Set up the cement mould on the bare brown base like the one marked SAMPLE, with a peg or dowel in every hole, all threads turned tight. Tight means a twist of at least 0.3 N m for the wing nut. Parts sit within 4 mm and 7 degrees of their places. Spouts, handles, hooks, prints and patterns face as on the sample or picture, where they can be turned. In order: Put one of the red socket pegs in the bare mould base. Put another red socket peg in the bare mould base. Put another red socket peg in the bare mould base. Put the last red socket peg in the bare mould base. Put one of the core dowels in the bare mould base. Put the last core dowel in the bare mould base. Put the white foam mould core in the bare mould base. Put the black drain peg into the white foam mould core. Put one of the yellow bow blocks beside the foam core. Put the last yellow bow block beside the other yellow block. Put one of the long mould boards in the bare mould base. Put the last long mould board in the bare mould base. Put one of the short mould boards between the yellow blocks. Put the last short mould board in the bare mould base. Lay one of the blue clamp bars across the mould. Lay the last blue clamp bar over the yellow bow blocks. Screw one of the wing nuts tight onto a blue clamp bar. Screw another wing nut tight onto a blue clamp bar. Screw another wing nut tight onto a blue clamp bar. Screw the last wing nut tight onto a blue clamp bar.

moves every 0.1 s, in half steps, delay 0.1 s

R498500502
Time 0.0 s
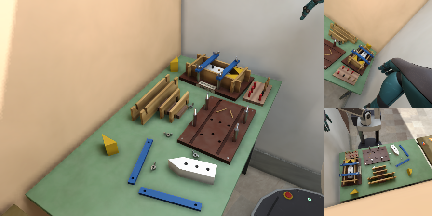C540 R654600498501600500425501566093t515490622i521603619m504605623r487605619l472601598e674565464

R498496502
R498484502e500484500
R498470502e500470500
R498460502e500458500
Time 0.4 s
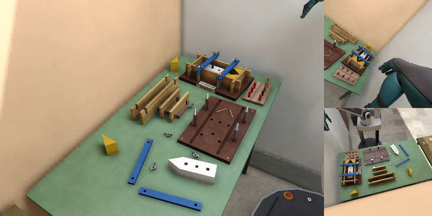C540 R653597499501600500425501566093t515490622i521603619m504605623r487605619l472601598e674563464

R498450500e500450500
R498450500e500450500
R500456502e502456500
R500460502e502460500
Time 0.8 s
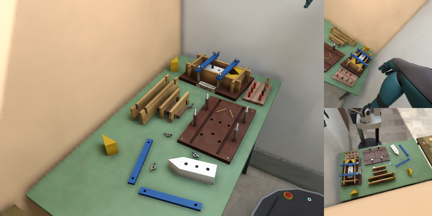C540 R653586498501600500425501566093t515490622i521603619m504605623r487605619l472601598e674553464

R498462502e500462500
R498464502e500464500
R498466502e500464500
R498462502e500462500
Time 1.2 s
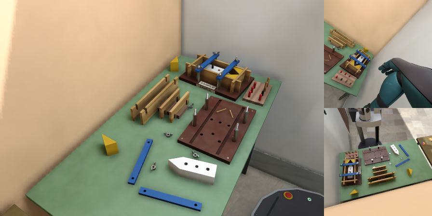C540 R654579498501600500425501566093t515490622i521603619m504605623r487605619l472601598e674544464

R498460502e500460500
R498468502e500466498
R498482502e498480500
hold
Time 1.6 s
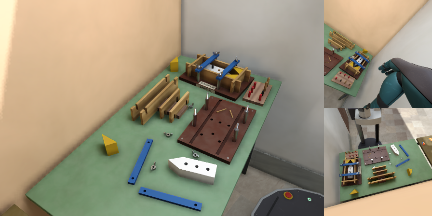C540 R654570498501600500425501566093t515490622i521603619m504605623r487605619l472601598e674536464

hold
hold
hold
hold
hold
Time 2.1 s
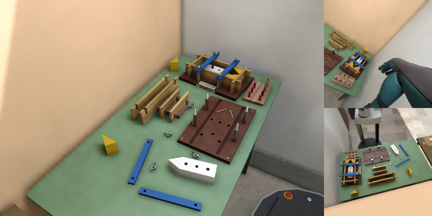C540 R654570498501600500425501566093t515490622i521603619m504605623r487605619l472601598e674535464

Ri501500500r500495501l500499500
Rm501500500r500474502l501486506
Ri502500500m502500500r501442488l504458504
Rm502500500r503436465l508440486
Rr504455461l508447469
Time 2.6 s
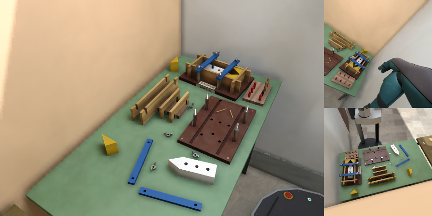C540 R654570498501600500425501566093t515490622i523603619m505605623r487564618l473575605e674535464

Rr503481469l507471469
Rl503491485
Rl502499497
Rr500499497l501499497 B496499500
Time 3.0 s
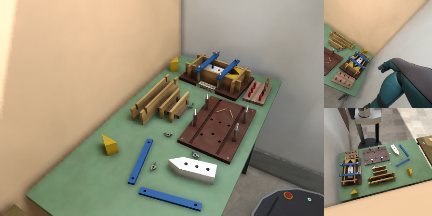C540 R654570498501600500425501566093t515490622i523603619m506605623r491532581l481533575e674535464

Rl501499497 B485498500
B470495500
Rl501500498 B458493501
B454493501
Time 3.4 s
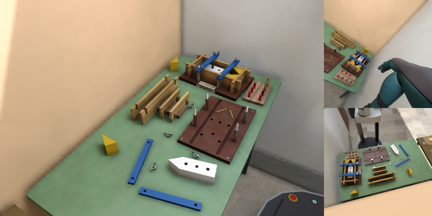C540 R660570494501600500425501566093t515490622i523603619m506605623r491531579l481532572e679535460

B459494500
B472495500
B488498500
hold
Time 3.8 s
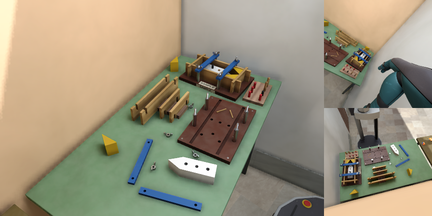C540 R675570485500600500425500566093t515490622i523603619m506605623r491531578l481532571e694535451

hold
hold
hold
hold
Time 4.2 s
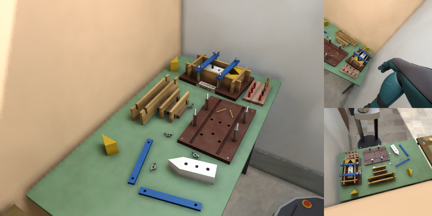C540 R674570485501600500425501566093t515490622i523603619m506605623r491531578l481532571e694535451

hold
hold
R486516515500502500500t500504500i500497501m500497500
R475534528500506500500t500507500i500494502m500493500
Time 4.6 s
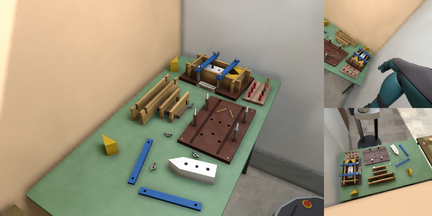C540 R674570485501600500425501567093t515490622i523603619m506605623r491531578l481532571e694535451

R462550540500508500500t500510500i500491503m500490500
R451562547500510500500t500511500i500492502m500489500
R443570548500510500500t500511500i500491502m500489500
R437572546502510500500t500511500i500491501m500489500
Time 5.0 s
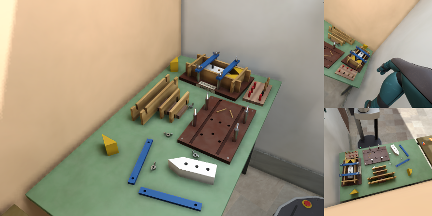C540 R665582494501600499430501571077t515502622i523594622m506594623r491531578l481532571e687543456

R433572541502512500500t500510500i500490501m500489500
R432572537502512500500t500508500i500489500m500489500
R430574531502512500500t500506500i500489500m500488500
R427574525502512500500t500505500i500489500m500488500
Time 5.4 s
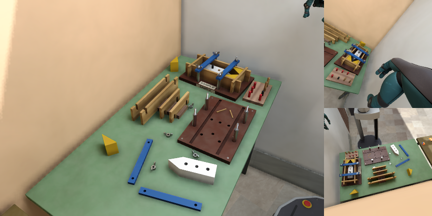C540 R651598503501600499436501577053t515513622i523581623m506580623r491531578l481532571e675556461

R426576518502512500500t500505500i500489500m500489500
R426576514502510500500t500506500i500495500m500495500
R427576508502510502500t500507500i500495500m500497500
R427578504502512502500t500508500
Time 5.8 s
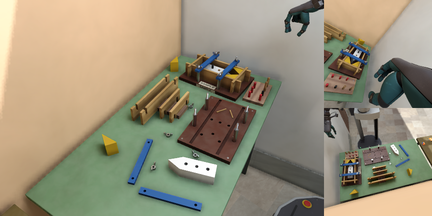C540 R635615506501600500443501582035t515519622i523570623m506569623r491531578l481532571e661570463

R428578498500512500500t500502499m500497499r500500499
R430580493500512500500t501516495i499490498m500491497r500499496l501500498
R433580487502512500500t500502500i500499500m501500500r500500499l501500500
R436582481502512500500t500505499i500498500m500499500l501500500
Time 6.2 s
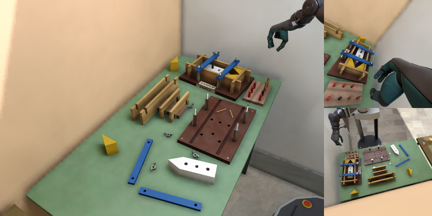C540 R621630506501600500450501586024t515526621i523566623m506565622r491531578l481532570e647584461

R440584476500512502500t499496502i501505501m500505502r500500501
R445584472500512502500m500503501l500500501
R451584469500512500500
R456586463500512500500m500501500
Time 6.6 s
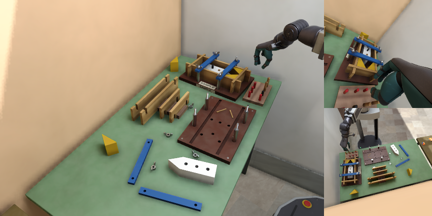C540 R607651499501600500459500591024t515529622i524567623m506567623r491531578l481532570e635599455

R464584462500512500500
R472578463500512500500
R481560474
R490542485500504500500
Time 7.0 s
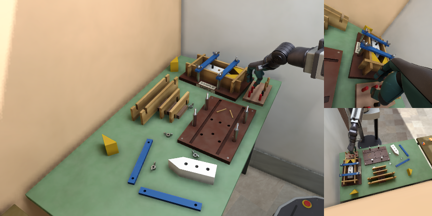C540 R600669491501600501468500595025t515528622i524568623m506568623r491531578l481532570e627613447

R496522496
hold
hold
hold
hold
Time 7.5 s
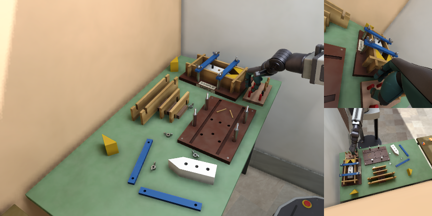C540 R599673490501600501469500595025t515528622i524568623m506568623r491531578l481532570e625618445

hold
R504498504498500502500
R505496509
hold
R502500504
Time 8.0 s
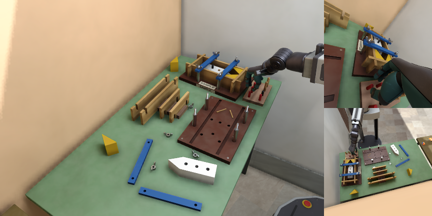C540 R599672491500600500469500595025t515528622i524568623m506568623r491531578l481532570e626617446

hold
hold
R498516500500502498500t500502500i500497500m500498500
R498532500t500505500i500494500m500495500
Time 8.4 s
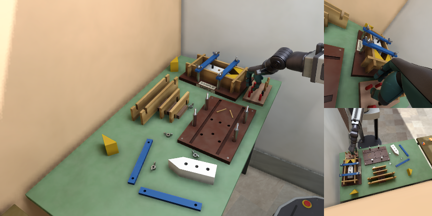C540 R600672491500600500469500595025t515528622i524568623m506568623r491531578l481532570e626617447

R500532502m500495500
R500524502t500504500i500494499m500495500
R500518502t500504500i500495499m500495500
R500514502t500504500i500496499m500495500
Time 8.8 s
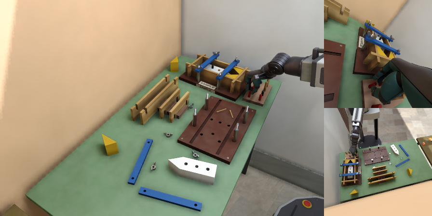C540 R600679491501600500470500595015t515532622i524562623m506563623r491531578l481532570e626622447

R500510502t500504500i500499500m500495500
R500506502t500504500m500495500
Rt500504500m500495500
Rt500499500i500497500m500499500
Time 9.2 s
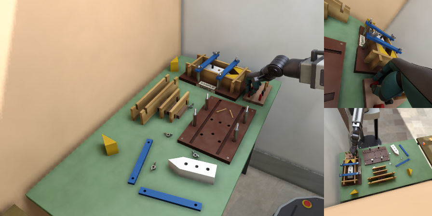C540 R600681491501600500470500595006t515537622i524559622m506557623r491531578l481532570e626624447

Ri500495499
Rm500501499
Rt500505499i499500500m500497499
Rt501511497i499500500m500494498r500499497l501500498
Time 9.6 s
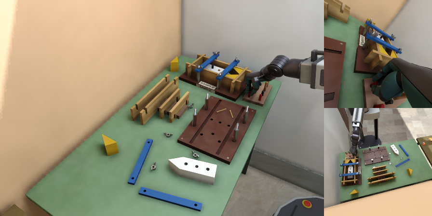C540 R600681491501600500470500595006t515535622i524556621m506556623r491531578l481532570e626624447

Rt501509497m500495499r500499496l502499496
Rt501508497i500497499r500499496
R500492500t500508497i499496499m499495498r500499496l502500496
R498474500t500508497i499495499r500499496l502500496
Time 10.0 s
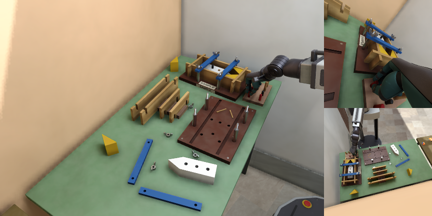C540 R600681491501600500470500595003t516538622i523558622m506555623r491530575l482531568e626624447

R485462490500496500500r500499496
R465462474500490500500r500499496l501499496
R444468460500482500500r500499496l500499496
R429472448500478500500t500509497r500499496
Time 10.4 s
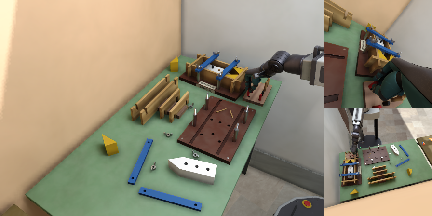C540 R596674488501600500466500594002t515538622i523557622m506554623r492529571l484531562e624619444

R422474441500476500500t501510496m500495497r500499496l500500497
R422476438498474500500t501511496i499495499m500494497r500500496
R422478438498474502500t501512495i499494498r500500496l501501498
R422480438498474502500
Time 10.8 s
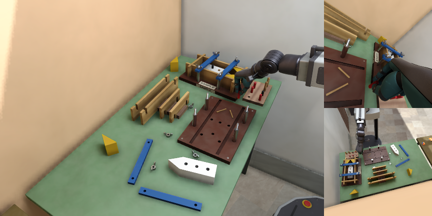C540 R580668475502600501450500586002t515538622i523557622m506553623r492528567l483530558e614614436

R424480436498474502500r500500497
R425480434500474502500
R425482432500474502500
R425484432498474500500
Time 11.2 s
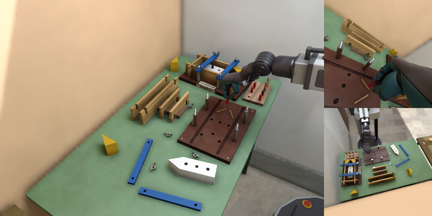C540 R563663460501600501434500575001t516539621i524557622m506553623r492528565l483531556e604610427

R427486432498474500500
R427488432498474502500
R429498430498474502500
R429510430498474502500
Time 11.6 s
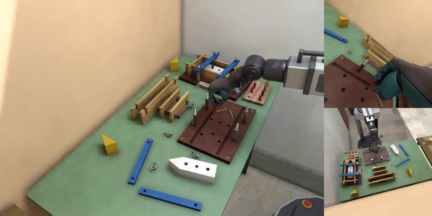C540 R547660444502600501420501561001t516539621i524557622m506553623r492528565l483531556e593607419

R440530441498478502500
R460558462498484502500t500511496m500494497r500501498
R480568480
R493556493
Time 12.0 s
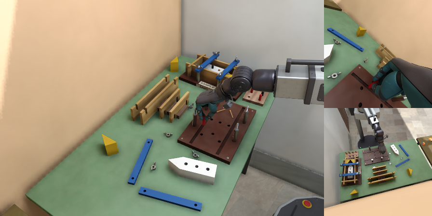C540 R535664432501600501412501548001t516539621i524557622m506553623r492528565l483531556e583613412

R500534500500498500500
Rt500509497i499495499m499495498l500500501
R500502502t499507498i499496499m499496498
hold
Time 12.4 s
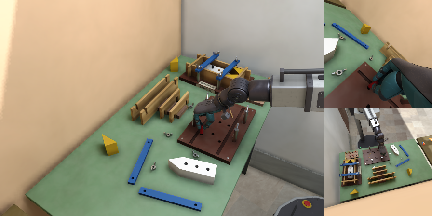C540 R534675430501600501411501545001t516539621i524557622m506553623r492529564l483531556e582620411

Rm500496498
R502500504t500508497
hold
R503502506494500501500
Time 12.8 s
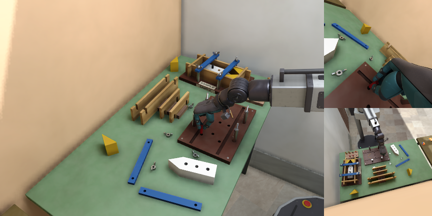C540 R534675430501600501411501545002t515538622i524557622m506553623r492529564l483531556e582620411

R505506509490500501500
R503508506
R502508504
R500508504
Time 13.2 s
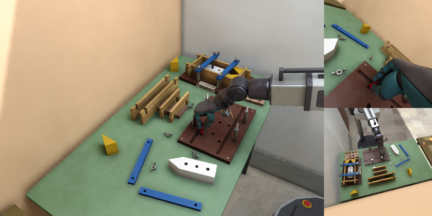C540 R534676431501600496411503545002t515538622i524557622m506553623r492529564l483531556e583621414

R500508502
R500508502
R502508502
R502508502
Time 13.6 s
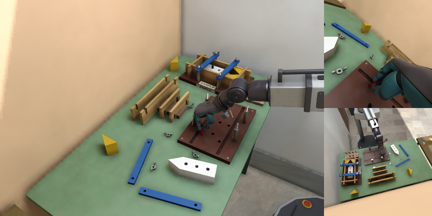C540 R534678431501600496411502545002t515538622i524557622m506553623r492529564l483531556e582622414

R500510502t500509497i499495499m500495498
R500510502t500511496i499494498
hold
hold
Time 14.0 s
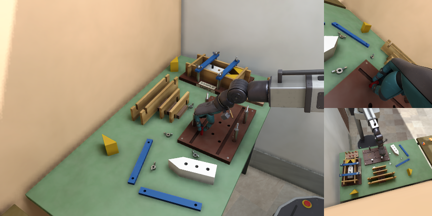C540 R534678431501600496411502545001t515538622i524556622m506553622r492529564l483531556e582623414

Rt500506498i499497499m500498499r500500499
Rt500499500i499500500m500501500r500499500l501500500
Ri500501500r499500500l500500499
Rt500499500m500501500r500500499l499500500
Rt500499500i500501500m500502500r500501500l500500501
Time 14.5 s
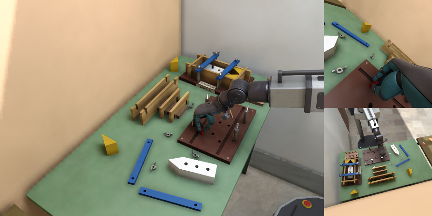C540 R534679431501600496411502545003t515537622i524557622m506553622r492529564l483531556e583623414

Rm500502500l500500501
Rt500495499i500505501m500507500r500500501l501500501
Rt500492500i500509502m500514501r500500503l500500505
Rt500493500i500508501m500515500r500499506l500500509
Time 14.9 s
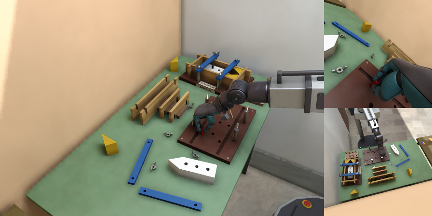C540 R534679431501600496411503545007t515535622i524560622m506555622r492529565l483531556e582623414

Rt500496500i500504500m500507500r499501509
Rt500499500m500501500l500501508
Ri500499500m500498501r499502505
R500492502r500501503l500502504
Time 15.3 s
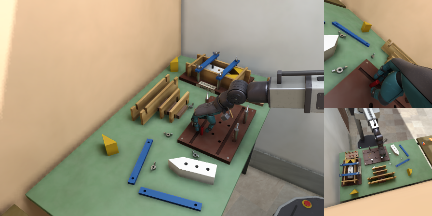C540 R534679431501600496411503545023t515529622i524567623m506568622r492529572l482531564e582623414

R500478502r500501503l500501502
R504468502l500501502
R512466501502500502500
R520476500506500503500
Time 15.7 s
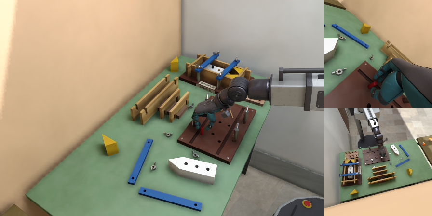C540 R534675431501600496411502545022t515529622i524566623m506567623r492531577l482532569e583620414

R524490499508500503500l500500501
R518500498
R510502501502500500500
hold
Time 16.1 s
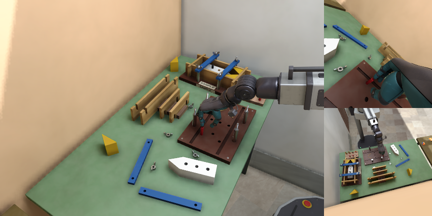C540 R539672430499600500411499545022t515529622i524566623m506567623r492531578l482532570e588618411

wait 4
R500500504
hold
hold
hold
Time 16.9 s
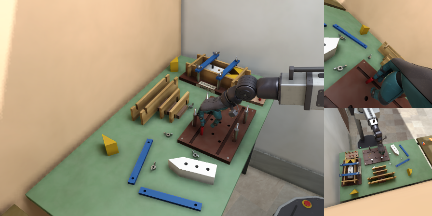C540 R539672430499600501411499545022t515529622i524566623m506567623r492531578l482532570e588618411

R502510500
R502518498
R500518500
R498518502
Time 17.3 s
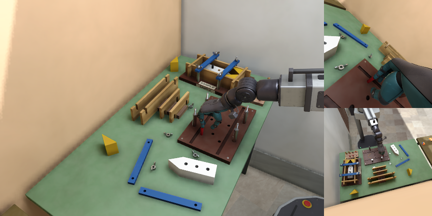C540 R539674430498600501411498545022t515529622i524566623m506566623r492531578l482532570e589620411

R500524502
R502526502
R502530502
R502534502i499496499
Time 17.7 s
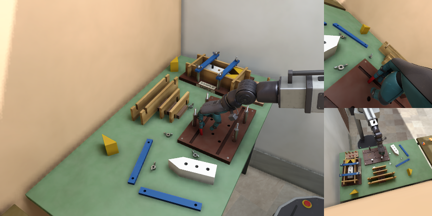C540 R539676430497600501411496545024t515529622i524569624m506566623r492531578l482532570e589621411

Ri499495499
R504534500
Ri499495499
Ri499494499
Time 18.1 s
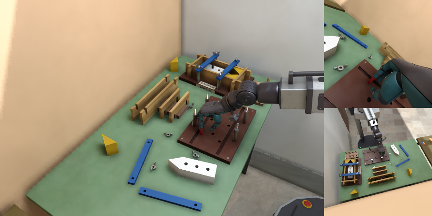C540 R538676430495600502411494545024t515529622i524569623m506566623r492531578l482532570e589622411

R504530502
R504520500i499493499
R506510501
R504512500i499492499
R504518500
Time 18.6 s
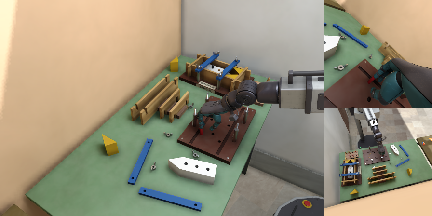C540 R538676430496600502411495545024t515529622i524569623m506566623r492531578l482532570e589622411

R504526500i499493499
R504532502
Ri500499500
Ri500501500
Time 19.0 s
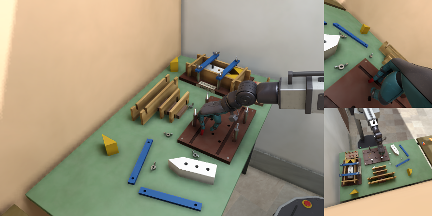C540 R539677430496600501411496545020t515529622i523561622m506566623r492531578l482532570e589623411

hold
Ri500502500
Ri500503501
R502516500t500499500i500505501m500501500
R502500500i500506501
R509484511i501507501
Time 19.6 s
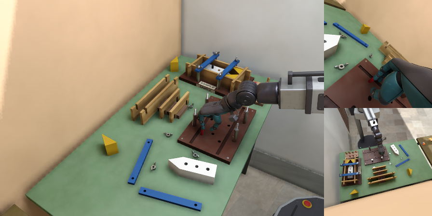C540 R539677430497600501411496545021t515529622i523563623m506567623r492531578l482532570e589622411

R523472529500498496500
R543474549500494498500i501501500
R561486567500492498500
R570494576500492498500i500498499
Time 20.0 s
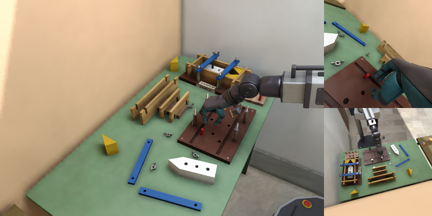C540 R544672436499600501410499543025t515528622i524569623m506567623r492531578l482532570e593618416

R574496576500492500500i500499500
R579498575500492500500
R581500573500492498500
R581500569500492498500
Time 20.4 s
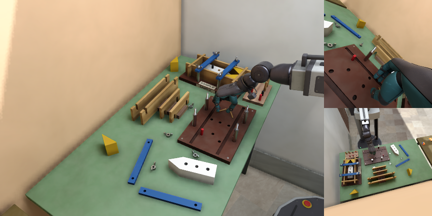C540 R558671450499600501408499538024t515528622i524568623m506567623r492531578l482532570e607617430

R584500565500492498500
R586500563500492498500
R588502560500492498500
R589502556500492498500
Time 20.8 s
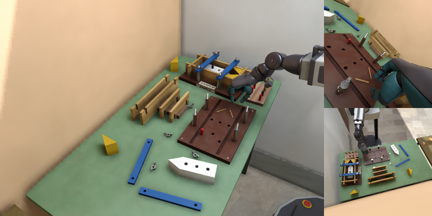C540 R579671466499600500405499531024t515528622i524568623m506567623r492531578l482532570e622616443

R591502554500490498500
R589504550500490498500
R588506545498492498500
R575510536498494496500
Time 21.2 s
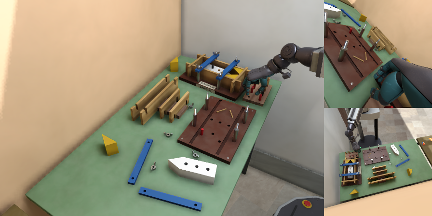C540 R599671478499600500403499524024t515528622i524568623m506567623r492531578l482532570e639617454

R550516525
R527516513500498498500
R510510505
hold
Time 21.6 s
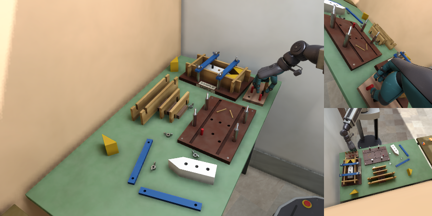C540 R611674484500600500402500521024t515528622i524568623m506567623r492531578l482532570e648619460

hold
R498500502
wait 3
R498500502
hold
hold
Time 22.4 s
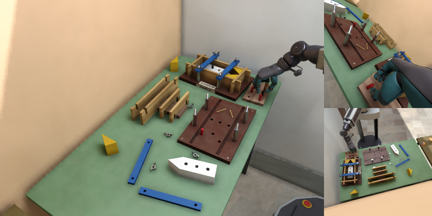C540 R611674484500600500402500521024t515528622i524568623m506567623r492531578l482532570e648619460

R498514500t500501501i500497500m500498500
R496528500500498500500t500504500i500494499m500494499
R498528502t500505500i500493499m500494500
R500520502t500506500i500494499m500495500
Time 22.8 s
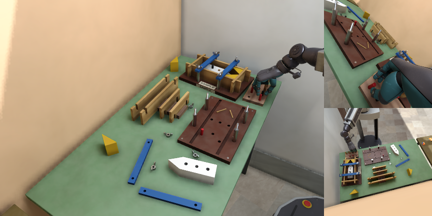C540 R610677484500600500402500520021t515529622i524565623m506565623r492531578l482532570e647621460

R500514500i500497500m500495500
R498510500t500504500m500495500
R498508502t500504500i500499500m500495500
Rt500505500i500496499m500495500
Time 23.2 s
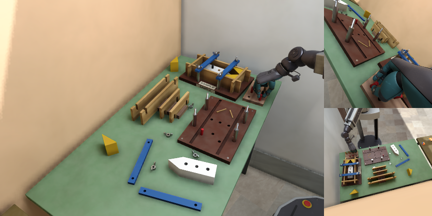C540 R610681484500600500402500520008t515535622i524560622m506558623r492531578l482532570e647624460

R500502502t500500499i500495499m500499500
Rt500499500i500495499
Ri500496499
Rt500505499i499500500m500497499
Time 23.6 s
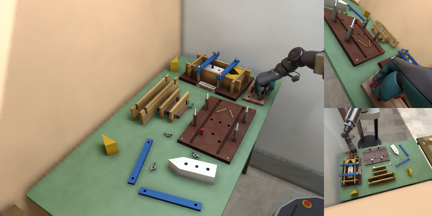C540 R610681484500600500402500520006t515535622i524555621m506556623r492531578l482532570e647624460

Rt501511497i499499500m500495498r500499497l501500498
Rt501512496i499499500m500494498r500499496l502499496
R500498500t501510496i499497499r500499496
R500482500i499496499r500499496l502499496
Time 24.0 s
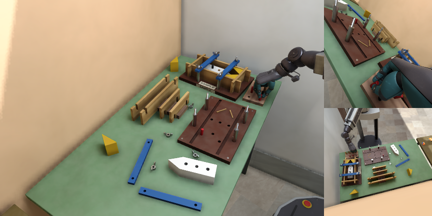C540 R610681484500600500402500520003t515538622i524555621m506556623r492530575l482532567e647624460

R498464502i499495498m499493497r500499496l501499496
R496444500r500499496
R488428497500496500500r500499496l501499496
R463432486500488500500t501510496i499496499r500499496l501500496
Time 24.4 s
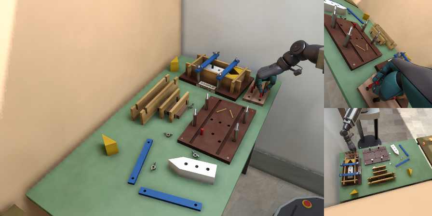C540 R610671483500600500402500519002t515538622i524555621m506555623r492529572l483531563e647618460

R436446473500482500500t501512496i499495499m500494497r500499496
R418468461500478500500t501513495i498494498m500493497r500499496l500500498
R412490453500474500500r500500496l500500498
R413504447498472502500
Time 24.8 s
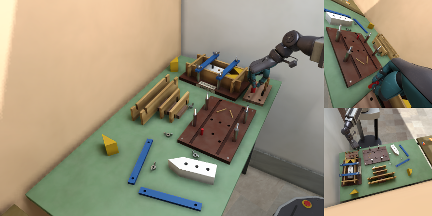C540 R598661478501600501400501508001t515538622i524555621m506555623r492528568l484530559e637608458

R416510441498474502500i499494498r500500497l500501499
R418512437500476502500
R423514432500474502500
R427516428498474502500t500512495r500501498
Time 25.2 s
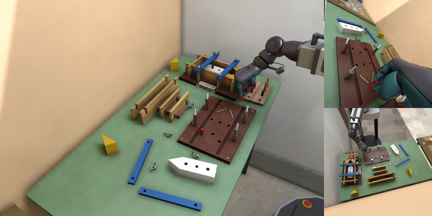C540 R578663462501600501401501485001t515538622i524555621m506555623r492528565l483531557e621610452

R431516426498476500500
R436518423498476500500
R440520417498476502500
R445520416498476502500
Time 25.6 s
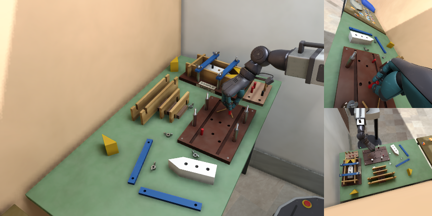C540 R563666445501600500406501467001t515538622i524555621m506555623r492529564l483531557e607612443

R451520414500474502500
R456522417500476502500
R464524424498478500500
R476526443498484500500
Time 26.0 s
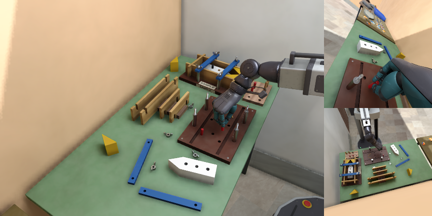C540 R553671426501600501413501450001t515538622i524555621m506555623r492529564l483531557e596616431

R487524467498490502500
R495514487
hold
R502502502
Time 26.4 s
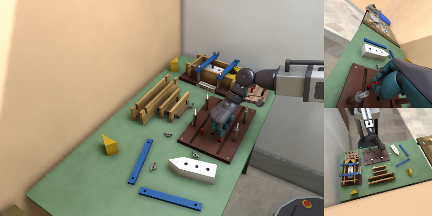C540 R550675419500600500417500444001t515538622i524555621m506555623r492529564l483531557e592620426

hold
hold
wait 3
R502498502
hold
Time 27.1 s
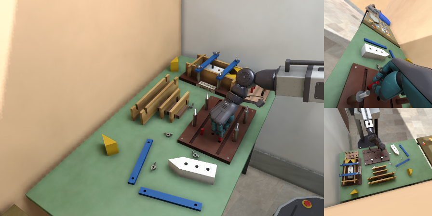C540 R550675419500600500417500444001t515538622i524555621m506555623r492529564l483531557e592620426

hold
Rt500511496
R500502504502500502500
R500506504503500506500
R502508504503500506500
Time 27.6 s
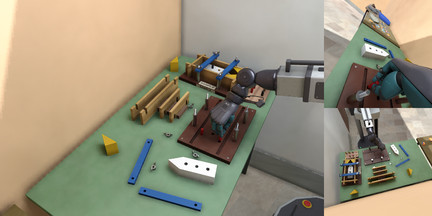C540 R551675420499600501417500444001t515538622i524555621m506555623r492529564l483531557e592620425

R500508504502500504500
R500508502
R500508502
R500506502
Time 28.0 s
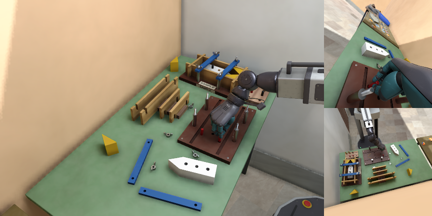C540 R551677420496600502417498444001t515538622i524555621m506555623r492529564l483531557e594622425

R500508502
R500508502
R502510502
R502512502
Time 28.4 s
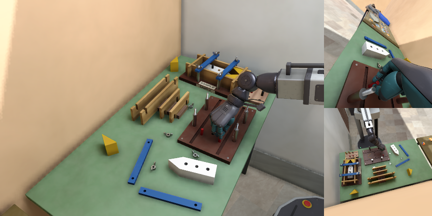C540 R550678420496600502417498444001t515538622i524554621m506554623r492529564l483531557e594623425

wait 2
Rt500509497i499496499m500495497
Rt500503499i500499500m500498499
Rt500499500i500501500m500501500r500500501
Rr500499500
Rt500499500i500501500m500501500r500500499
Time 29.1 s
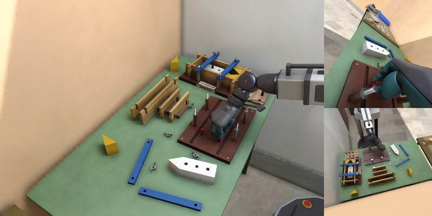C540 R551679420496600502417498444003t515537622i524555621m506555623r492529564l483531557e594624425

R500502502t500499500i500501500m500501500r500500499
Rt500497500i500503501m500503500
Rt500493500i500508501m500510500r500500503l500500504
Rt500493500i500512501m500513500r499501506
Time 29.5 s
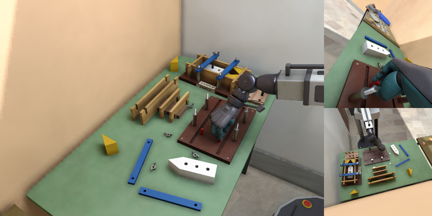C540 R551679420496600502417498444005t515536622i524556622m506556623r493529564l483531557e594624425

Rt500495500i500508501m500508500l500500509
Ri500503500m500502500r499503506l500500505
Rr499502505l500501508
R500498502r500502504
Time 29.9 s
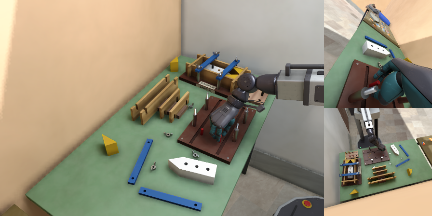C540 R551679420496600502417498444023t514529622i524567623m506567623r492530572l483531564e594624425

R500484502l500501506
R500470504r500500502l500501502
R505468509498500498500l500501502
R508472515
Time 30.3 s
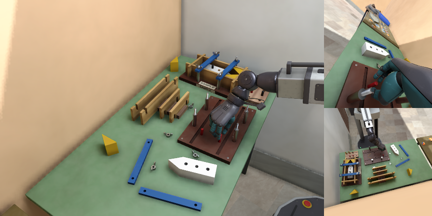C540 R550676420496600502417498444023t514528622i524566623m506566623r492532577l482532569e594621425

R510484521496498498500r500500501
R512496523496498496500
R508500517
R503500506498500500500
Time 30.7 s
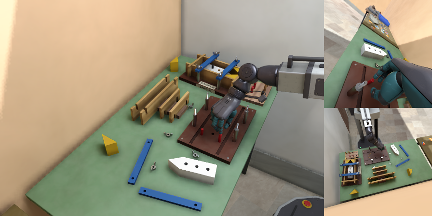C540 R552672423498600500417499444023t514528622i524566623m506566623r491532578l482532570e594618429

R500500502
hold
R500502502
R498510502
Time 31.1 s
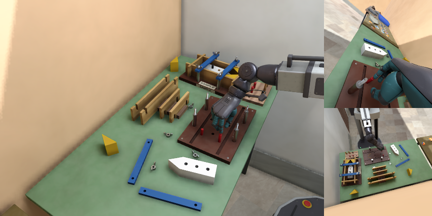C540 R553672424499600499417499444023t514528622i524566623m506566623r492532578l482532570e595618430

R498518502
R498520502
R500518502
R502524502
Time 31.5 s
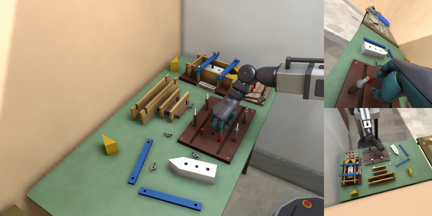C540 R553675424499600499417498444023t514528622i524567623m506566623r492532578l482532570e594620430

R502526502i499498500
R502530504i499495499
R502534504
R502536504i499494499
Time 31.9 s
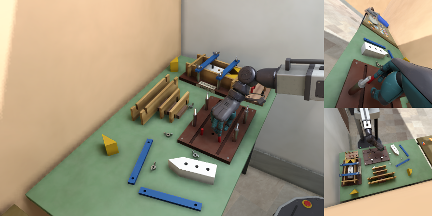C540 R552676424497600497417496444024t514528622i524569623m506566623r492532578l482532570e594622431

hold
Ri499494499
hold
R504518504t501499500i500499500m501501500
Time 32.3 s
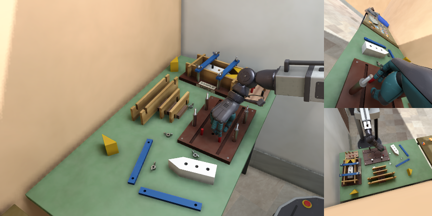C540 R552678423497600497417496444022t514528622i523565623m506566623r492532578l482532570e594624431

R503502506
R503482506i500500501m500501500
R505458511502502496500
R512438519502506498500i500501500
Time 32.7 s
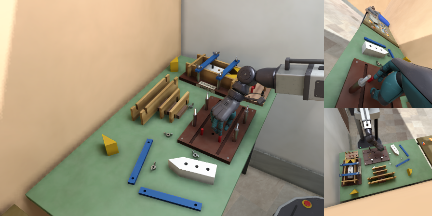C540 R553675424499600499417498444024t515528622i523565623m506567623r492532578l482532570e594622430

R532446544502514500500i500502500
R549462570500520500500i500502500
R558478582500524498500i500501500
R559492585500526498500
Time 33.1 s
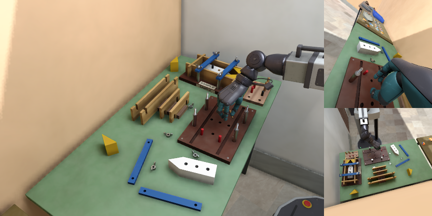C540 R561664436499600499411499454025t515528622i523567623m506567623r492532578l482532570e602612435

R559498587500526498500
R559500587500526498500
R559502587502526498500
R561506587502526498500
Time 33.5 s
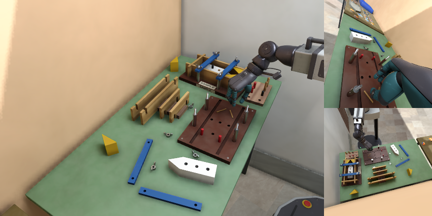C540 R574663454500600499404499473025t515528622i523567623m506567623r492532578l482532570e614611446

R561506589500526500500
R559506589500526500500
R559508587502526498500
R559510585502526498500
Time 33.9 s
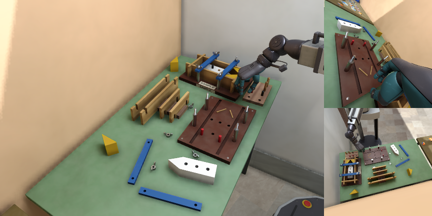C540 R587664473499600499400499492025t515528622i523567623m506567623r492532578l482532570e626611458

R559514585500526498500
R557516586500526498500
R554522580502524498500
R549528570502520498500
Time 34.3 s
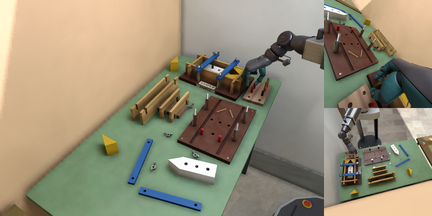C540 R598667489500600499400500509025t515528622i523567623m506567623r492532578l482532570e637613469

R531534546500512498500
R514536522500506498500
R501522506
R500506502
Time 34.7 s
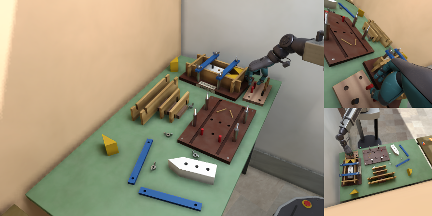C540 R605674500500600499402501520025t515528622i523567623m506567623r492532578l482532570e642619476

hold
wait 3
R498502500
R496502500
hold
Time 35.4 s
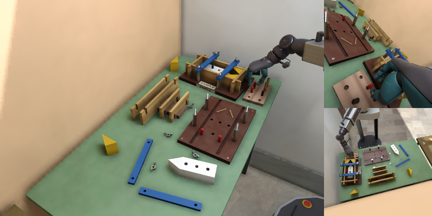C540 R605674500501600500402501520025t515528622i523567623m506567623r492532578l482532570e642620476

hold
hold
R500512500t500503500i500494499m500496500
R502524500t500505500i500492499m500495500
R502526502m500495500
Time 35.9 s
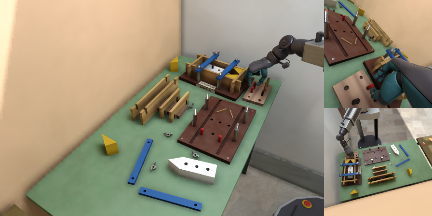C540 R605675500501600500402501520023t515528622i524566623m506567623r492532578l482532570e642620476

R500520502t500504500m500495500
R500514502t500504500i500497499m500495500
R500510500t500504500i500496499m500495500
R498508500t500504500m500494500
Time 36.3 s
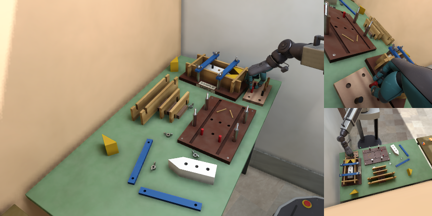C540 R605680500501600500402501520011t515533622i523559622m506560623r492532578l482532570e642624476

Rt500504500i500501501m500495500
R500502502t499500500m500499500
Ri500501500
Ri500496499
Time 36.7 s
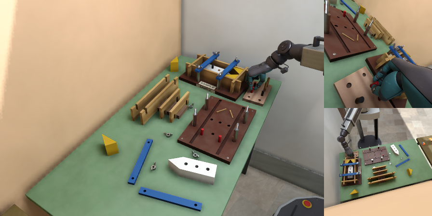C540 R605681500501600500402501520006t516536622i524558622m506556624r492532578l482532570e642625476

Ri500497499
Ri500501501
Rt500503499i500501500m500498499
R498498500t501507498i499499500m500496498r500499498l501500499
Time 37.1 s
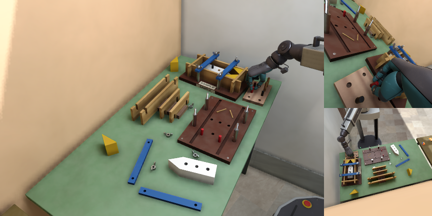C540 R605681500501600500402501520006t515535622i524556621m506556623r492532578l482532570e642625476

R498482500t501512496i499495499m500494497r500499496l501499496
R496462500t501507498i499497499m500496498
R479452486500496500500t501507498i500496499m500495498r500499496l501499496
R459450470500490500500r500499496l502500496
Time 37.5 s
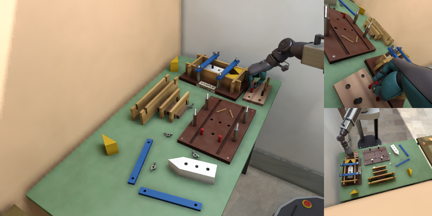C540 R605677500501600500402501520003t515538622i523557622m506555623r492531576l482532567e642622475

R439458451500484500500t500508497r500499496l502500496
R424472440500480500500i499497499r500499496l501500496
R416480435500478500500t501510496m499495498r500499496l500499496
R414484435498478502500t501511496i499495499m499494498r500499496l500499496
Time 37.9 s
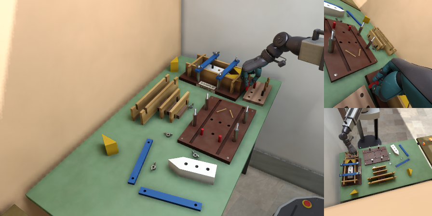C540 R595668491501600500401501511003t515537622i524556621m507555623r492530572l484531563e632614469

R417488433498478502500m499494497r500499496l500500497
R417490433500478502500t501511496i499494498m500493497r500499496
R416492435500478502500t501511496i498493498r500500496l500501499
R414494435498478500500
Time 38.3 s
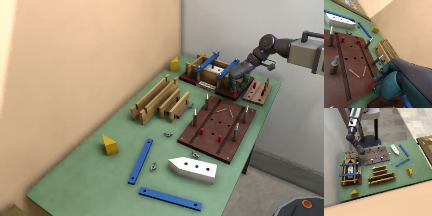C540 R577665476501600501400501494002t515538621i524556621m506554623r492529568l483531558e616611460

R415500433498478500500
R418508435498478502500t500512496i499494498r500500497
R427526444498482502500
R442544456500486502500
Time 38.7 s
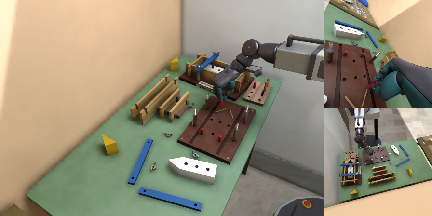C540 R556664459501600500403501475002t515538622i524555621m506554623r492529565l483531557e599611452

R466548474500490502500
R489544493
R500524502
R502508502
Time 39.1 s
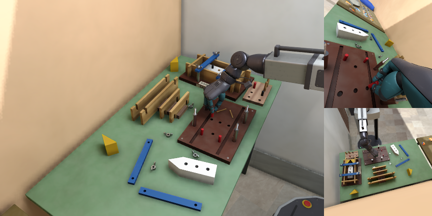C540 R548674452501600500405501468002t515538622i524555621m507554623r492529564l483531557e591619449

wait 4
R502500502
hold
hold
hold
R500502504500500496500
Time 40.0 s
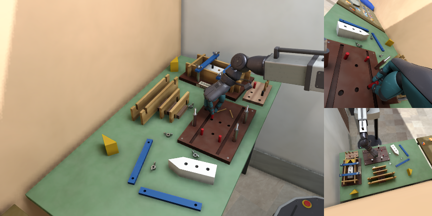C540 R548675452500600500405501468002t515538622i524555621m507554623r492529564l483531557e591620449

R497504506503500494500
R498506504
R500508502
R500508502
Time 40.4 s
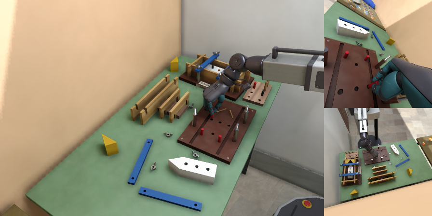C540 R548676453503600502405503468002t515538622i524555621m507554623r492529564l483531557e590620449

R500508502
R500508502
R502508502
R502508502
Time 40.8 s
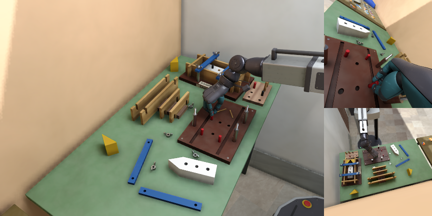C540 R548677453503600502405503468002t515538622i524555621m507554623r492529564l483531557e590622449

R500510502t500511496i499496499
R500510502t500512495
hold
hold
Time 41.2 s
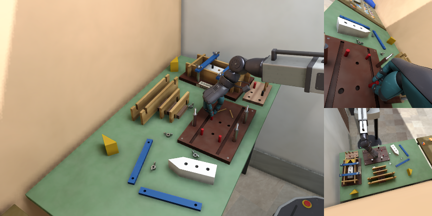C540 R548678453503600502405503468001t515538622i524555621m507554623r492529564l483531557e590623449

R500492502i498495498
R500478502502500498500
R500482500508500501500
R500494498512500501500
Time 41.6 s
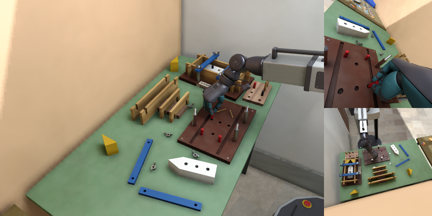C540 R548675453503600503405504468002t515538621i523556621m507554623r492529564l483531557e590621449

R498500498508500501500
R498500500504500500500
hold
hold
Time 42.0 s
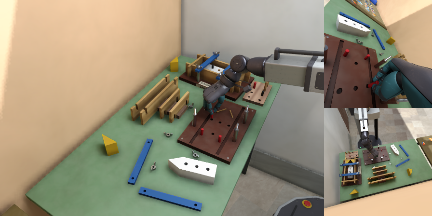C540 R547675452502600509405505468002t515538621i523556621m507554623r492529564l483531557e590620445

R502502502498500502500
R502506502
R502508502
R500508500
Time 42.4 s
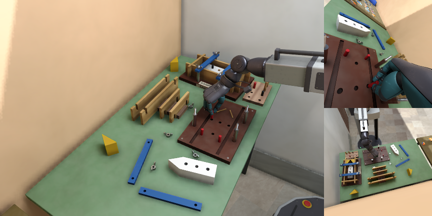C540 R548676452502600508405504468002t515538621i523556621m507554623r492529564l483531557e591620446

R500508500
R500508502
R500508502
R500508502
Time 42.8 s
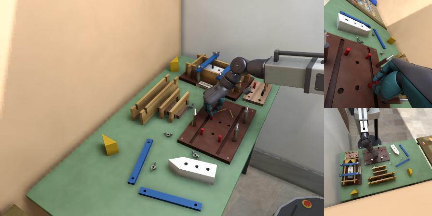C540 R548678452502600508405504468002t515538621i523556621m507554623r492529564l483531557e591622446

R500510502
R500514502
hold
hold
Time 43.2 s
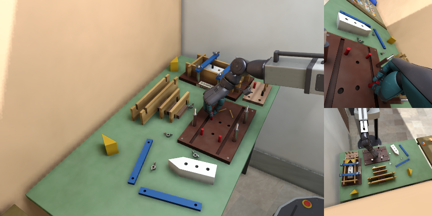C540 R548678452501600508405504468001t515538621i523556621m506554623r492529564l483531557e591623446

hold
R502488502
R502472502
R500478502
R500494502
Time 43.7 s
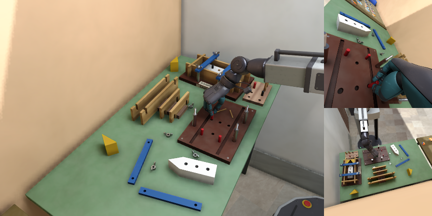C540 R548676452502600508405504468002t515538621i523556621m507554623r492529564l483531557e591620446

R500504502
hold
hold
hold
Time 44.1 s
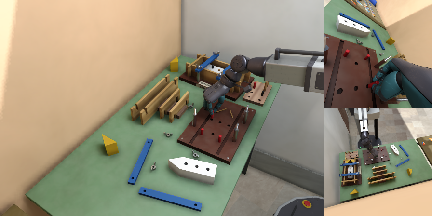C540 R548675452502600508405504468002t515538621i523556621m507554623r492529564l483531557e591620446

R500502502500500502500
R500504502500500504500
R502506500
R502508500
R500508502
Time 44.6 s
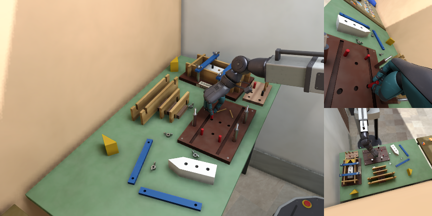C540 R548676452500600508405503468002t515538621i523556621m507554623r492529564l483531557e592621445

R500508502
R500508502
R500508502
R500510502
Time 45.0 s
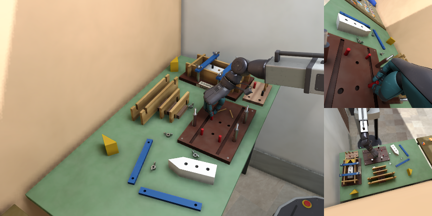C540 R548678452500600508405502468002t515538621i523556621m507554623r492529564l483531557e592622446

R500512502
hold
hold
R502490502
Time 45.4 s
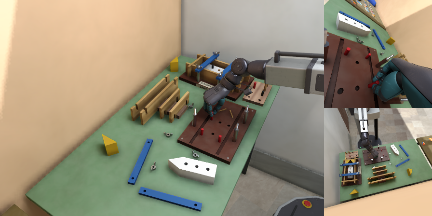C540 R548678452500600508405502469001t515538621i523556621m506554622r492529564l483531557e591623446

R502472502
R500478502
R500496502
hold
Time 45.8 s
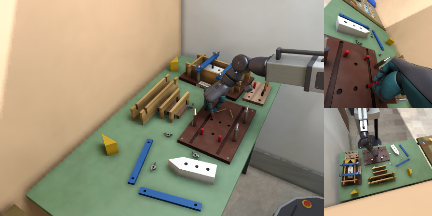C540 R548675452500600508405502468002t515538621i523556621m507554623r492529564l483531557e592620446

hold
hold
R500504502498498502500
R500506502
R502508502
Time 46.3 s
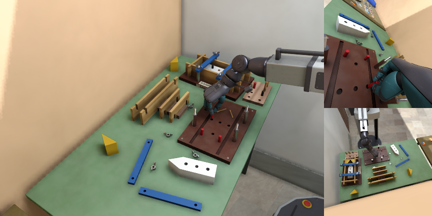C540 R548675452499600507405502468002t515538621i523556621m507554623r492529564l483531557e592620446

R502508500500500502500
R500508502
R500508502
R500510502
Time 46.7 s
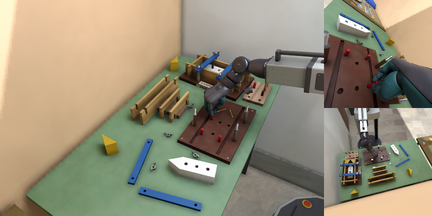C540 R548677452498600507405501467002t515538621i523556621m507554623r492529564l483531557e592622446

R500508502
R500508502
R500512502
hold
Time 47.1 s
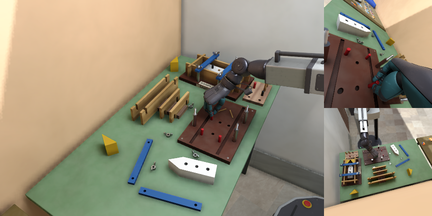C540 R548678452498600507405500468001t515538621i523556621m506554623r492529564l483531557e592623446

R502510502
hold
R500510502
hold
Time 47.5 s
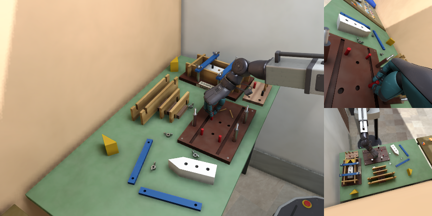C540 R548678452498600507405500468001t515538621i523556621m506554622r492529564l483531557e592623446

R500510502
R500512502
R500514502
R500516502
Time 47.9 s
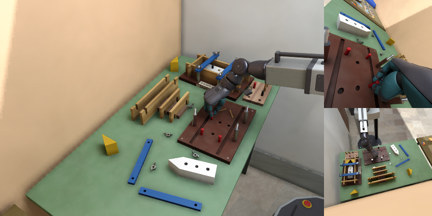C540 R548679452498600507405500468001t515538621i523556621m506554622r492529564l483531557e592624446

hold
hold
hold
Rt500506498i500497499m500497499r500500499
Rt501500500i500499500m500501500r500499500l500499500
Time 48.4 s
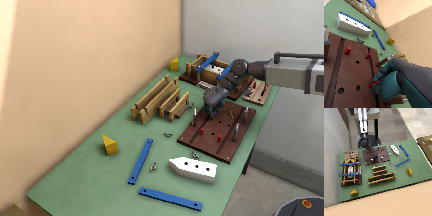C540 R548679452498600507405500468001t515538621i523556621m506553622r492529564l483531557e592624446

Rt500499500i500501500r499500500l500500499
Rm500501500r500500499l500501500
Rt500499500i500501500m500501500r500501500l500501500
Ri500501500m500502500
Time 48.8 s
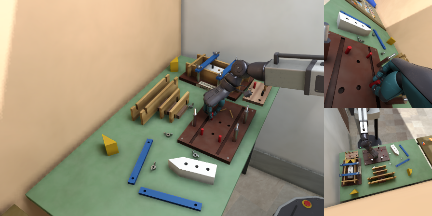C540 R548680452498600507405500468005t514536622i524558621m506554622r492528564l483532556e592625446

Rt500495500i500506500m500506500r500500501l500500501
Rt500493500i500511501m500513500r500500505l501499506
Ri500511501m500514500r500499506l500500506
Rt501497500i500507501m500507500r499502509l500500507
Ri500502501m500501501l500500506
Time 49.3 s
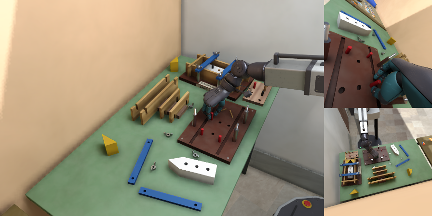C540 R548681452498600507405501468021t514530622i524567622m506566622r492528569l483531561e592625446

Ri500499501m500498501r499502505l500501507
R500490502i500498500r500501503l500501506
R500474502i500497500r500501503
R504464504498500500500
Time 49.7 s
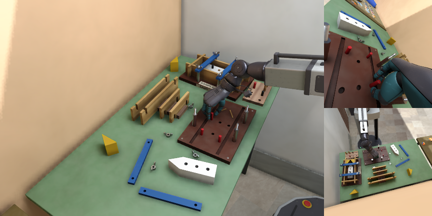C540 R548680452498600507405501468023t515529622i524568623m506567623r491531576l482532568e592624446

R507460509496500500500
R512470515492498499500
R518488520490498501500
R516500518490498501500
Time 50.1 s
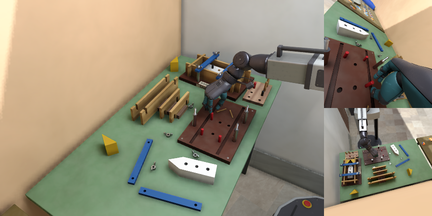C540 R549672453499600505405500467022t515529622i524566623m506566623r491531578l482532570e593618449

R509502511
hold
hold
hold
hold
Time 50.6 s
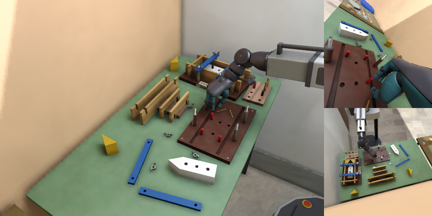C540 R551672456498600499406498466022t515529622i524566623m506566623r491531578l482532570e595619453

R500510500500502498500
R500518500
R500520502
R500518502
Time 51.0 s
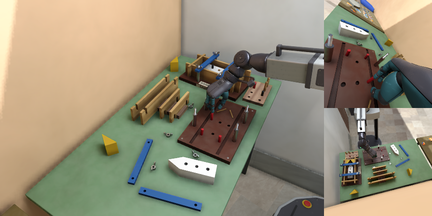C540 R551674456499600499406499467022t515529622i524566623m506566623r491531578l482532570e595620452

R502520504
R502528504
R500532504
R500532504502500496500i499497499
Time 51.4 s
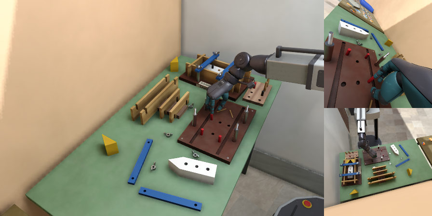C540 R551676456498600499406497467023t515529622i524568624m506566623r491531578l482532570e595622453

R502530502
Ri499498499
hold
hold
R502506504t500498501i499500500m500501500
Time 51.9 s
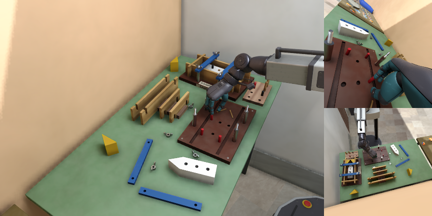C540 R551677455497600498406497467022t515529622i524566623m506566623r491531578l482532570e595623453

R504486504t500498500
R505458507
R513438511i501501500
R537444532500496498500
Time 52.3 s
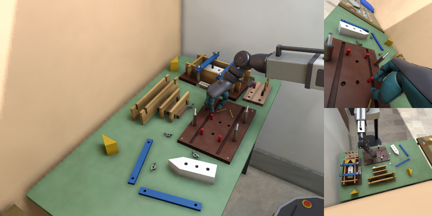C540 R552673456499600499406499467024t515528622i523566623m506567623r491531578l482532570e595619453

R559458554500492500500
R572476566500490500500
R577490568500490498500
R579500571500492498500
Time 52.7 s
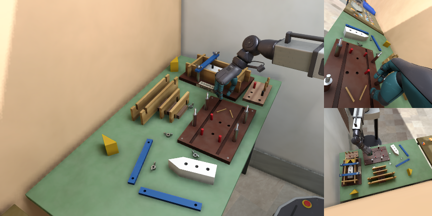C540 R563663466499600500407499462025t515528622i524567623m506567623r491531578l482532570e604611462

R579504571500492498500
R577506570500490498500
R577506570500490498500
R577508570500490498500
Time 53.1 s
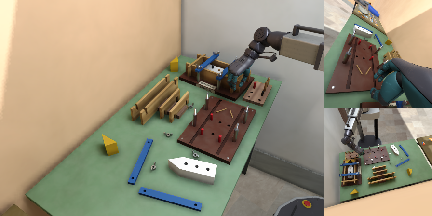C540 R580663482499600500410499456025t515527622i524567623m506567623r491531578l482532570e617611476

R577510568500492498500
R577514568500492498500
R577518568500490498500
R572524564500492498500
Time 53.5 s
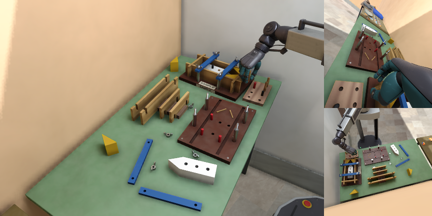C540 R598665497500600500413500450025t515527622i524567623m506567623r491531578l482532570e630613492

R562530557500492498500
R538534536
R516534516
R504522504
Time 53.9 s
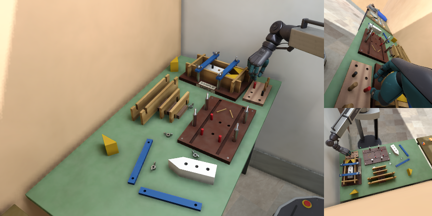C540 R610670508500600500416500446025t515527622i524567623m506567623r491531578l482532570e639618504

R500506502502500498500
R498500500
hold
hold
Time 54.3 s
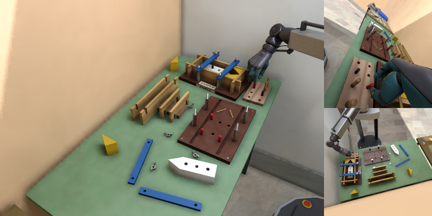C540 R611674509501600500416501445025t515527622i524567623m506567623r491531578l482532570e640620504

hold
R498500500
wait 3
R498514502t500503501m500496500
R498526502498498502500t500504501i500498501m500494500
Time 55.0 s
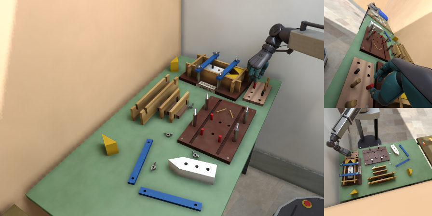C540 R611674509501600501416501445025t515528622i524567623m506567623r491531578l482532570e639620504

R498526502t500505500
R500520500500500500500t500506500i500496500m500494500
R500514500t500506500i500494499m500494500
R500510500i500493499m500494500
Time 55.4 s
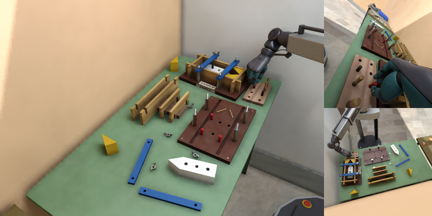C540 R611679509500600500417500445016t515532622i524565623m506561623r491531578l482532570e639625505

R498508500t500504500m500494500
Rt500505500m500494500
R500502502t500503500i500497500
Rt500500499i500495499m500499499
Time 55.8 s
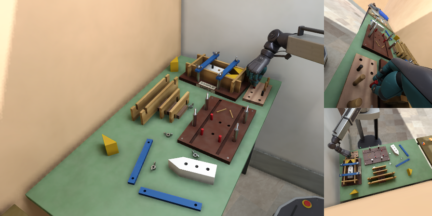C540 R611681509500600500417500445004t515537623i524559622m506553624r491531578l482532570e639626504

Rt500505497i499498499m500497498r500500499
Rt501511495i499497499m499496497r500499496l500500498
R498498500t501512495l501499496
R498482500t501510497i499496499r500499496
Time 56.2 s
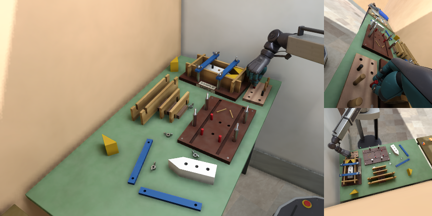C540 R611681509500600500417500445001t515539621i524559622m506551622r491531577l482532569e639626505

R496466496i498493498m500498500r500499496l502500496
R479466472t501506498m500497499r500499496l502500496
R459476445r500499496
R447486428i499493498r500499496l501499496
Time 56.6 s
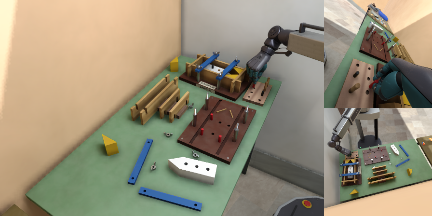C540 R609675506500600500417500445000t515540621i524559622m506549622r492530573l484531564e638621502

R440490419
R439494415t502509497r500499496l500500497
R439496415
R439496415m500498499r500499496l500500498
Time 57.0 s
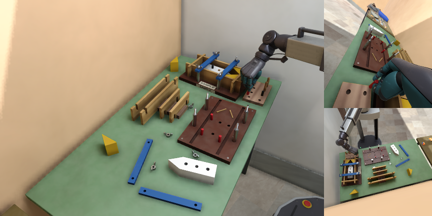C540 R595673486501600500417501445000t515539621i524559622m506549621r492529569l484531559e628619485

R439498415t502508497r500500496l500500498
R439498415t502509497r500500496
R439498415t502510496i498492498m500497499
R439500415t502511496r500500497
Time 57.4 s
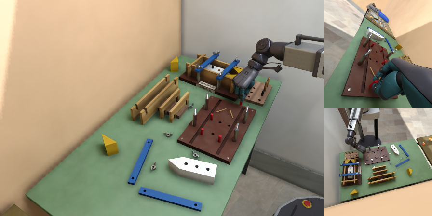C540 R582672467501600501417501445000t515540622i524559622m506549621r492528566l483531557e618618467

R439500415
R442502420
R447506428
R461512448
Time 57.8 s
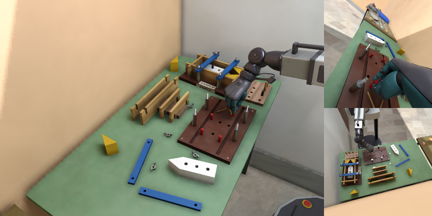C540 R569672448501600501417501445000t515540622i524558622m506548621r492528565l483531556e607618451

R477516469
R489510489t502509497i499493498m500498499
R496504498t502507497i499494498m500499499
Rr500501498
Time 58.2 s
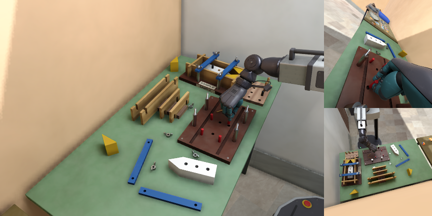C540 R564675442501600500417501445000t515539622i524558622m506548621r492528565l483531556e603620444

hold
hold
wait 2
R502500504
hold
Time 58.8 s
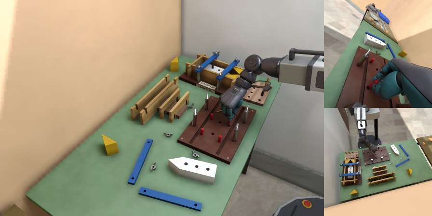C540 R564675442500600500417500445000t515539622i524558622m506548621r492529564l483531556e603620444

hold
hold
R500502504488498495500
R499504506481498490500
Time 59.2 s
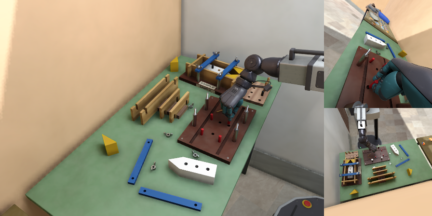C540 R564675442500600500417500445000t515539622i524558622m506548621r492529564l483531556e603620444

R497508508487500493500
R500508504
R500508502
R500508502
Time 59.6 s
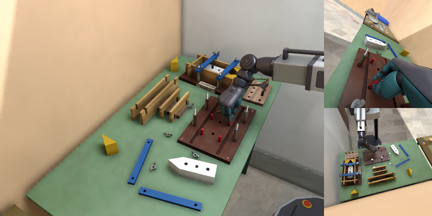C540 R564676442505599491417499444000t515539622i524558622m506548621r492529564l483531556e600622449

R500508502
R500508502
R500508502
R500510502
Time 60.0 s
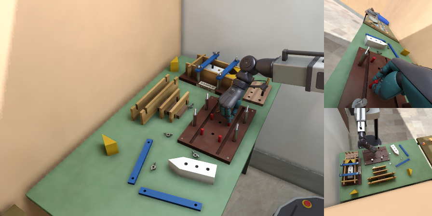C540 R564678442505599491417499444000t515539621i524558622m506548621r492529564l483531556e600624449

Rt501509497i499493498m500498499
Rt501510497i498492498
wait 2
Rt501505499i499496499m500499500r500500499
Rt500500499i501500500m500501500r500500501l499500500
Rt500499500i501501500r499500500l499500500
Ri500501500r500500499l501500500
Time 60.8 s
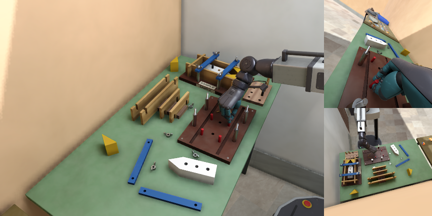C540 R564678442505599491417499444000t515538622i524558622m506548621r492529564l483531556e600624449

Rt500499500i500501500m500502500r500500499l501500500
Ri500501500m500503500
Rt500495500i500505501m500508501r500500501l500500501
Rt500491500i499508501m501518502r499501507l500500506
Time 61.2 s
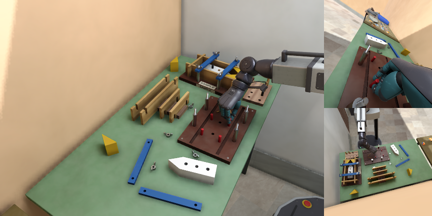C540 R564679442505599491417499444002t515537622i524560622m506548620r492529564l483531556e600625449

Rt500492500m500521502r499501506l500499508
Rt500496500i500502500m500514502l500501507
Rm500503501r500500505l500501504
Rr500500505l500501503
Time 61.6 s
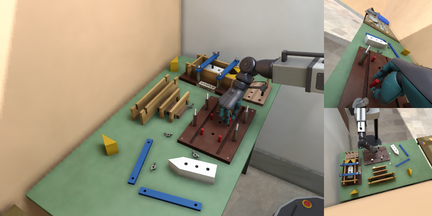C540 R564679442505599491417499444024t515529622i524567623m506569622r492530571l483530562e600625449

R500492502m500497500r500500505l500500505
R500478502r500502504l500501506
R504468504502500502500l500501505
R507466509504500504500
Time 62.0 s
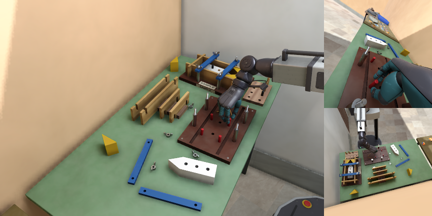C540 R564677442505599491417500444022t515529622i524566623m506567623r492530577l482531567e600623449

R511476513507498507500
R514490518511498507500
R512500515509500507500
hold
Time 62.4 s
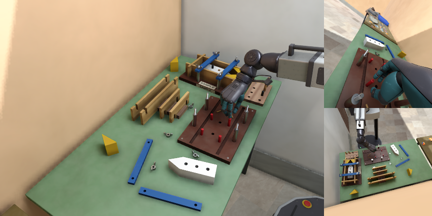C540 R566672445501600497417499444022t515529622i524566623m506566623r492532578l482532570e604618449

hold
hold
R500510502502498500500
R500518504
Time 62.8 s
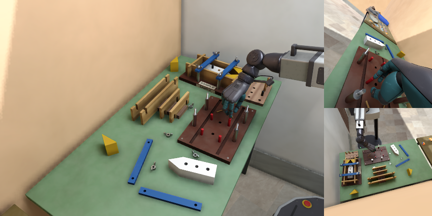C540 R567672446499600499417498444022t515529622i524566623m506566623r492532578l482532570e606618448

R498520504
R500520502
R502526502i499499500
R502530504
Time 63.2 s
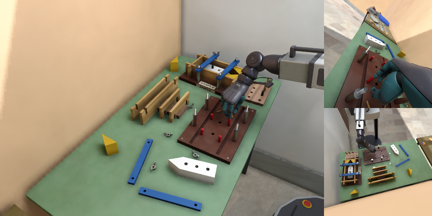C540 R567674446498600499418498443022t515529622i524567623m506566623r492532578l482532570e605620449

R502534504
R502534504i499495499
R501534506
Ri499494499
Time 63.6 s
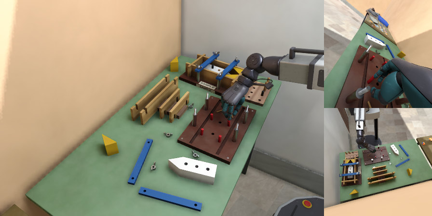C540 R567676446497600497418495443023t515529622i524569624m506566623r492532578l482532570e605622449

hold
R502534504i498493498
R502532504i498492498
R502520504
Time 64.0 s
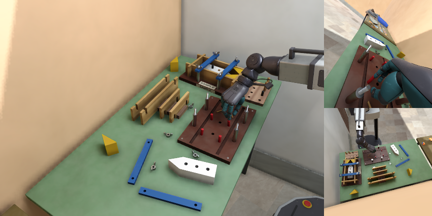C540 R567676446496600496418494443023t515529622i524569623m506566623r492532578l482532570e605623450

R503510506i498491499
R502510504
R502516502
R504524502
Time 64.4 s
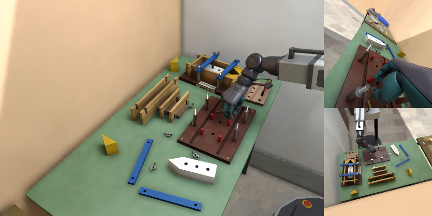C540 R567676446497600497418496443021t515529622i523565622m506566623r492532578l482532570e605622449

R504528504i500499500
R502526504i501503501
Ri501506501
Ri502508502
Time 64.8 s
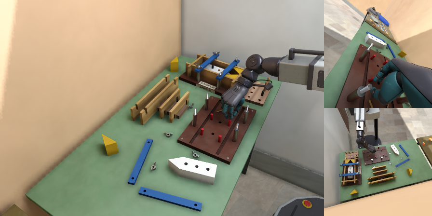C540 R567677446498600498418497443017t515529622i522557621m506566623r492532578l482532570e605623449

Ri502510502
R502520504i502512502
R500512502i502513502
R498504502i502515503
Ri502515503
R498512500i502514502
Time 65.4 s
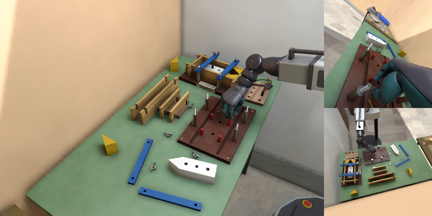C540 R567677446498600499418498443019t515529622i523561622m506566623r492532578l482532570e605622449

R498520500i502511501
R498524500
R500526500
hold
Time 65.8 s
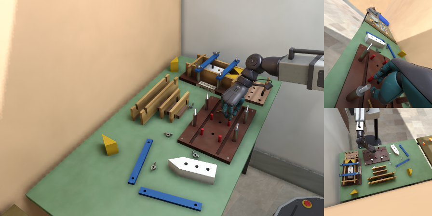C540 R567677446498600498418497443021t515529622i524565623m506566623r492532578l482532570e605623449

hold
R498506500t500498500i502513500m500501500
R502488502
R516474518502504498500
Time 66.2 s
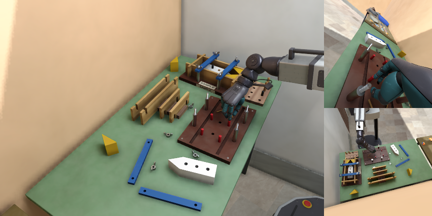C540 R567677446498600498418497443024t515529622i525570624m506566623r492532578l482532570e605623449

R536468536502506498500i499495500
R555476554502508498500i498491500
R569484570500510498500i498491499
R574490576500510498500i499495499
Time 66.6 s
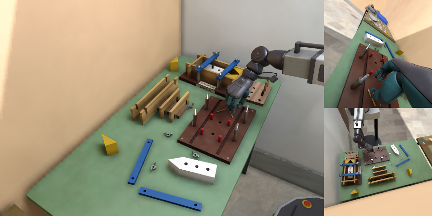C540 R574671453499600500416499446027t515528622i525573624m506567623r492532578l482532570e612617453

R574492576500510498500i500498500
R575492574500510498500
R574494576502510498500
R574494576502512498500
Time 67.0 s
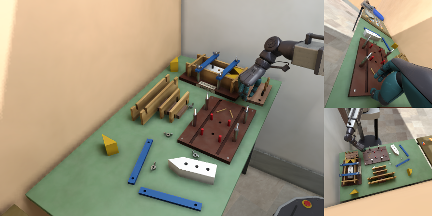C540 R588669468499600499412499452025t515527622i524568623m506567623r492532578l482532570e626615466

R574494576500512498500
R574494576500510498500
R572496576500510498500
R569500572500510498500
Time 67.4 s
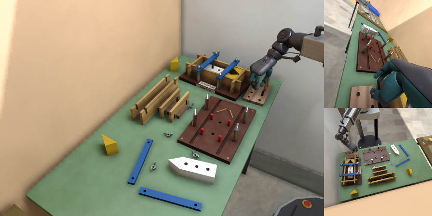C540 R607667487499600500408499461025t515527622i524568623m506567623r492532578l482532570e640614478

R564502565500510498500
R547510549
R527516531502504498500
R511512513
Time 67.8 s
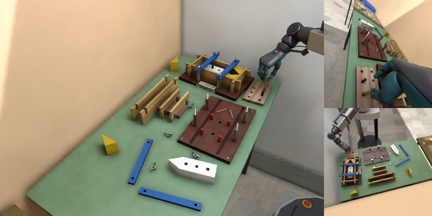C540 R620667500500600500406500467025t515527622i524568623m506567623r492532578l482532570e652614490

hold
R500500500
hold
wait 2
R498502500
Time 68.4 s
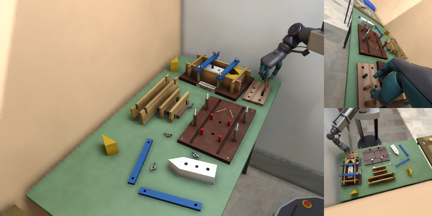C540 R622669502500600501405501468025t515527622i524568623m506567623r492532578l482532570e653615491

hold
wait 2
R498514502498500500500t500503500i500495499m500497500
R498526502t500504500i500493499m500495500
R498524502t500504500
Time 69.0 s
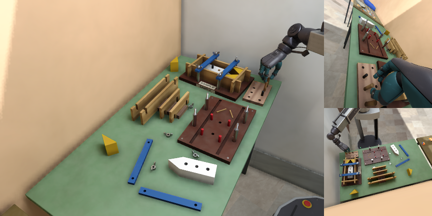C540 R622670502500600500405500468024t515528622i524567623m506567623r492532578l482532570e653617491

R498518500t500504500m500495500
R498514500t500504500i500498500m500495500
R500510500t500504500m500495500
R500508502t500504500m500495500
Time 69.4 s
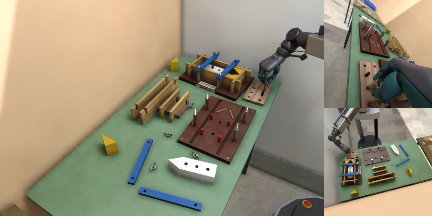C540 R622674502500600500405500468014t515532622i524561622m506561623r492532578l482532570e652620491

Rt500504500i500498499m500495500
Rt500504500i500497499m500495500
Rt500504500i500499500m500495500
Rt500501500i500505501m500499500
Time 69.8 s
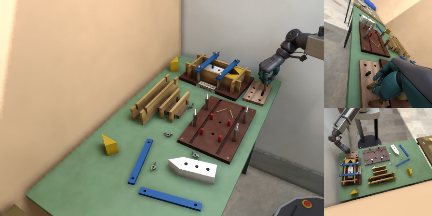C540 R622676502500600500405500468005t515537622i524559622m506555623r492532578l482532570e653621491

Rt501505498i499502501m500498499r500499498
R498498500t501508496i499499499m499497497r500499496l501499497
R498482500t500507497i499496499m500496498l501499496
R498464500t500504499m500498499r500499496
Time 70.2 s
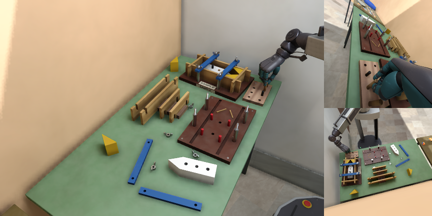C540 R622675502500600500405500468002t516540621i524562623m506552622r492531577l482532569e652621491

R491446493500502500500t500502500r500499496l501500496
R476438483t501503499m500499500r500499496
R452452463500504500500t501505498i499495499r500499496l501500497
R429472444500508500500t502507498m500498500r500499496l501500497
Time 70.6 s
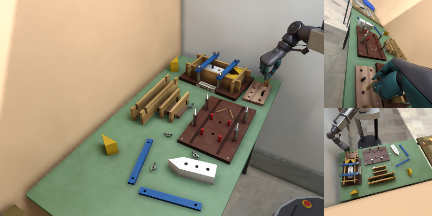C540 R620666501500600500405500469000t515541621i524562623m506550621r492530573l483531565e651612489

R420488435498510502500r500499496l501500496
R418498435498510502500i499494499m500498499r500499496
R418504435500510500500t501507497r500499496l500500497
R418506435500508500500t501508496i499493498m499497498r500500496l500500498
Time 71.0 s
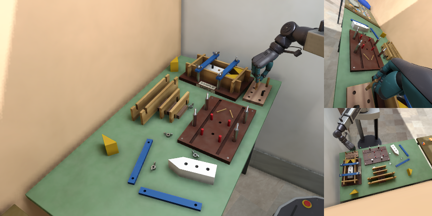C540 R603661486501600500403501475000t515542621i524562623m506549622r492529568l484531560e638608475

R418508435500508502500t501509496
R418510437500510502500t501510496i499493498r499500497
R420512437500510502500
R420512435500508502500m500497499l501500500
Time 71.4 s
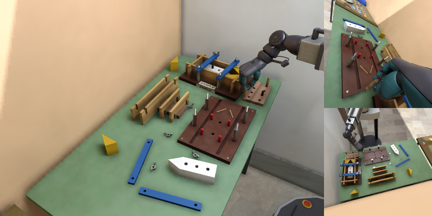C540 R585662472501600500402501482000t515542621i524561622m505548621r492529565l483531557e625609460

R418512435500508502500
R418514437500510502500
R424516440500508502500
R431518445500508502500
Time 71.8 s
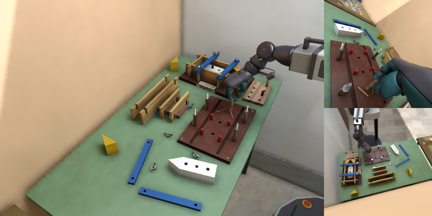C540 R568665457501600500401501489000t515542621i524561622m506548621r492528565l483531557e611611446

R450520461
R470522479498502502500
R487514493t501507498m500498499r500501498
R498504500500502500500t501504499i499495499m501500500
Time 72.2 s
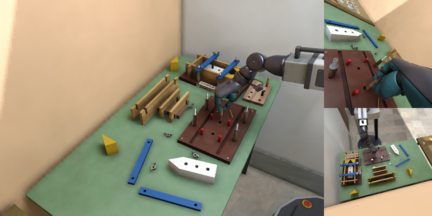C540 R556669447501600500400501493000t515542621i524561622m506548621r492528565l483531557e602615438

Rt501503499i499496499r500501499l500500502
R500500502r500501501l501500503
Rm499500500l501500504
Rt500506498m499499499
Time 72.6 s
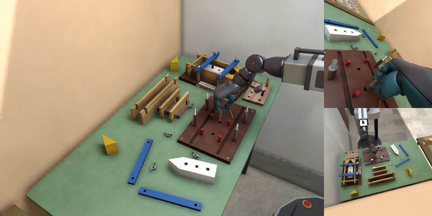C540 R556670447501600500400501494000t516541621i524562623m507549622r492529565l483531558e602615437

Rt501507497i499495499r499500498l501500501
R502500504t500505498
Rt500503499i500496499m501500500r499500498
Rr499500500l501501502
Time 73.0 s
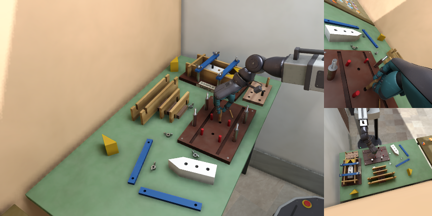C540 R556670447501600500400501494000t515541621i523562623m506549621r492529566l483530559e602615437

hold
Rt501504498m499499500
R502502502496500502500t501507497i499495499r500500498
R505506507488500501500m499498499r500500497l500500499
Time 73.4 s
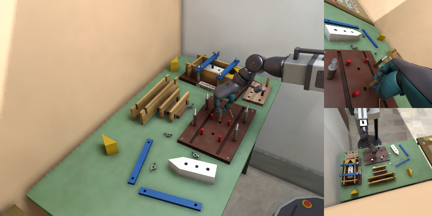C540 R556670447501600500400501494000t515541621i524561622m507549622r492529567l483531560e602615437

R505510509486500501500t501505498i499496499m500499499r500500496
R503510506t501503499r500500498l501500500
R500510502l501500502
R500508502r500500501l501500503
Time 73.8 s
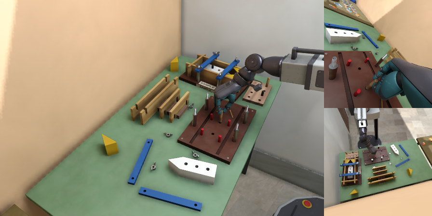C540 R557671448500600493400499494000t516541621i524561622m506549621r492529565l482531558e603618441

R500508502
R500508502
R500508502
R500510502
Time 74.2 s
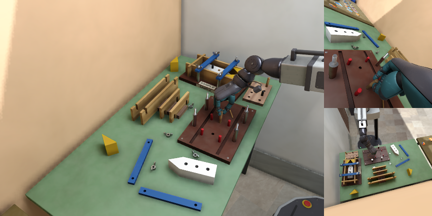C540 R557673448500600493400499494000t516540621i524561622m506549621r492529568l483531560e603619441

R500508502t500505498
Rt500507498i499496499m500499500r500500498l501500500
Rt500508497i499495499m500498499r500500497l501500499
Rt500509497i499494499r500500496l501500498
Rt501510496m500497498
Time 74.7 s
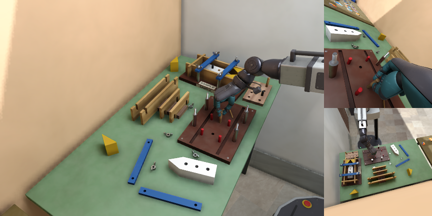C540 R557674448500600493400499494000t516541621i524561622m506549621r492529567l483531560e603620441

R500504502i499493498l501500499
R500506502r499500498
R500508502m499497499
R500510502
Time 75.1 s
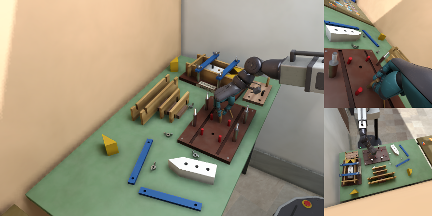C540 R557674448500600493400499494000t516541621i524561622m506549621r492529565l483531557e603620441

R500510502
hold
hold
hold
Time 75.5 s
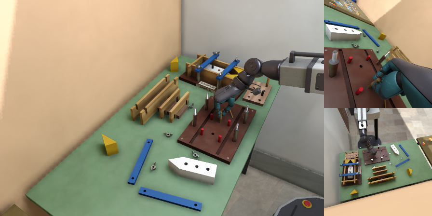C540 R557676448500600493400499494000t516542621i524561622m505548621r492529565l483531557e603621441

Rt500505498i499497499m500498499r500500499l501500500
Rt500499500i499500500m501500500r501500500l501500500
Ri500501500m500501500r499500500l500500501
Rr499500500l500500501
Rt500499500i500501500m500502500r499500500l500500501
Ri500501500m500502500l501500500
Rt500494500i500505500m500506500
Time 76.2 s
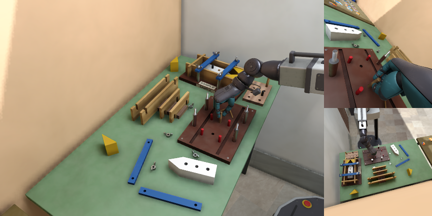C540 R557676448500600493400499494001t516540621i524563622m505549621r492529565l482530558e603621441

Rt499491500i500509500m500515501r500501504l500500506
Rt499491500m500515501r500501506l500500505
Rm500511501l500501510
Rt500497501i499501501r500501503
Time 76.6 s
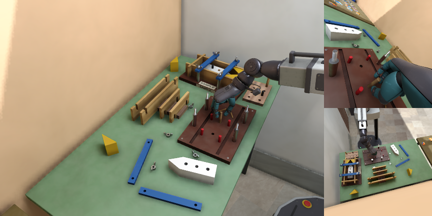C540 R557676448500600493400500494021t515531621i524571623m506564622r492530570l482530562e603621441

Ri499499501m501501501r500501503
R500492500i500497500r499501503l500502504
R500476500r499501503l501501502
R502464502i500497500r499501503l501501502
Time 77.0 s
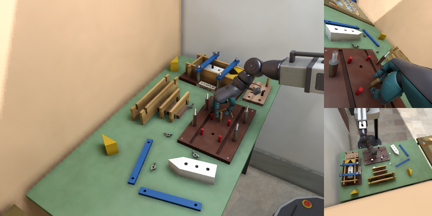C540 R557674448500600493400499494024t515529622i524570623m506566623r491531575l482532568e603621441

R504458504502500500500i500497500r500500502l501501502
R512466505506500501500
R521486508510498501500r500500501
R519498508510498503500
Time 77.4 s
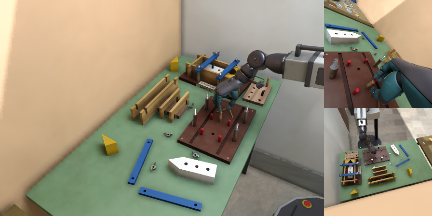C540 R559667449500600496400499494022t515529622i524567623m507566623r491532578l482532570e604614440

R510502505
R502500504502500500500
R500500502
hold
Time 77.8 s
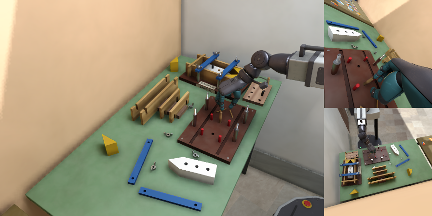C540 R561667449498600500400498493022t515529622i524566623m507566623r491532578l482532570e607614439

hold
R500510502
R500520504
R498522504
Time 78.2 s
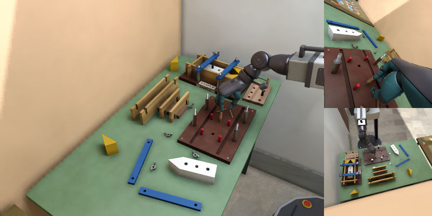C540 R561668449498600500400498493022t515529622i524566623m507566623r491532578l482532570e607614439

R498520502
R502520502
R502522502500500498500
R502522502
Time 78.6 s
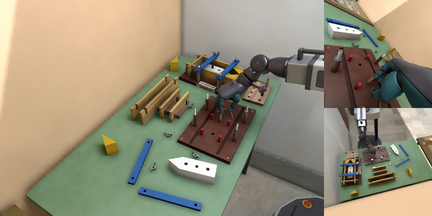C540 R560671449498600500400498493022t515529622i524567623m507566623r491532578l482532570e607617439

R502524502
R502526502i499500500
hold
hold
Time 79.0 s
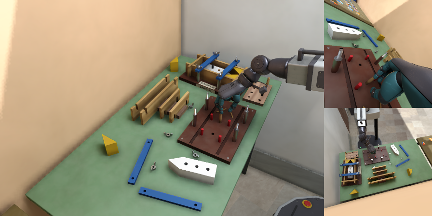C540 R560672449496600499400496493022t515529622i524566623m507566623r491532578l482532570e607618440

R500506504t500498500i499502500m500502500
R503488506
R518476518t500499500
R540472536i501501500
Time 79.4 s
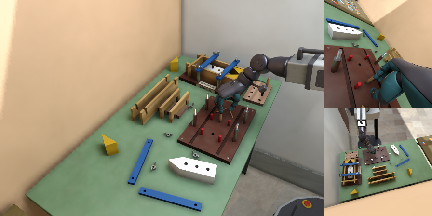C540 R561670450498600499400498493025t515528622i523567623m507568623r491532578l482532570e607617440

R561480553500500498500i501500500
R573490566
R577496572
R577498572500502498500
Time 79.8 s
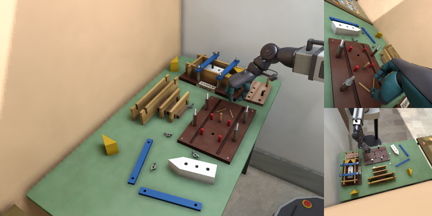C540 R575666462499600500400499493025t515528622i524568623m507568623r491532578l482532570e617613448

R579498573
R579498573
R579500573500500498500
R577500572
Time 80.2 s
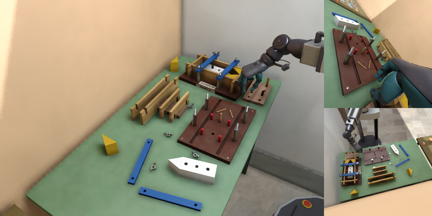C540 R592666478499600500400499494025t515528622i524567623m507568623r491532578l482532570e631613461

R577500572
R579502573
R579502571
R577502570500500496500
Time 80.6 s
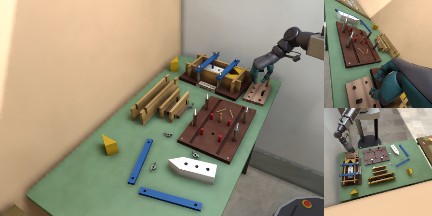C540 R610666494499600500400499494025t515528622i524567623m507568623r491532578l482532570e644613475

R573504568
R566508563
R548514545
R529518527
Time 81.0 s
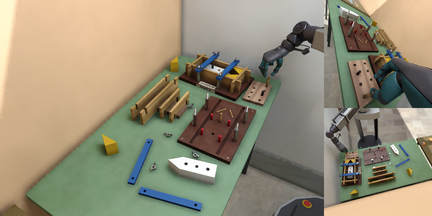C540 R625667508500600500400500494025t515528622i524567623m507568623r491532578l482532570e657614489

R513512513
hold
hold
hold
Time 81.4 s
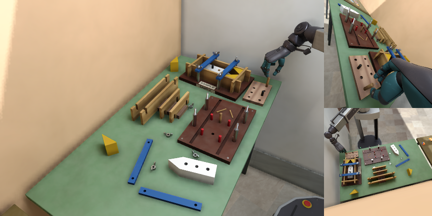C540 R628669511501600500400500494025t515528622i524567623m507568623r491532578l482532570e660615493

hold
R498500500
hold
R498500500
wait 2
R498514502500502500500t500503500i500499500m500498500
R498528502t500506500i500496500m500494500
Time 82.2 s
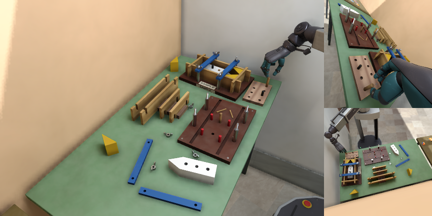C540 R628669511501600500400501494025t515528622i524567623m507568623r491532578l482532570e659615492

R498526502
R498518502t500505500i500495500m500494500
R498514500t500505500i500495500m500494500
R498512500m500494500
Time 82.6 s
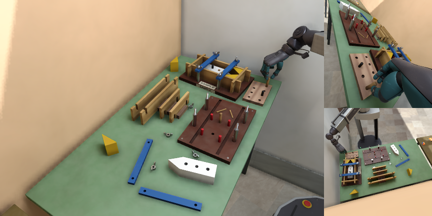C540 R627674511501600500400501495014t515533622i524563623m507562623r491532578l482532570e659620492

R500508502t500505500i500496499m500494500
R500504502t500505500i500495499m500494500
Rt500501500m500495500
Rt500504498i499501500m499498499r500499499
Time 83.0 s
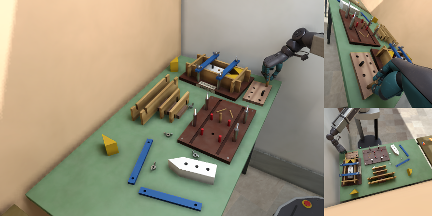C540 R627676511501600500400501495004t515537623i524559622m507555623r491532578l482532570e659621492

Rt501510496i499499500m499498498r500499497l501499498
Rt502515493i499497499m499496496r500499496l502499496
R498498500t501512494i499495498m500496497r500499496
R498482500t501511496i498491498m500496499r500499496l502499496
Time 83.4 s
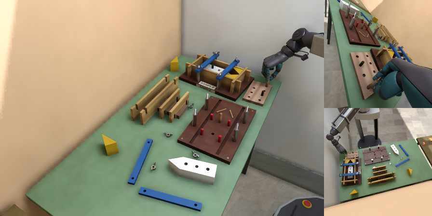C540 R627676511501600500400501495001t515541621i524560622m506552622r491531576l482532568e659621492

R496464498t501504499i498491498m500500501r500499496l501499496
R482454484500496500500r500499496l501499496
R463452468500494500500t501506498r500499496l501500496
R445458450500490500500i499494499m500502501r500499496l501500496
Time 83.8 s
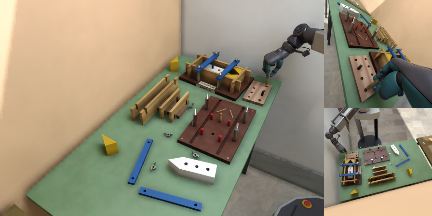C540 R626669509501600500400501493000t515541621i524559622m506550621r492530572l483530563e658615491

R430470436500488500500t502508497i499493498r500499496
R425478430500486500500r500499496l500500498
R425480430498486502500t502508497i498492498m501500500r500500496l500501498
R425482430498486502500t502509497i498491498r500500496
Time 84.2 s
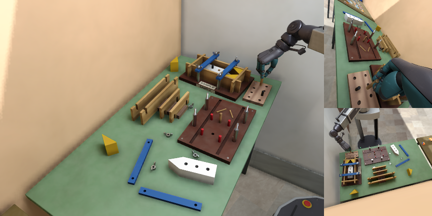C540 R614662498501600501401501486000t514541621i524560622m506551622r492529568l483530559e646609480

R423484430500486502500t502510496m500499499
R423486430500486502500r500500497
R425488432498488500500i498492498
R425488432498488500500t503510496i498491498m500500501
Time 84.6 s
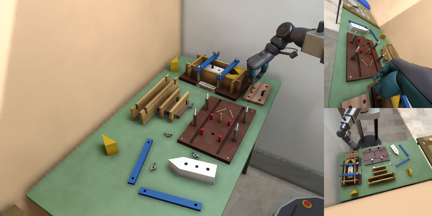C540 R597658481501600501403501475000t514541621i524559622m506550621r492529565l483531557e632606468

R423488430498486502500
R423488430500486502500
R423490430500486502500
R423492430498486502500
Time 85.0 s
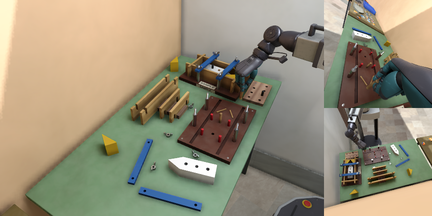C540 R579655463501600501407501464000t514541621i524559622m506550622r492529565l483531557e618603457

R425494430498486502500
R425498430500486502500
R425504430500486502500
R425512432498486502500
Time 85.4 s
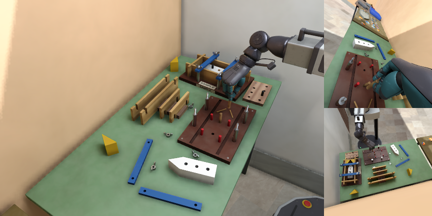C540 R564654449501600501410501456000t514541621i524559622m506550622r492529565l483531557e603602446

R428524436498488500500
R445548450498490500500
R465566468500494502500
R483562486
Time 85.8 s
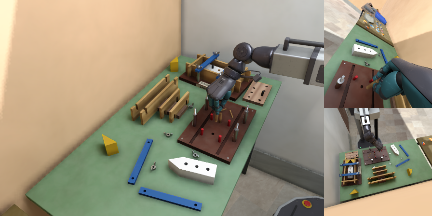C540 R549658434501600501415501447000t514541621i524559622m506550622r492529565l483531557e589607437

R496546498
R500524502
Rt503506498i498494498m501503501r500500498l501500500
hold
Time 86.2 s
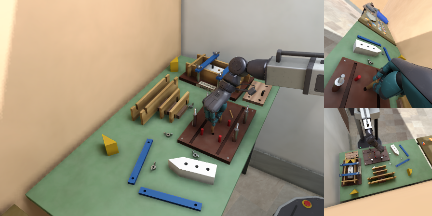C540 R545670430500600501416501445000t514541621i524559622m506550622r492529565l483531557e587616435

hold
Ri499494499
hold
R502500504
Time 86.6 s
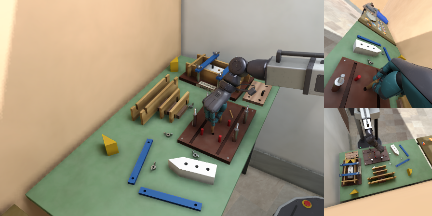C540 R545670430500600501416500446000t515541622i524560622m506551622r492529564l483531556e587616435

Ri498493498
hold
hold
R503502506492498495500
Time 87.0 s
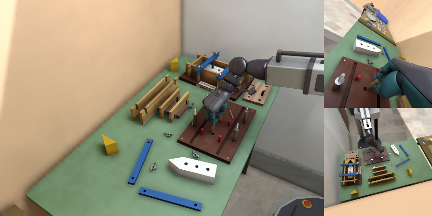C540 R545670431500600501416500446000t515541621i524560622m506551622r492529564l483531556e587616435

R503504508489496491500
R501506508493498493500
R502508504
R502508502
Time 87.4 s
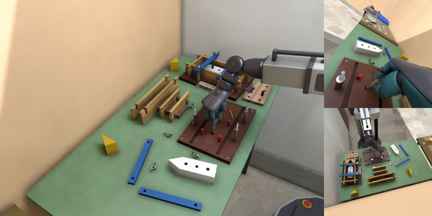C540 R546670431504600496417501444000t515541621i524560622m506551622r492529564l483531556e585617439

R500508502
R500508502
R500508500
R502508500
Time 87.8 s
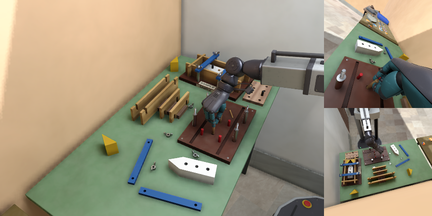C540 R546672432505600495417501444000t515541621i524560622m506551622r492529564l483531556e585618439

R502508502
hold
Rt501507497i498490497m500502501
Rt502508497i498489497
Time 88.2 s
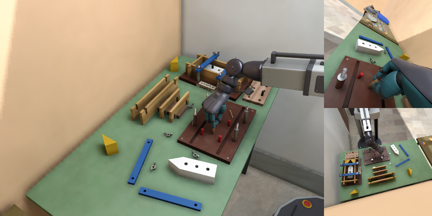C540 R546673431505600495417501444000t515541621i524560622m506551622r492529564l483531556e585619439

Rt502509496
Rt501507497i498492498m500501500
Rt500502499i499498499r500500499
Rt500499500i500501500m500501500r500500501
Ri500501500r499500500
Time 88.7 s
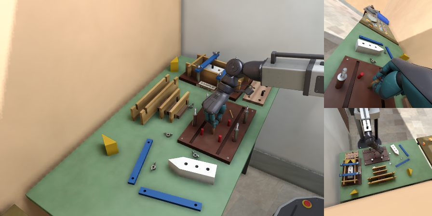C540 R546673431505600495417501444000t515541621i524560622m506550621r492529564l483531556e585619439

Rt500499500i500501500m500502501r500500499
R500502502t500499500r500500499
Rt500497500i500503500m500505501
Rt500491500i500508500m501512501r500500503l500499503
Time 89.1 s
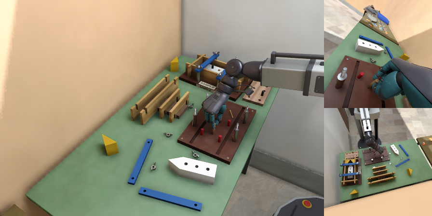C540 R546674431505600495417501444002t515540621i524563623m506551622r492529565l483531556e585620439

Rt500491500i500510500m501517500r500499505l499500505
Rt500492500i500506500m500512500r499502509l499501510
Rm500505500r499502507l500501507
Ri500499500r499501504l500500504
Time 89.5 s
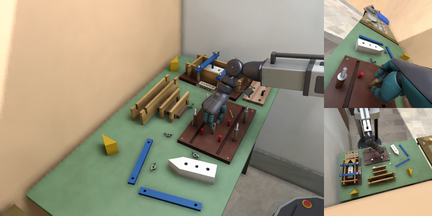C540 R546674431505600495417501444023t515531621i524572623m507567622r492528570l482531561e585620439

R500498502i500498500m500499500r500501503l500501502
R500486502i500497500r500501503l500501502
R500472502i500497500m500499500l500501502
R503466506502500502500i500497500r500501502l500501504
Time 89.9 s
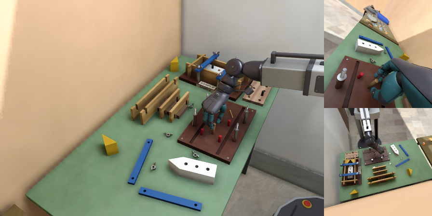C540 R546673431505600495417501444024t515529621i524570623m506567622r492530576l482532566e585619439

R507470511504500504500i500497500l500500504
R512482515503500506500
R514496518505500509500
R509500513
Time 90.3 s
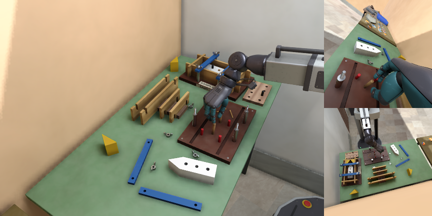C540 R547667433502600498417500444022t515529621i524566623m506566622r492531578l482532570e588614439

hold
hold
hold
R500510502
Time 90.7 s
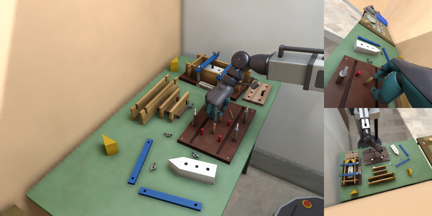C540 R548667435499600499417499444022t515529621i524566623m506566622r492531578l482532570e589614439

R500520502
R500520502
R500518502
R500518502
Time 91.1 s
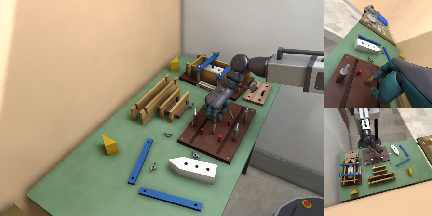C540 R548670435499600499417499444022t515529621i524566623m506566622r492531578l482532570e589616440

R500522504
R500524504i500501501
R502524502
R502526502i500503501
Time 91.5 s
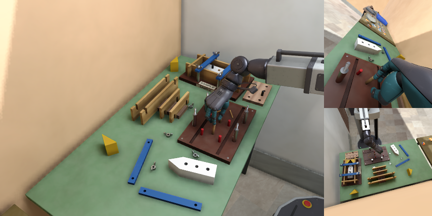C540 R548672435498600498417497444021t515529621i524564623m506566622r492531578l482532570e589618440

hold
Ri500504500
Ri500504500
R500522502t500498501i500507500m500502501
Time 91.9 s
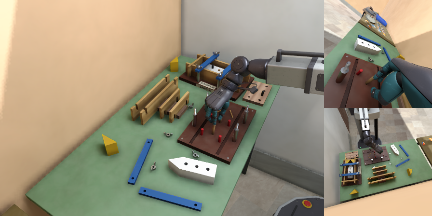C540 R548672435497600497417496444021t515529621i523564623m506566622r492531578l482532570e589619441

R500506502t500495501i501512500m500506501
R498488498504498496500t500491500i501516499m500509500
R486474476504490498500t500489500i500519499m500510500
R475470451502480498500t500488500i500510500m500511500
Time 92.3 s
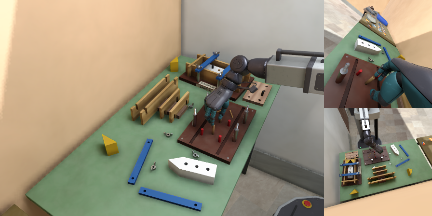C540 R547670434498600499418498443037t515523622i524577623m506573623r492531578l482532570e589618440

R461482428500470498500t500489500i500506501m500511500
R451494412500466498500t500489500i500504501m500511500
R448500406500464500500i500504500
R448502404500462500500
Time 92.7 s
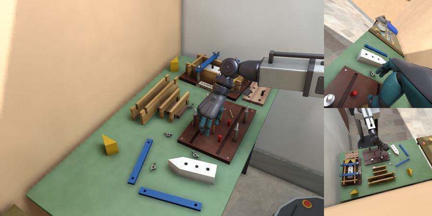C540 R539667417500600500433500426062t515509622i524587623m506586623r492531578l482532570e578614430

R448504404500462500500
R448508406498462500500
R451516412498464500500
R458526421498470500500
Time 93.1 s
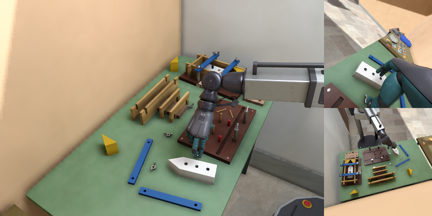C540 R529668398501600500454501411067t515507622i524589623m507588623r492531578l482532570e561615416

R473534451498480502500
R490536481
R498522496500498500500
R500506500500500500500
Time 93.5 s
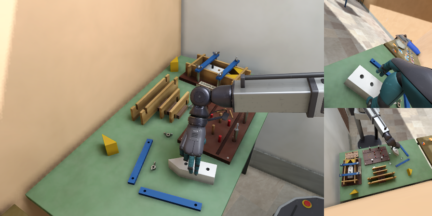C540 R523675386500600500469500405067t515507622i524589623m507588623r492531578l482532570e551621407

hold
hold
R500514504t500504500i500499500m500497500
R498528504t500505500i500497500m500495500
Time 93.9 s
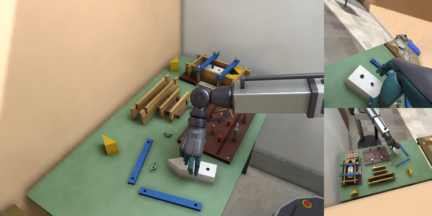C540 R523676385500600500469500405067t515507622i524589623m507588623r492531578l482532570e551621407

R498528504i500496500
R500520502i500498500m500498500
R502514502500502502500t501514498i499493501m500493499r500499497l501500498
R502508502t500499500i500498500m500499500r499500500l500501500
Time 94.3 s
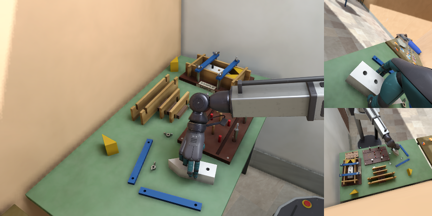C540 R522681386500600500469500405057t515512622i524585623m506584623r492531578l482532570e550626407

R500504502500500500500t500502500i500497500m500497500r500500499
Rt501508499i500494500m500493499r500499496l501500498
R500500502t501514498i499492500m500492499l502499496
Rt501509499i500495500m500494499
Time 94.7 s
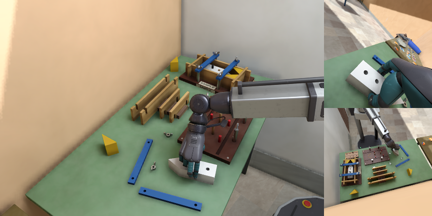C540 R522682386500600500468500405050t515515622i524581623m507580623r492531576l482532568e551627407

Rt500507499r500499496l502499496
Rt500508499i500496500m500494499r500499496l501499496
Rt500510498i500495499r500499496
Rm499494499r500499496l501499496
Rt500511498i500494499m499493499r500499496
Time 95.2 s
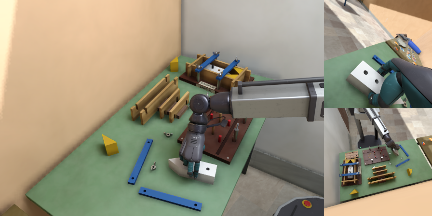C540 R522682386500600500468500405048t515516622i524579623m507579623r492529571l483531562e551627407

hold
Rt501511498m500492499r500499496l500501498
R502496504500502500500
R505480511500508500500t501509499m500494499r500500496
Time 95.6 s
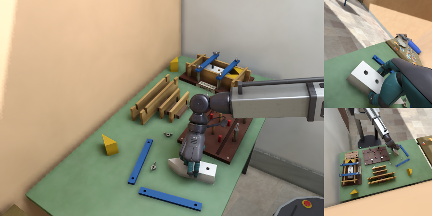C540 R522682386500600500468500405046t515517622i524578623m506578623r492528567l483530558e551627407

R512462521500520500500t500508499i499496500m500495499l500501499
R524454543498540500500t500506499i499497500m500496499
R534454562500556500500t500504499i500499500m500497499r500501499l501500501
R539456568500564500500t500503499r500501501l501500504
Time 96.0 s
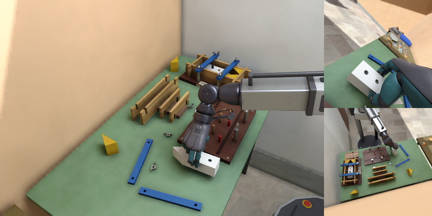C540 R526674393500600500448500415046t515517622i523578623m506578623r492528565l483531557e558621410

R539458570500566500500t500502500m500498500r499501503l501500505
R539462570500566500500t500503500i500499500r499501503l500500505
R539464570500566500500t500505499i500498500
R539464570502566500500t500507499m500497499
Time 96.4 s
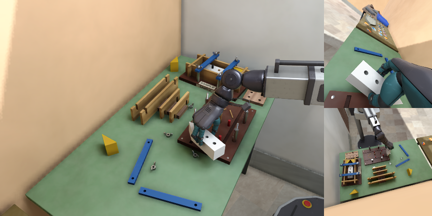C540 R533666406500600500416500445048t515515622i524578623m506578623r492529569l483531560e577613415

R539464570502566500500m500496499r500500498
R537466570500566500500t500507499i499497500m500495499l501500500
R537468570500566498500t501509499i499496500m500494499r500500497
R537472570502566498500r500500496l501500498
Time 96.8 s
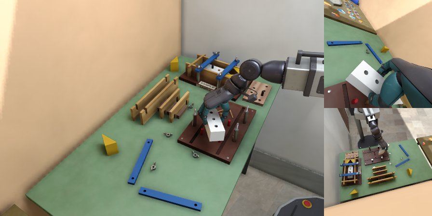C540 R542658423500600499400500499048t515516622i524579623m507578623r492529569l483531561e591607416

R539480570502566498500
R535500566502560500500t500508499r500500496l501500498
R528522555502552500500
R517536534502532498500t500507499i500497500m500495499l501500500
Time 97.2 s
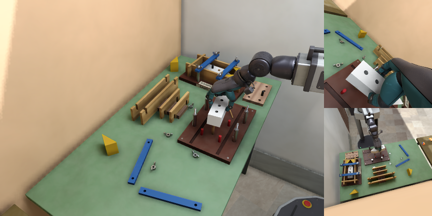C540 R550655435500600499409500541047t515516622i523578623m507578623r492529567l483531559e598603417

R507540513502512498500m500496499l500500502
R502526504t500506499i500498500r499500500
R500510502l500500503
Rt500505500r500500501l501500503
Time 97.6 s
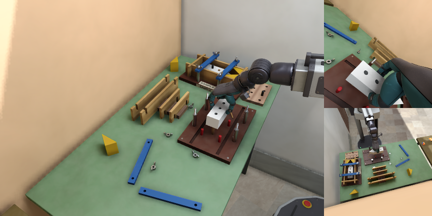C540 R552662440500600500416500554047t515516622i523578623m507578623r492529566l483531559e599609416

Rm500497500
Rl501500503
R498504504500496498500
R495508506500492496500r499500500
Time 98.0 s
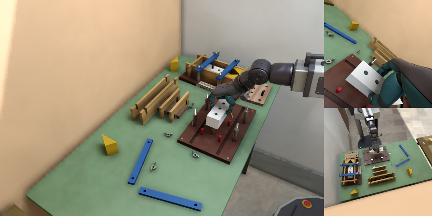C540 R552662440501600500416500554048t515515622i523578623m507578623r492529568l483531561e599609416

R497508506500494496500t500505499i500499500
R500508504r500500501l500501502
R502510502l501501502
R500510502i500498500
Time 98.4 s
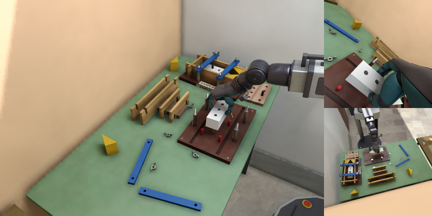C540 R551664440503600501414502550048t515515622i524579623m507578623r492529570l483531562e597610418

R500508502t500507499
R500508502r499500498
R502512502m500496499
R500516502t501507499i500497500m500495499r500500497l501500500
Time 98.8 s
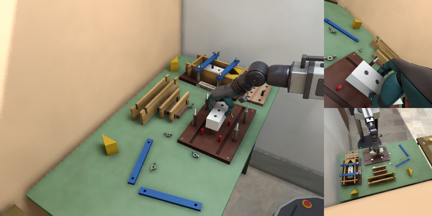C540 R551666440503600501414502550048t514516622i524579623m507578623r492529570l483531563e597611418

R500512502t501508499r500500497l501500499
Ri500496500r500500496l501500498
hold
Rt501507499r500500497
hold
R500494502t501506500i500498500
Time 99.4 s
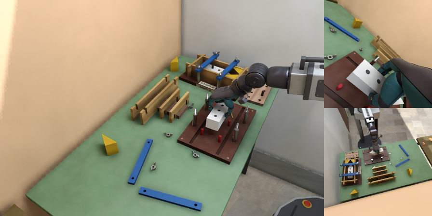C540 R551667440503600501414502550047t514516622i524578623m507578623r492529567l483531560e597613418

R500484502m499496499r499500499l501500501
R500480502t501505500r499500500l501500502
R500480500t501504499i500499500m500497499r499500501l500500503
R500486500r500500502l500500504
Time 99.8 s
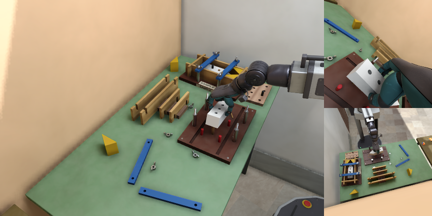C540 R551664440503600501414502550047t514515622i524578623m506578623r492529568l483531560e597611418

R500494502t501503500r500500502
Rt502505500r500501502l501501503
hold
R500498500502498498500t501508499i499498500r500500499l501500501
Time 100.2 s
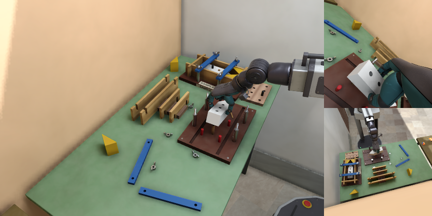C540 R551663440503600501414502550049t515514622i524578623m507578623r492530571l483531563e597609418

R498498498509498495500r500500497l501500500
R494500495517500490500m500496500l501500499
R495500493522500486500t501510498i500496500m500495499r500499496l501500498
R495500493522500486500t502513498i500495500m499494499r500499496l501500497
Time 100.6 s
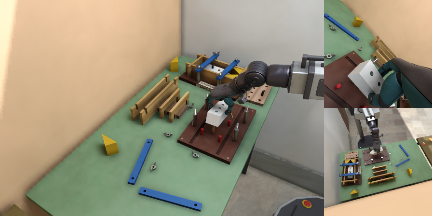C540 R551663440508599510414502550048t515515622i523579623m507578623r492530570l483531563e595609414

R494500495522500486500t502512498r500499496l501500497
R494502495521498488500t501511498r500499496l501500497
R496504498513498493500t501512497i500494499m500493498r500500496
R498506500504500496500t500513497l500500498
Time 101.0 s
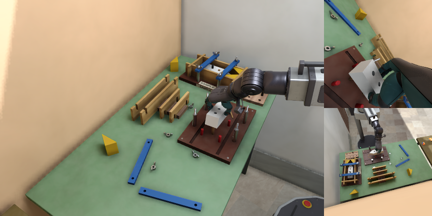C540 R550663439516596524413502550047t516516622i523578623m506578623r492529567l483531559e591611407

R500508502t500511498r499500497
R502510502t500508499i500497500m500496499
R502510502t499505499i500498500m500497499r499501499l501500501
R500510502t499504500i500499500m500498500r500501501l501500503
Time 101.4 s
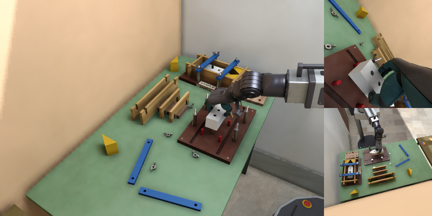C540 R550665439518595526414502550045t516517622i524578623m506577622r492529564l483531557e590612406

R500512504t499503500m500498500r500501503l501500505
R500514504r500500504l501500506
Rr499500503
Rt501504499r500500502l500500504
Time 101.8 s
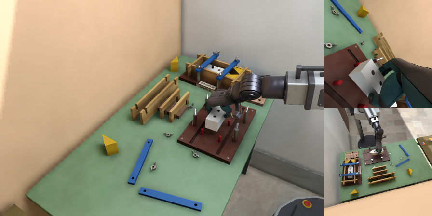C540 R550667439518595526414502550048t514515622i524578623m506577623r492529569l483531561e590614406

R502502502t501505499
Rt501506499
Rt501507499r500500498l501501500
Rt501508499i499497500m500496499r500500497l501501499
Rt500504500i500498500m500498500r500500499
Rt500499500i500499500m500499500r500500501l500499501
Ri500501500m500501500l500499501
Rt500499500m500501500
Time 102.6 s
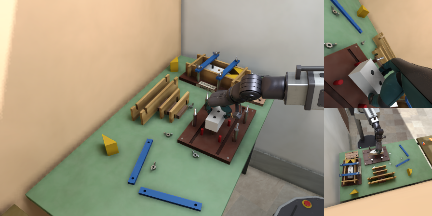C540 R550667439518595526414502550049t515514622i524579623m506578623r492530570l482531563e590614406

Rt500499500i500502500m500501500
Rt500499500m500501500
Rt500495500i500505500m500506500l500500501
Rt500494500i500506500m500508500r499501503l500501502
Rm500506500
Rt500498500r499500504l500501502
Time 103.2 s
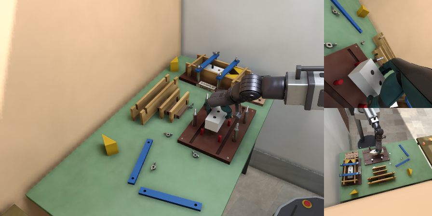C540 R550667439518595526414502550059t515510622i524584623m506584623r492530572l482530564e590614406

Rr500501503l500501502
Rt500501500r500501503l500501502
R500488502r500501503l500501505
R500468502
R504456500496500504500
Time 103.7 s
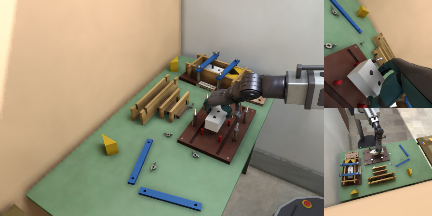C540 R550666439518595526414502550063t515508622i524587623m506587623r491531577l482532567e590613406

R514458497489500507500
R525470495483500512500
R525488495481500512500
hold
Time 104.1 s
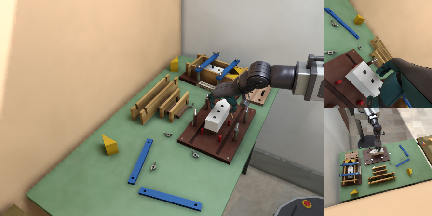C540 R554658437511598517413502550063t515508622i524587623m506587623r491531579l482532570e595606408

R502500502496500502500
hold
hold
R501502508496486502500
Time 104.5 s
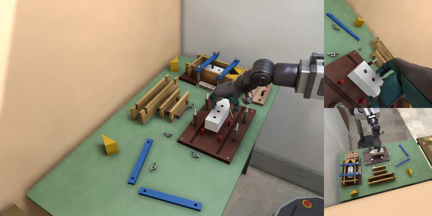C540 R554658437510599514413502550063t515508622i524587623m506587623r491531579l482532570e598605409

R505502515494472501500
R508500517492466503500
R508500515492466503500
R511500511492466503500
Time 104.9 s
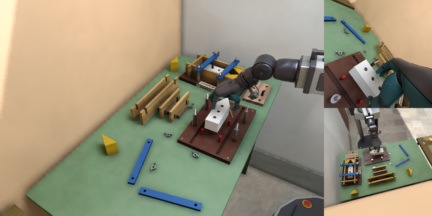C540 R555658438507599511406503534063t515508622i524587623m506587623r491531579l482532570e601605416

R513500509492466503500
R515500508492466501500
R517502506492466501500
R517502506490466503500
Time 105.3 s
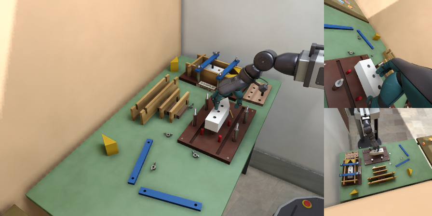C540 R558658440502600505400502504063t515508622i524587623m506587623r491531579l482532570e604605425

R515500506492468503500
R508500505496480502500
hold
hold
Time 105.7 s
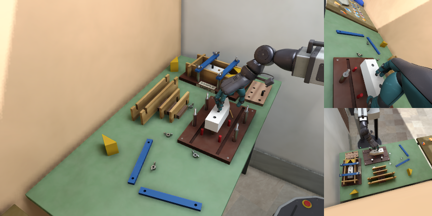C540 R560658440500600501401500485063t515508622i524587623m506587623r491531579l482532570e607606432

hold
R500512502498500498500
R502526502
R500528502
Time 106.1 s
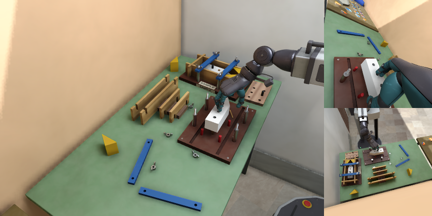C540 R560660440501600500401501485063t515508622i524587623m506587623r491531579l482532570e606607433

R500526500
R500524500
R500524502
R500526502
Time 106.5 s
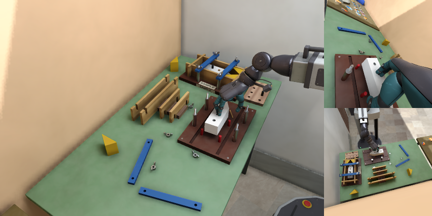C540 R560666440501600500401501485063t515508622i524587623m506587623r491531579l482532570e606611433

R500526502
R500524502
R502526504
R502530504m499498500
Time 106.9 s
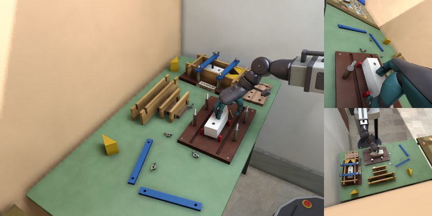C540 R560670440500600500401500485064t515508622i524587623m507588623r491531579l482532570e606616433

R500530502
R500530502
R500528504m499500501
R500508504m500500502
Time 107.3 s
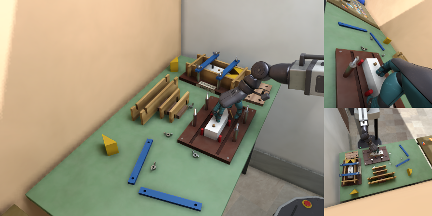C540 R560674440498600500401498485063t515508622i524587623m506586621r491531579l482532570e606619433

R500486502499500494500
R500472502m500500502
R500468502m500501500
R500480502
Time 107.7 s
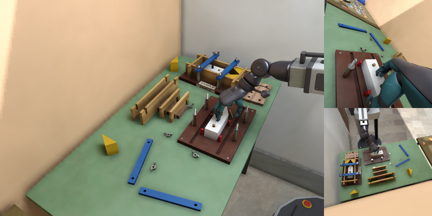C540 R560672440500600500401500485063t515508622i524587623m506586623r491531579l482532570e606617433

hold
hold
hold
hold
R500476502t500502500i500497500m500498500
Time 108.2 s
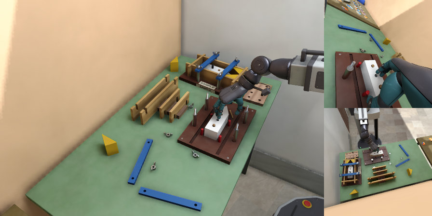C540 R560669440501600500401501485063t515508622i524587623m506587623r491531579l482532570e606615433

R504452504t500505500i500493500m500495500
R520436518500498500500t500508500i500490500m500491500
R538436538500496500500t500511500i500489500m500489500
R558462556498494500500i500489500m500489500
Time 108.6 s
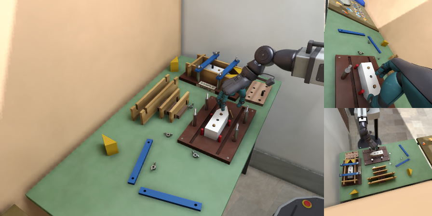C540 R563658443501600500401501484051t515514622i524579623m506581623r491531579l482532570e608607434

R571492570498494500500t500506500i500495500m500489500
R577512574500494500500t500504500i500495500m500494500
R577522574500494498500t500504500i500496500m500496500
R577528572500494498500t500502500
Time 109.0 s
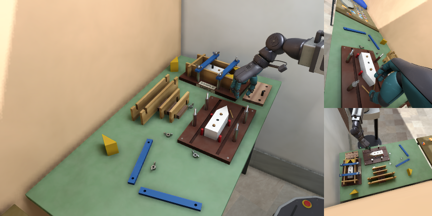C540 R579657457500600500402500480033t515522622i524570623m506569623r491531579l482532570e619604446

R577530572500492498500t500504500
R575532572500492498500t500503499i500499500m500498499r500500499
R575534572500494498500t501511497i499495499m500494498r500499497l501500498
R575534572500494498500t500502500i500501500m500499500r500500499l500500501
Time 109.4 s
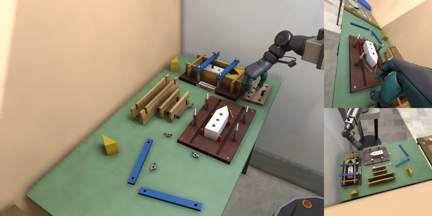C540 R596663473500600499403500474026t515526622i524567623m506567623r491531578l482532570e631610461

R573536570500494498500t500504500i500498500m500498500r500500499l501500500
R570538566500494498500t499497502i500503501m500503501r500500501l500500502
R562536561502494500500
R544534545
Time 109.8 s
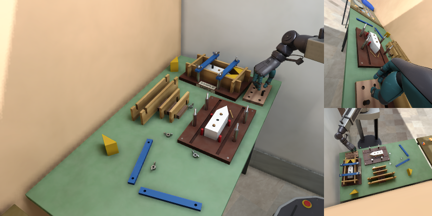C540 R611671488500600499405500470022t515529622i524567623m506566623r491531578l482532570e643616476

R526530525500498498500t500499500
R511516511r500500499
hold
hold
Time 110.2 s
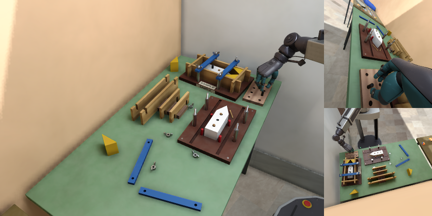C540 R616676493500600499405500468025t515528622i523568623m506567623r491531579l482532570e649621483

hold
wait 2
R498502500
hold
hold
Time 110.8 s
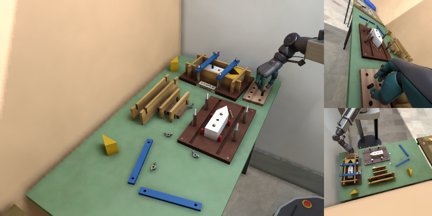C540 R616676493501600500405500468025t515528622i523568623m506567623r491531578l482532570e648621483

hold
R498514502t500504500i500493499m500497500
R498524502t500506500i500492499m500495500
R498524502
R500518502t500505500i500496499m500495500
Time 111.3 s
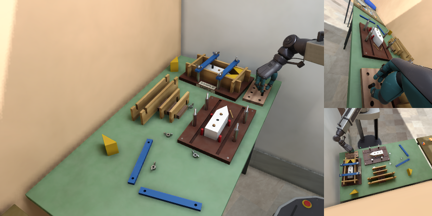C540 R616678493501600500405500468021t515529622i523565623m506566623r491531578l482532570e648624483

R500514500t500505500i500496499m500495500
R500512500m500495500
Rt500505500i500501500m500495500
R498504502t500505500m500495500
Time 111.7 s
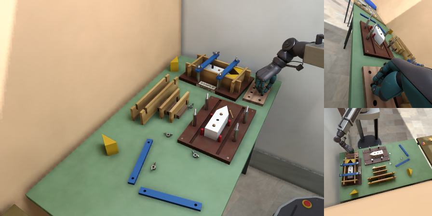C540 R616682493501600500405500468008t515536622i523558622m506559623r491531578l482532570e648626483

Rt500500499m500499500
Rt500499499m500501499
Ri500502500
Rt500507498i500503500m500496498r500500499l500501500
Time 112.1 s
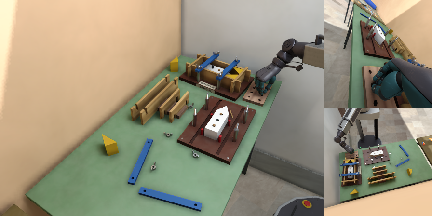C540 R616683493501600500405500468006t515537622i523560622m506557623r491531578l482532570e648627483

Rt501512496i499500500m500493498r500499496l501500497
Rt500508498i500501500m500495499l502499496
R500498500r500499496l502499496
R496484498t500506498i500499500m500497499r500499496l501499496
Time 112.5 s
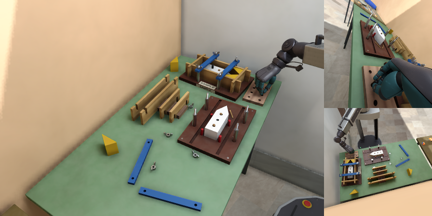C540 R616683493501600500405500468003t515540621i523562622m506555622r492531576l482532568e648627483

R489470491t501507498i500498500m500496499r500499496l501499496
R465468472t500507498i499496500r500499496l501499496
R441472452r500499496l501500496
R426474438i499494499r500499496
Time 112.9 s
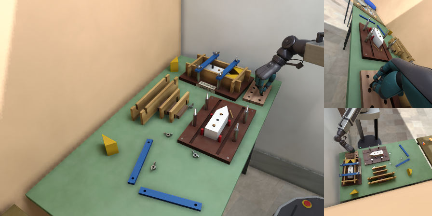C540 R613677490501600500405501468001t516542621i524563623m506552622r492529572l483530563e645622480

R421474433t500507497i499493498r500499496l501500498
R419474433t500508496m500498499r500499496l500500498
R419472433t501510496i499493498r500500496
R419472431t501511496m500497499l500501499
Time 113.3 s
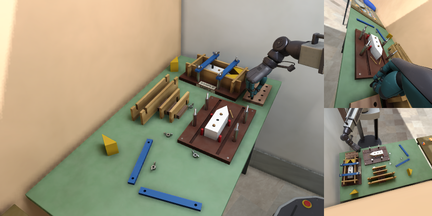C540 R596672475501600500405501468000t515542621i523562623m506552622r492528568l484530559e632617467

R419474431i499492498m500498499r500500497l500501499
R417474431r500500497
R417474431t501509496i499493499m499497499
R419476431
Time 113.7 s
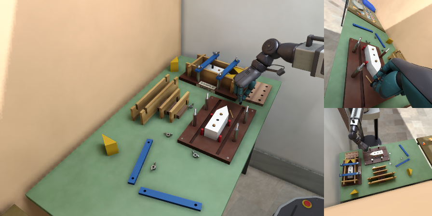C540 R578665460501600500405501468000t515543621i524562623m507551621r492528565l483531557e618612453

R419480433
R420486435
R426496440t502511495i499493498m500496498r500501498
R450514461
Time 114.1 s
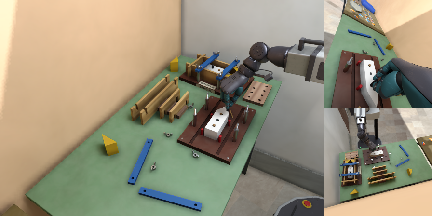C540 R560661444502600500405502468000t515542621i524562623m506550621r492528565l483531557e603608440

R476528481
R492522495
Rt501507498i498494499m500499500
Rt501504499i499496499m500501500r499500500l501500502
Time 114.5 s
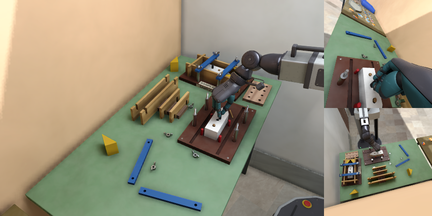C540 R553665438501600500405501469000t516543621i524562623m506550621r492529564l483531557e597612435

Rr499500501l501500503
Rt501505498i499495499m500499500
Rt501507497i499494499m500498499
R502502504t501508497r500500498l501500500
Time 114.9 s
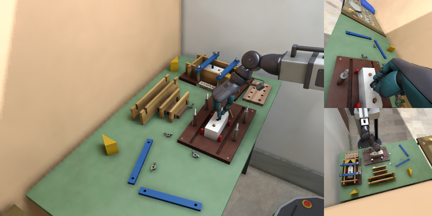C540 R553665438501600500405501469000t516542622i524562623m506550622r492529566l483531558e598612435

Rt501509497
Rr500500497
hold
hold
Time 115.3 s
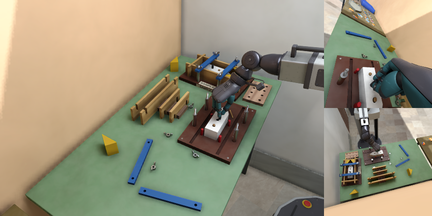C540 R553665438501600500405501468000t516542622i524562623m506550621r492529565l483531558e598612436

R493500511490500501500
R488502519482500502500
R490502515486500501500
R497502506
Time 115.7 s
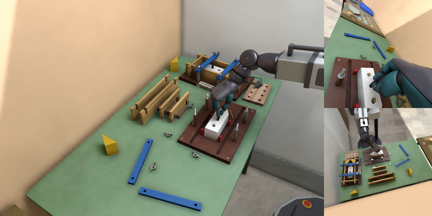C540 R552665439500600493405498469000t516542622i524562623m506550621r492529565l483531557e596613440

R500506500
R500508500
R500508502
R500508502
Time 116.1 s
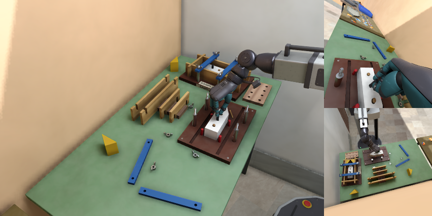C540 R552666440500600491405498469000t516542622i524562623m506550621r492529565l483531557e596614442

R500508502
R500508502
R500508502
R500510502t502510496i498494499m500498499l501500500
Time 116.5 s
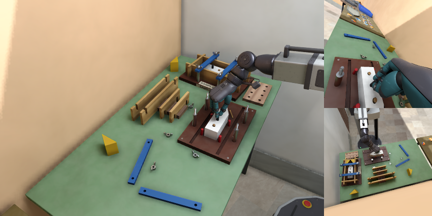C540 R552668440500600491405497469000t516542622i524562623m506550621r492529565l483531557e595616442

R500508502t502511495i498493498m500497499
Rt502512494i498492498m500496498
Rt502512495
hold
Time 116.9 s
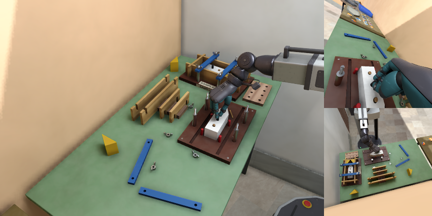C540 R552669440500600491405497468000t516543622i523562623m506550621r492529564l483531557e596616442

R500500502
R504484500
R510470499t501509496i499492498m499498499
R512476497t501507497i499493498
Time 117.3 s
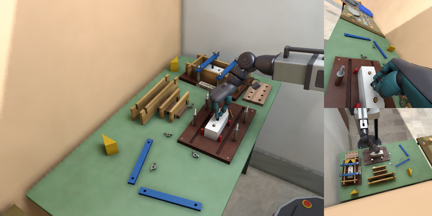C540 R552668440500600491405498468000t516543622i523563623m506549621r492529564l483531557e596615441

R512492497t501509496i499492498
R508502499t501508497i499493498
hold
Rm500499500
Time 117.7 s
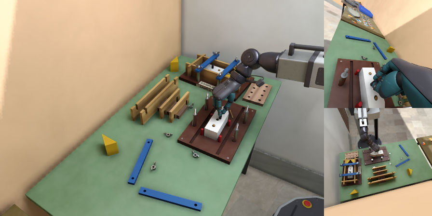C540 R554665439500600491405497469000t516543622i524562623m506549621r492529564l483531557e598613440

Ri499493499
R498500504
R487502507503500494500
R479502508507500491500t501505498i499494499m500499500
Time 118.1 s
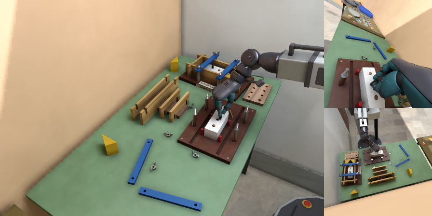C540 R554665439500600491405498469000t516543622i524562623m506550622r492529564l483531557e598613441

R483502506r500501500l501500502
R496502504t501507498
R500506502t501509497i498494499m500499499
R500508502r499500498
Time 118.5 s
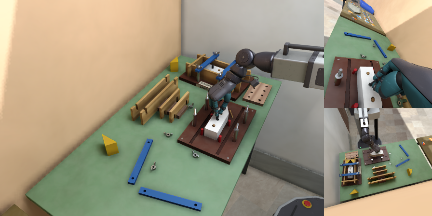C540 R551665440505600494405503469000t516542622i524562623m506549622r492529565l483531558e594612440

R500508502m500498499l501500500
R502508502
R502508502
R500510502
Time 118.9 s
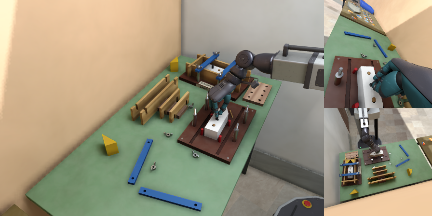C540 R551667440504600494405502469000t516542622i523562623m506549622r492529565l483531557e594614440

R500512502t502510496i499493498m500498499
R500512502t501511495i499492498m500497498
Rt501513495i499491498
Rt501512495
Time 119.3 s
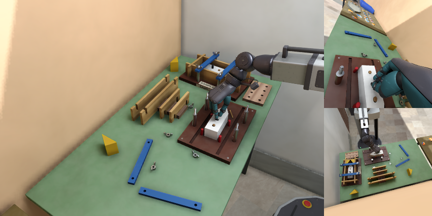C540 R551669440504600494405502469000t517543622i524562623m506548621r492529565l483531557e594615440

Rt500511495
hold
R500504504
R500508502
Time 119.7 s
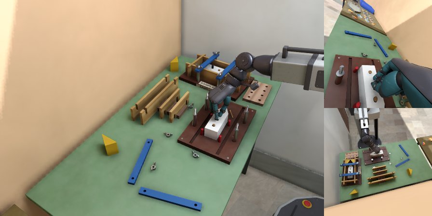C540 R551669440504600494405502469000t517543622i524561623m506547621r492529565l483531557e594615440

R502512502
R502514502
R500514504
R500512504
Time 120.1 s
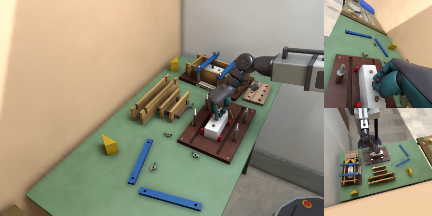C540 R552670440504600494405502468000t517543621i524561623m506547620r492529565l483531557e594616440

hold
hold
hold
Rt500506498i499497499r500500499l500500499
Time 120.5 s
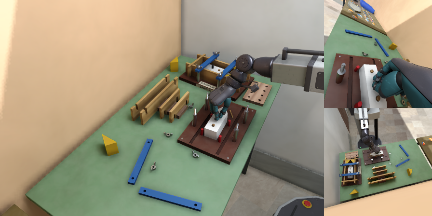C540 R552671440504600494405502468000t517543621i524560622m506546620r492529565l483531557e594617440

Rt501500500i500501500r500499500l501500500
Rt500499500m500501500r500500501l500500501
Rr500501500l500500501
Rt499499499i499500500m500502500r500501500
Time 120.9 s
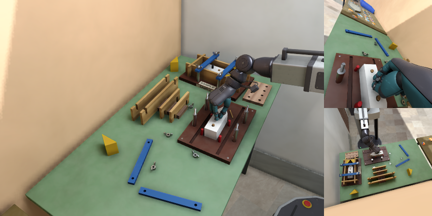C540 R552671440504600494405502468000t518542622i524562623m506546620r492528565l483531557e594617440

Ri500501500m500502500
Rt499495500i500505501m500507501
Rt498490500i500508500m501518502r499500503l500501504
Rt498489501i499510500m501522503r499501506l500501508
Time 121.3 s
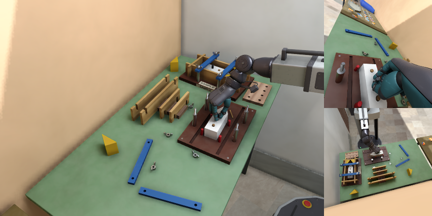C540 R552672440504600494405502469001t518541621i524564623m506548619r492529565l482531557e594617440

Ri499505499r499501506l501500508
Ri500500499m500506501r500501505l500501508
Rt499498500i500497499m500499501r500501503l500501504
R500492502i500497500m500497501r500501503l500502504
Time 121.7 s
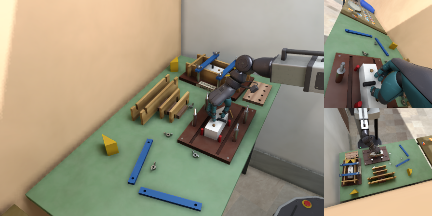C540 R552672440504600494405502469025t516530622i523572623m507569622r492530573l482531565e594617440

R500474502i500497500r500501503l500501502
R502462502i500497500m500499500l500501502
R502456504i500497500r500500502
R507466507504498504500l500500501
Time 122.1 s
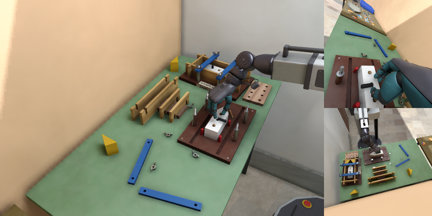C540 R552667440504600494405502469023t515529622i524568623m507566623r492532577l482532569e594613440

R517482514509498509500
R517496514509500509500l501500502
R509500509
hold
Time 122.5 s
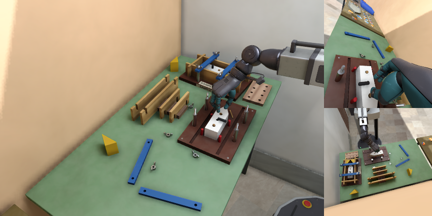C540 R554662442499600499405499468022t515529622i524566623m506566623r492532578l482532570e599610440

hold
hold
R496486502504508502500t500498500i500501500m500501500
R494474503510520505500
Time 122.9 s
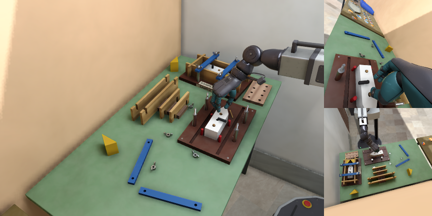C540 R554662443499600500405499469022t515529622i524566623m506566623r492532578l482532571e599610440

R490480503515538506500t500499500m500501500
R486492503521552506500i500501500
R484498500525556507500
R484500496528556505500
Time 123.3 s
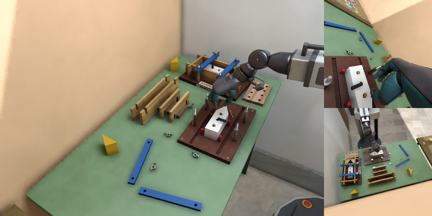C540 R552658443497599514400497500025t515528622i524567623m507567623r492532578l482532571e601607429

R483502492528556501500
R483504490528558497500
R485504490529558495500
R487504493527558491500
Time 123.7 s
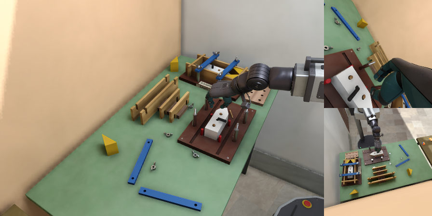C540 R549659442508594533409493541025t515528622i524568623m507567623r492532578l482532571e596609410

R489504493525558489500
R493506493526558487500
R496506496524558482500
R498506496520560480500
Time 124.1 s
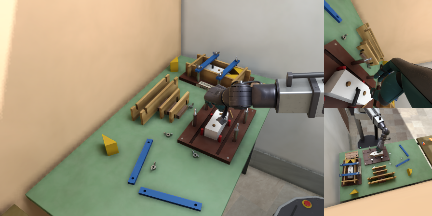C540 R548659441532585542434488574025t515528622i524568623m507567623r492532578l482532571e579614397

R500508496518560478500
R504510498515558475500
R508510501511560473500
R512512501509558473500
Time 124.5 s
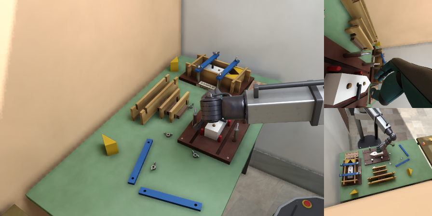C540 R550660439561573531470485594025t515528622i524568623m507567623r492532578l482532571e557621393

R510518501506548477500
R510522501504536482500
R506516501501520488500
hold
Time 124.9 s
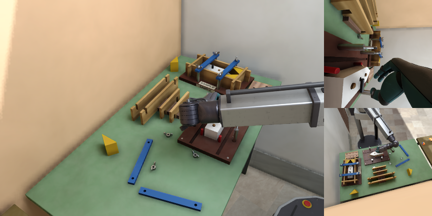C540 R552664438578561512499482598025t515528622i524568623m507567623r492532578l482532571e541629399

hold
hold
R481494492496478502500
R458486479492456501500
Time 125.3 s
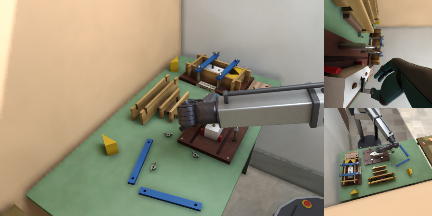C540 R552664438579561513497483598025t515528622i524568623m507567623r492532578l482532571e539631400

R447482470490444499500
R443482468488436499500
R441482468488432499500
R441484470488432497500
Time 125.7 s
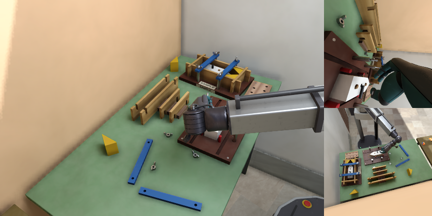C540 R541660433570562537461490592025t515528622i524568623m507567623r492532578l482532571e544625387

R441494470490432495500
R447506472492436495500
R466522482494458497500
R485532494496480500500
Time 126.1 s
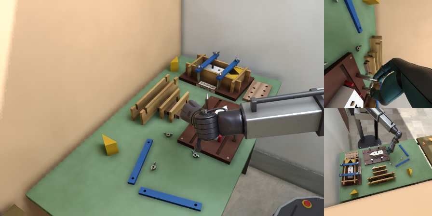C540 R527660426546563563420498560025t515528622i524568623m507567623r492532578l482532571e552621379

R496524500
R500508502
hold
hold
R510488501483500508500
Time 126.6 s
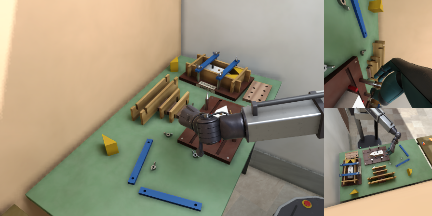C540 R525664426542563565417499555025t515528622i524568623m507567623r492532578l482532571e553625379

R518476500466500517500
R526476501453500523500
R530486503447498527500
R532492501443498528500
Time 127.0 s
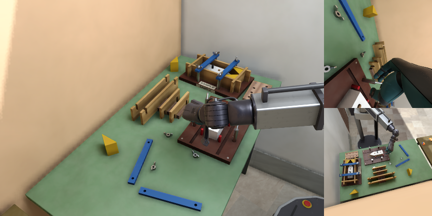C540 R528661425537577553417502555025t515528622i524568623m507567623r492532578l482532571e561615385

R532494501441500530500
R534496504441500530500
R534496506441500528500
R534500506441500526500
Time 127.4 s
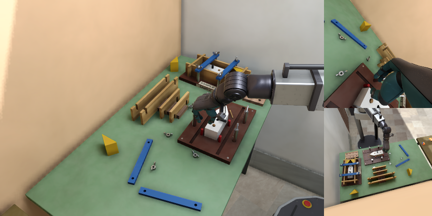C540 R534661423517597514415508552025t515528622i524568623m507567623r492532578l482532571e577607401

R532504505439500526500
R532506503439500526500
R532506503439500526500
R534510504439498524500
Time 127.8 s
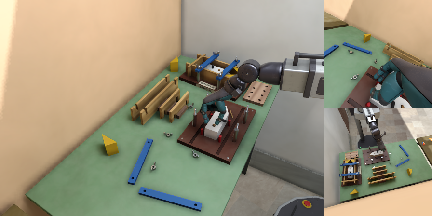C540 R541661422496593464412514546025t515528622i524568623m507567623r492532578l482532571e592609419

R532514503441498524500
R524522503452500519500
R518526502465500512500
R510518501479498508500
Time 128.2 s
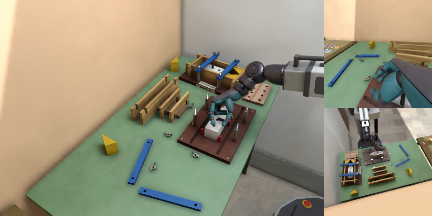C540 R547663420482568429409516539025t515528622i524568623m507567623r492532578l482532571e602621433

hold
hold
R500500502
R500496502
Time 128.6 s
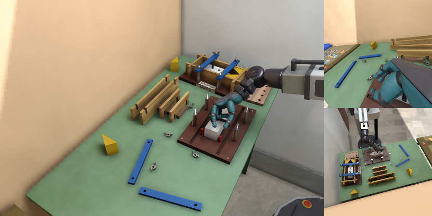C540 R548664420480561423408516537025t515528622i524568623m507567623r492532578l482532571e604626436

R500480502
R500466502
R500476502
R500492502
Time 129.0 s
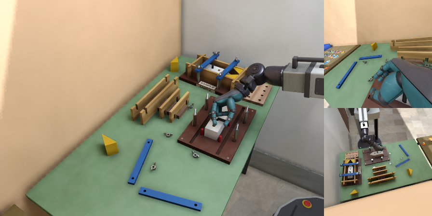C540 R548660420480561423408517537025t515528622i524568623m507567623r492532578l482532571e604622435

hold
hold
hold
B499505500
B499515500
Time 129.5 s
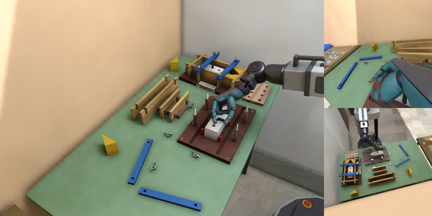C540 R548659420481561423408517537025t515528622i524568623m507567623r492532578l482532571e604622435

B498526499
B497535499
B497542499
B496548499
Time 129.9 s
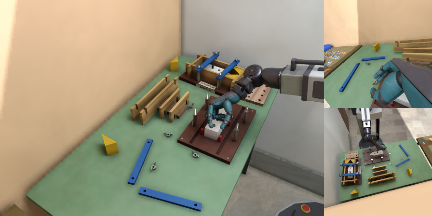C540 R543659412480561423409517537025t515528622i524568623m507567623r492532578l482532571e598622427

B496553499
B495555499
B495555498
B496554498
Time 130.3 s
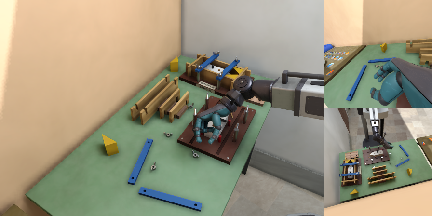C540 R529659394480561423409517537025t515528622i524568623m507567623r492532578l482532571e584622409

B496550499
B496544499
B497537499
B498528499
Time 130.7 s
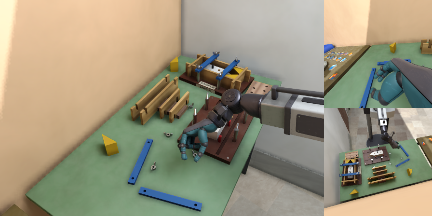C540 R515660377480561424409517537025t515528622i524568623m507567623r492532578l482532571e571622392

B499518500
B499508500
hold
R502500502
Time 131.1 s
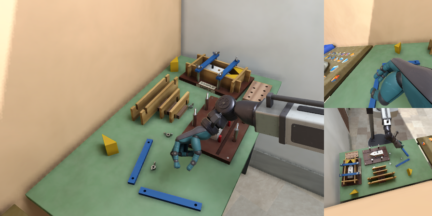C540 R510659371480561424409517538025t515528622i524568623m507567623r492532578l482532571e566622385

hold
hold
hold
hold
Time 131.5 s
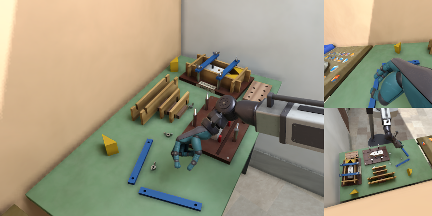C540 R510659371480561424409517538025t515528622i524568623m507567623r492532578l482532571e566622385

R504498523513510495500
R507498547525522491500
R512496562534532485500
R515496570540538482500
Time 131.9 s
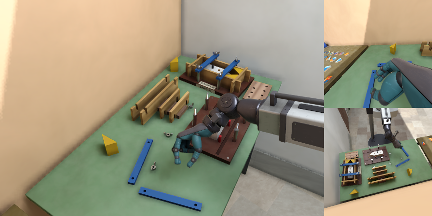C540 R511660376476569431413516546025t515528622i524568623m507567623r492532578l482532571e567619384

R517494570542540478500
R517496568541542474500
R517496564539542470500
R520498560536542466500
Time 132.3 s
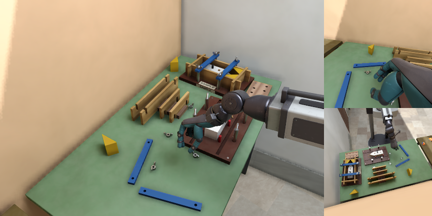C540 R514660392473589463433510574025t515528622i524568623m507567623r492532578l482532571e568611377

R524498559534542463500
R526500557532542461500
R530502555528542459500
R534502556525542456500
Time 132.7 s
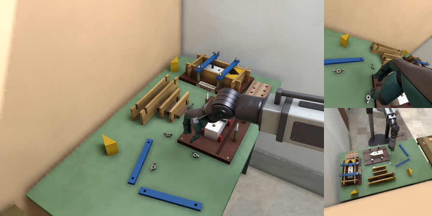C540 R520660406492599493462503592025t515528622i524568623m507567623r492532578l482532571e559607372

R538502556521542454500
R545502555517542452500
R550504556513542451500
R554506556509542449500
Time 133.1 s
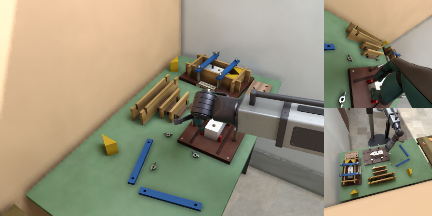C540 R530660418525597507492495600025t515528622i524568623m507567623r492532578l482532571e545610375

R559508554505542448500
R563508553501542450500
R567510549497542449500
R568514545495540451500
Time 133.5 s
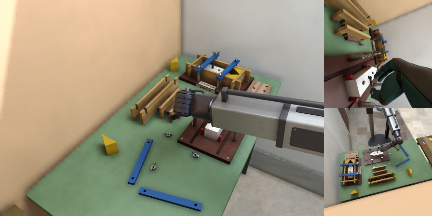C540 R544661429559581498521488597025t515528622i524568623m507567623r492532578l482532571e532618389

R553518532494530463500
R534520520494518477500
R519512510497510488500
hold
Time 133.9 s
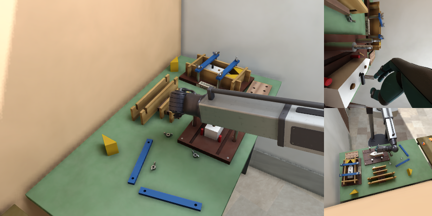C540 R555663435576562480538483591025t515528622i524568623m507567623r492532578l482532571e528629404

hold
hold
R488488499496482502500
R474476497494464503500
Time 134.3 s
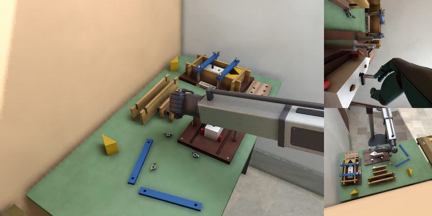C540 R556664435577561478539482590025t515528622i524568623m507567623r492532578l482532571e528630405

R464478494490450503500
R461486492488442503500
R457490491488438503500
R457492491488436501500
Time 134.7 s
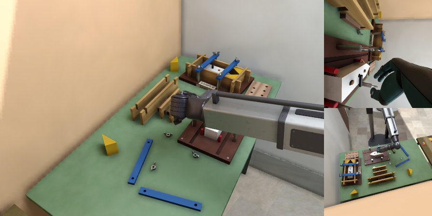C540 R549659435579561501506490599025t515528622i524568623m507567623r492532578l482532571e531624393

R459494492488436499500
R460494494488436499500
R460496494488436497500
R460498494488436495500
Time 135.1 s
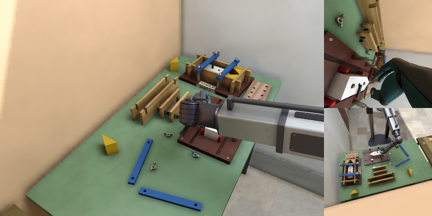C540 R539658434572562532459500591025t515528622i524568623m507567623r492532578l482532571e538620381

R460500494489436493500
R462502494491436493500
R462508494493436491500
R466516496495440491500
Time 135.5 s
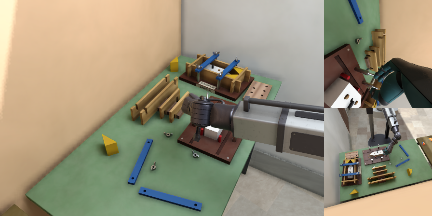C540 R530658433553561558422510561025t515528622i524568623m507567623r492532578l482532571e547617377

R478528500496460496500
R490536501498482498500
R496524502498492500500
R500510502
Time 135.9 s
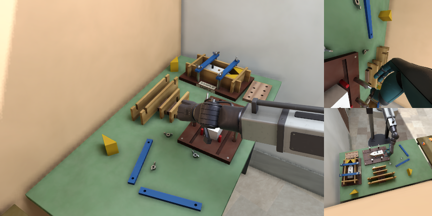C540 R524663433537560571408516535025t515528622i524568623m507567623r492532578l482532571e552620377

R502502502
hold
R502496502500502500500
R504480502496508502500
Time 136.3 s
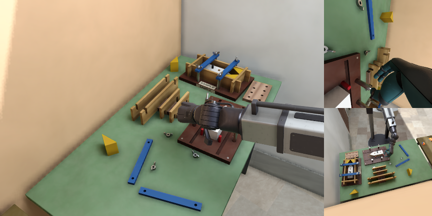C540 R524664433536561571407516533025t515528622i524568623m507567623r492532578l482532571e553621378

R508466505491516505500
R517470508485534510500
R527482511478548516500
R529490513476554520500
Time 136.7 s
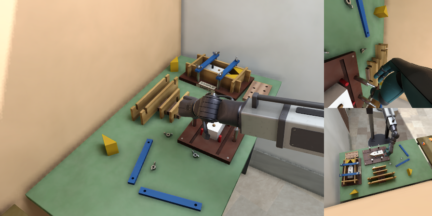C540 R526659433542567561412515545025t515528622i524568623m507567623r492532578l482532571e551615379

R531496513478556522500
R533500512479556524500
R535502510483556526500
R537502512487556529500
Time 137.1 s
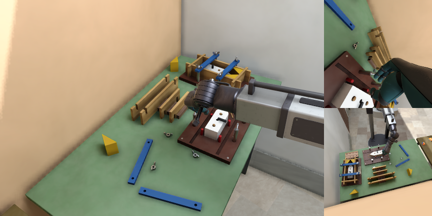C540 R533658434548583528435512575025t515528622i524568623m507567623r492532578l482532571e550609387

R535502510489556529500
R537504510493556531500
R537506508497556532500
R538506506499556530500
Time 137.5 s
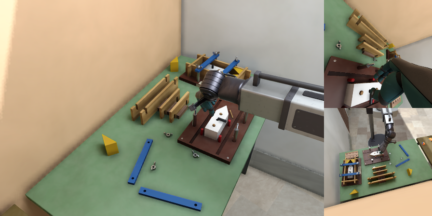C540 R541659435533594502471508595025t515528622i524568623m507567623r492532578l482532571e555607393

R538508506503556530500
R538508506507554531500
R538508504509554529500
R538510502513556528500
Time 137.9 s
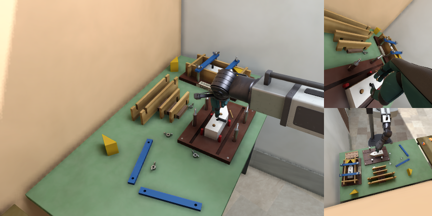C540 R548661436508600495511504599025t515528622i524568623m507567623r492532578l482532571e563608394

R536514502515554526500
R528520501514544520500
R518522500511532513500
R508516501505518507500
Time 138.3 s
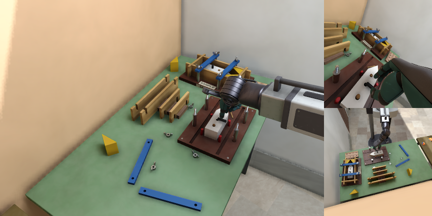C540 R555664436490599505545501589025t515528622i524568623m507567623r492532578l482532571e569612390

R504506502
R500500502500500500500
hold
R500502502t500502500i500498500m500498500
R500514500i500496500
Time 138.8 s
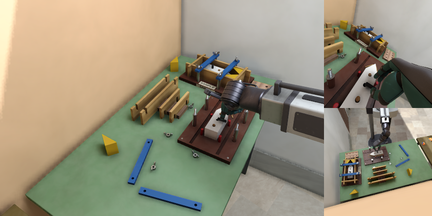C540 R557666436486599510555500584025t515528622i524568623m507567623r492532578l482532571e569614390

R498526500t501511497i499494499m500494498r500499498l500500499
R498526500t500501500i500498500m500499500r500500499l500500501
R500520502t500501500i500498500m500499500l500500501
R500514502t501511496i499493498m499494498r500499497l501500498
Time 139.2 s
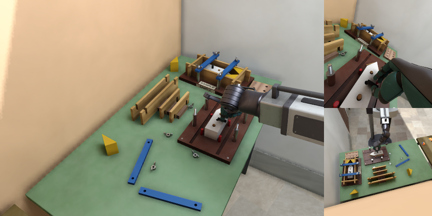C540 R556670436486599510555499584015t515533621i523563623m507564622r492531578l482532570e569617390

R500508502t500499501i501500500m500499500r499500500l501500500
R500504502t500503500i500498500m500498500
Rt499494503i501504501m500503502r500500501
Rm500502501
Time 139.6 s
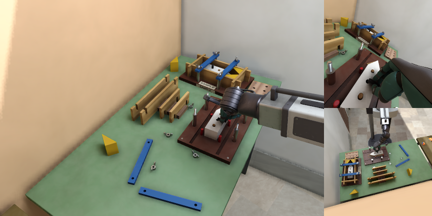C540 R556672436486599510555499584011t515535621i524561623m506561622r491531578l482532570e569619390

Rt500497501m500503501
Rt500501500i500498499m500500501
Rt500505500i500494499m500496500
Ri500496499
Ri500499500m500495500
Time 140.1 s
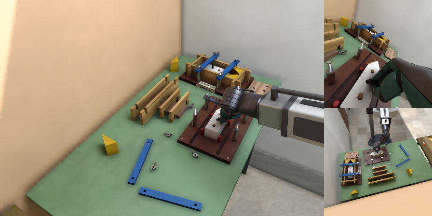C540 R556672436486599510555499584011t515535622i524560622m506562623r492531578l482532570e569619390

Rt500501500i500503501m500499500
Rt500505498i499500500m500498499r500500498l500500499
Rt501510496i499497499m500496497r500499496l501500497
Rt501512495i499495499m500494497l502499496
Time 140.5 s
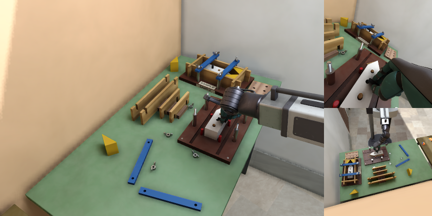C540 R556672436486599510555499584008t515537622i524561623m506560623r492531578l482532570e569619390

Rt501510496r500499496l502499496
Rm499494498r500499496l502499496
Rr500499496l501499496
Rt500510496r500499496l501499496
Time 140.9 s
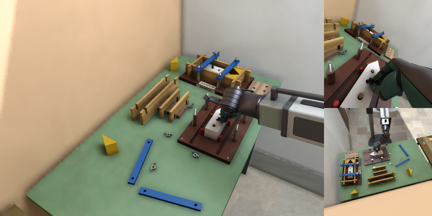C540 R556672436486599510555499584005t516539621i523560622m506559622r492530574l483531565e569619390

Rr500499496l501500496
Rr500499496
R500496500r500499496l500500498
R500490502r500499496l500500498
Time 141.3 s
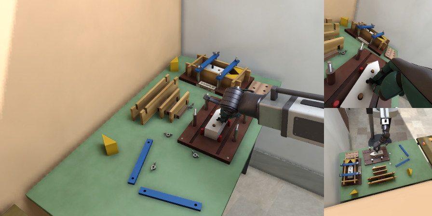C540 R556672436486599510555499584005t515539621i523559622m506559623r492529570l484530561e569619390

R500482502
R500480502r500500496l500501499
R500488502
hold
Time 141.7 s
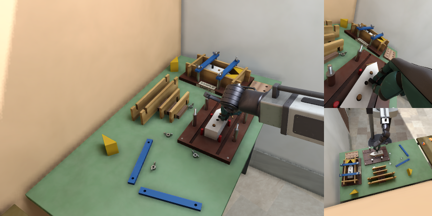C540 R556669436486599510555500584005t515539621i523559622m506559623r492528566l483530558e569616390

hold
R496488504491488487500
R491478505485474474500
R487482507482464464500
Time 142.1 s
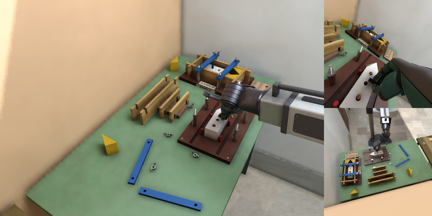C540 R556668436487599509554499584005t515539621i523559622m506559623r492528565l483531557e568615391

R487492507480458458500
R485496506483456454500
R485498505487454452500
R486500503493454451500
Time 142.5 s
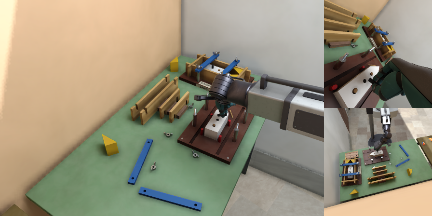C540 R555665437521598495524500597005t515539621i523559622m506559623r492528565l483531557e559612395

R486502501497456451500
R486502501499456452500
R488502499503454450500t500509496m500494497r500501498l501500500
R490504497509454451500
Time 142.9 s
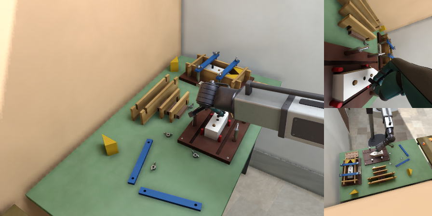C540 R553664437556583505489501599005t515539621i523559622m506559623r492528565l483531557e550617392

R490506497513456453500
R490506497517456456500
R492508495521456456500
R496510496524456458500
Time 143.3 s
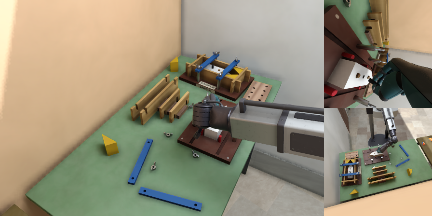C540 R551664437575556535457502590005t515538621i523559622m506559622r493529564l483531556e547627383

R496512496526456461500
R498518498523462468500
R498522500520472478500
R500516500511484489500
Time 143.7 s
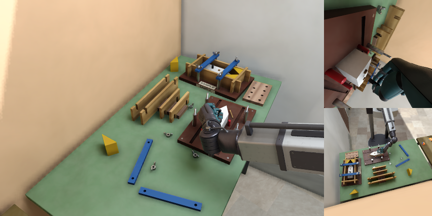C540 R550665437571524566431503572005t515538621i523559622m506559622r493529564l483531556e554640373

hold
R500502502500500500500
hold
hold
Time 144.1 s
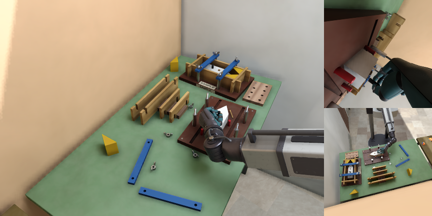C540 R550667437567516572426502568005t515538621i523559622m506559622r493529564l483531556e556644371

R502504504
R500508504
R500510504
R500510502
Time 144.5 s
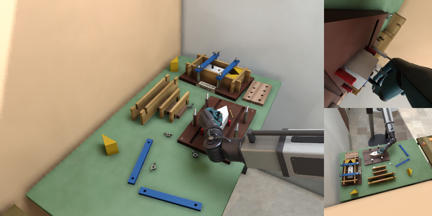C540 R550668437567516572426502568005t515538621i523559622m506559622r493529564l483531556e556645372

R500508502
R500508502
R500508502
R500508502
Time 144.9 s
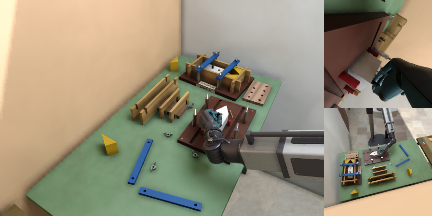C540 R549669437567516572426502568005t515538621i523559622m506559622r493529564l483531556e556647372

hold
hold
R502504502
hold
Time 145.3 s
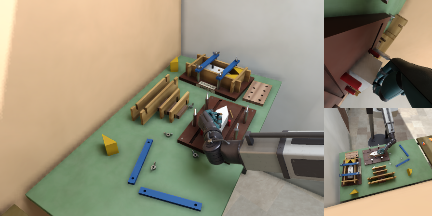C540 R549670437567516572426502568005t513539621i523558622m506559622r493529564l483531556e556647372

Rt502507498i500498500m500495499
R502502504t501502500i500499500m500498500r500500499
Rt500499500i500501500m500501500r500500501
Rr499500500
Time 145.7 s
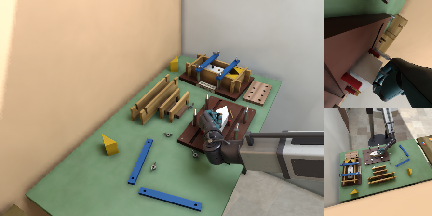C540 R549670437567516572426502568005t513538621i523558622m506559623r493529564l483531556e556648372

Rt500499499i500502500m500501499r500500499
R500500502t500499500m500501500r500500499
Rt500497500i500503501m500503500
Rt501496500i500503500r500500503l500500502
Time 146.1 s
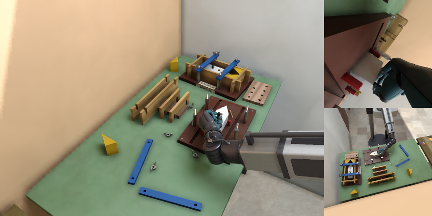C540 R550670438567516572426502568008t513537621i523559622m506561622r493529565l483531557e556648372

Rt501496500i500503500r499501507l499500505
Rr499501505l499501510
Rt501498501r499502509
R500498502498500500500t501498501i501502500m500501500
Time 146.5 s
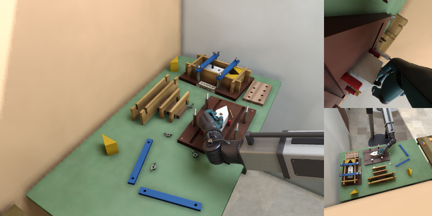C540 R550670438567516572426502568015t514533621i523562623m506563622r492529570l482531561e556647372

R498484500487500511500t501495501i501505500m500504500
R498468500478500520500r500501503l500501504
R498462500473500523500i500503500l500501504
R498464500471500523500
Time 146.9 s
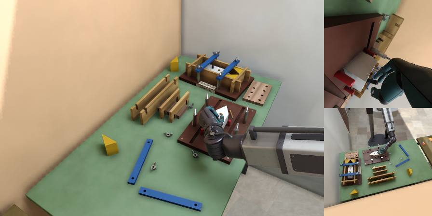C540 R549667437566528570426503567022t515529622i524566623m506566622r492531577l482532567e557640372

R500474500470494519500
R500484500468486513500
R502490500469482507500
R500494500469480505500
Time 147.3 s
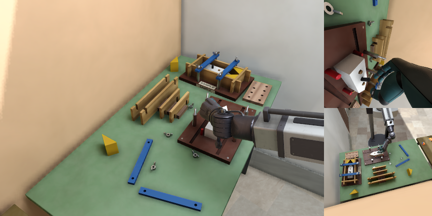C540 R549662436557552564422508562024t515528622i524567623m506567623r492532578l482532570e563625376

R500496500471478505500
R502498500471478505500
R502500500470478503500
R502500502470478501500
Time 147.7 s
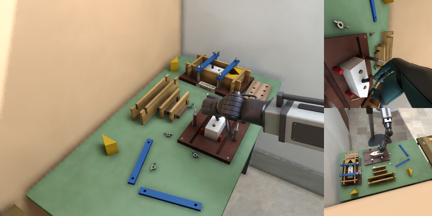C540 R548662436545567559413519546024t515528622i524567623m506567623r492532578l482532570e570616381

R502500502470476503500
R500500502470476503500
R500502502472478503500
R500502502472478503500
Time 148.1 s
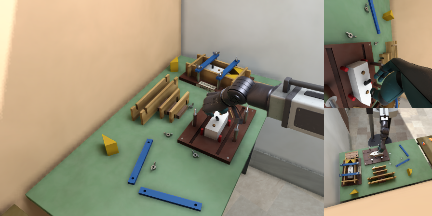C540 R548662435536579550407525527024t515528622i524567623m506567623r492532578l482533570e574610390

R500500502470476501500
R500502502472478501500
R500502502482488502500
hold
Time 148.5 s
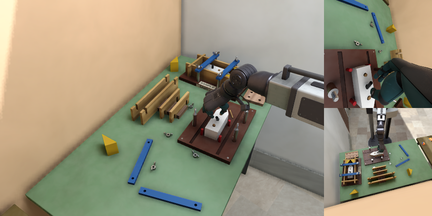C540 R548663435526590536404527502024t515528622i524567623m506567623r492532578l482533570e577607401

hold
R500500500500500500500
hold
R502506502499484494500t500505500i500495500m500497501
R504518502494458483500t500506500i500494500m500496501
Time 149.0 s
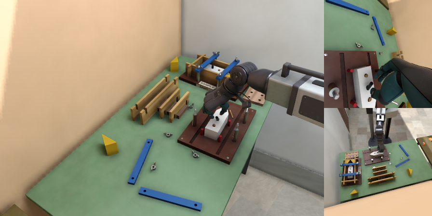C540 R548663434525591534404527499024t515528622i524567623m506567623r492532578l482533570e577607402

R504524502490440477500t500506500i500494499m500495500
R504522504491436475500t500505500i500495499m500494500
R504518504492442477500t500504500m500494500
R504512504494454483500t500504500m500495500
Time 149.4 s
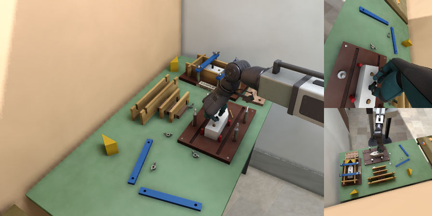C540 R549667435524589539417540461012t515534622i524560622m506562623r492532578l482533570e573609410

R502508504495470489500t500505500m500494500
R502506504497488494500t500500499m500494500
Rt500499499m500496499
Rm500500499
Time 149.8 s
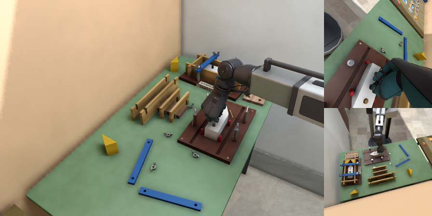C540 R549669435523588542433545441006t515537623i524559622m506556624r492532578l482533570e569610414

Rt500506499i500503501m500497499
Rt501511497i499501500m500495498r500499497l501499498
Rt501514496i499498500m500492497r500499496l501499496
Rr500499496l502499496
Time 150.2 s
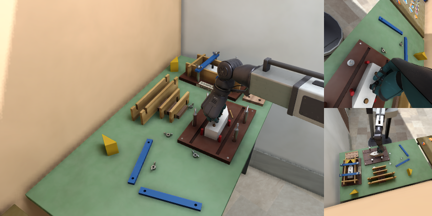C540 R549669435523588542433545441005t515538622i523560622m506555624r492531577l482532569e569610415

Rt501511496r500499496l502499496
Rm499492496r500499496l501499496
Rr500499496l501499496
Rt500510496r500499496l501499496
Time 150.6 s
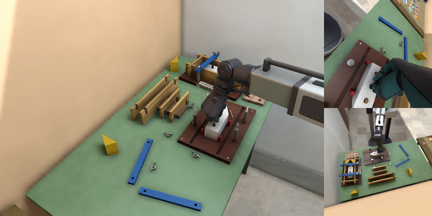C540 R549669436523588542433545441003t516538622i523559622m506555623r492530573l483531564e569610415

Rr500499496l501500496
Rm500493497r500499496
R498498502498502502500r500499496
R498492502493506507500r500499496l500500498
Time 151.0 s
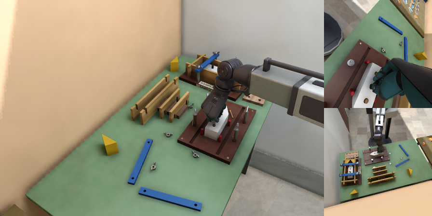C540 R549669435523588541433545441003t516538622i523559622m506555623r492529568l484530559e569610415

R500486504489512513500t500508497i500501500m499493497r500500496
R501484506482518516500t499506498m499494497l500501500
R503484508480520520500
R505486511477522524500i500498499m500496498r499501498
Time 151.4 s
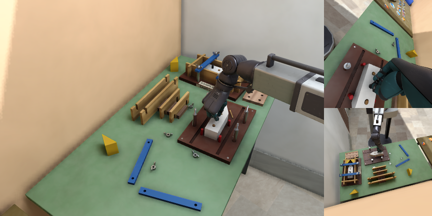C540 R549666436518594530423532445003t516539622i523560622m506554623r492528565l483531557e573608418

R507490511477524524500l500500502
R507492511477524524500
R507494511478522522500t498505498l501500501
R507496511478520522500l501500501
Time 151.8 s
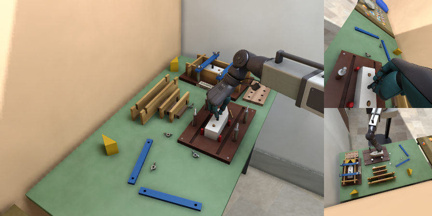C540 R550664437504599511410508456002t516539622i524560622m506554623r492529565l483531558e582610425

R507498511480520520500
R507500509482520518500
R507500507484518516500
R505500507484514514500
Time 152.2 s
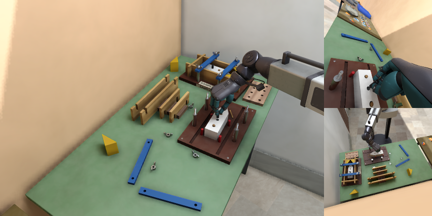C540 R551664438491600497405491469002t516539622i524560622m506554623r492529565l483531558e591614430

R504502504489510511500
R502502504
hold
hold
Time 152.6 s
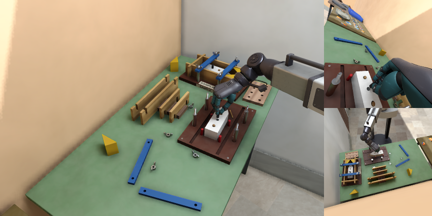C540 R551664439483598491404481477002t516539622i524560622m506554623r492529565l483531558e595617431

hold
hold
R500500500
R498500500
R498500500
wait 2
R498506500503500490500t497505498m500497499r500500499l501500502
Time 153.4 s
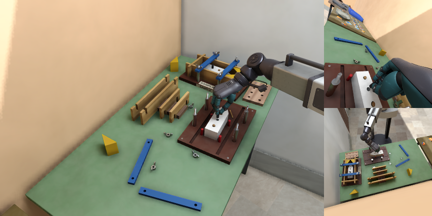C540 R551664439483598491404481477002t516539622i524560622m506554623r492529565l483531558e595617431

R496510500506500483500
R498510500
R498510500500500496500
hold
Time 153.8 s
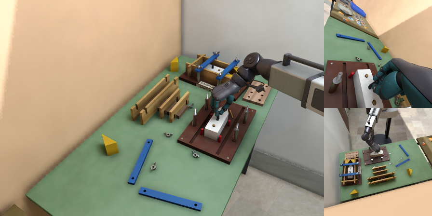C540 R551666438491599493403489477003t515539621i524560622m506554623r492529566l483531558e592616430

R500502502
hold
Rt500504499
R500500500502500500500
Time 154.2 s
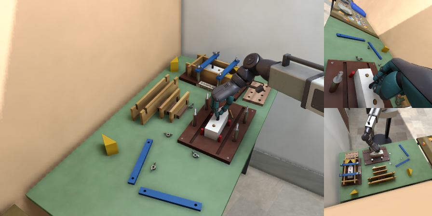C540 R551666439491599493403490477002t513540621i524560622m506554623r492529566l483531558e592616430

R500500500508500503500
R500502500512500505500
R500504500508500503500
R500508502504500500500
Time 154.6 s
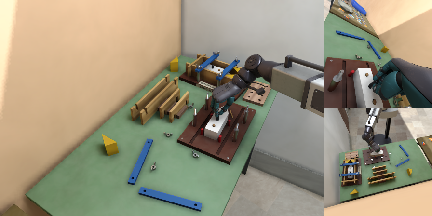C540 R551666439489599498403489476002t514540622i524560622m506553623r492529566l483531558e593616428

R500510502
R500508502t501504499i499497500
R500508502
R500508502t502505498
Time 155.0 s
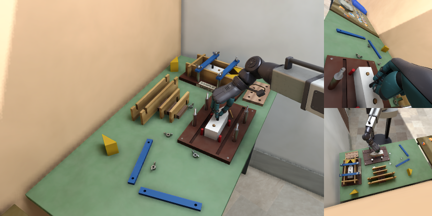C540 R551668439489599500403489476002t514540622i523560622m506553623r492529566l483531558e593617427

R500506502t502506498i499496499m500497499r500500497l501500500
Rt502507498i499495499
Rl500500499
Rt502508497i499494498m500496498
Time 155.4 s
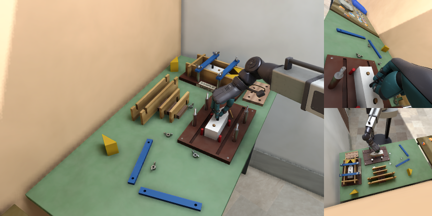C540 R551668439489599500404489476001t514540621i523560622m506552623r492529565l483531557e593618427

hold
R500506500
R500508500
R500510502i499493499m500498500
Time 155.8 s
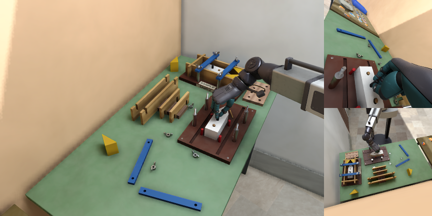C540 R551669439489599500403489476000t515540621i523560622m506551622r492529564l483531557e593618427

R498510502
R498510500
hold
hold
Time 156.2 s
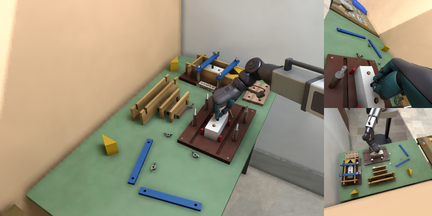C540 R551669439489599500403489476000t515541621i523560622m506550623r492529564l483531557e593619427

R498506502
Rt501505499i499495499
Rt500502500i500498500r500500499
Rt500500499i500501500m500501500r500500501
Rt500500499r499500500
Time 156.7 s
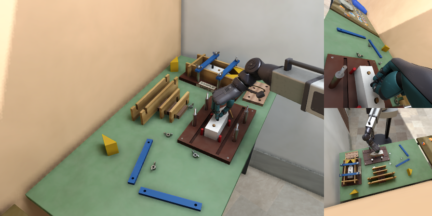C540 R551670439489599500403489476000t515540622i523560622m506550623r492529564l483531557e593619427

Rt500500499i500501500m500502500r500500499
Rt500499500i500501500m500503500r500500499
Rt500497500i500503500m500505500
Rt500492501i500508501m500512501r500500503l500500503
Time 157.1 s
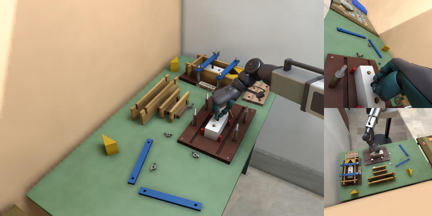C540 R551670439489599500403489476002t514539621i524561623m506551622r492529564l483531557e593619427

Rt501491501i500509500m500518501r500499505l500500505
Ri500505500m500514501r499501509l500501510
Ri500500499m500505500l500501506
Ri500498500
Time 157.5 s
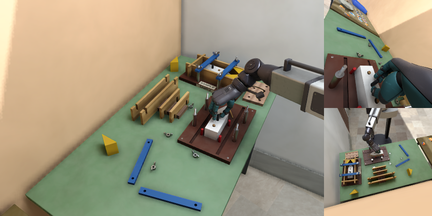C540 R551670439489599500403489476023t515530622i524570623m506567623r492528570l483531562e593619427

R500498502i500497500r500501503l500501502
R500486502r500501503l500501503
R500472502r500501503
R504464504498500496500r500501502l500500505
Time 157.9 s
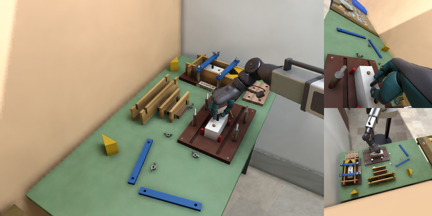C540 R551669439489599500403489476023t515529622i524567623m506567623r492530576l482532566e593618427

R507466509499500492500
R513480511499500490500l500500502
R514496516499498486500
R509502511l500501501
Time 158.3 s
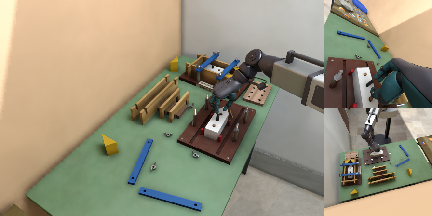C540 R553662440494600500403494476022t515529622i524566623m506567623r492531578l482532570e593611429

R502502504500500496500
hold
hold
R500508500
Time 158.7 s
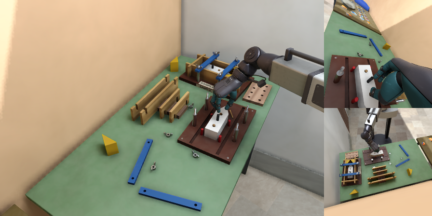C540 R555662442499600500403499476022t515529622i524566623m506567623r492531578l482532571e592610430

R500516500
R500518502
R500516502
R500518502
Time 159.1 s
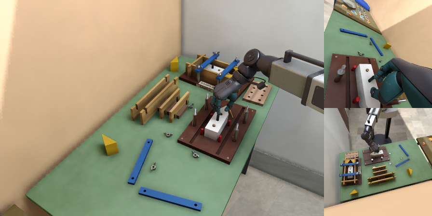C540 R555665442498600500403498476022t515529622i524566623m506567623r492531578l482533571e592613430

R500524502
R500524502
R500524502
R500526502
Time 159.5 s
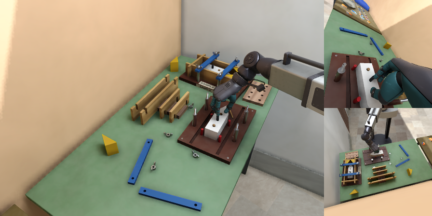C540 R555667442498600500403498476022t515529622i524567623m506567623r492531578l482533571e592615430

R502526502
R502526502
hold
R500520502
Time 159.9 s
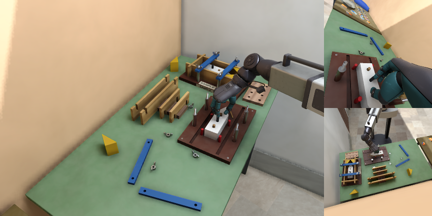C540 R555669442497600499403497476022t515529622i523566623m506567623r492531578l482533571e592617431

hold
R500516502t500498500i501503501m500502500
R500500502t500494500i501508501m500505500
R498482500t500491500i501513500m500509500
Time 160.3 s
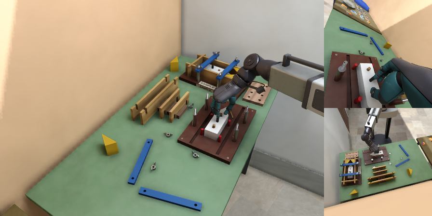C540 R555669442497600499403497476023t515528622i524566623m506568623r492531578l482533571e592617431

R487468493500498498500t500489500i500515499m500510500
R474464483500496498500i499507499
R449476470500494500500i499502499
R426488458500492500500
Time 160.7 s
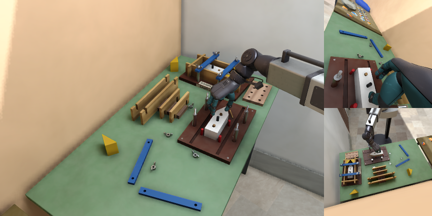C540 R550663439499600499403499474047t515517622i524580623m506578623r492531578l482533571e589611429

R415496451500492500500i500499500
R411498448500490500500
R413498449500490502500
R413500449500490502500
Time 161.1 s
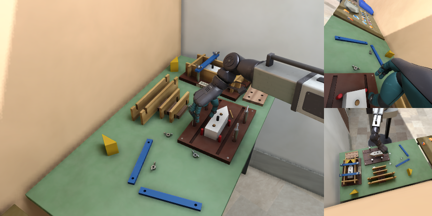C540 R532662427499600500406499467047t515516622i524579623m506578623r492531578l482533571e574610422

R413500449500490502500
R413500449500490502500
R413502449500490502500
R415504449500490500500
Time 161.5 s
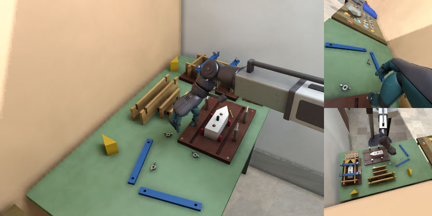C540 R513662415499600500408499460047t515516622i524579623m506578623r492531578l482533571e556610414

R419504451498490500500
R426506458498492502500
R447514470500494502500
R470518483
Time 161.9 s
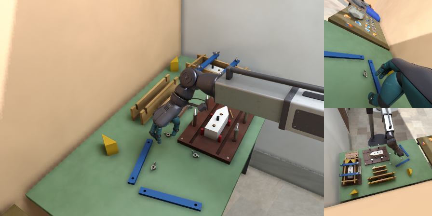C540 R496663405499600499411499454047t515516622i524579623m506578623r492531578l482533571e539611407

R489512493
R498504500
hold
hold
hold
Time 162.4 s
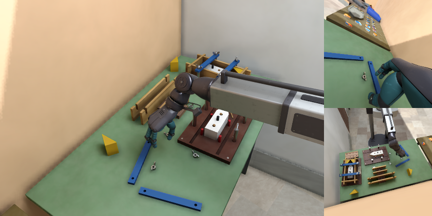C540 R493665403499600500412499453047t515516622i524579623m506578623r492531578l482533571e536613405

hold
R502500502
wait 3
B507496500
B520489500
B533481499
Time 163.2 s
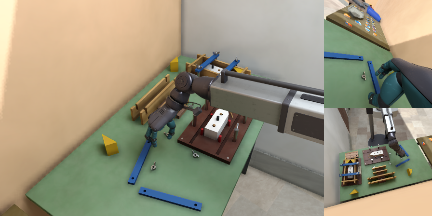C540 R493665405499600500412499453047t515516622i524579623m506578623r492531578l482533571e535613406

R499504510 B542476499
B546473499
B546473500
B543476500
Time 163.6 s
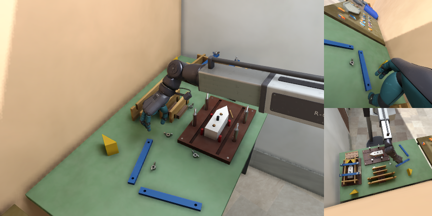C540 R487665424499600499412499453047t515516622i524579623m506578623r492531578l482533571e530613426

B535481499
B523487499
hold
hold
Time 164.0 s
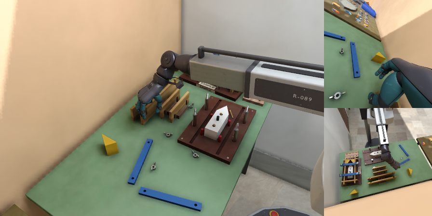C540 R481666442499600499412499453047t515516622i524579623m506578623r492531578l482533571e524613442

hold
hold
hold
hold
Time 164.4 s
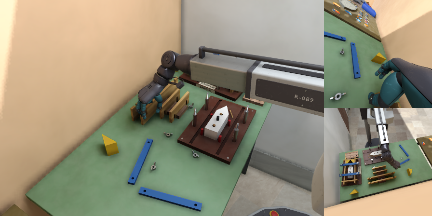C540 R482665441499600500412499453047t515516622i524579623m506578623r492531578l482533571e524613442

hold
R483500490500498500500
R462502478500496500500
R441504466500492500500
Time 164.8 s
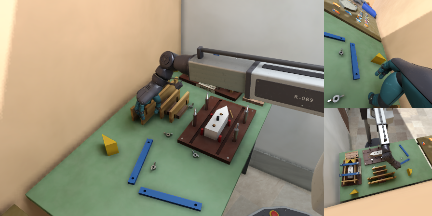C540 R479665439499600500412499452047t515516622i524579623m506578623r492531578l482533571e523613442

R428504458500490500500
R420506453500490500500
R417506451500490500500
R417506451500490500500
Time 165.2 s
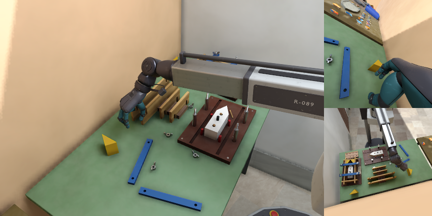C540 R463666429500600500416500446047t515516622i524579623m506578623r492531578l482533571e508614436

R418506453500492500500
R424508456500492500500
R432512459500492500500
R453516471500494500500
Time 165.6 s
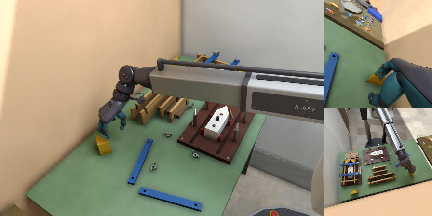C540 R445668418501600500420501440047t515516622i524579623m506578623r492531578l482533571e489615428

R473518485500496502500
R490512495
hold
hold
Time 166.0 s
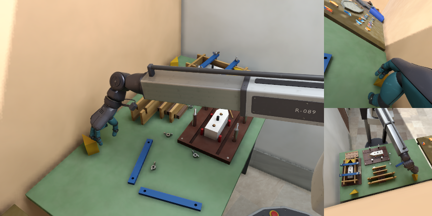C540 R440671415500600500421501438047t515516622i524579623m506578623r492531578l482533571e482619425

hold
R500500502
R510494501500498500500
R531482495500496500500
R543476492500494500500
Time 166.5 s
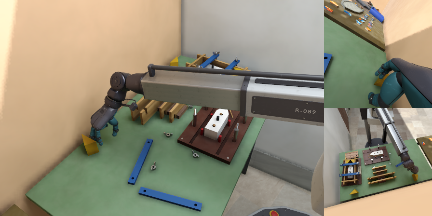C540 R441671415500600500422500438047t515516622i524579623m506578623r492531578l482533571e482618425

R541478494500494500500
R528484497500496500500
R512492499
R504498500
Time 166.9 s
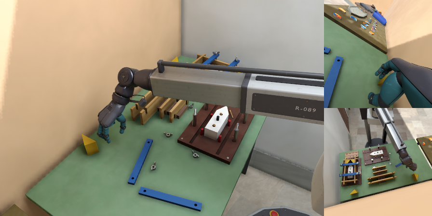C540 R448667414500600501424500435047t515516622i524579623m506578623r492531578l482533571e490614423

hold
hold
B504502500
B515508500
B528515500
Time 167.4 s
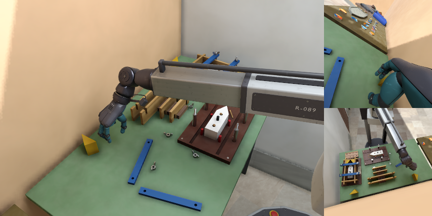C540 R449666413500600501424500435047t515516622i524579623m506578623r492531578l482533571e489614424

R492506503498498498500 B537519500
B537519500
R502498502500500500500 B529515500
B515508500
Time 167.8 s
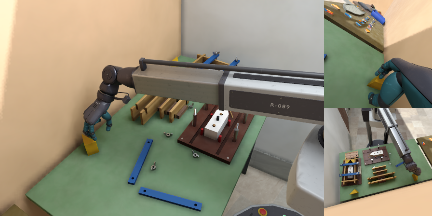C540 R434667417501600500425501434047t515516622i524579623m506578623r492531578l482533571e473614428

hold
hold
hold
hold
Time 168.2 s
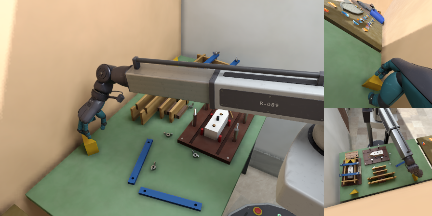C540 R429666419500600501425500434047t515516622i524579623m506578623r492531578l482533571e470614429

hold
hold
hold
R480510496
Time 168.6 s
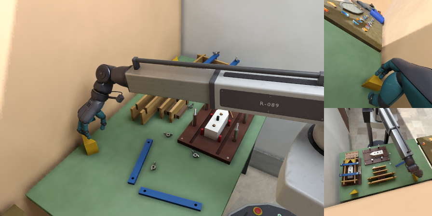C540 R429666419500600501424501434047t515516622i524579623m506578623r492531578l482533571e469614429

R461522492
R457526491
R464522494
R480510496
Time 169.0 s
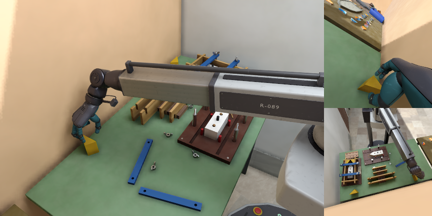C540 R422670417501600501425501434047t515516622i524579623m506578623r492531578l482533571e463617428

R494502499
hold
hold
R502510502t500501500i500498500m500498500
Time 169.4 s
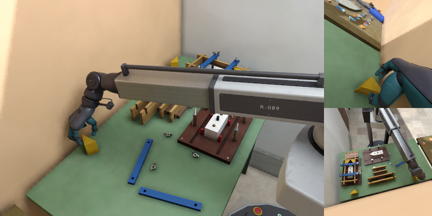C540 R419672416500600501424501434047t515516622i524579623m506578623r492531578l482533571e460619427

R500522502498500502500t500505500i500495500m500495500
R500524502
R502520502500500500500i500495500m500495500
R502514502t500503500i500495500m500495500
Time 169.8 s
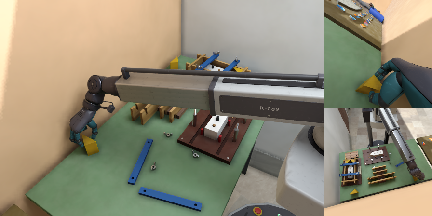C540 R419676416500600500425500434039t515520622i524574623m506574623r492531578l482533571e460622428

R500510502t500503500i500495500m500495500
R500506502t500504500i500495500m500495500
Rt500504500i500495500m500495500
R502500500t500505500i500495500m500495500
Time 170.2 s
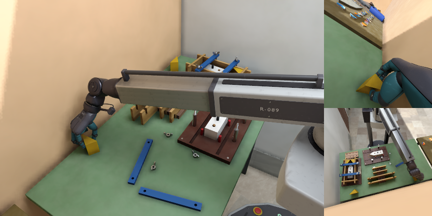C540 R419678417500600500425500434030t515523622i524569623m506568623r492531578l482533571e460625428

Rt500500499i500499500m500495500
Rt500499500m500495500
R500500502t500503500i500497500m501500500
R502496502t501509498i500494499m500499499r500500498l501500499
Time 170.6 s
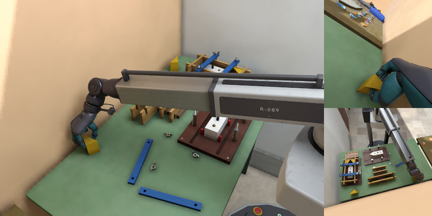C540 R419678416500600500425500434028t515522622i524568623m506563623r492531578l482533571e460625428

R505476507500506500500t501514497i499492499m500498499r500499496l501499496
R513454511500516500500t501513496m499495498l502499496
R532450521500536500500t502513497i499492498r500499496l502499496
R551456533500556500500i499491498m500495498r500499496l502500496
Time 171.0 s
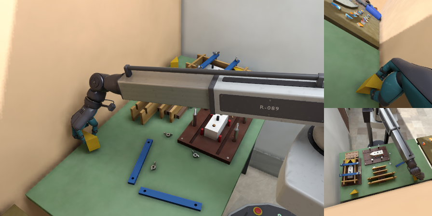C540 R421672418500600500419500442025t514525622i524567623m506563623r492531575l483532567e463620428

R562460539500566502500r500499496l501499496
R564468539500568502500r500499496l501499496
R566472537500568500500r500499496l500499496
R566474537500566500500
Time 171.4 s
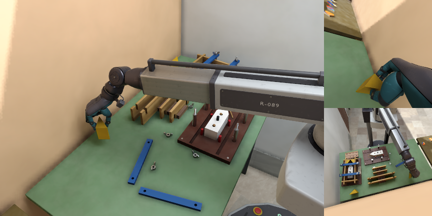C540 R434664426499600500401499488025t514525622i524566623m506563622r492529571l484530562e482613424

R569474535500566500500r500499496l500500497
R571476534500568498500r500499496
R575476534500568498500
R575478532502568498500r500500496l500501499
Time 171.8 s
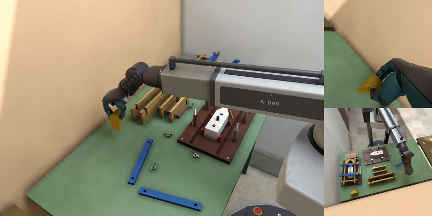C540 R450659434499600499408500539025t515525622i524566623m506563622r492528567l483530558e498608417

R577478530502568498500
R579478530500566498500
R581480529500566498500
R583482529500568498500
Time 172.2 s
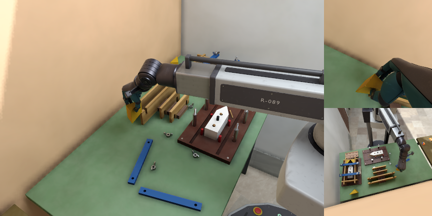C540 R467654440499600500439500579025t515525622i524566623m506563622r492528565l483531557e509603411

R587482529500568498500
R590482528500568496500
R592482528500568496500
R594484528500568496500
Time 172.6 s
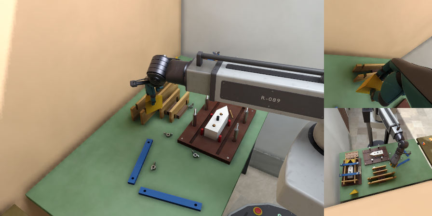C540 R486649446499600500486500599025t515525622i524566623m506563622r492528565l483531557e516600409

R598484528498568496500
R600484529498568498500
R602486527500568498500
R604488527498568496500
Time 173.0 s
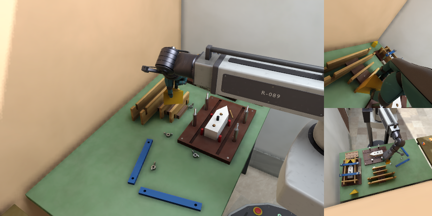C540 R508646452499600500537500593025t515525622i524566623m506563622r492528565l483531557e522596412

R606490525498568496500t503513497r500501498l501500500
R608490523498568496500
R610492522498568498500
R611496520498568498500
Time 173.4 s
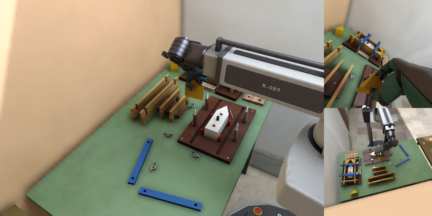C540 R531643457499600500578500563025t515525622i524566623m506563622r492529564l483531556e531594421

R611500516498566496500
R611504512498566496500
R610514510498566498500
R606526507498564498500
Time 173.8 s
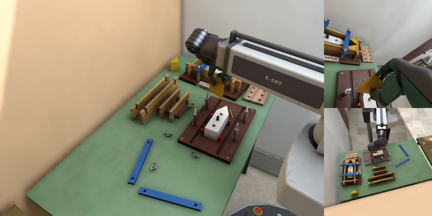C540 R556644460500600500599500517025t515525622i524566623m506563622r492529564l483531556e544594432

R594548502498556498500
R576570500498546498500
R546588499498530498500
R522594500498514500500
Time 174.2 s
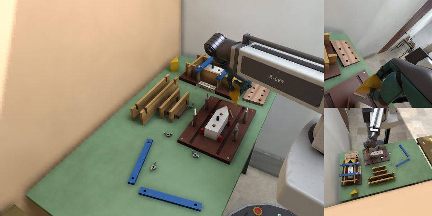C540 R573654460500600500598500481025t515525622i524566623m506563622r492529564l483531556e559602442

R508576501
R502550500
R498524500
R498506502
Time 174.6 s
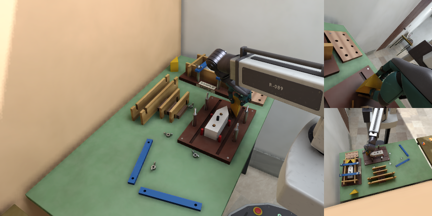C540 R576671460500600499597500475025t515525622i524566623m506563622r492529564l483531556e562616443

R500500502500502500500
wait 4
R498500502
hold
hold
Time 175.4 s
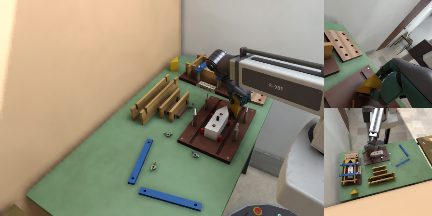C540 R576671460500600500597500474025t515525622i524566623m506563622r492529564l483531556e561616444

hold
R498502498500508500500
R496506496500516498500
R498508498
R498508500500504500500
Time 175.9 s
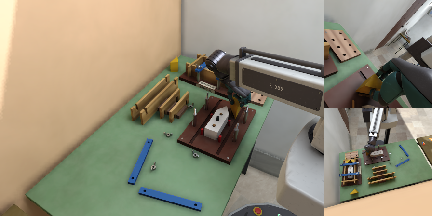C540 R576671460500600500595500470025t515525622i524566623m506563622r492529564l483531556e561617444

R498508500
R498506502
R496504502
R496502502m500497499
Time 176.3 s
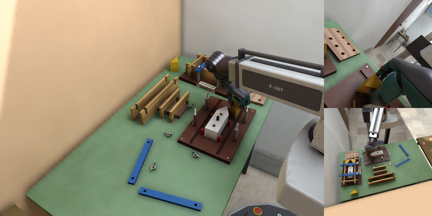C540 R576673459501600500594499467025t515525622i524566623m506563622r492529564l483531556e561618445

hold
hold
R498502502t501509498i499493499m500497499
Rt500503500i500498500m500499500r500500499
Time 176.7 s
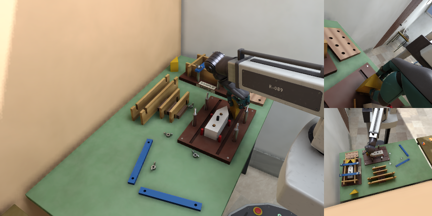C540 R575674459501600500594499467025t516525622i524567623m507563622r492529564l483531556e560619445

R500502502t500499500i500500499m500501500r500500499
Ri500501500r499500500
Rt500499500m500501500r499500500
Rt500499500i500501500m500501500r500500499
Rt500497500i500503500m500503500r500500499
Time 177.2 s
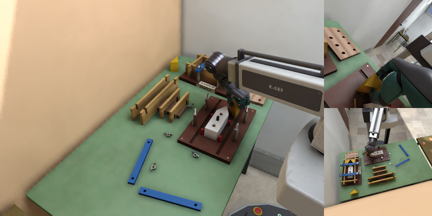C540 R575674459501600500594499467028t515523623i524568624m507565623r492529564l483531556e560619445

Rt500494500i500509499m500509500r500500503l500499504
Rt500492499i499510499m500512500r499501506l500500505
Rt500495499i499506499l499501509
Rt500499500r499502509l500501506
R498490502m500502500l500500506
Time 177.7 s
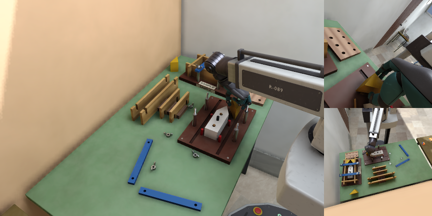C540 R575674459501600500594499467045t515516622i524578623m507576623r492529570l483531561e560619445

R498472502t500501500i500501500m500502500l500500505
R500458502r500501503l500501505
R500448502l500501502
R500456502t500499500l500501502
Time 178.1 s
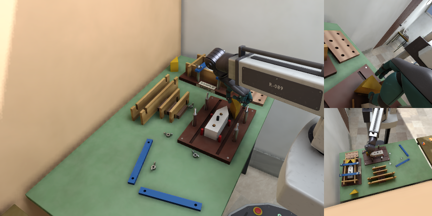C540 R575668459501600500594499467046t515517622i524578623m507579623r491531577l482531568e560614445

Rl500501502
R500498502
hold
hold
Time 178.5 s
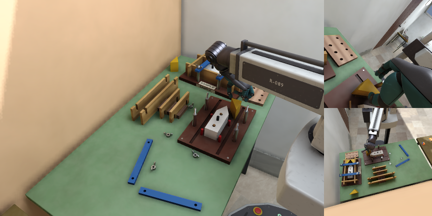C540 R575663459501600500594499467047t515517622i524578623m507579623r491532578l482532570e561610445

B502497500
B508487500
B516475501
B522464501
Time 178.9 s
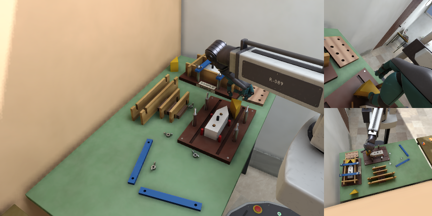C540 R576662463501600500594499467047t515516622i524578623m507579623r491532578l482532570e561610447

B527456501
B529453501
B528455501
B524460501
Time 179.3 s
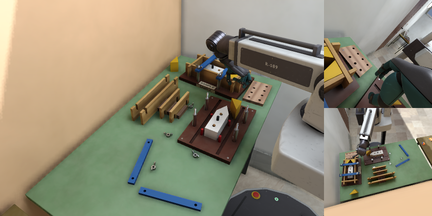C540 R579663483501600500594499467047t515516622i524578623m507579623r491532578l482532570e565610468

B519469500
B511482500
hold
hold
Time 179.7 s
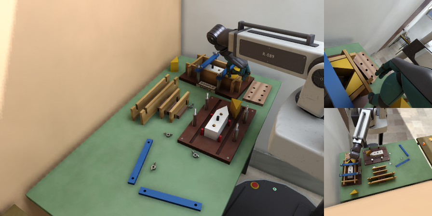C540 R582663500501600499595499467047t515516622i524578623m507579623r491532578l482532570e568610484

hold
hold
hold
hold
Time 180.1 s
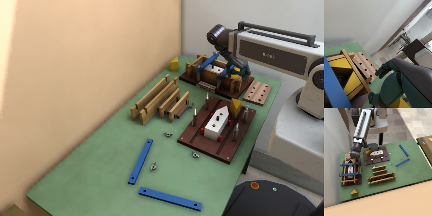C540 R582663499501600500595499467047t515516622i524578623m507579623r491532578l482532570e568610484

hold
R493480509
R482460520502500502500
R460460540503498508500
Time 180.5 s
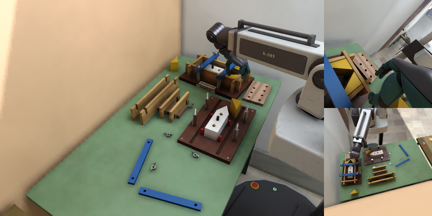C540 R582661499501600500595499467047t515516622i524578623m507579623r491532578l482532570e567608484

R439468562503498512500
R428476573503498512500
R426482575505498513500
R426484577507498513500
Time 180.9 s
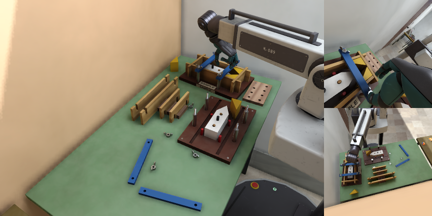C540 R570653511493600502595507469047t515516622i524578623m507579623r491532578l482532570e559601495

R426486577506498515500
R426490577505498515500
R426492577505498515500
R423494578506496515500
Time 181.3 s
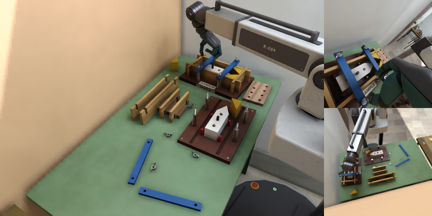C540 R550650529482598505594519470047t515516622i524578623m507579623r491532578l482532570e547596509

R424496576506496515500
R424498576505498515500
R424502576505498515500
R426510577506498515500
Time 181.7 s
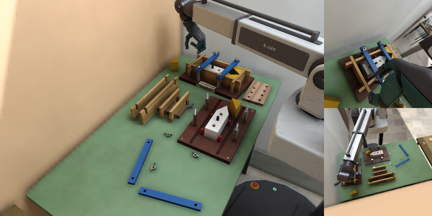C540 R533648546472596508592529473047t515516622i524578623m507579623r491532578l482532570e536594524

R428520575505498515500
R435542568505498515500
R444564556505498513500
R464580536503498508500
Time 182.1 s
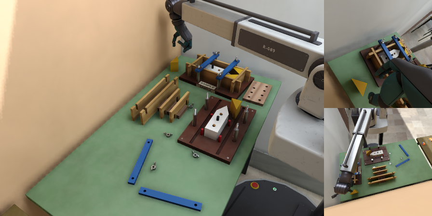C540 R517655561463592510589539475047t515516622i524578623m507579623r491532578l482532570e525597538

R482588518
R495576508502500502500
R500552502
R502526500
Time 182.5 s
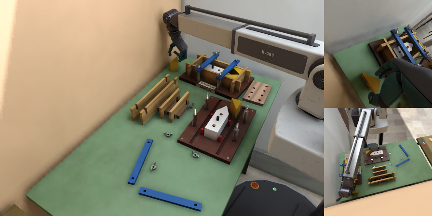C540 R513670565460591511588541476047t515516622i524578623m507579623r491532578l482532570e522612543

hold
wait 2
R500500500
R500502500t500501500i500498500m499498500
R500512500t500504500i500495500m499495500
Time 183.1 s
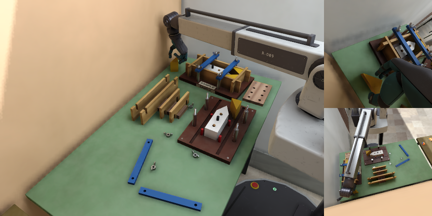C540 R513674565460591511588542477047t515516622i524578623m507579623r491532578l482532570e522615542

R500522502
R500524502i500495500m500495500
R502520500t500503500i500496500m500495500
R502514500t500503500i500496500m500495500
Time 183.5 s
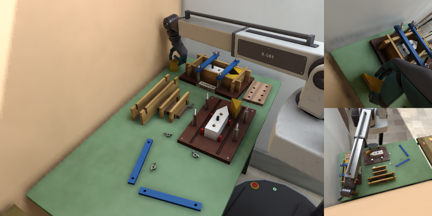C540 R513677565460591511588542477039t515520622i524573623m506574623r491532578l482532570e522618543

R500510500t500504500i500496500m500495500
R500508500t500499500i500496500m500501500
Ri500496500
R498502502i500496500
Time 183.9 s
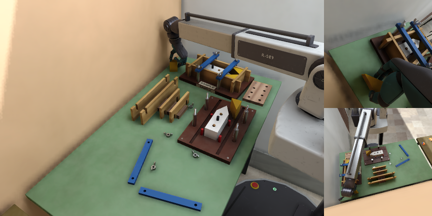C540 R514680565460591511588542477034t515520622i524568623m506570623r491532578l482532570e522620542

Ri500496500
R500500500i500496500
Ri500495500
Ri500497500
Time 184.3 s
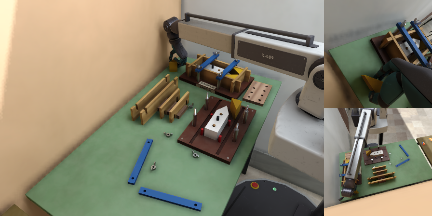C540 R513680565460591511588542477034t515519622i524564623m506572623r491532578l482532570e522621543

Rt500507499m500498500r500499499
Rr500499496l501499497
Rt500507499i500498500m500497500l501499496
R502488500500496500500t500506499i499496499m500496499r500499496
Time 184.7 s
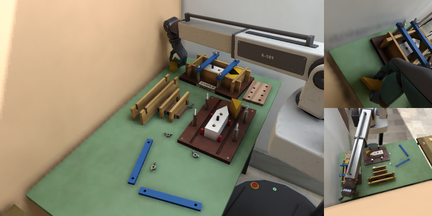C540 R513680565460591511588542477030t515522622i524562623m506571623r491531578l482532570e522621542

R506468497500486500500t500506499m500495499r500499496l501499496
R513452491500476500500i499496499m500497499r500499496l501500496
R517444490500468500500t500506499m500498500r500499496l501500496
R517440490500464500500t500503500r500499496l501500497
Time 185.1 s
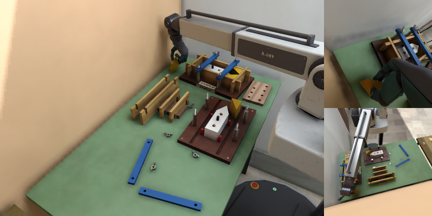C540 R515674564459591507590542486021t515527621i523559622m506567622r492530573l483531564e524615541

R517440488500462500500t500503500m500498500r500499496
R517442488500462500500t500499501i501503501m500499501r499502507l499501509
R517442490500464500500t500502501i501501500m500496500
R517440490500464500500t500503501
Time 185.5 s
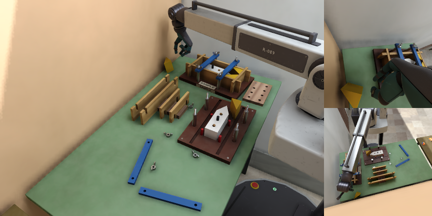C540 R519661561459591495590542512017t515530621i523558622m506565622r492529571l483531562e529603536

R513450489500468500500t500504500m500495500r500501502
R507474495500484500500t500505500i500501500m500496500
Rt500505500m500496500
Rm500495500
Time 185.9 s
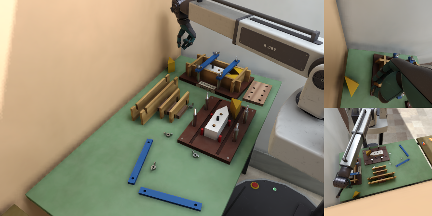C540 R522651559461591486586542530011t515534622i524559622m506560623r491532578l482532570e532595533

R500500500500500500500t500504500
Rt499504500m500496500
Rt499504500i500505501m500495500
Rt500504500
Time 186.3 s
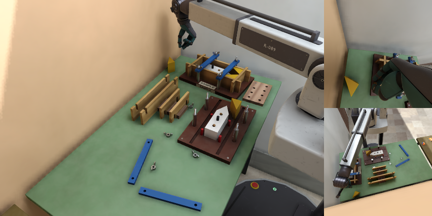C540 R522651558461591486586542531004t515539622i524560622m506555623r491532578l482532570e533595533

Rm500499500
R494508501508504499500t500498500i500502500m500503500
R481526504528514499500t500489501i500506501m501512501
R469542505547524497500t500479500i500511500m500520500
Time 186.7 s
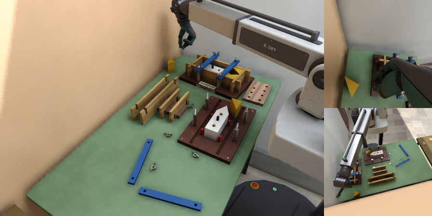C540 R521651559461591489586541531002t515542622i524565623m506553623r491532578l482532570e532595532

R461550504555530494500t500477500i500513500m500523500
R457556504559532492500t500484499
R457558506561530490500
R459554506557528490500
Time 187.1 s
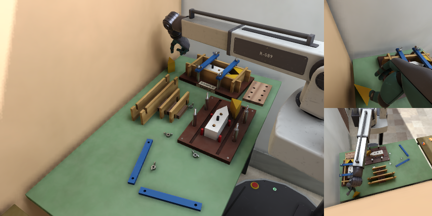C540 R514662561467589532593526525043t515519622i524578623m506577623r491532578l482532570e521610516

R463548504547524491500
R474536503533518493500
R488516503517508496500
R498502502504502498500
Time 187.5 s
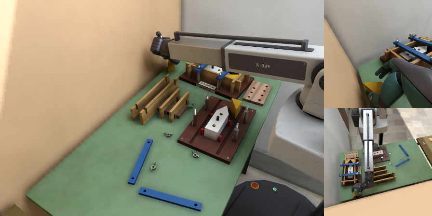C540 R507671564481573566598512515047t515517622i524579623m506579623r491532578l482532570e507630507

hold
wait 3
R502502500
hold
hold
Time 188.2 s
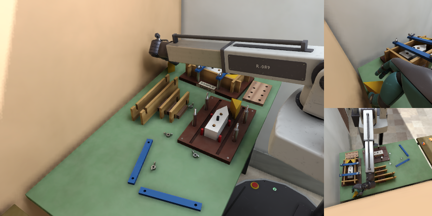C540 R507672564482571568598512514047t515517622i524579623m506579623r491532578l482532570e506631507

hold
R500514502t500503500i500497500m500496500
R500528502t500505500i500495500m500494500
R500528502i500495500
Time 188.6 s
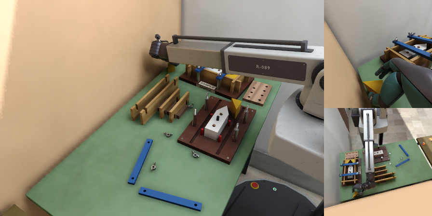C540 R507674564482571568598511514045t515518622i524578623m506577623r491532578l482532570e506632507

R500520502t500504500i500494500m500494500
R500516500t500503500i500494500m500494500
R500512500t500503500i500494500m500494500
R500508500t500503500i500494500m500494500
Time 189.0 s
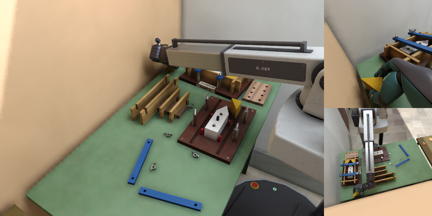C540 R507678564482571568598511514033t515522622i524570623m506570623r491532578l482532570e506636507

Rt500499500i500494500m500499500
Ri500494499m500500499
Ri500494499
Ri500495499
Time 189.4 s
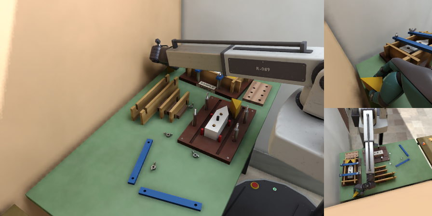C540 R507679564482571568598511514030t515521622i524563623m506569623r491532578l482532570e506637507

Rt500503500i500501500m500499500
Rt500508498i499501500m500497499r500499497l501500498
Rt500507499r500499496l501500497
Ri500498500r500499496l502499496
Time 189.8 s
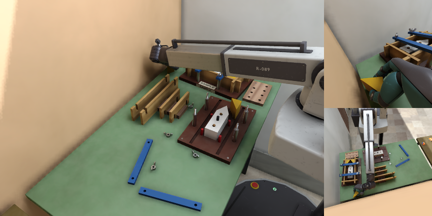C540 R507679564482571568598511514027t515523622i524563623m506568623r491531577l482532569e506637507

Rm500496499r500499496l501499496
Rt500506499i500496499r500499496l501499496
Rr500499496l501500497
Rt501508498i499496499m500496499r500499496l501500497
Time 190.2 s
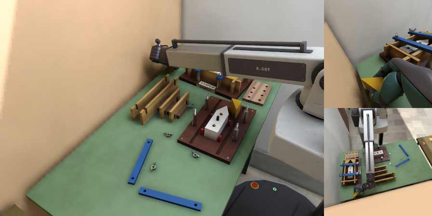C540 R507679564482571568598511514026t515523622i524562623m506567622r491530573l483531564e506637507

R500500500500498500500t501509498m500495499r500499496l501500497
R500500496500492500500r500499496l501500497
R499498492500484500500r500499496l501500497
R497498486500474500500r500500496
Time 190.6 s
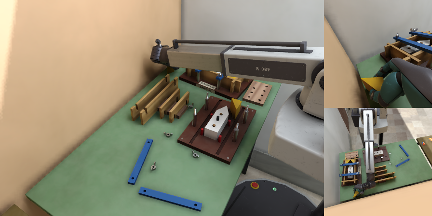C540 R507679563479571567598511518025t515524622i524562623m507567623r492529569l483531560e507637506

R498498482500466500500t501509498r500500496l500500498
R496498477500462500500i499496499
R494498477500460500500t501510498i499495499r500500497
R494500477500458502500m499495498r500500497
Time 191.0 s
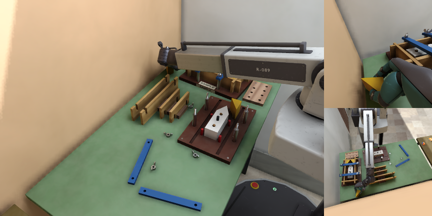C540 R505679558463572559590511543025t515524622i523562623m507567623r492529566l483531557e516636499

R494500477500456502500
R492500477500456500500t501511498
R490498479500456500500
R488498481500456502500
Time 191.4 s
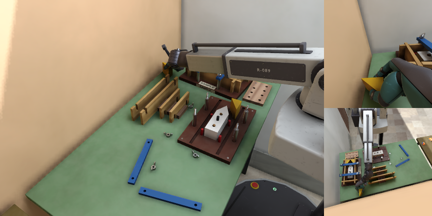C540 R503679553446572543571511570025t515524622i523562623m506566622r492529564l483530557e527636493

R488498481500456502500
R486500482500456500500
R486500484500458500500
R487500487500464500500
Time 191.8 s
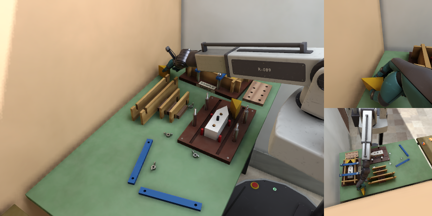C540 R499679547434572523543511589025t515524622i523562623m506566622r492529564l483530557e537635492

R489500489500468500500
R491502491500474502500
R494502495500482502500
R496502498
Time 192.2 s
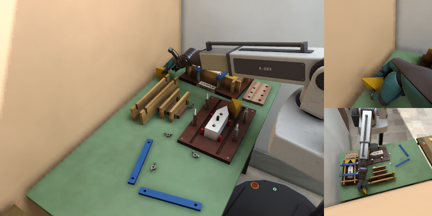C540 R497679544430571508522511597025t515524622i523562623m506566622r492529564l483530557e542636494

R498500500500498500500
hold
hold
R500502502t500508498i500496499m500496499l501500500
Rt500503500i500499500m500499500r500500499l501500500
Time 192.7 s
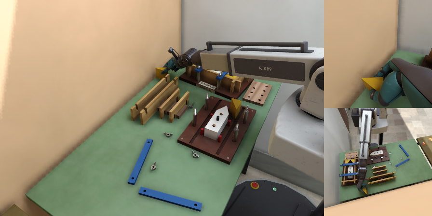C540 R496679544430571506520511597025t515524622i523562623m506566622r492529564l483530557e543636495

Rt500499500i500501500m500501500r500500501l500500501
Rr500500501l500500501
Rt500499500i500501500m500501500r499500500
Ri500501500m500501500r500500499
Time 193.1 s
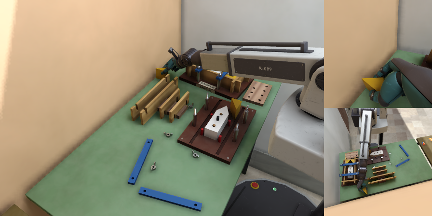C540 R496679544430571506520511597028t515523622i523563623m506568623r492529565l482530557e543636495

Rt500497500i500503500m500503500
Rt500495500i500510500m500507500r500500503l500500502
R500500500498500496500t500492500i500514500m500510500r500501506l500501505
R498498500499500492500t500495500l501500507
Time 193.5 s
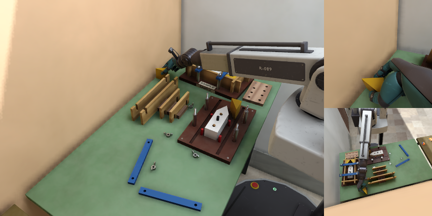C540 R496679544430572506520511597037t515519622i523569623m506573623r492528566l482530558e543636495

R496496500498500482500t500498500r499502508l500501510
R496496500497500472500r499501503l500500506
R496494502498500466500r499501503l500500504
R496494500496500463500r500501503l500501502
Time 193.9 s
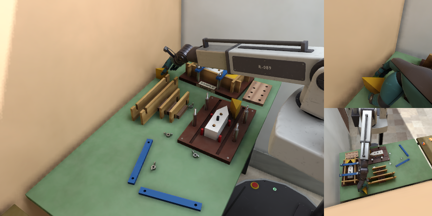C540 R496679543443582505522509597048t515516622i523578623m506579623r491530575l482531567e538632495

R494494499496500463500l500501502
R494498499496500463500l500501502
R494498499496500463500l500501503
R494498501496500463500l500501502
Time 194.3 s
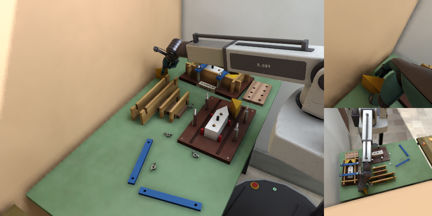C540 R496678543465594503524506597048t515516622i523578623m506579623r491531578l482531569e527626496

R494500499496500465500
R494502499497500468500
R496502500497500472500
R496502500498500480500
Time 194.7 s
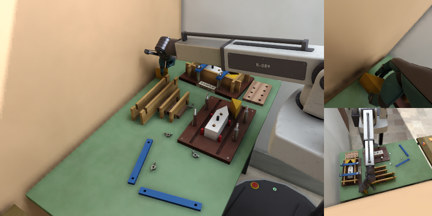C540 R496678542493600501526501597048t515516622i523578623m506579623r491531578l482532570e515624498

R498502502499500488500
hold
hold
hold
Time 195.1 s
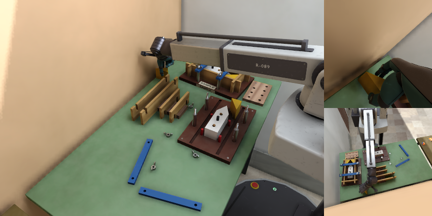C540 R496678542501600500526499597048t515516622i523578623m506579623r491531578l482532570e510624498

R504500502t500503499i500496500m500497500
R504498504500500502500t500505499i500495500m500495500
Ri500495500
R502500502i500494500m500496500
Rt500503500i500494500m500496500
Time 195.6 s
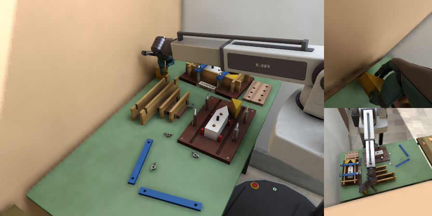C540 R496678543500600500526500597040t515520622i523574623m506575623r491531578l482532570e511624499

Ri500493500m500496500
Rt500503500i500493500m500495500
Rt500504500i500493499m500495500
Rt500504500i500494499m500495500
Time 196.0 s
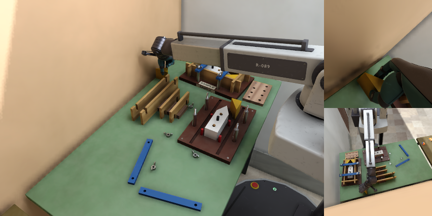C540 R496678543500600500526500597031t515522622i523566623m506570623r491531578l482532570e511624499

R502490500498498500500t500501500i500499500m501500500
R508470501500496500500t501505499i500498500m500498499r500500499l501500500
R522450498500488500500t501511497i499496499m500496498r500499496l501499497
R543434496500478500500t501512497i499494499m499495498l502499496
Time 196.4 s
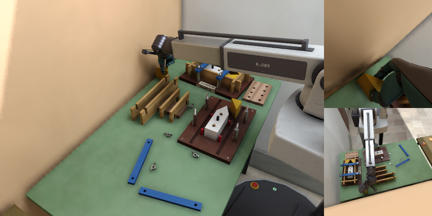C540 R497676543500600500525500597029t515522622i524564623m506569623r491531578l482532570e512622498

R557426496500470500500t501512497m500494498r500499496
R563424495500466500500i499494499r500499496l502500496
R565426495500466500500r500499496l501499496
R565428495500466500500r500499496l501499496
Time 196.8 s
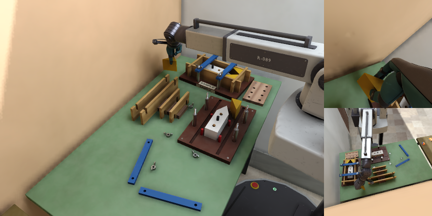C540 R508660542500600500503500600027t515524622i523563623m506568623r492530574l483531566e528608496

R563432495500468500500r500499496l501499496
R561436494500468500500r500499496l501500497
R551452495500472500500
R536478498500482500500r500499496l500500498
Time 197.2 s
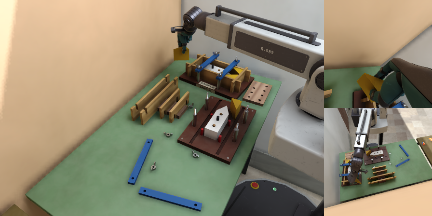C540 R522644540500600500478500597026t515524622i523563623m507568623r492529570l484530560e547595494

R520494500500490500500
R508500501r500500496l500501498
hold
hold
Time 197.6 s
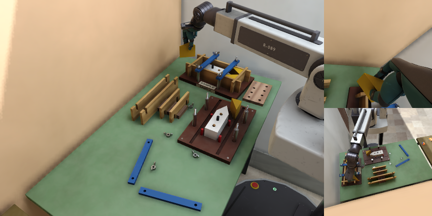C540 R528641539500600500468500595026t515524622i523563623m507568623r492528567l483530558e554593494

Rr500500497
B498501500
B493506500
B485512500
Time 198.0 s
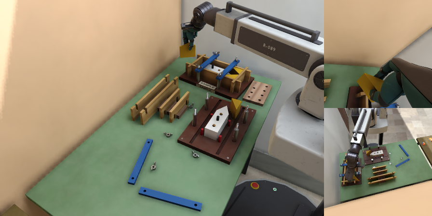C540 R528642539500600500469500595026t515524622i523563623m507568623r492528564l483531556e554593494

B477518499
R500496496 B471524499
B466528499
B461532499
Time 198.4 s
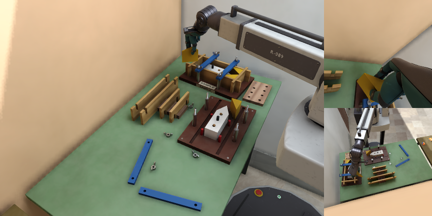C540 R530642525500600500469500595026t515524622i523563623m507568623r492528564l483531556e556593482

B458534499
B457535499
B457535499
B458534499
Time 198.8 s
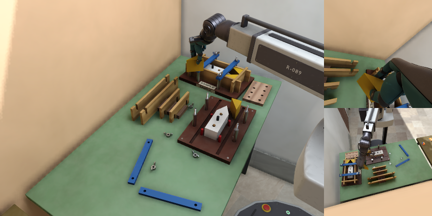C540 R534641502500600500469500595026t515524622i523563623m507568623r492528564l483531556e560593459

B461531499
B466527500
B472523500
B478518499
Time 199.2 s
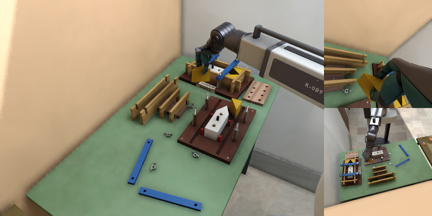C540 R538641481500600500469500595026t515524622i523563623m507568623r492528564l483531556e564593438

B485512499
hold
hold
hold
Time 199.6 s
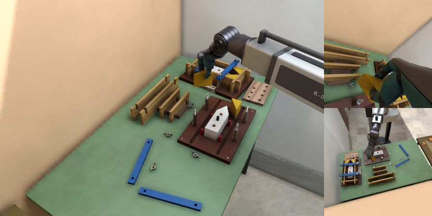C540 R539641474500600500469500595026t515524622i523563623m507568623r492528564l483531556e565593429

hold
hold
hold
hold
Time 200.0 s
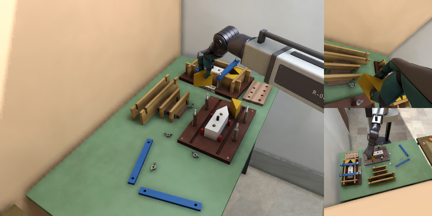C540 R539641475500600500469500595026t515524622i523563623m507568623r492528564l483531556e565593429

R520500498500490500500
R541498492500478500500
R555500490500472500500
R559508490500468500500
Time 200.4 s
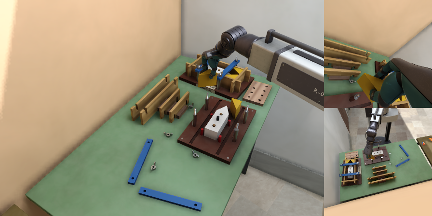C540 R545641474500600500459500591026t515524622i523563623m507568623r492528564l483531556e571593429

R559524490498468500500
R557542490498470500500
R543566492500476500500
R526586497500486500500
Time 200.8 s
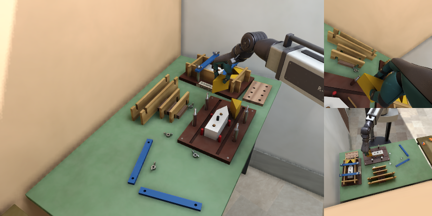C540 R558649471500600500439500579026t515524622i523563623m507568623r492528564l483531556e586597429

R512590499
R504584500500498498500
R500564500
R498542500
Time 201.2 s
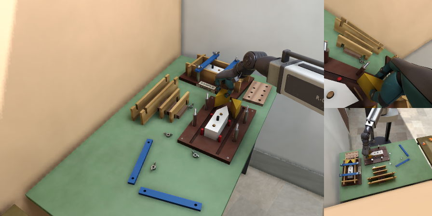C540 R560667471500600500435500576026t515524622i523563623m507568623r492528564l483531556e591612430

R498520500
hold
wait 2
R500500502
R498502502498500502500
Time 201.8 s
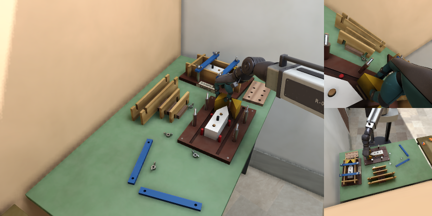C540 R560671471500600500435500576026t515524622i523563623m507568623r492528564l483531556e590617430

R496504502494498503500
R498508504494496503500
R498510502
R500510500
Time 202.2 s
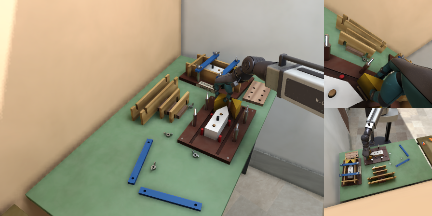C540 R560672471499600497434501575026t515524622i523563623m507568623r492528564l483531556e591617432

R500506500
R500504500
R500504498
hold
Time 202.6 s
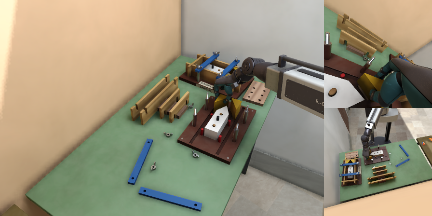C540 R560674471498600497434501575026t515524622i523563623m507568623r492528564l483531556e591619432

R500502498
hold
hold
hold
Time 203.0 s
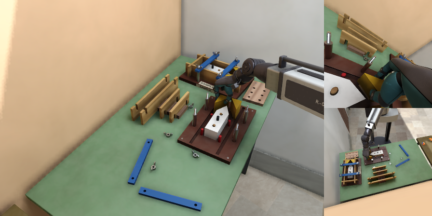C540 R560674470498600497434501575026t515524622i523563623m507568622r492528564l483531556e591619431

Rt501506499i500498500m499497500r500500499
R500504502t501500500i501500500m500501500r500499500
Rt500499500i500501500r499500500
Rr500500499
Rt499499500i499501500m500501500r500501500
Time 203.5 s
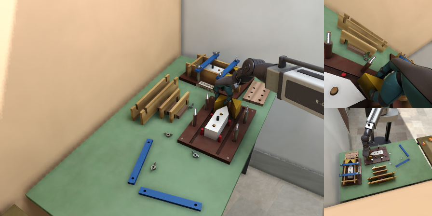C540 R560674470498600497434501575028t515523622i524564623m506569623r492528565l483531557e591619431

Rt500498500i500502500
Rt500495500i500505500m500505500l500500501
Rt500493500i500511500m500508500r500500504l500500502
Rt500495500i500512500r500499506l499500509
Rt500498500r499502509l500499509
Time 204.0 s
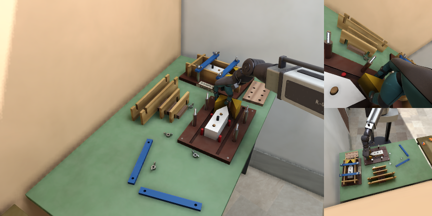C540 R560674470498600497434501575038t515518622i523569623m507574623r492529566l483531557e591619431

Rt500501500r499501504l499501509
Rr499501503l500501506
R498500500r500501503l500502504
Rr500501503
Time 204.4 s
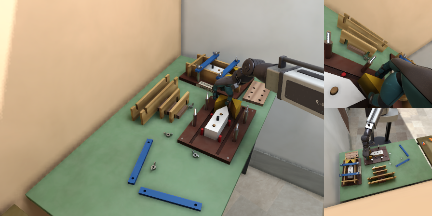C540 R560674470498600497434501575046t515517622i523578623m507578623r492530574l482531567e591619431

R498500502r500501502l500501502
R498500502r500501501
Rl500500502
hold
R500490502t500503500i500493500m500497500
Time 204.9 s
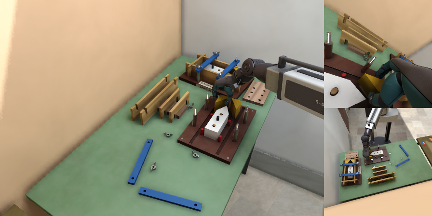C540 R559674470498600497434501575045t515517622i523578623m507578623r492531578l482532570e591619431

R500472502t500506500i500492500m500495500
R498456500t500509500i500492500
R496444502t500504500m500495500
R475442507500498500500t500503500m500495500
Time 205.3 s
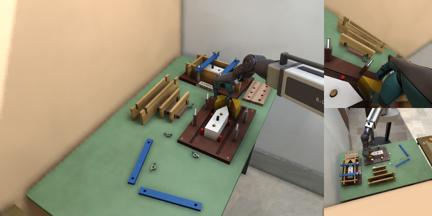C540 R559668470498600497434501575035t515522622i523570623m507573623r492532578l481532571e591614431

R442446518500494500500t500499500i500498500m499500500
R415462525500492500500t501507498i500495499m500497499r500499499l501500499
R402480530502490500500t500501500i500500499m500499500r499500500l501500500
R398494532502488500500t500501500i500500499m500499500
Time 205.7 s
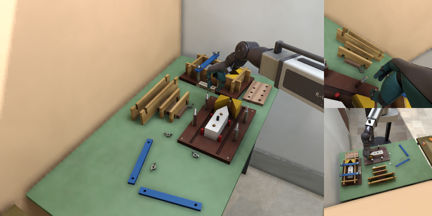C540 R548657473499600497431502572029t515525622i523567623m506570623r492531578l482532571e581605435

R396500531502488500500t500507498i500497499m500497499r500500498l501500499
R394504529502490500500t501515496i499492499m500493498r500499496l502499496
R394508529500490500500t502519493i499490498m500491497
R396510531500488500500t501513496i499494499r500499496l502499496
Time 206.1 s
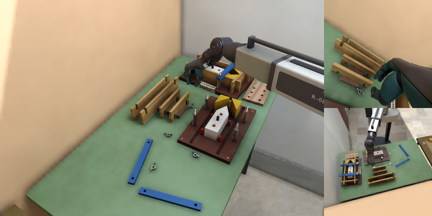C540 R528656479500600498426501567021t515530621i523565622m506568622r491531577l482532570e562605444

R398510532502488502500t499488504i501508501m500505502r500501503l500501502
R398512530502490502500r500501503l499502504
R396514529502490500500i501509502
R400520530502490500500
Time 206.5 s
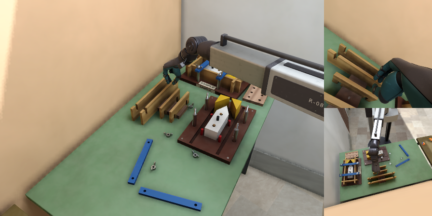C540 R505658485500600498420501560010t516538619i523562622m506564621r492531576l483531567e541607453

R407528526502490502500
R429534521502492502500
R463540512l501500501
R489532505
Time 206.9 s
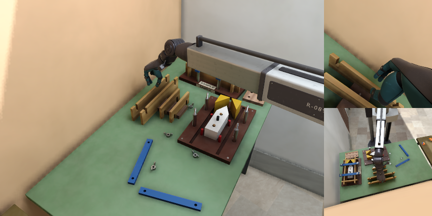C540 R482664491501600499416501554026t515527622i524568623m506568623r491532578l482532570e523612461

R498514502
hold
R502500500500498500500
hold
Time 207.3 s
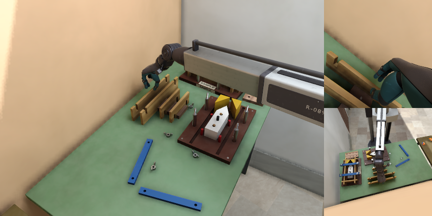C540 R481668491500600499416501554026t515527622i524568623m506568623r491532578l482532570e522616461

hold
R502516502t500503500i500495500m500497500
R502528504502502498500t500505500i500494499m500496500
R500528502i500493499m500496500
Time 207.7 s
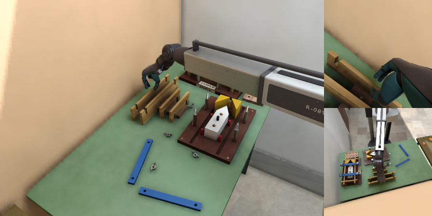C540 R481669491501600500415501553025t515528622i524567623m506567623r491532578l482532570e522617461

R500522500t500504500i500495499m500496500
R500514502t500504500i500498500m500496500
R500508502t500504500i500499500m500496500
Rt500504500i500499500m500495500
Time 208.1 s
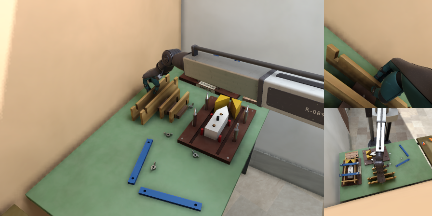C540 R481674492501600501416501553014t515533622i524560622m506563623r491532578l482532570e522621461

Rt500504500i500498499m500495500
Rt500499500m500499500
Rm500501500
Rt500506498i500502501m500497499
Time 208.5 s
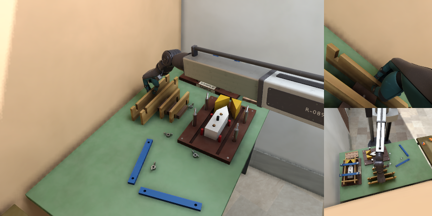C540 R481675492501600501416501553009t515535622i524559622m506559623r491532578l482532570e522622461

Rt501514495i499499500m500493497r500499496l501499497
R502498500t502519493i499495499m499490496l501499496
R500482500i499493498m499489495r500499496l502499496
R500462502r500499496l502499496
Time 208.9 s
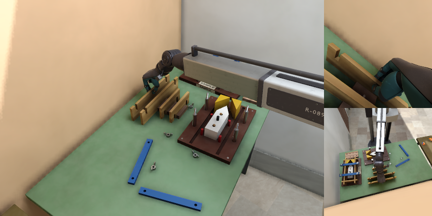C540 R481675492501600501415501553007t515537621i523560622m507559623r492531576l482531568e522622461

R502446500r500499496l502500496
R504434498i499495499m499489495r500499496l501499496
R515422492r500499496l501499496
R530414483i499494498r500499496l500500497
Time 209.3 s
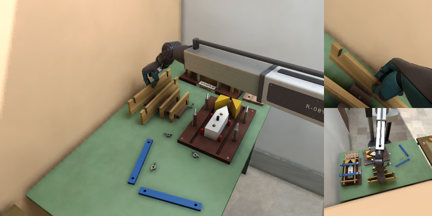C540 R481664491501600501416501554006t516538622i524560622m506558623r492530572l484531563e522612461

R550422469
R567436459i499493498r500499496l500500498
R575450452
R580460450t500516493r500500496l500501498
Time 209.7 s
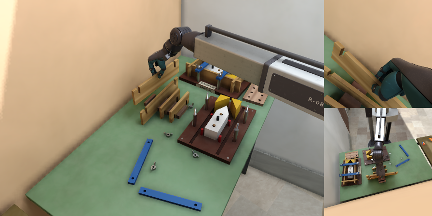C540 R492647485501600501416500554006t516538622i523560622m506558623r492529569l483530559e532598454

R582468448
R584472446
R584476446r500500497
R584482445
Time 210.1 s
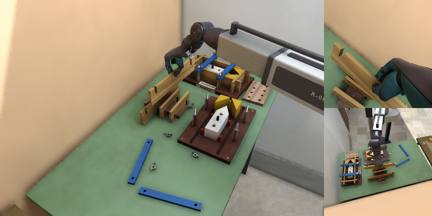C540 R510640473501600501416500554006t516538622i523560622m506558623r492529565l483531557e550591442

R586490445
R586502447
R580524450
R571548455
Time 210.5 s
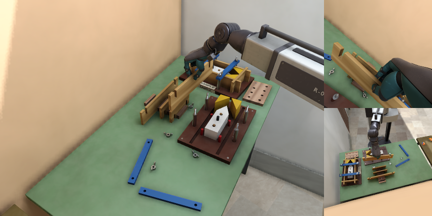C540 R526637463501600501416500554006t516538622i523560622m506558623r492529564l483531556e568589429

R552572467
R530590483
R513594493t500515494
R506588497
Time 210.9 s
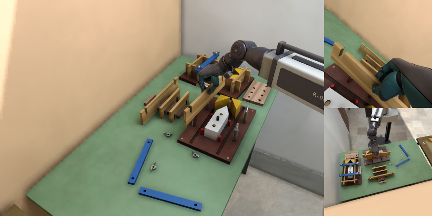C540 R541652454501600501415500553006t516538622i523560622m506558623r492529564l483531556e578601421

R502570498
R500546500
R500522502
hold
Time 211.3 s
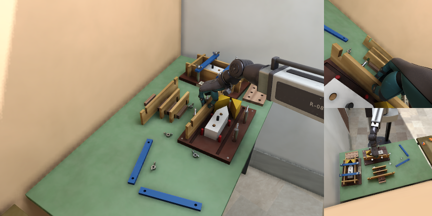C540 R541667453501600500415501553006t516538622i523560622m506558623r492529564l483531556e579614421

hold
hold
R506502497502492500500
R513504493504484500500
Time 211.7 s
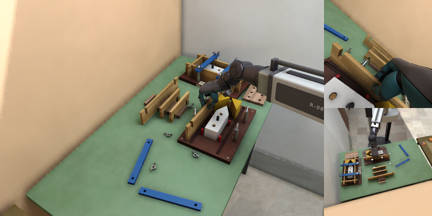C540 R541669453501600500415501553006t516538622i523560622m506558623r492529564l483531556e579614421

R508504497504488500500
R502504500
R500508502
R500510500
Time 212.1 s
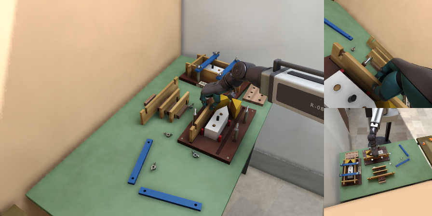C540 R543670452501600503411499546006t516538622i523560622m506558623r492529564l483531556e581616420

R496506498
R495502493t499515494
R498504498496500502500
R502506502
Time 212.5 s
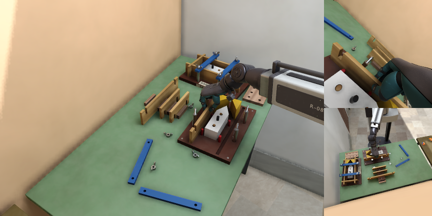C540 R543671452501600503412499547006t515538622i523560622m506558623r492529564l483531556e581617420

R501506506496500502500
R503506508
R503506506
R500506502
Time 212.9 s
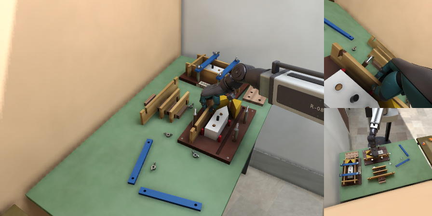C540 R543673452499600500412499547006t515537622i523560622m506558623r492529564l483531556e582618422

R500506502
hold
hold
R500502502t499511496i499495499m500492497
Rt500504499i500498500m500497499r500500499
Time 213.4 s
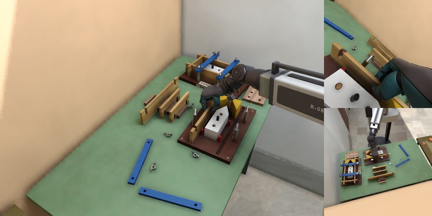C540 R543673452499600500412499547006t515538622i523560622m506558623r492529564l483531556e582619422

Rt500499500i500501500m500501500r500500501
R500502502r499500500
Rt500499500i500501500m500501500r500500499
Ri500501500m500501500r500500499
Rt500497499i500505500m500503499
Rt500492499i500508500m500507499r500500503l500499504
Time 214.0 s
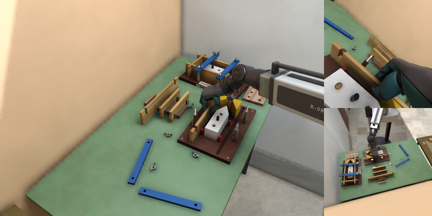C540 R543673452499600500412499547010t515535622i523561623m506560623r492529565l483531557e582619422

Rt500493500r499501506l500500504
Rl499500507
R500496502i500502500m500502500l500500505
R500482502t500499500r500501503l500501508
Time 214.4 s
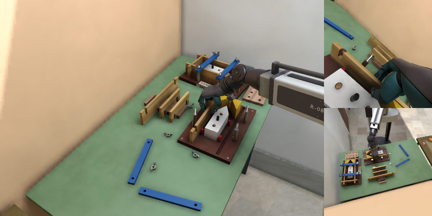C540 R543674452499600500412499547024t515529622i523569623m506567622r492529570l483531561e582619422

R498468502t500499500i500499500r500501503
R489462507r500501503l500501506
R476462516r500501503
R452476533500502500500r500501503
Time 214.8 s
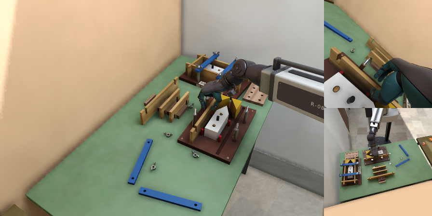C540 R543668453500600500412499547026t515528622i523569623m506567622r492530574l482531567e581614422

R429490547l500501502
R416498554500504500500
R414500555
R414502557500504500500
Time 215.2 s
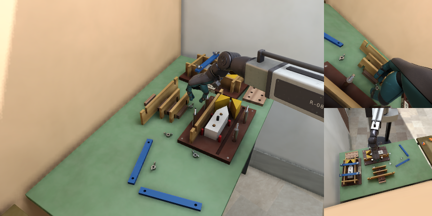C540 R528664462500600500412500548026t515527622i523568623m506567622r492532578l482532570e568611431

R414502557500504500500
R414504555502504500500
R416506555502504500500
R420506554500504500500
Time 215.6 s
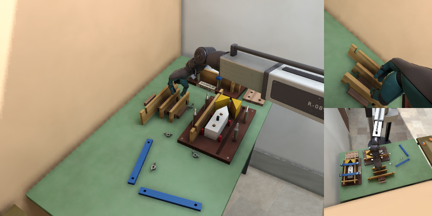C540 R509664474501600500414501551026t515527622i523568623m506568622r492532578l482532570e549612443

R427510549500504502500
R448516535
R470518519
R487512509502502500500
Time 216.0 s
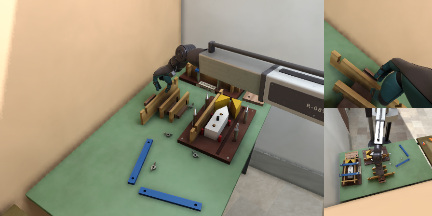C540 R493666484501600500415501553026t515527622i523568623m506568622r492532578l482532570e534614453

hold
hold
hold
hold
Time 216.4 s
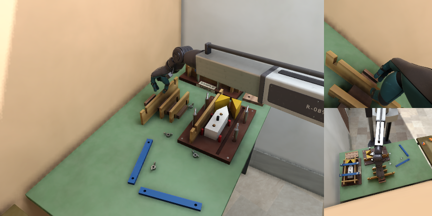C540 R492668485501600501416501554026t515527622i523568623m506568622r492532578l482532570e532615454

hold
hold
R502500500
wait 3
R500514502t500503500i500499500m500498500
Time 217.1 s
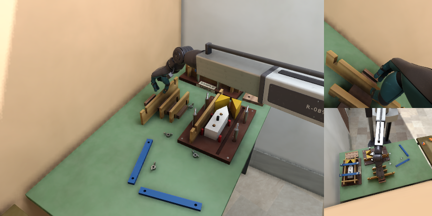C540 R492668485501600501416500554026t515527622i523568623m506568622r492532578l482532570e532615454

R500528502498498502500t500505500i500497500m500496500
R500530502
R500522502500500500500t500504500i500497500m500496500
R500514500t500504500i500497500m500496500
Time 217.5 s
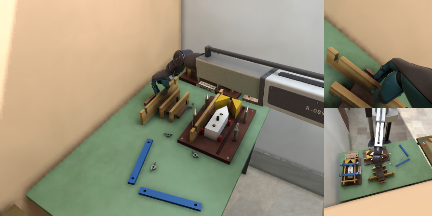C540 R492672485500600500415500553020t515530622i523567623m506565622r492532578l482532570e533619454

R500508500t500504500i500497500m500496500
R500504500t500504500i500497500m500496500
Rt500504500i500497500m500496500
Rt500499500i500497499m500500501
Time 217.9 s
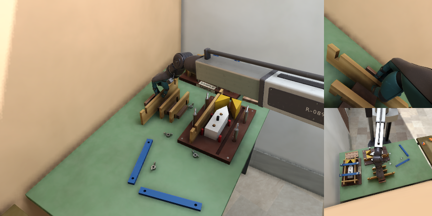C540 R492675485501600500415500553012t515535622i523563623m506560622r492532578l482532570e532621454

Ri500496499m500501500
hold
Ri500500501
R500496502t500503499i500504501m500498499
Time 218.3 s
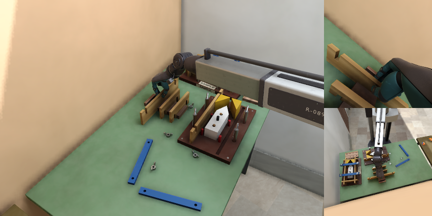C540 R492675485501600500415500553011t515534622i524559622m506560623r492532578l482532570e532621454

R500480502t501510497i499501500m500494498r500499497l501500498
R502462500t502517494i499495499m499491497r500499496l502499496
R510448497t502517493i499493498m499490496r500499496
R521436494m499489495r500499496l502499496
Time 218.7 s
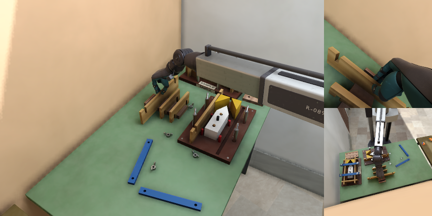C540 R492669485501600500415501553007t516538621i523560622m506559623r492531576l482532567e533618454

R546430485i499494498r500499496l502499496
R571432477t500515494i499492498r500499496
R585438473r500499496l501499496
R590442471
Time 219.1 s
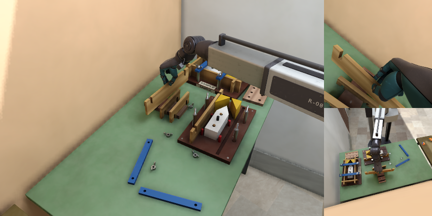C540 R504654481500600500415500553006t516538621i523560622m506559623r492530572l484530563e542605450

R590446471i499493498r500499496l500500497
R590450471r500499496
R590452471
R583460473r500500496l500501498
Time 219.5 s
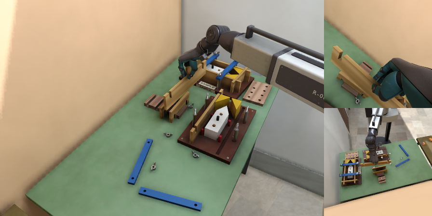C540 R524643474500600500415500553006t516538621i523560622m506558623r492529568l483530559e560595443

R562478480
R539498490
R517504496r500500497
R504502500
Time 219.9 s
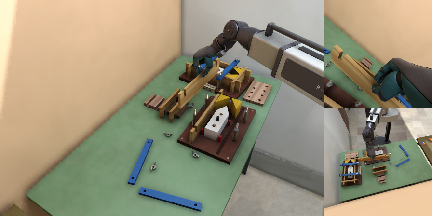C540 R536639470500600500415500553006t516538621i523560622m506558623r492529565l483531557e573591437

hold
hold
hold
B497502500
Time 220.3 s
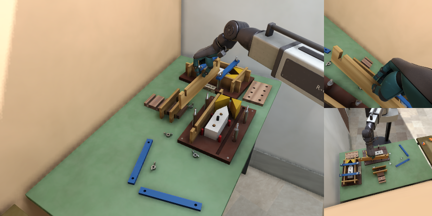C540 R536639470500600500415500553006t516538621i523560622m506558623r492529564l483531557e573591437

B489509500
B479518500
B471525500
Rt499515494 B468527500
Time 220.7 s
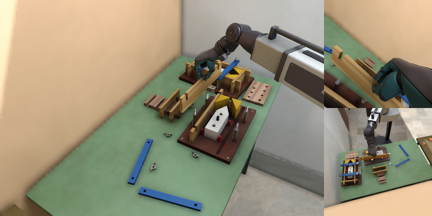C540 R537640462501600500415501553006t516538621i523560622m506558623r492529564l483531557e574591431

B471525500
B478520500
B488511500
hold
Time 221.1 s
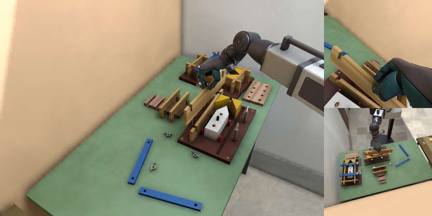C540 R539639447500600500415500553006t515538621i523560622m506558623r492529564l483531557e576591415

hold
hold
hold
hold
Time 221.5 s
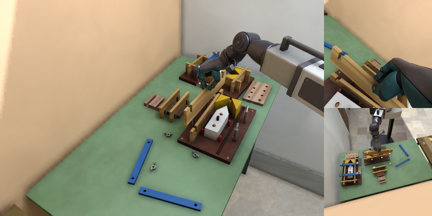C540 R539639447501600500415500553006t515538621i523560622m506558623r492529564l483531557e576591414

hold
hold
R514498520
R535498532
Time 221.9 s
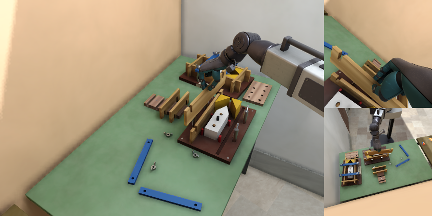C540 R539639447501600500415500553006t515538621i523560622m506558623r492529564l483531557e576591413

R563502517
R584510489
R589520461
R580532446
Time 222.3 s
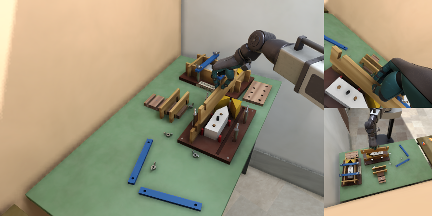C540 R554641448500600500415500553006t515538621i523560622m506558623r492529564l483531557e587592415

R564554444
R547574455
R527588473498500498500
R511590487
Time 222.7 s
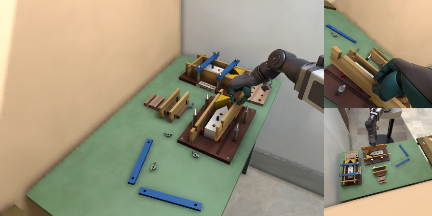C540 R567654437500600500415500553006t515538621i523560622m506558623r492529564l483531557e600601403

R503572494
R500548498
R500524500
hold
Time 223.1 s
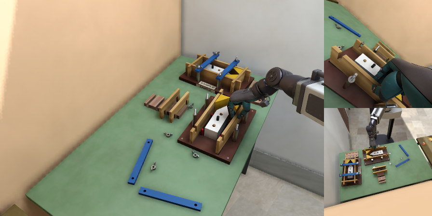C540 R568668436500600500415501553006t515538621i523560622m506558623r492529564l483531557e602614402

hold
hold
R498500502
hold
R498500502
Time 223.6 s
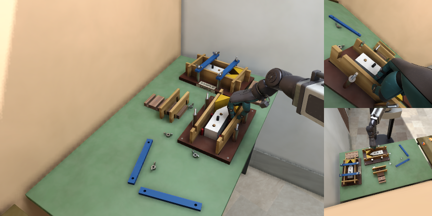C540 R568669436501600500415501553006t515538621i523560622m506558623r492529564l483531557e602614402

R498500502
R498500502
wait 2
R496492504504494500500
R491488507506488501500
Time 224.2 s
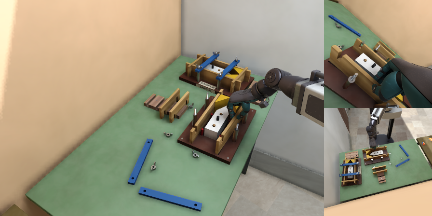C540 R568669436501600500415501553006t515538621i523560622m506558623r492529564l483531557e601614402

R493492505504490500500
R498500504
R500506502
R500510500t499515494m500489495
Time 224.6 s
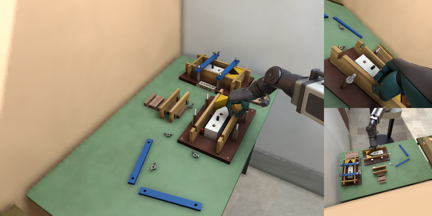C540 R567667437500600503412499547006t515538621i523560622m506558623r492529564l483531557e601614403

R496508498
R494504495
R496504498498500502500
R500504502496500502500
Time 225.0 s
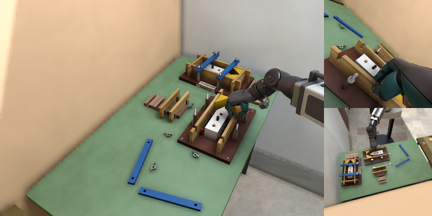C540 R566669436500600503412499547006t515538621i523560622m507558623r492529564l483531557e601615402

R503506506496500502500
R503506506
R502506504
R500506502
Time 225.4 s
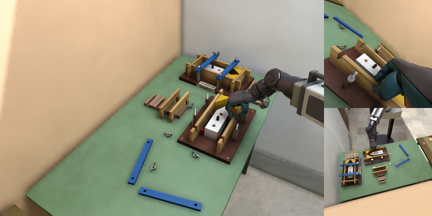C540 R567670437499600500412499547006t515538621i523560622m508558622r492529564l483531557e601616404

R500504502
R500504502
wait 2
Rt500508497i500497499m499495498r500500499
R498502502t500501500i500501500m499500500r500500501
Rt500499500m500501500r499500500
Rr500500499
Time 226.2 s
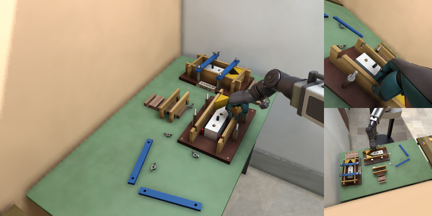C540 R567671437499600500412499548007t516537622i523560622m507559623r492529565l483531557e601616404

Rt500499500i500501500m501501500r500500499
hold
Rt500495499i500505500m500506499r500500501l500500501
Rt500492500i500507501m499507500r500500503l500500502
Rt500494500r499502509l500500509
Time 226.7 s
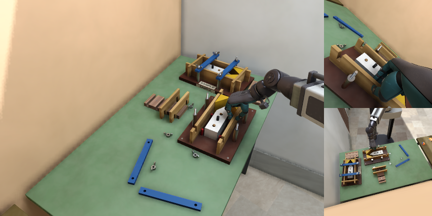C540 R567671437499600500412499547011t515535622i523562622m508561623r492529565l483531557e601617404

Rl500500506
Rt500499500i501500500r499501506l500501509
Rm499500500r500501504
R500500500i500499500r500501503l500501505
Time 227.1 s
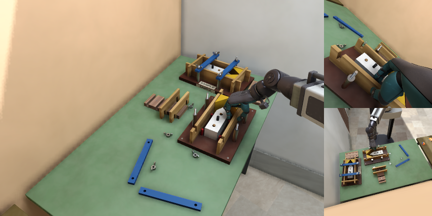C540 R567671437499600500412499547024t515529622i523568623m507567623r492530574l483531565e601617404

R502500500r500501503
Rl500501502
Rl500501502
hold
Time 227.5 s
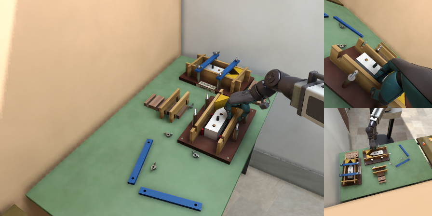C540 R567671437499600500412499547024t515529622i523567623m506567623r491531578l482532570e602617404

hold
R498482502t500498500i500501500m500501500
R493466505
R472466519498500498500
R446476535498502496500
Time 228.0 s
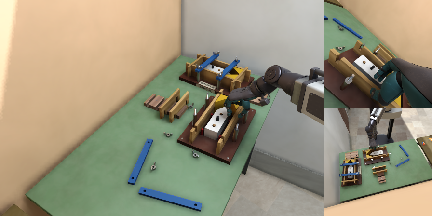C540 R566666438499600500412499547026t515527622i523568623m506568623r491531579l482532570e601613404

R427484549499502494500
R416490555497502494500
R411494559496502496500
R412496557496502496500
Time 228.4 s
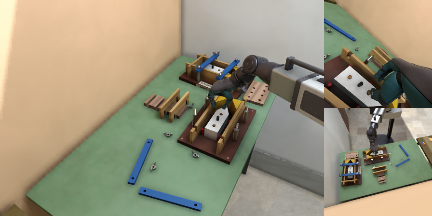C540 R552663446504600498413504549027t515527622i523568623m506568623r491531579l482532570e586609415

R412496557497504494500
R412496557497504494500
R414498557498502496500
R414500557498502496500
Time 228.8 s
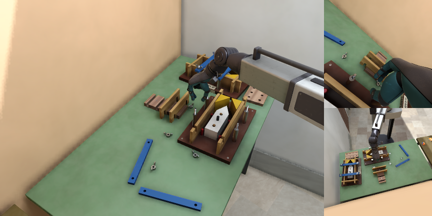C540 R530662460509599495414511551027t515527622i523568623m506568623r491532579l482532570e566608429

R412502557496502496500
R414504557496502496500
R420512554498504496500
R429520547498502496500
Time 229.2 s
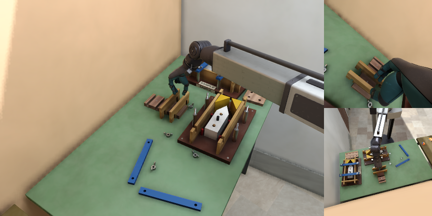C540 R511662473513599492416516552027t515527622i523568623m506568623r491532579l482532570e546607443

R455528529
R482532514500502498500
R496522504
hold
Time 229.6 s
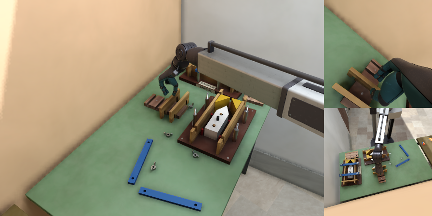C540 R503668478516598491417518553027t515527622i523568623m506568623r491532579l482532570e534612451

hold
hold
hold
R502512500500498502500t500501500i500497500m500498500
R502524498t500504501i500494500m500495500
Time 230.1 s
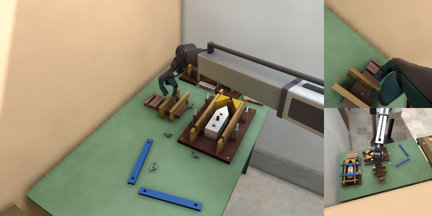C540 R502669478516598491417518553027t515527622i523568623m506568623r491532579l482532570e534613451

R502526500t500504500i500494499
R500522500t500504500i500494499m500495500
R500516500t500505500i500496499m500495500
R500508500m500495500
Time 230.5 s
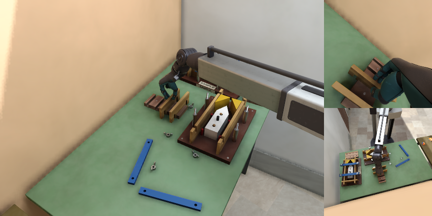C540 R503674478515598491416517552017t515530622i523562622m506563623r491532579l482532570e534618451

Rt500504500m500495500
Rt500504500m500495500
Rt499500500m500499500
Rm500500499
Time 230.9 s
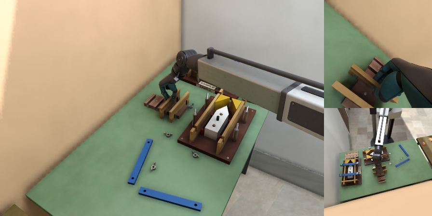C540 R502675478515598491416517552010t515534623i523559622m506558624r491532579l482532570e534618451

Rt500500499
hold
Rt501508498i500502501m500496499r500500498
Rt501515495i499499499m500492497r500499496l501499497
Rt502519493i499495499m499489496l501499496
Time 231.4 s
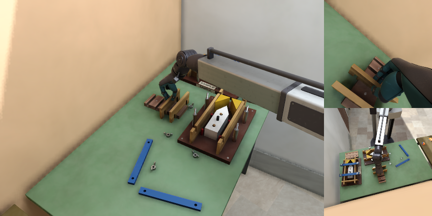C540 R502675478515598491416517552009t515535622i523560622m506559623r491532578l482532570e534618451

Rm499488495r500499496l502499496
Rr500499496l502499496
Rr500499496l501500496
Rr500499496l501499496
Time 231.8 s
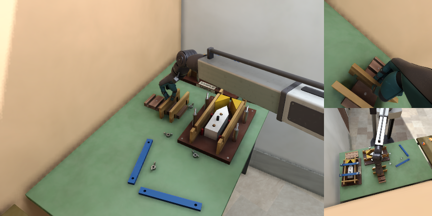C540 R502675478515598491416517552007t515537621i523559622m506558623r492530574l484531564e534618451

R502500500r500499496l501499496
Rr500499496l501500496
hold
Rm499488494r500499496
Rr500499496l500500499
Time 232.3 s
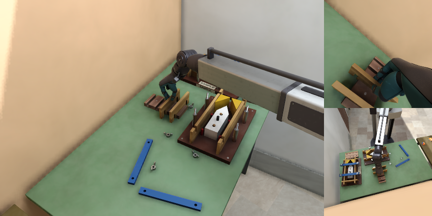C540 R503675478515598491416517552007t515537621i523559622m506558623r492529568l484531558e535618451

hold
R502490500
R502472500r500500497l500501500
R502452500500502500500
R506438501500504500500
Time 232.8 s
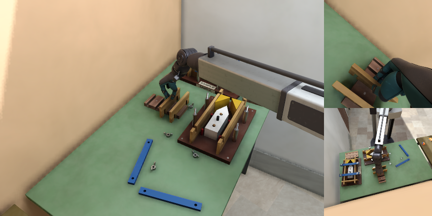C540 R503672478515598491416517552007t515537622i523559622m506558623r492528566l484530557e535616451

R524428499500516500500
R553426495500534500500t500515494r500501498
R577432494500548500500
R591444493498556500500
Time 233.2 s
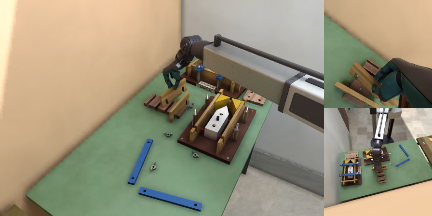C540 R507659477514599490422517560006t516537621i523560622m506558623r492528565l483531557e540603447

R595454492498562500500
R600458490500564498500
R602462491500566498500
R602466491500566500500
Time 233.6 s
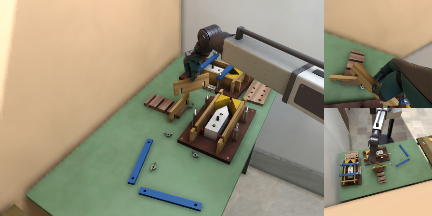C540 R527647475507599485455517587006t516537621i523560622m506558623r492529564l483531557e554593439

R604470491498566500500
R606474491498566498500
R604482491500566498500
R604494491500566498500t499514494
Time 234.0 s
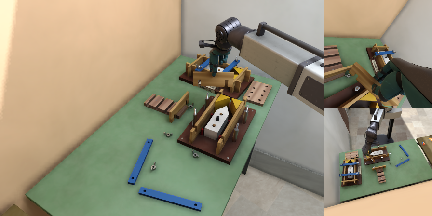C540 R552639473497599483509517598006t516537621i523560622m506558623r492529564l483531557e566587432

R587520491498558498500
R563556495498542498500
R534570498498524498500
R514558499
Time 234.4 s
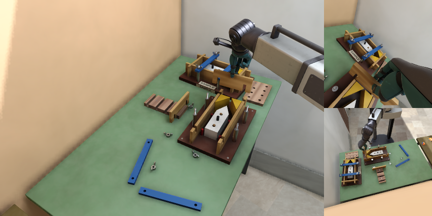C540 R570642471491599485546517587007t516537621i523560622m506558623r492529564l483531557e576591431

R504536500
R500516500
hold
hold
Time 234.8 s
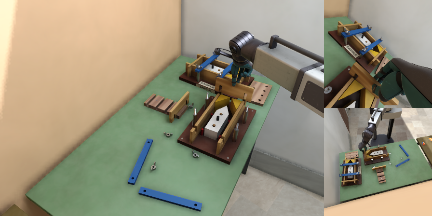C540 R573652471491599485552517584007t516537621i523560622m506558623r492529564l483531557e577599431

hold
hold
R498500502
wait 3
R496504500511492495500
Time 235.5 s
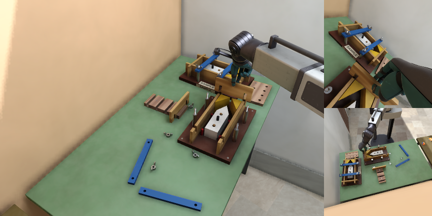C540 R572652471491599485552517584007t516537621i523560622m506558623r492529564l483531557e576599431

R494508497521486492500t498513495m499488494
R496506498515490495500
R498500500506496499500
hold
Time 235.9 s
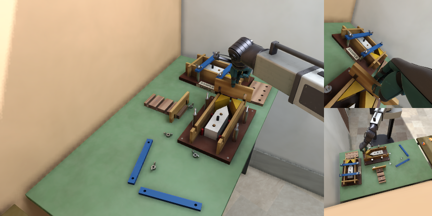C540 R572654471495600494546507588007t515537621i523560622m506558623r492529564l483531557e576601426

R500500502
hold
R502502502
R502502502498502502500
R502504502
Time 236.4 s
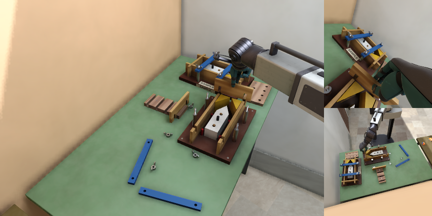C540 R572654471495600495546506589007t515537621i523560622m506558623r492529564l483531557e576602425

R500506502
R498508502
R498508500
R500510500
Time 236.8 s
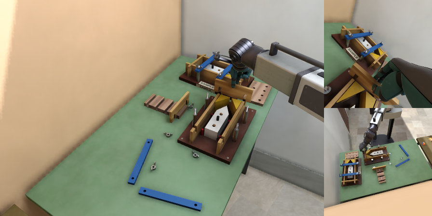C540 R572655472494600495547507588007t515537621i523560622m506558623r492529564l483531557e576602426

R500510500
R500506502
hold
hold
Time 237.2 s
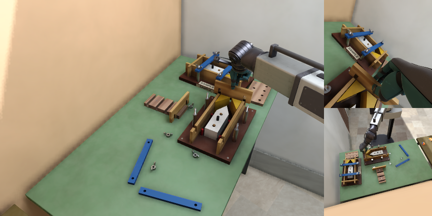C540 R572657471494600495547507588007t515537621i523560622m506558623r492529564l483531557e576604426

hold
R498508500502500498500
R498516498
R498522498
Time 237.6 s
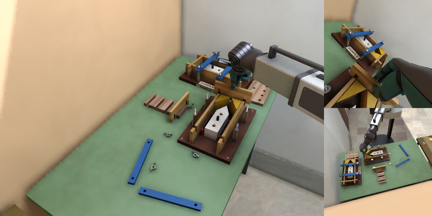C540 R572658471495600495547506588007t515537621i523560622m506558623r492529564l483531557e576605426

R498526500
R500522502
R500514502
R500510500
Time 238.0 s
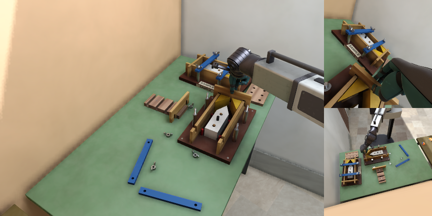C540 R572663471495600496547506588007t515537621i523560622m506558623r492529564l483531557e576609425

R500510500
hold
hold
hold
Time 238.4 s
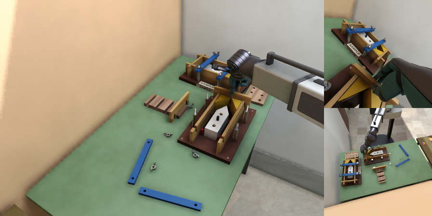C540 R572664471495600496547506588007t515537621i523560622m506558623r492529564l483531557e576611425

hold
hold
hold
R498510502
R498520502498500500500
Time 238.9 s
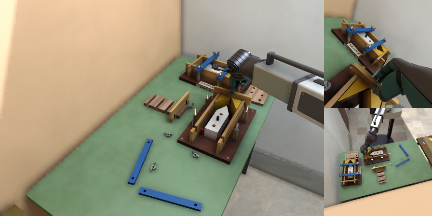C540 R572664471495600496547506588007t515537621i523560622m506558623r492529564l483531557e576611425

R498522502
R500518502
R500512500
R500510500
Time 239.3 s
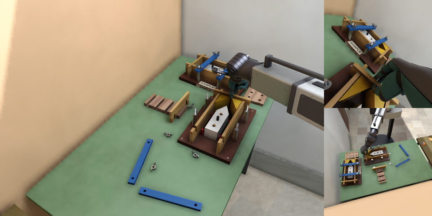C540 R572669471495600495547507588006t515537621i523560622m506558623r492529564l483531557e576614426

R500514502t499512495m499487493
R500516502
hold
Rt502516494m500490496
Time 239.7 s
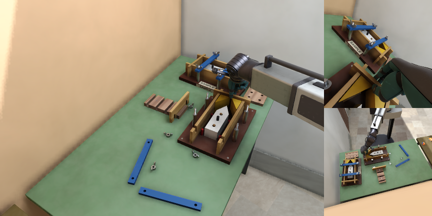C540 R572669471495600495547507588006t515538620i523560622m506558623r492529564l483531557e576614426

hold
hold
Rt501511497i499496499m500492497
R498512500t500503499i500498500m500497499r500500499
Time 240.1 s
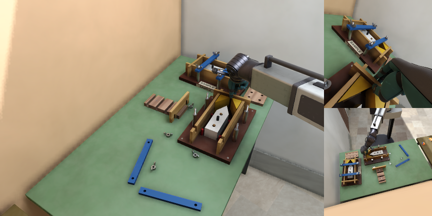C540 R572669471495600495547507588006t515539620i523561623m506559623r492529564l483531557e576614426

Rt500499500i500499500m499500500r500500501l500500501
Rt500499500i501500500r499500500l499500500
Rt500498500i500501500m500500499r500500499l500500499
Rm500500499r500500499l501500500
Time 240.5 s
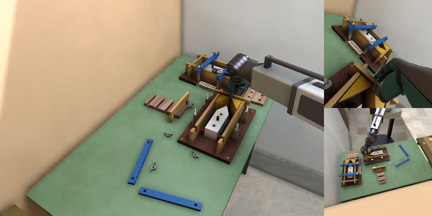C540 R572669471495600495547507588009t515538620i524562623m506561624r492529565l483531557e575614426

Rt500496501i499503500m500502499l501500500
Rt500491502i500506500m500507499r500500503l500499504
R500510502t500488503m500508499l500500505
Rt500486504i501502500m500504500r499502509l499500509
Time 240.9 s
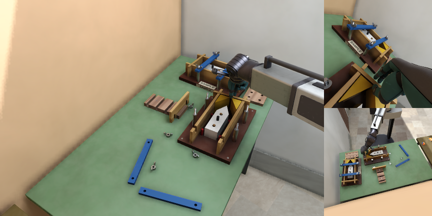C540 R572669471495600495547507588012t515537619i523565623m506563623r492529565l483531557e575615426

Rt500485504l500500505
Rt500484505r499501504l500501508
Rt499483505r500501503l500501506
Rt497483505r500501503
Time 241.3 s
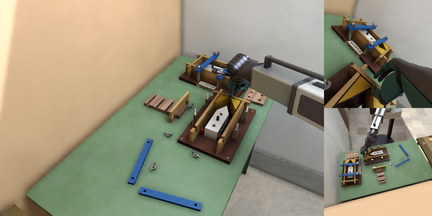C540 R572669472495600495547507588019t517533619i524567623m506568623r492530574l482531565e576614426

Rt496484504r500501503
Rt497496501l500501502
Rt499508499
Rt500511498
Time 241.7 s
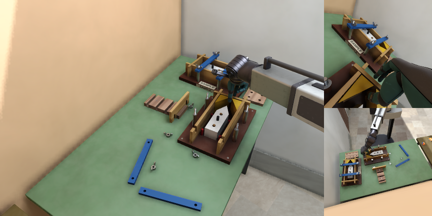C540 R572670471495600495547507588034t515518624i524567623m506567623r492531578l482532570e576616426

R498490500t500507498i500501500m500501500
R498472502
R482462502500488500500t500501499
R454462501500466498500
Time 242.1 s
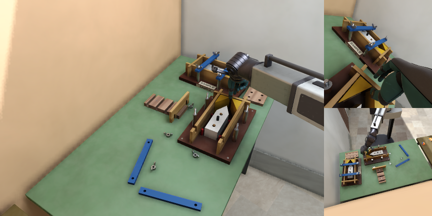C540 R572667471495600495547507588026t515527622i524568623m506568623r492532578l482532570e575613426

R430466501502448498500
R417470501502440500500
R413476501502438500500
R413478501504436500500
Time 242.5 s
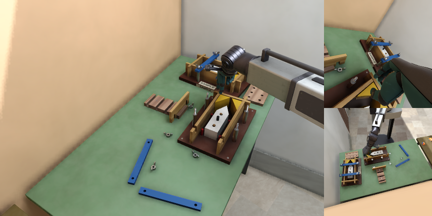C540 R556659471499600494508506600026t515527622i524568623m506568623r492532578l482532570e571607424

R413478501504436500500
R413480501504436500500
R415486501504436502500
R415490503502438502500
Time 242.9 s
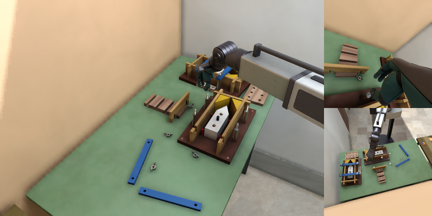C540 R539655471502600497466504594026t515527622i524568623m506568623r492532578l482532570e564603427

R415498503502438502500
R415510501502436504500
R428534500502446504500
R452562501502464502500
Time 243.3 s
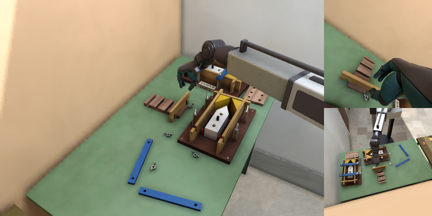C540 R520655471502600499426502567026t515527622i524568623m506568623r492532578l482532570e556603434

R476572501500482502500
R492558501
R498536500500498502500
hold
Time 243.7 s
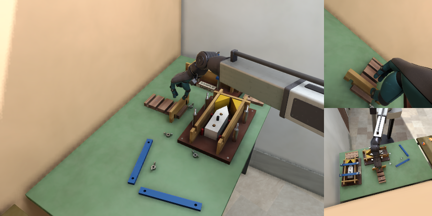C540 R513668471501600500415501553026t515527622i524568623m506568623r492532578l482532570e552615439

hold
hold
hold
R502514502t500501500i500497500m500498500
R502528502500502500500t500504501i500494500m500495500
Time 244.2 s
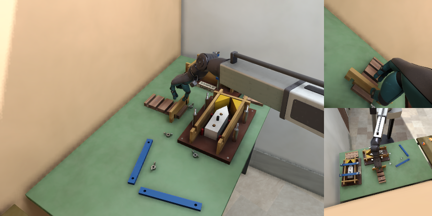C540 R513669471501600500415500553026t515527622i524568623m506568623r492532578l482532570e552617438

R500530502t500504500i500493499m500495500
R500524500t500505500i500494499m500495500
R500516500t500505500i500496499m500495500
R500508500m500495500
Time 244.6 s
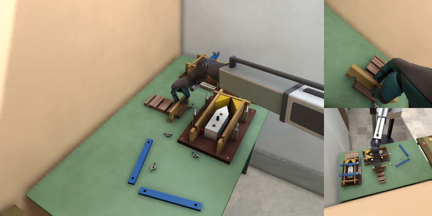C540 R514675471501600500415501553016t515531622i524561622m506563623r492532578l482532570e552622439

Rt500504500m500495500
Rt500505500m500495500
R500500502t500500499m500499500
Rt500500499
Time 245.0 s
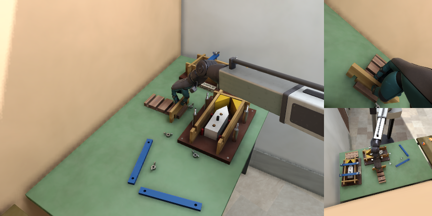C540 R514676471501600500415500553009t515535623i524559622m506558624r492532578l482532570e552622438

Rt501506498i499503501m500496498
Rt501514496i499500500m500492497r500499497l501500498
Rt502520493i499496499m499489495r500499496l502499496
Ri499494499m499488495r500499496
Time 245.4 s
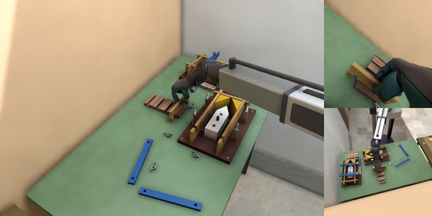C540 R514676471501600500415500553008t515537622i523561622m507559624r492531577l482532569e552622439

Rm499487494r500499496l502499496
Rr500499496l501499496
Rr500499496l501499496
R500496500m499487494r500499496l501499496
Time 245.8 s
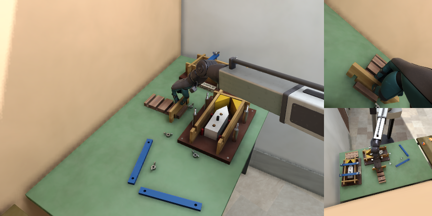C540 R514676471501600500415500553006t515538622i523559622m506559624r492530573l483531564e552622439

R500480500r500499496l501500497
R500462502
R500442502r500499496l500500498
R500426500
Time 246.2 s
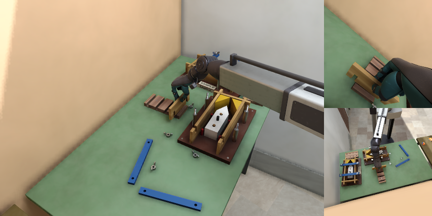C540 R514670471501600500415500553006t516538622i523560622m506558624r492529569l484530560e552619438

R500408496500496500500r500500496l500501498
R505398490500490500500
R513400475500478500500
R519412458500464500500t500517493r500500497
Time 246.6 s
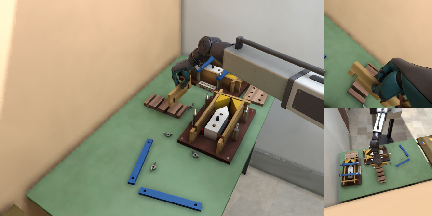C540 R514650469501600500413500548006t516538622i523560622m506558623r492529566l483531557e553602438

R527444438498448500500
R532476427498436500500
R534498423498432500500
R534510421498432500500
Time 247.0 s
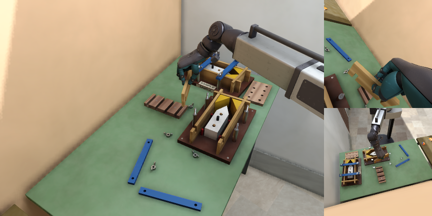C540 R521639455500600501400500509006t516538622i523560622m506558623r492529564l483531557e560591435

R535520419498430500500
R535524419498430500500
R534528421498432500500
R534532421498432498500
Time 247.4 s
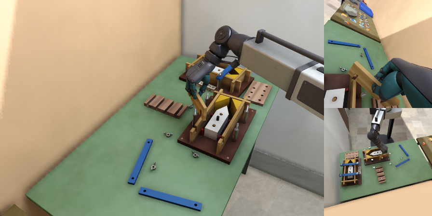C540 R529643437500600501409500458006t516538622i523560622m506558623r492529564l483531557e565593431

R534534421498432498500
R532536425496436498500
R522536444496452498500
R513534467498470500500
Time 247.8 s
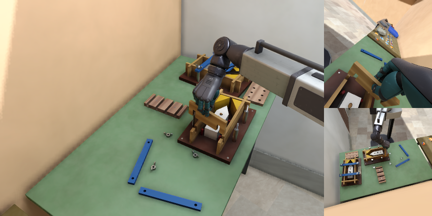C540 R536649422500600501435501424006t516538622i523560622m506558623r492529564l483531557e564599424

R506522485498486500500t499516493
hold
hold
hold
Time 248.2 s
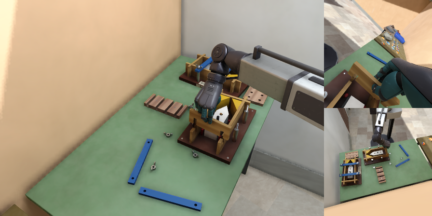C540 R538654418500600500446500416006t515537622i523560622m506558623r492529564l483531557e562603422

R502504502496488500500
R502506504494480499500
R500506504496486498500
hold
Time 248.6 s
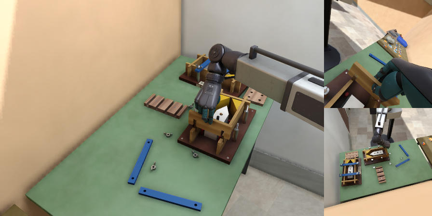C540 R538654418501600497454498411006t515537622i523560622m506558623r492529564l483531557e561604425

hold
hold
R500500502500500502500
hold
R502504500
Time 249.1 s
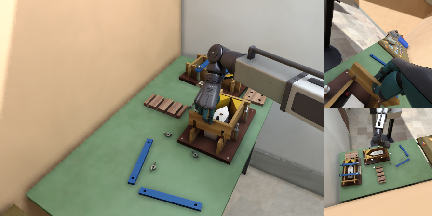C540 R538655418501600497455498411006t515537622i523560622m506558623r492529564l483531557e560604425

R500506500
R500508502
R500510502
R500518502
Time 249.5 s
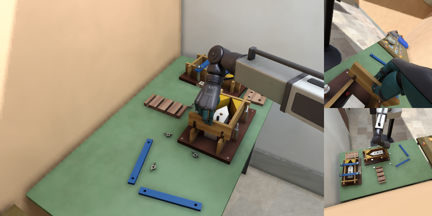C540 R538656418500600497455498411006t515537622i523560622m506558623r492529564l483531557e560606425

R500526502
R500530500
R500528500
R500518502t498515493
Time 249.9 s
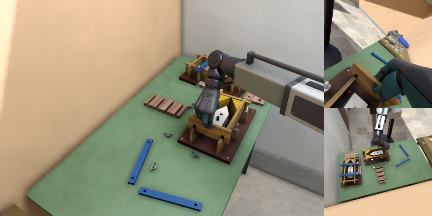C540 R538661418500600497455498411006t515537622i523560622m506558623r492529564l483531557e560610425

R500510502
R500510500
R500510500
R500506502
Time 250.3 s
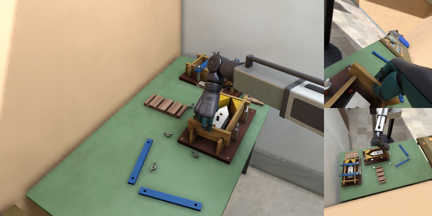C540 R538664418500600497455498411006t514537622i523559622m506558623r492529564l483531557e560613425

hold
hold
R500492500
R500486500
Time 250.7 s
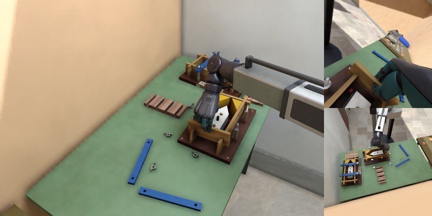C540 R538665418500600497455498411006t514537621i523559622m506558623r492529564l483531557e560614425

R500488502
R500496502
hold
hold
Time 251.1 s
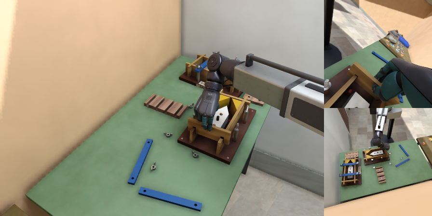C540 R538663418500600497455498411006t514537621i523559622m506558623r492529564l483531557e560612425

R500500500498504502500
R500500500496506504500
R500504500498504502500t500515494i500495498
R500508500
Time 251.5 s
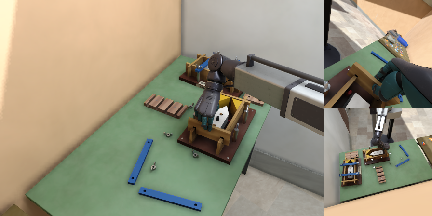C540 R538663418499600496453496412006t514537621i523559622m506558623r492529564l483531557e561612425

R500510500
R500510502
R500506502
hold
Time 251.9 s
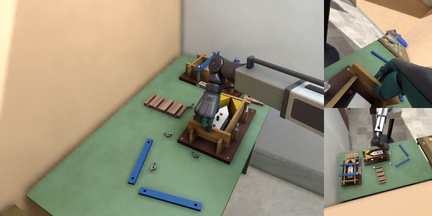C540 R538665418499600496452496412006t515537621i524559622m506558623r492529564l483531557e561614425

hold
R500510502
R498520502
R498522502502500500500
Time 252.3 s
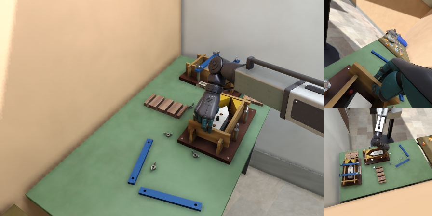C540 R538666418499600496452496412006t515537621i524559622m506558623r492529564l483531557e561615425

R500520500
R502518500
R500514502
R500510502
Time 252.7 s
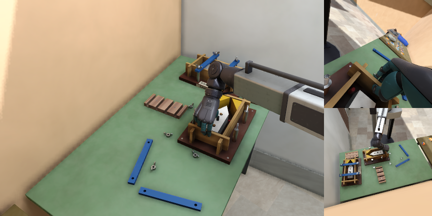C540 R538671418499600496452496412006t515537621i524559622m506558623r492529564l483531557e561619425

R500508500
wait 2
Rt500508497i499497499m500494497r500500499
R500502502t500501500i500501500m500501500r500500501
Rt500499500r499500500
Rr500500499
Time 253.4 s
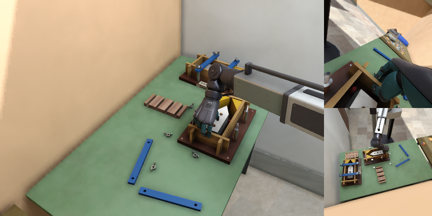C540 R538673418499600497452496412008t515536622i523560622m506559624r492529565l483531557e561620425

Rt500499500i500501500m500501500r500500499
Rt500499500
Rt500495499i500505500m500505499r500500501l500500501
Rt500493500i500508501m500508500r500500504l500500502
Ri500508501m500507499r499502509l500500509
Rl500500506
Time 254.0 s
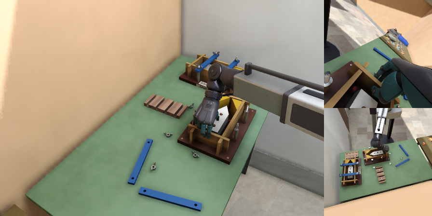C540 R538673418499600497452496412018t514531621i524565622m506564623r492528566l483531558e561620425

R500496500t500498500i500503500r499502507l499501508
R500482500t501495500i500505500m500504500
R498466500t501492500i500508500m500507500r500501504l500501506
R494454495t500492500m500507500l500501502
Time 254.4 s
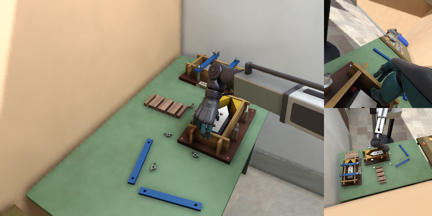C540 R538672418499600497452496412026t514528622i524570623m506568623r491531575l482531565e561619425

R490454485t500495500i500503500l500501502
R474474457500496500500l500501502
R459496429500492500500i500498500
R450512418500492500500
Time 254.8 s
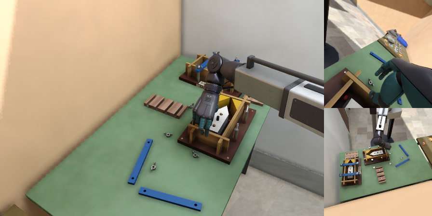C540 R535663413499600497454497411041t515520622i524577623m506575623r492531578l482532569e559611420

R450520416500492500500l500500501
R450526416502492500500
R450526416502492500500
R450526416500492500500
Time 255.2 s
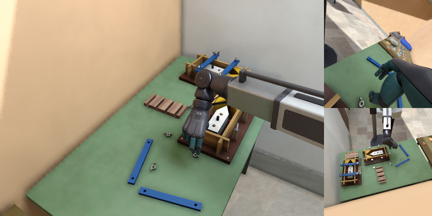C540 R524667394500600498459498409041t515520622i524576623m506575623r492531578l482532570e549614404

R452528417500492500500
R452530417500492500500
R452530419500492502500
R454530425500494502500
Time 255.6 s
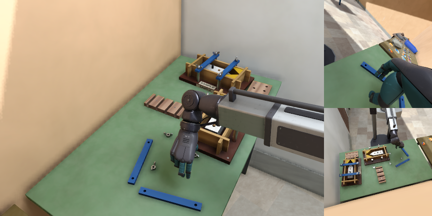C540 R514673375501600499465500406041t515519622i524576623m506575623r492531578l482532571e538619387

R459530431500494502500
R473530453
R485526474500498500500
R493514491
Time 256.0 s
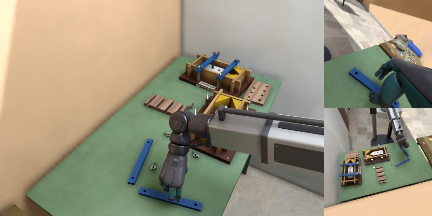C540 R505680360500600500470500405041t515519622i524576623m506575623r492531578l482532571e531625375

hold
hold
R502500502
hold
hold
R502500502
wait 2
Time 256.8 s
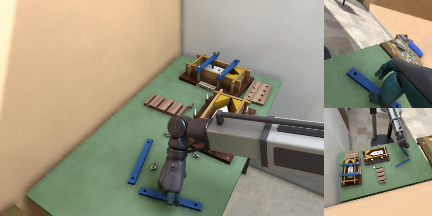C540 R504682358500600500470500405041t515519622i524576623m506575623r492531578l482532571e530626374

hold
R500514502t500503500i500498500m500497500
R500528504t500504500i500496500m500496500
R500530504t500504500m500496500
R500522502t500504500i500496500m500496500
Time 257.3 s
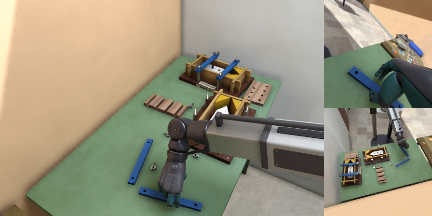C540 R504685358500600500470500405037t515521622i524574623m506573623r492531578l482532571e530629374

R500514502t500504500i500496500m500496500
R500508502m500496500
Rt500504500i500496500m500496500
Rt500504500i500496500m500496500
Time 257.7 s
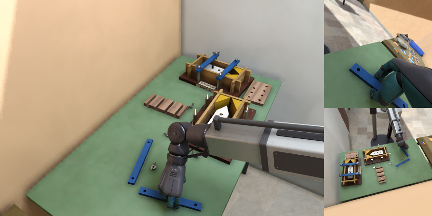C540 R504689359500600500470500405028t515526622i524569623m506568623r492531578l482532571e529632374

Rt500504500i500496500m500496500
Rt500504500i500496500m500496500
Rt500499500i500496500m500501500
Rt501509497m500496498r500499498l501500499
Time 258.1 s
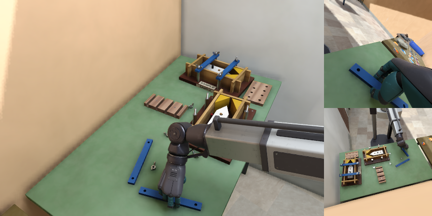C540 R504689359500600500470500405022t515528622i524565623m506565623r492531578l482532571e529632374

R502498502t502520493i499492498m500491496r500499496l501499496
R502482502t503528488i498488496m500487494l502499496
R505466509t503526489i498487496r500499496l502499496
R521460530500504502500i498486496m499486494r500499496l502499496
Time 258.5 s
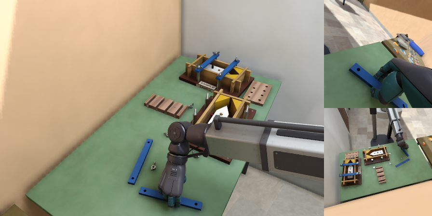C540 R504687359500600500470500405019t516530621i524565623m506565622r492531576l482532567e530631374

R537460554500506502500r500499496l501499496
R547462569500506500500r500499496l501499496
R550466576500508500500r500499496l501499496
R554466578500508500500
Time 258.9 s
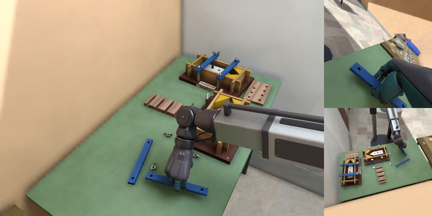C540 R511678369499600500467500406019t516531621i524565623m506564622r492529572l484530562e537623382

R556468578500508500500r500499496l500500498
R554468580502508500500
R554468580502508500500r500499496l500501499
R554468580500508498500
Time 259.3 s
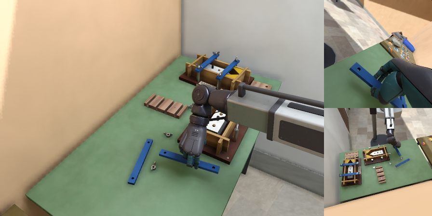C540 R523671386498600500460499408019t516531621i524565623m506564622r492528568l484530559e549617396

R554470580500508498500
R554472580502506500500t502525490r500500497l500501499
R554470580502506500500
R554470578500508498500
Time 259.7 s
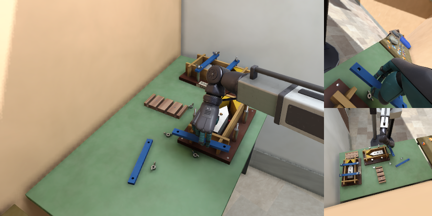C540 R534665401498600500456499410019t516531621i524565623m506564622r492528566l484530558e560611410

R554472578500508500500
R552476576502508500500
R547482569502508498500
R533492552
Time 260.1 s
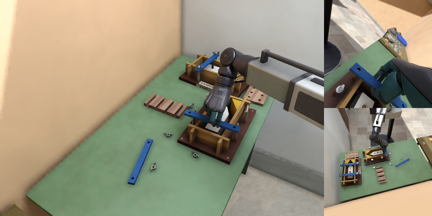C540 R547658420497600501450499414019t515531621i524564623m506564622r492528565l483531556e571606424

R519504532500502500500
R508506515
hold
R500500500
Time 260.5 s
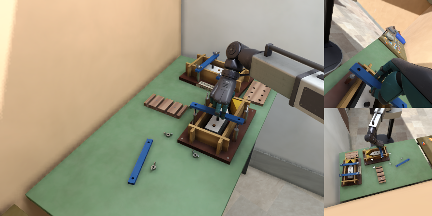C540 R552657428497600501448499415019t515531621i524564623m506564622r492528565l483531556e575606431

hold
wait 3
R498500500
hold
hold
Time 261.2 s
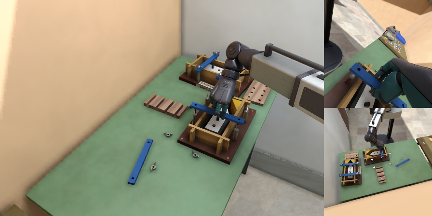C540 R552657428498600501448500415019t515531621i524564623m506564622r492528565l483531556e575606431

hold
R500504502500502502500
R500508504498502504500
R500508502
R500508502
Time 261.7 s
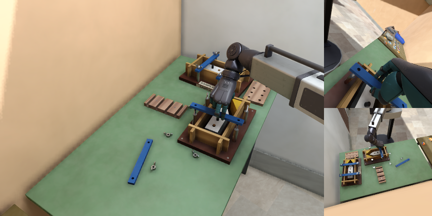C540 R552658428496600500447498415019t515531621i524564623m506564622r492528565l483531556e576607431

R500508502
R500508502
R500510500
R500512500
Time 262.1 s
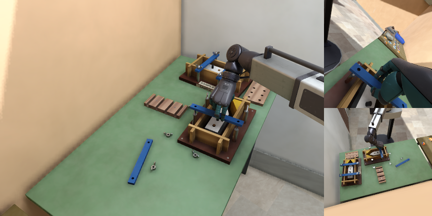C540 R552660428496600500447498415019t515531621i524564623m506564622r492528565l483531556e576609432

R498514502
R498518502
R500520500
R500520500
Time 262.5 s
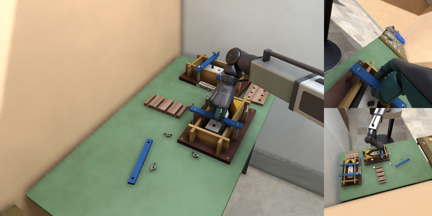C540 R552664428496600500447498415019t515531621i524564623m506564622r492528565l483531556e576612432

R500516502
R500512502
R500510502
R500508500
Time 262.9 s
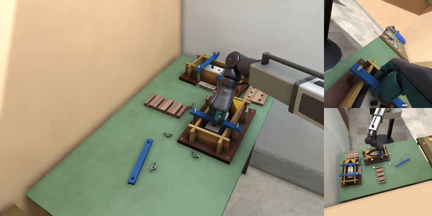C540 R552667428496600500447498415019t515531621i524564623m506564622r492528565l483531556e576615432

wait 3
Rt502513496i499493498m500493498
R500502502t499500500i499500500m500499500r500500499
Rt500499500i500501500m500501500r500500499
Rr499500500
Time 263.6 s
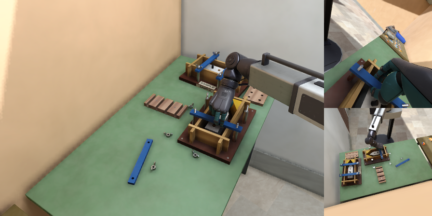C540 R552668428496600500447498415020t515530622i524565623m506565623r492528565l483531556e576615432

Rt500500499i500501500m500501500r499500500
Rt500499500i500501500m500501500r501500500
Rt500495500i500505500m500505500r500500501
Rt500492500i500507500m500508500r500502505l500500502
Rt500494500m500506500r499501506l499500509
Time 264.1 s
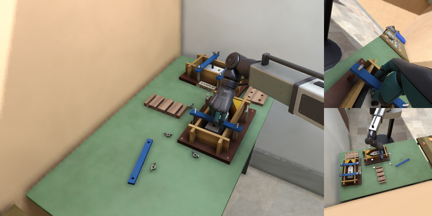C540 R552668428496600500447498415028t515526622i524569623m506569623r492528566l483531557e576615432

Rr499502509l500499509
R500496500r499502508l499500509
R500480500t500498500i500502500m500502500r500502505l500501506
R496462502500502500500i500502500
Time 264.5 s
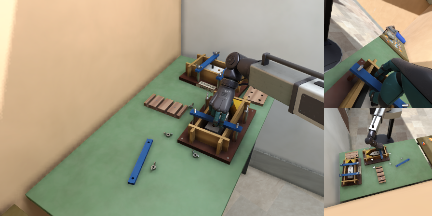C540 R552667428496600500447498415037t515521622i524574623m506574623r491530576l482531566e576615432

R482448498500508500500r500501501l500501502
R465444490500516500500l500501502
R436466481500528498500l500501502
R412498473500540498500
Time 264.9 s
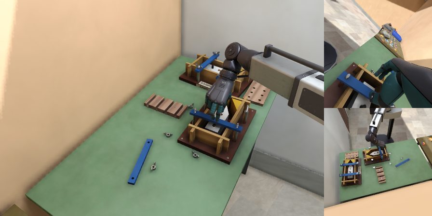C540 R546656427496600501439499421041t515520622i524575623m506576623r491532578l482532569e574606430

R403516470500546500500
R401524469500546500500
R403528470500546500500
R403532470500546502500
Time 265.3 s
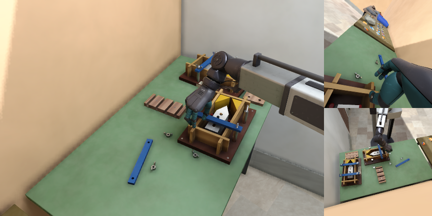C540 R525660420499600502416500445041t515520622i524575623m506576623r491532578l482532570e562607418

R402534472500546502500
R404534472500544502500
R405536470500544502500
R405536470500546500500
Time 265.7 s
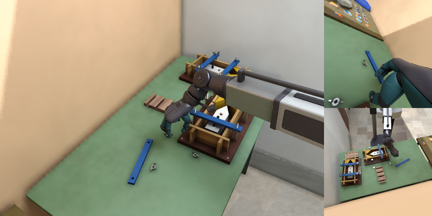C540 R504667413500600501403500476041t515520622i524576623m506576623r491532578l482532570e549613406

R404536472500544500500
R404538472500544502500
R410538472500542502500
R420538474500538500500
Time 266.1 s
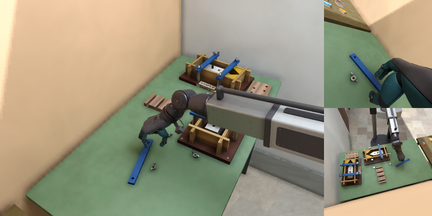C540 R483675406501600501401501510041t515520622i524576623m506576623r491532578l482532570e532620393

R442536482502526500500
R465530490502516502500
R486518497
hold
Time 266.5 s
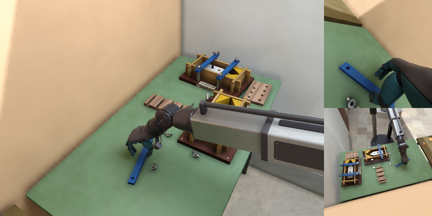C540 R472681402501600501404501527041t515520622i524576623m506576623r491532578l482532570e520626385

R500502502500500500500
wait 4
R502500502
hold
R502498502
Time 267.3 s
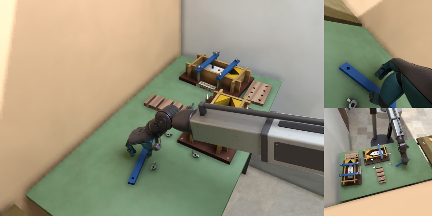C540 R472682402501600501404501528041t515520622i524576623m506576623r491532578l482532570e520627384

hold
R502500502
hold
R500508502t500503500i500497500m500497500
R500522500t500504500i500495500m500495500
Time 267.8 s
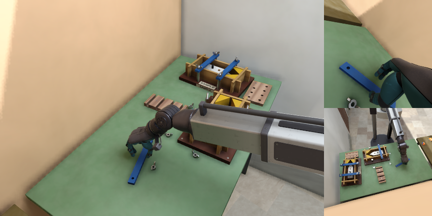C540 R472682402501600501404501528041t515520622i524576623m506576623r491532578l482532570e520627385

R500528500t500504500
R502524500t500504500i500495500m500495500
R502518502i500495500m500495500
R500512502t500503500i500495500m500495500
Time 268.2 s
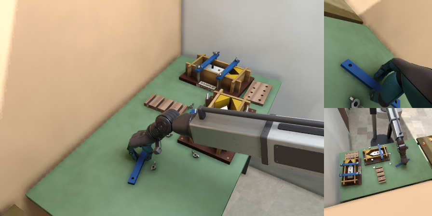C540 R472687402501600501404501528031t515524622i524570623m506570623r491532578l482532570e520631384

Rt500503500i500495500m500495500
Rt500504500i500495500m500495500
R502500502i500495499m500495500
Rt500499500i500499500m500499500
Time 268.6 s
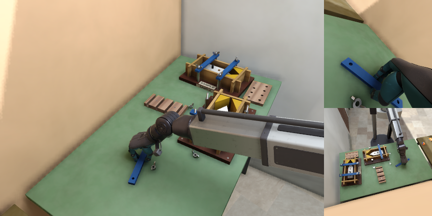C540 R472689402501600501404501528023t515527622i524565623m506565623r491532578l482532570e520633385

Rt501508498i499496499m500497498r500499498l501500500
Rt502516495i499493499m500493497r500499496l501499497
Rt502522492i498490497m500490495l501499496
R506490505500498500500r500499496l502499496
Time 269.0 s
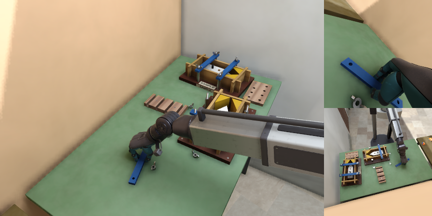C540 R472689402501600501404501528020t515528621i524563623m506563623r491531576l482532568e520633385

R513472509500494500500i498489497m499489496r500499496l502500496
R532456521500486500500t502520493r500499496l501500496
R559452536500478500500r500499496l501499496
R576452546498470500500r500499496l500499496
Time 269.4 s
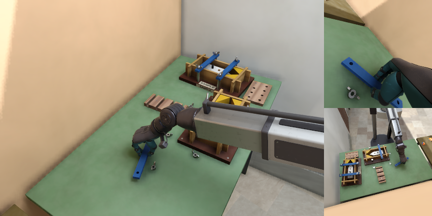C540 R477682405501600501402501520019t515529621i523563623m506563623r492530572l484531563e523628387

R581454551498468500500r500499496l500500496
R583454551500466500500
R583454551500466500500r500499496
R583456551498466498500r500500496l500500499
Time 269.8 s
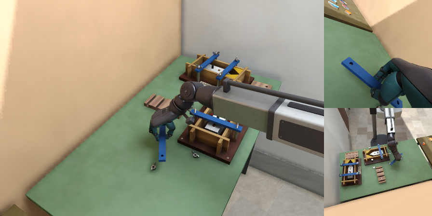C540 R493673415500600501400500499019t515529621i523563623m506563623r492529569l483531558e538619401

R583456553498466498500
R585458553500466498500r500500496
R585458553500466498500
R583460551498466498500
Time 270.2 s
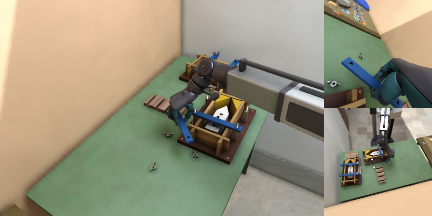C540 R514662427500600501405500470019t515529621i523563623m506563623r492529565l483531557e552611417

R585460553498464498500
R585460553500464498500
R585462553500466498500
R585466553498466498500
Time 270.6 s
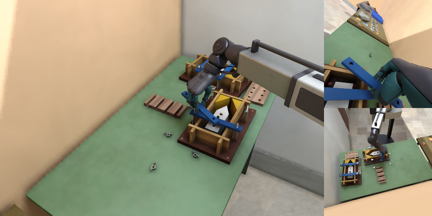C540 R532652438499600501416500446019t515529621i523563623m506563623r492529565l483531557e564603433

R587468553498464498500
R589474554500464498500
R589480556500464496500
R577504550500468496500
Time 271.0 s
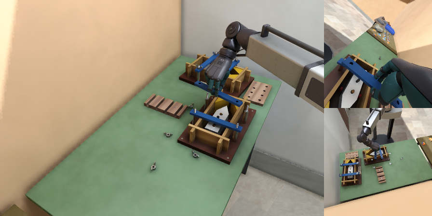C540 R549646448498600501431500427019t515529621i523563623m506563623r492529565l483531557e576597448

R560540539498474498500
R538558524498484498500
R515554512
R504536502500498498500
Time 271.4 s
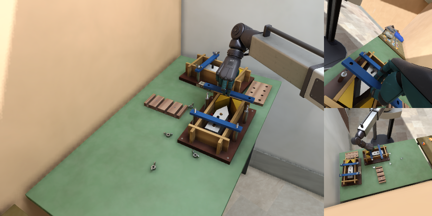C540 R562652457499600500446499416019t515529621i523563623m506563623r492529565l483531557e583602459

R500514500t501520493
hold
hold
hold
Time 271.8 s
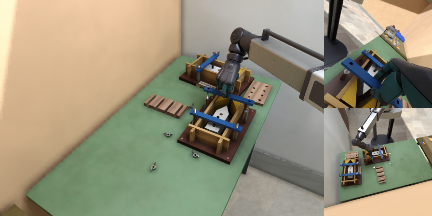C540 R563657457499600500447500415019t515529621i523563623m506563623r492529565l483531557e583606459

hold
R498500500
hold
R498500500
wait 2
R498504500
R498508498500500502500
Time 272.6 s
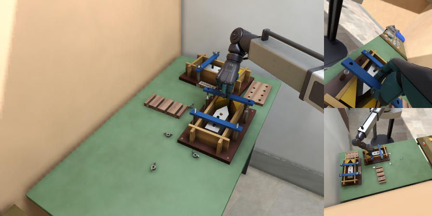C540 R563657457500600500447500415019t515529621i523563623m506563623r492529565l483531557e582606459

R498510500
R500508500500500502500
R500506500
R500506500
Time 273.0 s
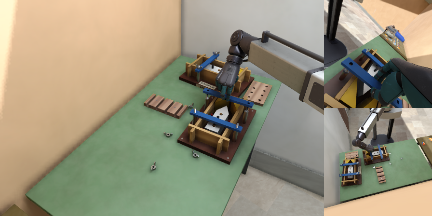C540 R563659457498600500447499415019t515529621i523563623m506563623r492529565l483531557e583608459

R500508502
R500512502
R498516500
R498518500
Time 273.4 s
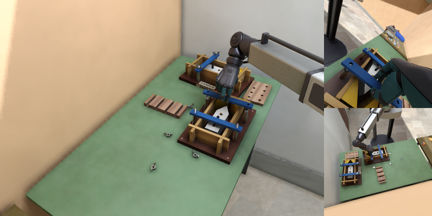C540 R563661457498600500447499415019t515529621i523563623m506563623r492529565l483531557e583610459

R500520500
R500520500
R500516502
R500512502
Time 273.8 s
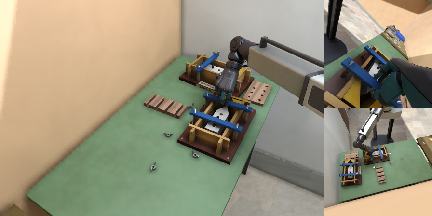C540 R563666457498600500447499415019t515529621i523563623m506563623r492529565l483531557e583614459

R500510500
R498508500
hold
hold
R500502500t501515495i499492498m500492496
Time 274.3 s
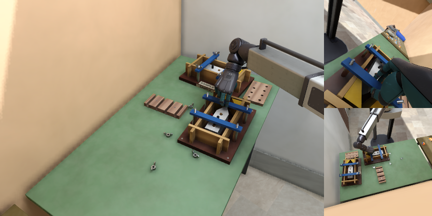C540 R563667457498600500447499415019t515529621i523563623m506563623r492529565l483531557e583615459

Rt500505499i500497500m500497499r500500499
Rt500499500i500501500m500501500r500500501l499500500
Rr499500500l500500499
Ri500501500m500501500r500500499l501500500
R498500502t500499500i500501500m500501500r500500499l501500500
Rt500497500i500505500m500503500
Rt500493500i500508500m500509500r500500503l500500502
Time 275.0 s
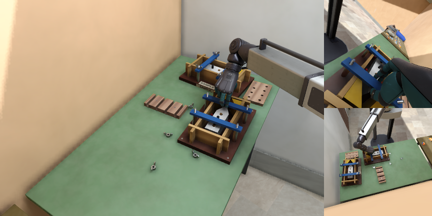C540 R563668457498600500447499415023t515527622i523565623m506565623r492529565l483531556e583616459

R500500500i500508500r500499505l500500509
Rt501497500r500502509l500500507
Rl500501509
R500490500m500501500r499501504l500501506
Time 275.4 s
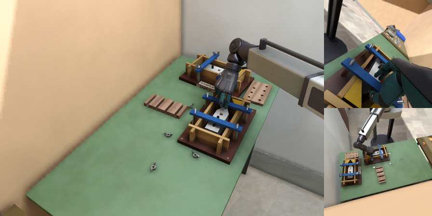C540 R563668457498600500447499415037t514521622i523572623m506573623r492528569l483530561e583615459

R500472500t500496501i500504500m500504500r499501503l500502506
R511464511493508505500t500494501i500506500m500506500r499501503
R533472534480524514500t500495500
R551492550469538523500r500501501l500501502
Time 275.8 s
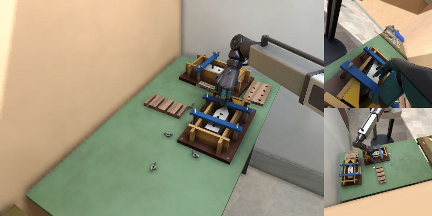C540 R563663457496600498445496416044t515518622i523577623m506577623r491531577l482532568e585612460

R557516552467542529500
R548534543475536524500
R526542523489520513500
R508536505
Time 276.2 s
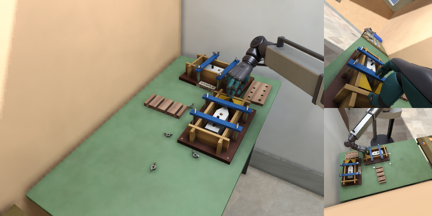C540 R574665467476595480428469438049t515515622i523579623m506580623r491532578l482532570e607622473

R500518500500500500500
hold
R498500500
hold
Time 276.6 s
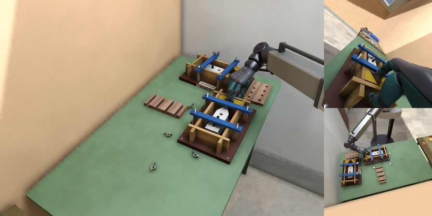C540 R575669468473594480427466441049t515515622i523579623m506580623r491532578l482532570e609628473

hold
R498512500
R498524502498500500500
R498526502
R500520502
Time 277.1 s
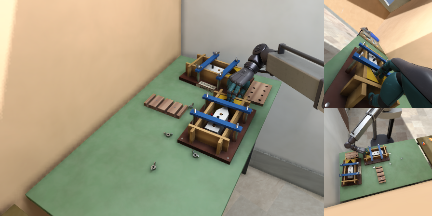C540 R574672468473594479427466441049t515515622i523579623m506580623r491532578l482532570e609630473

R502510500
R504504500
R504502502
R504500504
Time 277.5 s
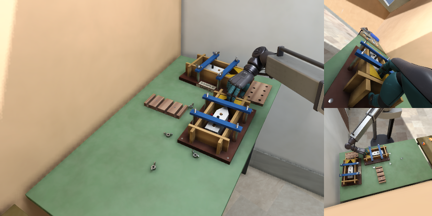C540 R575675468473594479427466441049t515515622i523580623m506580623r491532578l482532570e609632474

hold
R500500502
Ri500499499
hold
Ri501499499
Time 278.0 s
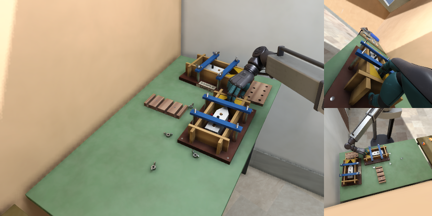C540 R575675469473594479427466441050t515515622i523580623m506580623r491532578l482532570e610632474

R498498500
R496492500
R496474502i500500501
R498462502
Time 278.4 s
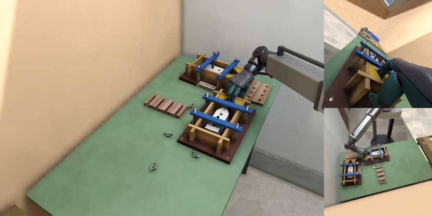C540 R575674469473594479427466441049t515515622i524580622m506580623r491532578l482532570e610632474

R500474500
hold
R498500500
hold
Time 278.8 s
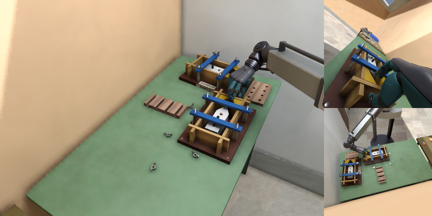C540 R575669469474594479427466441049t515515622i524580623m506580623r491532578l482532570e610627474

hold
hold
R490478497500498500500t500503500i500499500m500496500
R475460491502496498500t500506500i500495500m500495500
R446458476505492494500t500509500i500492500m500495500
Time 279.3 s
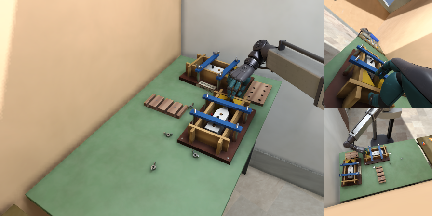C540 R574666468474594479427466440047t515516622i524579623m506578623r491532578l482532570e609626474

R419466463507488493500i500494500m500495500
R404474458509484491500t499500500i500494500m500495500
R398480457509484491500t500501500
R398484455509484491500i499497500
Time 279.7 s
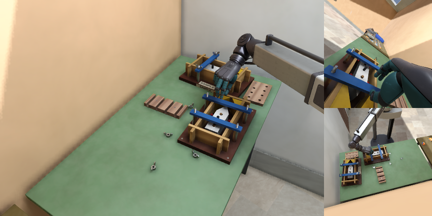C540 R556659460482597483432475431034t515522622i524571623m506571623r491532578l482532570e591616468

R400488455509484493500t501510498i499494499m500495498r500499497l501499499
R400490455509484493500t500501500i500500499m500499500r500499500l500500501
R400492455509484493500t500500501i500501500m500501500
R398496455509484493500
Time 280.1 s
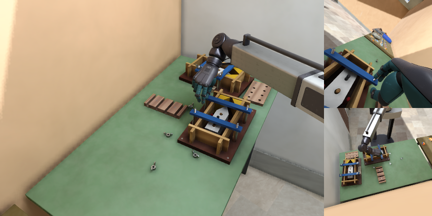C540 R534656450490599488440485422026t515527621i523568622m506568622r491531578l482532570e566610459

R398500455511484493500t500499500m500501500
R400508455511484495500
R404518458511484495500r500500499
R416540461509486495500
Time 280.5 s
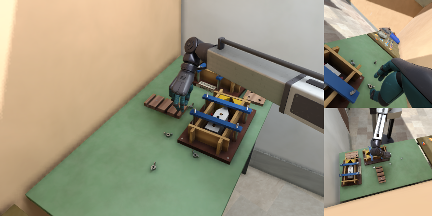C540 R512657440497600495450494414030t515525622i523570623m506570623r491531579l481532570e542608449

R429562466508490497500
R454582479506494499500
R479588492502496500500
R494572497
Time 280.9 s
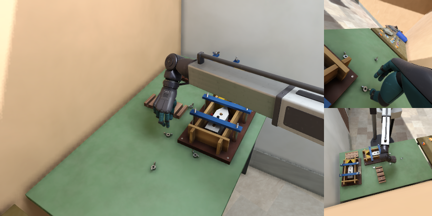C540 R499672433500600500456500410030t515525622i523570623m506570623r491531578l481532570e524617441

R500550500
R502524500
R502506502
hold
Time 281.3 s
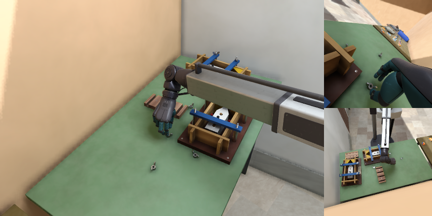C540 R499682433499600500456500410030t515525622i523570623m506570623r491531578l481532570e523628441

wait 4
R502500500
hold
hold
hold
R500514502t500503500i500495500m500497500
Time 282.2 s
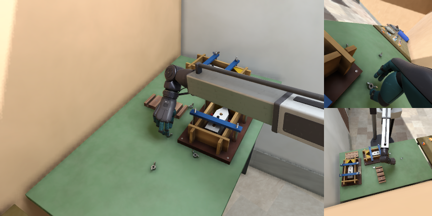C540 R499682433499600500456500410030t515525622i523570623m506570623r491531578l481532570e524628441

R500528502500500498500t500504500i500494500m500496500
R500528500i500493499m500496500
R500520500t500504500i500493499m500496500
R500514500t500503500m500496500
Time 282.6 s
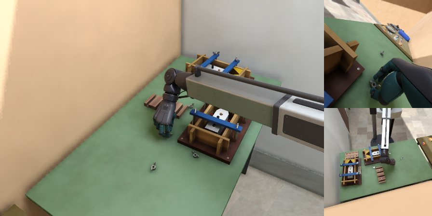C540 R499686433500600500456500410022t515528622i523564623m506567623r491531578l481532570e523632441

R500508502t500503500m500496500
Rt500504500i500498499m500496500
R502502500i500496499m500496500
Rt500504500i500498499m500496500
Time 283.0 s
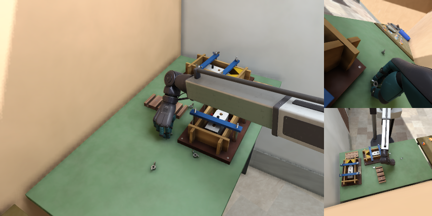C540 R499688433500600500456500410014t515532622i524559622m506562623r491531578l481532570e523634441

Rt500499500i500505501m500496500
R500500502m500495500
Rt500504499i500503501m500499499
R500496502t501511497i499498500m500498499r500499497l501500498
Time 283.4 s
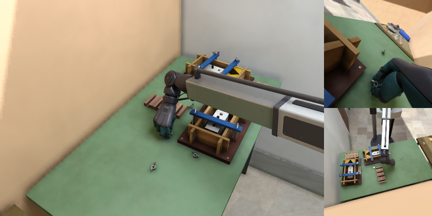C540 R499688433500600500456500410013t515532622i524562623m506558623r491531578l481532570e523634441

R502478500r500499496l502499496
R506456503t500507498m500496498r500499496
R521436508500502500500i500497499m500493497r500499496l502499496
R539424514500504500500t499507498i500496499m500492497r500499496l501499496
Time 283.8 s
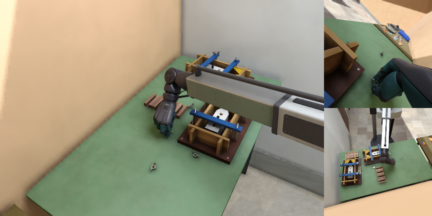C540 R499685433500600500456500410010t516536621i523561623m506560624r491530576l482532568e524629441

R554424520500506500500t499509497r500499496
R562426523500506500500t500511496m499492496r500499496l501500496
R568428525498506500500t500513495i499496499m499492496r500499496l501500496
R570434525498506500500t500514495m499491496r500499496
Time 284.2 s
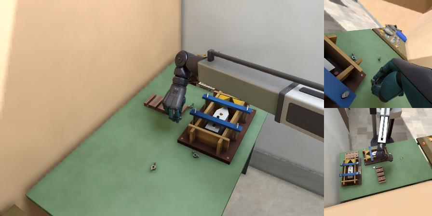C540 R510667437500600501453501412009t516535622i523560622m506559623r492529572l483530562e535615444

R568444525500506498500i499495499r500499496l500500497
R564458523500506498500r500500496
R543492515r500500496l500501498
R517520508
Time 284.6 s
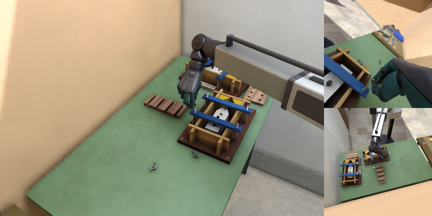C540 R526654443500600500448500414008t516536621i523560622m506559623r492528567l483530558e549604447

R504520504
Rm500490495r500501497
hold
hold
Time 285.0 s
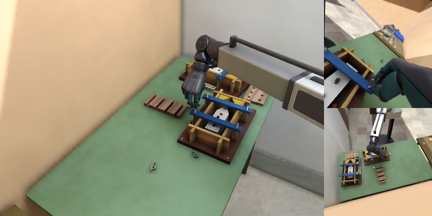C540 R528657444500600500448500414008t516536622i523560622m506559623r492528565l483531557e551606448

R502504500500500502500
R502506502498502504500
R502506502
R500506502
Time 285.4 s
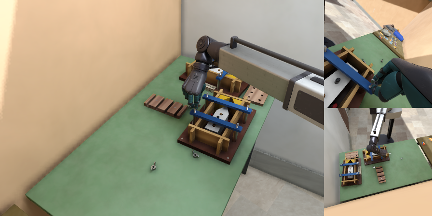C540 R528658444500600500448500415008t516536622i523559622m506558623r492529564l483531556e552607448

R500506500
R500506500
R500506500
R498508500
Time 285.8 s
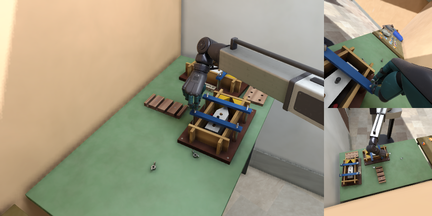C540 R528659444499600499447499415008t516536622i523559622m506558623r492529564l483531556e552609449

hold
hold
Rt499513495i500497499m499491496
hold
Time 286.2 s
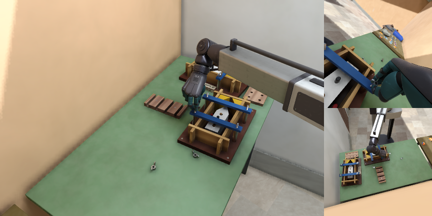C540 R528660444499600499448499415008t516536622i523559622m506558623r492529564l483531556e552609448

R500502502t499510496i500497499m500493497r500500499
R500508502t500503499i500499500m500498499
R500514500t500499500i499500500m501500500r499500500
R500514500i499501500m500501500r499500500
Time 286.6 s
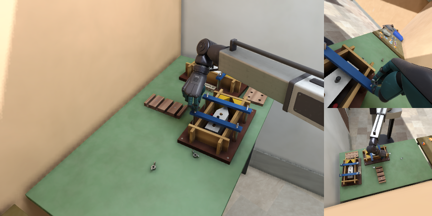C540 R528661444499600499448499415009t515535622i524560622m506559623r492529564l483531556e552610449

R500512502t500499500r500500499
R500508502i500501500m500501499r500500499
R502504500500506500500t500497499i500503500m500503499r501500500l500500501
R502502500500544500500t500497500i500504501m500504500
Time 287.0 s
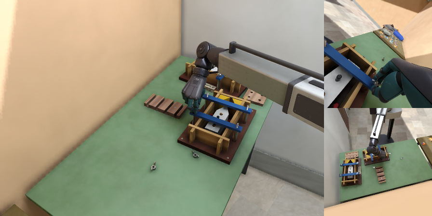C540 R528664444499600499448499415012t516534622i523561623m507560623r492529564l483531556e552612449

R500500500502584500500i500503500
R502498498502600500500i500501500m500501500r499500500
R502498498502604500500i500499500r499500500
R500500500502606502500
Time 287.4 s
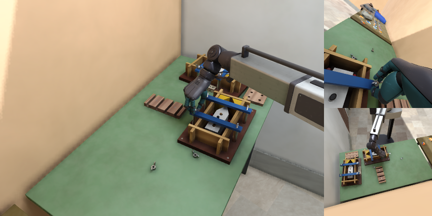C540 R528664443499600500412500452019t515531622i523564623m507566623r493529565l483531557e563612438

R500500500502608502500m499497499
R502496500500608500500m499496499
R500494500500606500500
R498492500502604500500m500495499
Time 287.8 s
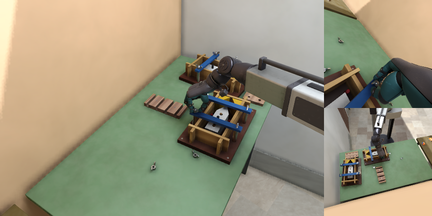C540 R528664443501600500405501531019t515531622i523564623m506566623r492529565l482531557e568612417

R498492500502602500500
R496492500502600500500m500495498
R496492502500600498500
R498494502500602498500
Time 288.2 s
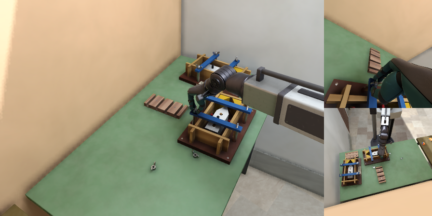C540 R528663443501600499454501589019t515531622i523564623m507565623r492529565l482531557e559610402

R500498504502606498500m499495498
R500498504502606498500
R500498502502606498500
R500498502500606498500
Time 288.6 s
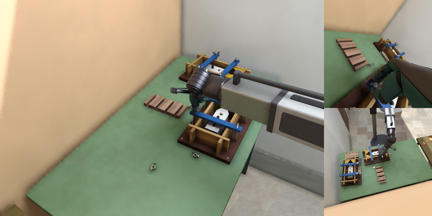C540 R528662444500600499531501595018t515531622i523564623m506563622r492529565l482531557e541610399

R500498502500608498500
R500498502498608498500
R500498502498600498500m500497499
R500490502498530498500
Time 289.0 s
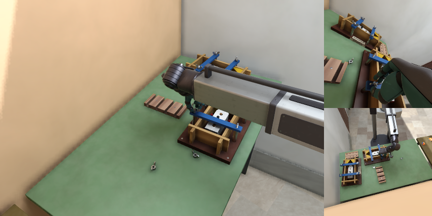C540 R528662444500600500585500552017t515531622i523564623m506563622r492529565l482531557e523610412

R498480500498442498500m501497499
R500476498498396498500
R500480498500386498500m500501500r500500501l500500502
R500488498500384500500m500503501r500500505l500500507
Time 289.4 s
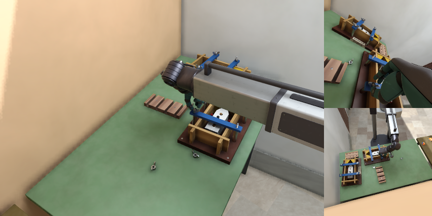C540 R527659444501600499578500562016t515531622i523564623m507560622r492529565l482531557e526607408

R500494498500382502500i501501500m500504501r500502509l500500506
R502498500502382502500m500503501l500501509
R502500500502384502500r499502506l500501505
R502498500502388502500r499501505l500501506
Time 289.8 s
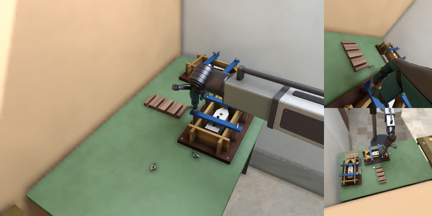C540 R527658443502600499512501599018t515531622i523564623m507563622r492530571l482531563e547606399

R502498500502392502500r499501503l500501502
R504500502500394502500l500501502
R502500504500396502500r500500501l500500502
R502498504500392502500l500500501
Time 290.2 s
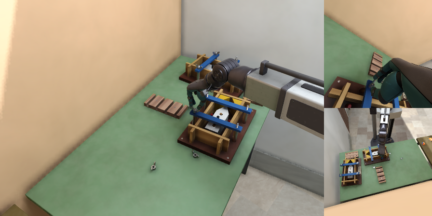C540 R528658442503600500434502575019t515531622i524564623m506564623r491531577l482532568e564606407

R502498502498388502500l500500501
R502500504498384502500l500500501
R502504504498382502500
R500510504498406502500
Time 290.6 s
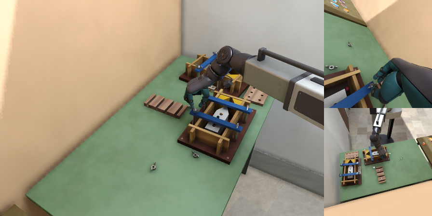C540 R528658443502600501400502502019t515531622i524564623m506564623r491531578l482532570e567606427

R500522504498452502500
R500524502498508500500
R500514500498566500500
R500506500498602500500
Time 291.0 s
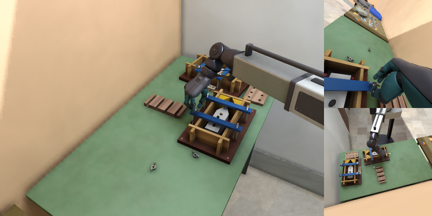C540 R528661443500600501413501451019t515531622i524564623m506564623r491531579l481532570e563610437

R498500500500614500500
R498500500502614500500
R498500500502610500500
R498498502502608500500
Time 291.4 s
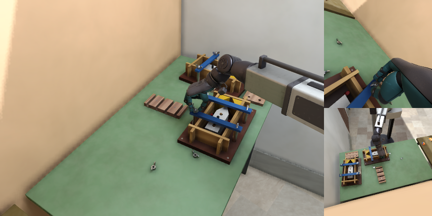C540 R528662443501600499403502524019t515531622i524564623m507566623r491531579l481532570e567610416

R498498502502604500500m499498500
R498500502502602500500m499497499
R498500502502606498500
R498500504502612498500
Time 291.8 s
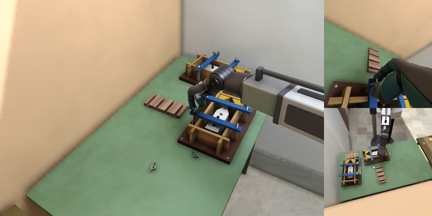C540 R528662443501600499459502591019t515531622i524564623m506566623r491531579l481532570e558610401

R500498504502616498500m500497499
R500498504502618498500m500497499
R500498504500618496500
R500498504498616496500m500497499
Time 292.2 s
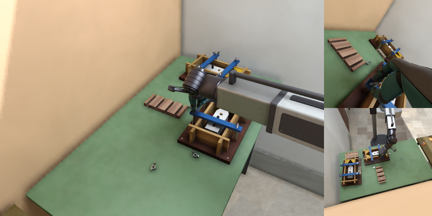C540 R528662443500600500543500590019t515531622i524564623m506565623r491531579l481532570e537610400

R500498504500616498500
R500498502500612498500
R500498500498572498500
R500498500496526498500
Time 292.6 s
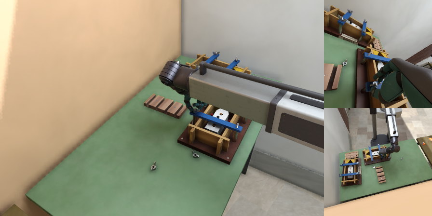C540 R528662444500600501597500525019t515531622i524564623m506565623r491531579l481532570e520610416

hold
hold
hold
R498490502500452500500t500501500i500498500m500499500
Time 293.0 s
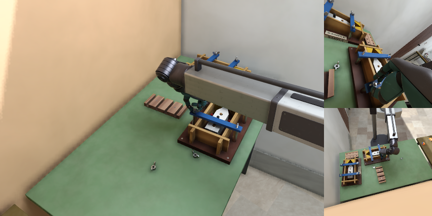C540 R528662444501600499599499514019t515531622i524564623m506564623r491531579l481532570e518610419

R498480500500404500500t500506498i499495499m500497499r500500498l501500500
R500476498500386500500t501512496i499492498m500495498r500499496l501499497
R500482498500384500500t501515495i499492498m499493497l502499496
R500490498502384502500t499496502i500503501m500501501r500500501l500500501
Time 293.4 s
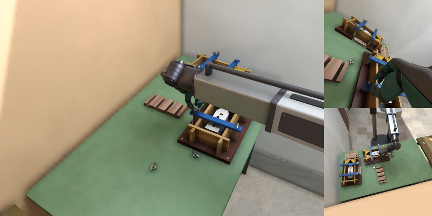C540 R527659444501600499576500565010t516536620i523560622m506562622r491531578l482532569e527607407

R500496500502382502500t499495502i500504501m500502501r500500501
R502498500502382502500t499490503i501506501m500504502r500501502l500501502
R502498500502384502500m500502501l500501502
R502498500502388502500t500497501
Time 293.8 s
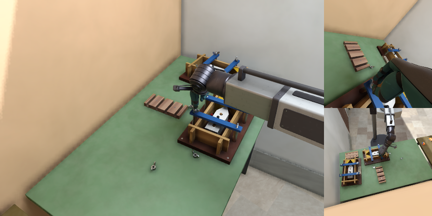C540 R527658443502600499508501600010t515536621i523561622m506561622r491531578l482532569e548606399

R502498500502394502500
R504498502500396502500
R504498504500394502500
R502500504500390502500
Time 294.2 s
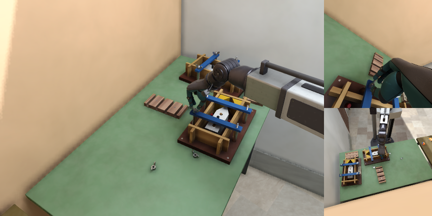C540 R528658442503600500431502573015t515532622i524563623m506562623r491532579l482532570e564606407

R500500504498386502500
R500500504498384502500
R502502504498384502500
R502512504498414502500
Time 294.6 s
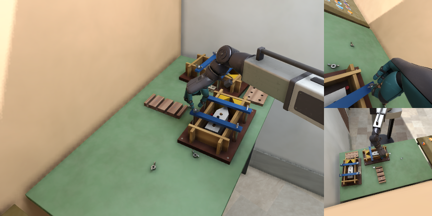C540 R528658443502600502401502486015t515532622i524563623m506562623r491532579l482532570e566606428

R500524504498462502500
R500524502498522500500
R500512500498578500500
R500502498500608500500
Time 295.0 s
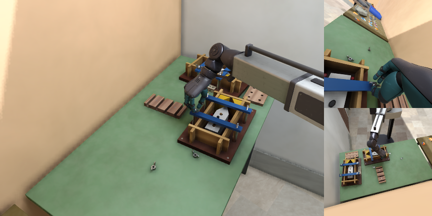C540 R528662443501600501410501457015t515532622i524563623m506562623r491532579l482532570e563610436

R500500500500616500500
R500500502502614500500
R498500502502610500500
R498498500502606500500m500497499
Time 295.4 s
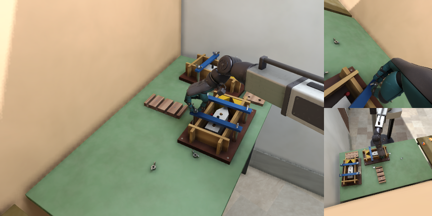C540 R528663443502600499408502539016t515532622i524563623m506564623r491532579l482532570e567610415

R498498502504602500500
R498500502504602500500m500496499
R498500502502608500500
R498498504502614498500
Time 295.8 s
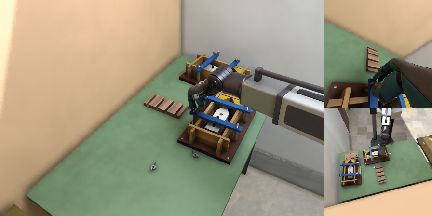C540 R528663443501600499463501593016t515532622i524563623m507564623r491532579l482532570e557610401

R498498504502616498500m500496499
R500498504502618498500
R500498504500618498500m499496498
R500498504500616498500
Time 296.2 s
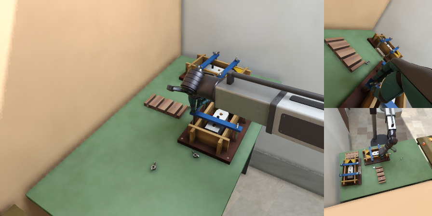C540 R528662443500600500547500588016t515532622i524563623m507563623r491532579l482532570e536610401

R500498502500616498500
R500498500498606498500
R500498502498564498500
R500498502
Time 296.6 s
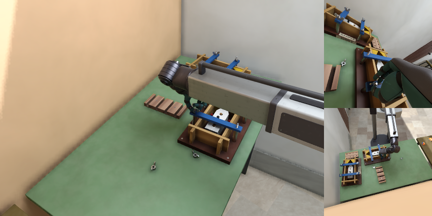C540 R528662444500600500597500523015t515532622i524563623m506563623r491532579l482532570e520611417

hold
hold
Rm500497499
R500498500500498500500
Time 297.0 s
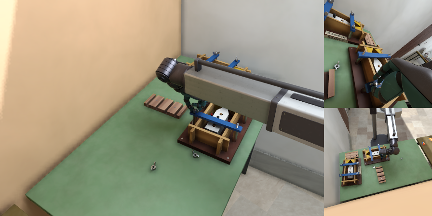C540 R528662444501600500599499514015t515532622i524563623m506563623r491532579l482532570e518611419

R498490500500462500500
R498478502500414500500
R500476500500390500500
R500480498500384500500m500501500
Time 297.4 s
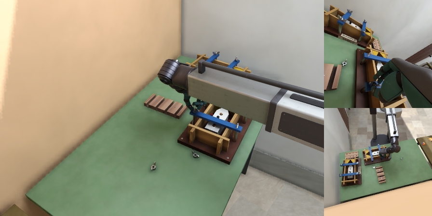C540 R527660444501600500590500544014t515532622i524563623m506561622r491532579l482532570e522609412

R500488498500384500500m500502501
R500496500502384500500
R500498500502384502500m500502501
R502498498500384502500
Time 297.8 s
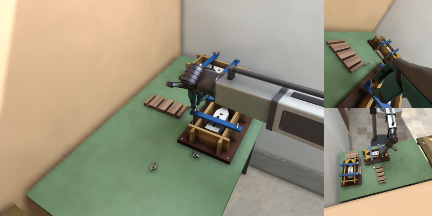C540 R527658443502600499524500597015t515532622i524563623m506562622r491532579l482532570e541606399

R504498500502386502500
R504498502502392504500
R504500502500396502500
R502500504500394502500
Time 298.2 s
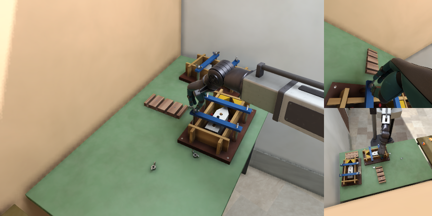C540 R528658443503600500442502581015t515532622i524563623m506563623r491532579l482532570e561606403

R502498504500392504500
R502498504498388502500
R502500504498386502500
R502504504498384502500
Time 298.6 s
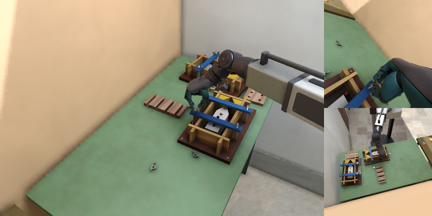C540 R528658443502600501401502512015t515532622i524563623m506563623r491532579l482532570e567606421

R500510504498406502500
R500520504498452502500
R500524502498504500500
R500516502498554500500
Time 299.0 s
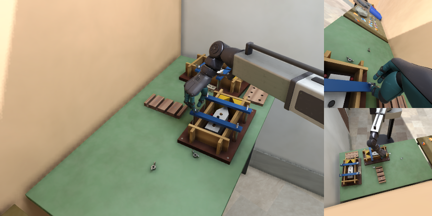C540 R528659443500600501413501451015t515532622i524563623m506563623r491532579l482532570e562608438

R500506500500584500500
R500500500500592500500
R500498500500594500500
R498498502502594500500m500498499
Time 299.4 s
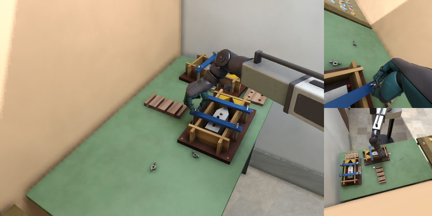C540 R528662443501600500400501501016t515532622i524563623m506564623r491532579l482532570e567610425

R498498502502594500500
R498500502502594500500m500497499
R500498502504576500500
R500498502504540500500m500496499
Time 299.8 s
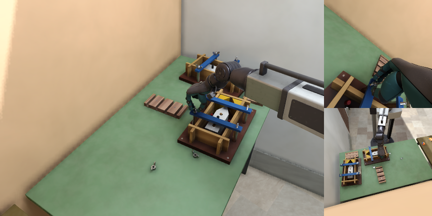C540 R528663443502600499425502567016t515532622i524563623m506564623r491532579l482532570e564610408

hold
hold
Rm499496499
R500500500500518500500
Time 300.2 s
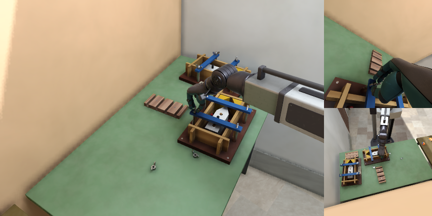C540 R528662443501600500438500579016t515532622i524563623m507564623r491532579l482532570e562610404

R500500500500558500500
R500502500498590500500
R498500500500604500500
R498500502502610498500m500496498
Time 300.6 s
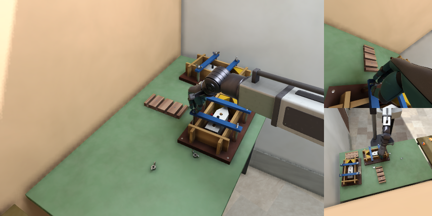C540 R528663443501600499473501596016t515532622i524563623m506563623r491532579l482532570e555610400

R500500504500610498500
R500500504500610498500
R500500502500610498500
R500498502500610498500m500497499
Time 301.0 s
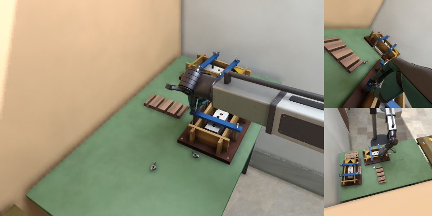C540 R528662444500600500553500585015t515532622i524563623m506562623r491532579l482532570e534610402

R500498502498612498500
R500498502498598500500
R498498502498554498500
hold
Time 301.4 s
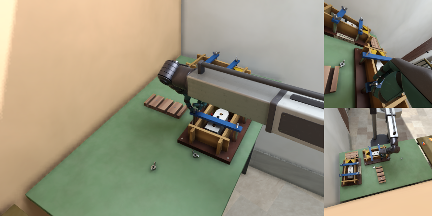C540 R528662444500600501598500521015t515532622i524563623m506562623r491532579l482532570e519611417

R500500500498502500500
R500500500
hold
R498492500498466500500
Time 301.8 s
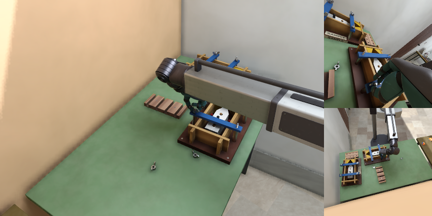C540 R528662444501600500599499514015t515532622i524563623m506562623r491532579l482532570e518611419

R498482500498418500500m500497499
R500478498500392500500
R500480498500384500500m500501500
R500488498500382502500m500502501
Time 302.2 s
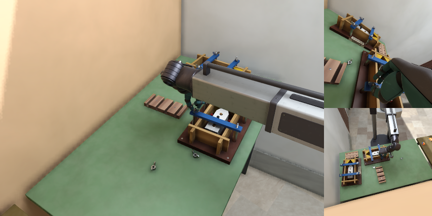C540 R528659444501600499580499560014t515532622i524563623m506560622r491532579l482532570e525608408

R500494500502384502500m500503501
R500498500502384502500
R502500498502384502500
R504498500502386502500
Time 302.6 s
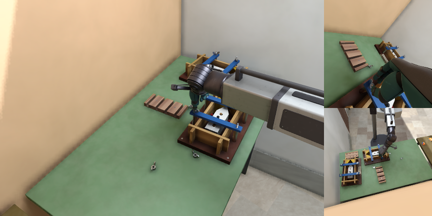C540 R527658443502600499504501600015t515532622i524563623m506562623r491532579l482532570e546606399

R504498502500392502500
R502498502500394502500
R502500502500394504500
R502500504500394504500
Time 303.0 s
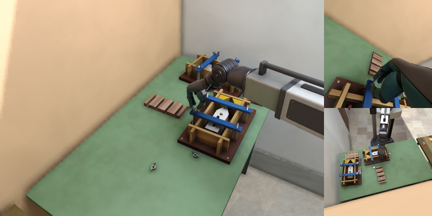C540 R528658443503600500428502569015t515532622i524563623m506563623r491532579l482532570e563606406

R502498504500388502500
R502500504498384502500
R502502504498384502500
R500508504498402502500
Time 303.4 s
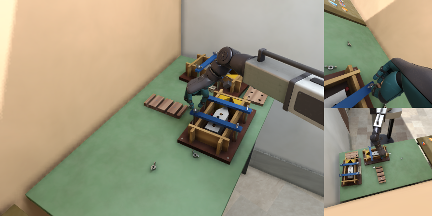C540 R528658443502600501400502492015t515532622i524563623m506563623r491532579l482532570e567606427

R500520504498446502500
R500526502498502500500
R500516500498562500500
R500506500500600500500
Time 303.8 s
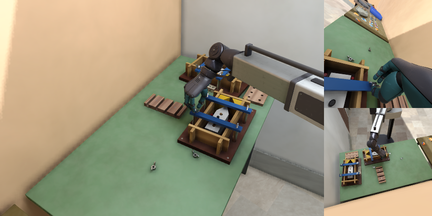C540 R528662443500600501411501454015t515532622i524563623m506563623r491532579l482532570e563610437

R500500500500614500500
R500498500502616500500
R498498500502610500500
R498500502502606500500m500497499
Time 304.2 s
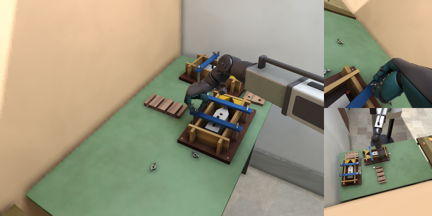C540 R528663443502600499406502533016t515532622i524563623m507565623r491532579l482532570e567610417

R498500502502604500500
R498498502504602500500m499496499
R498500502502606498500m499496499
R498500502502612498500
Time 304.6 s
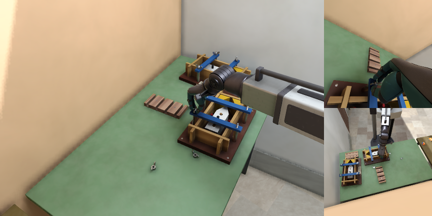C540 R528663443501600499457501590016t515532622i524563623m507565623r491532579l482532570e558610401

R498498504502616498500m500496499
R500498504502616498500
R500498504500616498500m500496498
R500498504500618498500m499496498
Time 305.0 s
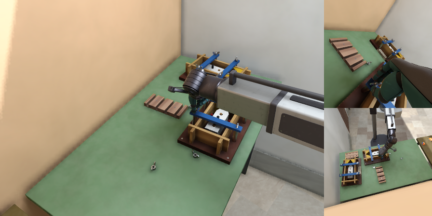C540 R528663443500600500541500591016t515532622i524563623m506563623r491532579l482532570e538610400

R500498504500618498500
R500498502498614498500
R500498500498576498500
R500498500498530498500
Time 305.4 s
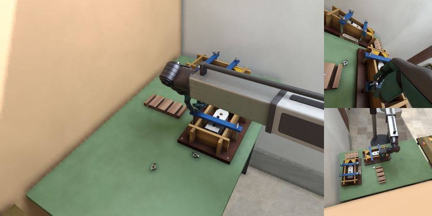C540 R528662444499600501593500536015t515532622i524563623m506563623r491532579l482532570e520611416

Rm500496499
hold
Rm501497499
hold
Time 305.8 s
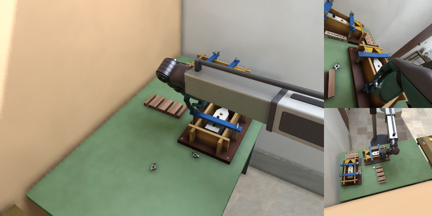C540 R528662444500600500599500514015t515532622i524563623m506562623r491532579l482532570e518611419

R498494502498474500500
R498482502500428500500
R498478500500396500500
R500480498500384500500m500501500
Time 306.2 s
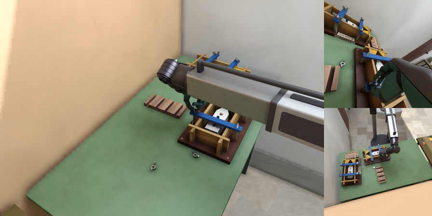C540 R527661444501600499592500538014t515532622i524563623m507560622r491532579l482532570e521609414

R500486500502382500500m500503501
R500492500502384500500
R502498498502384502500
R502500498500384502500
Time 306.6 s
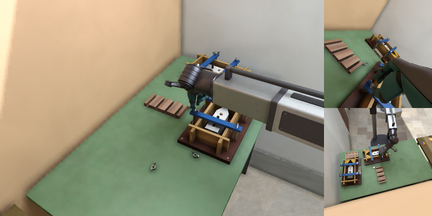C540 R527658444502600499530500595015t515532622i524563623m507562622r491532579l482532571e539606400

R502498500500386502500
R502498502502390502500
R504498502502394502500
R504500502500396502500
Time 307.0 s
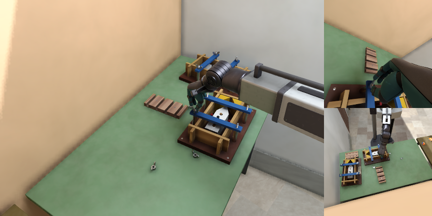C540 R527658443503600500447502584015t515532622i524563623m507562623r491532579l482532571e559606403

R502500504500394504500
R502498504498390504500
R502498504498386502500
R502502504498384502500
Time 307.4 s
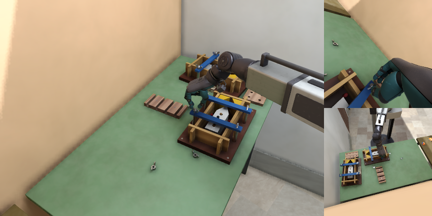C540 R528658443502600501404502529015t515532622i524563623m507562623r491532579l482532571e568606420

R502508504498394502500
R500518504498436502500
R500526502498488500500
R500518500498540500500
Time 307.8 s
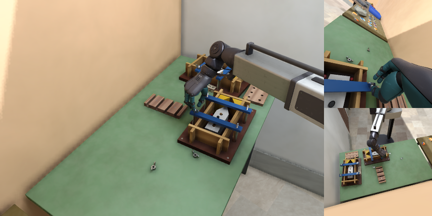C540 R528659443500600502412501453015t515532622i524563623m507562623r491532579l482532571e562608438

R500506500498578500500
R500500500500592500500
R500500500502594500500
R498500502502594500500
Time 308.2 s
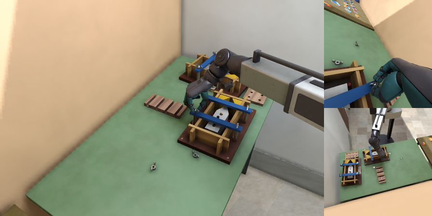C540 R528663443501600500400501496016t515532622i524563623m507563623r491532579l482532571e567610427

R498500502502594500500m499498500
R500500502502596500500
R500498502502586500500
R498498502502550502500
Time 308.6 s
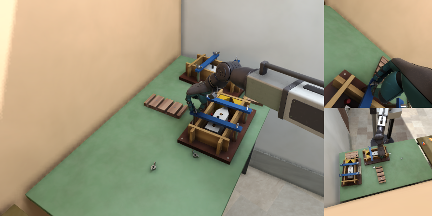C540 R528663443502600499417502555016t515532622i524563623m507564623r491532579l482532571e565610409

R498498502502518500500m500497499
R500500502
hold
R502500502500508500500m500497498
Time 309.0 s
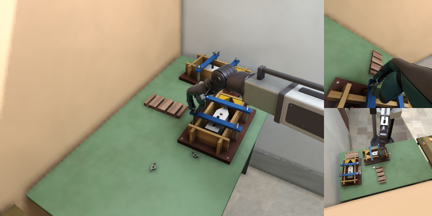C540 R527663443501600500439501579016t515532622i524563623m506564624r491532579l482532571e562610404

R502502502500546500500
R502502502500582500500
R500500502500600500500m499497499
R500500502500608498500
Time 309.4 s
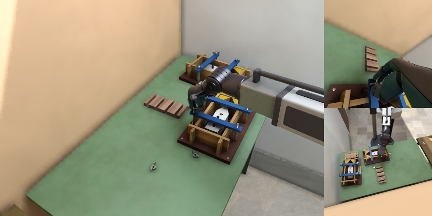C540 R528663443501600499459501591016t515532622i524563623m507563623r491532579l482532571e556610400

R500500504502612498500
R500500504502612498500
R500500502500610498500
R500498502498610498500
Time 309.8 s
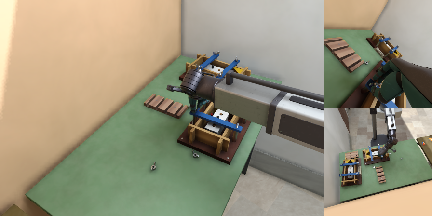C540 R528663444500600500539500592015t515532622i524563623m506562622r491532579l482532571e536611401

R500498502498610498500
R500500502498606498500m500498500
R498500502498568498500
R498498502498524500500
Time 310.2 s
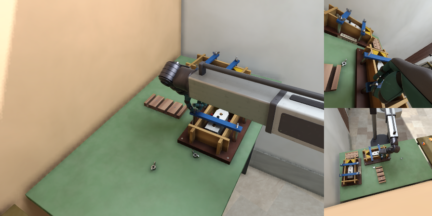C540 R528663444500600501594499534015t515532622i524563623m506562623r491532579l482532571e520611416

hold
R500500500m500497499
R500500500498496500500
R500490500498458500500
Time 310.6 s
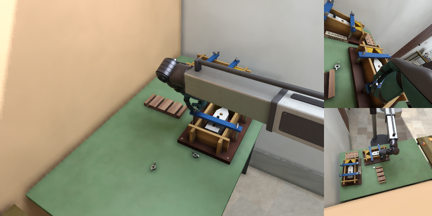C540 R528662444501600500599499514016t515532622i524563623m506563623r491532579l482532571e518611419

R498480500500410500500
R500478498500388500500m500498499
R500482498500384500500m500501500
R500490498502384500500m500502500
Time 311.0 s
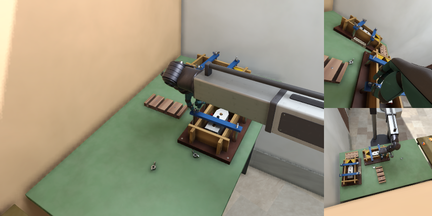C540 R528660444501600499583500555014t515532622i524563623m506561623r491532579l482532571e527608407

R500496500502384502500
R502498500500384502500
R502498498500384502500
R502498500502388502500
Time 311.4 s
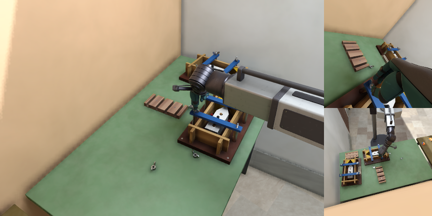C540 R528658443502600499511501599015t515532622i524563623m506562622r491532579l482532571e548606399

R502498502502392502500
R504500502500394502500
R504500502500394504500
R502500504500392504500
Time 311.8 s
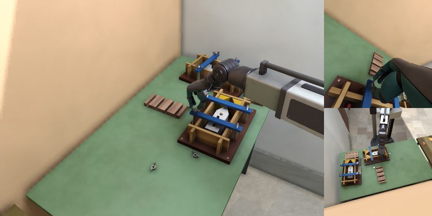C540 R528659443503600500425502567015t515532622i524563623m506562622r491532579l482532571e564606407

R502498504498388502500
R502500504498386502500
R500504504498384502500
R500510504498410502500
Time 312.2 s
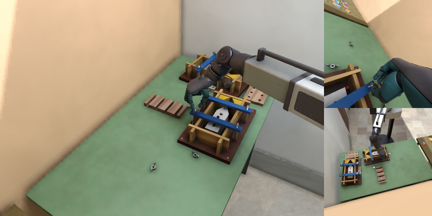C540 R528658443502600501401502488015t515532622i524563623m506562622r491532579l482532571e567607428

R500522504498456502500
R500524502498510500500
R500514500498558500500
R500504500500586500500
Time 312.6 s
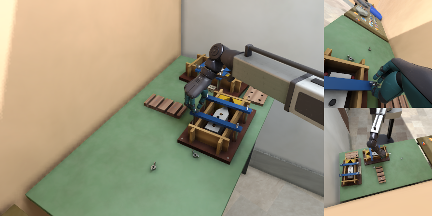C540 R528662443500600501411501455015t515532622i524563623m506562622r491532579l482532571e563610437

R500500500500594500500
R500500502502594500500m500499500
R500500502502594500500m500498500
R500498502502594500500
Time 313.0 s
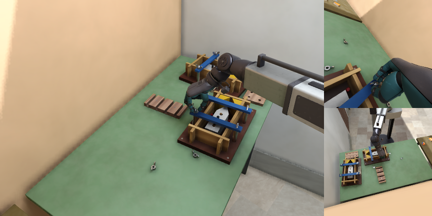C540 R528663443501600500402501521016t515532622i524563623m506564623r491532579l482532571e568611420

R498500502502594500500m500497500
R498500502502574502500
R498498502504534500500m500496499
R502500502502508498500
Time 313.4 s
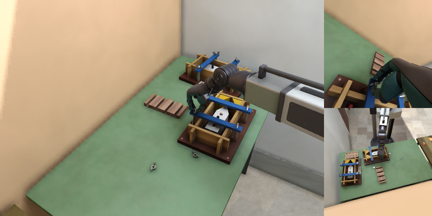C540 R528663443501600500435501576016t515532622i524563623m507565624r491532579l482532571e563610405

R502500502m499495498
R502500502500500500500
R502500502500506500500
R502500500500538500500m499495498
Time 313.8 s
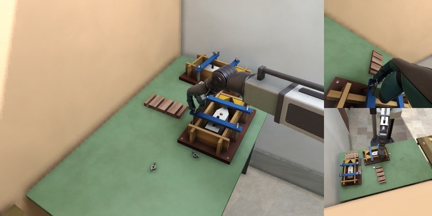C540 R528663443501600500438500579016t515532622i524563623m507564624r491532579l482532571e562610404

R502502500500574500500
R502502502500590498500
R502500504500592498500m499493497
R502500502500592498500
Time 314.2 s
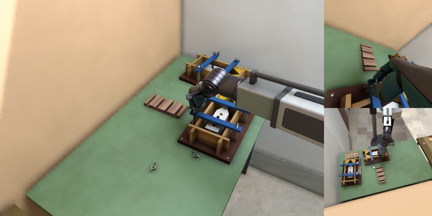C540 R527663443501600500480500598017t515532622i524563623m507565624r491532579l482532571e553610399

R504500502500586498500m498492497
R504500500500556498500t502503499i500502500m498493497
Rt504508498i499500500m499493498r500499498l501500499
Rt505513496i499497499m499492497r500499496l501499496
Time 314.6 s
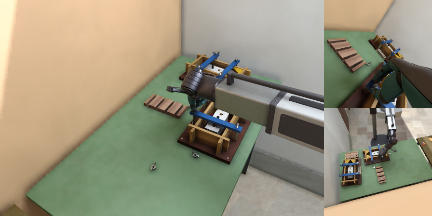C540 R527663444501600501534499594019t511530622i524563623m507566624r491532579l482532571e538611400

Rt506518494i499493499m499489496l502499496
R506500499498508500500t506518494m498488496r500499496l502499496
R506500501498534500500r500499496l502500496
R506500503498564500500t506514495m497488496r500499496l501499496
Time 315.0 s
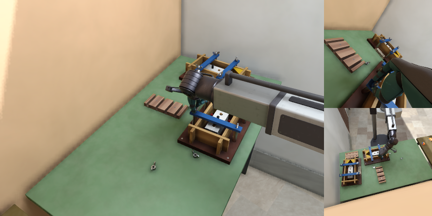C540 R527663444501600501539499592014t511534621i523558622m509567624r491531575l483531566e538611400

R506500503498578498500t506511496i500501500m497489496r500499496l501499496
R506500501498576498500t507508498i500502501m497490497r500499496l501499496
R506500497498548500500t508506499i500504501m497492498r500499496
R506500497498518500500t508505499r500499496l500501499
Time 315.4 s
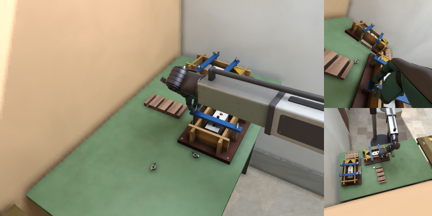C540 R527663444501600501574499567014t507534621i523557622m509567624r492530571l484530562e526611407

Rt508504499m497493498r500500497l500501501
Rt508504499i501501500r500501499l500501503
R505500494498508498500t508503500i501501500m498495498r500501502l500501505
R505500494498536500500r500501503l500501506
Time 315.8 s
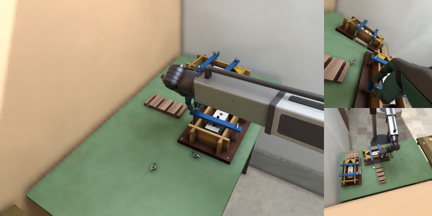C540 R527663445501600501582499557017t507532621i523561623m509567624r492529568l483531560e525611409

R505500494498558500500t508503500i500501500r500501503
R505500494498544500500i500501500r500500503l500500504
R503500494l500500504
Rr499500501
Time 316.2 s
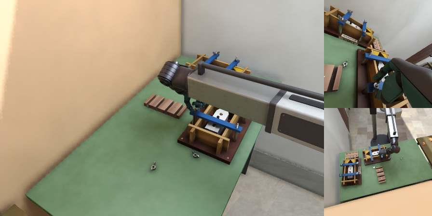C540 R527662445501600501595499533018t505531621i524562623m510568624r492530573l483531565e520611415

Rt510504500
R503500492496498500500t510505500i500499500m497493498r500500499l500501501
R503500492496466500500t510502500i500501500m497495498r500500499
R503496494498436500500t510497500i500505500m497499498r500501501l500501502
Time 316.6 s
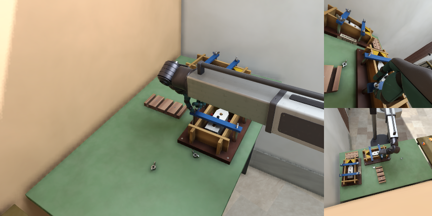C540 R527662445501600501594499533018t505532621i524562623m510568624r491530575l482531567e520611415

R503480494498452500500t508494500i500508500m498503499r500501502
R499462494500480500500t505494500r500501502l500501502
R486462484500478500500t502495501m498502500l500501502
R471472469500462500500t500498500
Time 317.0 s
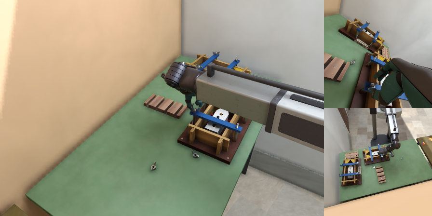C540 R528658444501600500579499562027t515527622i524569623m508569623r491531577l482532569e526607407

R460494456500448500500m499500500
R455516449500438500500l500500501
R453526447498434500500
R452530445498432502500
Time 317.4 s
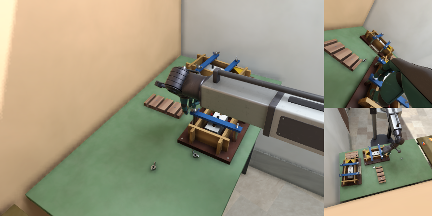C540 R520657435501600500551499586030t515525622i524570623m506570623r491532578l482533570e528606394

R452532445500432502500
R452534445500432502500
R452534445500432502500
R454534445498432502500
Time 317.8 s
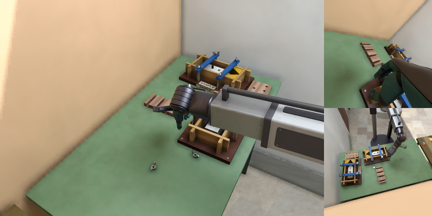C540 R510663424502600500508500600030t515525622i524570623m506570623r491532578l482533570e532611380

R454534445498432502500
R452534445500432502500
R451536447500434502500
R453536447498434502500
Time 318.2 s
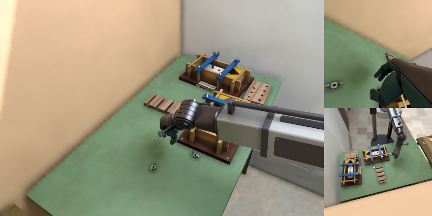C540 R498671409502600501451500587030t515525622i524570623m506570623r491532578l482533570e535617374

R453536447498432502500
R453534449498434502500
R462530460498446502500
R471522471498460502500
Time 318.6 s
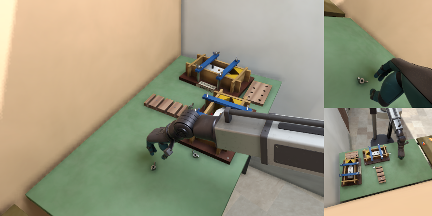C540 R488679397502600501415501552030t515525622i524570623m506570623r491532578l482533570e534624373

R484512484498478502500
hold
hold
R502500502500500500500
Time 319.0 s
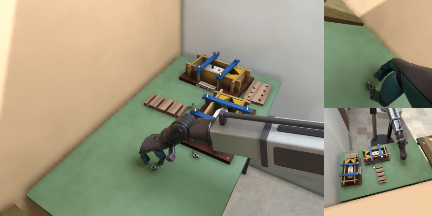C540 R484682392501600501406500535030t515525622i524570623m506570623r491532578l482533570e532626373

hold
hold
R500516502498498500500t500501500m500498500
R502530502498494500500t500504500i500496500m500495500
R502530504m500495500
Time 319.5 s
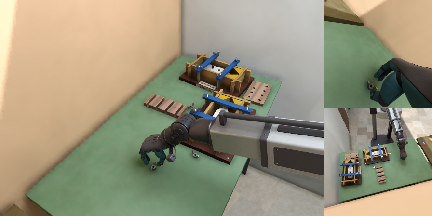C540 R484683392501600501406500534030t515525622i524570623m506570623r491532578l482533570e532627374

R500522502t500504500m500495500
R500514502t500504500i500496500m500495500
R502508502i500496500m500495500
Rt500503500i500496500m500495500
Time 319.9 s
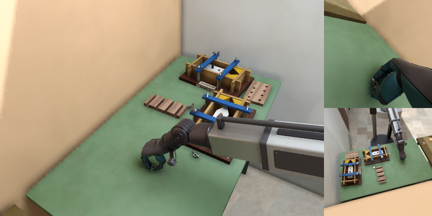C540 R484688392501600500405501532021t515529622i524566623m506564623r491532578l482533570e532632374

R500500502t500504501i500496500m500495500
Rt500504500i500496499m500495500
Rt500505500i500496499m500494500
Rt500500499i500497499m500500499
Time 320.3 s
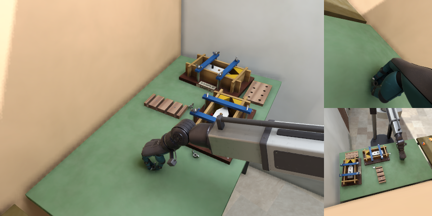C540 R484689393501600500405501532011t515533622i524561623m506558623r491532578l482533570e532632374

Rt500505498i500501500m500498498
R502498504t501511496i499499500m500495497r500499497l501499498
R507480511500496500500t502517494i499496499m499492497r500499496l502499496
R518462522500490500500t501515495i499493499r500499496
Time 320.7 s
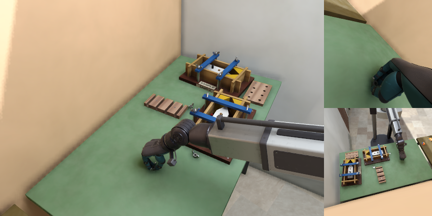C540 R484689393501600500405501532010t515534622i524561622m506557623r491532578l482532570e532632375

R536452544500482500500t500508498i499495499m499494498r500499496l502500496
R550448564500474500500i499494499r500499496l502499496
R559448575498468500500t500508497i498493498m500496498r500499496
R560450579498466500500t500511496r500499496l501499496
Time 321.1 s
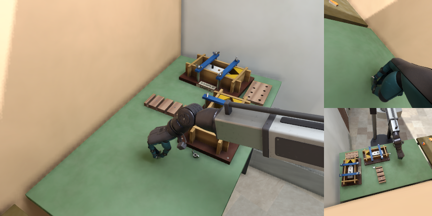C540 R491679401501600501402501519007t516536622i524561623m506554622r492530573l483531564e538624385

R560452579500466500500t501513495i498492498m500496498r500499496l500499496
R560452579500466500500r500499496
R560452579500466500500t501513495i499491498m500494498r500499496l500500498
R562454579500466498500r500499496l500501498
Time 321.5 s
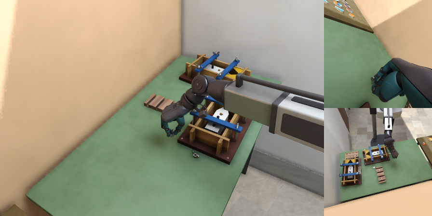C540 R505667418500600500400500493006t515536621i523561623m506554622r492529569l483530560e548614406

R562454579500466498500
R562456579498466498500r500500497
R560458579498464498500
R562458581500464498500
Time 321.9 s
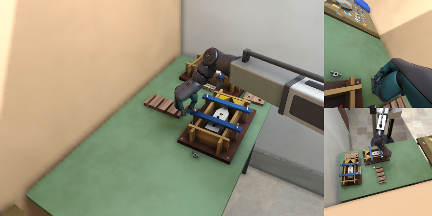C540 R518657436500600500406500467006t515536622i524560622m506554623r492528566l483531557e557606428

R562462581500466498500r500501497l501500500
R562464581500466498500
R564472583498464498500
R564486581498464498500
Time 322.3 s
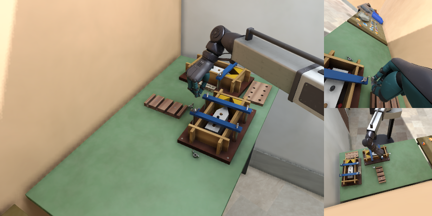C540 R532648453500600500418500443006t515536622i524560622m506554623r492529564l483531557e564598450

R551520568500470498500
R537552548500478498500
R519558526500488498500
R505548509
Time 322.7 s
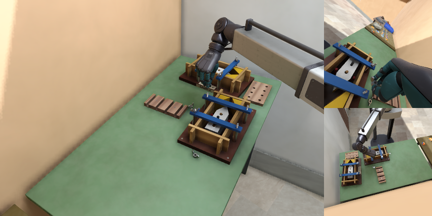C540 R543649467500600500432499427006t515536622i524560622m506554623r492529564l483531556e569601468

R500526500
R498508500
hold
hold
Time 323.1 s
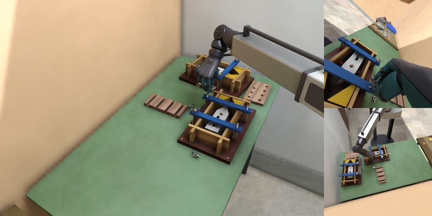C540 R544658469500600500434500425006t515536622i524560622m506554623r492529564l483531556e569607470

hold
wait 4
R498502502498500498500
R496502504496500498500
R496504504
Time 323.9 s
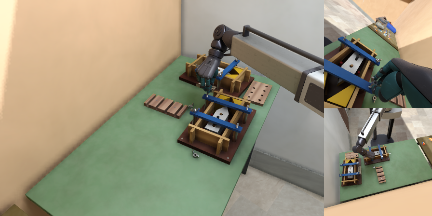C540 R544658469501600499434500425006t515536622i524560622m506554623r492529564l483531556e568607470

R498506502
R500506502
R500506500
R500508500
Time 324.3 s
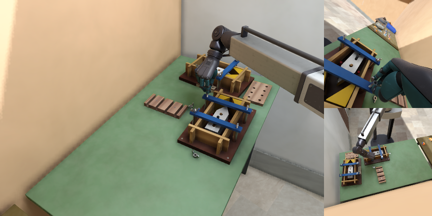C540 R544659470501600498434500425006t515536622i524560622m506554623r492529564l483531556e568608471

R500508500
hold
hold
hold
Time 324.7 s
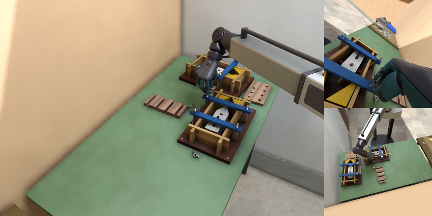C540 R544660470501600498434500425006t515536622i524560622m506554623r492529564l483531556e568609471

R500506500t500506498i499496499m500497499r500500499
R500514500t501500500i500501500m500499500r500500501
R500516500t500499500m500501500r499500500
R500512500r500500499
R500508500t500500499i500501500m500501499r500500499
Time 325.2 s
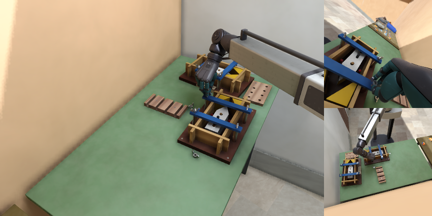C540 R544663470501600498434500425009t515534622i524562623m506555623r492529565l483531557e568611471

R500504500500508500500t500499500m500502500
R502502500500546500500t500496500i500505501m500506500r500500501l500500501
R502500500500586498500t500495500i500503500m500511500r499500503l500500506
R502500500500606500500t500497500i500501500r499501509l500499507
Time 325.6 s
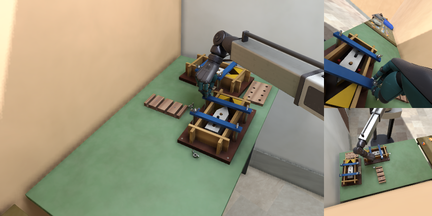C540 R544664470501600498424500436013t515533622i524563623m506558623r493529565l483531557e571612469

R502500498502612500500t501500500m500504500l499501509
R504498498502614500500t500501500r499501506l500501505
R502498498502614500500m501498500r499502504l500501503
R500496496504614500500r500501503l500501502
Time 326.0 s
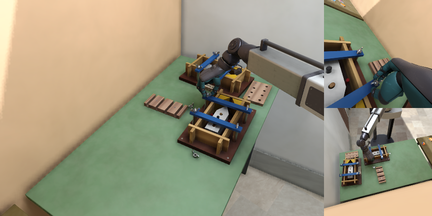C540 R544664469501600497401501513021t515530622i524564623m506568623r492530574l482531565e581612448

R498492496504612498500m500495499r500501503l500501502
R496490496504608498500t501501500l500501502
R494490495504604498500m499493498l500501504
R494490497504604498500m500492497
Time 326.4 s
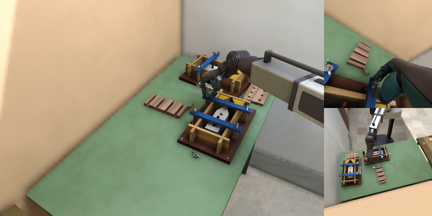C540 R545664469500600498444502583022t514530622i524564623m506569624r491531577l482532567e574611427

R492488499504606496500t502501500m500491497
R492490499502608496500t503502500m500490496
R494494501502612498500
R493496505502614498500t505503500
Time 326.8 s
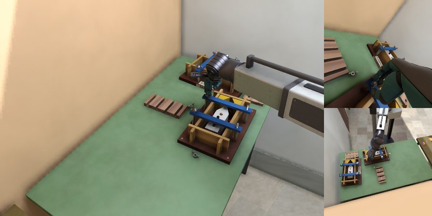C540 R545663469501600499521501598019t512529622i524564623m506562622r491531579l482532570e556610421

R495496506500614498500t506503500m500499500
R495496506500612498500m500501500
R497496506500610498500t506504499m501502501
R497490506498544498500t506504498
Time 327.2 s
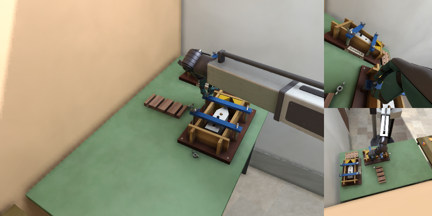C540 R544662469500600500588500548017t513529623i524564623m506560621r491531579l482532570e537611433

R497480506498452498500t506504498m501503501
R500474504500400500500t507503498m501503501
R500476504500384500500t506503499m501504501
R500486502500382500500t500500501
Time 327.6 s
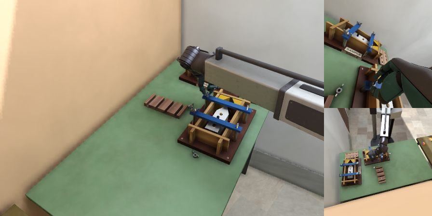C540 R544660469501600499586500552016t516531622i524564623m506561621r491531579l482532570e539608430

R500494500502384500500t496498501m500501501
R500498498502386502500
R500500498500388502500m499500500
R502498500500390502500
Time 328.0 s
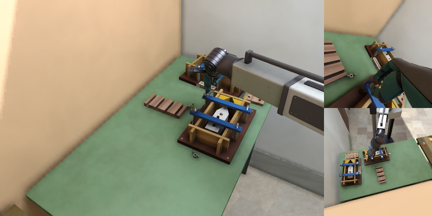C540 R544658469502600499514501599017t517532622i524564623m507564623r491531579l482532570e559606421

R502498500502394502500
R502498502502392502500
R502500502500388502500
R502498502498386502500t499500500
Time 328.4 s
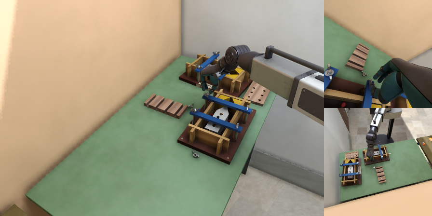C540 R544658468503600500429502570018t516531622i524564623m506564623r491531579l482532570e576606429

R500498502498384502500
R500500502498382502500
R500502504496382502500
R500510504496406502500
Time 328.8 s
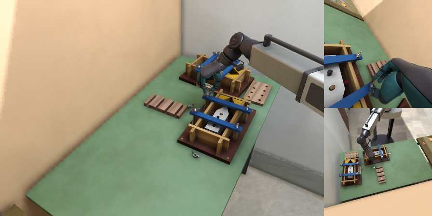C540 R544658468502600502401502490018t515531622i524564623m506564623r491531579l482532570e579606451

R498522502498452502500
R498524500498508500500
R500522498498566498500
R500522500498604498500m500504502
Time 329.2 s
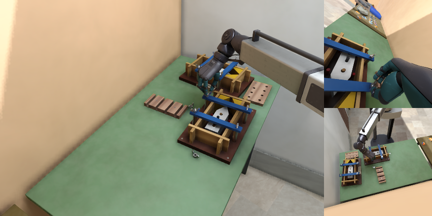C540 R544659469500600501411500455019t514530622i524564623m506563621r491531579l482532570e576608461

R500520500498616500500t502507498i499498499m500501501r500500498l501500500
R500520500498616500500t503512497i499495499m500498501r500499496l501499497
R500520500498616498500t504518494i499492498m500495499l501499496
R498520500498614498500t504523491i499491498m500491498r500499496l501499496
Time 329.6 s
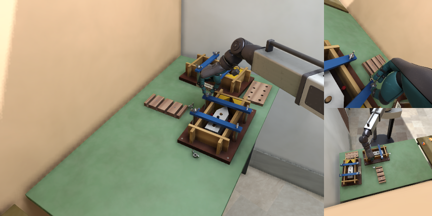C540 R544660468500600501403500524018t513531621i523563622m506564621r491531578l482532570e580608440

R498520500500610498500t503521491m500491498r500499496l502499496
R496520500500608498500t503519493i500498500m500492499r500499496l501500496
R496520500498608500500t502517494i500501501m499493499r500499496l501500496
R496520502498610500500t502515494i500503500r500499496l501499496
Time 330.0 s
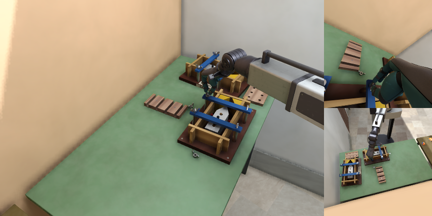C540 R544660469501600501454500589012t515532621i522554620m507565621r492530574l483531564e569608423

R498520504498614500500t502511496i500504501m499495500r500499496l501500496
R498520504498616500500t501508498i501504501m500497501r500499496
R500520504498618500500t500506499i501505501m500498501r500499496
R500520504496618500500t500504499m500499501r500500497l500500501
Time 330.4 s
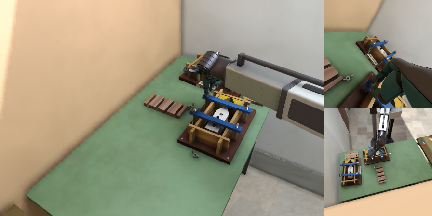C540 R544660469501600501546499589014t515532621i523558622m506565621r492529569l484531559e549609423

R500520502496616500500t500503499i500504500m500500501r500501499l500500503
R500520502498606500500t500502499r500501501l500500505
R500518502498564500500i500502500m500501502r500501502l500501506
Rt500507498i500499500m500499501r500501502
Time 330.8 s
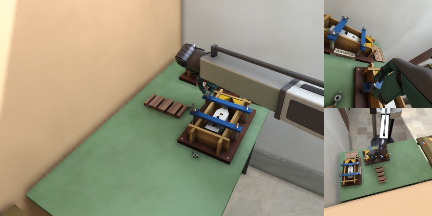C540 R544659469501600501595499532017t516531621i523562623m506564621r492529568l484531559e532609440

Rt502514496i500495499m500496500r500500499l500500502
Rt503522492i499490497m499492498r500500497l500500499
R498514500t503523491r500499496l501500497
R500502502t502522492i499495499r500499496l501500497
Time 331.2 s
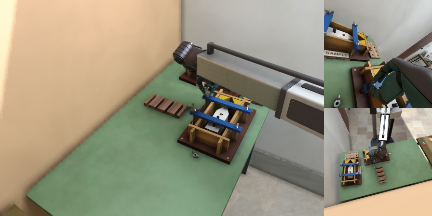C540 R544659469501600500599499515015t515531621i523558621m506564621r492530571l483531562e531609442

R500490502500492500500t501520492i500499500m500492498r500499496l501500497
R502486500500454500500t501517493i500502500m500496499r500500496
R504486500500414502500t499492503i502511503m501507504r499503511l499502512
R502492498500396500500t499485505i501509502
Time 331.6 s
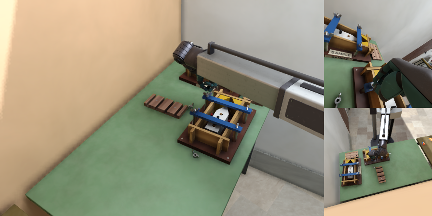C540 R544658469501600499595499530000t516546617i523556621m506557619r492529566l483531558e533607438

R500498498500426500500r499502510
R500500500502472500500l500501503
Rl500500501
hold
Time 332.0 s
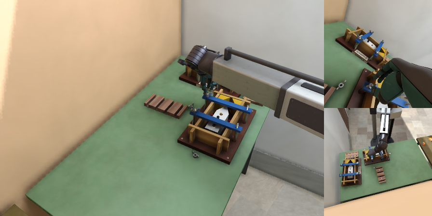C540 R544657469501600499568499573018t515531622i524564623m506564623r491531579l482532570e542606427

R500500500500498500500
R500500500500484500500
R500500502500472500500
R500500500500468500500
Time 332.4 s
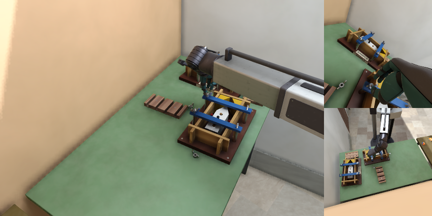C540 R544657469502600500564499577018t515531622i524564623m506564623r491531579l482532570e543606426

R500502500500466500500
R500502500500464500500
R500500500500464500500
R500500500500466500500
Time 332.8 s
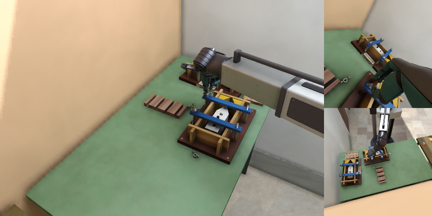C540 R544657469502600500542499591018t515531622i524564623m506564623r491531579l482532570e549606423

R500500500500462502500
R500502500500438502500
R500502500500410500500
R502500500500398500500
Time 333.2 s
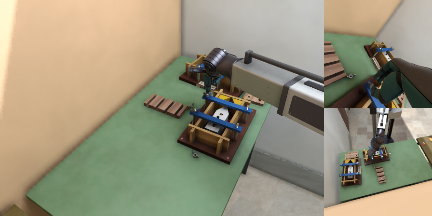C540 R544657469502600500508500600018t515531622i524565623m506564623r491531579l482532570e558606421

R502500500498396502500
R502500502498396502500
R502498502500394502500
R502500502500394502500
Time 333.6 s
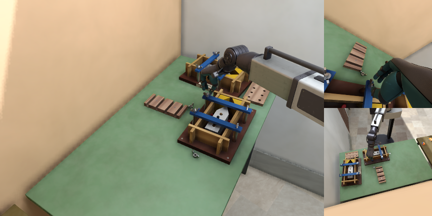C540 R544658468503600500442502582018t515531622i524565623m506564623r491531579l482532570e574606428

R500500502498394502500
R500500502496394502500
R500500502496394502500
R500500502496394500500
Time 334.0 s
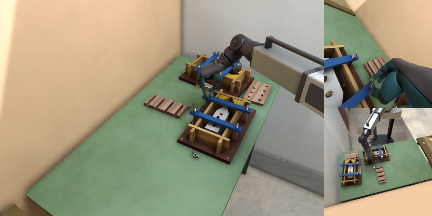C540 R544658469502600502401502515018t515531622i524565623m506564623r491531579l482532570e580606447

R500500502496394500500
R500502502496394500500
R500504502496402498500
R500502502498440498500
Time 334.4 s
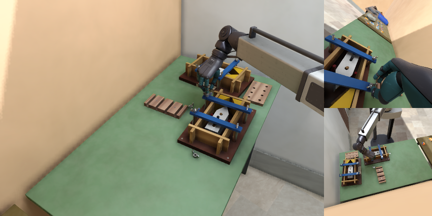C540 R544657469500600502427501431018t515531622i524565623m506564623r491531579l482532570e571606467

R500500500
R500500498498496498500
hold
R498502500498500500500
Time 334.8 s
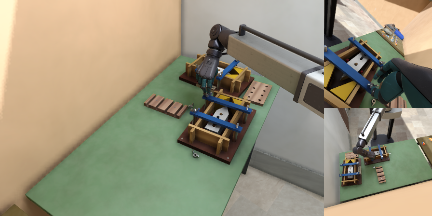C540 R545658469500600501448501414018t515531622i524565623m506564623r491531579l482532570e565607472

R498516500
R500528500498508500500
R500522498500544500500
R500508498500584500500
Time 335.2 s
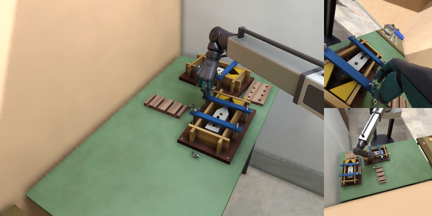C540 R544661469500600500446500416018t515531622i524565623m506564623r491531579l482532570e565610472

R500502498500602500500
R500500500502606500500
R498500500502606500500
R500500500502606500500
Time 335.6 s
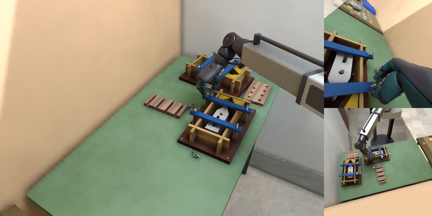C540 R544662468501600500408501461019t515531622i524565623m507565623r491531579l482532570e577611457

R500500500502606500500m499498499
R500500500502606500500
R500500502502606500500
R498500500502606500500
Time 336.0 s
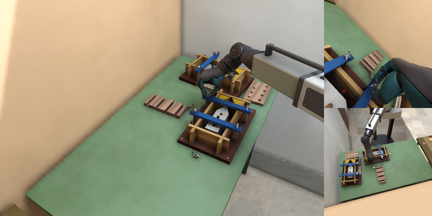C540 R544663468502600499408502539020t515531622i524565623m506566623r491531579l482532570e579610436

R498498500502606500500m500496498
R498498502502606498500
R498498502502606498500
R498498502502606498500m500495499
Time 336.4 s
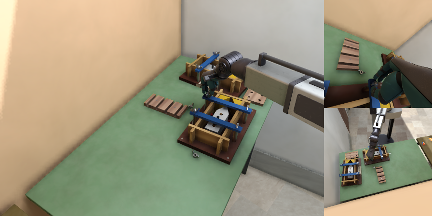C540 R544663469501600498474502597020t515531622i524565623m506566623r491531579l482532570e567610423

R500498504502606498500
R500498504502608496500
R500498502500608496500m499495499
R500498502500606498500
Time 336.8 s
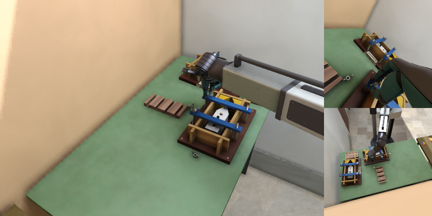C540 R544663469500600499543501590019t515531622i524565623m507565623r491531579l482532570e547610424

R500498502500606498500
R500496500498592498500
R500488500498512498500
R500478500498430498500m500495498
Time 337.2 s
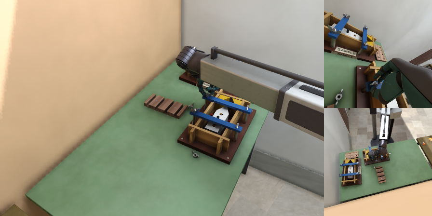C540 R544662469500600500597500526019t515531622i524565623m506565623r491531579l482532570e533611439

R500476496498392498500
R500482498500384500500m501500499
R500490498500384500500m500503501
R500496498500384500500m500504501
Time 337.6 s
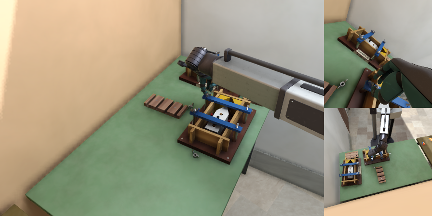C540 R544658469501600499559500581017t515531622i524565623m506560621r491531579l482532570e545607426

R500498498502386502500
R502498500502388504500
R504498500502392502500
R504498502502394502500
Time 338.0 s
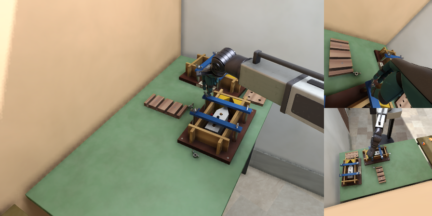C540 R544658468502600499476502597019t515531622i524565623m506564623r491531579l482532570e566606422

R502498502500392502500
R502498502500386502500
R502498502498384502500
R502498504498384502500
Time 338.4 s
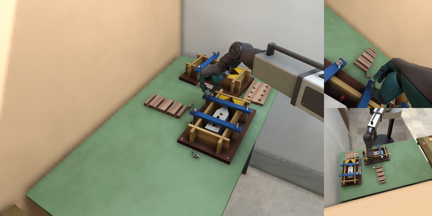C540 R544658468503600500418502557019t515531622i524565623m506564623r491531579l482532570e579606435

R500500504498382502500
R502504504498384502500
R500514502498418502500
R500524502
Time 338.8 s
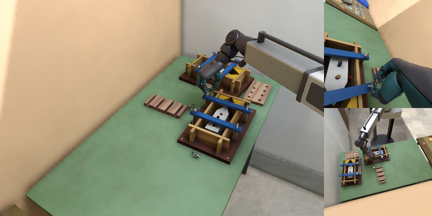C540 R544658468501600502407502462019t515531622i524565623m506564623r491531579l482532570e577607459

R500522500498528500500
R498510500498580500500
R498502498500608500500
R500500500500616500500
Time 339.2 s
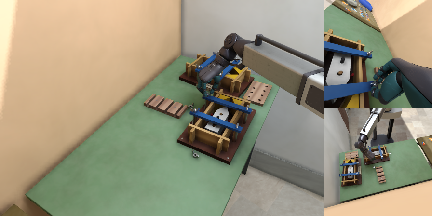C540 R544663469501600500403501476019t515531622i524565623m506564623r491531579l482532570e578611456

R500500500502616500500m500499500
R500500502502616500500
R498498502502614500500
R498498502502610500500m500497499
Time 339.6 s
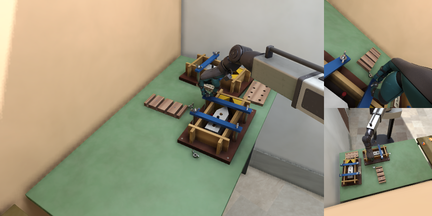C540 R544663468501600499419502559020t515531622i524565623m506567623r491531579l482532570e578610433

R498498502502608498500m500496499
R498498502502608498500
R498498502502612498500m500495499
R500498504502614496500
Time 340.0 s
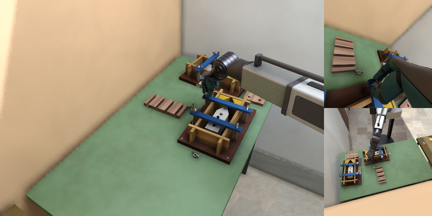C540 R544663469501600498489502599020t515531622i524565623m507567623r491531579l482532570e563610422

R500498504502616496500m499495499
R500498502502618498500
R500498502500618498500m499495498
R500498502498616498500
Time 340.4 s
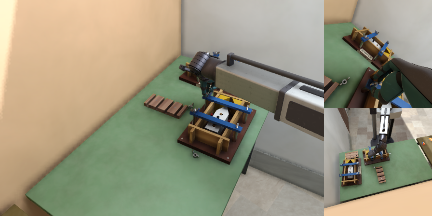C540 R544663469500600500570500572019t515531622i524565623m506565623r491531579l482532570e542611427

R500498502498594498500
R500498502498548496500
R500498500498514498500
hold
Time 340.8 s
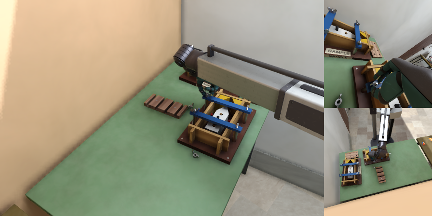C540 R544662469501600500599499516019t515531622i524565623m506564623r491531579l482532570e532611442

hold
R498488500500452500500m500497499
R498478500500402500500m500499499
R500476498500386500500t501507498i500497500m500497499r500500498l501500499
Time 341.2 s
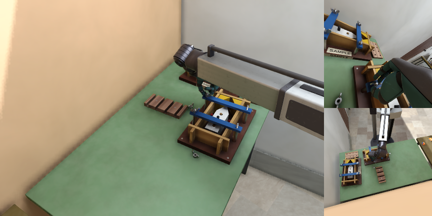C540 R544662470500600499596500529018t515531622i524565623m506563622r491531579l482532570e533610439

R500482498500384500500t502517494i499492498m500493497r500499496l501499497
R502490498502384500500t503526489i498487496m499488495l502499496
R502496498502384502500t499495502i500502500m500503501r500500501l500501502
R500498498502386502500t499496503i500501501m500502502r500500499l500501501
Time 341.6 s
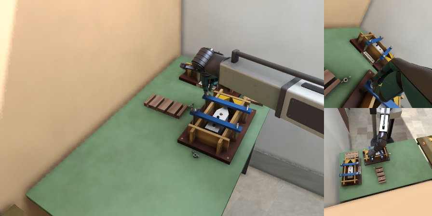C540 R544658469502600499540501592000t517545617i523557621m506556620r491531576l482531568e550607423

R502498500502388502500t498486506i501504502m501508504r500501502l500501502
R504498502502392502500i501502501l500500502
R504498502502394502500m500503501
R502498502500392502500
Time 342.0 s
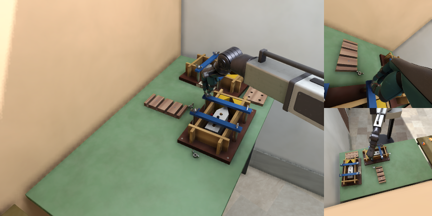C540 R544658468502600499457502590011t515535622i523561623m506562623r491531578l482532569e570606424

R502498502500386502500i500501500
R502500502500384504500
R502500504498384504500
R502500504498384502500
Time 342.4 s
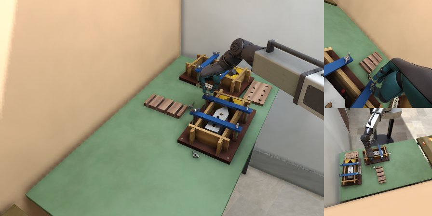C540 R544658468502600501404502527014t515533622i524562623m506562623r491532579l482532570e580607441

R502502504498384500500
R500512502498418502500
R500526502
R500524500498528500500
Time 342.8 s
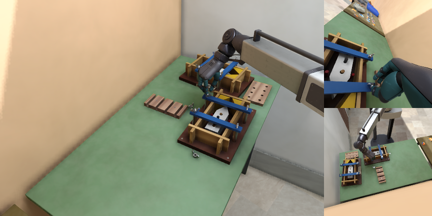C540 R544659469500600501412501452014t515533622i524562623m506562623r491532579l482532570e575608462

R498510500498580498500
R498502500500608498500
R500500500502616500500
R500500500502616500500
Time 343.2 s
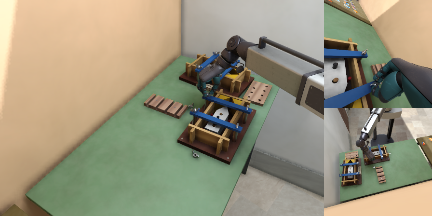C540 R544663468502600500400502497015t515533622i524562623m506563623r491532579l482532570e579611450

R500500502502616500500
R498498502502614500500
R498498502504610500500m500497499
R498500502504608498500m500496499
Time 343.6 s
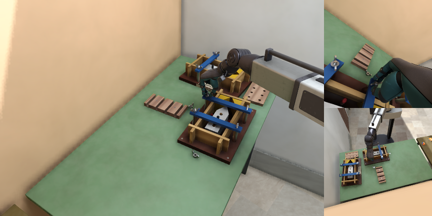C540 R544663468501600498434502575016t515533622i524562623m506565623r491532579l482532570e575610429

R500500502502608498500
R500498502502612498500m500495499
R500498504502616498500
R500498504502616498500m499495498
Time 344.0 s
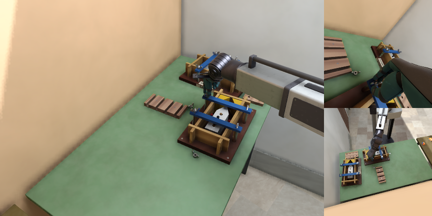C540 R544663469501600499511501599015t515533622i524562623m507564624r491532579l482532570e558611421

R500498504500616498500
R500498502500618498500
R500498502500618498500m499496498
R500492502498572496500
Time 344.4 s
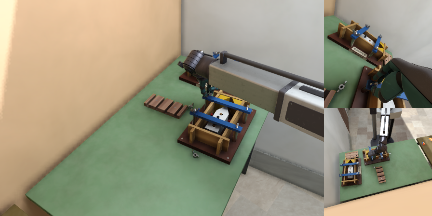C540 R544663469500600500584500555015t515533622i524562623m506563623r491532579l482532570e538611432

R500482500498480498500
R498478498498412500500
R500478496500388498500m500497499
R500484498500384500500m501501501
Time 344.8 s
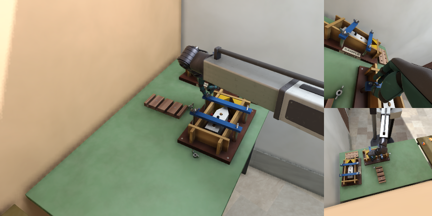C540 R544661469500600499589500547014t515533622i524562623m506561622r491532579l482532570e538609432

R500492500500382500500m501503502
R500498500502384502500
R502498500502388502500
R502498500502390502500m500501500
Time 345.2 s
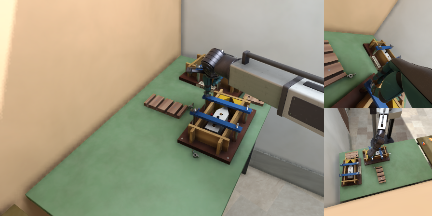C540 R544659469502600498510501600014t515533622i524562623m506562623r491532579l482532570e558607421

R502498502502392502500
R504498502500392502500
R504498502500390502500
R502500504500386504500
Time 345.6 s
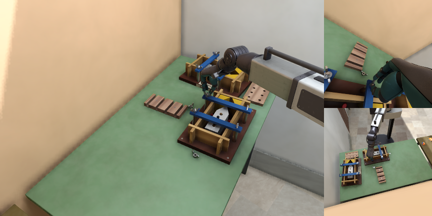C540 R544659468503600499433502574015t515533622i524562623m506563623r491532579l482532570e575607428

R500500504498384504500
R502498504498384502500
R502500504498384502500
R500506504498394502500
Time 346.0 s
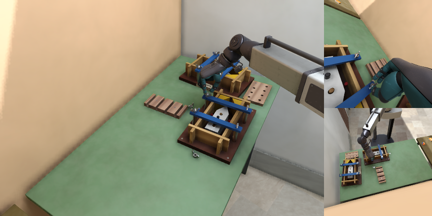C540 R544658468502600501400502496015t515533622i524562623m506563623r491532579l482532570e580607449

R500518504498436502500
R500526502498486500500
R500518500498534500500
R498508500500566500500
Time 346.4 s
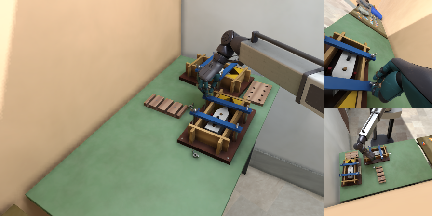C540 R544662469500600501413501451015t515533622i524562623m506563623r491532579l482532570e575610462

R498502500500578500500
R500500500500580500500
R500500502502580500500
R500500502502570500500
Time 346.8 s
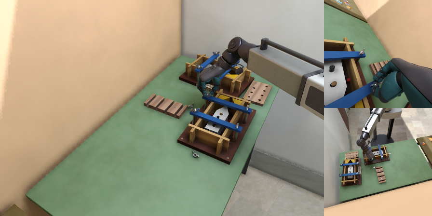C540 R544663468501600500400501495015t515533622i524562623m507564623r491532579l482532570e580611449

R500498502502542500500m499498499
Rm499497499
R500500502
hold
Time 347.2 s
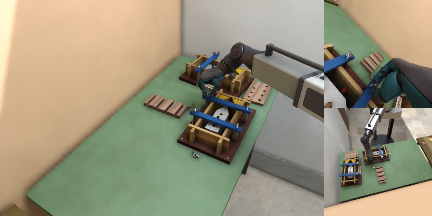C540 R544663468501600500407501536015t515533622i524562623m506564623r491532579l482532570e580611439

R500500500500500500500m500497499
R500500500500528500500m500496499
R500500502500566500500
R500500500500586500500
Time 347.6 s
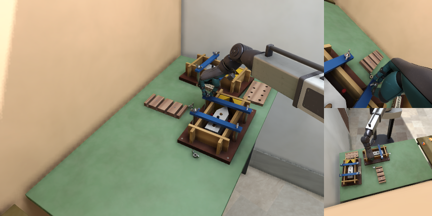C540 R544663468501600500410501544015t515533622i524562623m506564623r491532579l482532570e580611437

R500500500500590500500
R498500500500592498500m500496498
R498500502502590498500
R498500502502564498500
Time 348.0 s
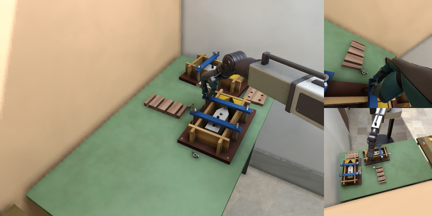C540 R544663469501600499458502591015t515533622i524562623m506564623r491532579l482532570e570610424

R500500500502528498500m499495498
hold
hold
hold
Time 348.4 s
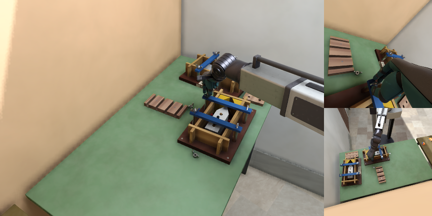C540 R544663469501600500486500599015t515533622i524562623m506563623r491532579l482532570e564611421

R500500500498538500500
R500500502498578500500
R500500502500590500500
R500500502502592498500m500495499
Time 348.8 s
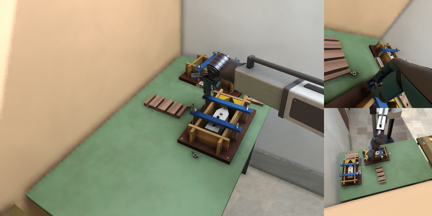C540 R544663469501600499514501599015t515533622i524562623m506563623r491532579l482532570e557611421

R500498502500592498500
R500498502500586498500
R498500500500554498500
R498500500498520498500m500496498
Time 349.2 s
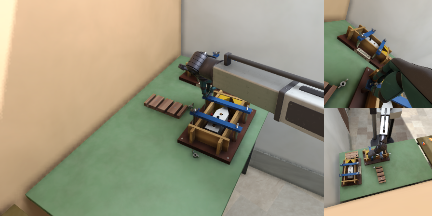C540 R544663469501600500573500568014t515533622i524562623m506562623r491532579l482532570e541611428

hold
hold
R500500500500528500500
R500500500500558500500
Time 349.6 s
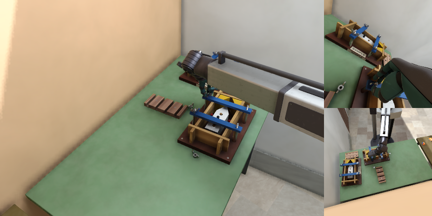C540 R544663469501600500579499562014t515533622i524562623m507562623r491532579l482532570e539611430

R500500502500568500500
R500498502500556500500m499497499
R500488500498492500500
R498478500498422500500
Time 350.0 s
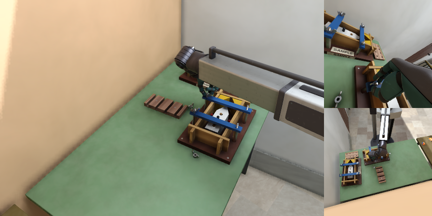C540 R544663469501600500596499527014t515533622i524562623m507562623r491532579l482532570e532611440

R498476498500390500500
R500482498500384500500m500500499
R502490498500382500500m500503501
R500496498502382502500
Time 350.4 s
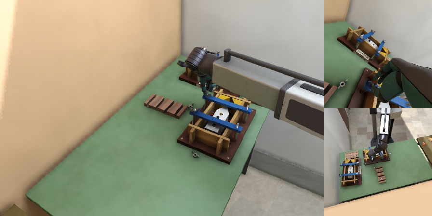C540 R544659469501600499559500581013t515533622i524562623m506559622r491532579l482532570e545607426

R500498498502386502500
R502498498502388502500
R504500500502390502500
R504500502502394502500
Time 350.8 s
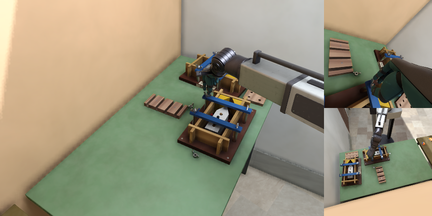C540 R544659468502600499487502599014t515533622i524562623m506562623r491532579l482532570e566607422

R502498502500392502500
R502498502500386502500
R502498504500384504500
R502498504500384504500
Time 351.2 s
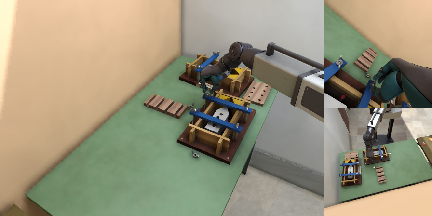C540 R544659468503600500412502547014t515533622i524562623m506562623r491532579l482532570e579607436

R502502504498384502500
R502506504498384502500
R500514504498418502500
R500524502498466500500
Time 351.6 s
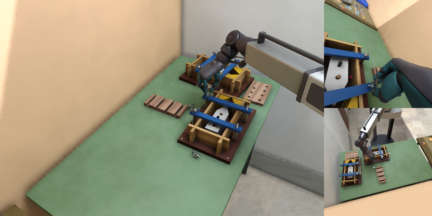C540 R544659468501600501407501462014t515533622i524562623m506562623r491532579l482532570e577608459

R500522500498516500500
R498512500500556500500
R500504500500574500500
R500500500500578500500
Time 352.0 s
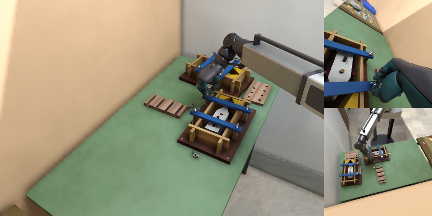C540 R544663469501600500408501461014t515533622i524562623m506562623r491532579l482532570e577611458

R500500500502580500500m501499500
R498500502502580500500
R500498502502556500500m500498499
R500498502502522500500m500497499
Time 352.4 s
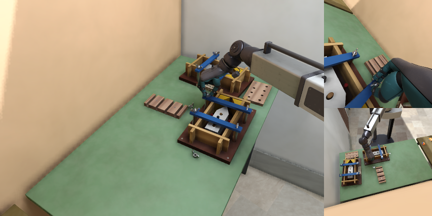C540 R544663468501600500402501519016t515533622i524562623m507564624r491532579l482532570e580611442

R500500502
hold
R502500500500502500500m499496499
R500500500500528500500m499496498
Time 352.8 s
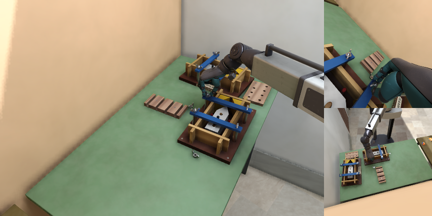C540 R544663468501600500407501536016t515533622i524562623m507564623r491532579l482532570e580611439

R500500502500564500500
R500500500500586498500m499496498
R500500500500592498500m499496498
R498500502502592500500m499495499
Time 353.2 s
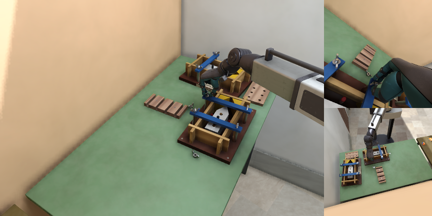C540 R544663469501600499429502570015t515533622i524562623m507564623r491532579l482532570e576611430

R498500502502590500500
R500498502502564498500
R500498500502528498500
Rm500494498
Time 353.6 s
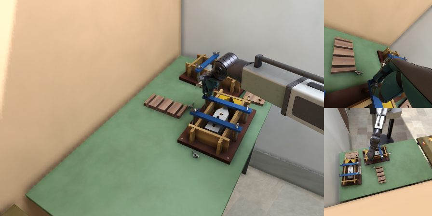C540 R544663469501600500483500598015t515533622i524562623m506564624r491532579l482532570e565611422

hold
Rm500494497
R502502500498528498500
R502502500498566498500m499494497
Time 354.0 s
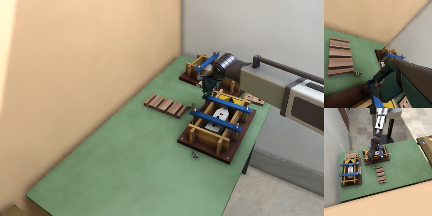C540 R544663469501600500486500599015t515533622i524562623m507564624r491532579l482532570e564611421

R502500500500586500500m499493497
R502500500500592498500
R502500500498592498500m499492497
R502500500498592498500
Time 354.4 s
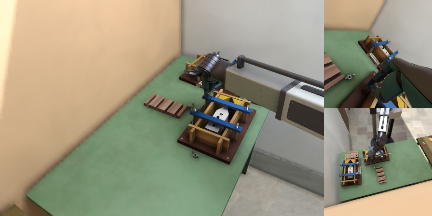C540 R544663469500600500534500594016t514532622i524562623m507565623r491532579l482532570e550611423

R502500496498566498500t503501499m498491497
R502500496498528498500
R503500494498508498500t506503499m498489496
Rt507504499
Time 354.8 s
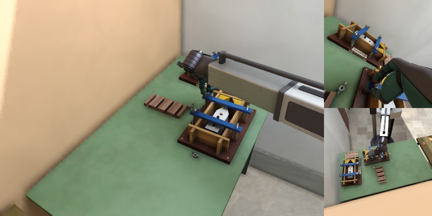C540 R544663470501600500578499563019t511530622i524562623m507565624r491532579l482532570e539611430

Rt508504499m498488496
R503500494498514500500t509505499
R503500494498552500500m498488495
R503500494498572500500t509505499m498488495
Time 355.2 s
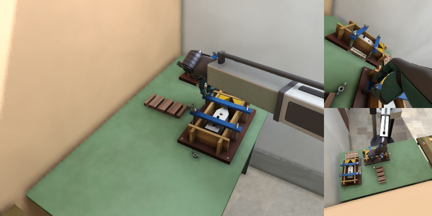C540 R544663470501600500580499560018t512530622i524562623m507565624r491532579l482532570e539611431

R500500496498548500500t509506499m498487495
hold
Rt511507499m498486495
R499500494t511508498m498486494
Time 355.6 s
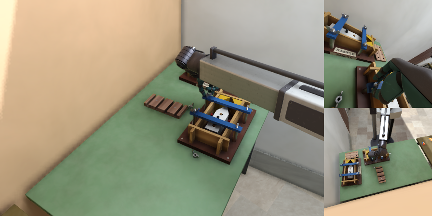C540 R544663470501600501595499531019t512530622i524562623m507565624r491532579l482532570e533611438

R499500494498492500500t512506498i500503500m498488494
R499500494498458500500t512502498i500506500m497492494
R499494494498436500500t512499498i500507500m497495495
R499474494498458500500t510498499m498496496
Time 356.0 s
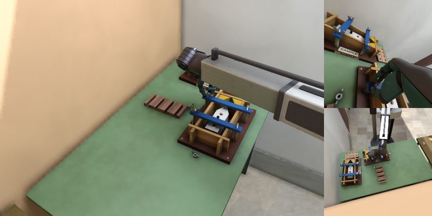C540 R544663470501600500589499545019t515531622i524565623m506564623r491532579l482532570e536611435

R497460494498480500500t506497499m499497497
R488464483500468500500t498497501m501501500
R481474472500448500500t492497501m502508503
R477484465500436500500t491498501m502508504
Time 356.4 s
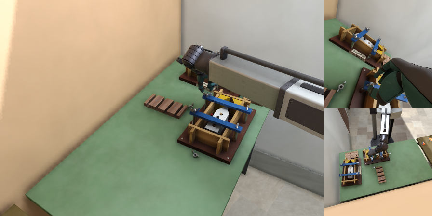C540 R543656468501600500573500569023t524527621i524570623m504561619r491532579l482532570e540606427

R475490465500432500500
R475494465500432502500m501503501
R475494467500432502500t499499500
R475494467500434502500
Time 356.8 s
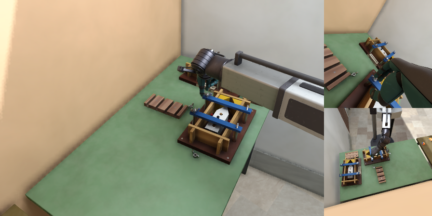C540 R538654460501600500530500595029t515526622i524570623m506569623r491532579l482532570e548603414

R475494465500434502500
R475496465500432502500
R477496467500432502500
R477496467500432502500
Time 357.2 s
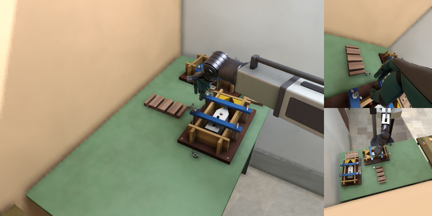C540 R532653452501600500479500598030t515525622i524570623m506570623r491532579l482532570e556602407

R475496467500432502500
R475496467500432502500
R475496467500432500500
R475496467500432500500
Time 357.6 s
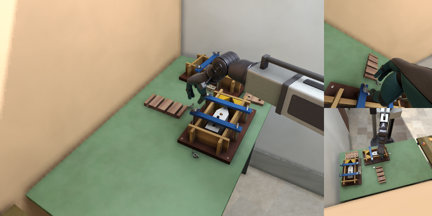C540 R527652444501600501433500574030t515525622i524570623m506570623r491532579l482532570e563601406

R475498467498432502500
R475498467498432502500
R473498469498432502500
R473500467498430500500
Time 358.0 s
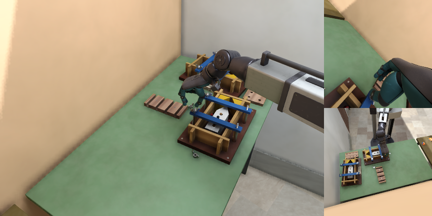C540 R522651436500600502405500531030t515525622i524570623m506570623r491532579l482532570e563601410

R475504467498434500500
R481512474496446500500
R486516482496460500500
R491510491498480502500
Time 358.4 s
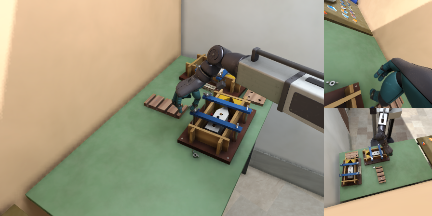C540 R517652429500600502401500484030t515525622i524570623m506570623r491532579l482532570e558601417

hold
R500500500498500500500
hold
B500499500
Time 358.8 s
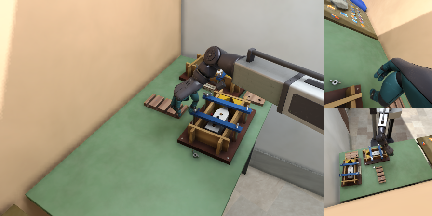C540 R516653428499600501403499475030t515525622i524570623m506570623r491532579l482532570e556603418

B503493500
B507484500
B510473500
B514464499
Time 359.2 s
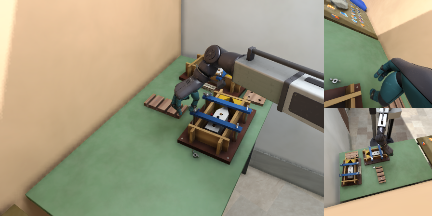C540 R517653431499600501403500475030t515525622i524570623m506570623r491532579l482532570e558603422

B517456499
R500502504 B520449499
B522444499
B523441499
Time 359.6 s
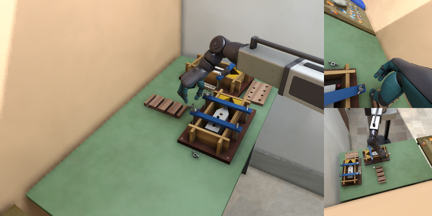C540 R525653451499600501403499476030t515525622i524570623m506570623r491532579l482532570e565603441

B523440499
B523440499
B523441499
B522445500
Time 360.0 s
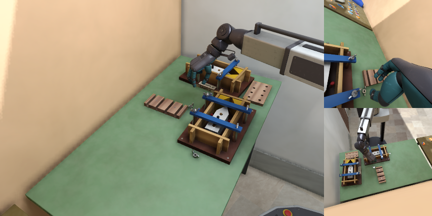C540 R536653478499600501403499476030t515525622i524570623m506570623r491532579l482532570e576603467

B519451500
B516458499
B513466499
B510475500
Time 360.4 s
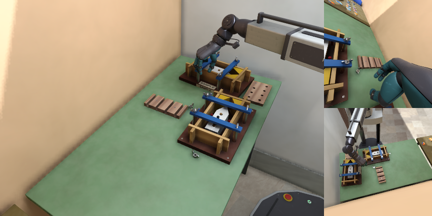C540 R545653500499600500403499476030t515525622i524570623m506570623r491532579l482532570e585603490

B506485500
hold
hold
hold
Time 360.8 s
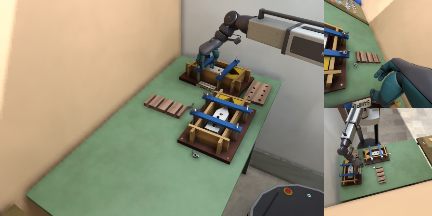C540 R548653508499600500403499476030t515525622i524570623m506570623r491532579l482532570e588603497

hold
hold
R491512489500476500500
R481524474500450500500
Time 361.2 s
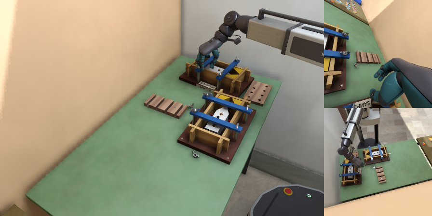C540 R548653507499600501403499476030t515525622i524570623m506570623r491532579l482532570e588603497

R475530469500438500500
R473532469500436500500
R473530467498434500500
R475530467498434498500
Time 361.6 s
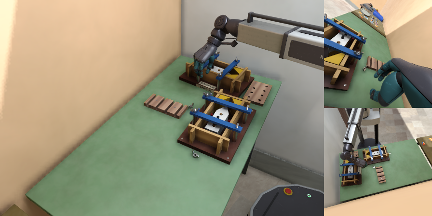C540 R543659500499600501422500438030t515525622i524570623m506570623r491532579l482532570e578608501

R473532467500434498500
R473532467500434500500
R475530467498434500500
R475532467500436500500
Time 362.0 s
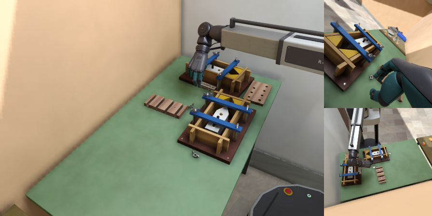C540 R537666493499600500462500407030t515525622i524570623m506570623r491532579l482532570e561614502

R475534469500436498500
R475532467500434498500
R473532467500434500500
R475536469500438500500
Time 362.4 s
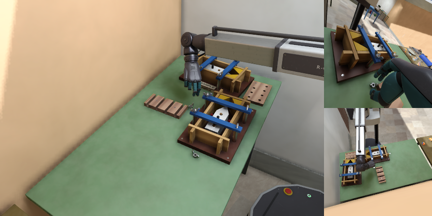C540 R532673485500600500512500401030t515525622i524570623m506570623r491532579l482532570e543620496

R480536476500452500500
R488532485500468500500
R495520493500484500500
hold
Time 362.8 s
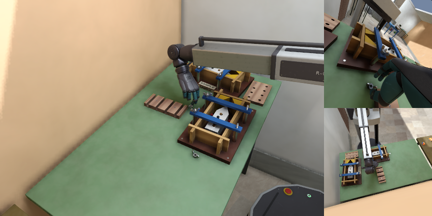C540 R527681480500600500548500412030t515525622i524570623m506570623r491532579l482532570e531627488

hold
hold
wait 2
R502498502
hold
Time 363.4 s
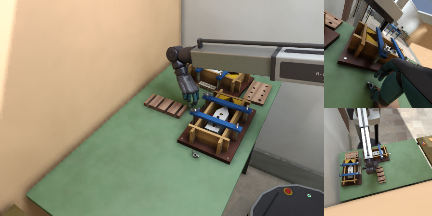C540 R527682479500600500549500413030t515525622i524570623m506570623r491532579l482532570e530628487

R502500502
hold
hold
R500514500500498500500t500502500i500499500m500499500
R500528498t500505500i500495500m500496500
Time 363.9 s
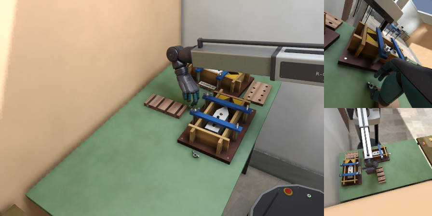C540 R527682479500600500549500413030t515525622i524570623m506570623r491532579l482532570e530628488

R500528498
R502520500t500504500i500495500m500495500
R502514502t500504500i500495499m500495500
R502508502t500504500i500495499
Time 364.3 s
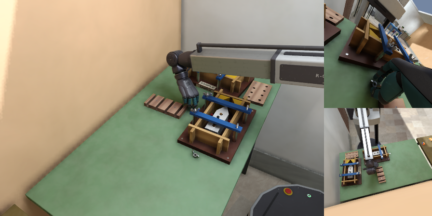C540 R527687479500600500550500413020t515530622i524565623m506565623r491532579l482532570e530633487

Rt500504500m500495500
Rt500504500m500495500
R500500502t500504500
Rt500499500m500499500
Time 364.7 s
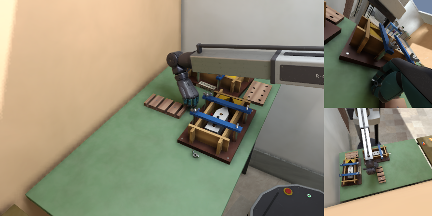C540 R527688479500600500550500413011t515534622i524561622m506560623r491532579l482532570e530634487

hold
hold
R502496500t500506499i500503501m500497499r500499499
R502480500t501511497i499500500m500495498r500499496l501500498
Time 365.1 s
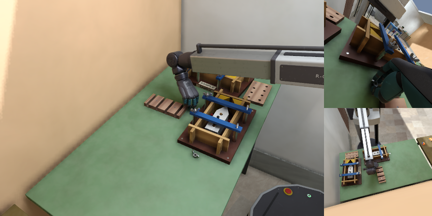C540 R527688479500600500550500413012t515533622i524560622m506560623r491532579l482532570e530634487

R500458502t500508498i499501500l502499496
R500434502i500499500r500499496
R500424502t500507498i500498500m499493498r500499496l502499496
R500448500502500500500t500509497i500497499m499493497r500499496l501499496
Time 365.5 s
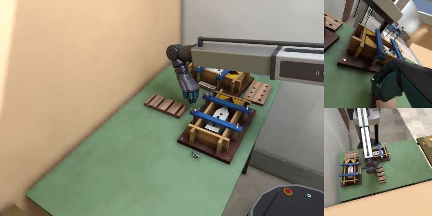C540 R527679479500600500550500413010t516536622i523562623m507560623r492531575l483531567e530626487

R500480500t500510496i499496499m499492497r500499496l501499496
Rt500512496r500499496l501500496
Rt500513495i499496499m500491496r500499496
Rt500513495i499495499r500499496l501500498
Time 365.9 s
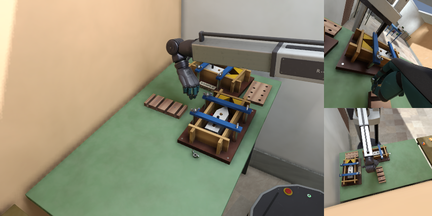C540 R527673479500600501550501413009t516537622i523561622m506559623r492529571l484530561e530620486

Rr500499496l500500498
R502496502r500499496
R506476499500508500500r500500496l500501499
R515454495500520502500
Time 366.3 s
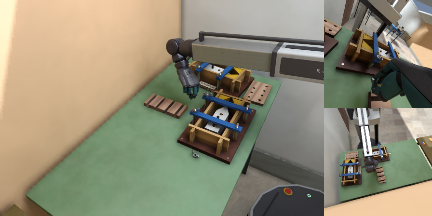C540 R527672479500600501549501413008t516537622i523561623m506559623r492528567l483530559e530619486

R527428489500536500500t499513495r500500497l500501499
R538412484498550500500t499508497i500498499m500493497r500500497
R544414481498556500500t499509496
R542432482498556500500t499511496i500497499m499491496
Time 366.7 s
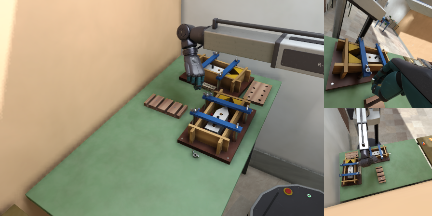C540 R534655476499600501521501402009t516536622i523561622m506559623r492528565l483531557e541606486

R527476489498538500500t499513495i500496499m499491496
R513518495498518500500m499490496
R504522500
R502508502i499496499
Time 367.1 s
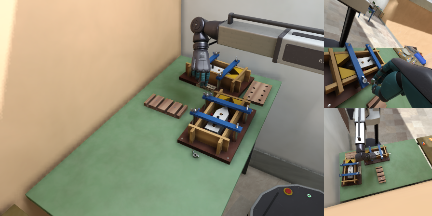C540 R539652473500600500497500400008t515537621i524561622m506559623r492528564l483531557e555601485

Rt499508497i499499500m500493496l501500500
hold
B499500500
Ri500497499 B493499500
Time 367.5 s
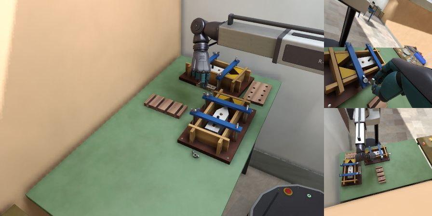C540 R539652473500600500497500400009t515536621i523562622m506559623r492528564l483531556e555602485

B480496500
R504498498 B466494499
B455492499
B448491499
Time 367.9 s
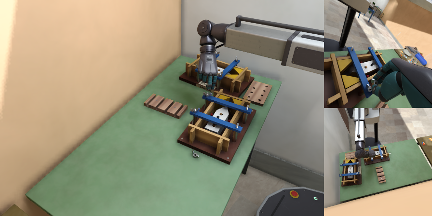C540 R548653468500600500497500400009t515536622i524561622m506559622r492528564l483531556e562602480

B443490499
B443490499
B446491499
B453492499
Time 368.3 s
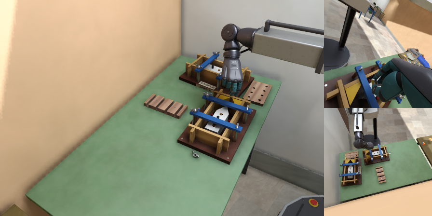C540 R570652454500600500497500400009t515536622i524561622m506559622r492528564l483531556e583602467

B463494500
B475496500
B489498500
hold
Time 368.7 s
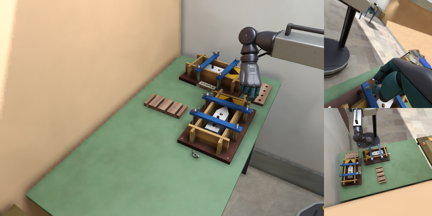C540 R582652446500600500496500400009t515536622i524561622m506559622r492528564l483531556e597602458

hold
hold
hold
R502508498500498500500
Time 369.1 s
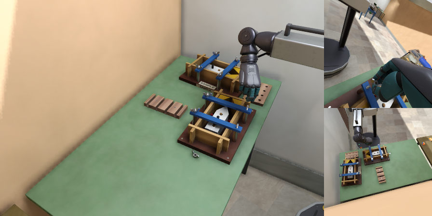C540 R582653446500600500497500400009t515536622i524561622m506559622r492528564l483531556e598602457

R500520498
R500522498
R500518500
hold
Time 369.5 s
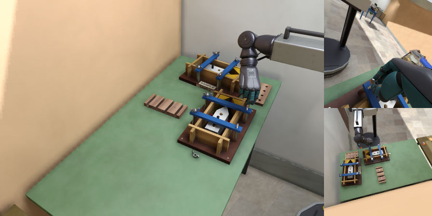C540 R582656445500600500497500400009t515536622i524561622m506559622r492528564l483531556e598605457

hold
hold
R500504504502498504500
R499506508501498506500
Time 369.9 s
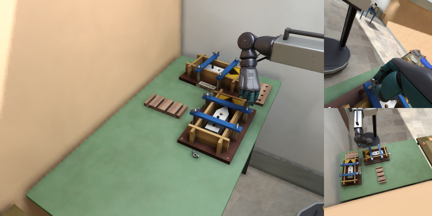C540 R582657445499600501498500400009t515536622i524561622m506559622r492528564l483531556e597606457

R499506506
R500506504
R500506502
R500506502
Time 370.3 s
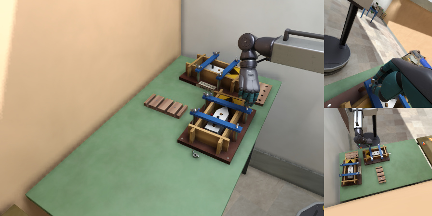C540 R581659446497600501498501400009t515536622i524561622m506559622r492528564l483531556e598607457

R500506500
R502508500
R502506502
hold
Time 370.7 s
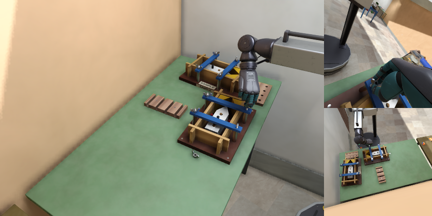C540 R582660446497600501498501400009t515536622i524561622m506559622r492528564l483531556e598608457

hold
R500506502t499507498i500499500m500494498
R500514502t500502499m500498499
R500516502t500499500i500501500m500501500r500500499
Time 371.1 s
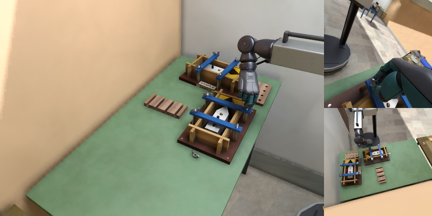C540 R581661446497600501498501400009t515536622i524561622m506559623r492528564l483531556e598609457

R500512502r500500499
R500508502t500499500i500501500m500501500r499500500
R502504502500508500500t500499500i500501500r499500500
R502500502500548500500t500498500i500502500m500501500r499500500
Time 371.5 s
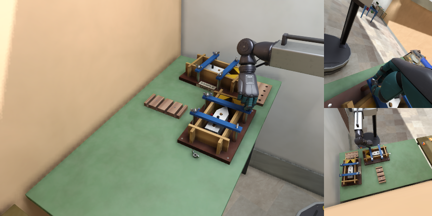C540 R581664446497600501497501400012t515534622i524562622m506561623r492528564l483531556e598611457

R502500502500590502500t500499500r501500500
R502500500500608502500i500501500m500500499r501500500
R502500500500614502500i500499500
R502500502500616502500
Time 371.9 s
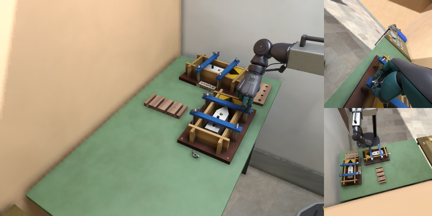C540 R582664446499600503437501423016t515533622i524564622m506564623r493528565l483531556e612611453

R502500500500616500500i500498500m499497499
R502496500500616500500i500497500
R500494500500614502500m499496499
R498492500500608504500i500497500
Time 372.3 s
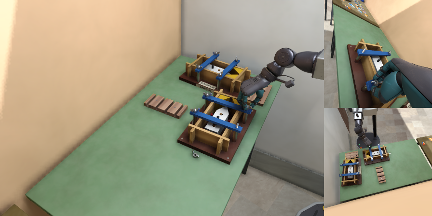C540 R582664446502600502400502500015t515533622i524562622m506565623r493528565l483531556e626611435

R498492500500600504500m500495498
R498492500500598502500m500494498
R498492500502598502500
R498492502502602502500m500493498
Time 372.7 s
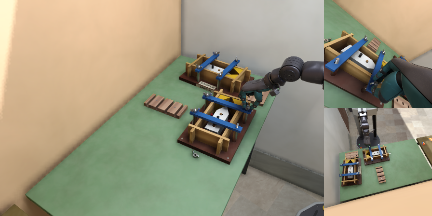C540 R582663445502600499428502569014t515533622i524560622m506564623r493528565l483531556e625610418

R498496502502610500500
R500498504502614498500m499493497
R500498504500616498500
R500498502500616498500
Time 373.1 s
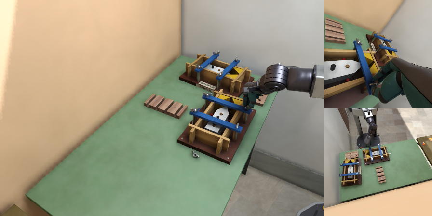C540 R581662446500600499503501600013t515533622i524559622m506562623r493528565l483531556e610609408

R500498502500616498500
R500498502500616498500
R500498502498616498500m500495498
R500494502498580498500
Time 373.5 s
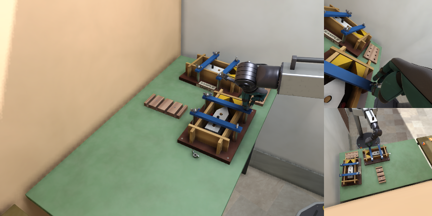C540 R581662446499600500579501562012t515533622i524559622m505562622r493528565l483531556e587610414

R498484500498490498500m501495498
R498478498498416498500
R500478498500388498500
R502484498502382500500t500498500i500501500m500504501r499500503l500499503
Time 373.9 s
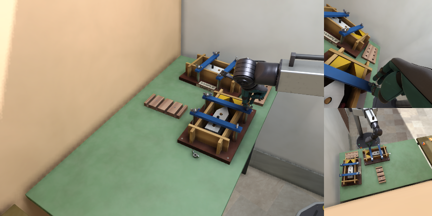C540 R581659446500600499566500575010t515533622i524559622m506557621r493528565l483531556e586607415

R502492500502382500500i500503500m500506502r499499505l499500509
R502496500502384500500i500504500m500506502r499502508l499500507
R502500500500384502500m500504501r499501506
R502500498500386502500i500502500l500502507
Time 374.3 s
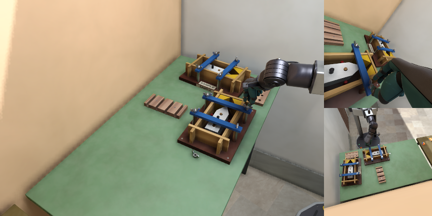C540 R581657445502600500484501599016t515531622i524562623m506563622r492529572l482530563e608606408

R504498500502392502500r500502505
R504498502502396502500i500501500r500501503l500501502
R502500504500398502500r500501502l500501502
R502500504500400502500r500501501l500501502
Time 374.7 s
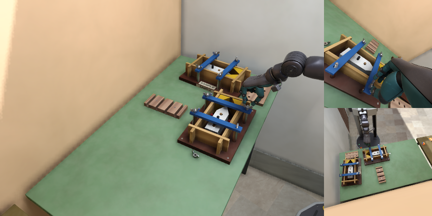C540 R582658445502600501417501555018t515531622i524564623m506564623r492530577l482532568e625605417

R502500504500394502500
R502500502498388502500
R500500504498384502500
R500504504498384502500l500500501
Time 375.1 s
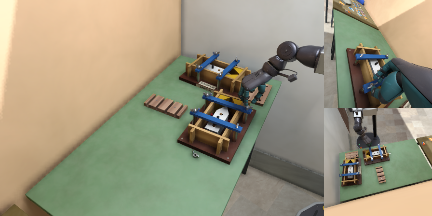C540 R582658445501600502403501477018t515531622i524564623m506564623r492532578l482533570e627606435

R500514504498418502500
R500524502498466500500
R500522500498526500500
R500512500498582500500
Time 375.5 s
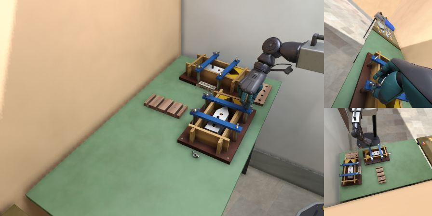C540 R582661445499600501424500435018t515531622i524564623m506564623r492532578l482533570e619609448

R500502500498610500500
R500500500500616500500
R500500502502610500500
R500498502502602502500m500498500
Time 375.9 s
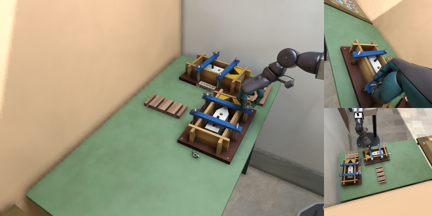C540 R582663445501600500401501513019t515531622i524564623m506566623r492532578l482533570e627610432

R498498502502598502500m500497500
R498498504502596500500
R498498504502598500500m500496499
R498500502500604500500
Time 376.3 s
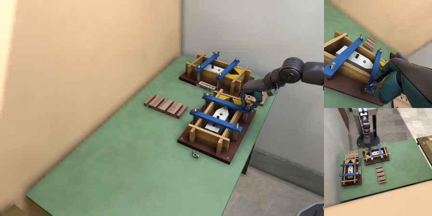C540 R582662445501600499436501577019t515531622i524564623m507566624r492532578l482533570e624609415

R498500504500612500500m499496499
R499498506502616498500
R500498504502618498500
R500500504500618498500m499496498
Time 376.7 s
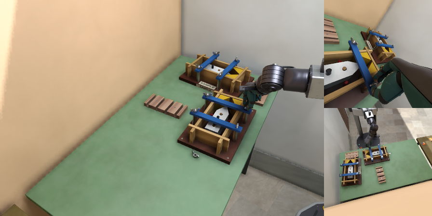C540 R581662446500600499504501600018t515531622i524564623m506565623r492532578l482533570e606609408

R500498504498618498500
R500498502498616498500
R502498502498610498500
R500498502498572498500m500496499
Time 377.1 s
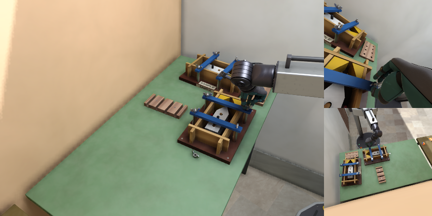C540 R581662446499600500580501560018t515531622i524564623m506565623r492532578l482533570e584610416

R500498502498528498500
hold
hold
R498488502500452500500t500501500i500499500m500497499
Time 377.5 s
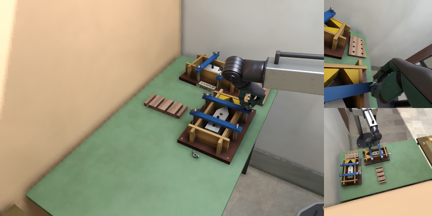C540 R582662446500600500595500532018t515531622i524564623m506564623r492532578l482533570e579610423

R498478500500402500500t500503500
R502476498502386500500t501509497i499495499m500496498r500499497l501499498
R502482500502384500500t501515495i499492498m500493498r500499496l501499496
R502490500502382500500t500498501i500499500m500501501r499500500l500500501
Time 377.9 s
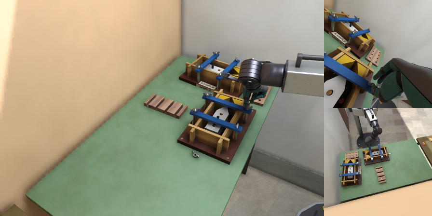C540 R581658446500600499554500584009t516536620i523561623m506560621r492531577l482532569e589607412

R502496500502382500500i500503501
R502498500502384502500t499491503l500501502
R502500500500386502500r500500501l501501501
R504500500500390502500
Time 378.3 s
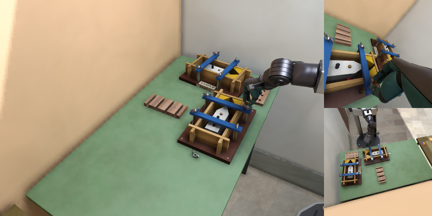C540 R581658445502600500469501595014t515533622i523562623m506562623r491531578l481532570e612606409

R504498502502396502500
R502498502502398504500l500500501
R502498504500398502500
R502500504500396502500
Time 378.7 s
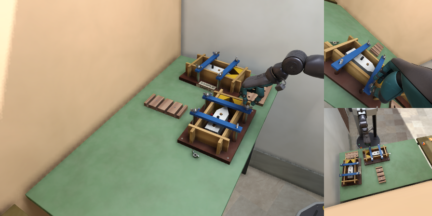C540 R582658445502600501410501544014t515533622i523562623m506562623r491531579l482532570e626606419

R502500504498390502500
R502500504498386502500
R499502506498384502500
R500510504498406502500
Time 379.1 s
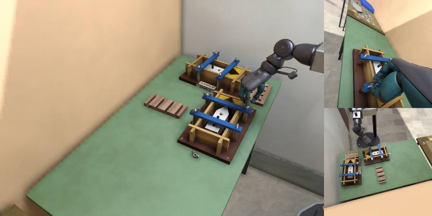C540 R582658445501600502407501462015t515533622i523563623m506562623r491531579l482532570e625606439

R500522504498452502500
R502526502498508500500
R500516500498566498500
R500504500500602500500
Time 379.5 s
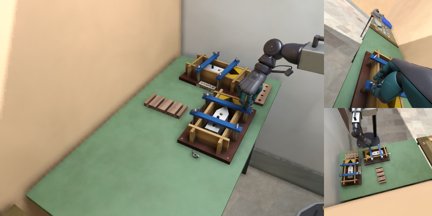C540 R582662445500600501416500446015t515533622i523563623m506562623r491531579l482532570e620609448

R500500500500614500500
R500500502500612500500
R500500502502606502500m500498499
R500500502502600502500
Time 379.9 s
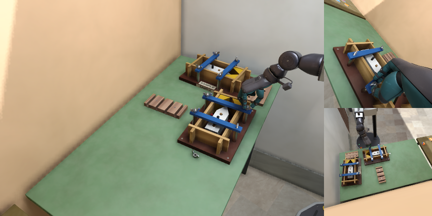C540 R582663445501600500403502526016t515533622i523563623m506564624r491531579l482532570e628609429

R498498502502596500500m500497499
R498498504502596500500
R498500504502602500500m500496499
R500500504500610498500
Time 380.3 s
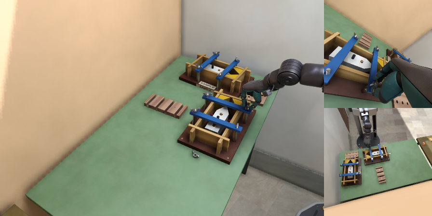C540 R582663445500600499447501585016t515533622i523563623m507565623r491531579l482532570e622609413

R500498504500616498500m500495498
R500498504502618498500
R500500504502616498500
R500500504500616498500
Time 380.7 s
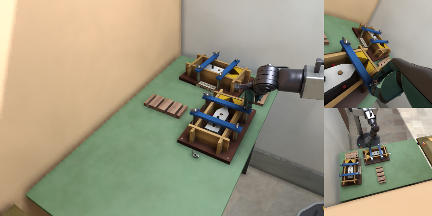C540 R581662446499600500531500595015t515533622i523563623m507564623r491531579l482532570e602610408

R500498504498616498500m499495499
R500498502498616498500
R500490502498556498500
R498480502498462498500
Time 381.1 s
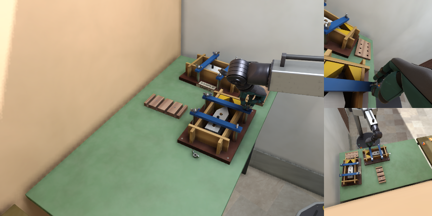C540 R581662446499600501590500543015t515533622i523563623m507563623r491531579l482532570e582610419

R500478498498404498500
R502480498500386498500m499498499
R502486500502382500500m500502500
R500494500502382500500m500504501
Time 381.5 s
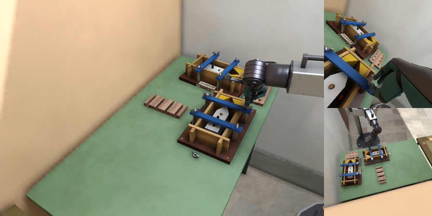C540 R581658446501600499542500591013t515532622i523563623m506559622r491531579l482532570e592607411

R502498500502384500500
R502500500500384502500
R502498500500388502500
R504498502502394502500
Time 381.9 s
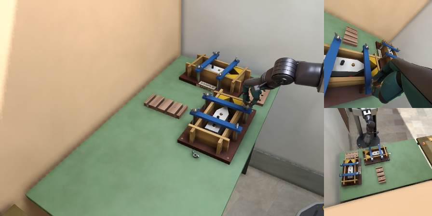C540 R581658445502600500457501590015t515533622i523563623m506563623r491531579l482532570e615606409

R504498504502398502500
R504498504500398502500
R502500504498398502500
R499500506498392502500
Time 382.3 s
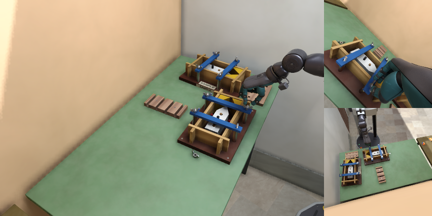C540 R582658445502600501409501542015t515533622i523563623m506563623r491531579l482532570e627606422

R499500506500386502500
R500502504498384502500
R502506504498392502500
R501516506498432502500
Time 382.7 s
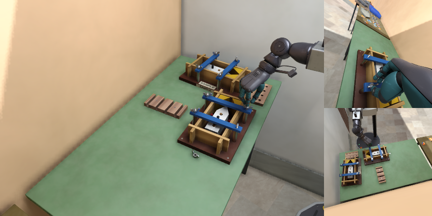C540 R582658445500600502413501451015t515533622i523563623m506563623r491531579l482532570e623606442

R500526504498482500500
R500520500498544500500
R498508500498592500500
R500500500500612500500
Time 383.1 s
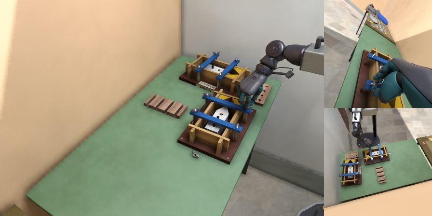C540 R582662445500600501410500456016t515533622i523563623m506564623r491531579l482532570e621610446

R500500502500616500500m500498499
R500500502500608500500m500497499
R500498502502600502500
R498498502502598502500m500496499
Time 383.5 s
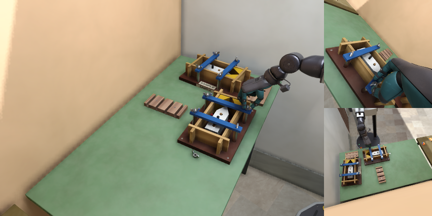C540 R582663445501600499407502537016t515533622i523563623m506565623r491531579l482532570e628610426

R498498502502596500500m500495499
R498500504502600498500
R500500504502608498500m500494498
R500498504502614500500m499494498
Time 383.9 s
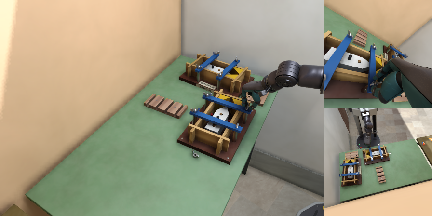C540 R582663445501600499458501591016t515533622i523563623m507564624r491531579l482532570e620610412

R500498504502616500500
R500498504500616498500
R500498504498616498500
R500498504498618498500
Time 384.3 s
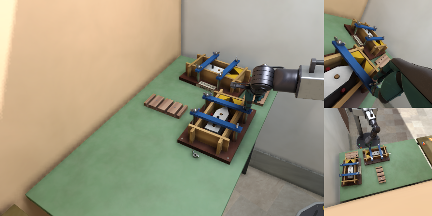C540 R581662446499600500542500591015t515533622i523563623m506563623r491531579l482532570e599610409

R500498502498618498500m500495498
R500498502498602498500
R500498502498558496500
hold
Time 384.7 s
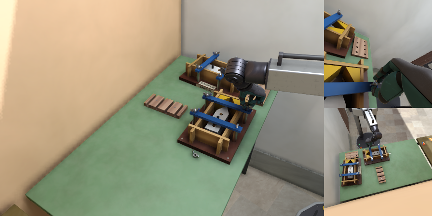C540 R582662446499600500594500535015t515533622i523563623m507563623r491531579l482532570e580610421

Rm499495498
R498498502500500500500
hold
R500490502500470500500
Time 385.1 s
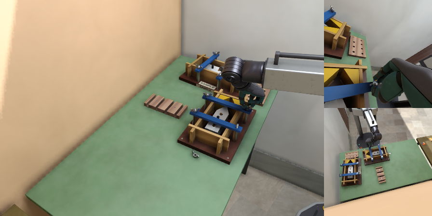C540 R581662446500600500595500532015t515532622i523563623m506563623r491531579l482532570e578610423

R500480502500422500500
R500476500500394500500
R500480498500386500500m500501500
R500488500500384500500m500504501
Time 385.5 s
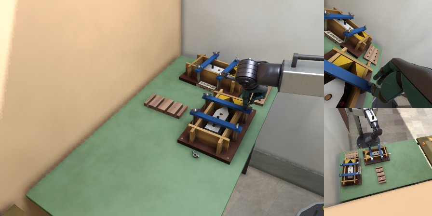C540 R581659446501600500569500572013t515532622i523563623m506558621r491531579l482532570e587607414

R502494500502382502500
R502498500502382502500
R502498498502384502500
R504498500502388502500
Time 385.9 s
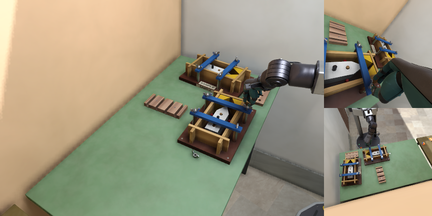C540 R581658445502600500477501597015t515533622i523563623m506562622r491531579l482532570e610606408

R504498502502394502500
R502498504500398502500
R502498504500400502500
R502498504500398502500
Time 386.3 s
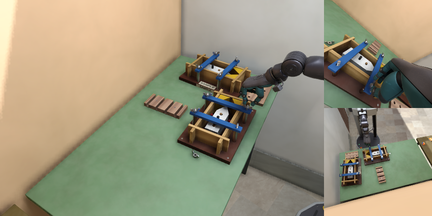C540 R582658445502600500414502551015t515533622i523563623m506562622r491531579l482532570e626606418

R502500504500392502500
R501500506498386502500
R501502506498384502500
R500506504498390502500
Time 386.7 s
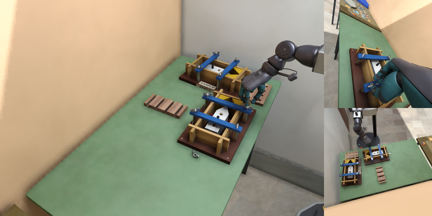C540 R582658445501600502404501471015t515533622i523563623m506562622r491531579l482532570e626606437

R500516504498432502500
R500524504498484500500
R500520500498544500500
R498508500498592500500
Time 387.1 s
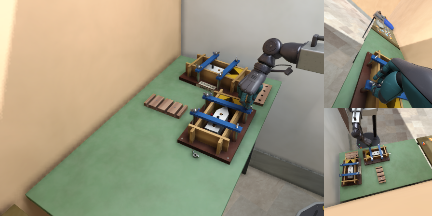C540 R582662446500600501420500440015t515533622i523563623m506562622r491531579l482532570e619609448

R500500500500612500500
R500500502500614500500
R500500502500608500500m501499500
R500498502502602500500m501498500
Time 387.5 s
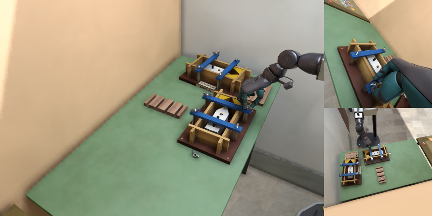C540 R582663445501600499402501518016t515533622i523563623m506564623r491531579l482532570e628610431

R500498502502598500500
R498498502502596502500m500496499
R498500504502598500500m499495499
R498500504502606498500
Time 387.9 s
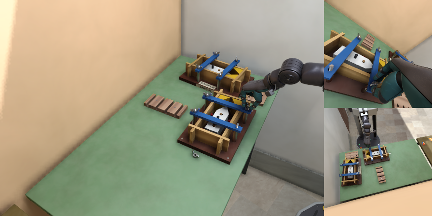C540 R582663445501600499433501574016t515533622i523563623m507565624r491531579l482532570e623609415

R500498504502614498500m499495499
R500498504502618498500
R500498504500618498500m499495498
R500500504500616498500
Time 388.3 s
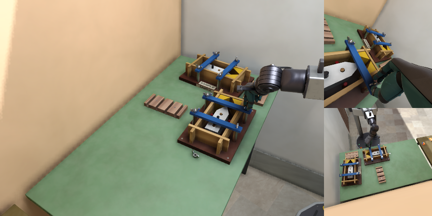C540 R581662446500600500522500598015t515533622i523563623m507563624r491531579l482532570e605610408

R500500504500616498500
R500498502498616498500
R500494502498588498500
R500484502498500498500
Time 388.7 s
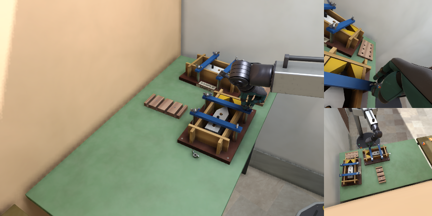C540 R582662446499600500584501555015t515533622i523563623m506563623r491531579l482532570e583610417

R500476500500420498500
R500478498500390500500
R500484500500384500500m500501500
R502490502502384500500m500503501
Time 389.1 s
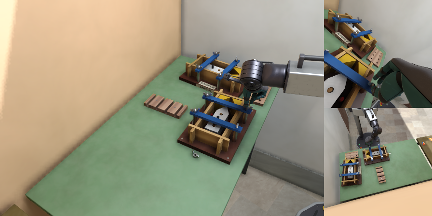C540 R581658446500600499550501587013t515533622i523563623m506559622r491531579l482532570e590607412

R502496500502384500500
R502500500502382502500
R502500500502384502500
R504498500502392502500
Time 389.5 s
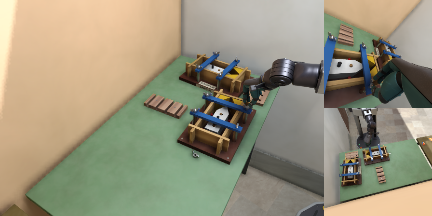C540 R581658445502600500464501593015t515533622i523563623m506562623r491531579l482532570e613606409

R502496502500398502500
R502498504500398502500
R501498506500398502500
R502498504500396502500
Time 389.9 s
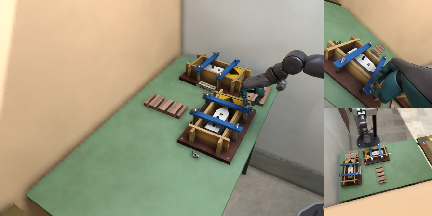C540 R582658445502600500413502549015t515533622i523563623m506562623r491531579l482532570e627606420

R502498504500390502500
R501500506498384502500
R499504506498382502500
R499512506498414502500
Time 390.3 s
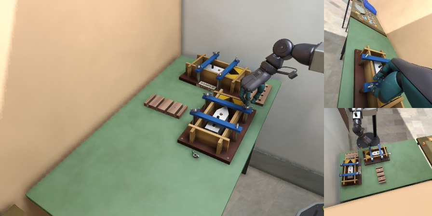C540 R582658445500600502409501458015t515533622i523563623m506562623r491531579l482532570e625606440

R500524504498462500500
R500524502498516500500
R500512500498566500500
R500502500498594500500
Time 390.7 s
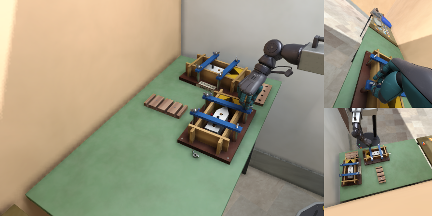C540 R582662445500600501420500441015t515533622i523563623m506562623r491531579l482532570e620610447

R500500502500602500500
R500500504502604500500m500498499
R500500502502604500500
R500500502502600502500
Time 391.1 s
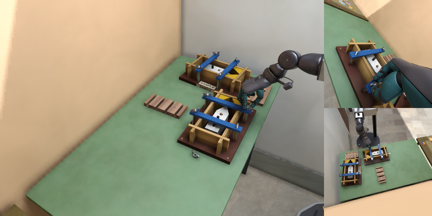C540 R582663445501600500402501521016t515533622i523563623m506564623r491531579l482532570e628610430

R498498502502598502500m500497499
R498498502502600500500m500496499
R498498504502602500500
R498498504502602500500m500495499
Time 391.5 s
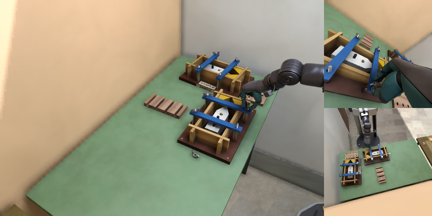C540 R582663445501600500443501582016t515533622i523563623m507565623r491531579l482532570e623610414

R500498504500602500500
R500500504500602498500m500495499
R500500504500604498500
R500498504500604498500
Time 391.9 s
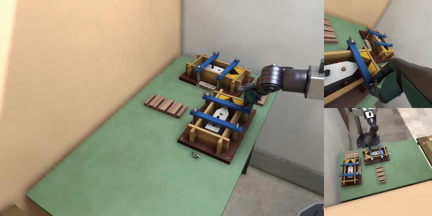C540 R581663446500600500517500599015t515533622i523563623m507563623r491531579l482532570e606610408

R500498504500602498500
R500500502500580498500m499495498
R500498502498538498500
R500498502498510498500
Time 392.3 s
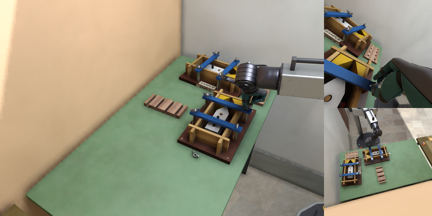C540 R581662446500600501573500569015t515533622i523563623m507563623r491531579l482532570e587610414

hold
Rm499496498
R500498500500508500500
R500500502500548500500
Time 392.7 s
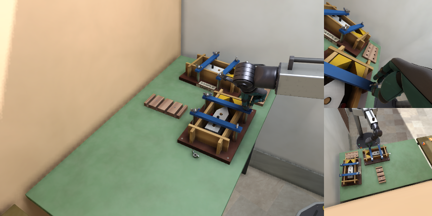C540 R582662446501600500574500567015t515533622i523563623m506563623r491531579l482532570e586610415

R500498502498572500500
R498488502498510500500
R498478500500430500500
R502476498500392500500
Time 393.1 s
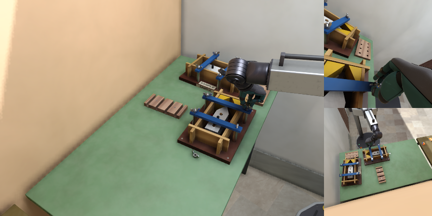C540 R581661446500600500584500555014t515533622i523563623m506561622r491531579l482532570e581610419

R502482498500384500500m500501500
R502490500502382500500m501503501
R502496500502382500500
R502498500502384502500
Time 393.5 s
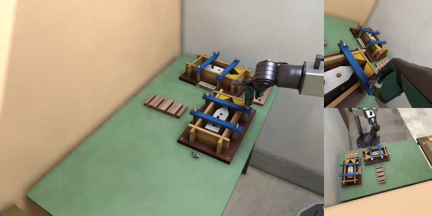C540 R581658446501600499512500599014t515533622i523563623m506561622r491531579l482532570e601606408

R502500500502384502500m500501501
R504498502502388502500
R504498502500396502500
R502498502500400502500
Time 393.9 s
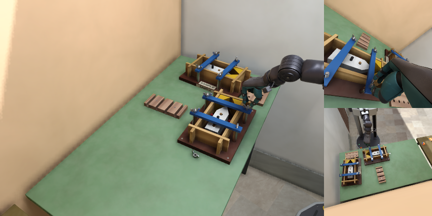C540 R582658445502600500433501574015t515533622i523563623m506563623r491531579l482532570e621606413

R502498504502398504500
R501498506500396504500
R501498506500390502500
R502500504500384502500
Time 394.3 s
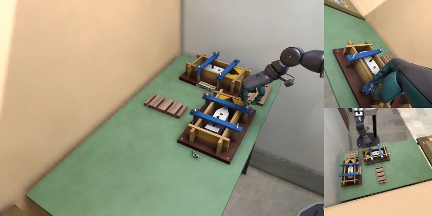C540 R582658445501600501400501506015t515533622i523563623m506563623r491531579l482532570e628606428

R502504504500382502500
R500510504498406502500
R500522504498452500500
R500526502498502500500
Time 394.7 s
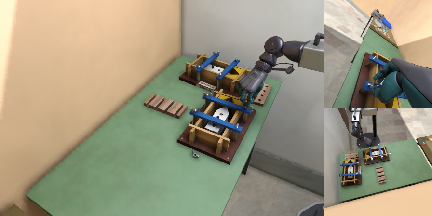C540 R582660445499600501423500437015t515533622i523563623m506563623r491531579l482532570e620607447

R500514502498550500500
R500504502500578500500
R500500500500586500500
R500500500500588500500
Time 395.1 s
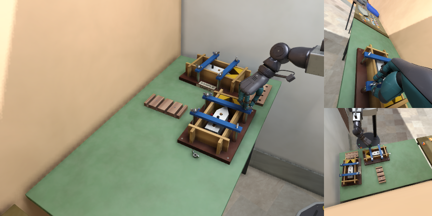C540 R582663445500600500407500464016t515533622i523563623m507564624r491531579l482532570e624610442

R500500502502590500500
R500500504502572502500m499497499
R500500504502536502500
Rm499496498
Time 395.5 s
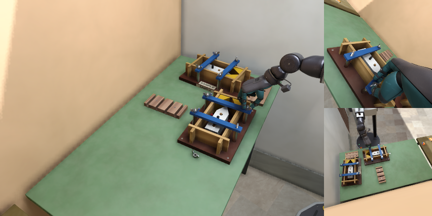C540 R582663445500600500404500528016t515533622i523563623m506565624r491531579l482532570e628610426

hold
Rm500496498
R502498502500504500500
R502500502500536498500m500496499
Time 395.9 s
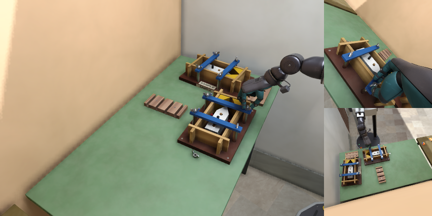C540 R581663445500600500405500530016t515533622i523563623m506564623r491531579l482532570e628610425

R502500504500570498500
R502500502500586500500m499495499
R500500502500592500500m499494498
R500500504500592498500
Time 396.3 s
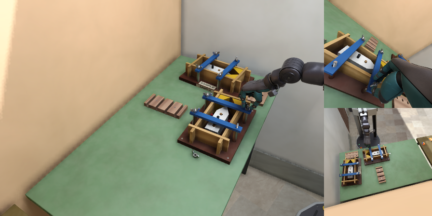C540 R581663445500600500426501567016t515533622i523563623m507565624r491531579l482532570e625610416

R502500504502588498500m499493497
R504500504502558498500m499492497
R504500502502522498500t502502500m499491497
Rt504503500
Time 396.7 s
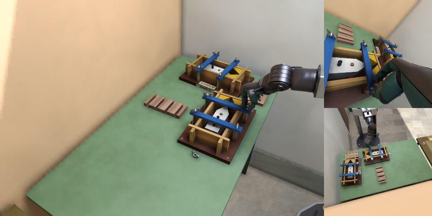C540 R581663446500600500476500597018t512531622i523563623m507565623r491531579l482532570e613610409

Rm498491497
R506500501498504498500t505504499m498490496
R506500503498528500500
R506500503498556500500t505504499m498489496
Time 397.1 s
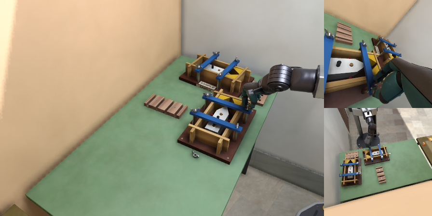C540 R581663446500600501481499598018t513531622i523563623m507565624r491531579l482532570e613610408

R504500500498568498500t506505499
R504500500500568498500m498488496
R506500501500546498500t508506499m498487495
hold
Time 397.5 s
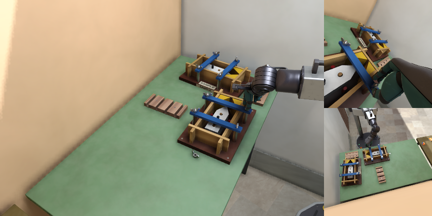C540 R581662446499600501527499596019t510530622i523563623m507566624r491531579l482532570e601610408

Rt511508498m498486494
Rt512508498m498485494
R506500499498506498500t513509498
R506500499498524498500m497484494
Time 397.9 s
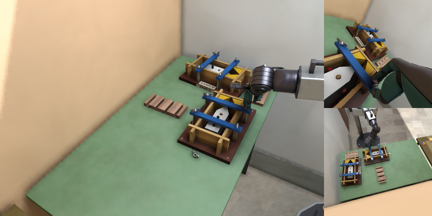C540 R581662446500600501529499596019t510530622i523563623m507565624r491531579l482532570e599610408

R506500499498544498500t514510497m497484493
R506500499498536498500t515510497m497483493
Rt515511496
Rt516512496m498482492
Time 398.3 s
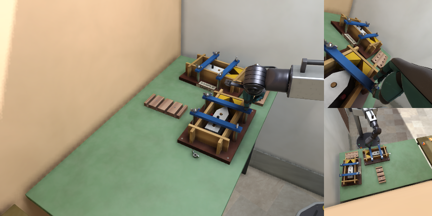C540 R581662447500600501548499588019t510529622i523563623m506565624r491531579l482532570e594610410

Rt517513496
R506500497498502500500t518512496i500502500m499483492
R506500497498470500500t518508496i500505500m499487492
R507498495498438498500t519504496i500508500m499491493
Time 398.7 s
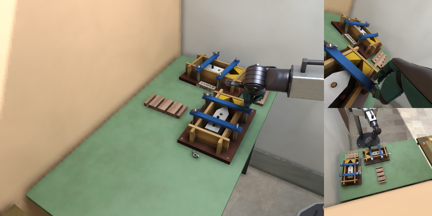C540 R581663447500600501544499590019t512530622i523563623m506565623r491531579l482532570e594610410

R502482496498450498500t517499496i501511500m498497494
R496466496498480500500t513493498i501511500m498503496
R472468481500484498500t506488499i500511500m499509498
R447484464500474496500t490486503m501516504
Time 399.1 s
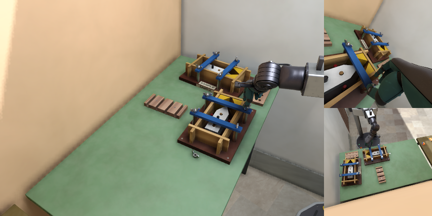C540 R580658445500600500515500599028t530527619i524576623m504564618r491531579l482532571e602607408

R432492455498468496500t486490503m502514505
R427490452498464496500t488495502m502510504
R425490450500462496500t493498501
R425492450500462496500t497499500m501502500
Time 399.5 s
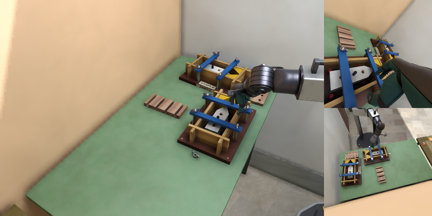C540 R567656436504600501493500600050t518515622i523581623m505579623r491531579l482532571e594605400

R427494452500462496500
R427494452500462498500
R427498450500462498500
R427502450500462496500
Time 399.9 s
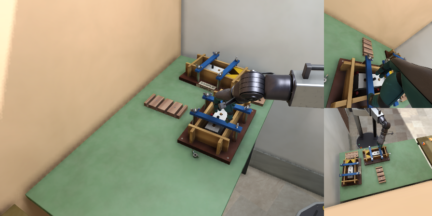C540 R551654424507600503464499593052t515514622i523581623m506581623r491531579l482532571e585603392

R427508450502462496500
R427516450502462498500
R432538455502466498500
R440562459502470498500
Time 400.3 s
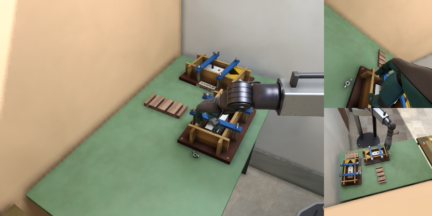C540 R532657411509599508437499577052t515514622i523581623m506581623r491531579l482532571e574605385

R461582474500478500500
R481592488498488500500
R494580497
R500556502
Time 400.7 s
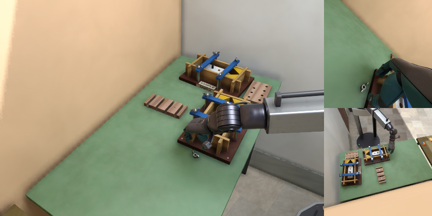C540 R525672406509599510427500568052t515514622i523581623m506581623r491531579l482532571e568619381

R502528502
R502508502
hold
hold
R500514502500502500500t500501500i500502500m500499500
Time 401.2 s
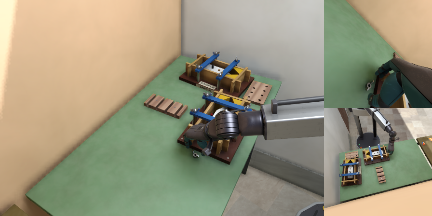C540 R525680406509599510427500568052t515514622i523581623m506581623r491531579l482532571e567626381

R500528502500504500500t500504500i500498500m500495500
R500530502i500498500
R500524502i500499500
R500514502i500499500
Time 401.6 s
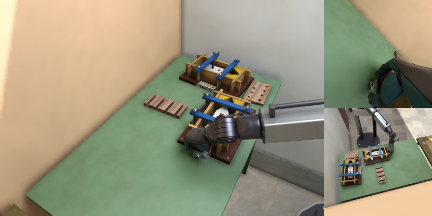C540 R525685406509599510428500569047t515517622i523580623m506578623r491531579l482532571e567630381

R500506502i500499500
R502502502
hold
Ri500498500
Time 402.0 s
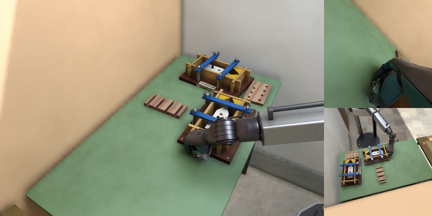C540 R525687406509599510428500569044t515518622i523579623m506576623r491531579l482532571e567632381

R500500502
Rt500502500i500497500m500498500
Rt500504500i500494500m500496500
Rt500504500i500493500m500496500
Rt500504500m500496500
Rt500500499i500497500m500501500
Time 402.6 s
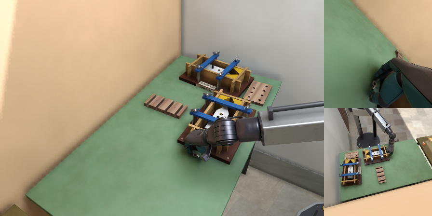C540 R525687406509599510428500569037t515521622i523573623m506573623r491531579l482532571e567632381

Rt500505499i500496500m500498500r500500498l501500499
R500500500t500507498i500496499m500497499r500499496l501499496
R493500491t500505499i500497499l502499496
R486498480t500498501i500502500m500500501r500500501l500500502
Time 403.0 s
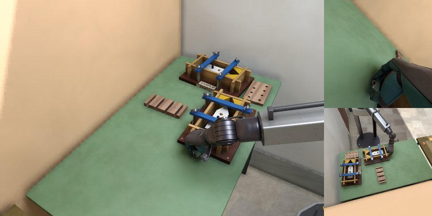C540 R525687406509599510428500569029t515525621i523568623m506571623r491531577l482532569e567632381

R484498478t500498501i500502500m500501501
R488500483t500503500i500499500m500499500r500500499l500501502
R493500491t500508498i500497499m500496498r500499496l502499496
Rt500506499m500497499l502499496
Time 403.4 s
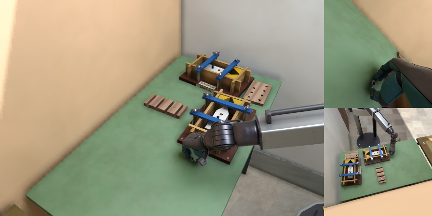C540 R522687401509599510428500569028t515526622i523568623m506571623r491531578l482532570e564632377

Rt500502500i500499500r500499496l502499496
Rt500498501i500502501m500501501r500499496l501500497
Rt500497501l501500498
Rt500496500i500503500m500502500r500500499l500501501
Rt500494500i500504500m500503500r500501503
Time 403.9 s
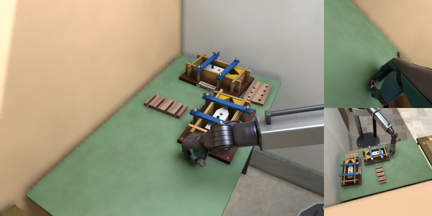C540 R521687401509599510428500569023t515530621i523567623m506569622r491530573l483531564e564632377

Rt500494501i500505500m500504501
Rt500495501m500503501r500501503l500500502
Rr500501503l499500502
Rl499501505
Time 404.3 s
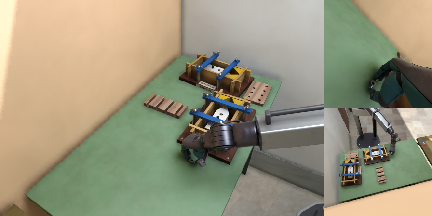C540 R521687401509599510428500569034t515523622i523573623m506572623r491531576l483531566e564632377

R500496502
R500492502
R500490502
R500486502
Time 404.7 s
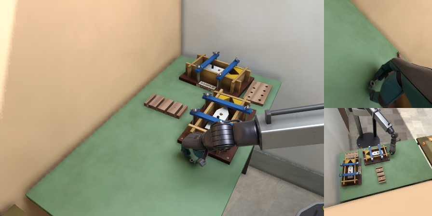C540 R521686401509599510428500569035t515523622i523573623m506573623r491531578l482532570e564631377

R500476502l500500501
R502472502
R502482502
R500494502
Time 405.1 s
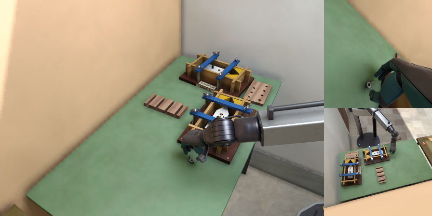C540 R521681401509599510428500569035t515522622i523573623m506573623r491532578l482532570e564627377

hold
hold
R502496500498476502500t500502500i500498500m500497500
R502494500496450504500t500504499m500498499
R502494500496442504500t501512497i500494499m500494498r500499497l501500498
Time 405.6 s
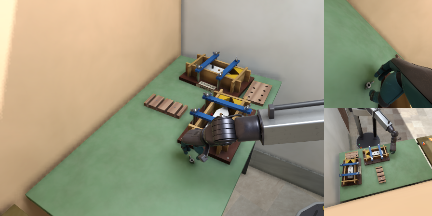C540 R521681400508599510423500564035t515523622i523573623m506572623r491532578l482532570e565626378

R500494502496440504500t500501500i500499500m500499500r500500499l501500500
R500494502494440503500t500505499i500497500m500496500r500499498l501500499
R500494504494440503500t499495502i500501501m500502501r500500501l500500502
R500496504494440501500i500501500
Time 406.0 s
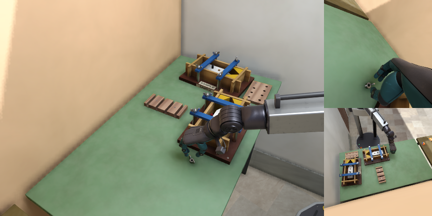C540 R521680400503600509404500529025t516529621i523569623m506569622r492531577l482532569e572625388

R500496502492440499500
R498498502492440499500t500498500
R498500502492442499500l500501500
R498508502494454499500
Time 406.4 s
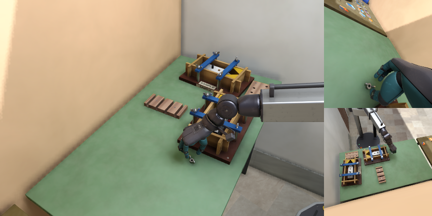C540 R521679399500600504402501478030t515525622i523570623m506570623r492531579l482532571e571625400

R500516502496468500500
R500512502498482500500
R500504502498494500500
R502500502
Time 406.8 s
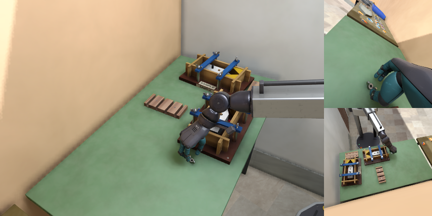C540 R520682399500600502412500453030t515525622i523570623m506570623r492531579l482532570e567627407

hold
R500502502t500502500m500498500
R500514504500502500500t500505500i500496500m500495500
R502526504
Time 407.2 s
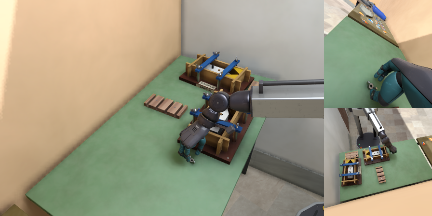C540 R521682399500600501412500453030t515525622i523570623m506570623r492531579l482533570e567627407

R502526502498502500500t500505500i500496500m500495500
R502520502t500504500i500496500m500495500
R500514502t500504500i500496500m500495500
R500508502t500504500i500496500m500495500
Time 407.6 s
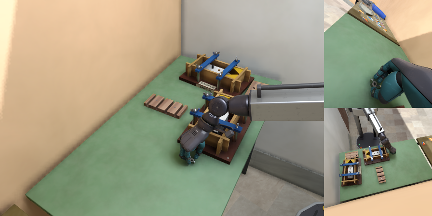C540 R521687399500600500411500454018t515531622i523566623m506563623r492531579l482533570e567632408

Rt500504500i500496499m500495500
Rt500504500i500496499m500495500
Rt500499500m500499500
Rt500504498i500501500m500498499r500500499
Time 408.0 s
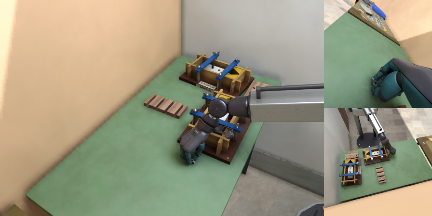C540 R521688399500600500411500454011t515534622i524561622m506558623r492531579l482533570e567633408

Rt501510496i499498500m500496498r500499497l501499498
Rt502516494i499496499m500493497r500499496l502499496
R502496502t501514495i499493499r500499496
R502476502i499491498m499493497r500499496l502499496
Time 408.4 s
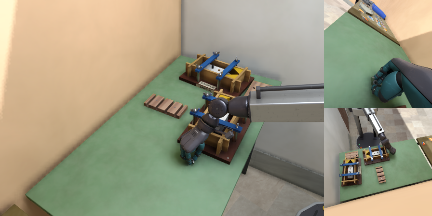C540 R521688399500600500411500454008t516537621i523562623m506557623r492531577l482532568e567633408

R504450502r500499496l501499496
R521430510i498491498m499493497r500499496l501499496
R542420521t501508497i499494498m500496498r500499496l501499496
R561422531500498500500t501509497r500499496l501500496
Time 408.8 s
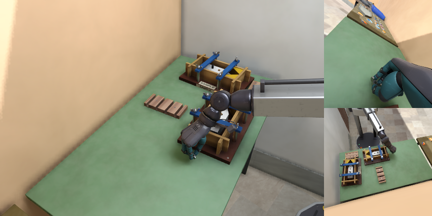C540 R523679400500600500411500454007t515537621i524561623m506556622r492529572l483531563e569625408

R575434536t501511496i499493498m500495498r500499496
R582444539t501513495r500499496
R586450541500498498500t501514495i499492498r500499496l500500498
R588454541r500500496
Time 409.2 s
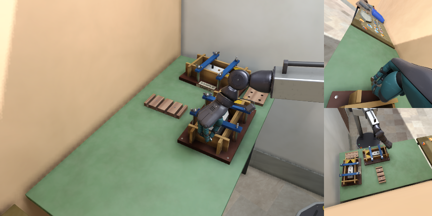C540 R538664408499600501411500454007t515536621i524561622m506556622r492528568l484530559e584611414

R590458542t501513495m500494497l500501499
R590468542498498500500i498491498
R582480541
R553506528500498498500r500501498
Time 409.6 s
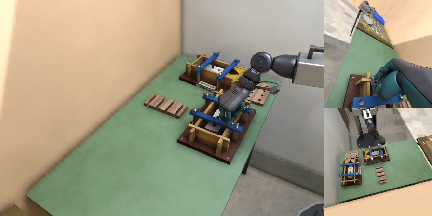C540 R558655416499600500412499453007t515537621i524561623m507556623r492528565l483531557e602604421

R525526515
R505522507t501511496i499493498m499496498r500501497
Rt501509498i499495499m499497499
R500502502t501509497
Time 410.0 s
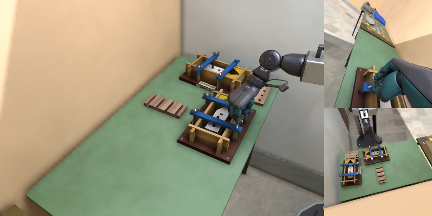C540 R565657420500600500412500452007t515536621i524561623m506556622r492529565l483531557e609606424

hold
hold
hold
R502500504494500495500
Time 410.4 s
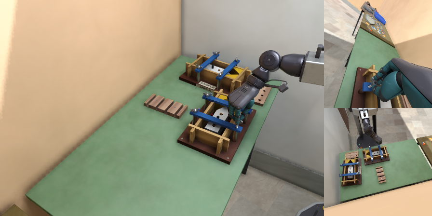C540 R565658420500600500412500452007t515536622i524561623m506556623r492529564l483531556e609606424

R499502506491500491500
R499504506492500495500
R500506504
R500506502
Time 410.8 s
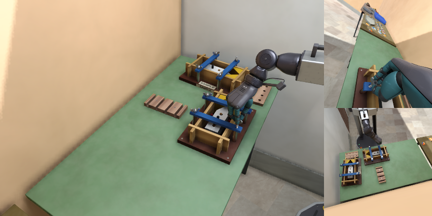C540 R565658420504600496412501452007t515536622i523561623m506556623r492529564l483531556e607606426

R500506502
R502508502
R502508504
hold
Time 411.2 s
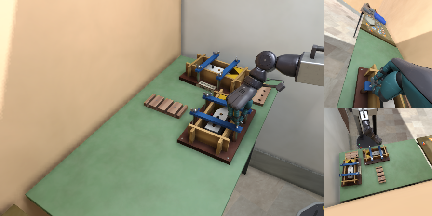C540 R565660420504600496412501452007t515536622i523561623m506556623r492529564l483531556e607608426

R500502502
hold
hold
R500506502t501507498i499496499m500498499r500500499
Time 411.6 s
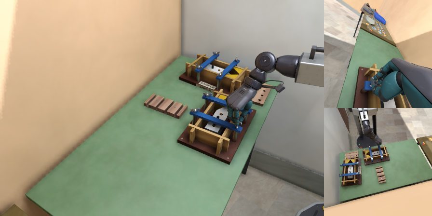C540 R565660421504600496412501452007t515536622i523561623m506556623r492529564l483531556e607608426

R500514502t500502500i500499500m500499500l500500501
R502516502t500499500i500501500m500501500r499500500l500500499
R502512502r499500500l501500500
R500508502t500500499i500501500r500500499l501500500
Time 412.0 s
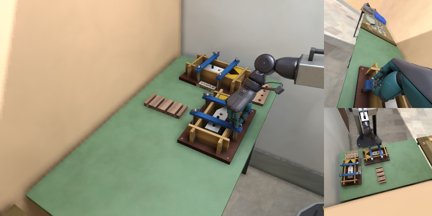C540 R565662421504600496412501452009t515535622i524561623m506556623r493529564l483531557e607610426

R500504502500508498500t500499500i500501500m500501500r501500500l500500501
R502500502500544498500t500497500i500503500m500504500
R504500500500582498500t500496500i500504500m500505500
R506500501500598500500i500503500
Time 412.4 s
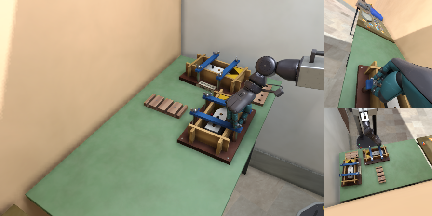C540 R565664421504600495406502465012t515533622i524563623m506558623r493529564l483531556e609611423

R504500500502602502500t500499500i500501500
R504498500502602500500i500499500
R502498498502600500500
R500496498504600500500m499496499
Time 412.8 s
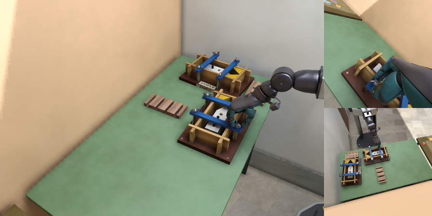C540 R566664420501600494408503539019t515531622i524566623m506565624r493529564l483531557e615611406

R498494498506602499500i500499500m499495498
R496492498506604497500
R496490500505604494500m500494498
R496490502503604492500m500493498
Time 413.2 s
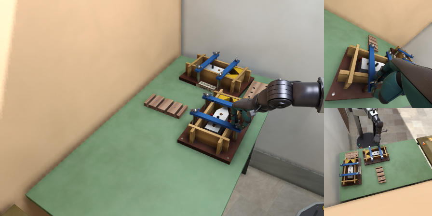C540 R566663420498600497462502592019t515531622i524564623m505565624r493529564l483531557e604610391

R498494504503604492500m500493498
R498496502501604494500m500493497
R498496502500604496500
R500498502500604498500
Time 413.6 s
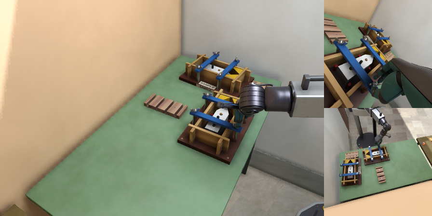C540 R565662420500600500539500592017t515531622i524564623m505562623r493529564l483531557e582610388

R500496502498594498500
R500488502498522498500
R498478500498436498500
R500476496500394500500
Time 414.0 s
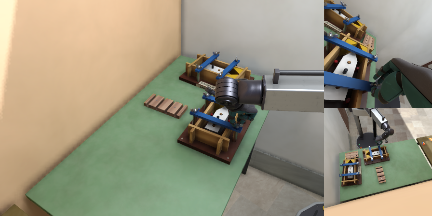C540 R565661421500600500582500557017t515531622i524564623m505561622r493529564l483531557e569609395

R502482498500384500500m500501501r499500502l500500502
R502490500500382500500m501506502r499499505l500500505
R502496500500382500500m501507502r499501509l500500507
R502498500500384502500l500501509
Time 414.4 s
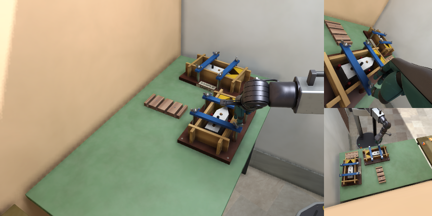C540 R565657420502600499509501600016t515531622i524564623m505559622r492529566l483531558e590606387

R502498500500384502500r499501505l500501505
R504498500500390502500r500501503l499501504
R504498502500396504500r500501503
R502500504500398504500r500501503l500501502
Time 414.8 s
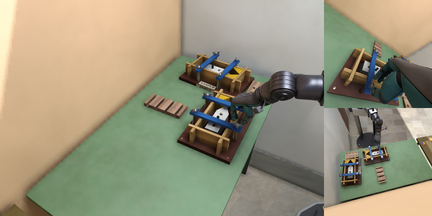C540 R565658419503600500430502571018t515531622i524564623m506564623r492530575l482532566e609605395

R502500504500398502500l500500504
R502498504498396502500
R501498506498390502500
R501500506498386502500
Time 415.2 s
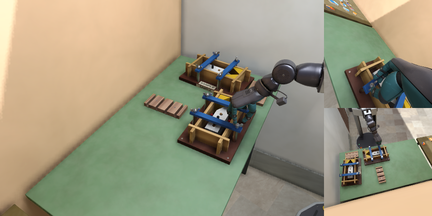C540 R566658419502600501400502501018t515531622i524564623m506564623r492531578l482532570e614605411

R500502504498384502500
R500508504496402502500
R500520504496446500500
R500526502498502500500
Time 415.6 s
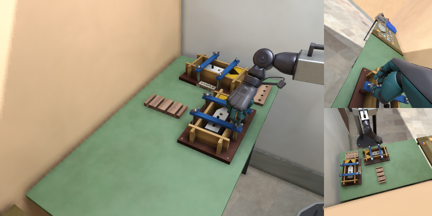C540 R566658420500600501431501428018t515531622i524564623m506564623r492531578l481532570e603607428

R500516500500560500500
R500504500500600500500
R502500500500614500500
R500498502500612502500
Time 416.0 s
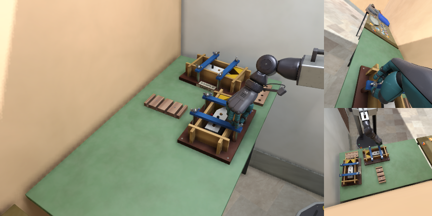C540 R566662420501600501416501447018t515531622i524564623m506564623r492531578l481532570e609610422

R500498504502606502500
R500498502502600500500
R498498502502598500500m500497499
R498498502502600500500
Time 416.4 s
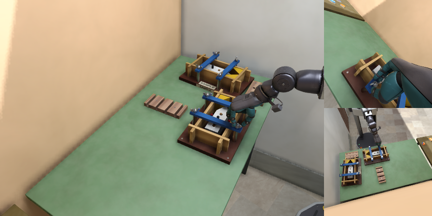C540 R566662419502600500404502526019t515531622i524564623m507566623r492531578l481532570e614609404

R498500502502604500500
R498500504502612500500m499496499
R499498506502616498500
R500498504502616498500m499496499
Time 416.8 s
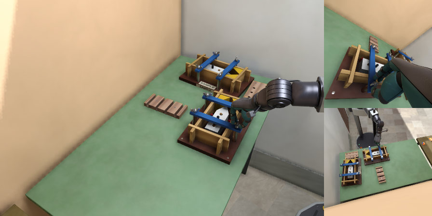C540 R565662420501600499450501587019t515531622i524564623m507566623r492531578l481532570e603609390

R500498504502616498500
R500498504500618498500
R500498502500618498500m500497499
R500498502498616496500
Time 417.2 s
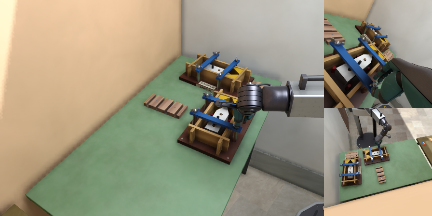C540 R565662420499600500546500589018t515531622i524564623m506564623r492531578l481532570e580610389

R500498502498586496500
R500498502498538498500
hold
hold
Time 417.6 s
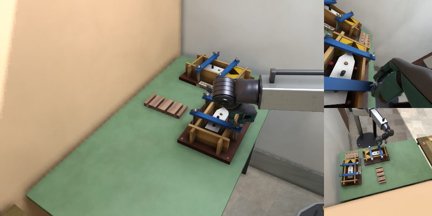C540 R565662420500600500588500547018t515531622i524564623m506565623r492531578l481532570e566610398

R500498502500500498500
R500496502500490498500t500502500i500499500m500498499
R500488500500446500500t501504499m500497499l501500500
R500478500500404502500t501510497i499496499m500495498r500499497l501500497
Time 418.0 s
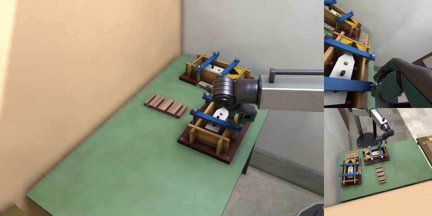C540 R565662420501600500587499550018t515531622i524564623m506564623r492531578l481532570e566610397

R502478498500388500500t502515494i499492498m499492497r500499496l502499496
R502482500500384500500t500498501i501500500m500501501r500501500l500501501
R500490500500384502500i501503501
R502496500500384502500i501504501l500501502
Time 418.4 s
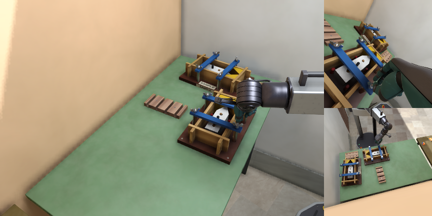C540 R565658420502600499526500597001t516542618i523558622m506558621r492530576l482531568e585606388

R502500500502384502500r500500501l500500501
R502500500502384502500
R504498502500390502500
R504498504498398504500
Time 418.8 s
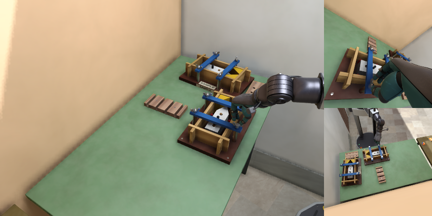C540 R565658420503600500451501587014t515533622i524562623m506562623r492532578l482532570e607606392

R502498504498400504500
R502500504500400502500
R502500504500396502500
R502498504498388502500
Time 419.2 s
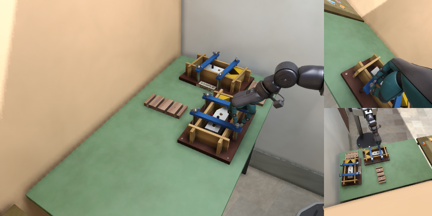C540 R566658419502600501401502517014t515533622i524562623m506562623r492532578l482532570e615605407

R499500506496384502500
R499504506496384502500
R500510504498410502500
R500522504498456500500
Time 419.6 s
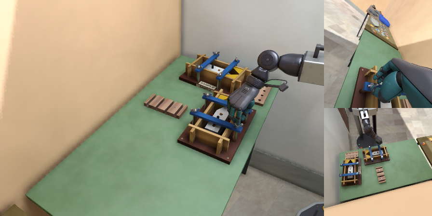C540 R566658419501600502416502445014t515533622i524562623m506563623r492532578l482532570e605606426

R500524502498516500500
R500514502498572500500
R502504502500604500500
R502500500500616500500
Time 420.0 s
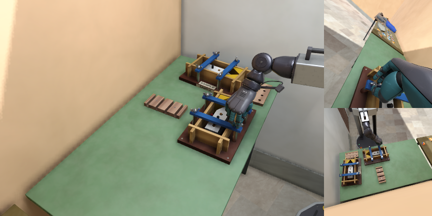C540 R565662420500600501425501434014t515533622i524562623m506563623r492532578l482532570e606610426

R500498500500614500500
R498498502502604502500m500497499
R498498504502598502500
R500498502502600502500m499496499
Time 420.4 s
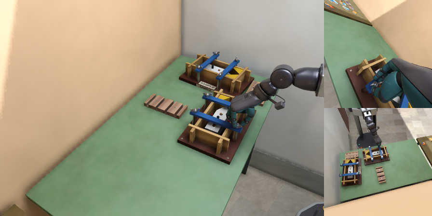C540 R565663419502600500402502521016t515533622i524562623m507565624r492532578l482532570e615609407

R500498502502602500500m499496499
R498498504502606500500m499495498
R498498504502612500500
R500498504502616498500m500495498
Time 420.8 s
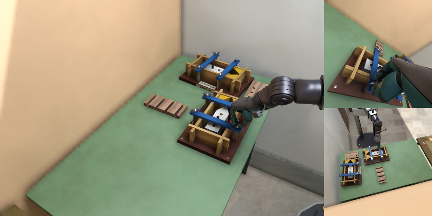C540 R565662420501600499445501583015t515533622i524562623m506564624r492532578l482532570e607609392

R500498504502618498500
R500498504502618498500
R500498504500616498500m499495498
R500498502500616498500
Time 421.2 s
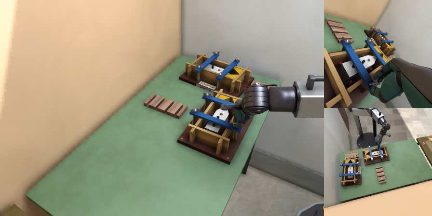C540 R565662420500600500529500596015t515533622i524562623m507563623r492532578l482532570e585610388

R500496502500610498500
R498488502500538498500
R498478500498446498500m500496499
R502476498498398500500
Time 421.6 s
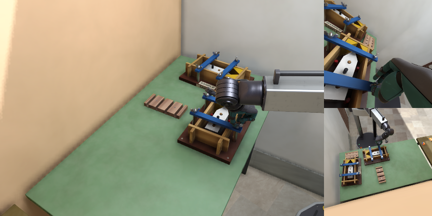C540 R565661421500600500580500560014t515533622i524562623m506562622r492532578l482532570e569609395

R502480500500386500500m500500501
R500488500502384500500m500503501
R500494500502382502500m500504501
R502498500500382502500
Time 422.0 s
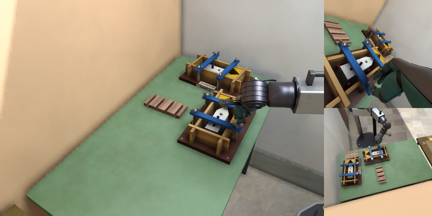C540 R565658420502600499522500598013t515533622i524562623m506559622r492532578l482532570e589606387

R502500500500384502500
R502498500500390504500
R504498502500396504500
R502498504500398502500
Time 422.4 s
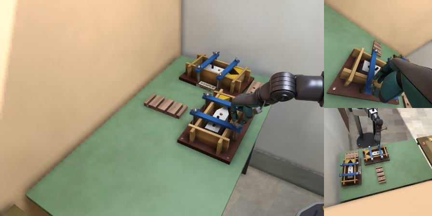C540 R565658419503600500439502579015t515533622i524562623m506563623r492532578l482532570e609606394

R502498504500400502500
R502498504498398504500
R501498506498392502500
R499500506498386502500
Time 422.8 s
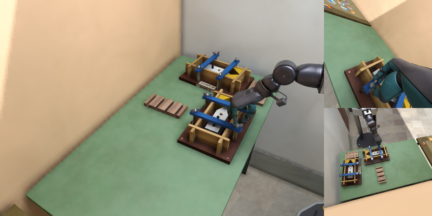C540 R566658419502600501400502503015t515533622i524562623m506563623r492532578l482532570e615606410

R500502504498382502500
R500506504498398502500
R500518504496442500500
R500526504496496500500
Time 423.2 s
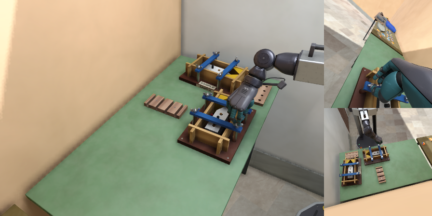C540 R566659419500600502430501428015t515533622i524562623m506563623r492532578l482532570e603607428

R500518502498556500500
R500504502500598500500
R502500500500614500500
R500500502500614500500
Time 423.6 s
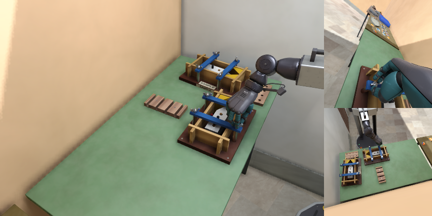C540 R566662419501600500411501454015t515533622i524562623m506564623r492532578l482532570e609610423

R500498502502606500500m500497499
R498498502502600502500
R498498502502598502500m500496499
R498498502502600500500m500495499
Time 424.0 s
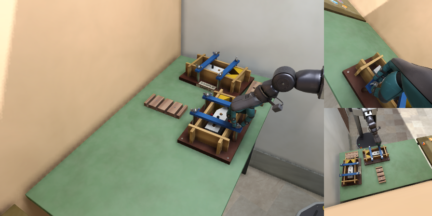C540 R566663419502600500403502524016t515533622i524562623m506565623r492532578l482532570e615609404

R498498504502604500500
R498498504502612500500
R500498504502616498500m500495498
R500498504502616498500m499495498
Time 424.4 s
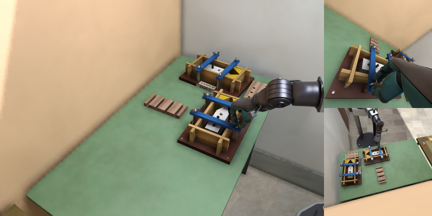C540 R565662420501600499458501591015t515533622i524562623m507564624r492532578l482532570e604610390

R500498504502616498500
R500498504500618498500
R500498502500618498500
R500498502498616498500
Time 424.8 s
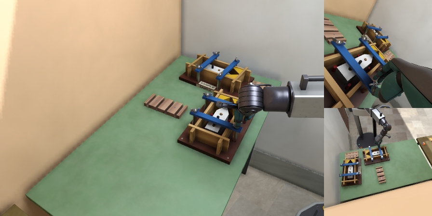C540 R565662420500600500544500590014t515533622i524562623m506562623r492532578l482532570e581610389

R500496502498590498500
R500496502498544496500
hold
hold
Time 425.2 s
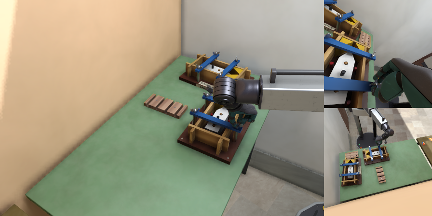C540 R565662420500600500588500547015t515533622i524562623m506563623r492532578l482532570e566610398

R500488500500452500500
R498478500500402502500
R500476498500384500500
R502482500502384500500m500502501
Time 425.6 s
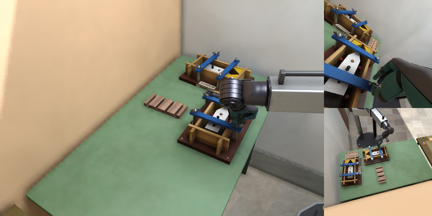C540 R565660420500600499566500575013t515533622i524562623m506560622r492532578l482532570e573608392

R502490500502384502500
R502496500500382502500m500503501
R502498500500382502500
R502498500500384502500
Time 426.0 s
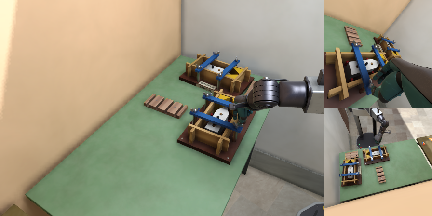C540 R565658420502600499484501599014t515533622i524562623m506561623r492532578l482532570e596606388

R502498502502390502500
R502498504502396504500
R504500504500400504500
R504500504498400502500
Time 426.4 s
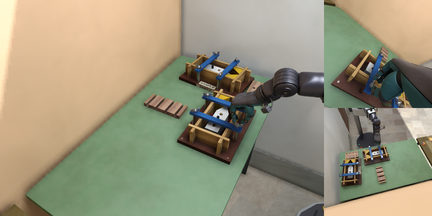C540 R565658419502600501416501554014t515533622i524562623m506562623r492532578l482532570e613606398

R502498504498396502500
R500498504498390502500
R499500506498386502500
R499502506498384502500
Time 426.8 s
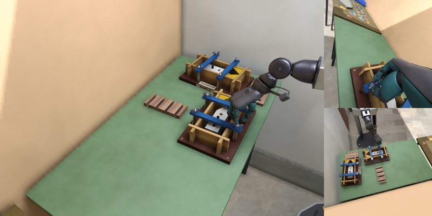C540 R566658419502600501403502478014t515533622i524562623m506562623r492532578l482532570e613606416

R500510504498406502500
R500522504498450502500
R502524504498508500500
R502514502498566498500
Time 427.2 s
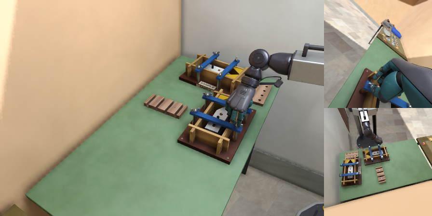C540 R566660420499600501436500423014t515533622i524562623m506562623r492532578l482532570e602608430

R500504500500602500500
R500500500500616500500
R500500502500614500500m500499500
R500498502502604502500
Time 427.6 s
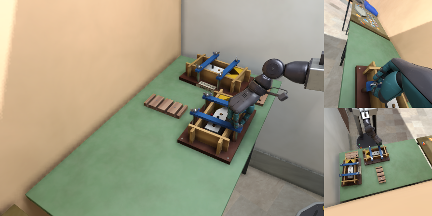C540 R566663419502600500402502479015t515533622i524562623m506564623r492532578l482532570e612610417

R500498502504598502500m500497499
R498500502502598500500
R498500502502600500500
R498498504502606500500m500496499
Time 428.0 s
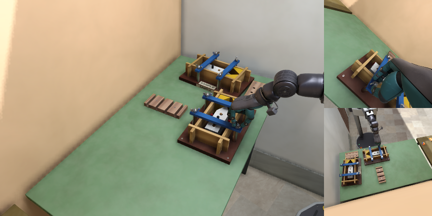C540 R565663419501600499415502553016t515533622i524562623m506565623r492532578l482532570e613609399

R500498504502612500500
R500498504502616498500m500495499
R500498504502618498500
R500498504500618498500m500496498
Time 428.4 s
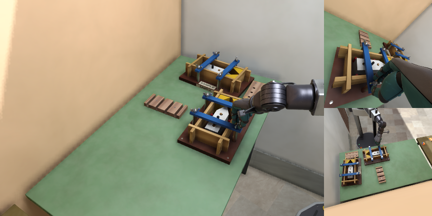C540 R565662420500600499472501596015t515533622i524562623m507564623r492532578l482532570e598610388

R500498504500616498500
R500498502500616498500
R500498502500614498500m499497499
R500490502498546496500
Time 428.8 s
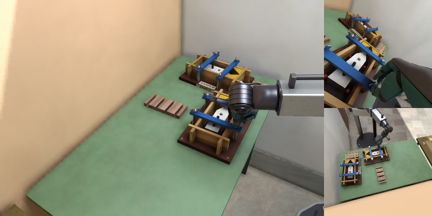C540 R565662420499600500557500582015t515533622i524562623m507563623r492532578l482532570e574610391

R498480502498452496500
R500476498500400500500
R502478498500386500500m500499500
R502486500500384500500m500502501
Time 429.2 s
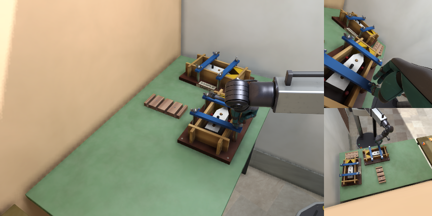C540 R565659420500600500554500584013t515533622i524562623m506560622r492532578l482532570e577607390

R500496500500382500500
R502498500502382502500
R502498500500384502500m500501500
R502500500500388502500m500501500
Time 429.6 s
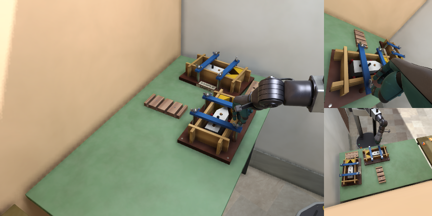C540 R565658420502600499480501598014t515533622i524562623m506562623r492532578l482532570e600606389

R502500502500394504500
R502498504500398504500
R501498506500400504500
R501498506500398502500
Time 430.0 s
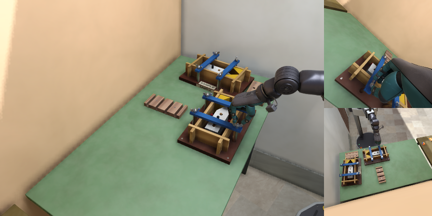C540 R566658419502600501409502542015t515533622i524562623m506563623r492532578l482532570e614606401

R502498504498392502500
R500500504498386502500
R499502506498384502500
R499506506498394502500
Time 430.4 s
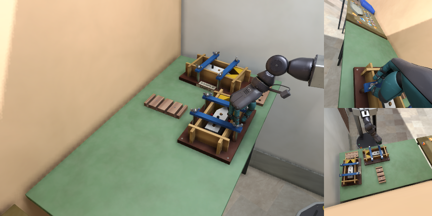C540 R566658419501600502407501463015t515533622i524562623m506563623r492532578l482532570e611606420

R500518504498436500500
R500526504498490500500
R500518502498550500500
R500506500498596500500
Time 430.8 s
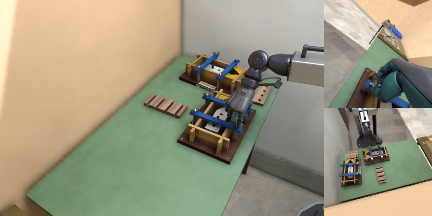C540 R566662420500600501434500425015t515533622i524562623m506563623r492532578l482532570e602609429

R502500500500614500500
R500500502500614500500
R500500502500606500500m500497499
R500498502502600500500
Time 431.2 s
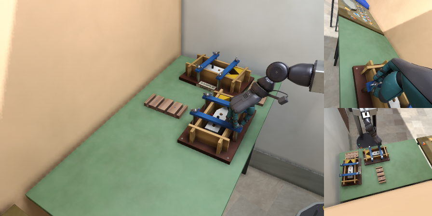C540 R566663419501600500400501494016t515533622i524562623m506565624r492532578l482532570e614610413

R498498502502598502500m500496499
R498498502502598502500m500495499
R498498504502600500500m499495498
R498498504502608498500m499494498
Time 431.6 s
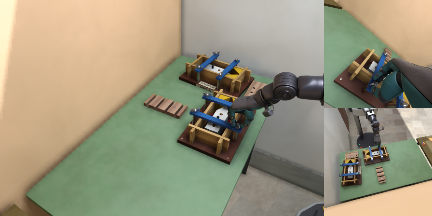C540 R565663419501600499423501564016t515533622i524562623m507565624r492532578l482532570e612610397

R500498504502614498500
R500498504502616498500
R500498504502616498500m500495498
R500498504500616498500
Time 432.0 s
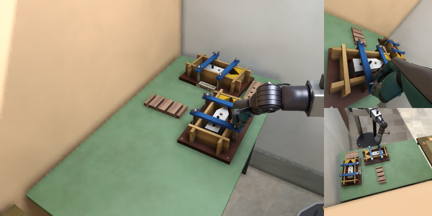C540 R565663420500600499485501599015t515533622i524562623m506563623r492532578l482532570e594610387

R500498504500618498500
R500498502498618498500
R500496502498598498500m499496499
R500496502498552496500
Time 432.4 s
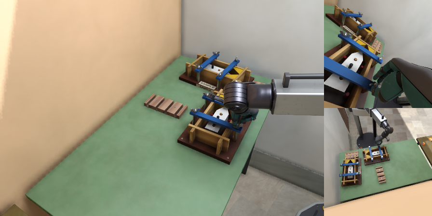C540 R565662420499600500567500574014t515533622i524562623m507562623r492532578l482532570e571610394

hold
R500498500500502498500
hold
hold
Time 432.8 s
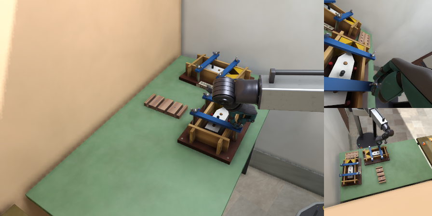C540 R565662420501600500588499547014t515533622i524562623m506562623r492532578l482532570e566610398

R500488502498452502500m500497498
R500478500498402502500
R502476498502386500500
R500482500502384500500m500502501
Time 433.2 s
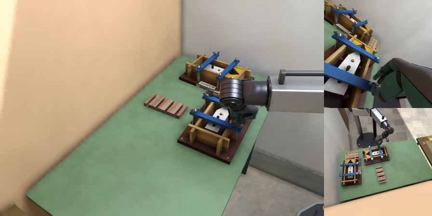C540 R565660420500600499566501575013t515533622i524562623m506559621r492532578l482532570e573608392

R500490500500384500500m500503502
R502496500500384502500
R502500500502382502500
R504500500502384502500m500501500
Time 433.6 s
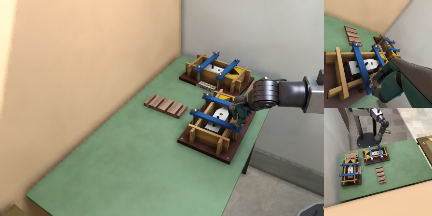C540 R565658420502600499496501600014t515533622i524562623m506561623r492532578l482532570e596606388

R504498502500390504500
R502498504500396504500
R502498504500400502500
R502498504500400502500
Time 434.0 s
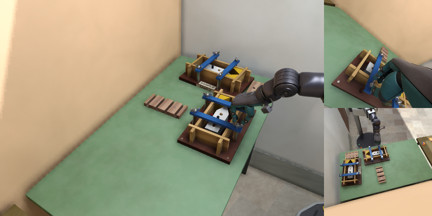C540 R566658419502600500422502562014t515533622i524562623m506563623r492532578l482532570e613606398

R502498504498396502500
R502500504498390502500
R501500506498384502500
R499502506498384502500
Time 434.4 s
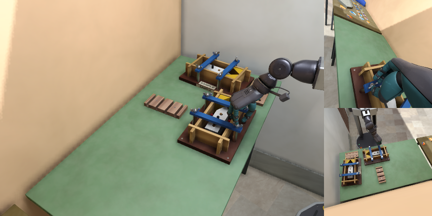C540 R566658419502600502403502478015t515533622i524562623m506563623r492532578l482532570e613606416

R499510506496406502500
R500522504496452500500
R500524502498502500500
R500514502500546500500
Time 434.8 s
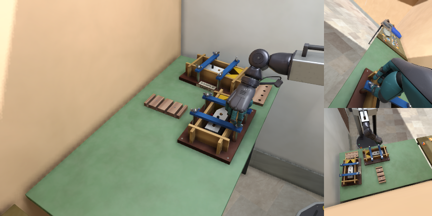C540 R566660420500600501435500424015t515533622i524562623m506563623r492532578l482532570e602609430

R502504502500572500500
R502500500500580500500
R500500500500580500500
R500500502500580500500
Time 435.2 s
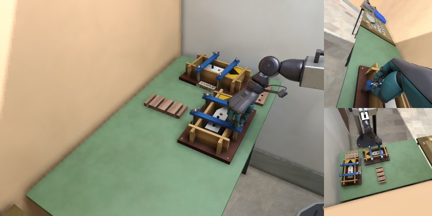C540 R566663420501600501412501453015t515533622i524562623m506563623r492532578l482532570e610610421

R500500504500566502500m500498499
R500498502502534502500m500497499
hold
hold
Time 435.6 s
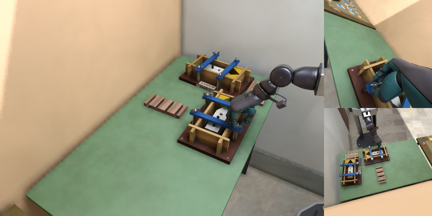C540 R566663419501600500400501504015t515533622i524562623m506564623r492532578l482532570e615610411

R502500504500538500500m500496499
R500502504500578500500
R500500502500590500500
R500500502500590500500m499496499
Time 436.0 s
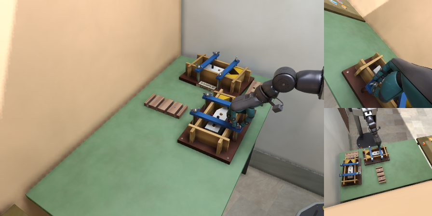C540 R566663420501600500403501525015t515533622i524562623m507564623r492532578l482532570e615610404

R500500502500592500500
R500498502502586500500
R500498504502554498500
R500500502502520498500m500496498
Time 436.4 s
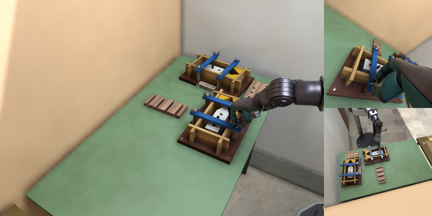C540 R565663420500600500447500585015t515533622i524562623m506563623r492532578l482532570e607610391

R502500502
hold
hold
R500500502498538500500m499496499
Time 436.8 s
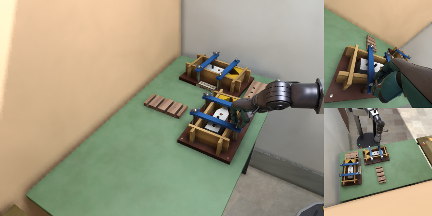C540 R565663420500600501455499589015t515533622i524562623m507563623r492532578l482532570e605610390

R500500502498576500500
R500500502500590498500
R502500502500592498500
R502500502500592498500
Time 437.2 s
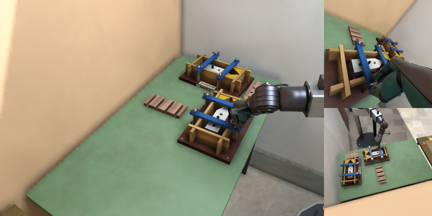C540 R565662420500600500490500600015t515533622i524562623m506563623r492532578l482532570e593610387

R502500502500584498500
R500500502498552498500
R502500500498518500500m500495498
hold
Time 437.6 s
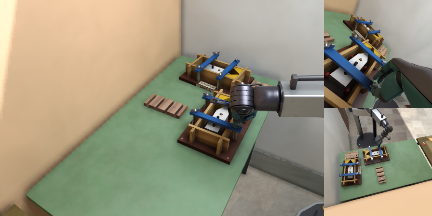C540 R565662421501600500553499585015t515532622i524562623m506563623r492532578l482532570e577610390

hold
R500500500498528500500
R502500500498556500500
R502500500498564500500
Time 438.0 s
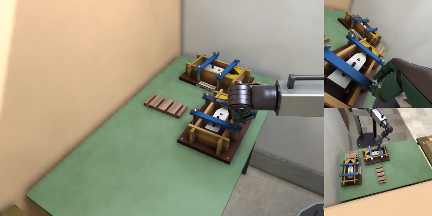C540 R565662420500600501557499582016t515532622i524562623m507563623r492532578l482532570e575610391

R502498500498554500500m498493497
R500488498498490500500
R500478496498422500500t503502499
R502476496500390500500m499492497
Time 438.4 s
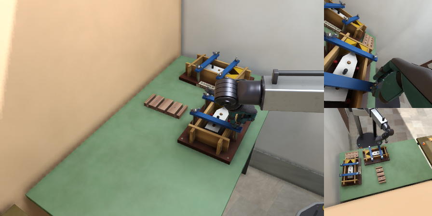C540 R565661421500600500579500561017t513531622i524562623m506564623r492532578l482532570e569610395

R502482500500382500500m500498499
R502490500500382500500t499499500m501504501
R502498500500382502500m501505502
R502500500500382502500
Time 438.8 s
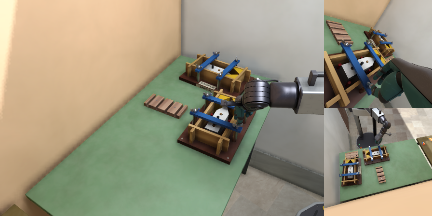C540 R565658420502600500507500600012t516533621i524562623m506559621r492532578l482532570e590606387

R502498500500382502500
R502498502500388504500
R504498504502396504500
R504498504502398504500
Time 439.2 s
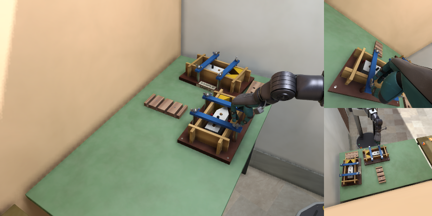C540 R565658419503600500436502577015t515532622i524562623m506562623r492532578l482532570e610606395

R502498504500398504500
R501498506500396504500
R501498506500390504500
R499498506498384502500
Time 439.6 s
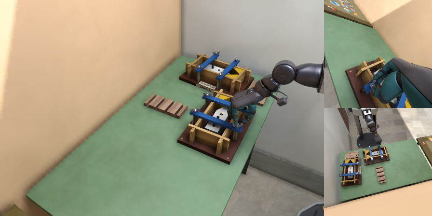C540 R566658419502600501400502499015t515532622i524562623m506562623r492532578l482532570e615606411

R499502508498382502500
R499510508498404502500
R499522506498452502500
R500524504500502502500
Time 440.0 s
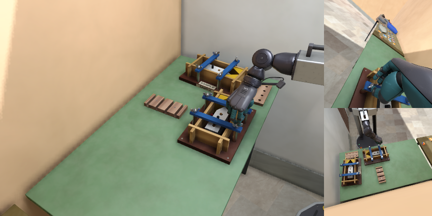C540 R566659419501600501432501427015t515532622i524562623m506562623r492532578l482532570e603607429

R500514502500546502500
R500504502500572500500
R502502504500580500500
R500502504500580500500t502501500
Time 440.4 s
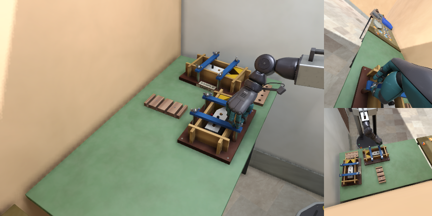C540 R566662419500600500416501446017t513531622i524562623m507566623r492532578l482532570e608610424

R499502506502580500500t504502500m498495499
R499502508502566502500t507502500m498493498
R499502508502534502500t508503500m497492498
R501502508502512500500t510503500m497491497
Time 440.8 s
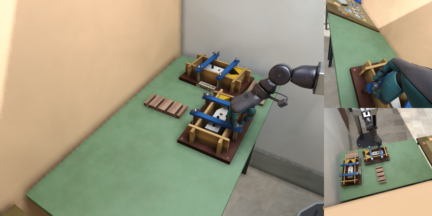C540 R565662419500600500400500499019t509531622i524562623m508568624r492532578l482532570e615610411

Rt511504500m497490497
Rt512504500m497489497
R501502508500516500500t512504500m497488496
R501502508500546498500t513505499m497487496
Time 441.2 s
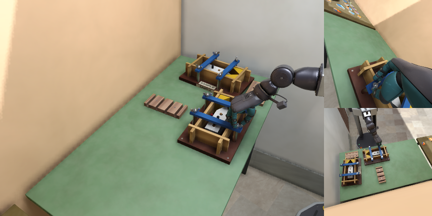C540 R565662419500600500400500504019t510531622i524562623m508567624r492532578l482532570e615610410

R501504508500570498500t514505499m497486495
R501502508502578500500t515506499m496485495
R503502508502564500500m496484494
R503502508502536498500t517507498m496483494
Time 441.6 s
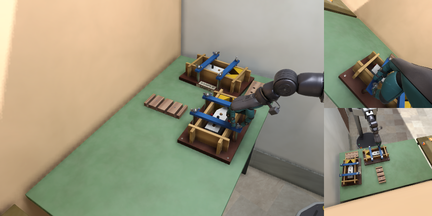C540 R565662419500600500411500545019t509530622i524562623m509568624r492532578l482532570e614609401

R505502509500514498500t519508498m496482493
Rt521508498m496482493
Rt522509497m496481492
R507502509500488498500t523507497i500503500m496484492
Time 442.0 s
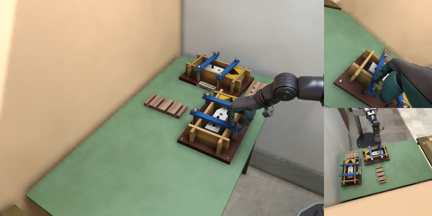C540 R565662419500600500418500557020t508530622i524562623m509567624r492532578l482532570e613609398

R507504509500452498500t524503496i500507500m495487492
R507494509502442498500t524498496i500510500m495492493
R505476509502468498500t521493497i500511501m495497495
R503456506t516490497i500511500m496502496
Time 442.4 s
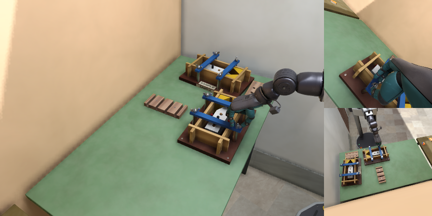C540 R565662419500600500405500530026t518527621i524568623m505567622r492532578l482532570e615609404

R504444500t494485502i500511500m499515502
R504430496t487486503i500510500m502520504
R506414497t484491503m503516504
R508408497t489496501m504509502
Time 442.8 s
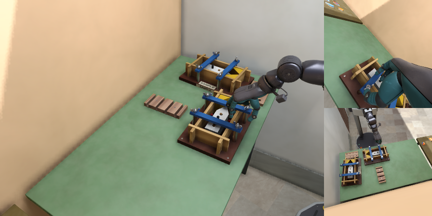C540 R566650419501600501404501527050t527514621i524582623m502576621r492532578l482532570e616599404

R509412495
R509430495t497500500
R506460497
R502484500
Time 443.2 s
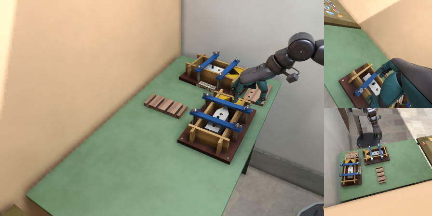C540 R568631418501600501404500528060t516510622i524585623m506585623r492532578l482532570e618584403

hold
hold
hold
R502500502
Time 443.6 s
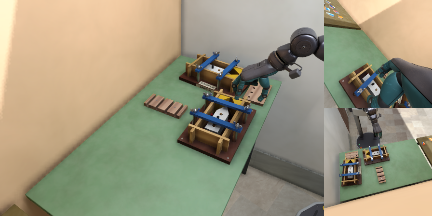C540 R568629417501600501404501528060t515510622i524585623m506585623r492532578l482532570e618583403

hold
hold
hold
hold
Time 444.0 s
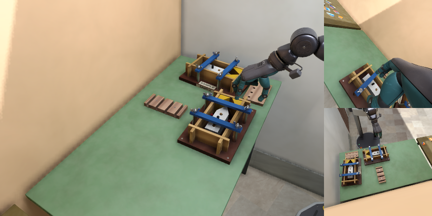C540 R569629417501600501404501527060t515510622i524585623m506585623r492532578l482532570e618583403

hold
hold
hold
hold
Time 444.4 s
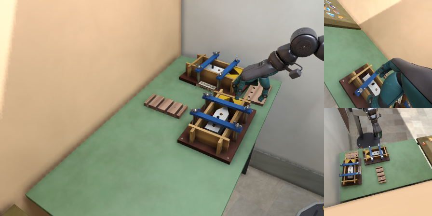C540 R569629417501600501404501527060t515510622i524585623m506585623r492532578l482532570e618583403

done
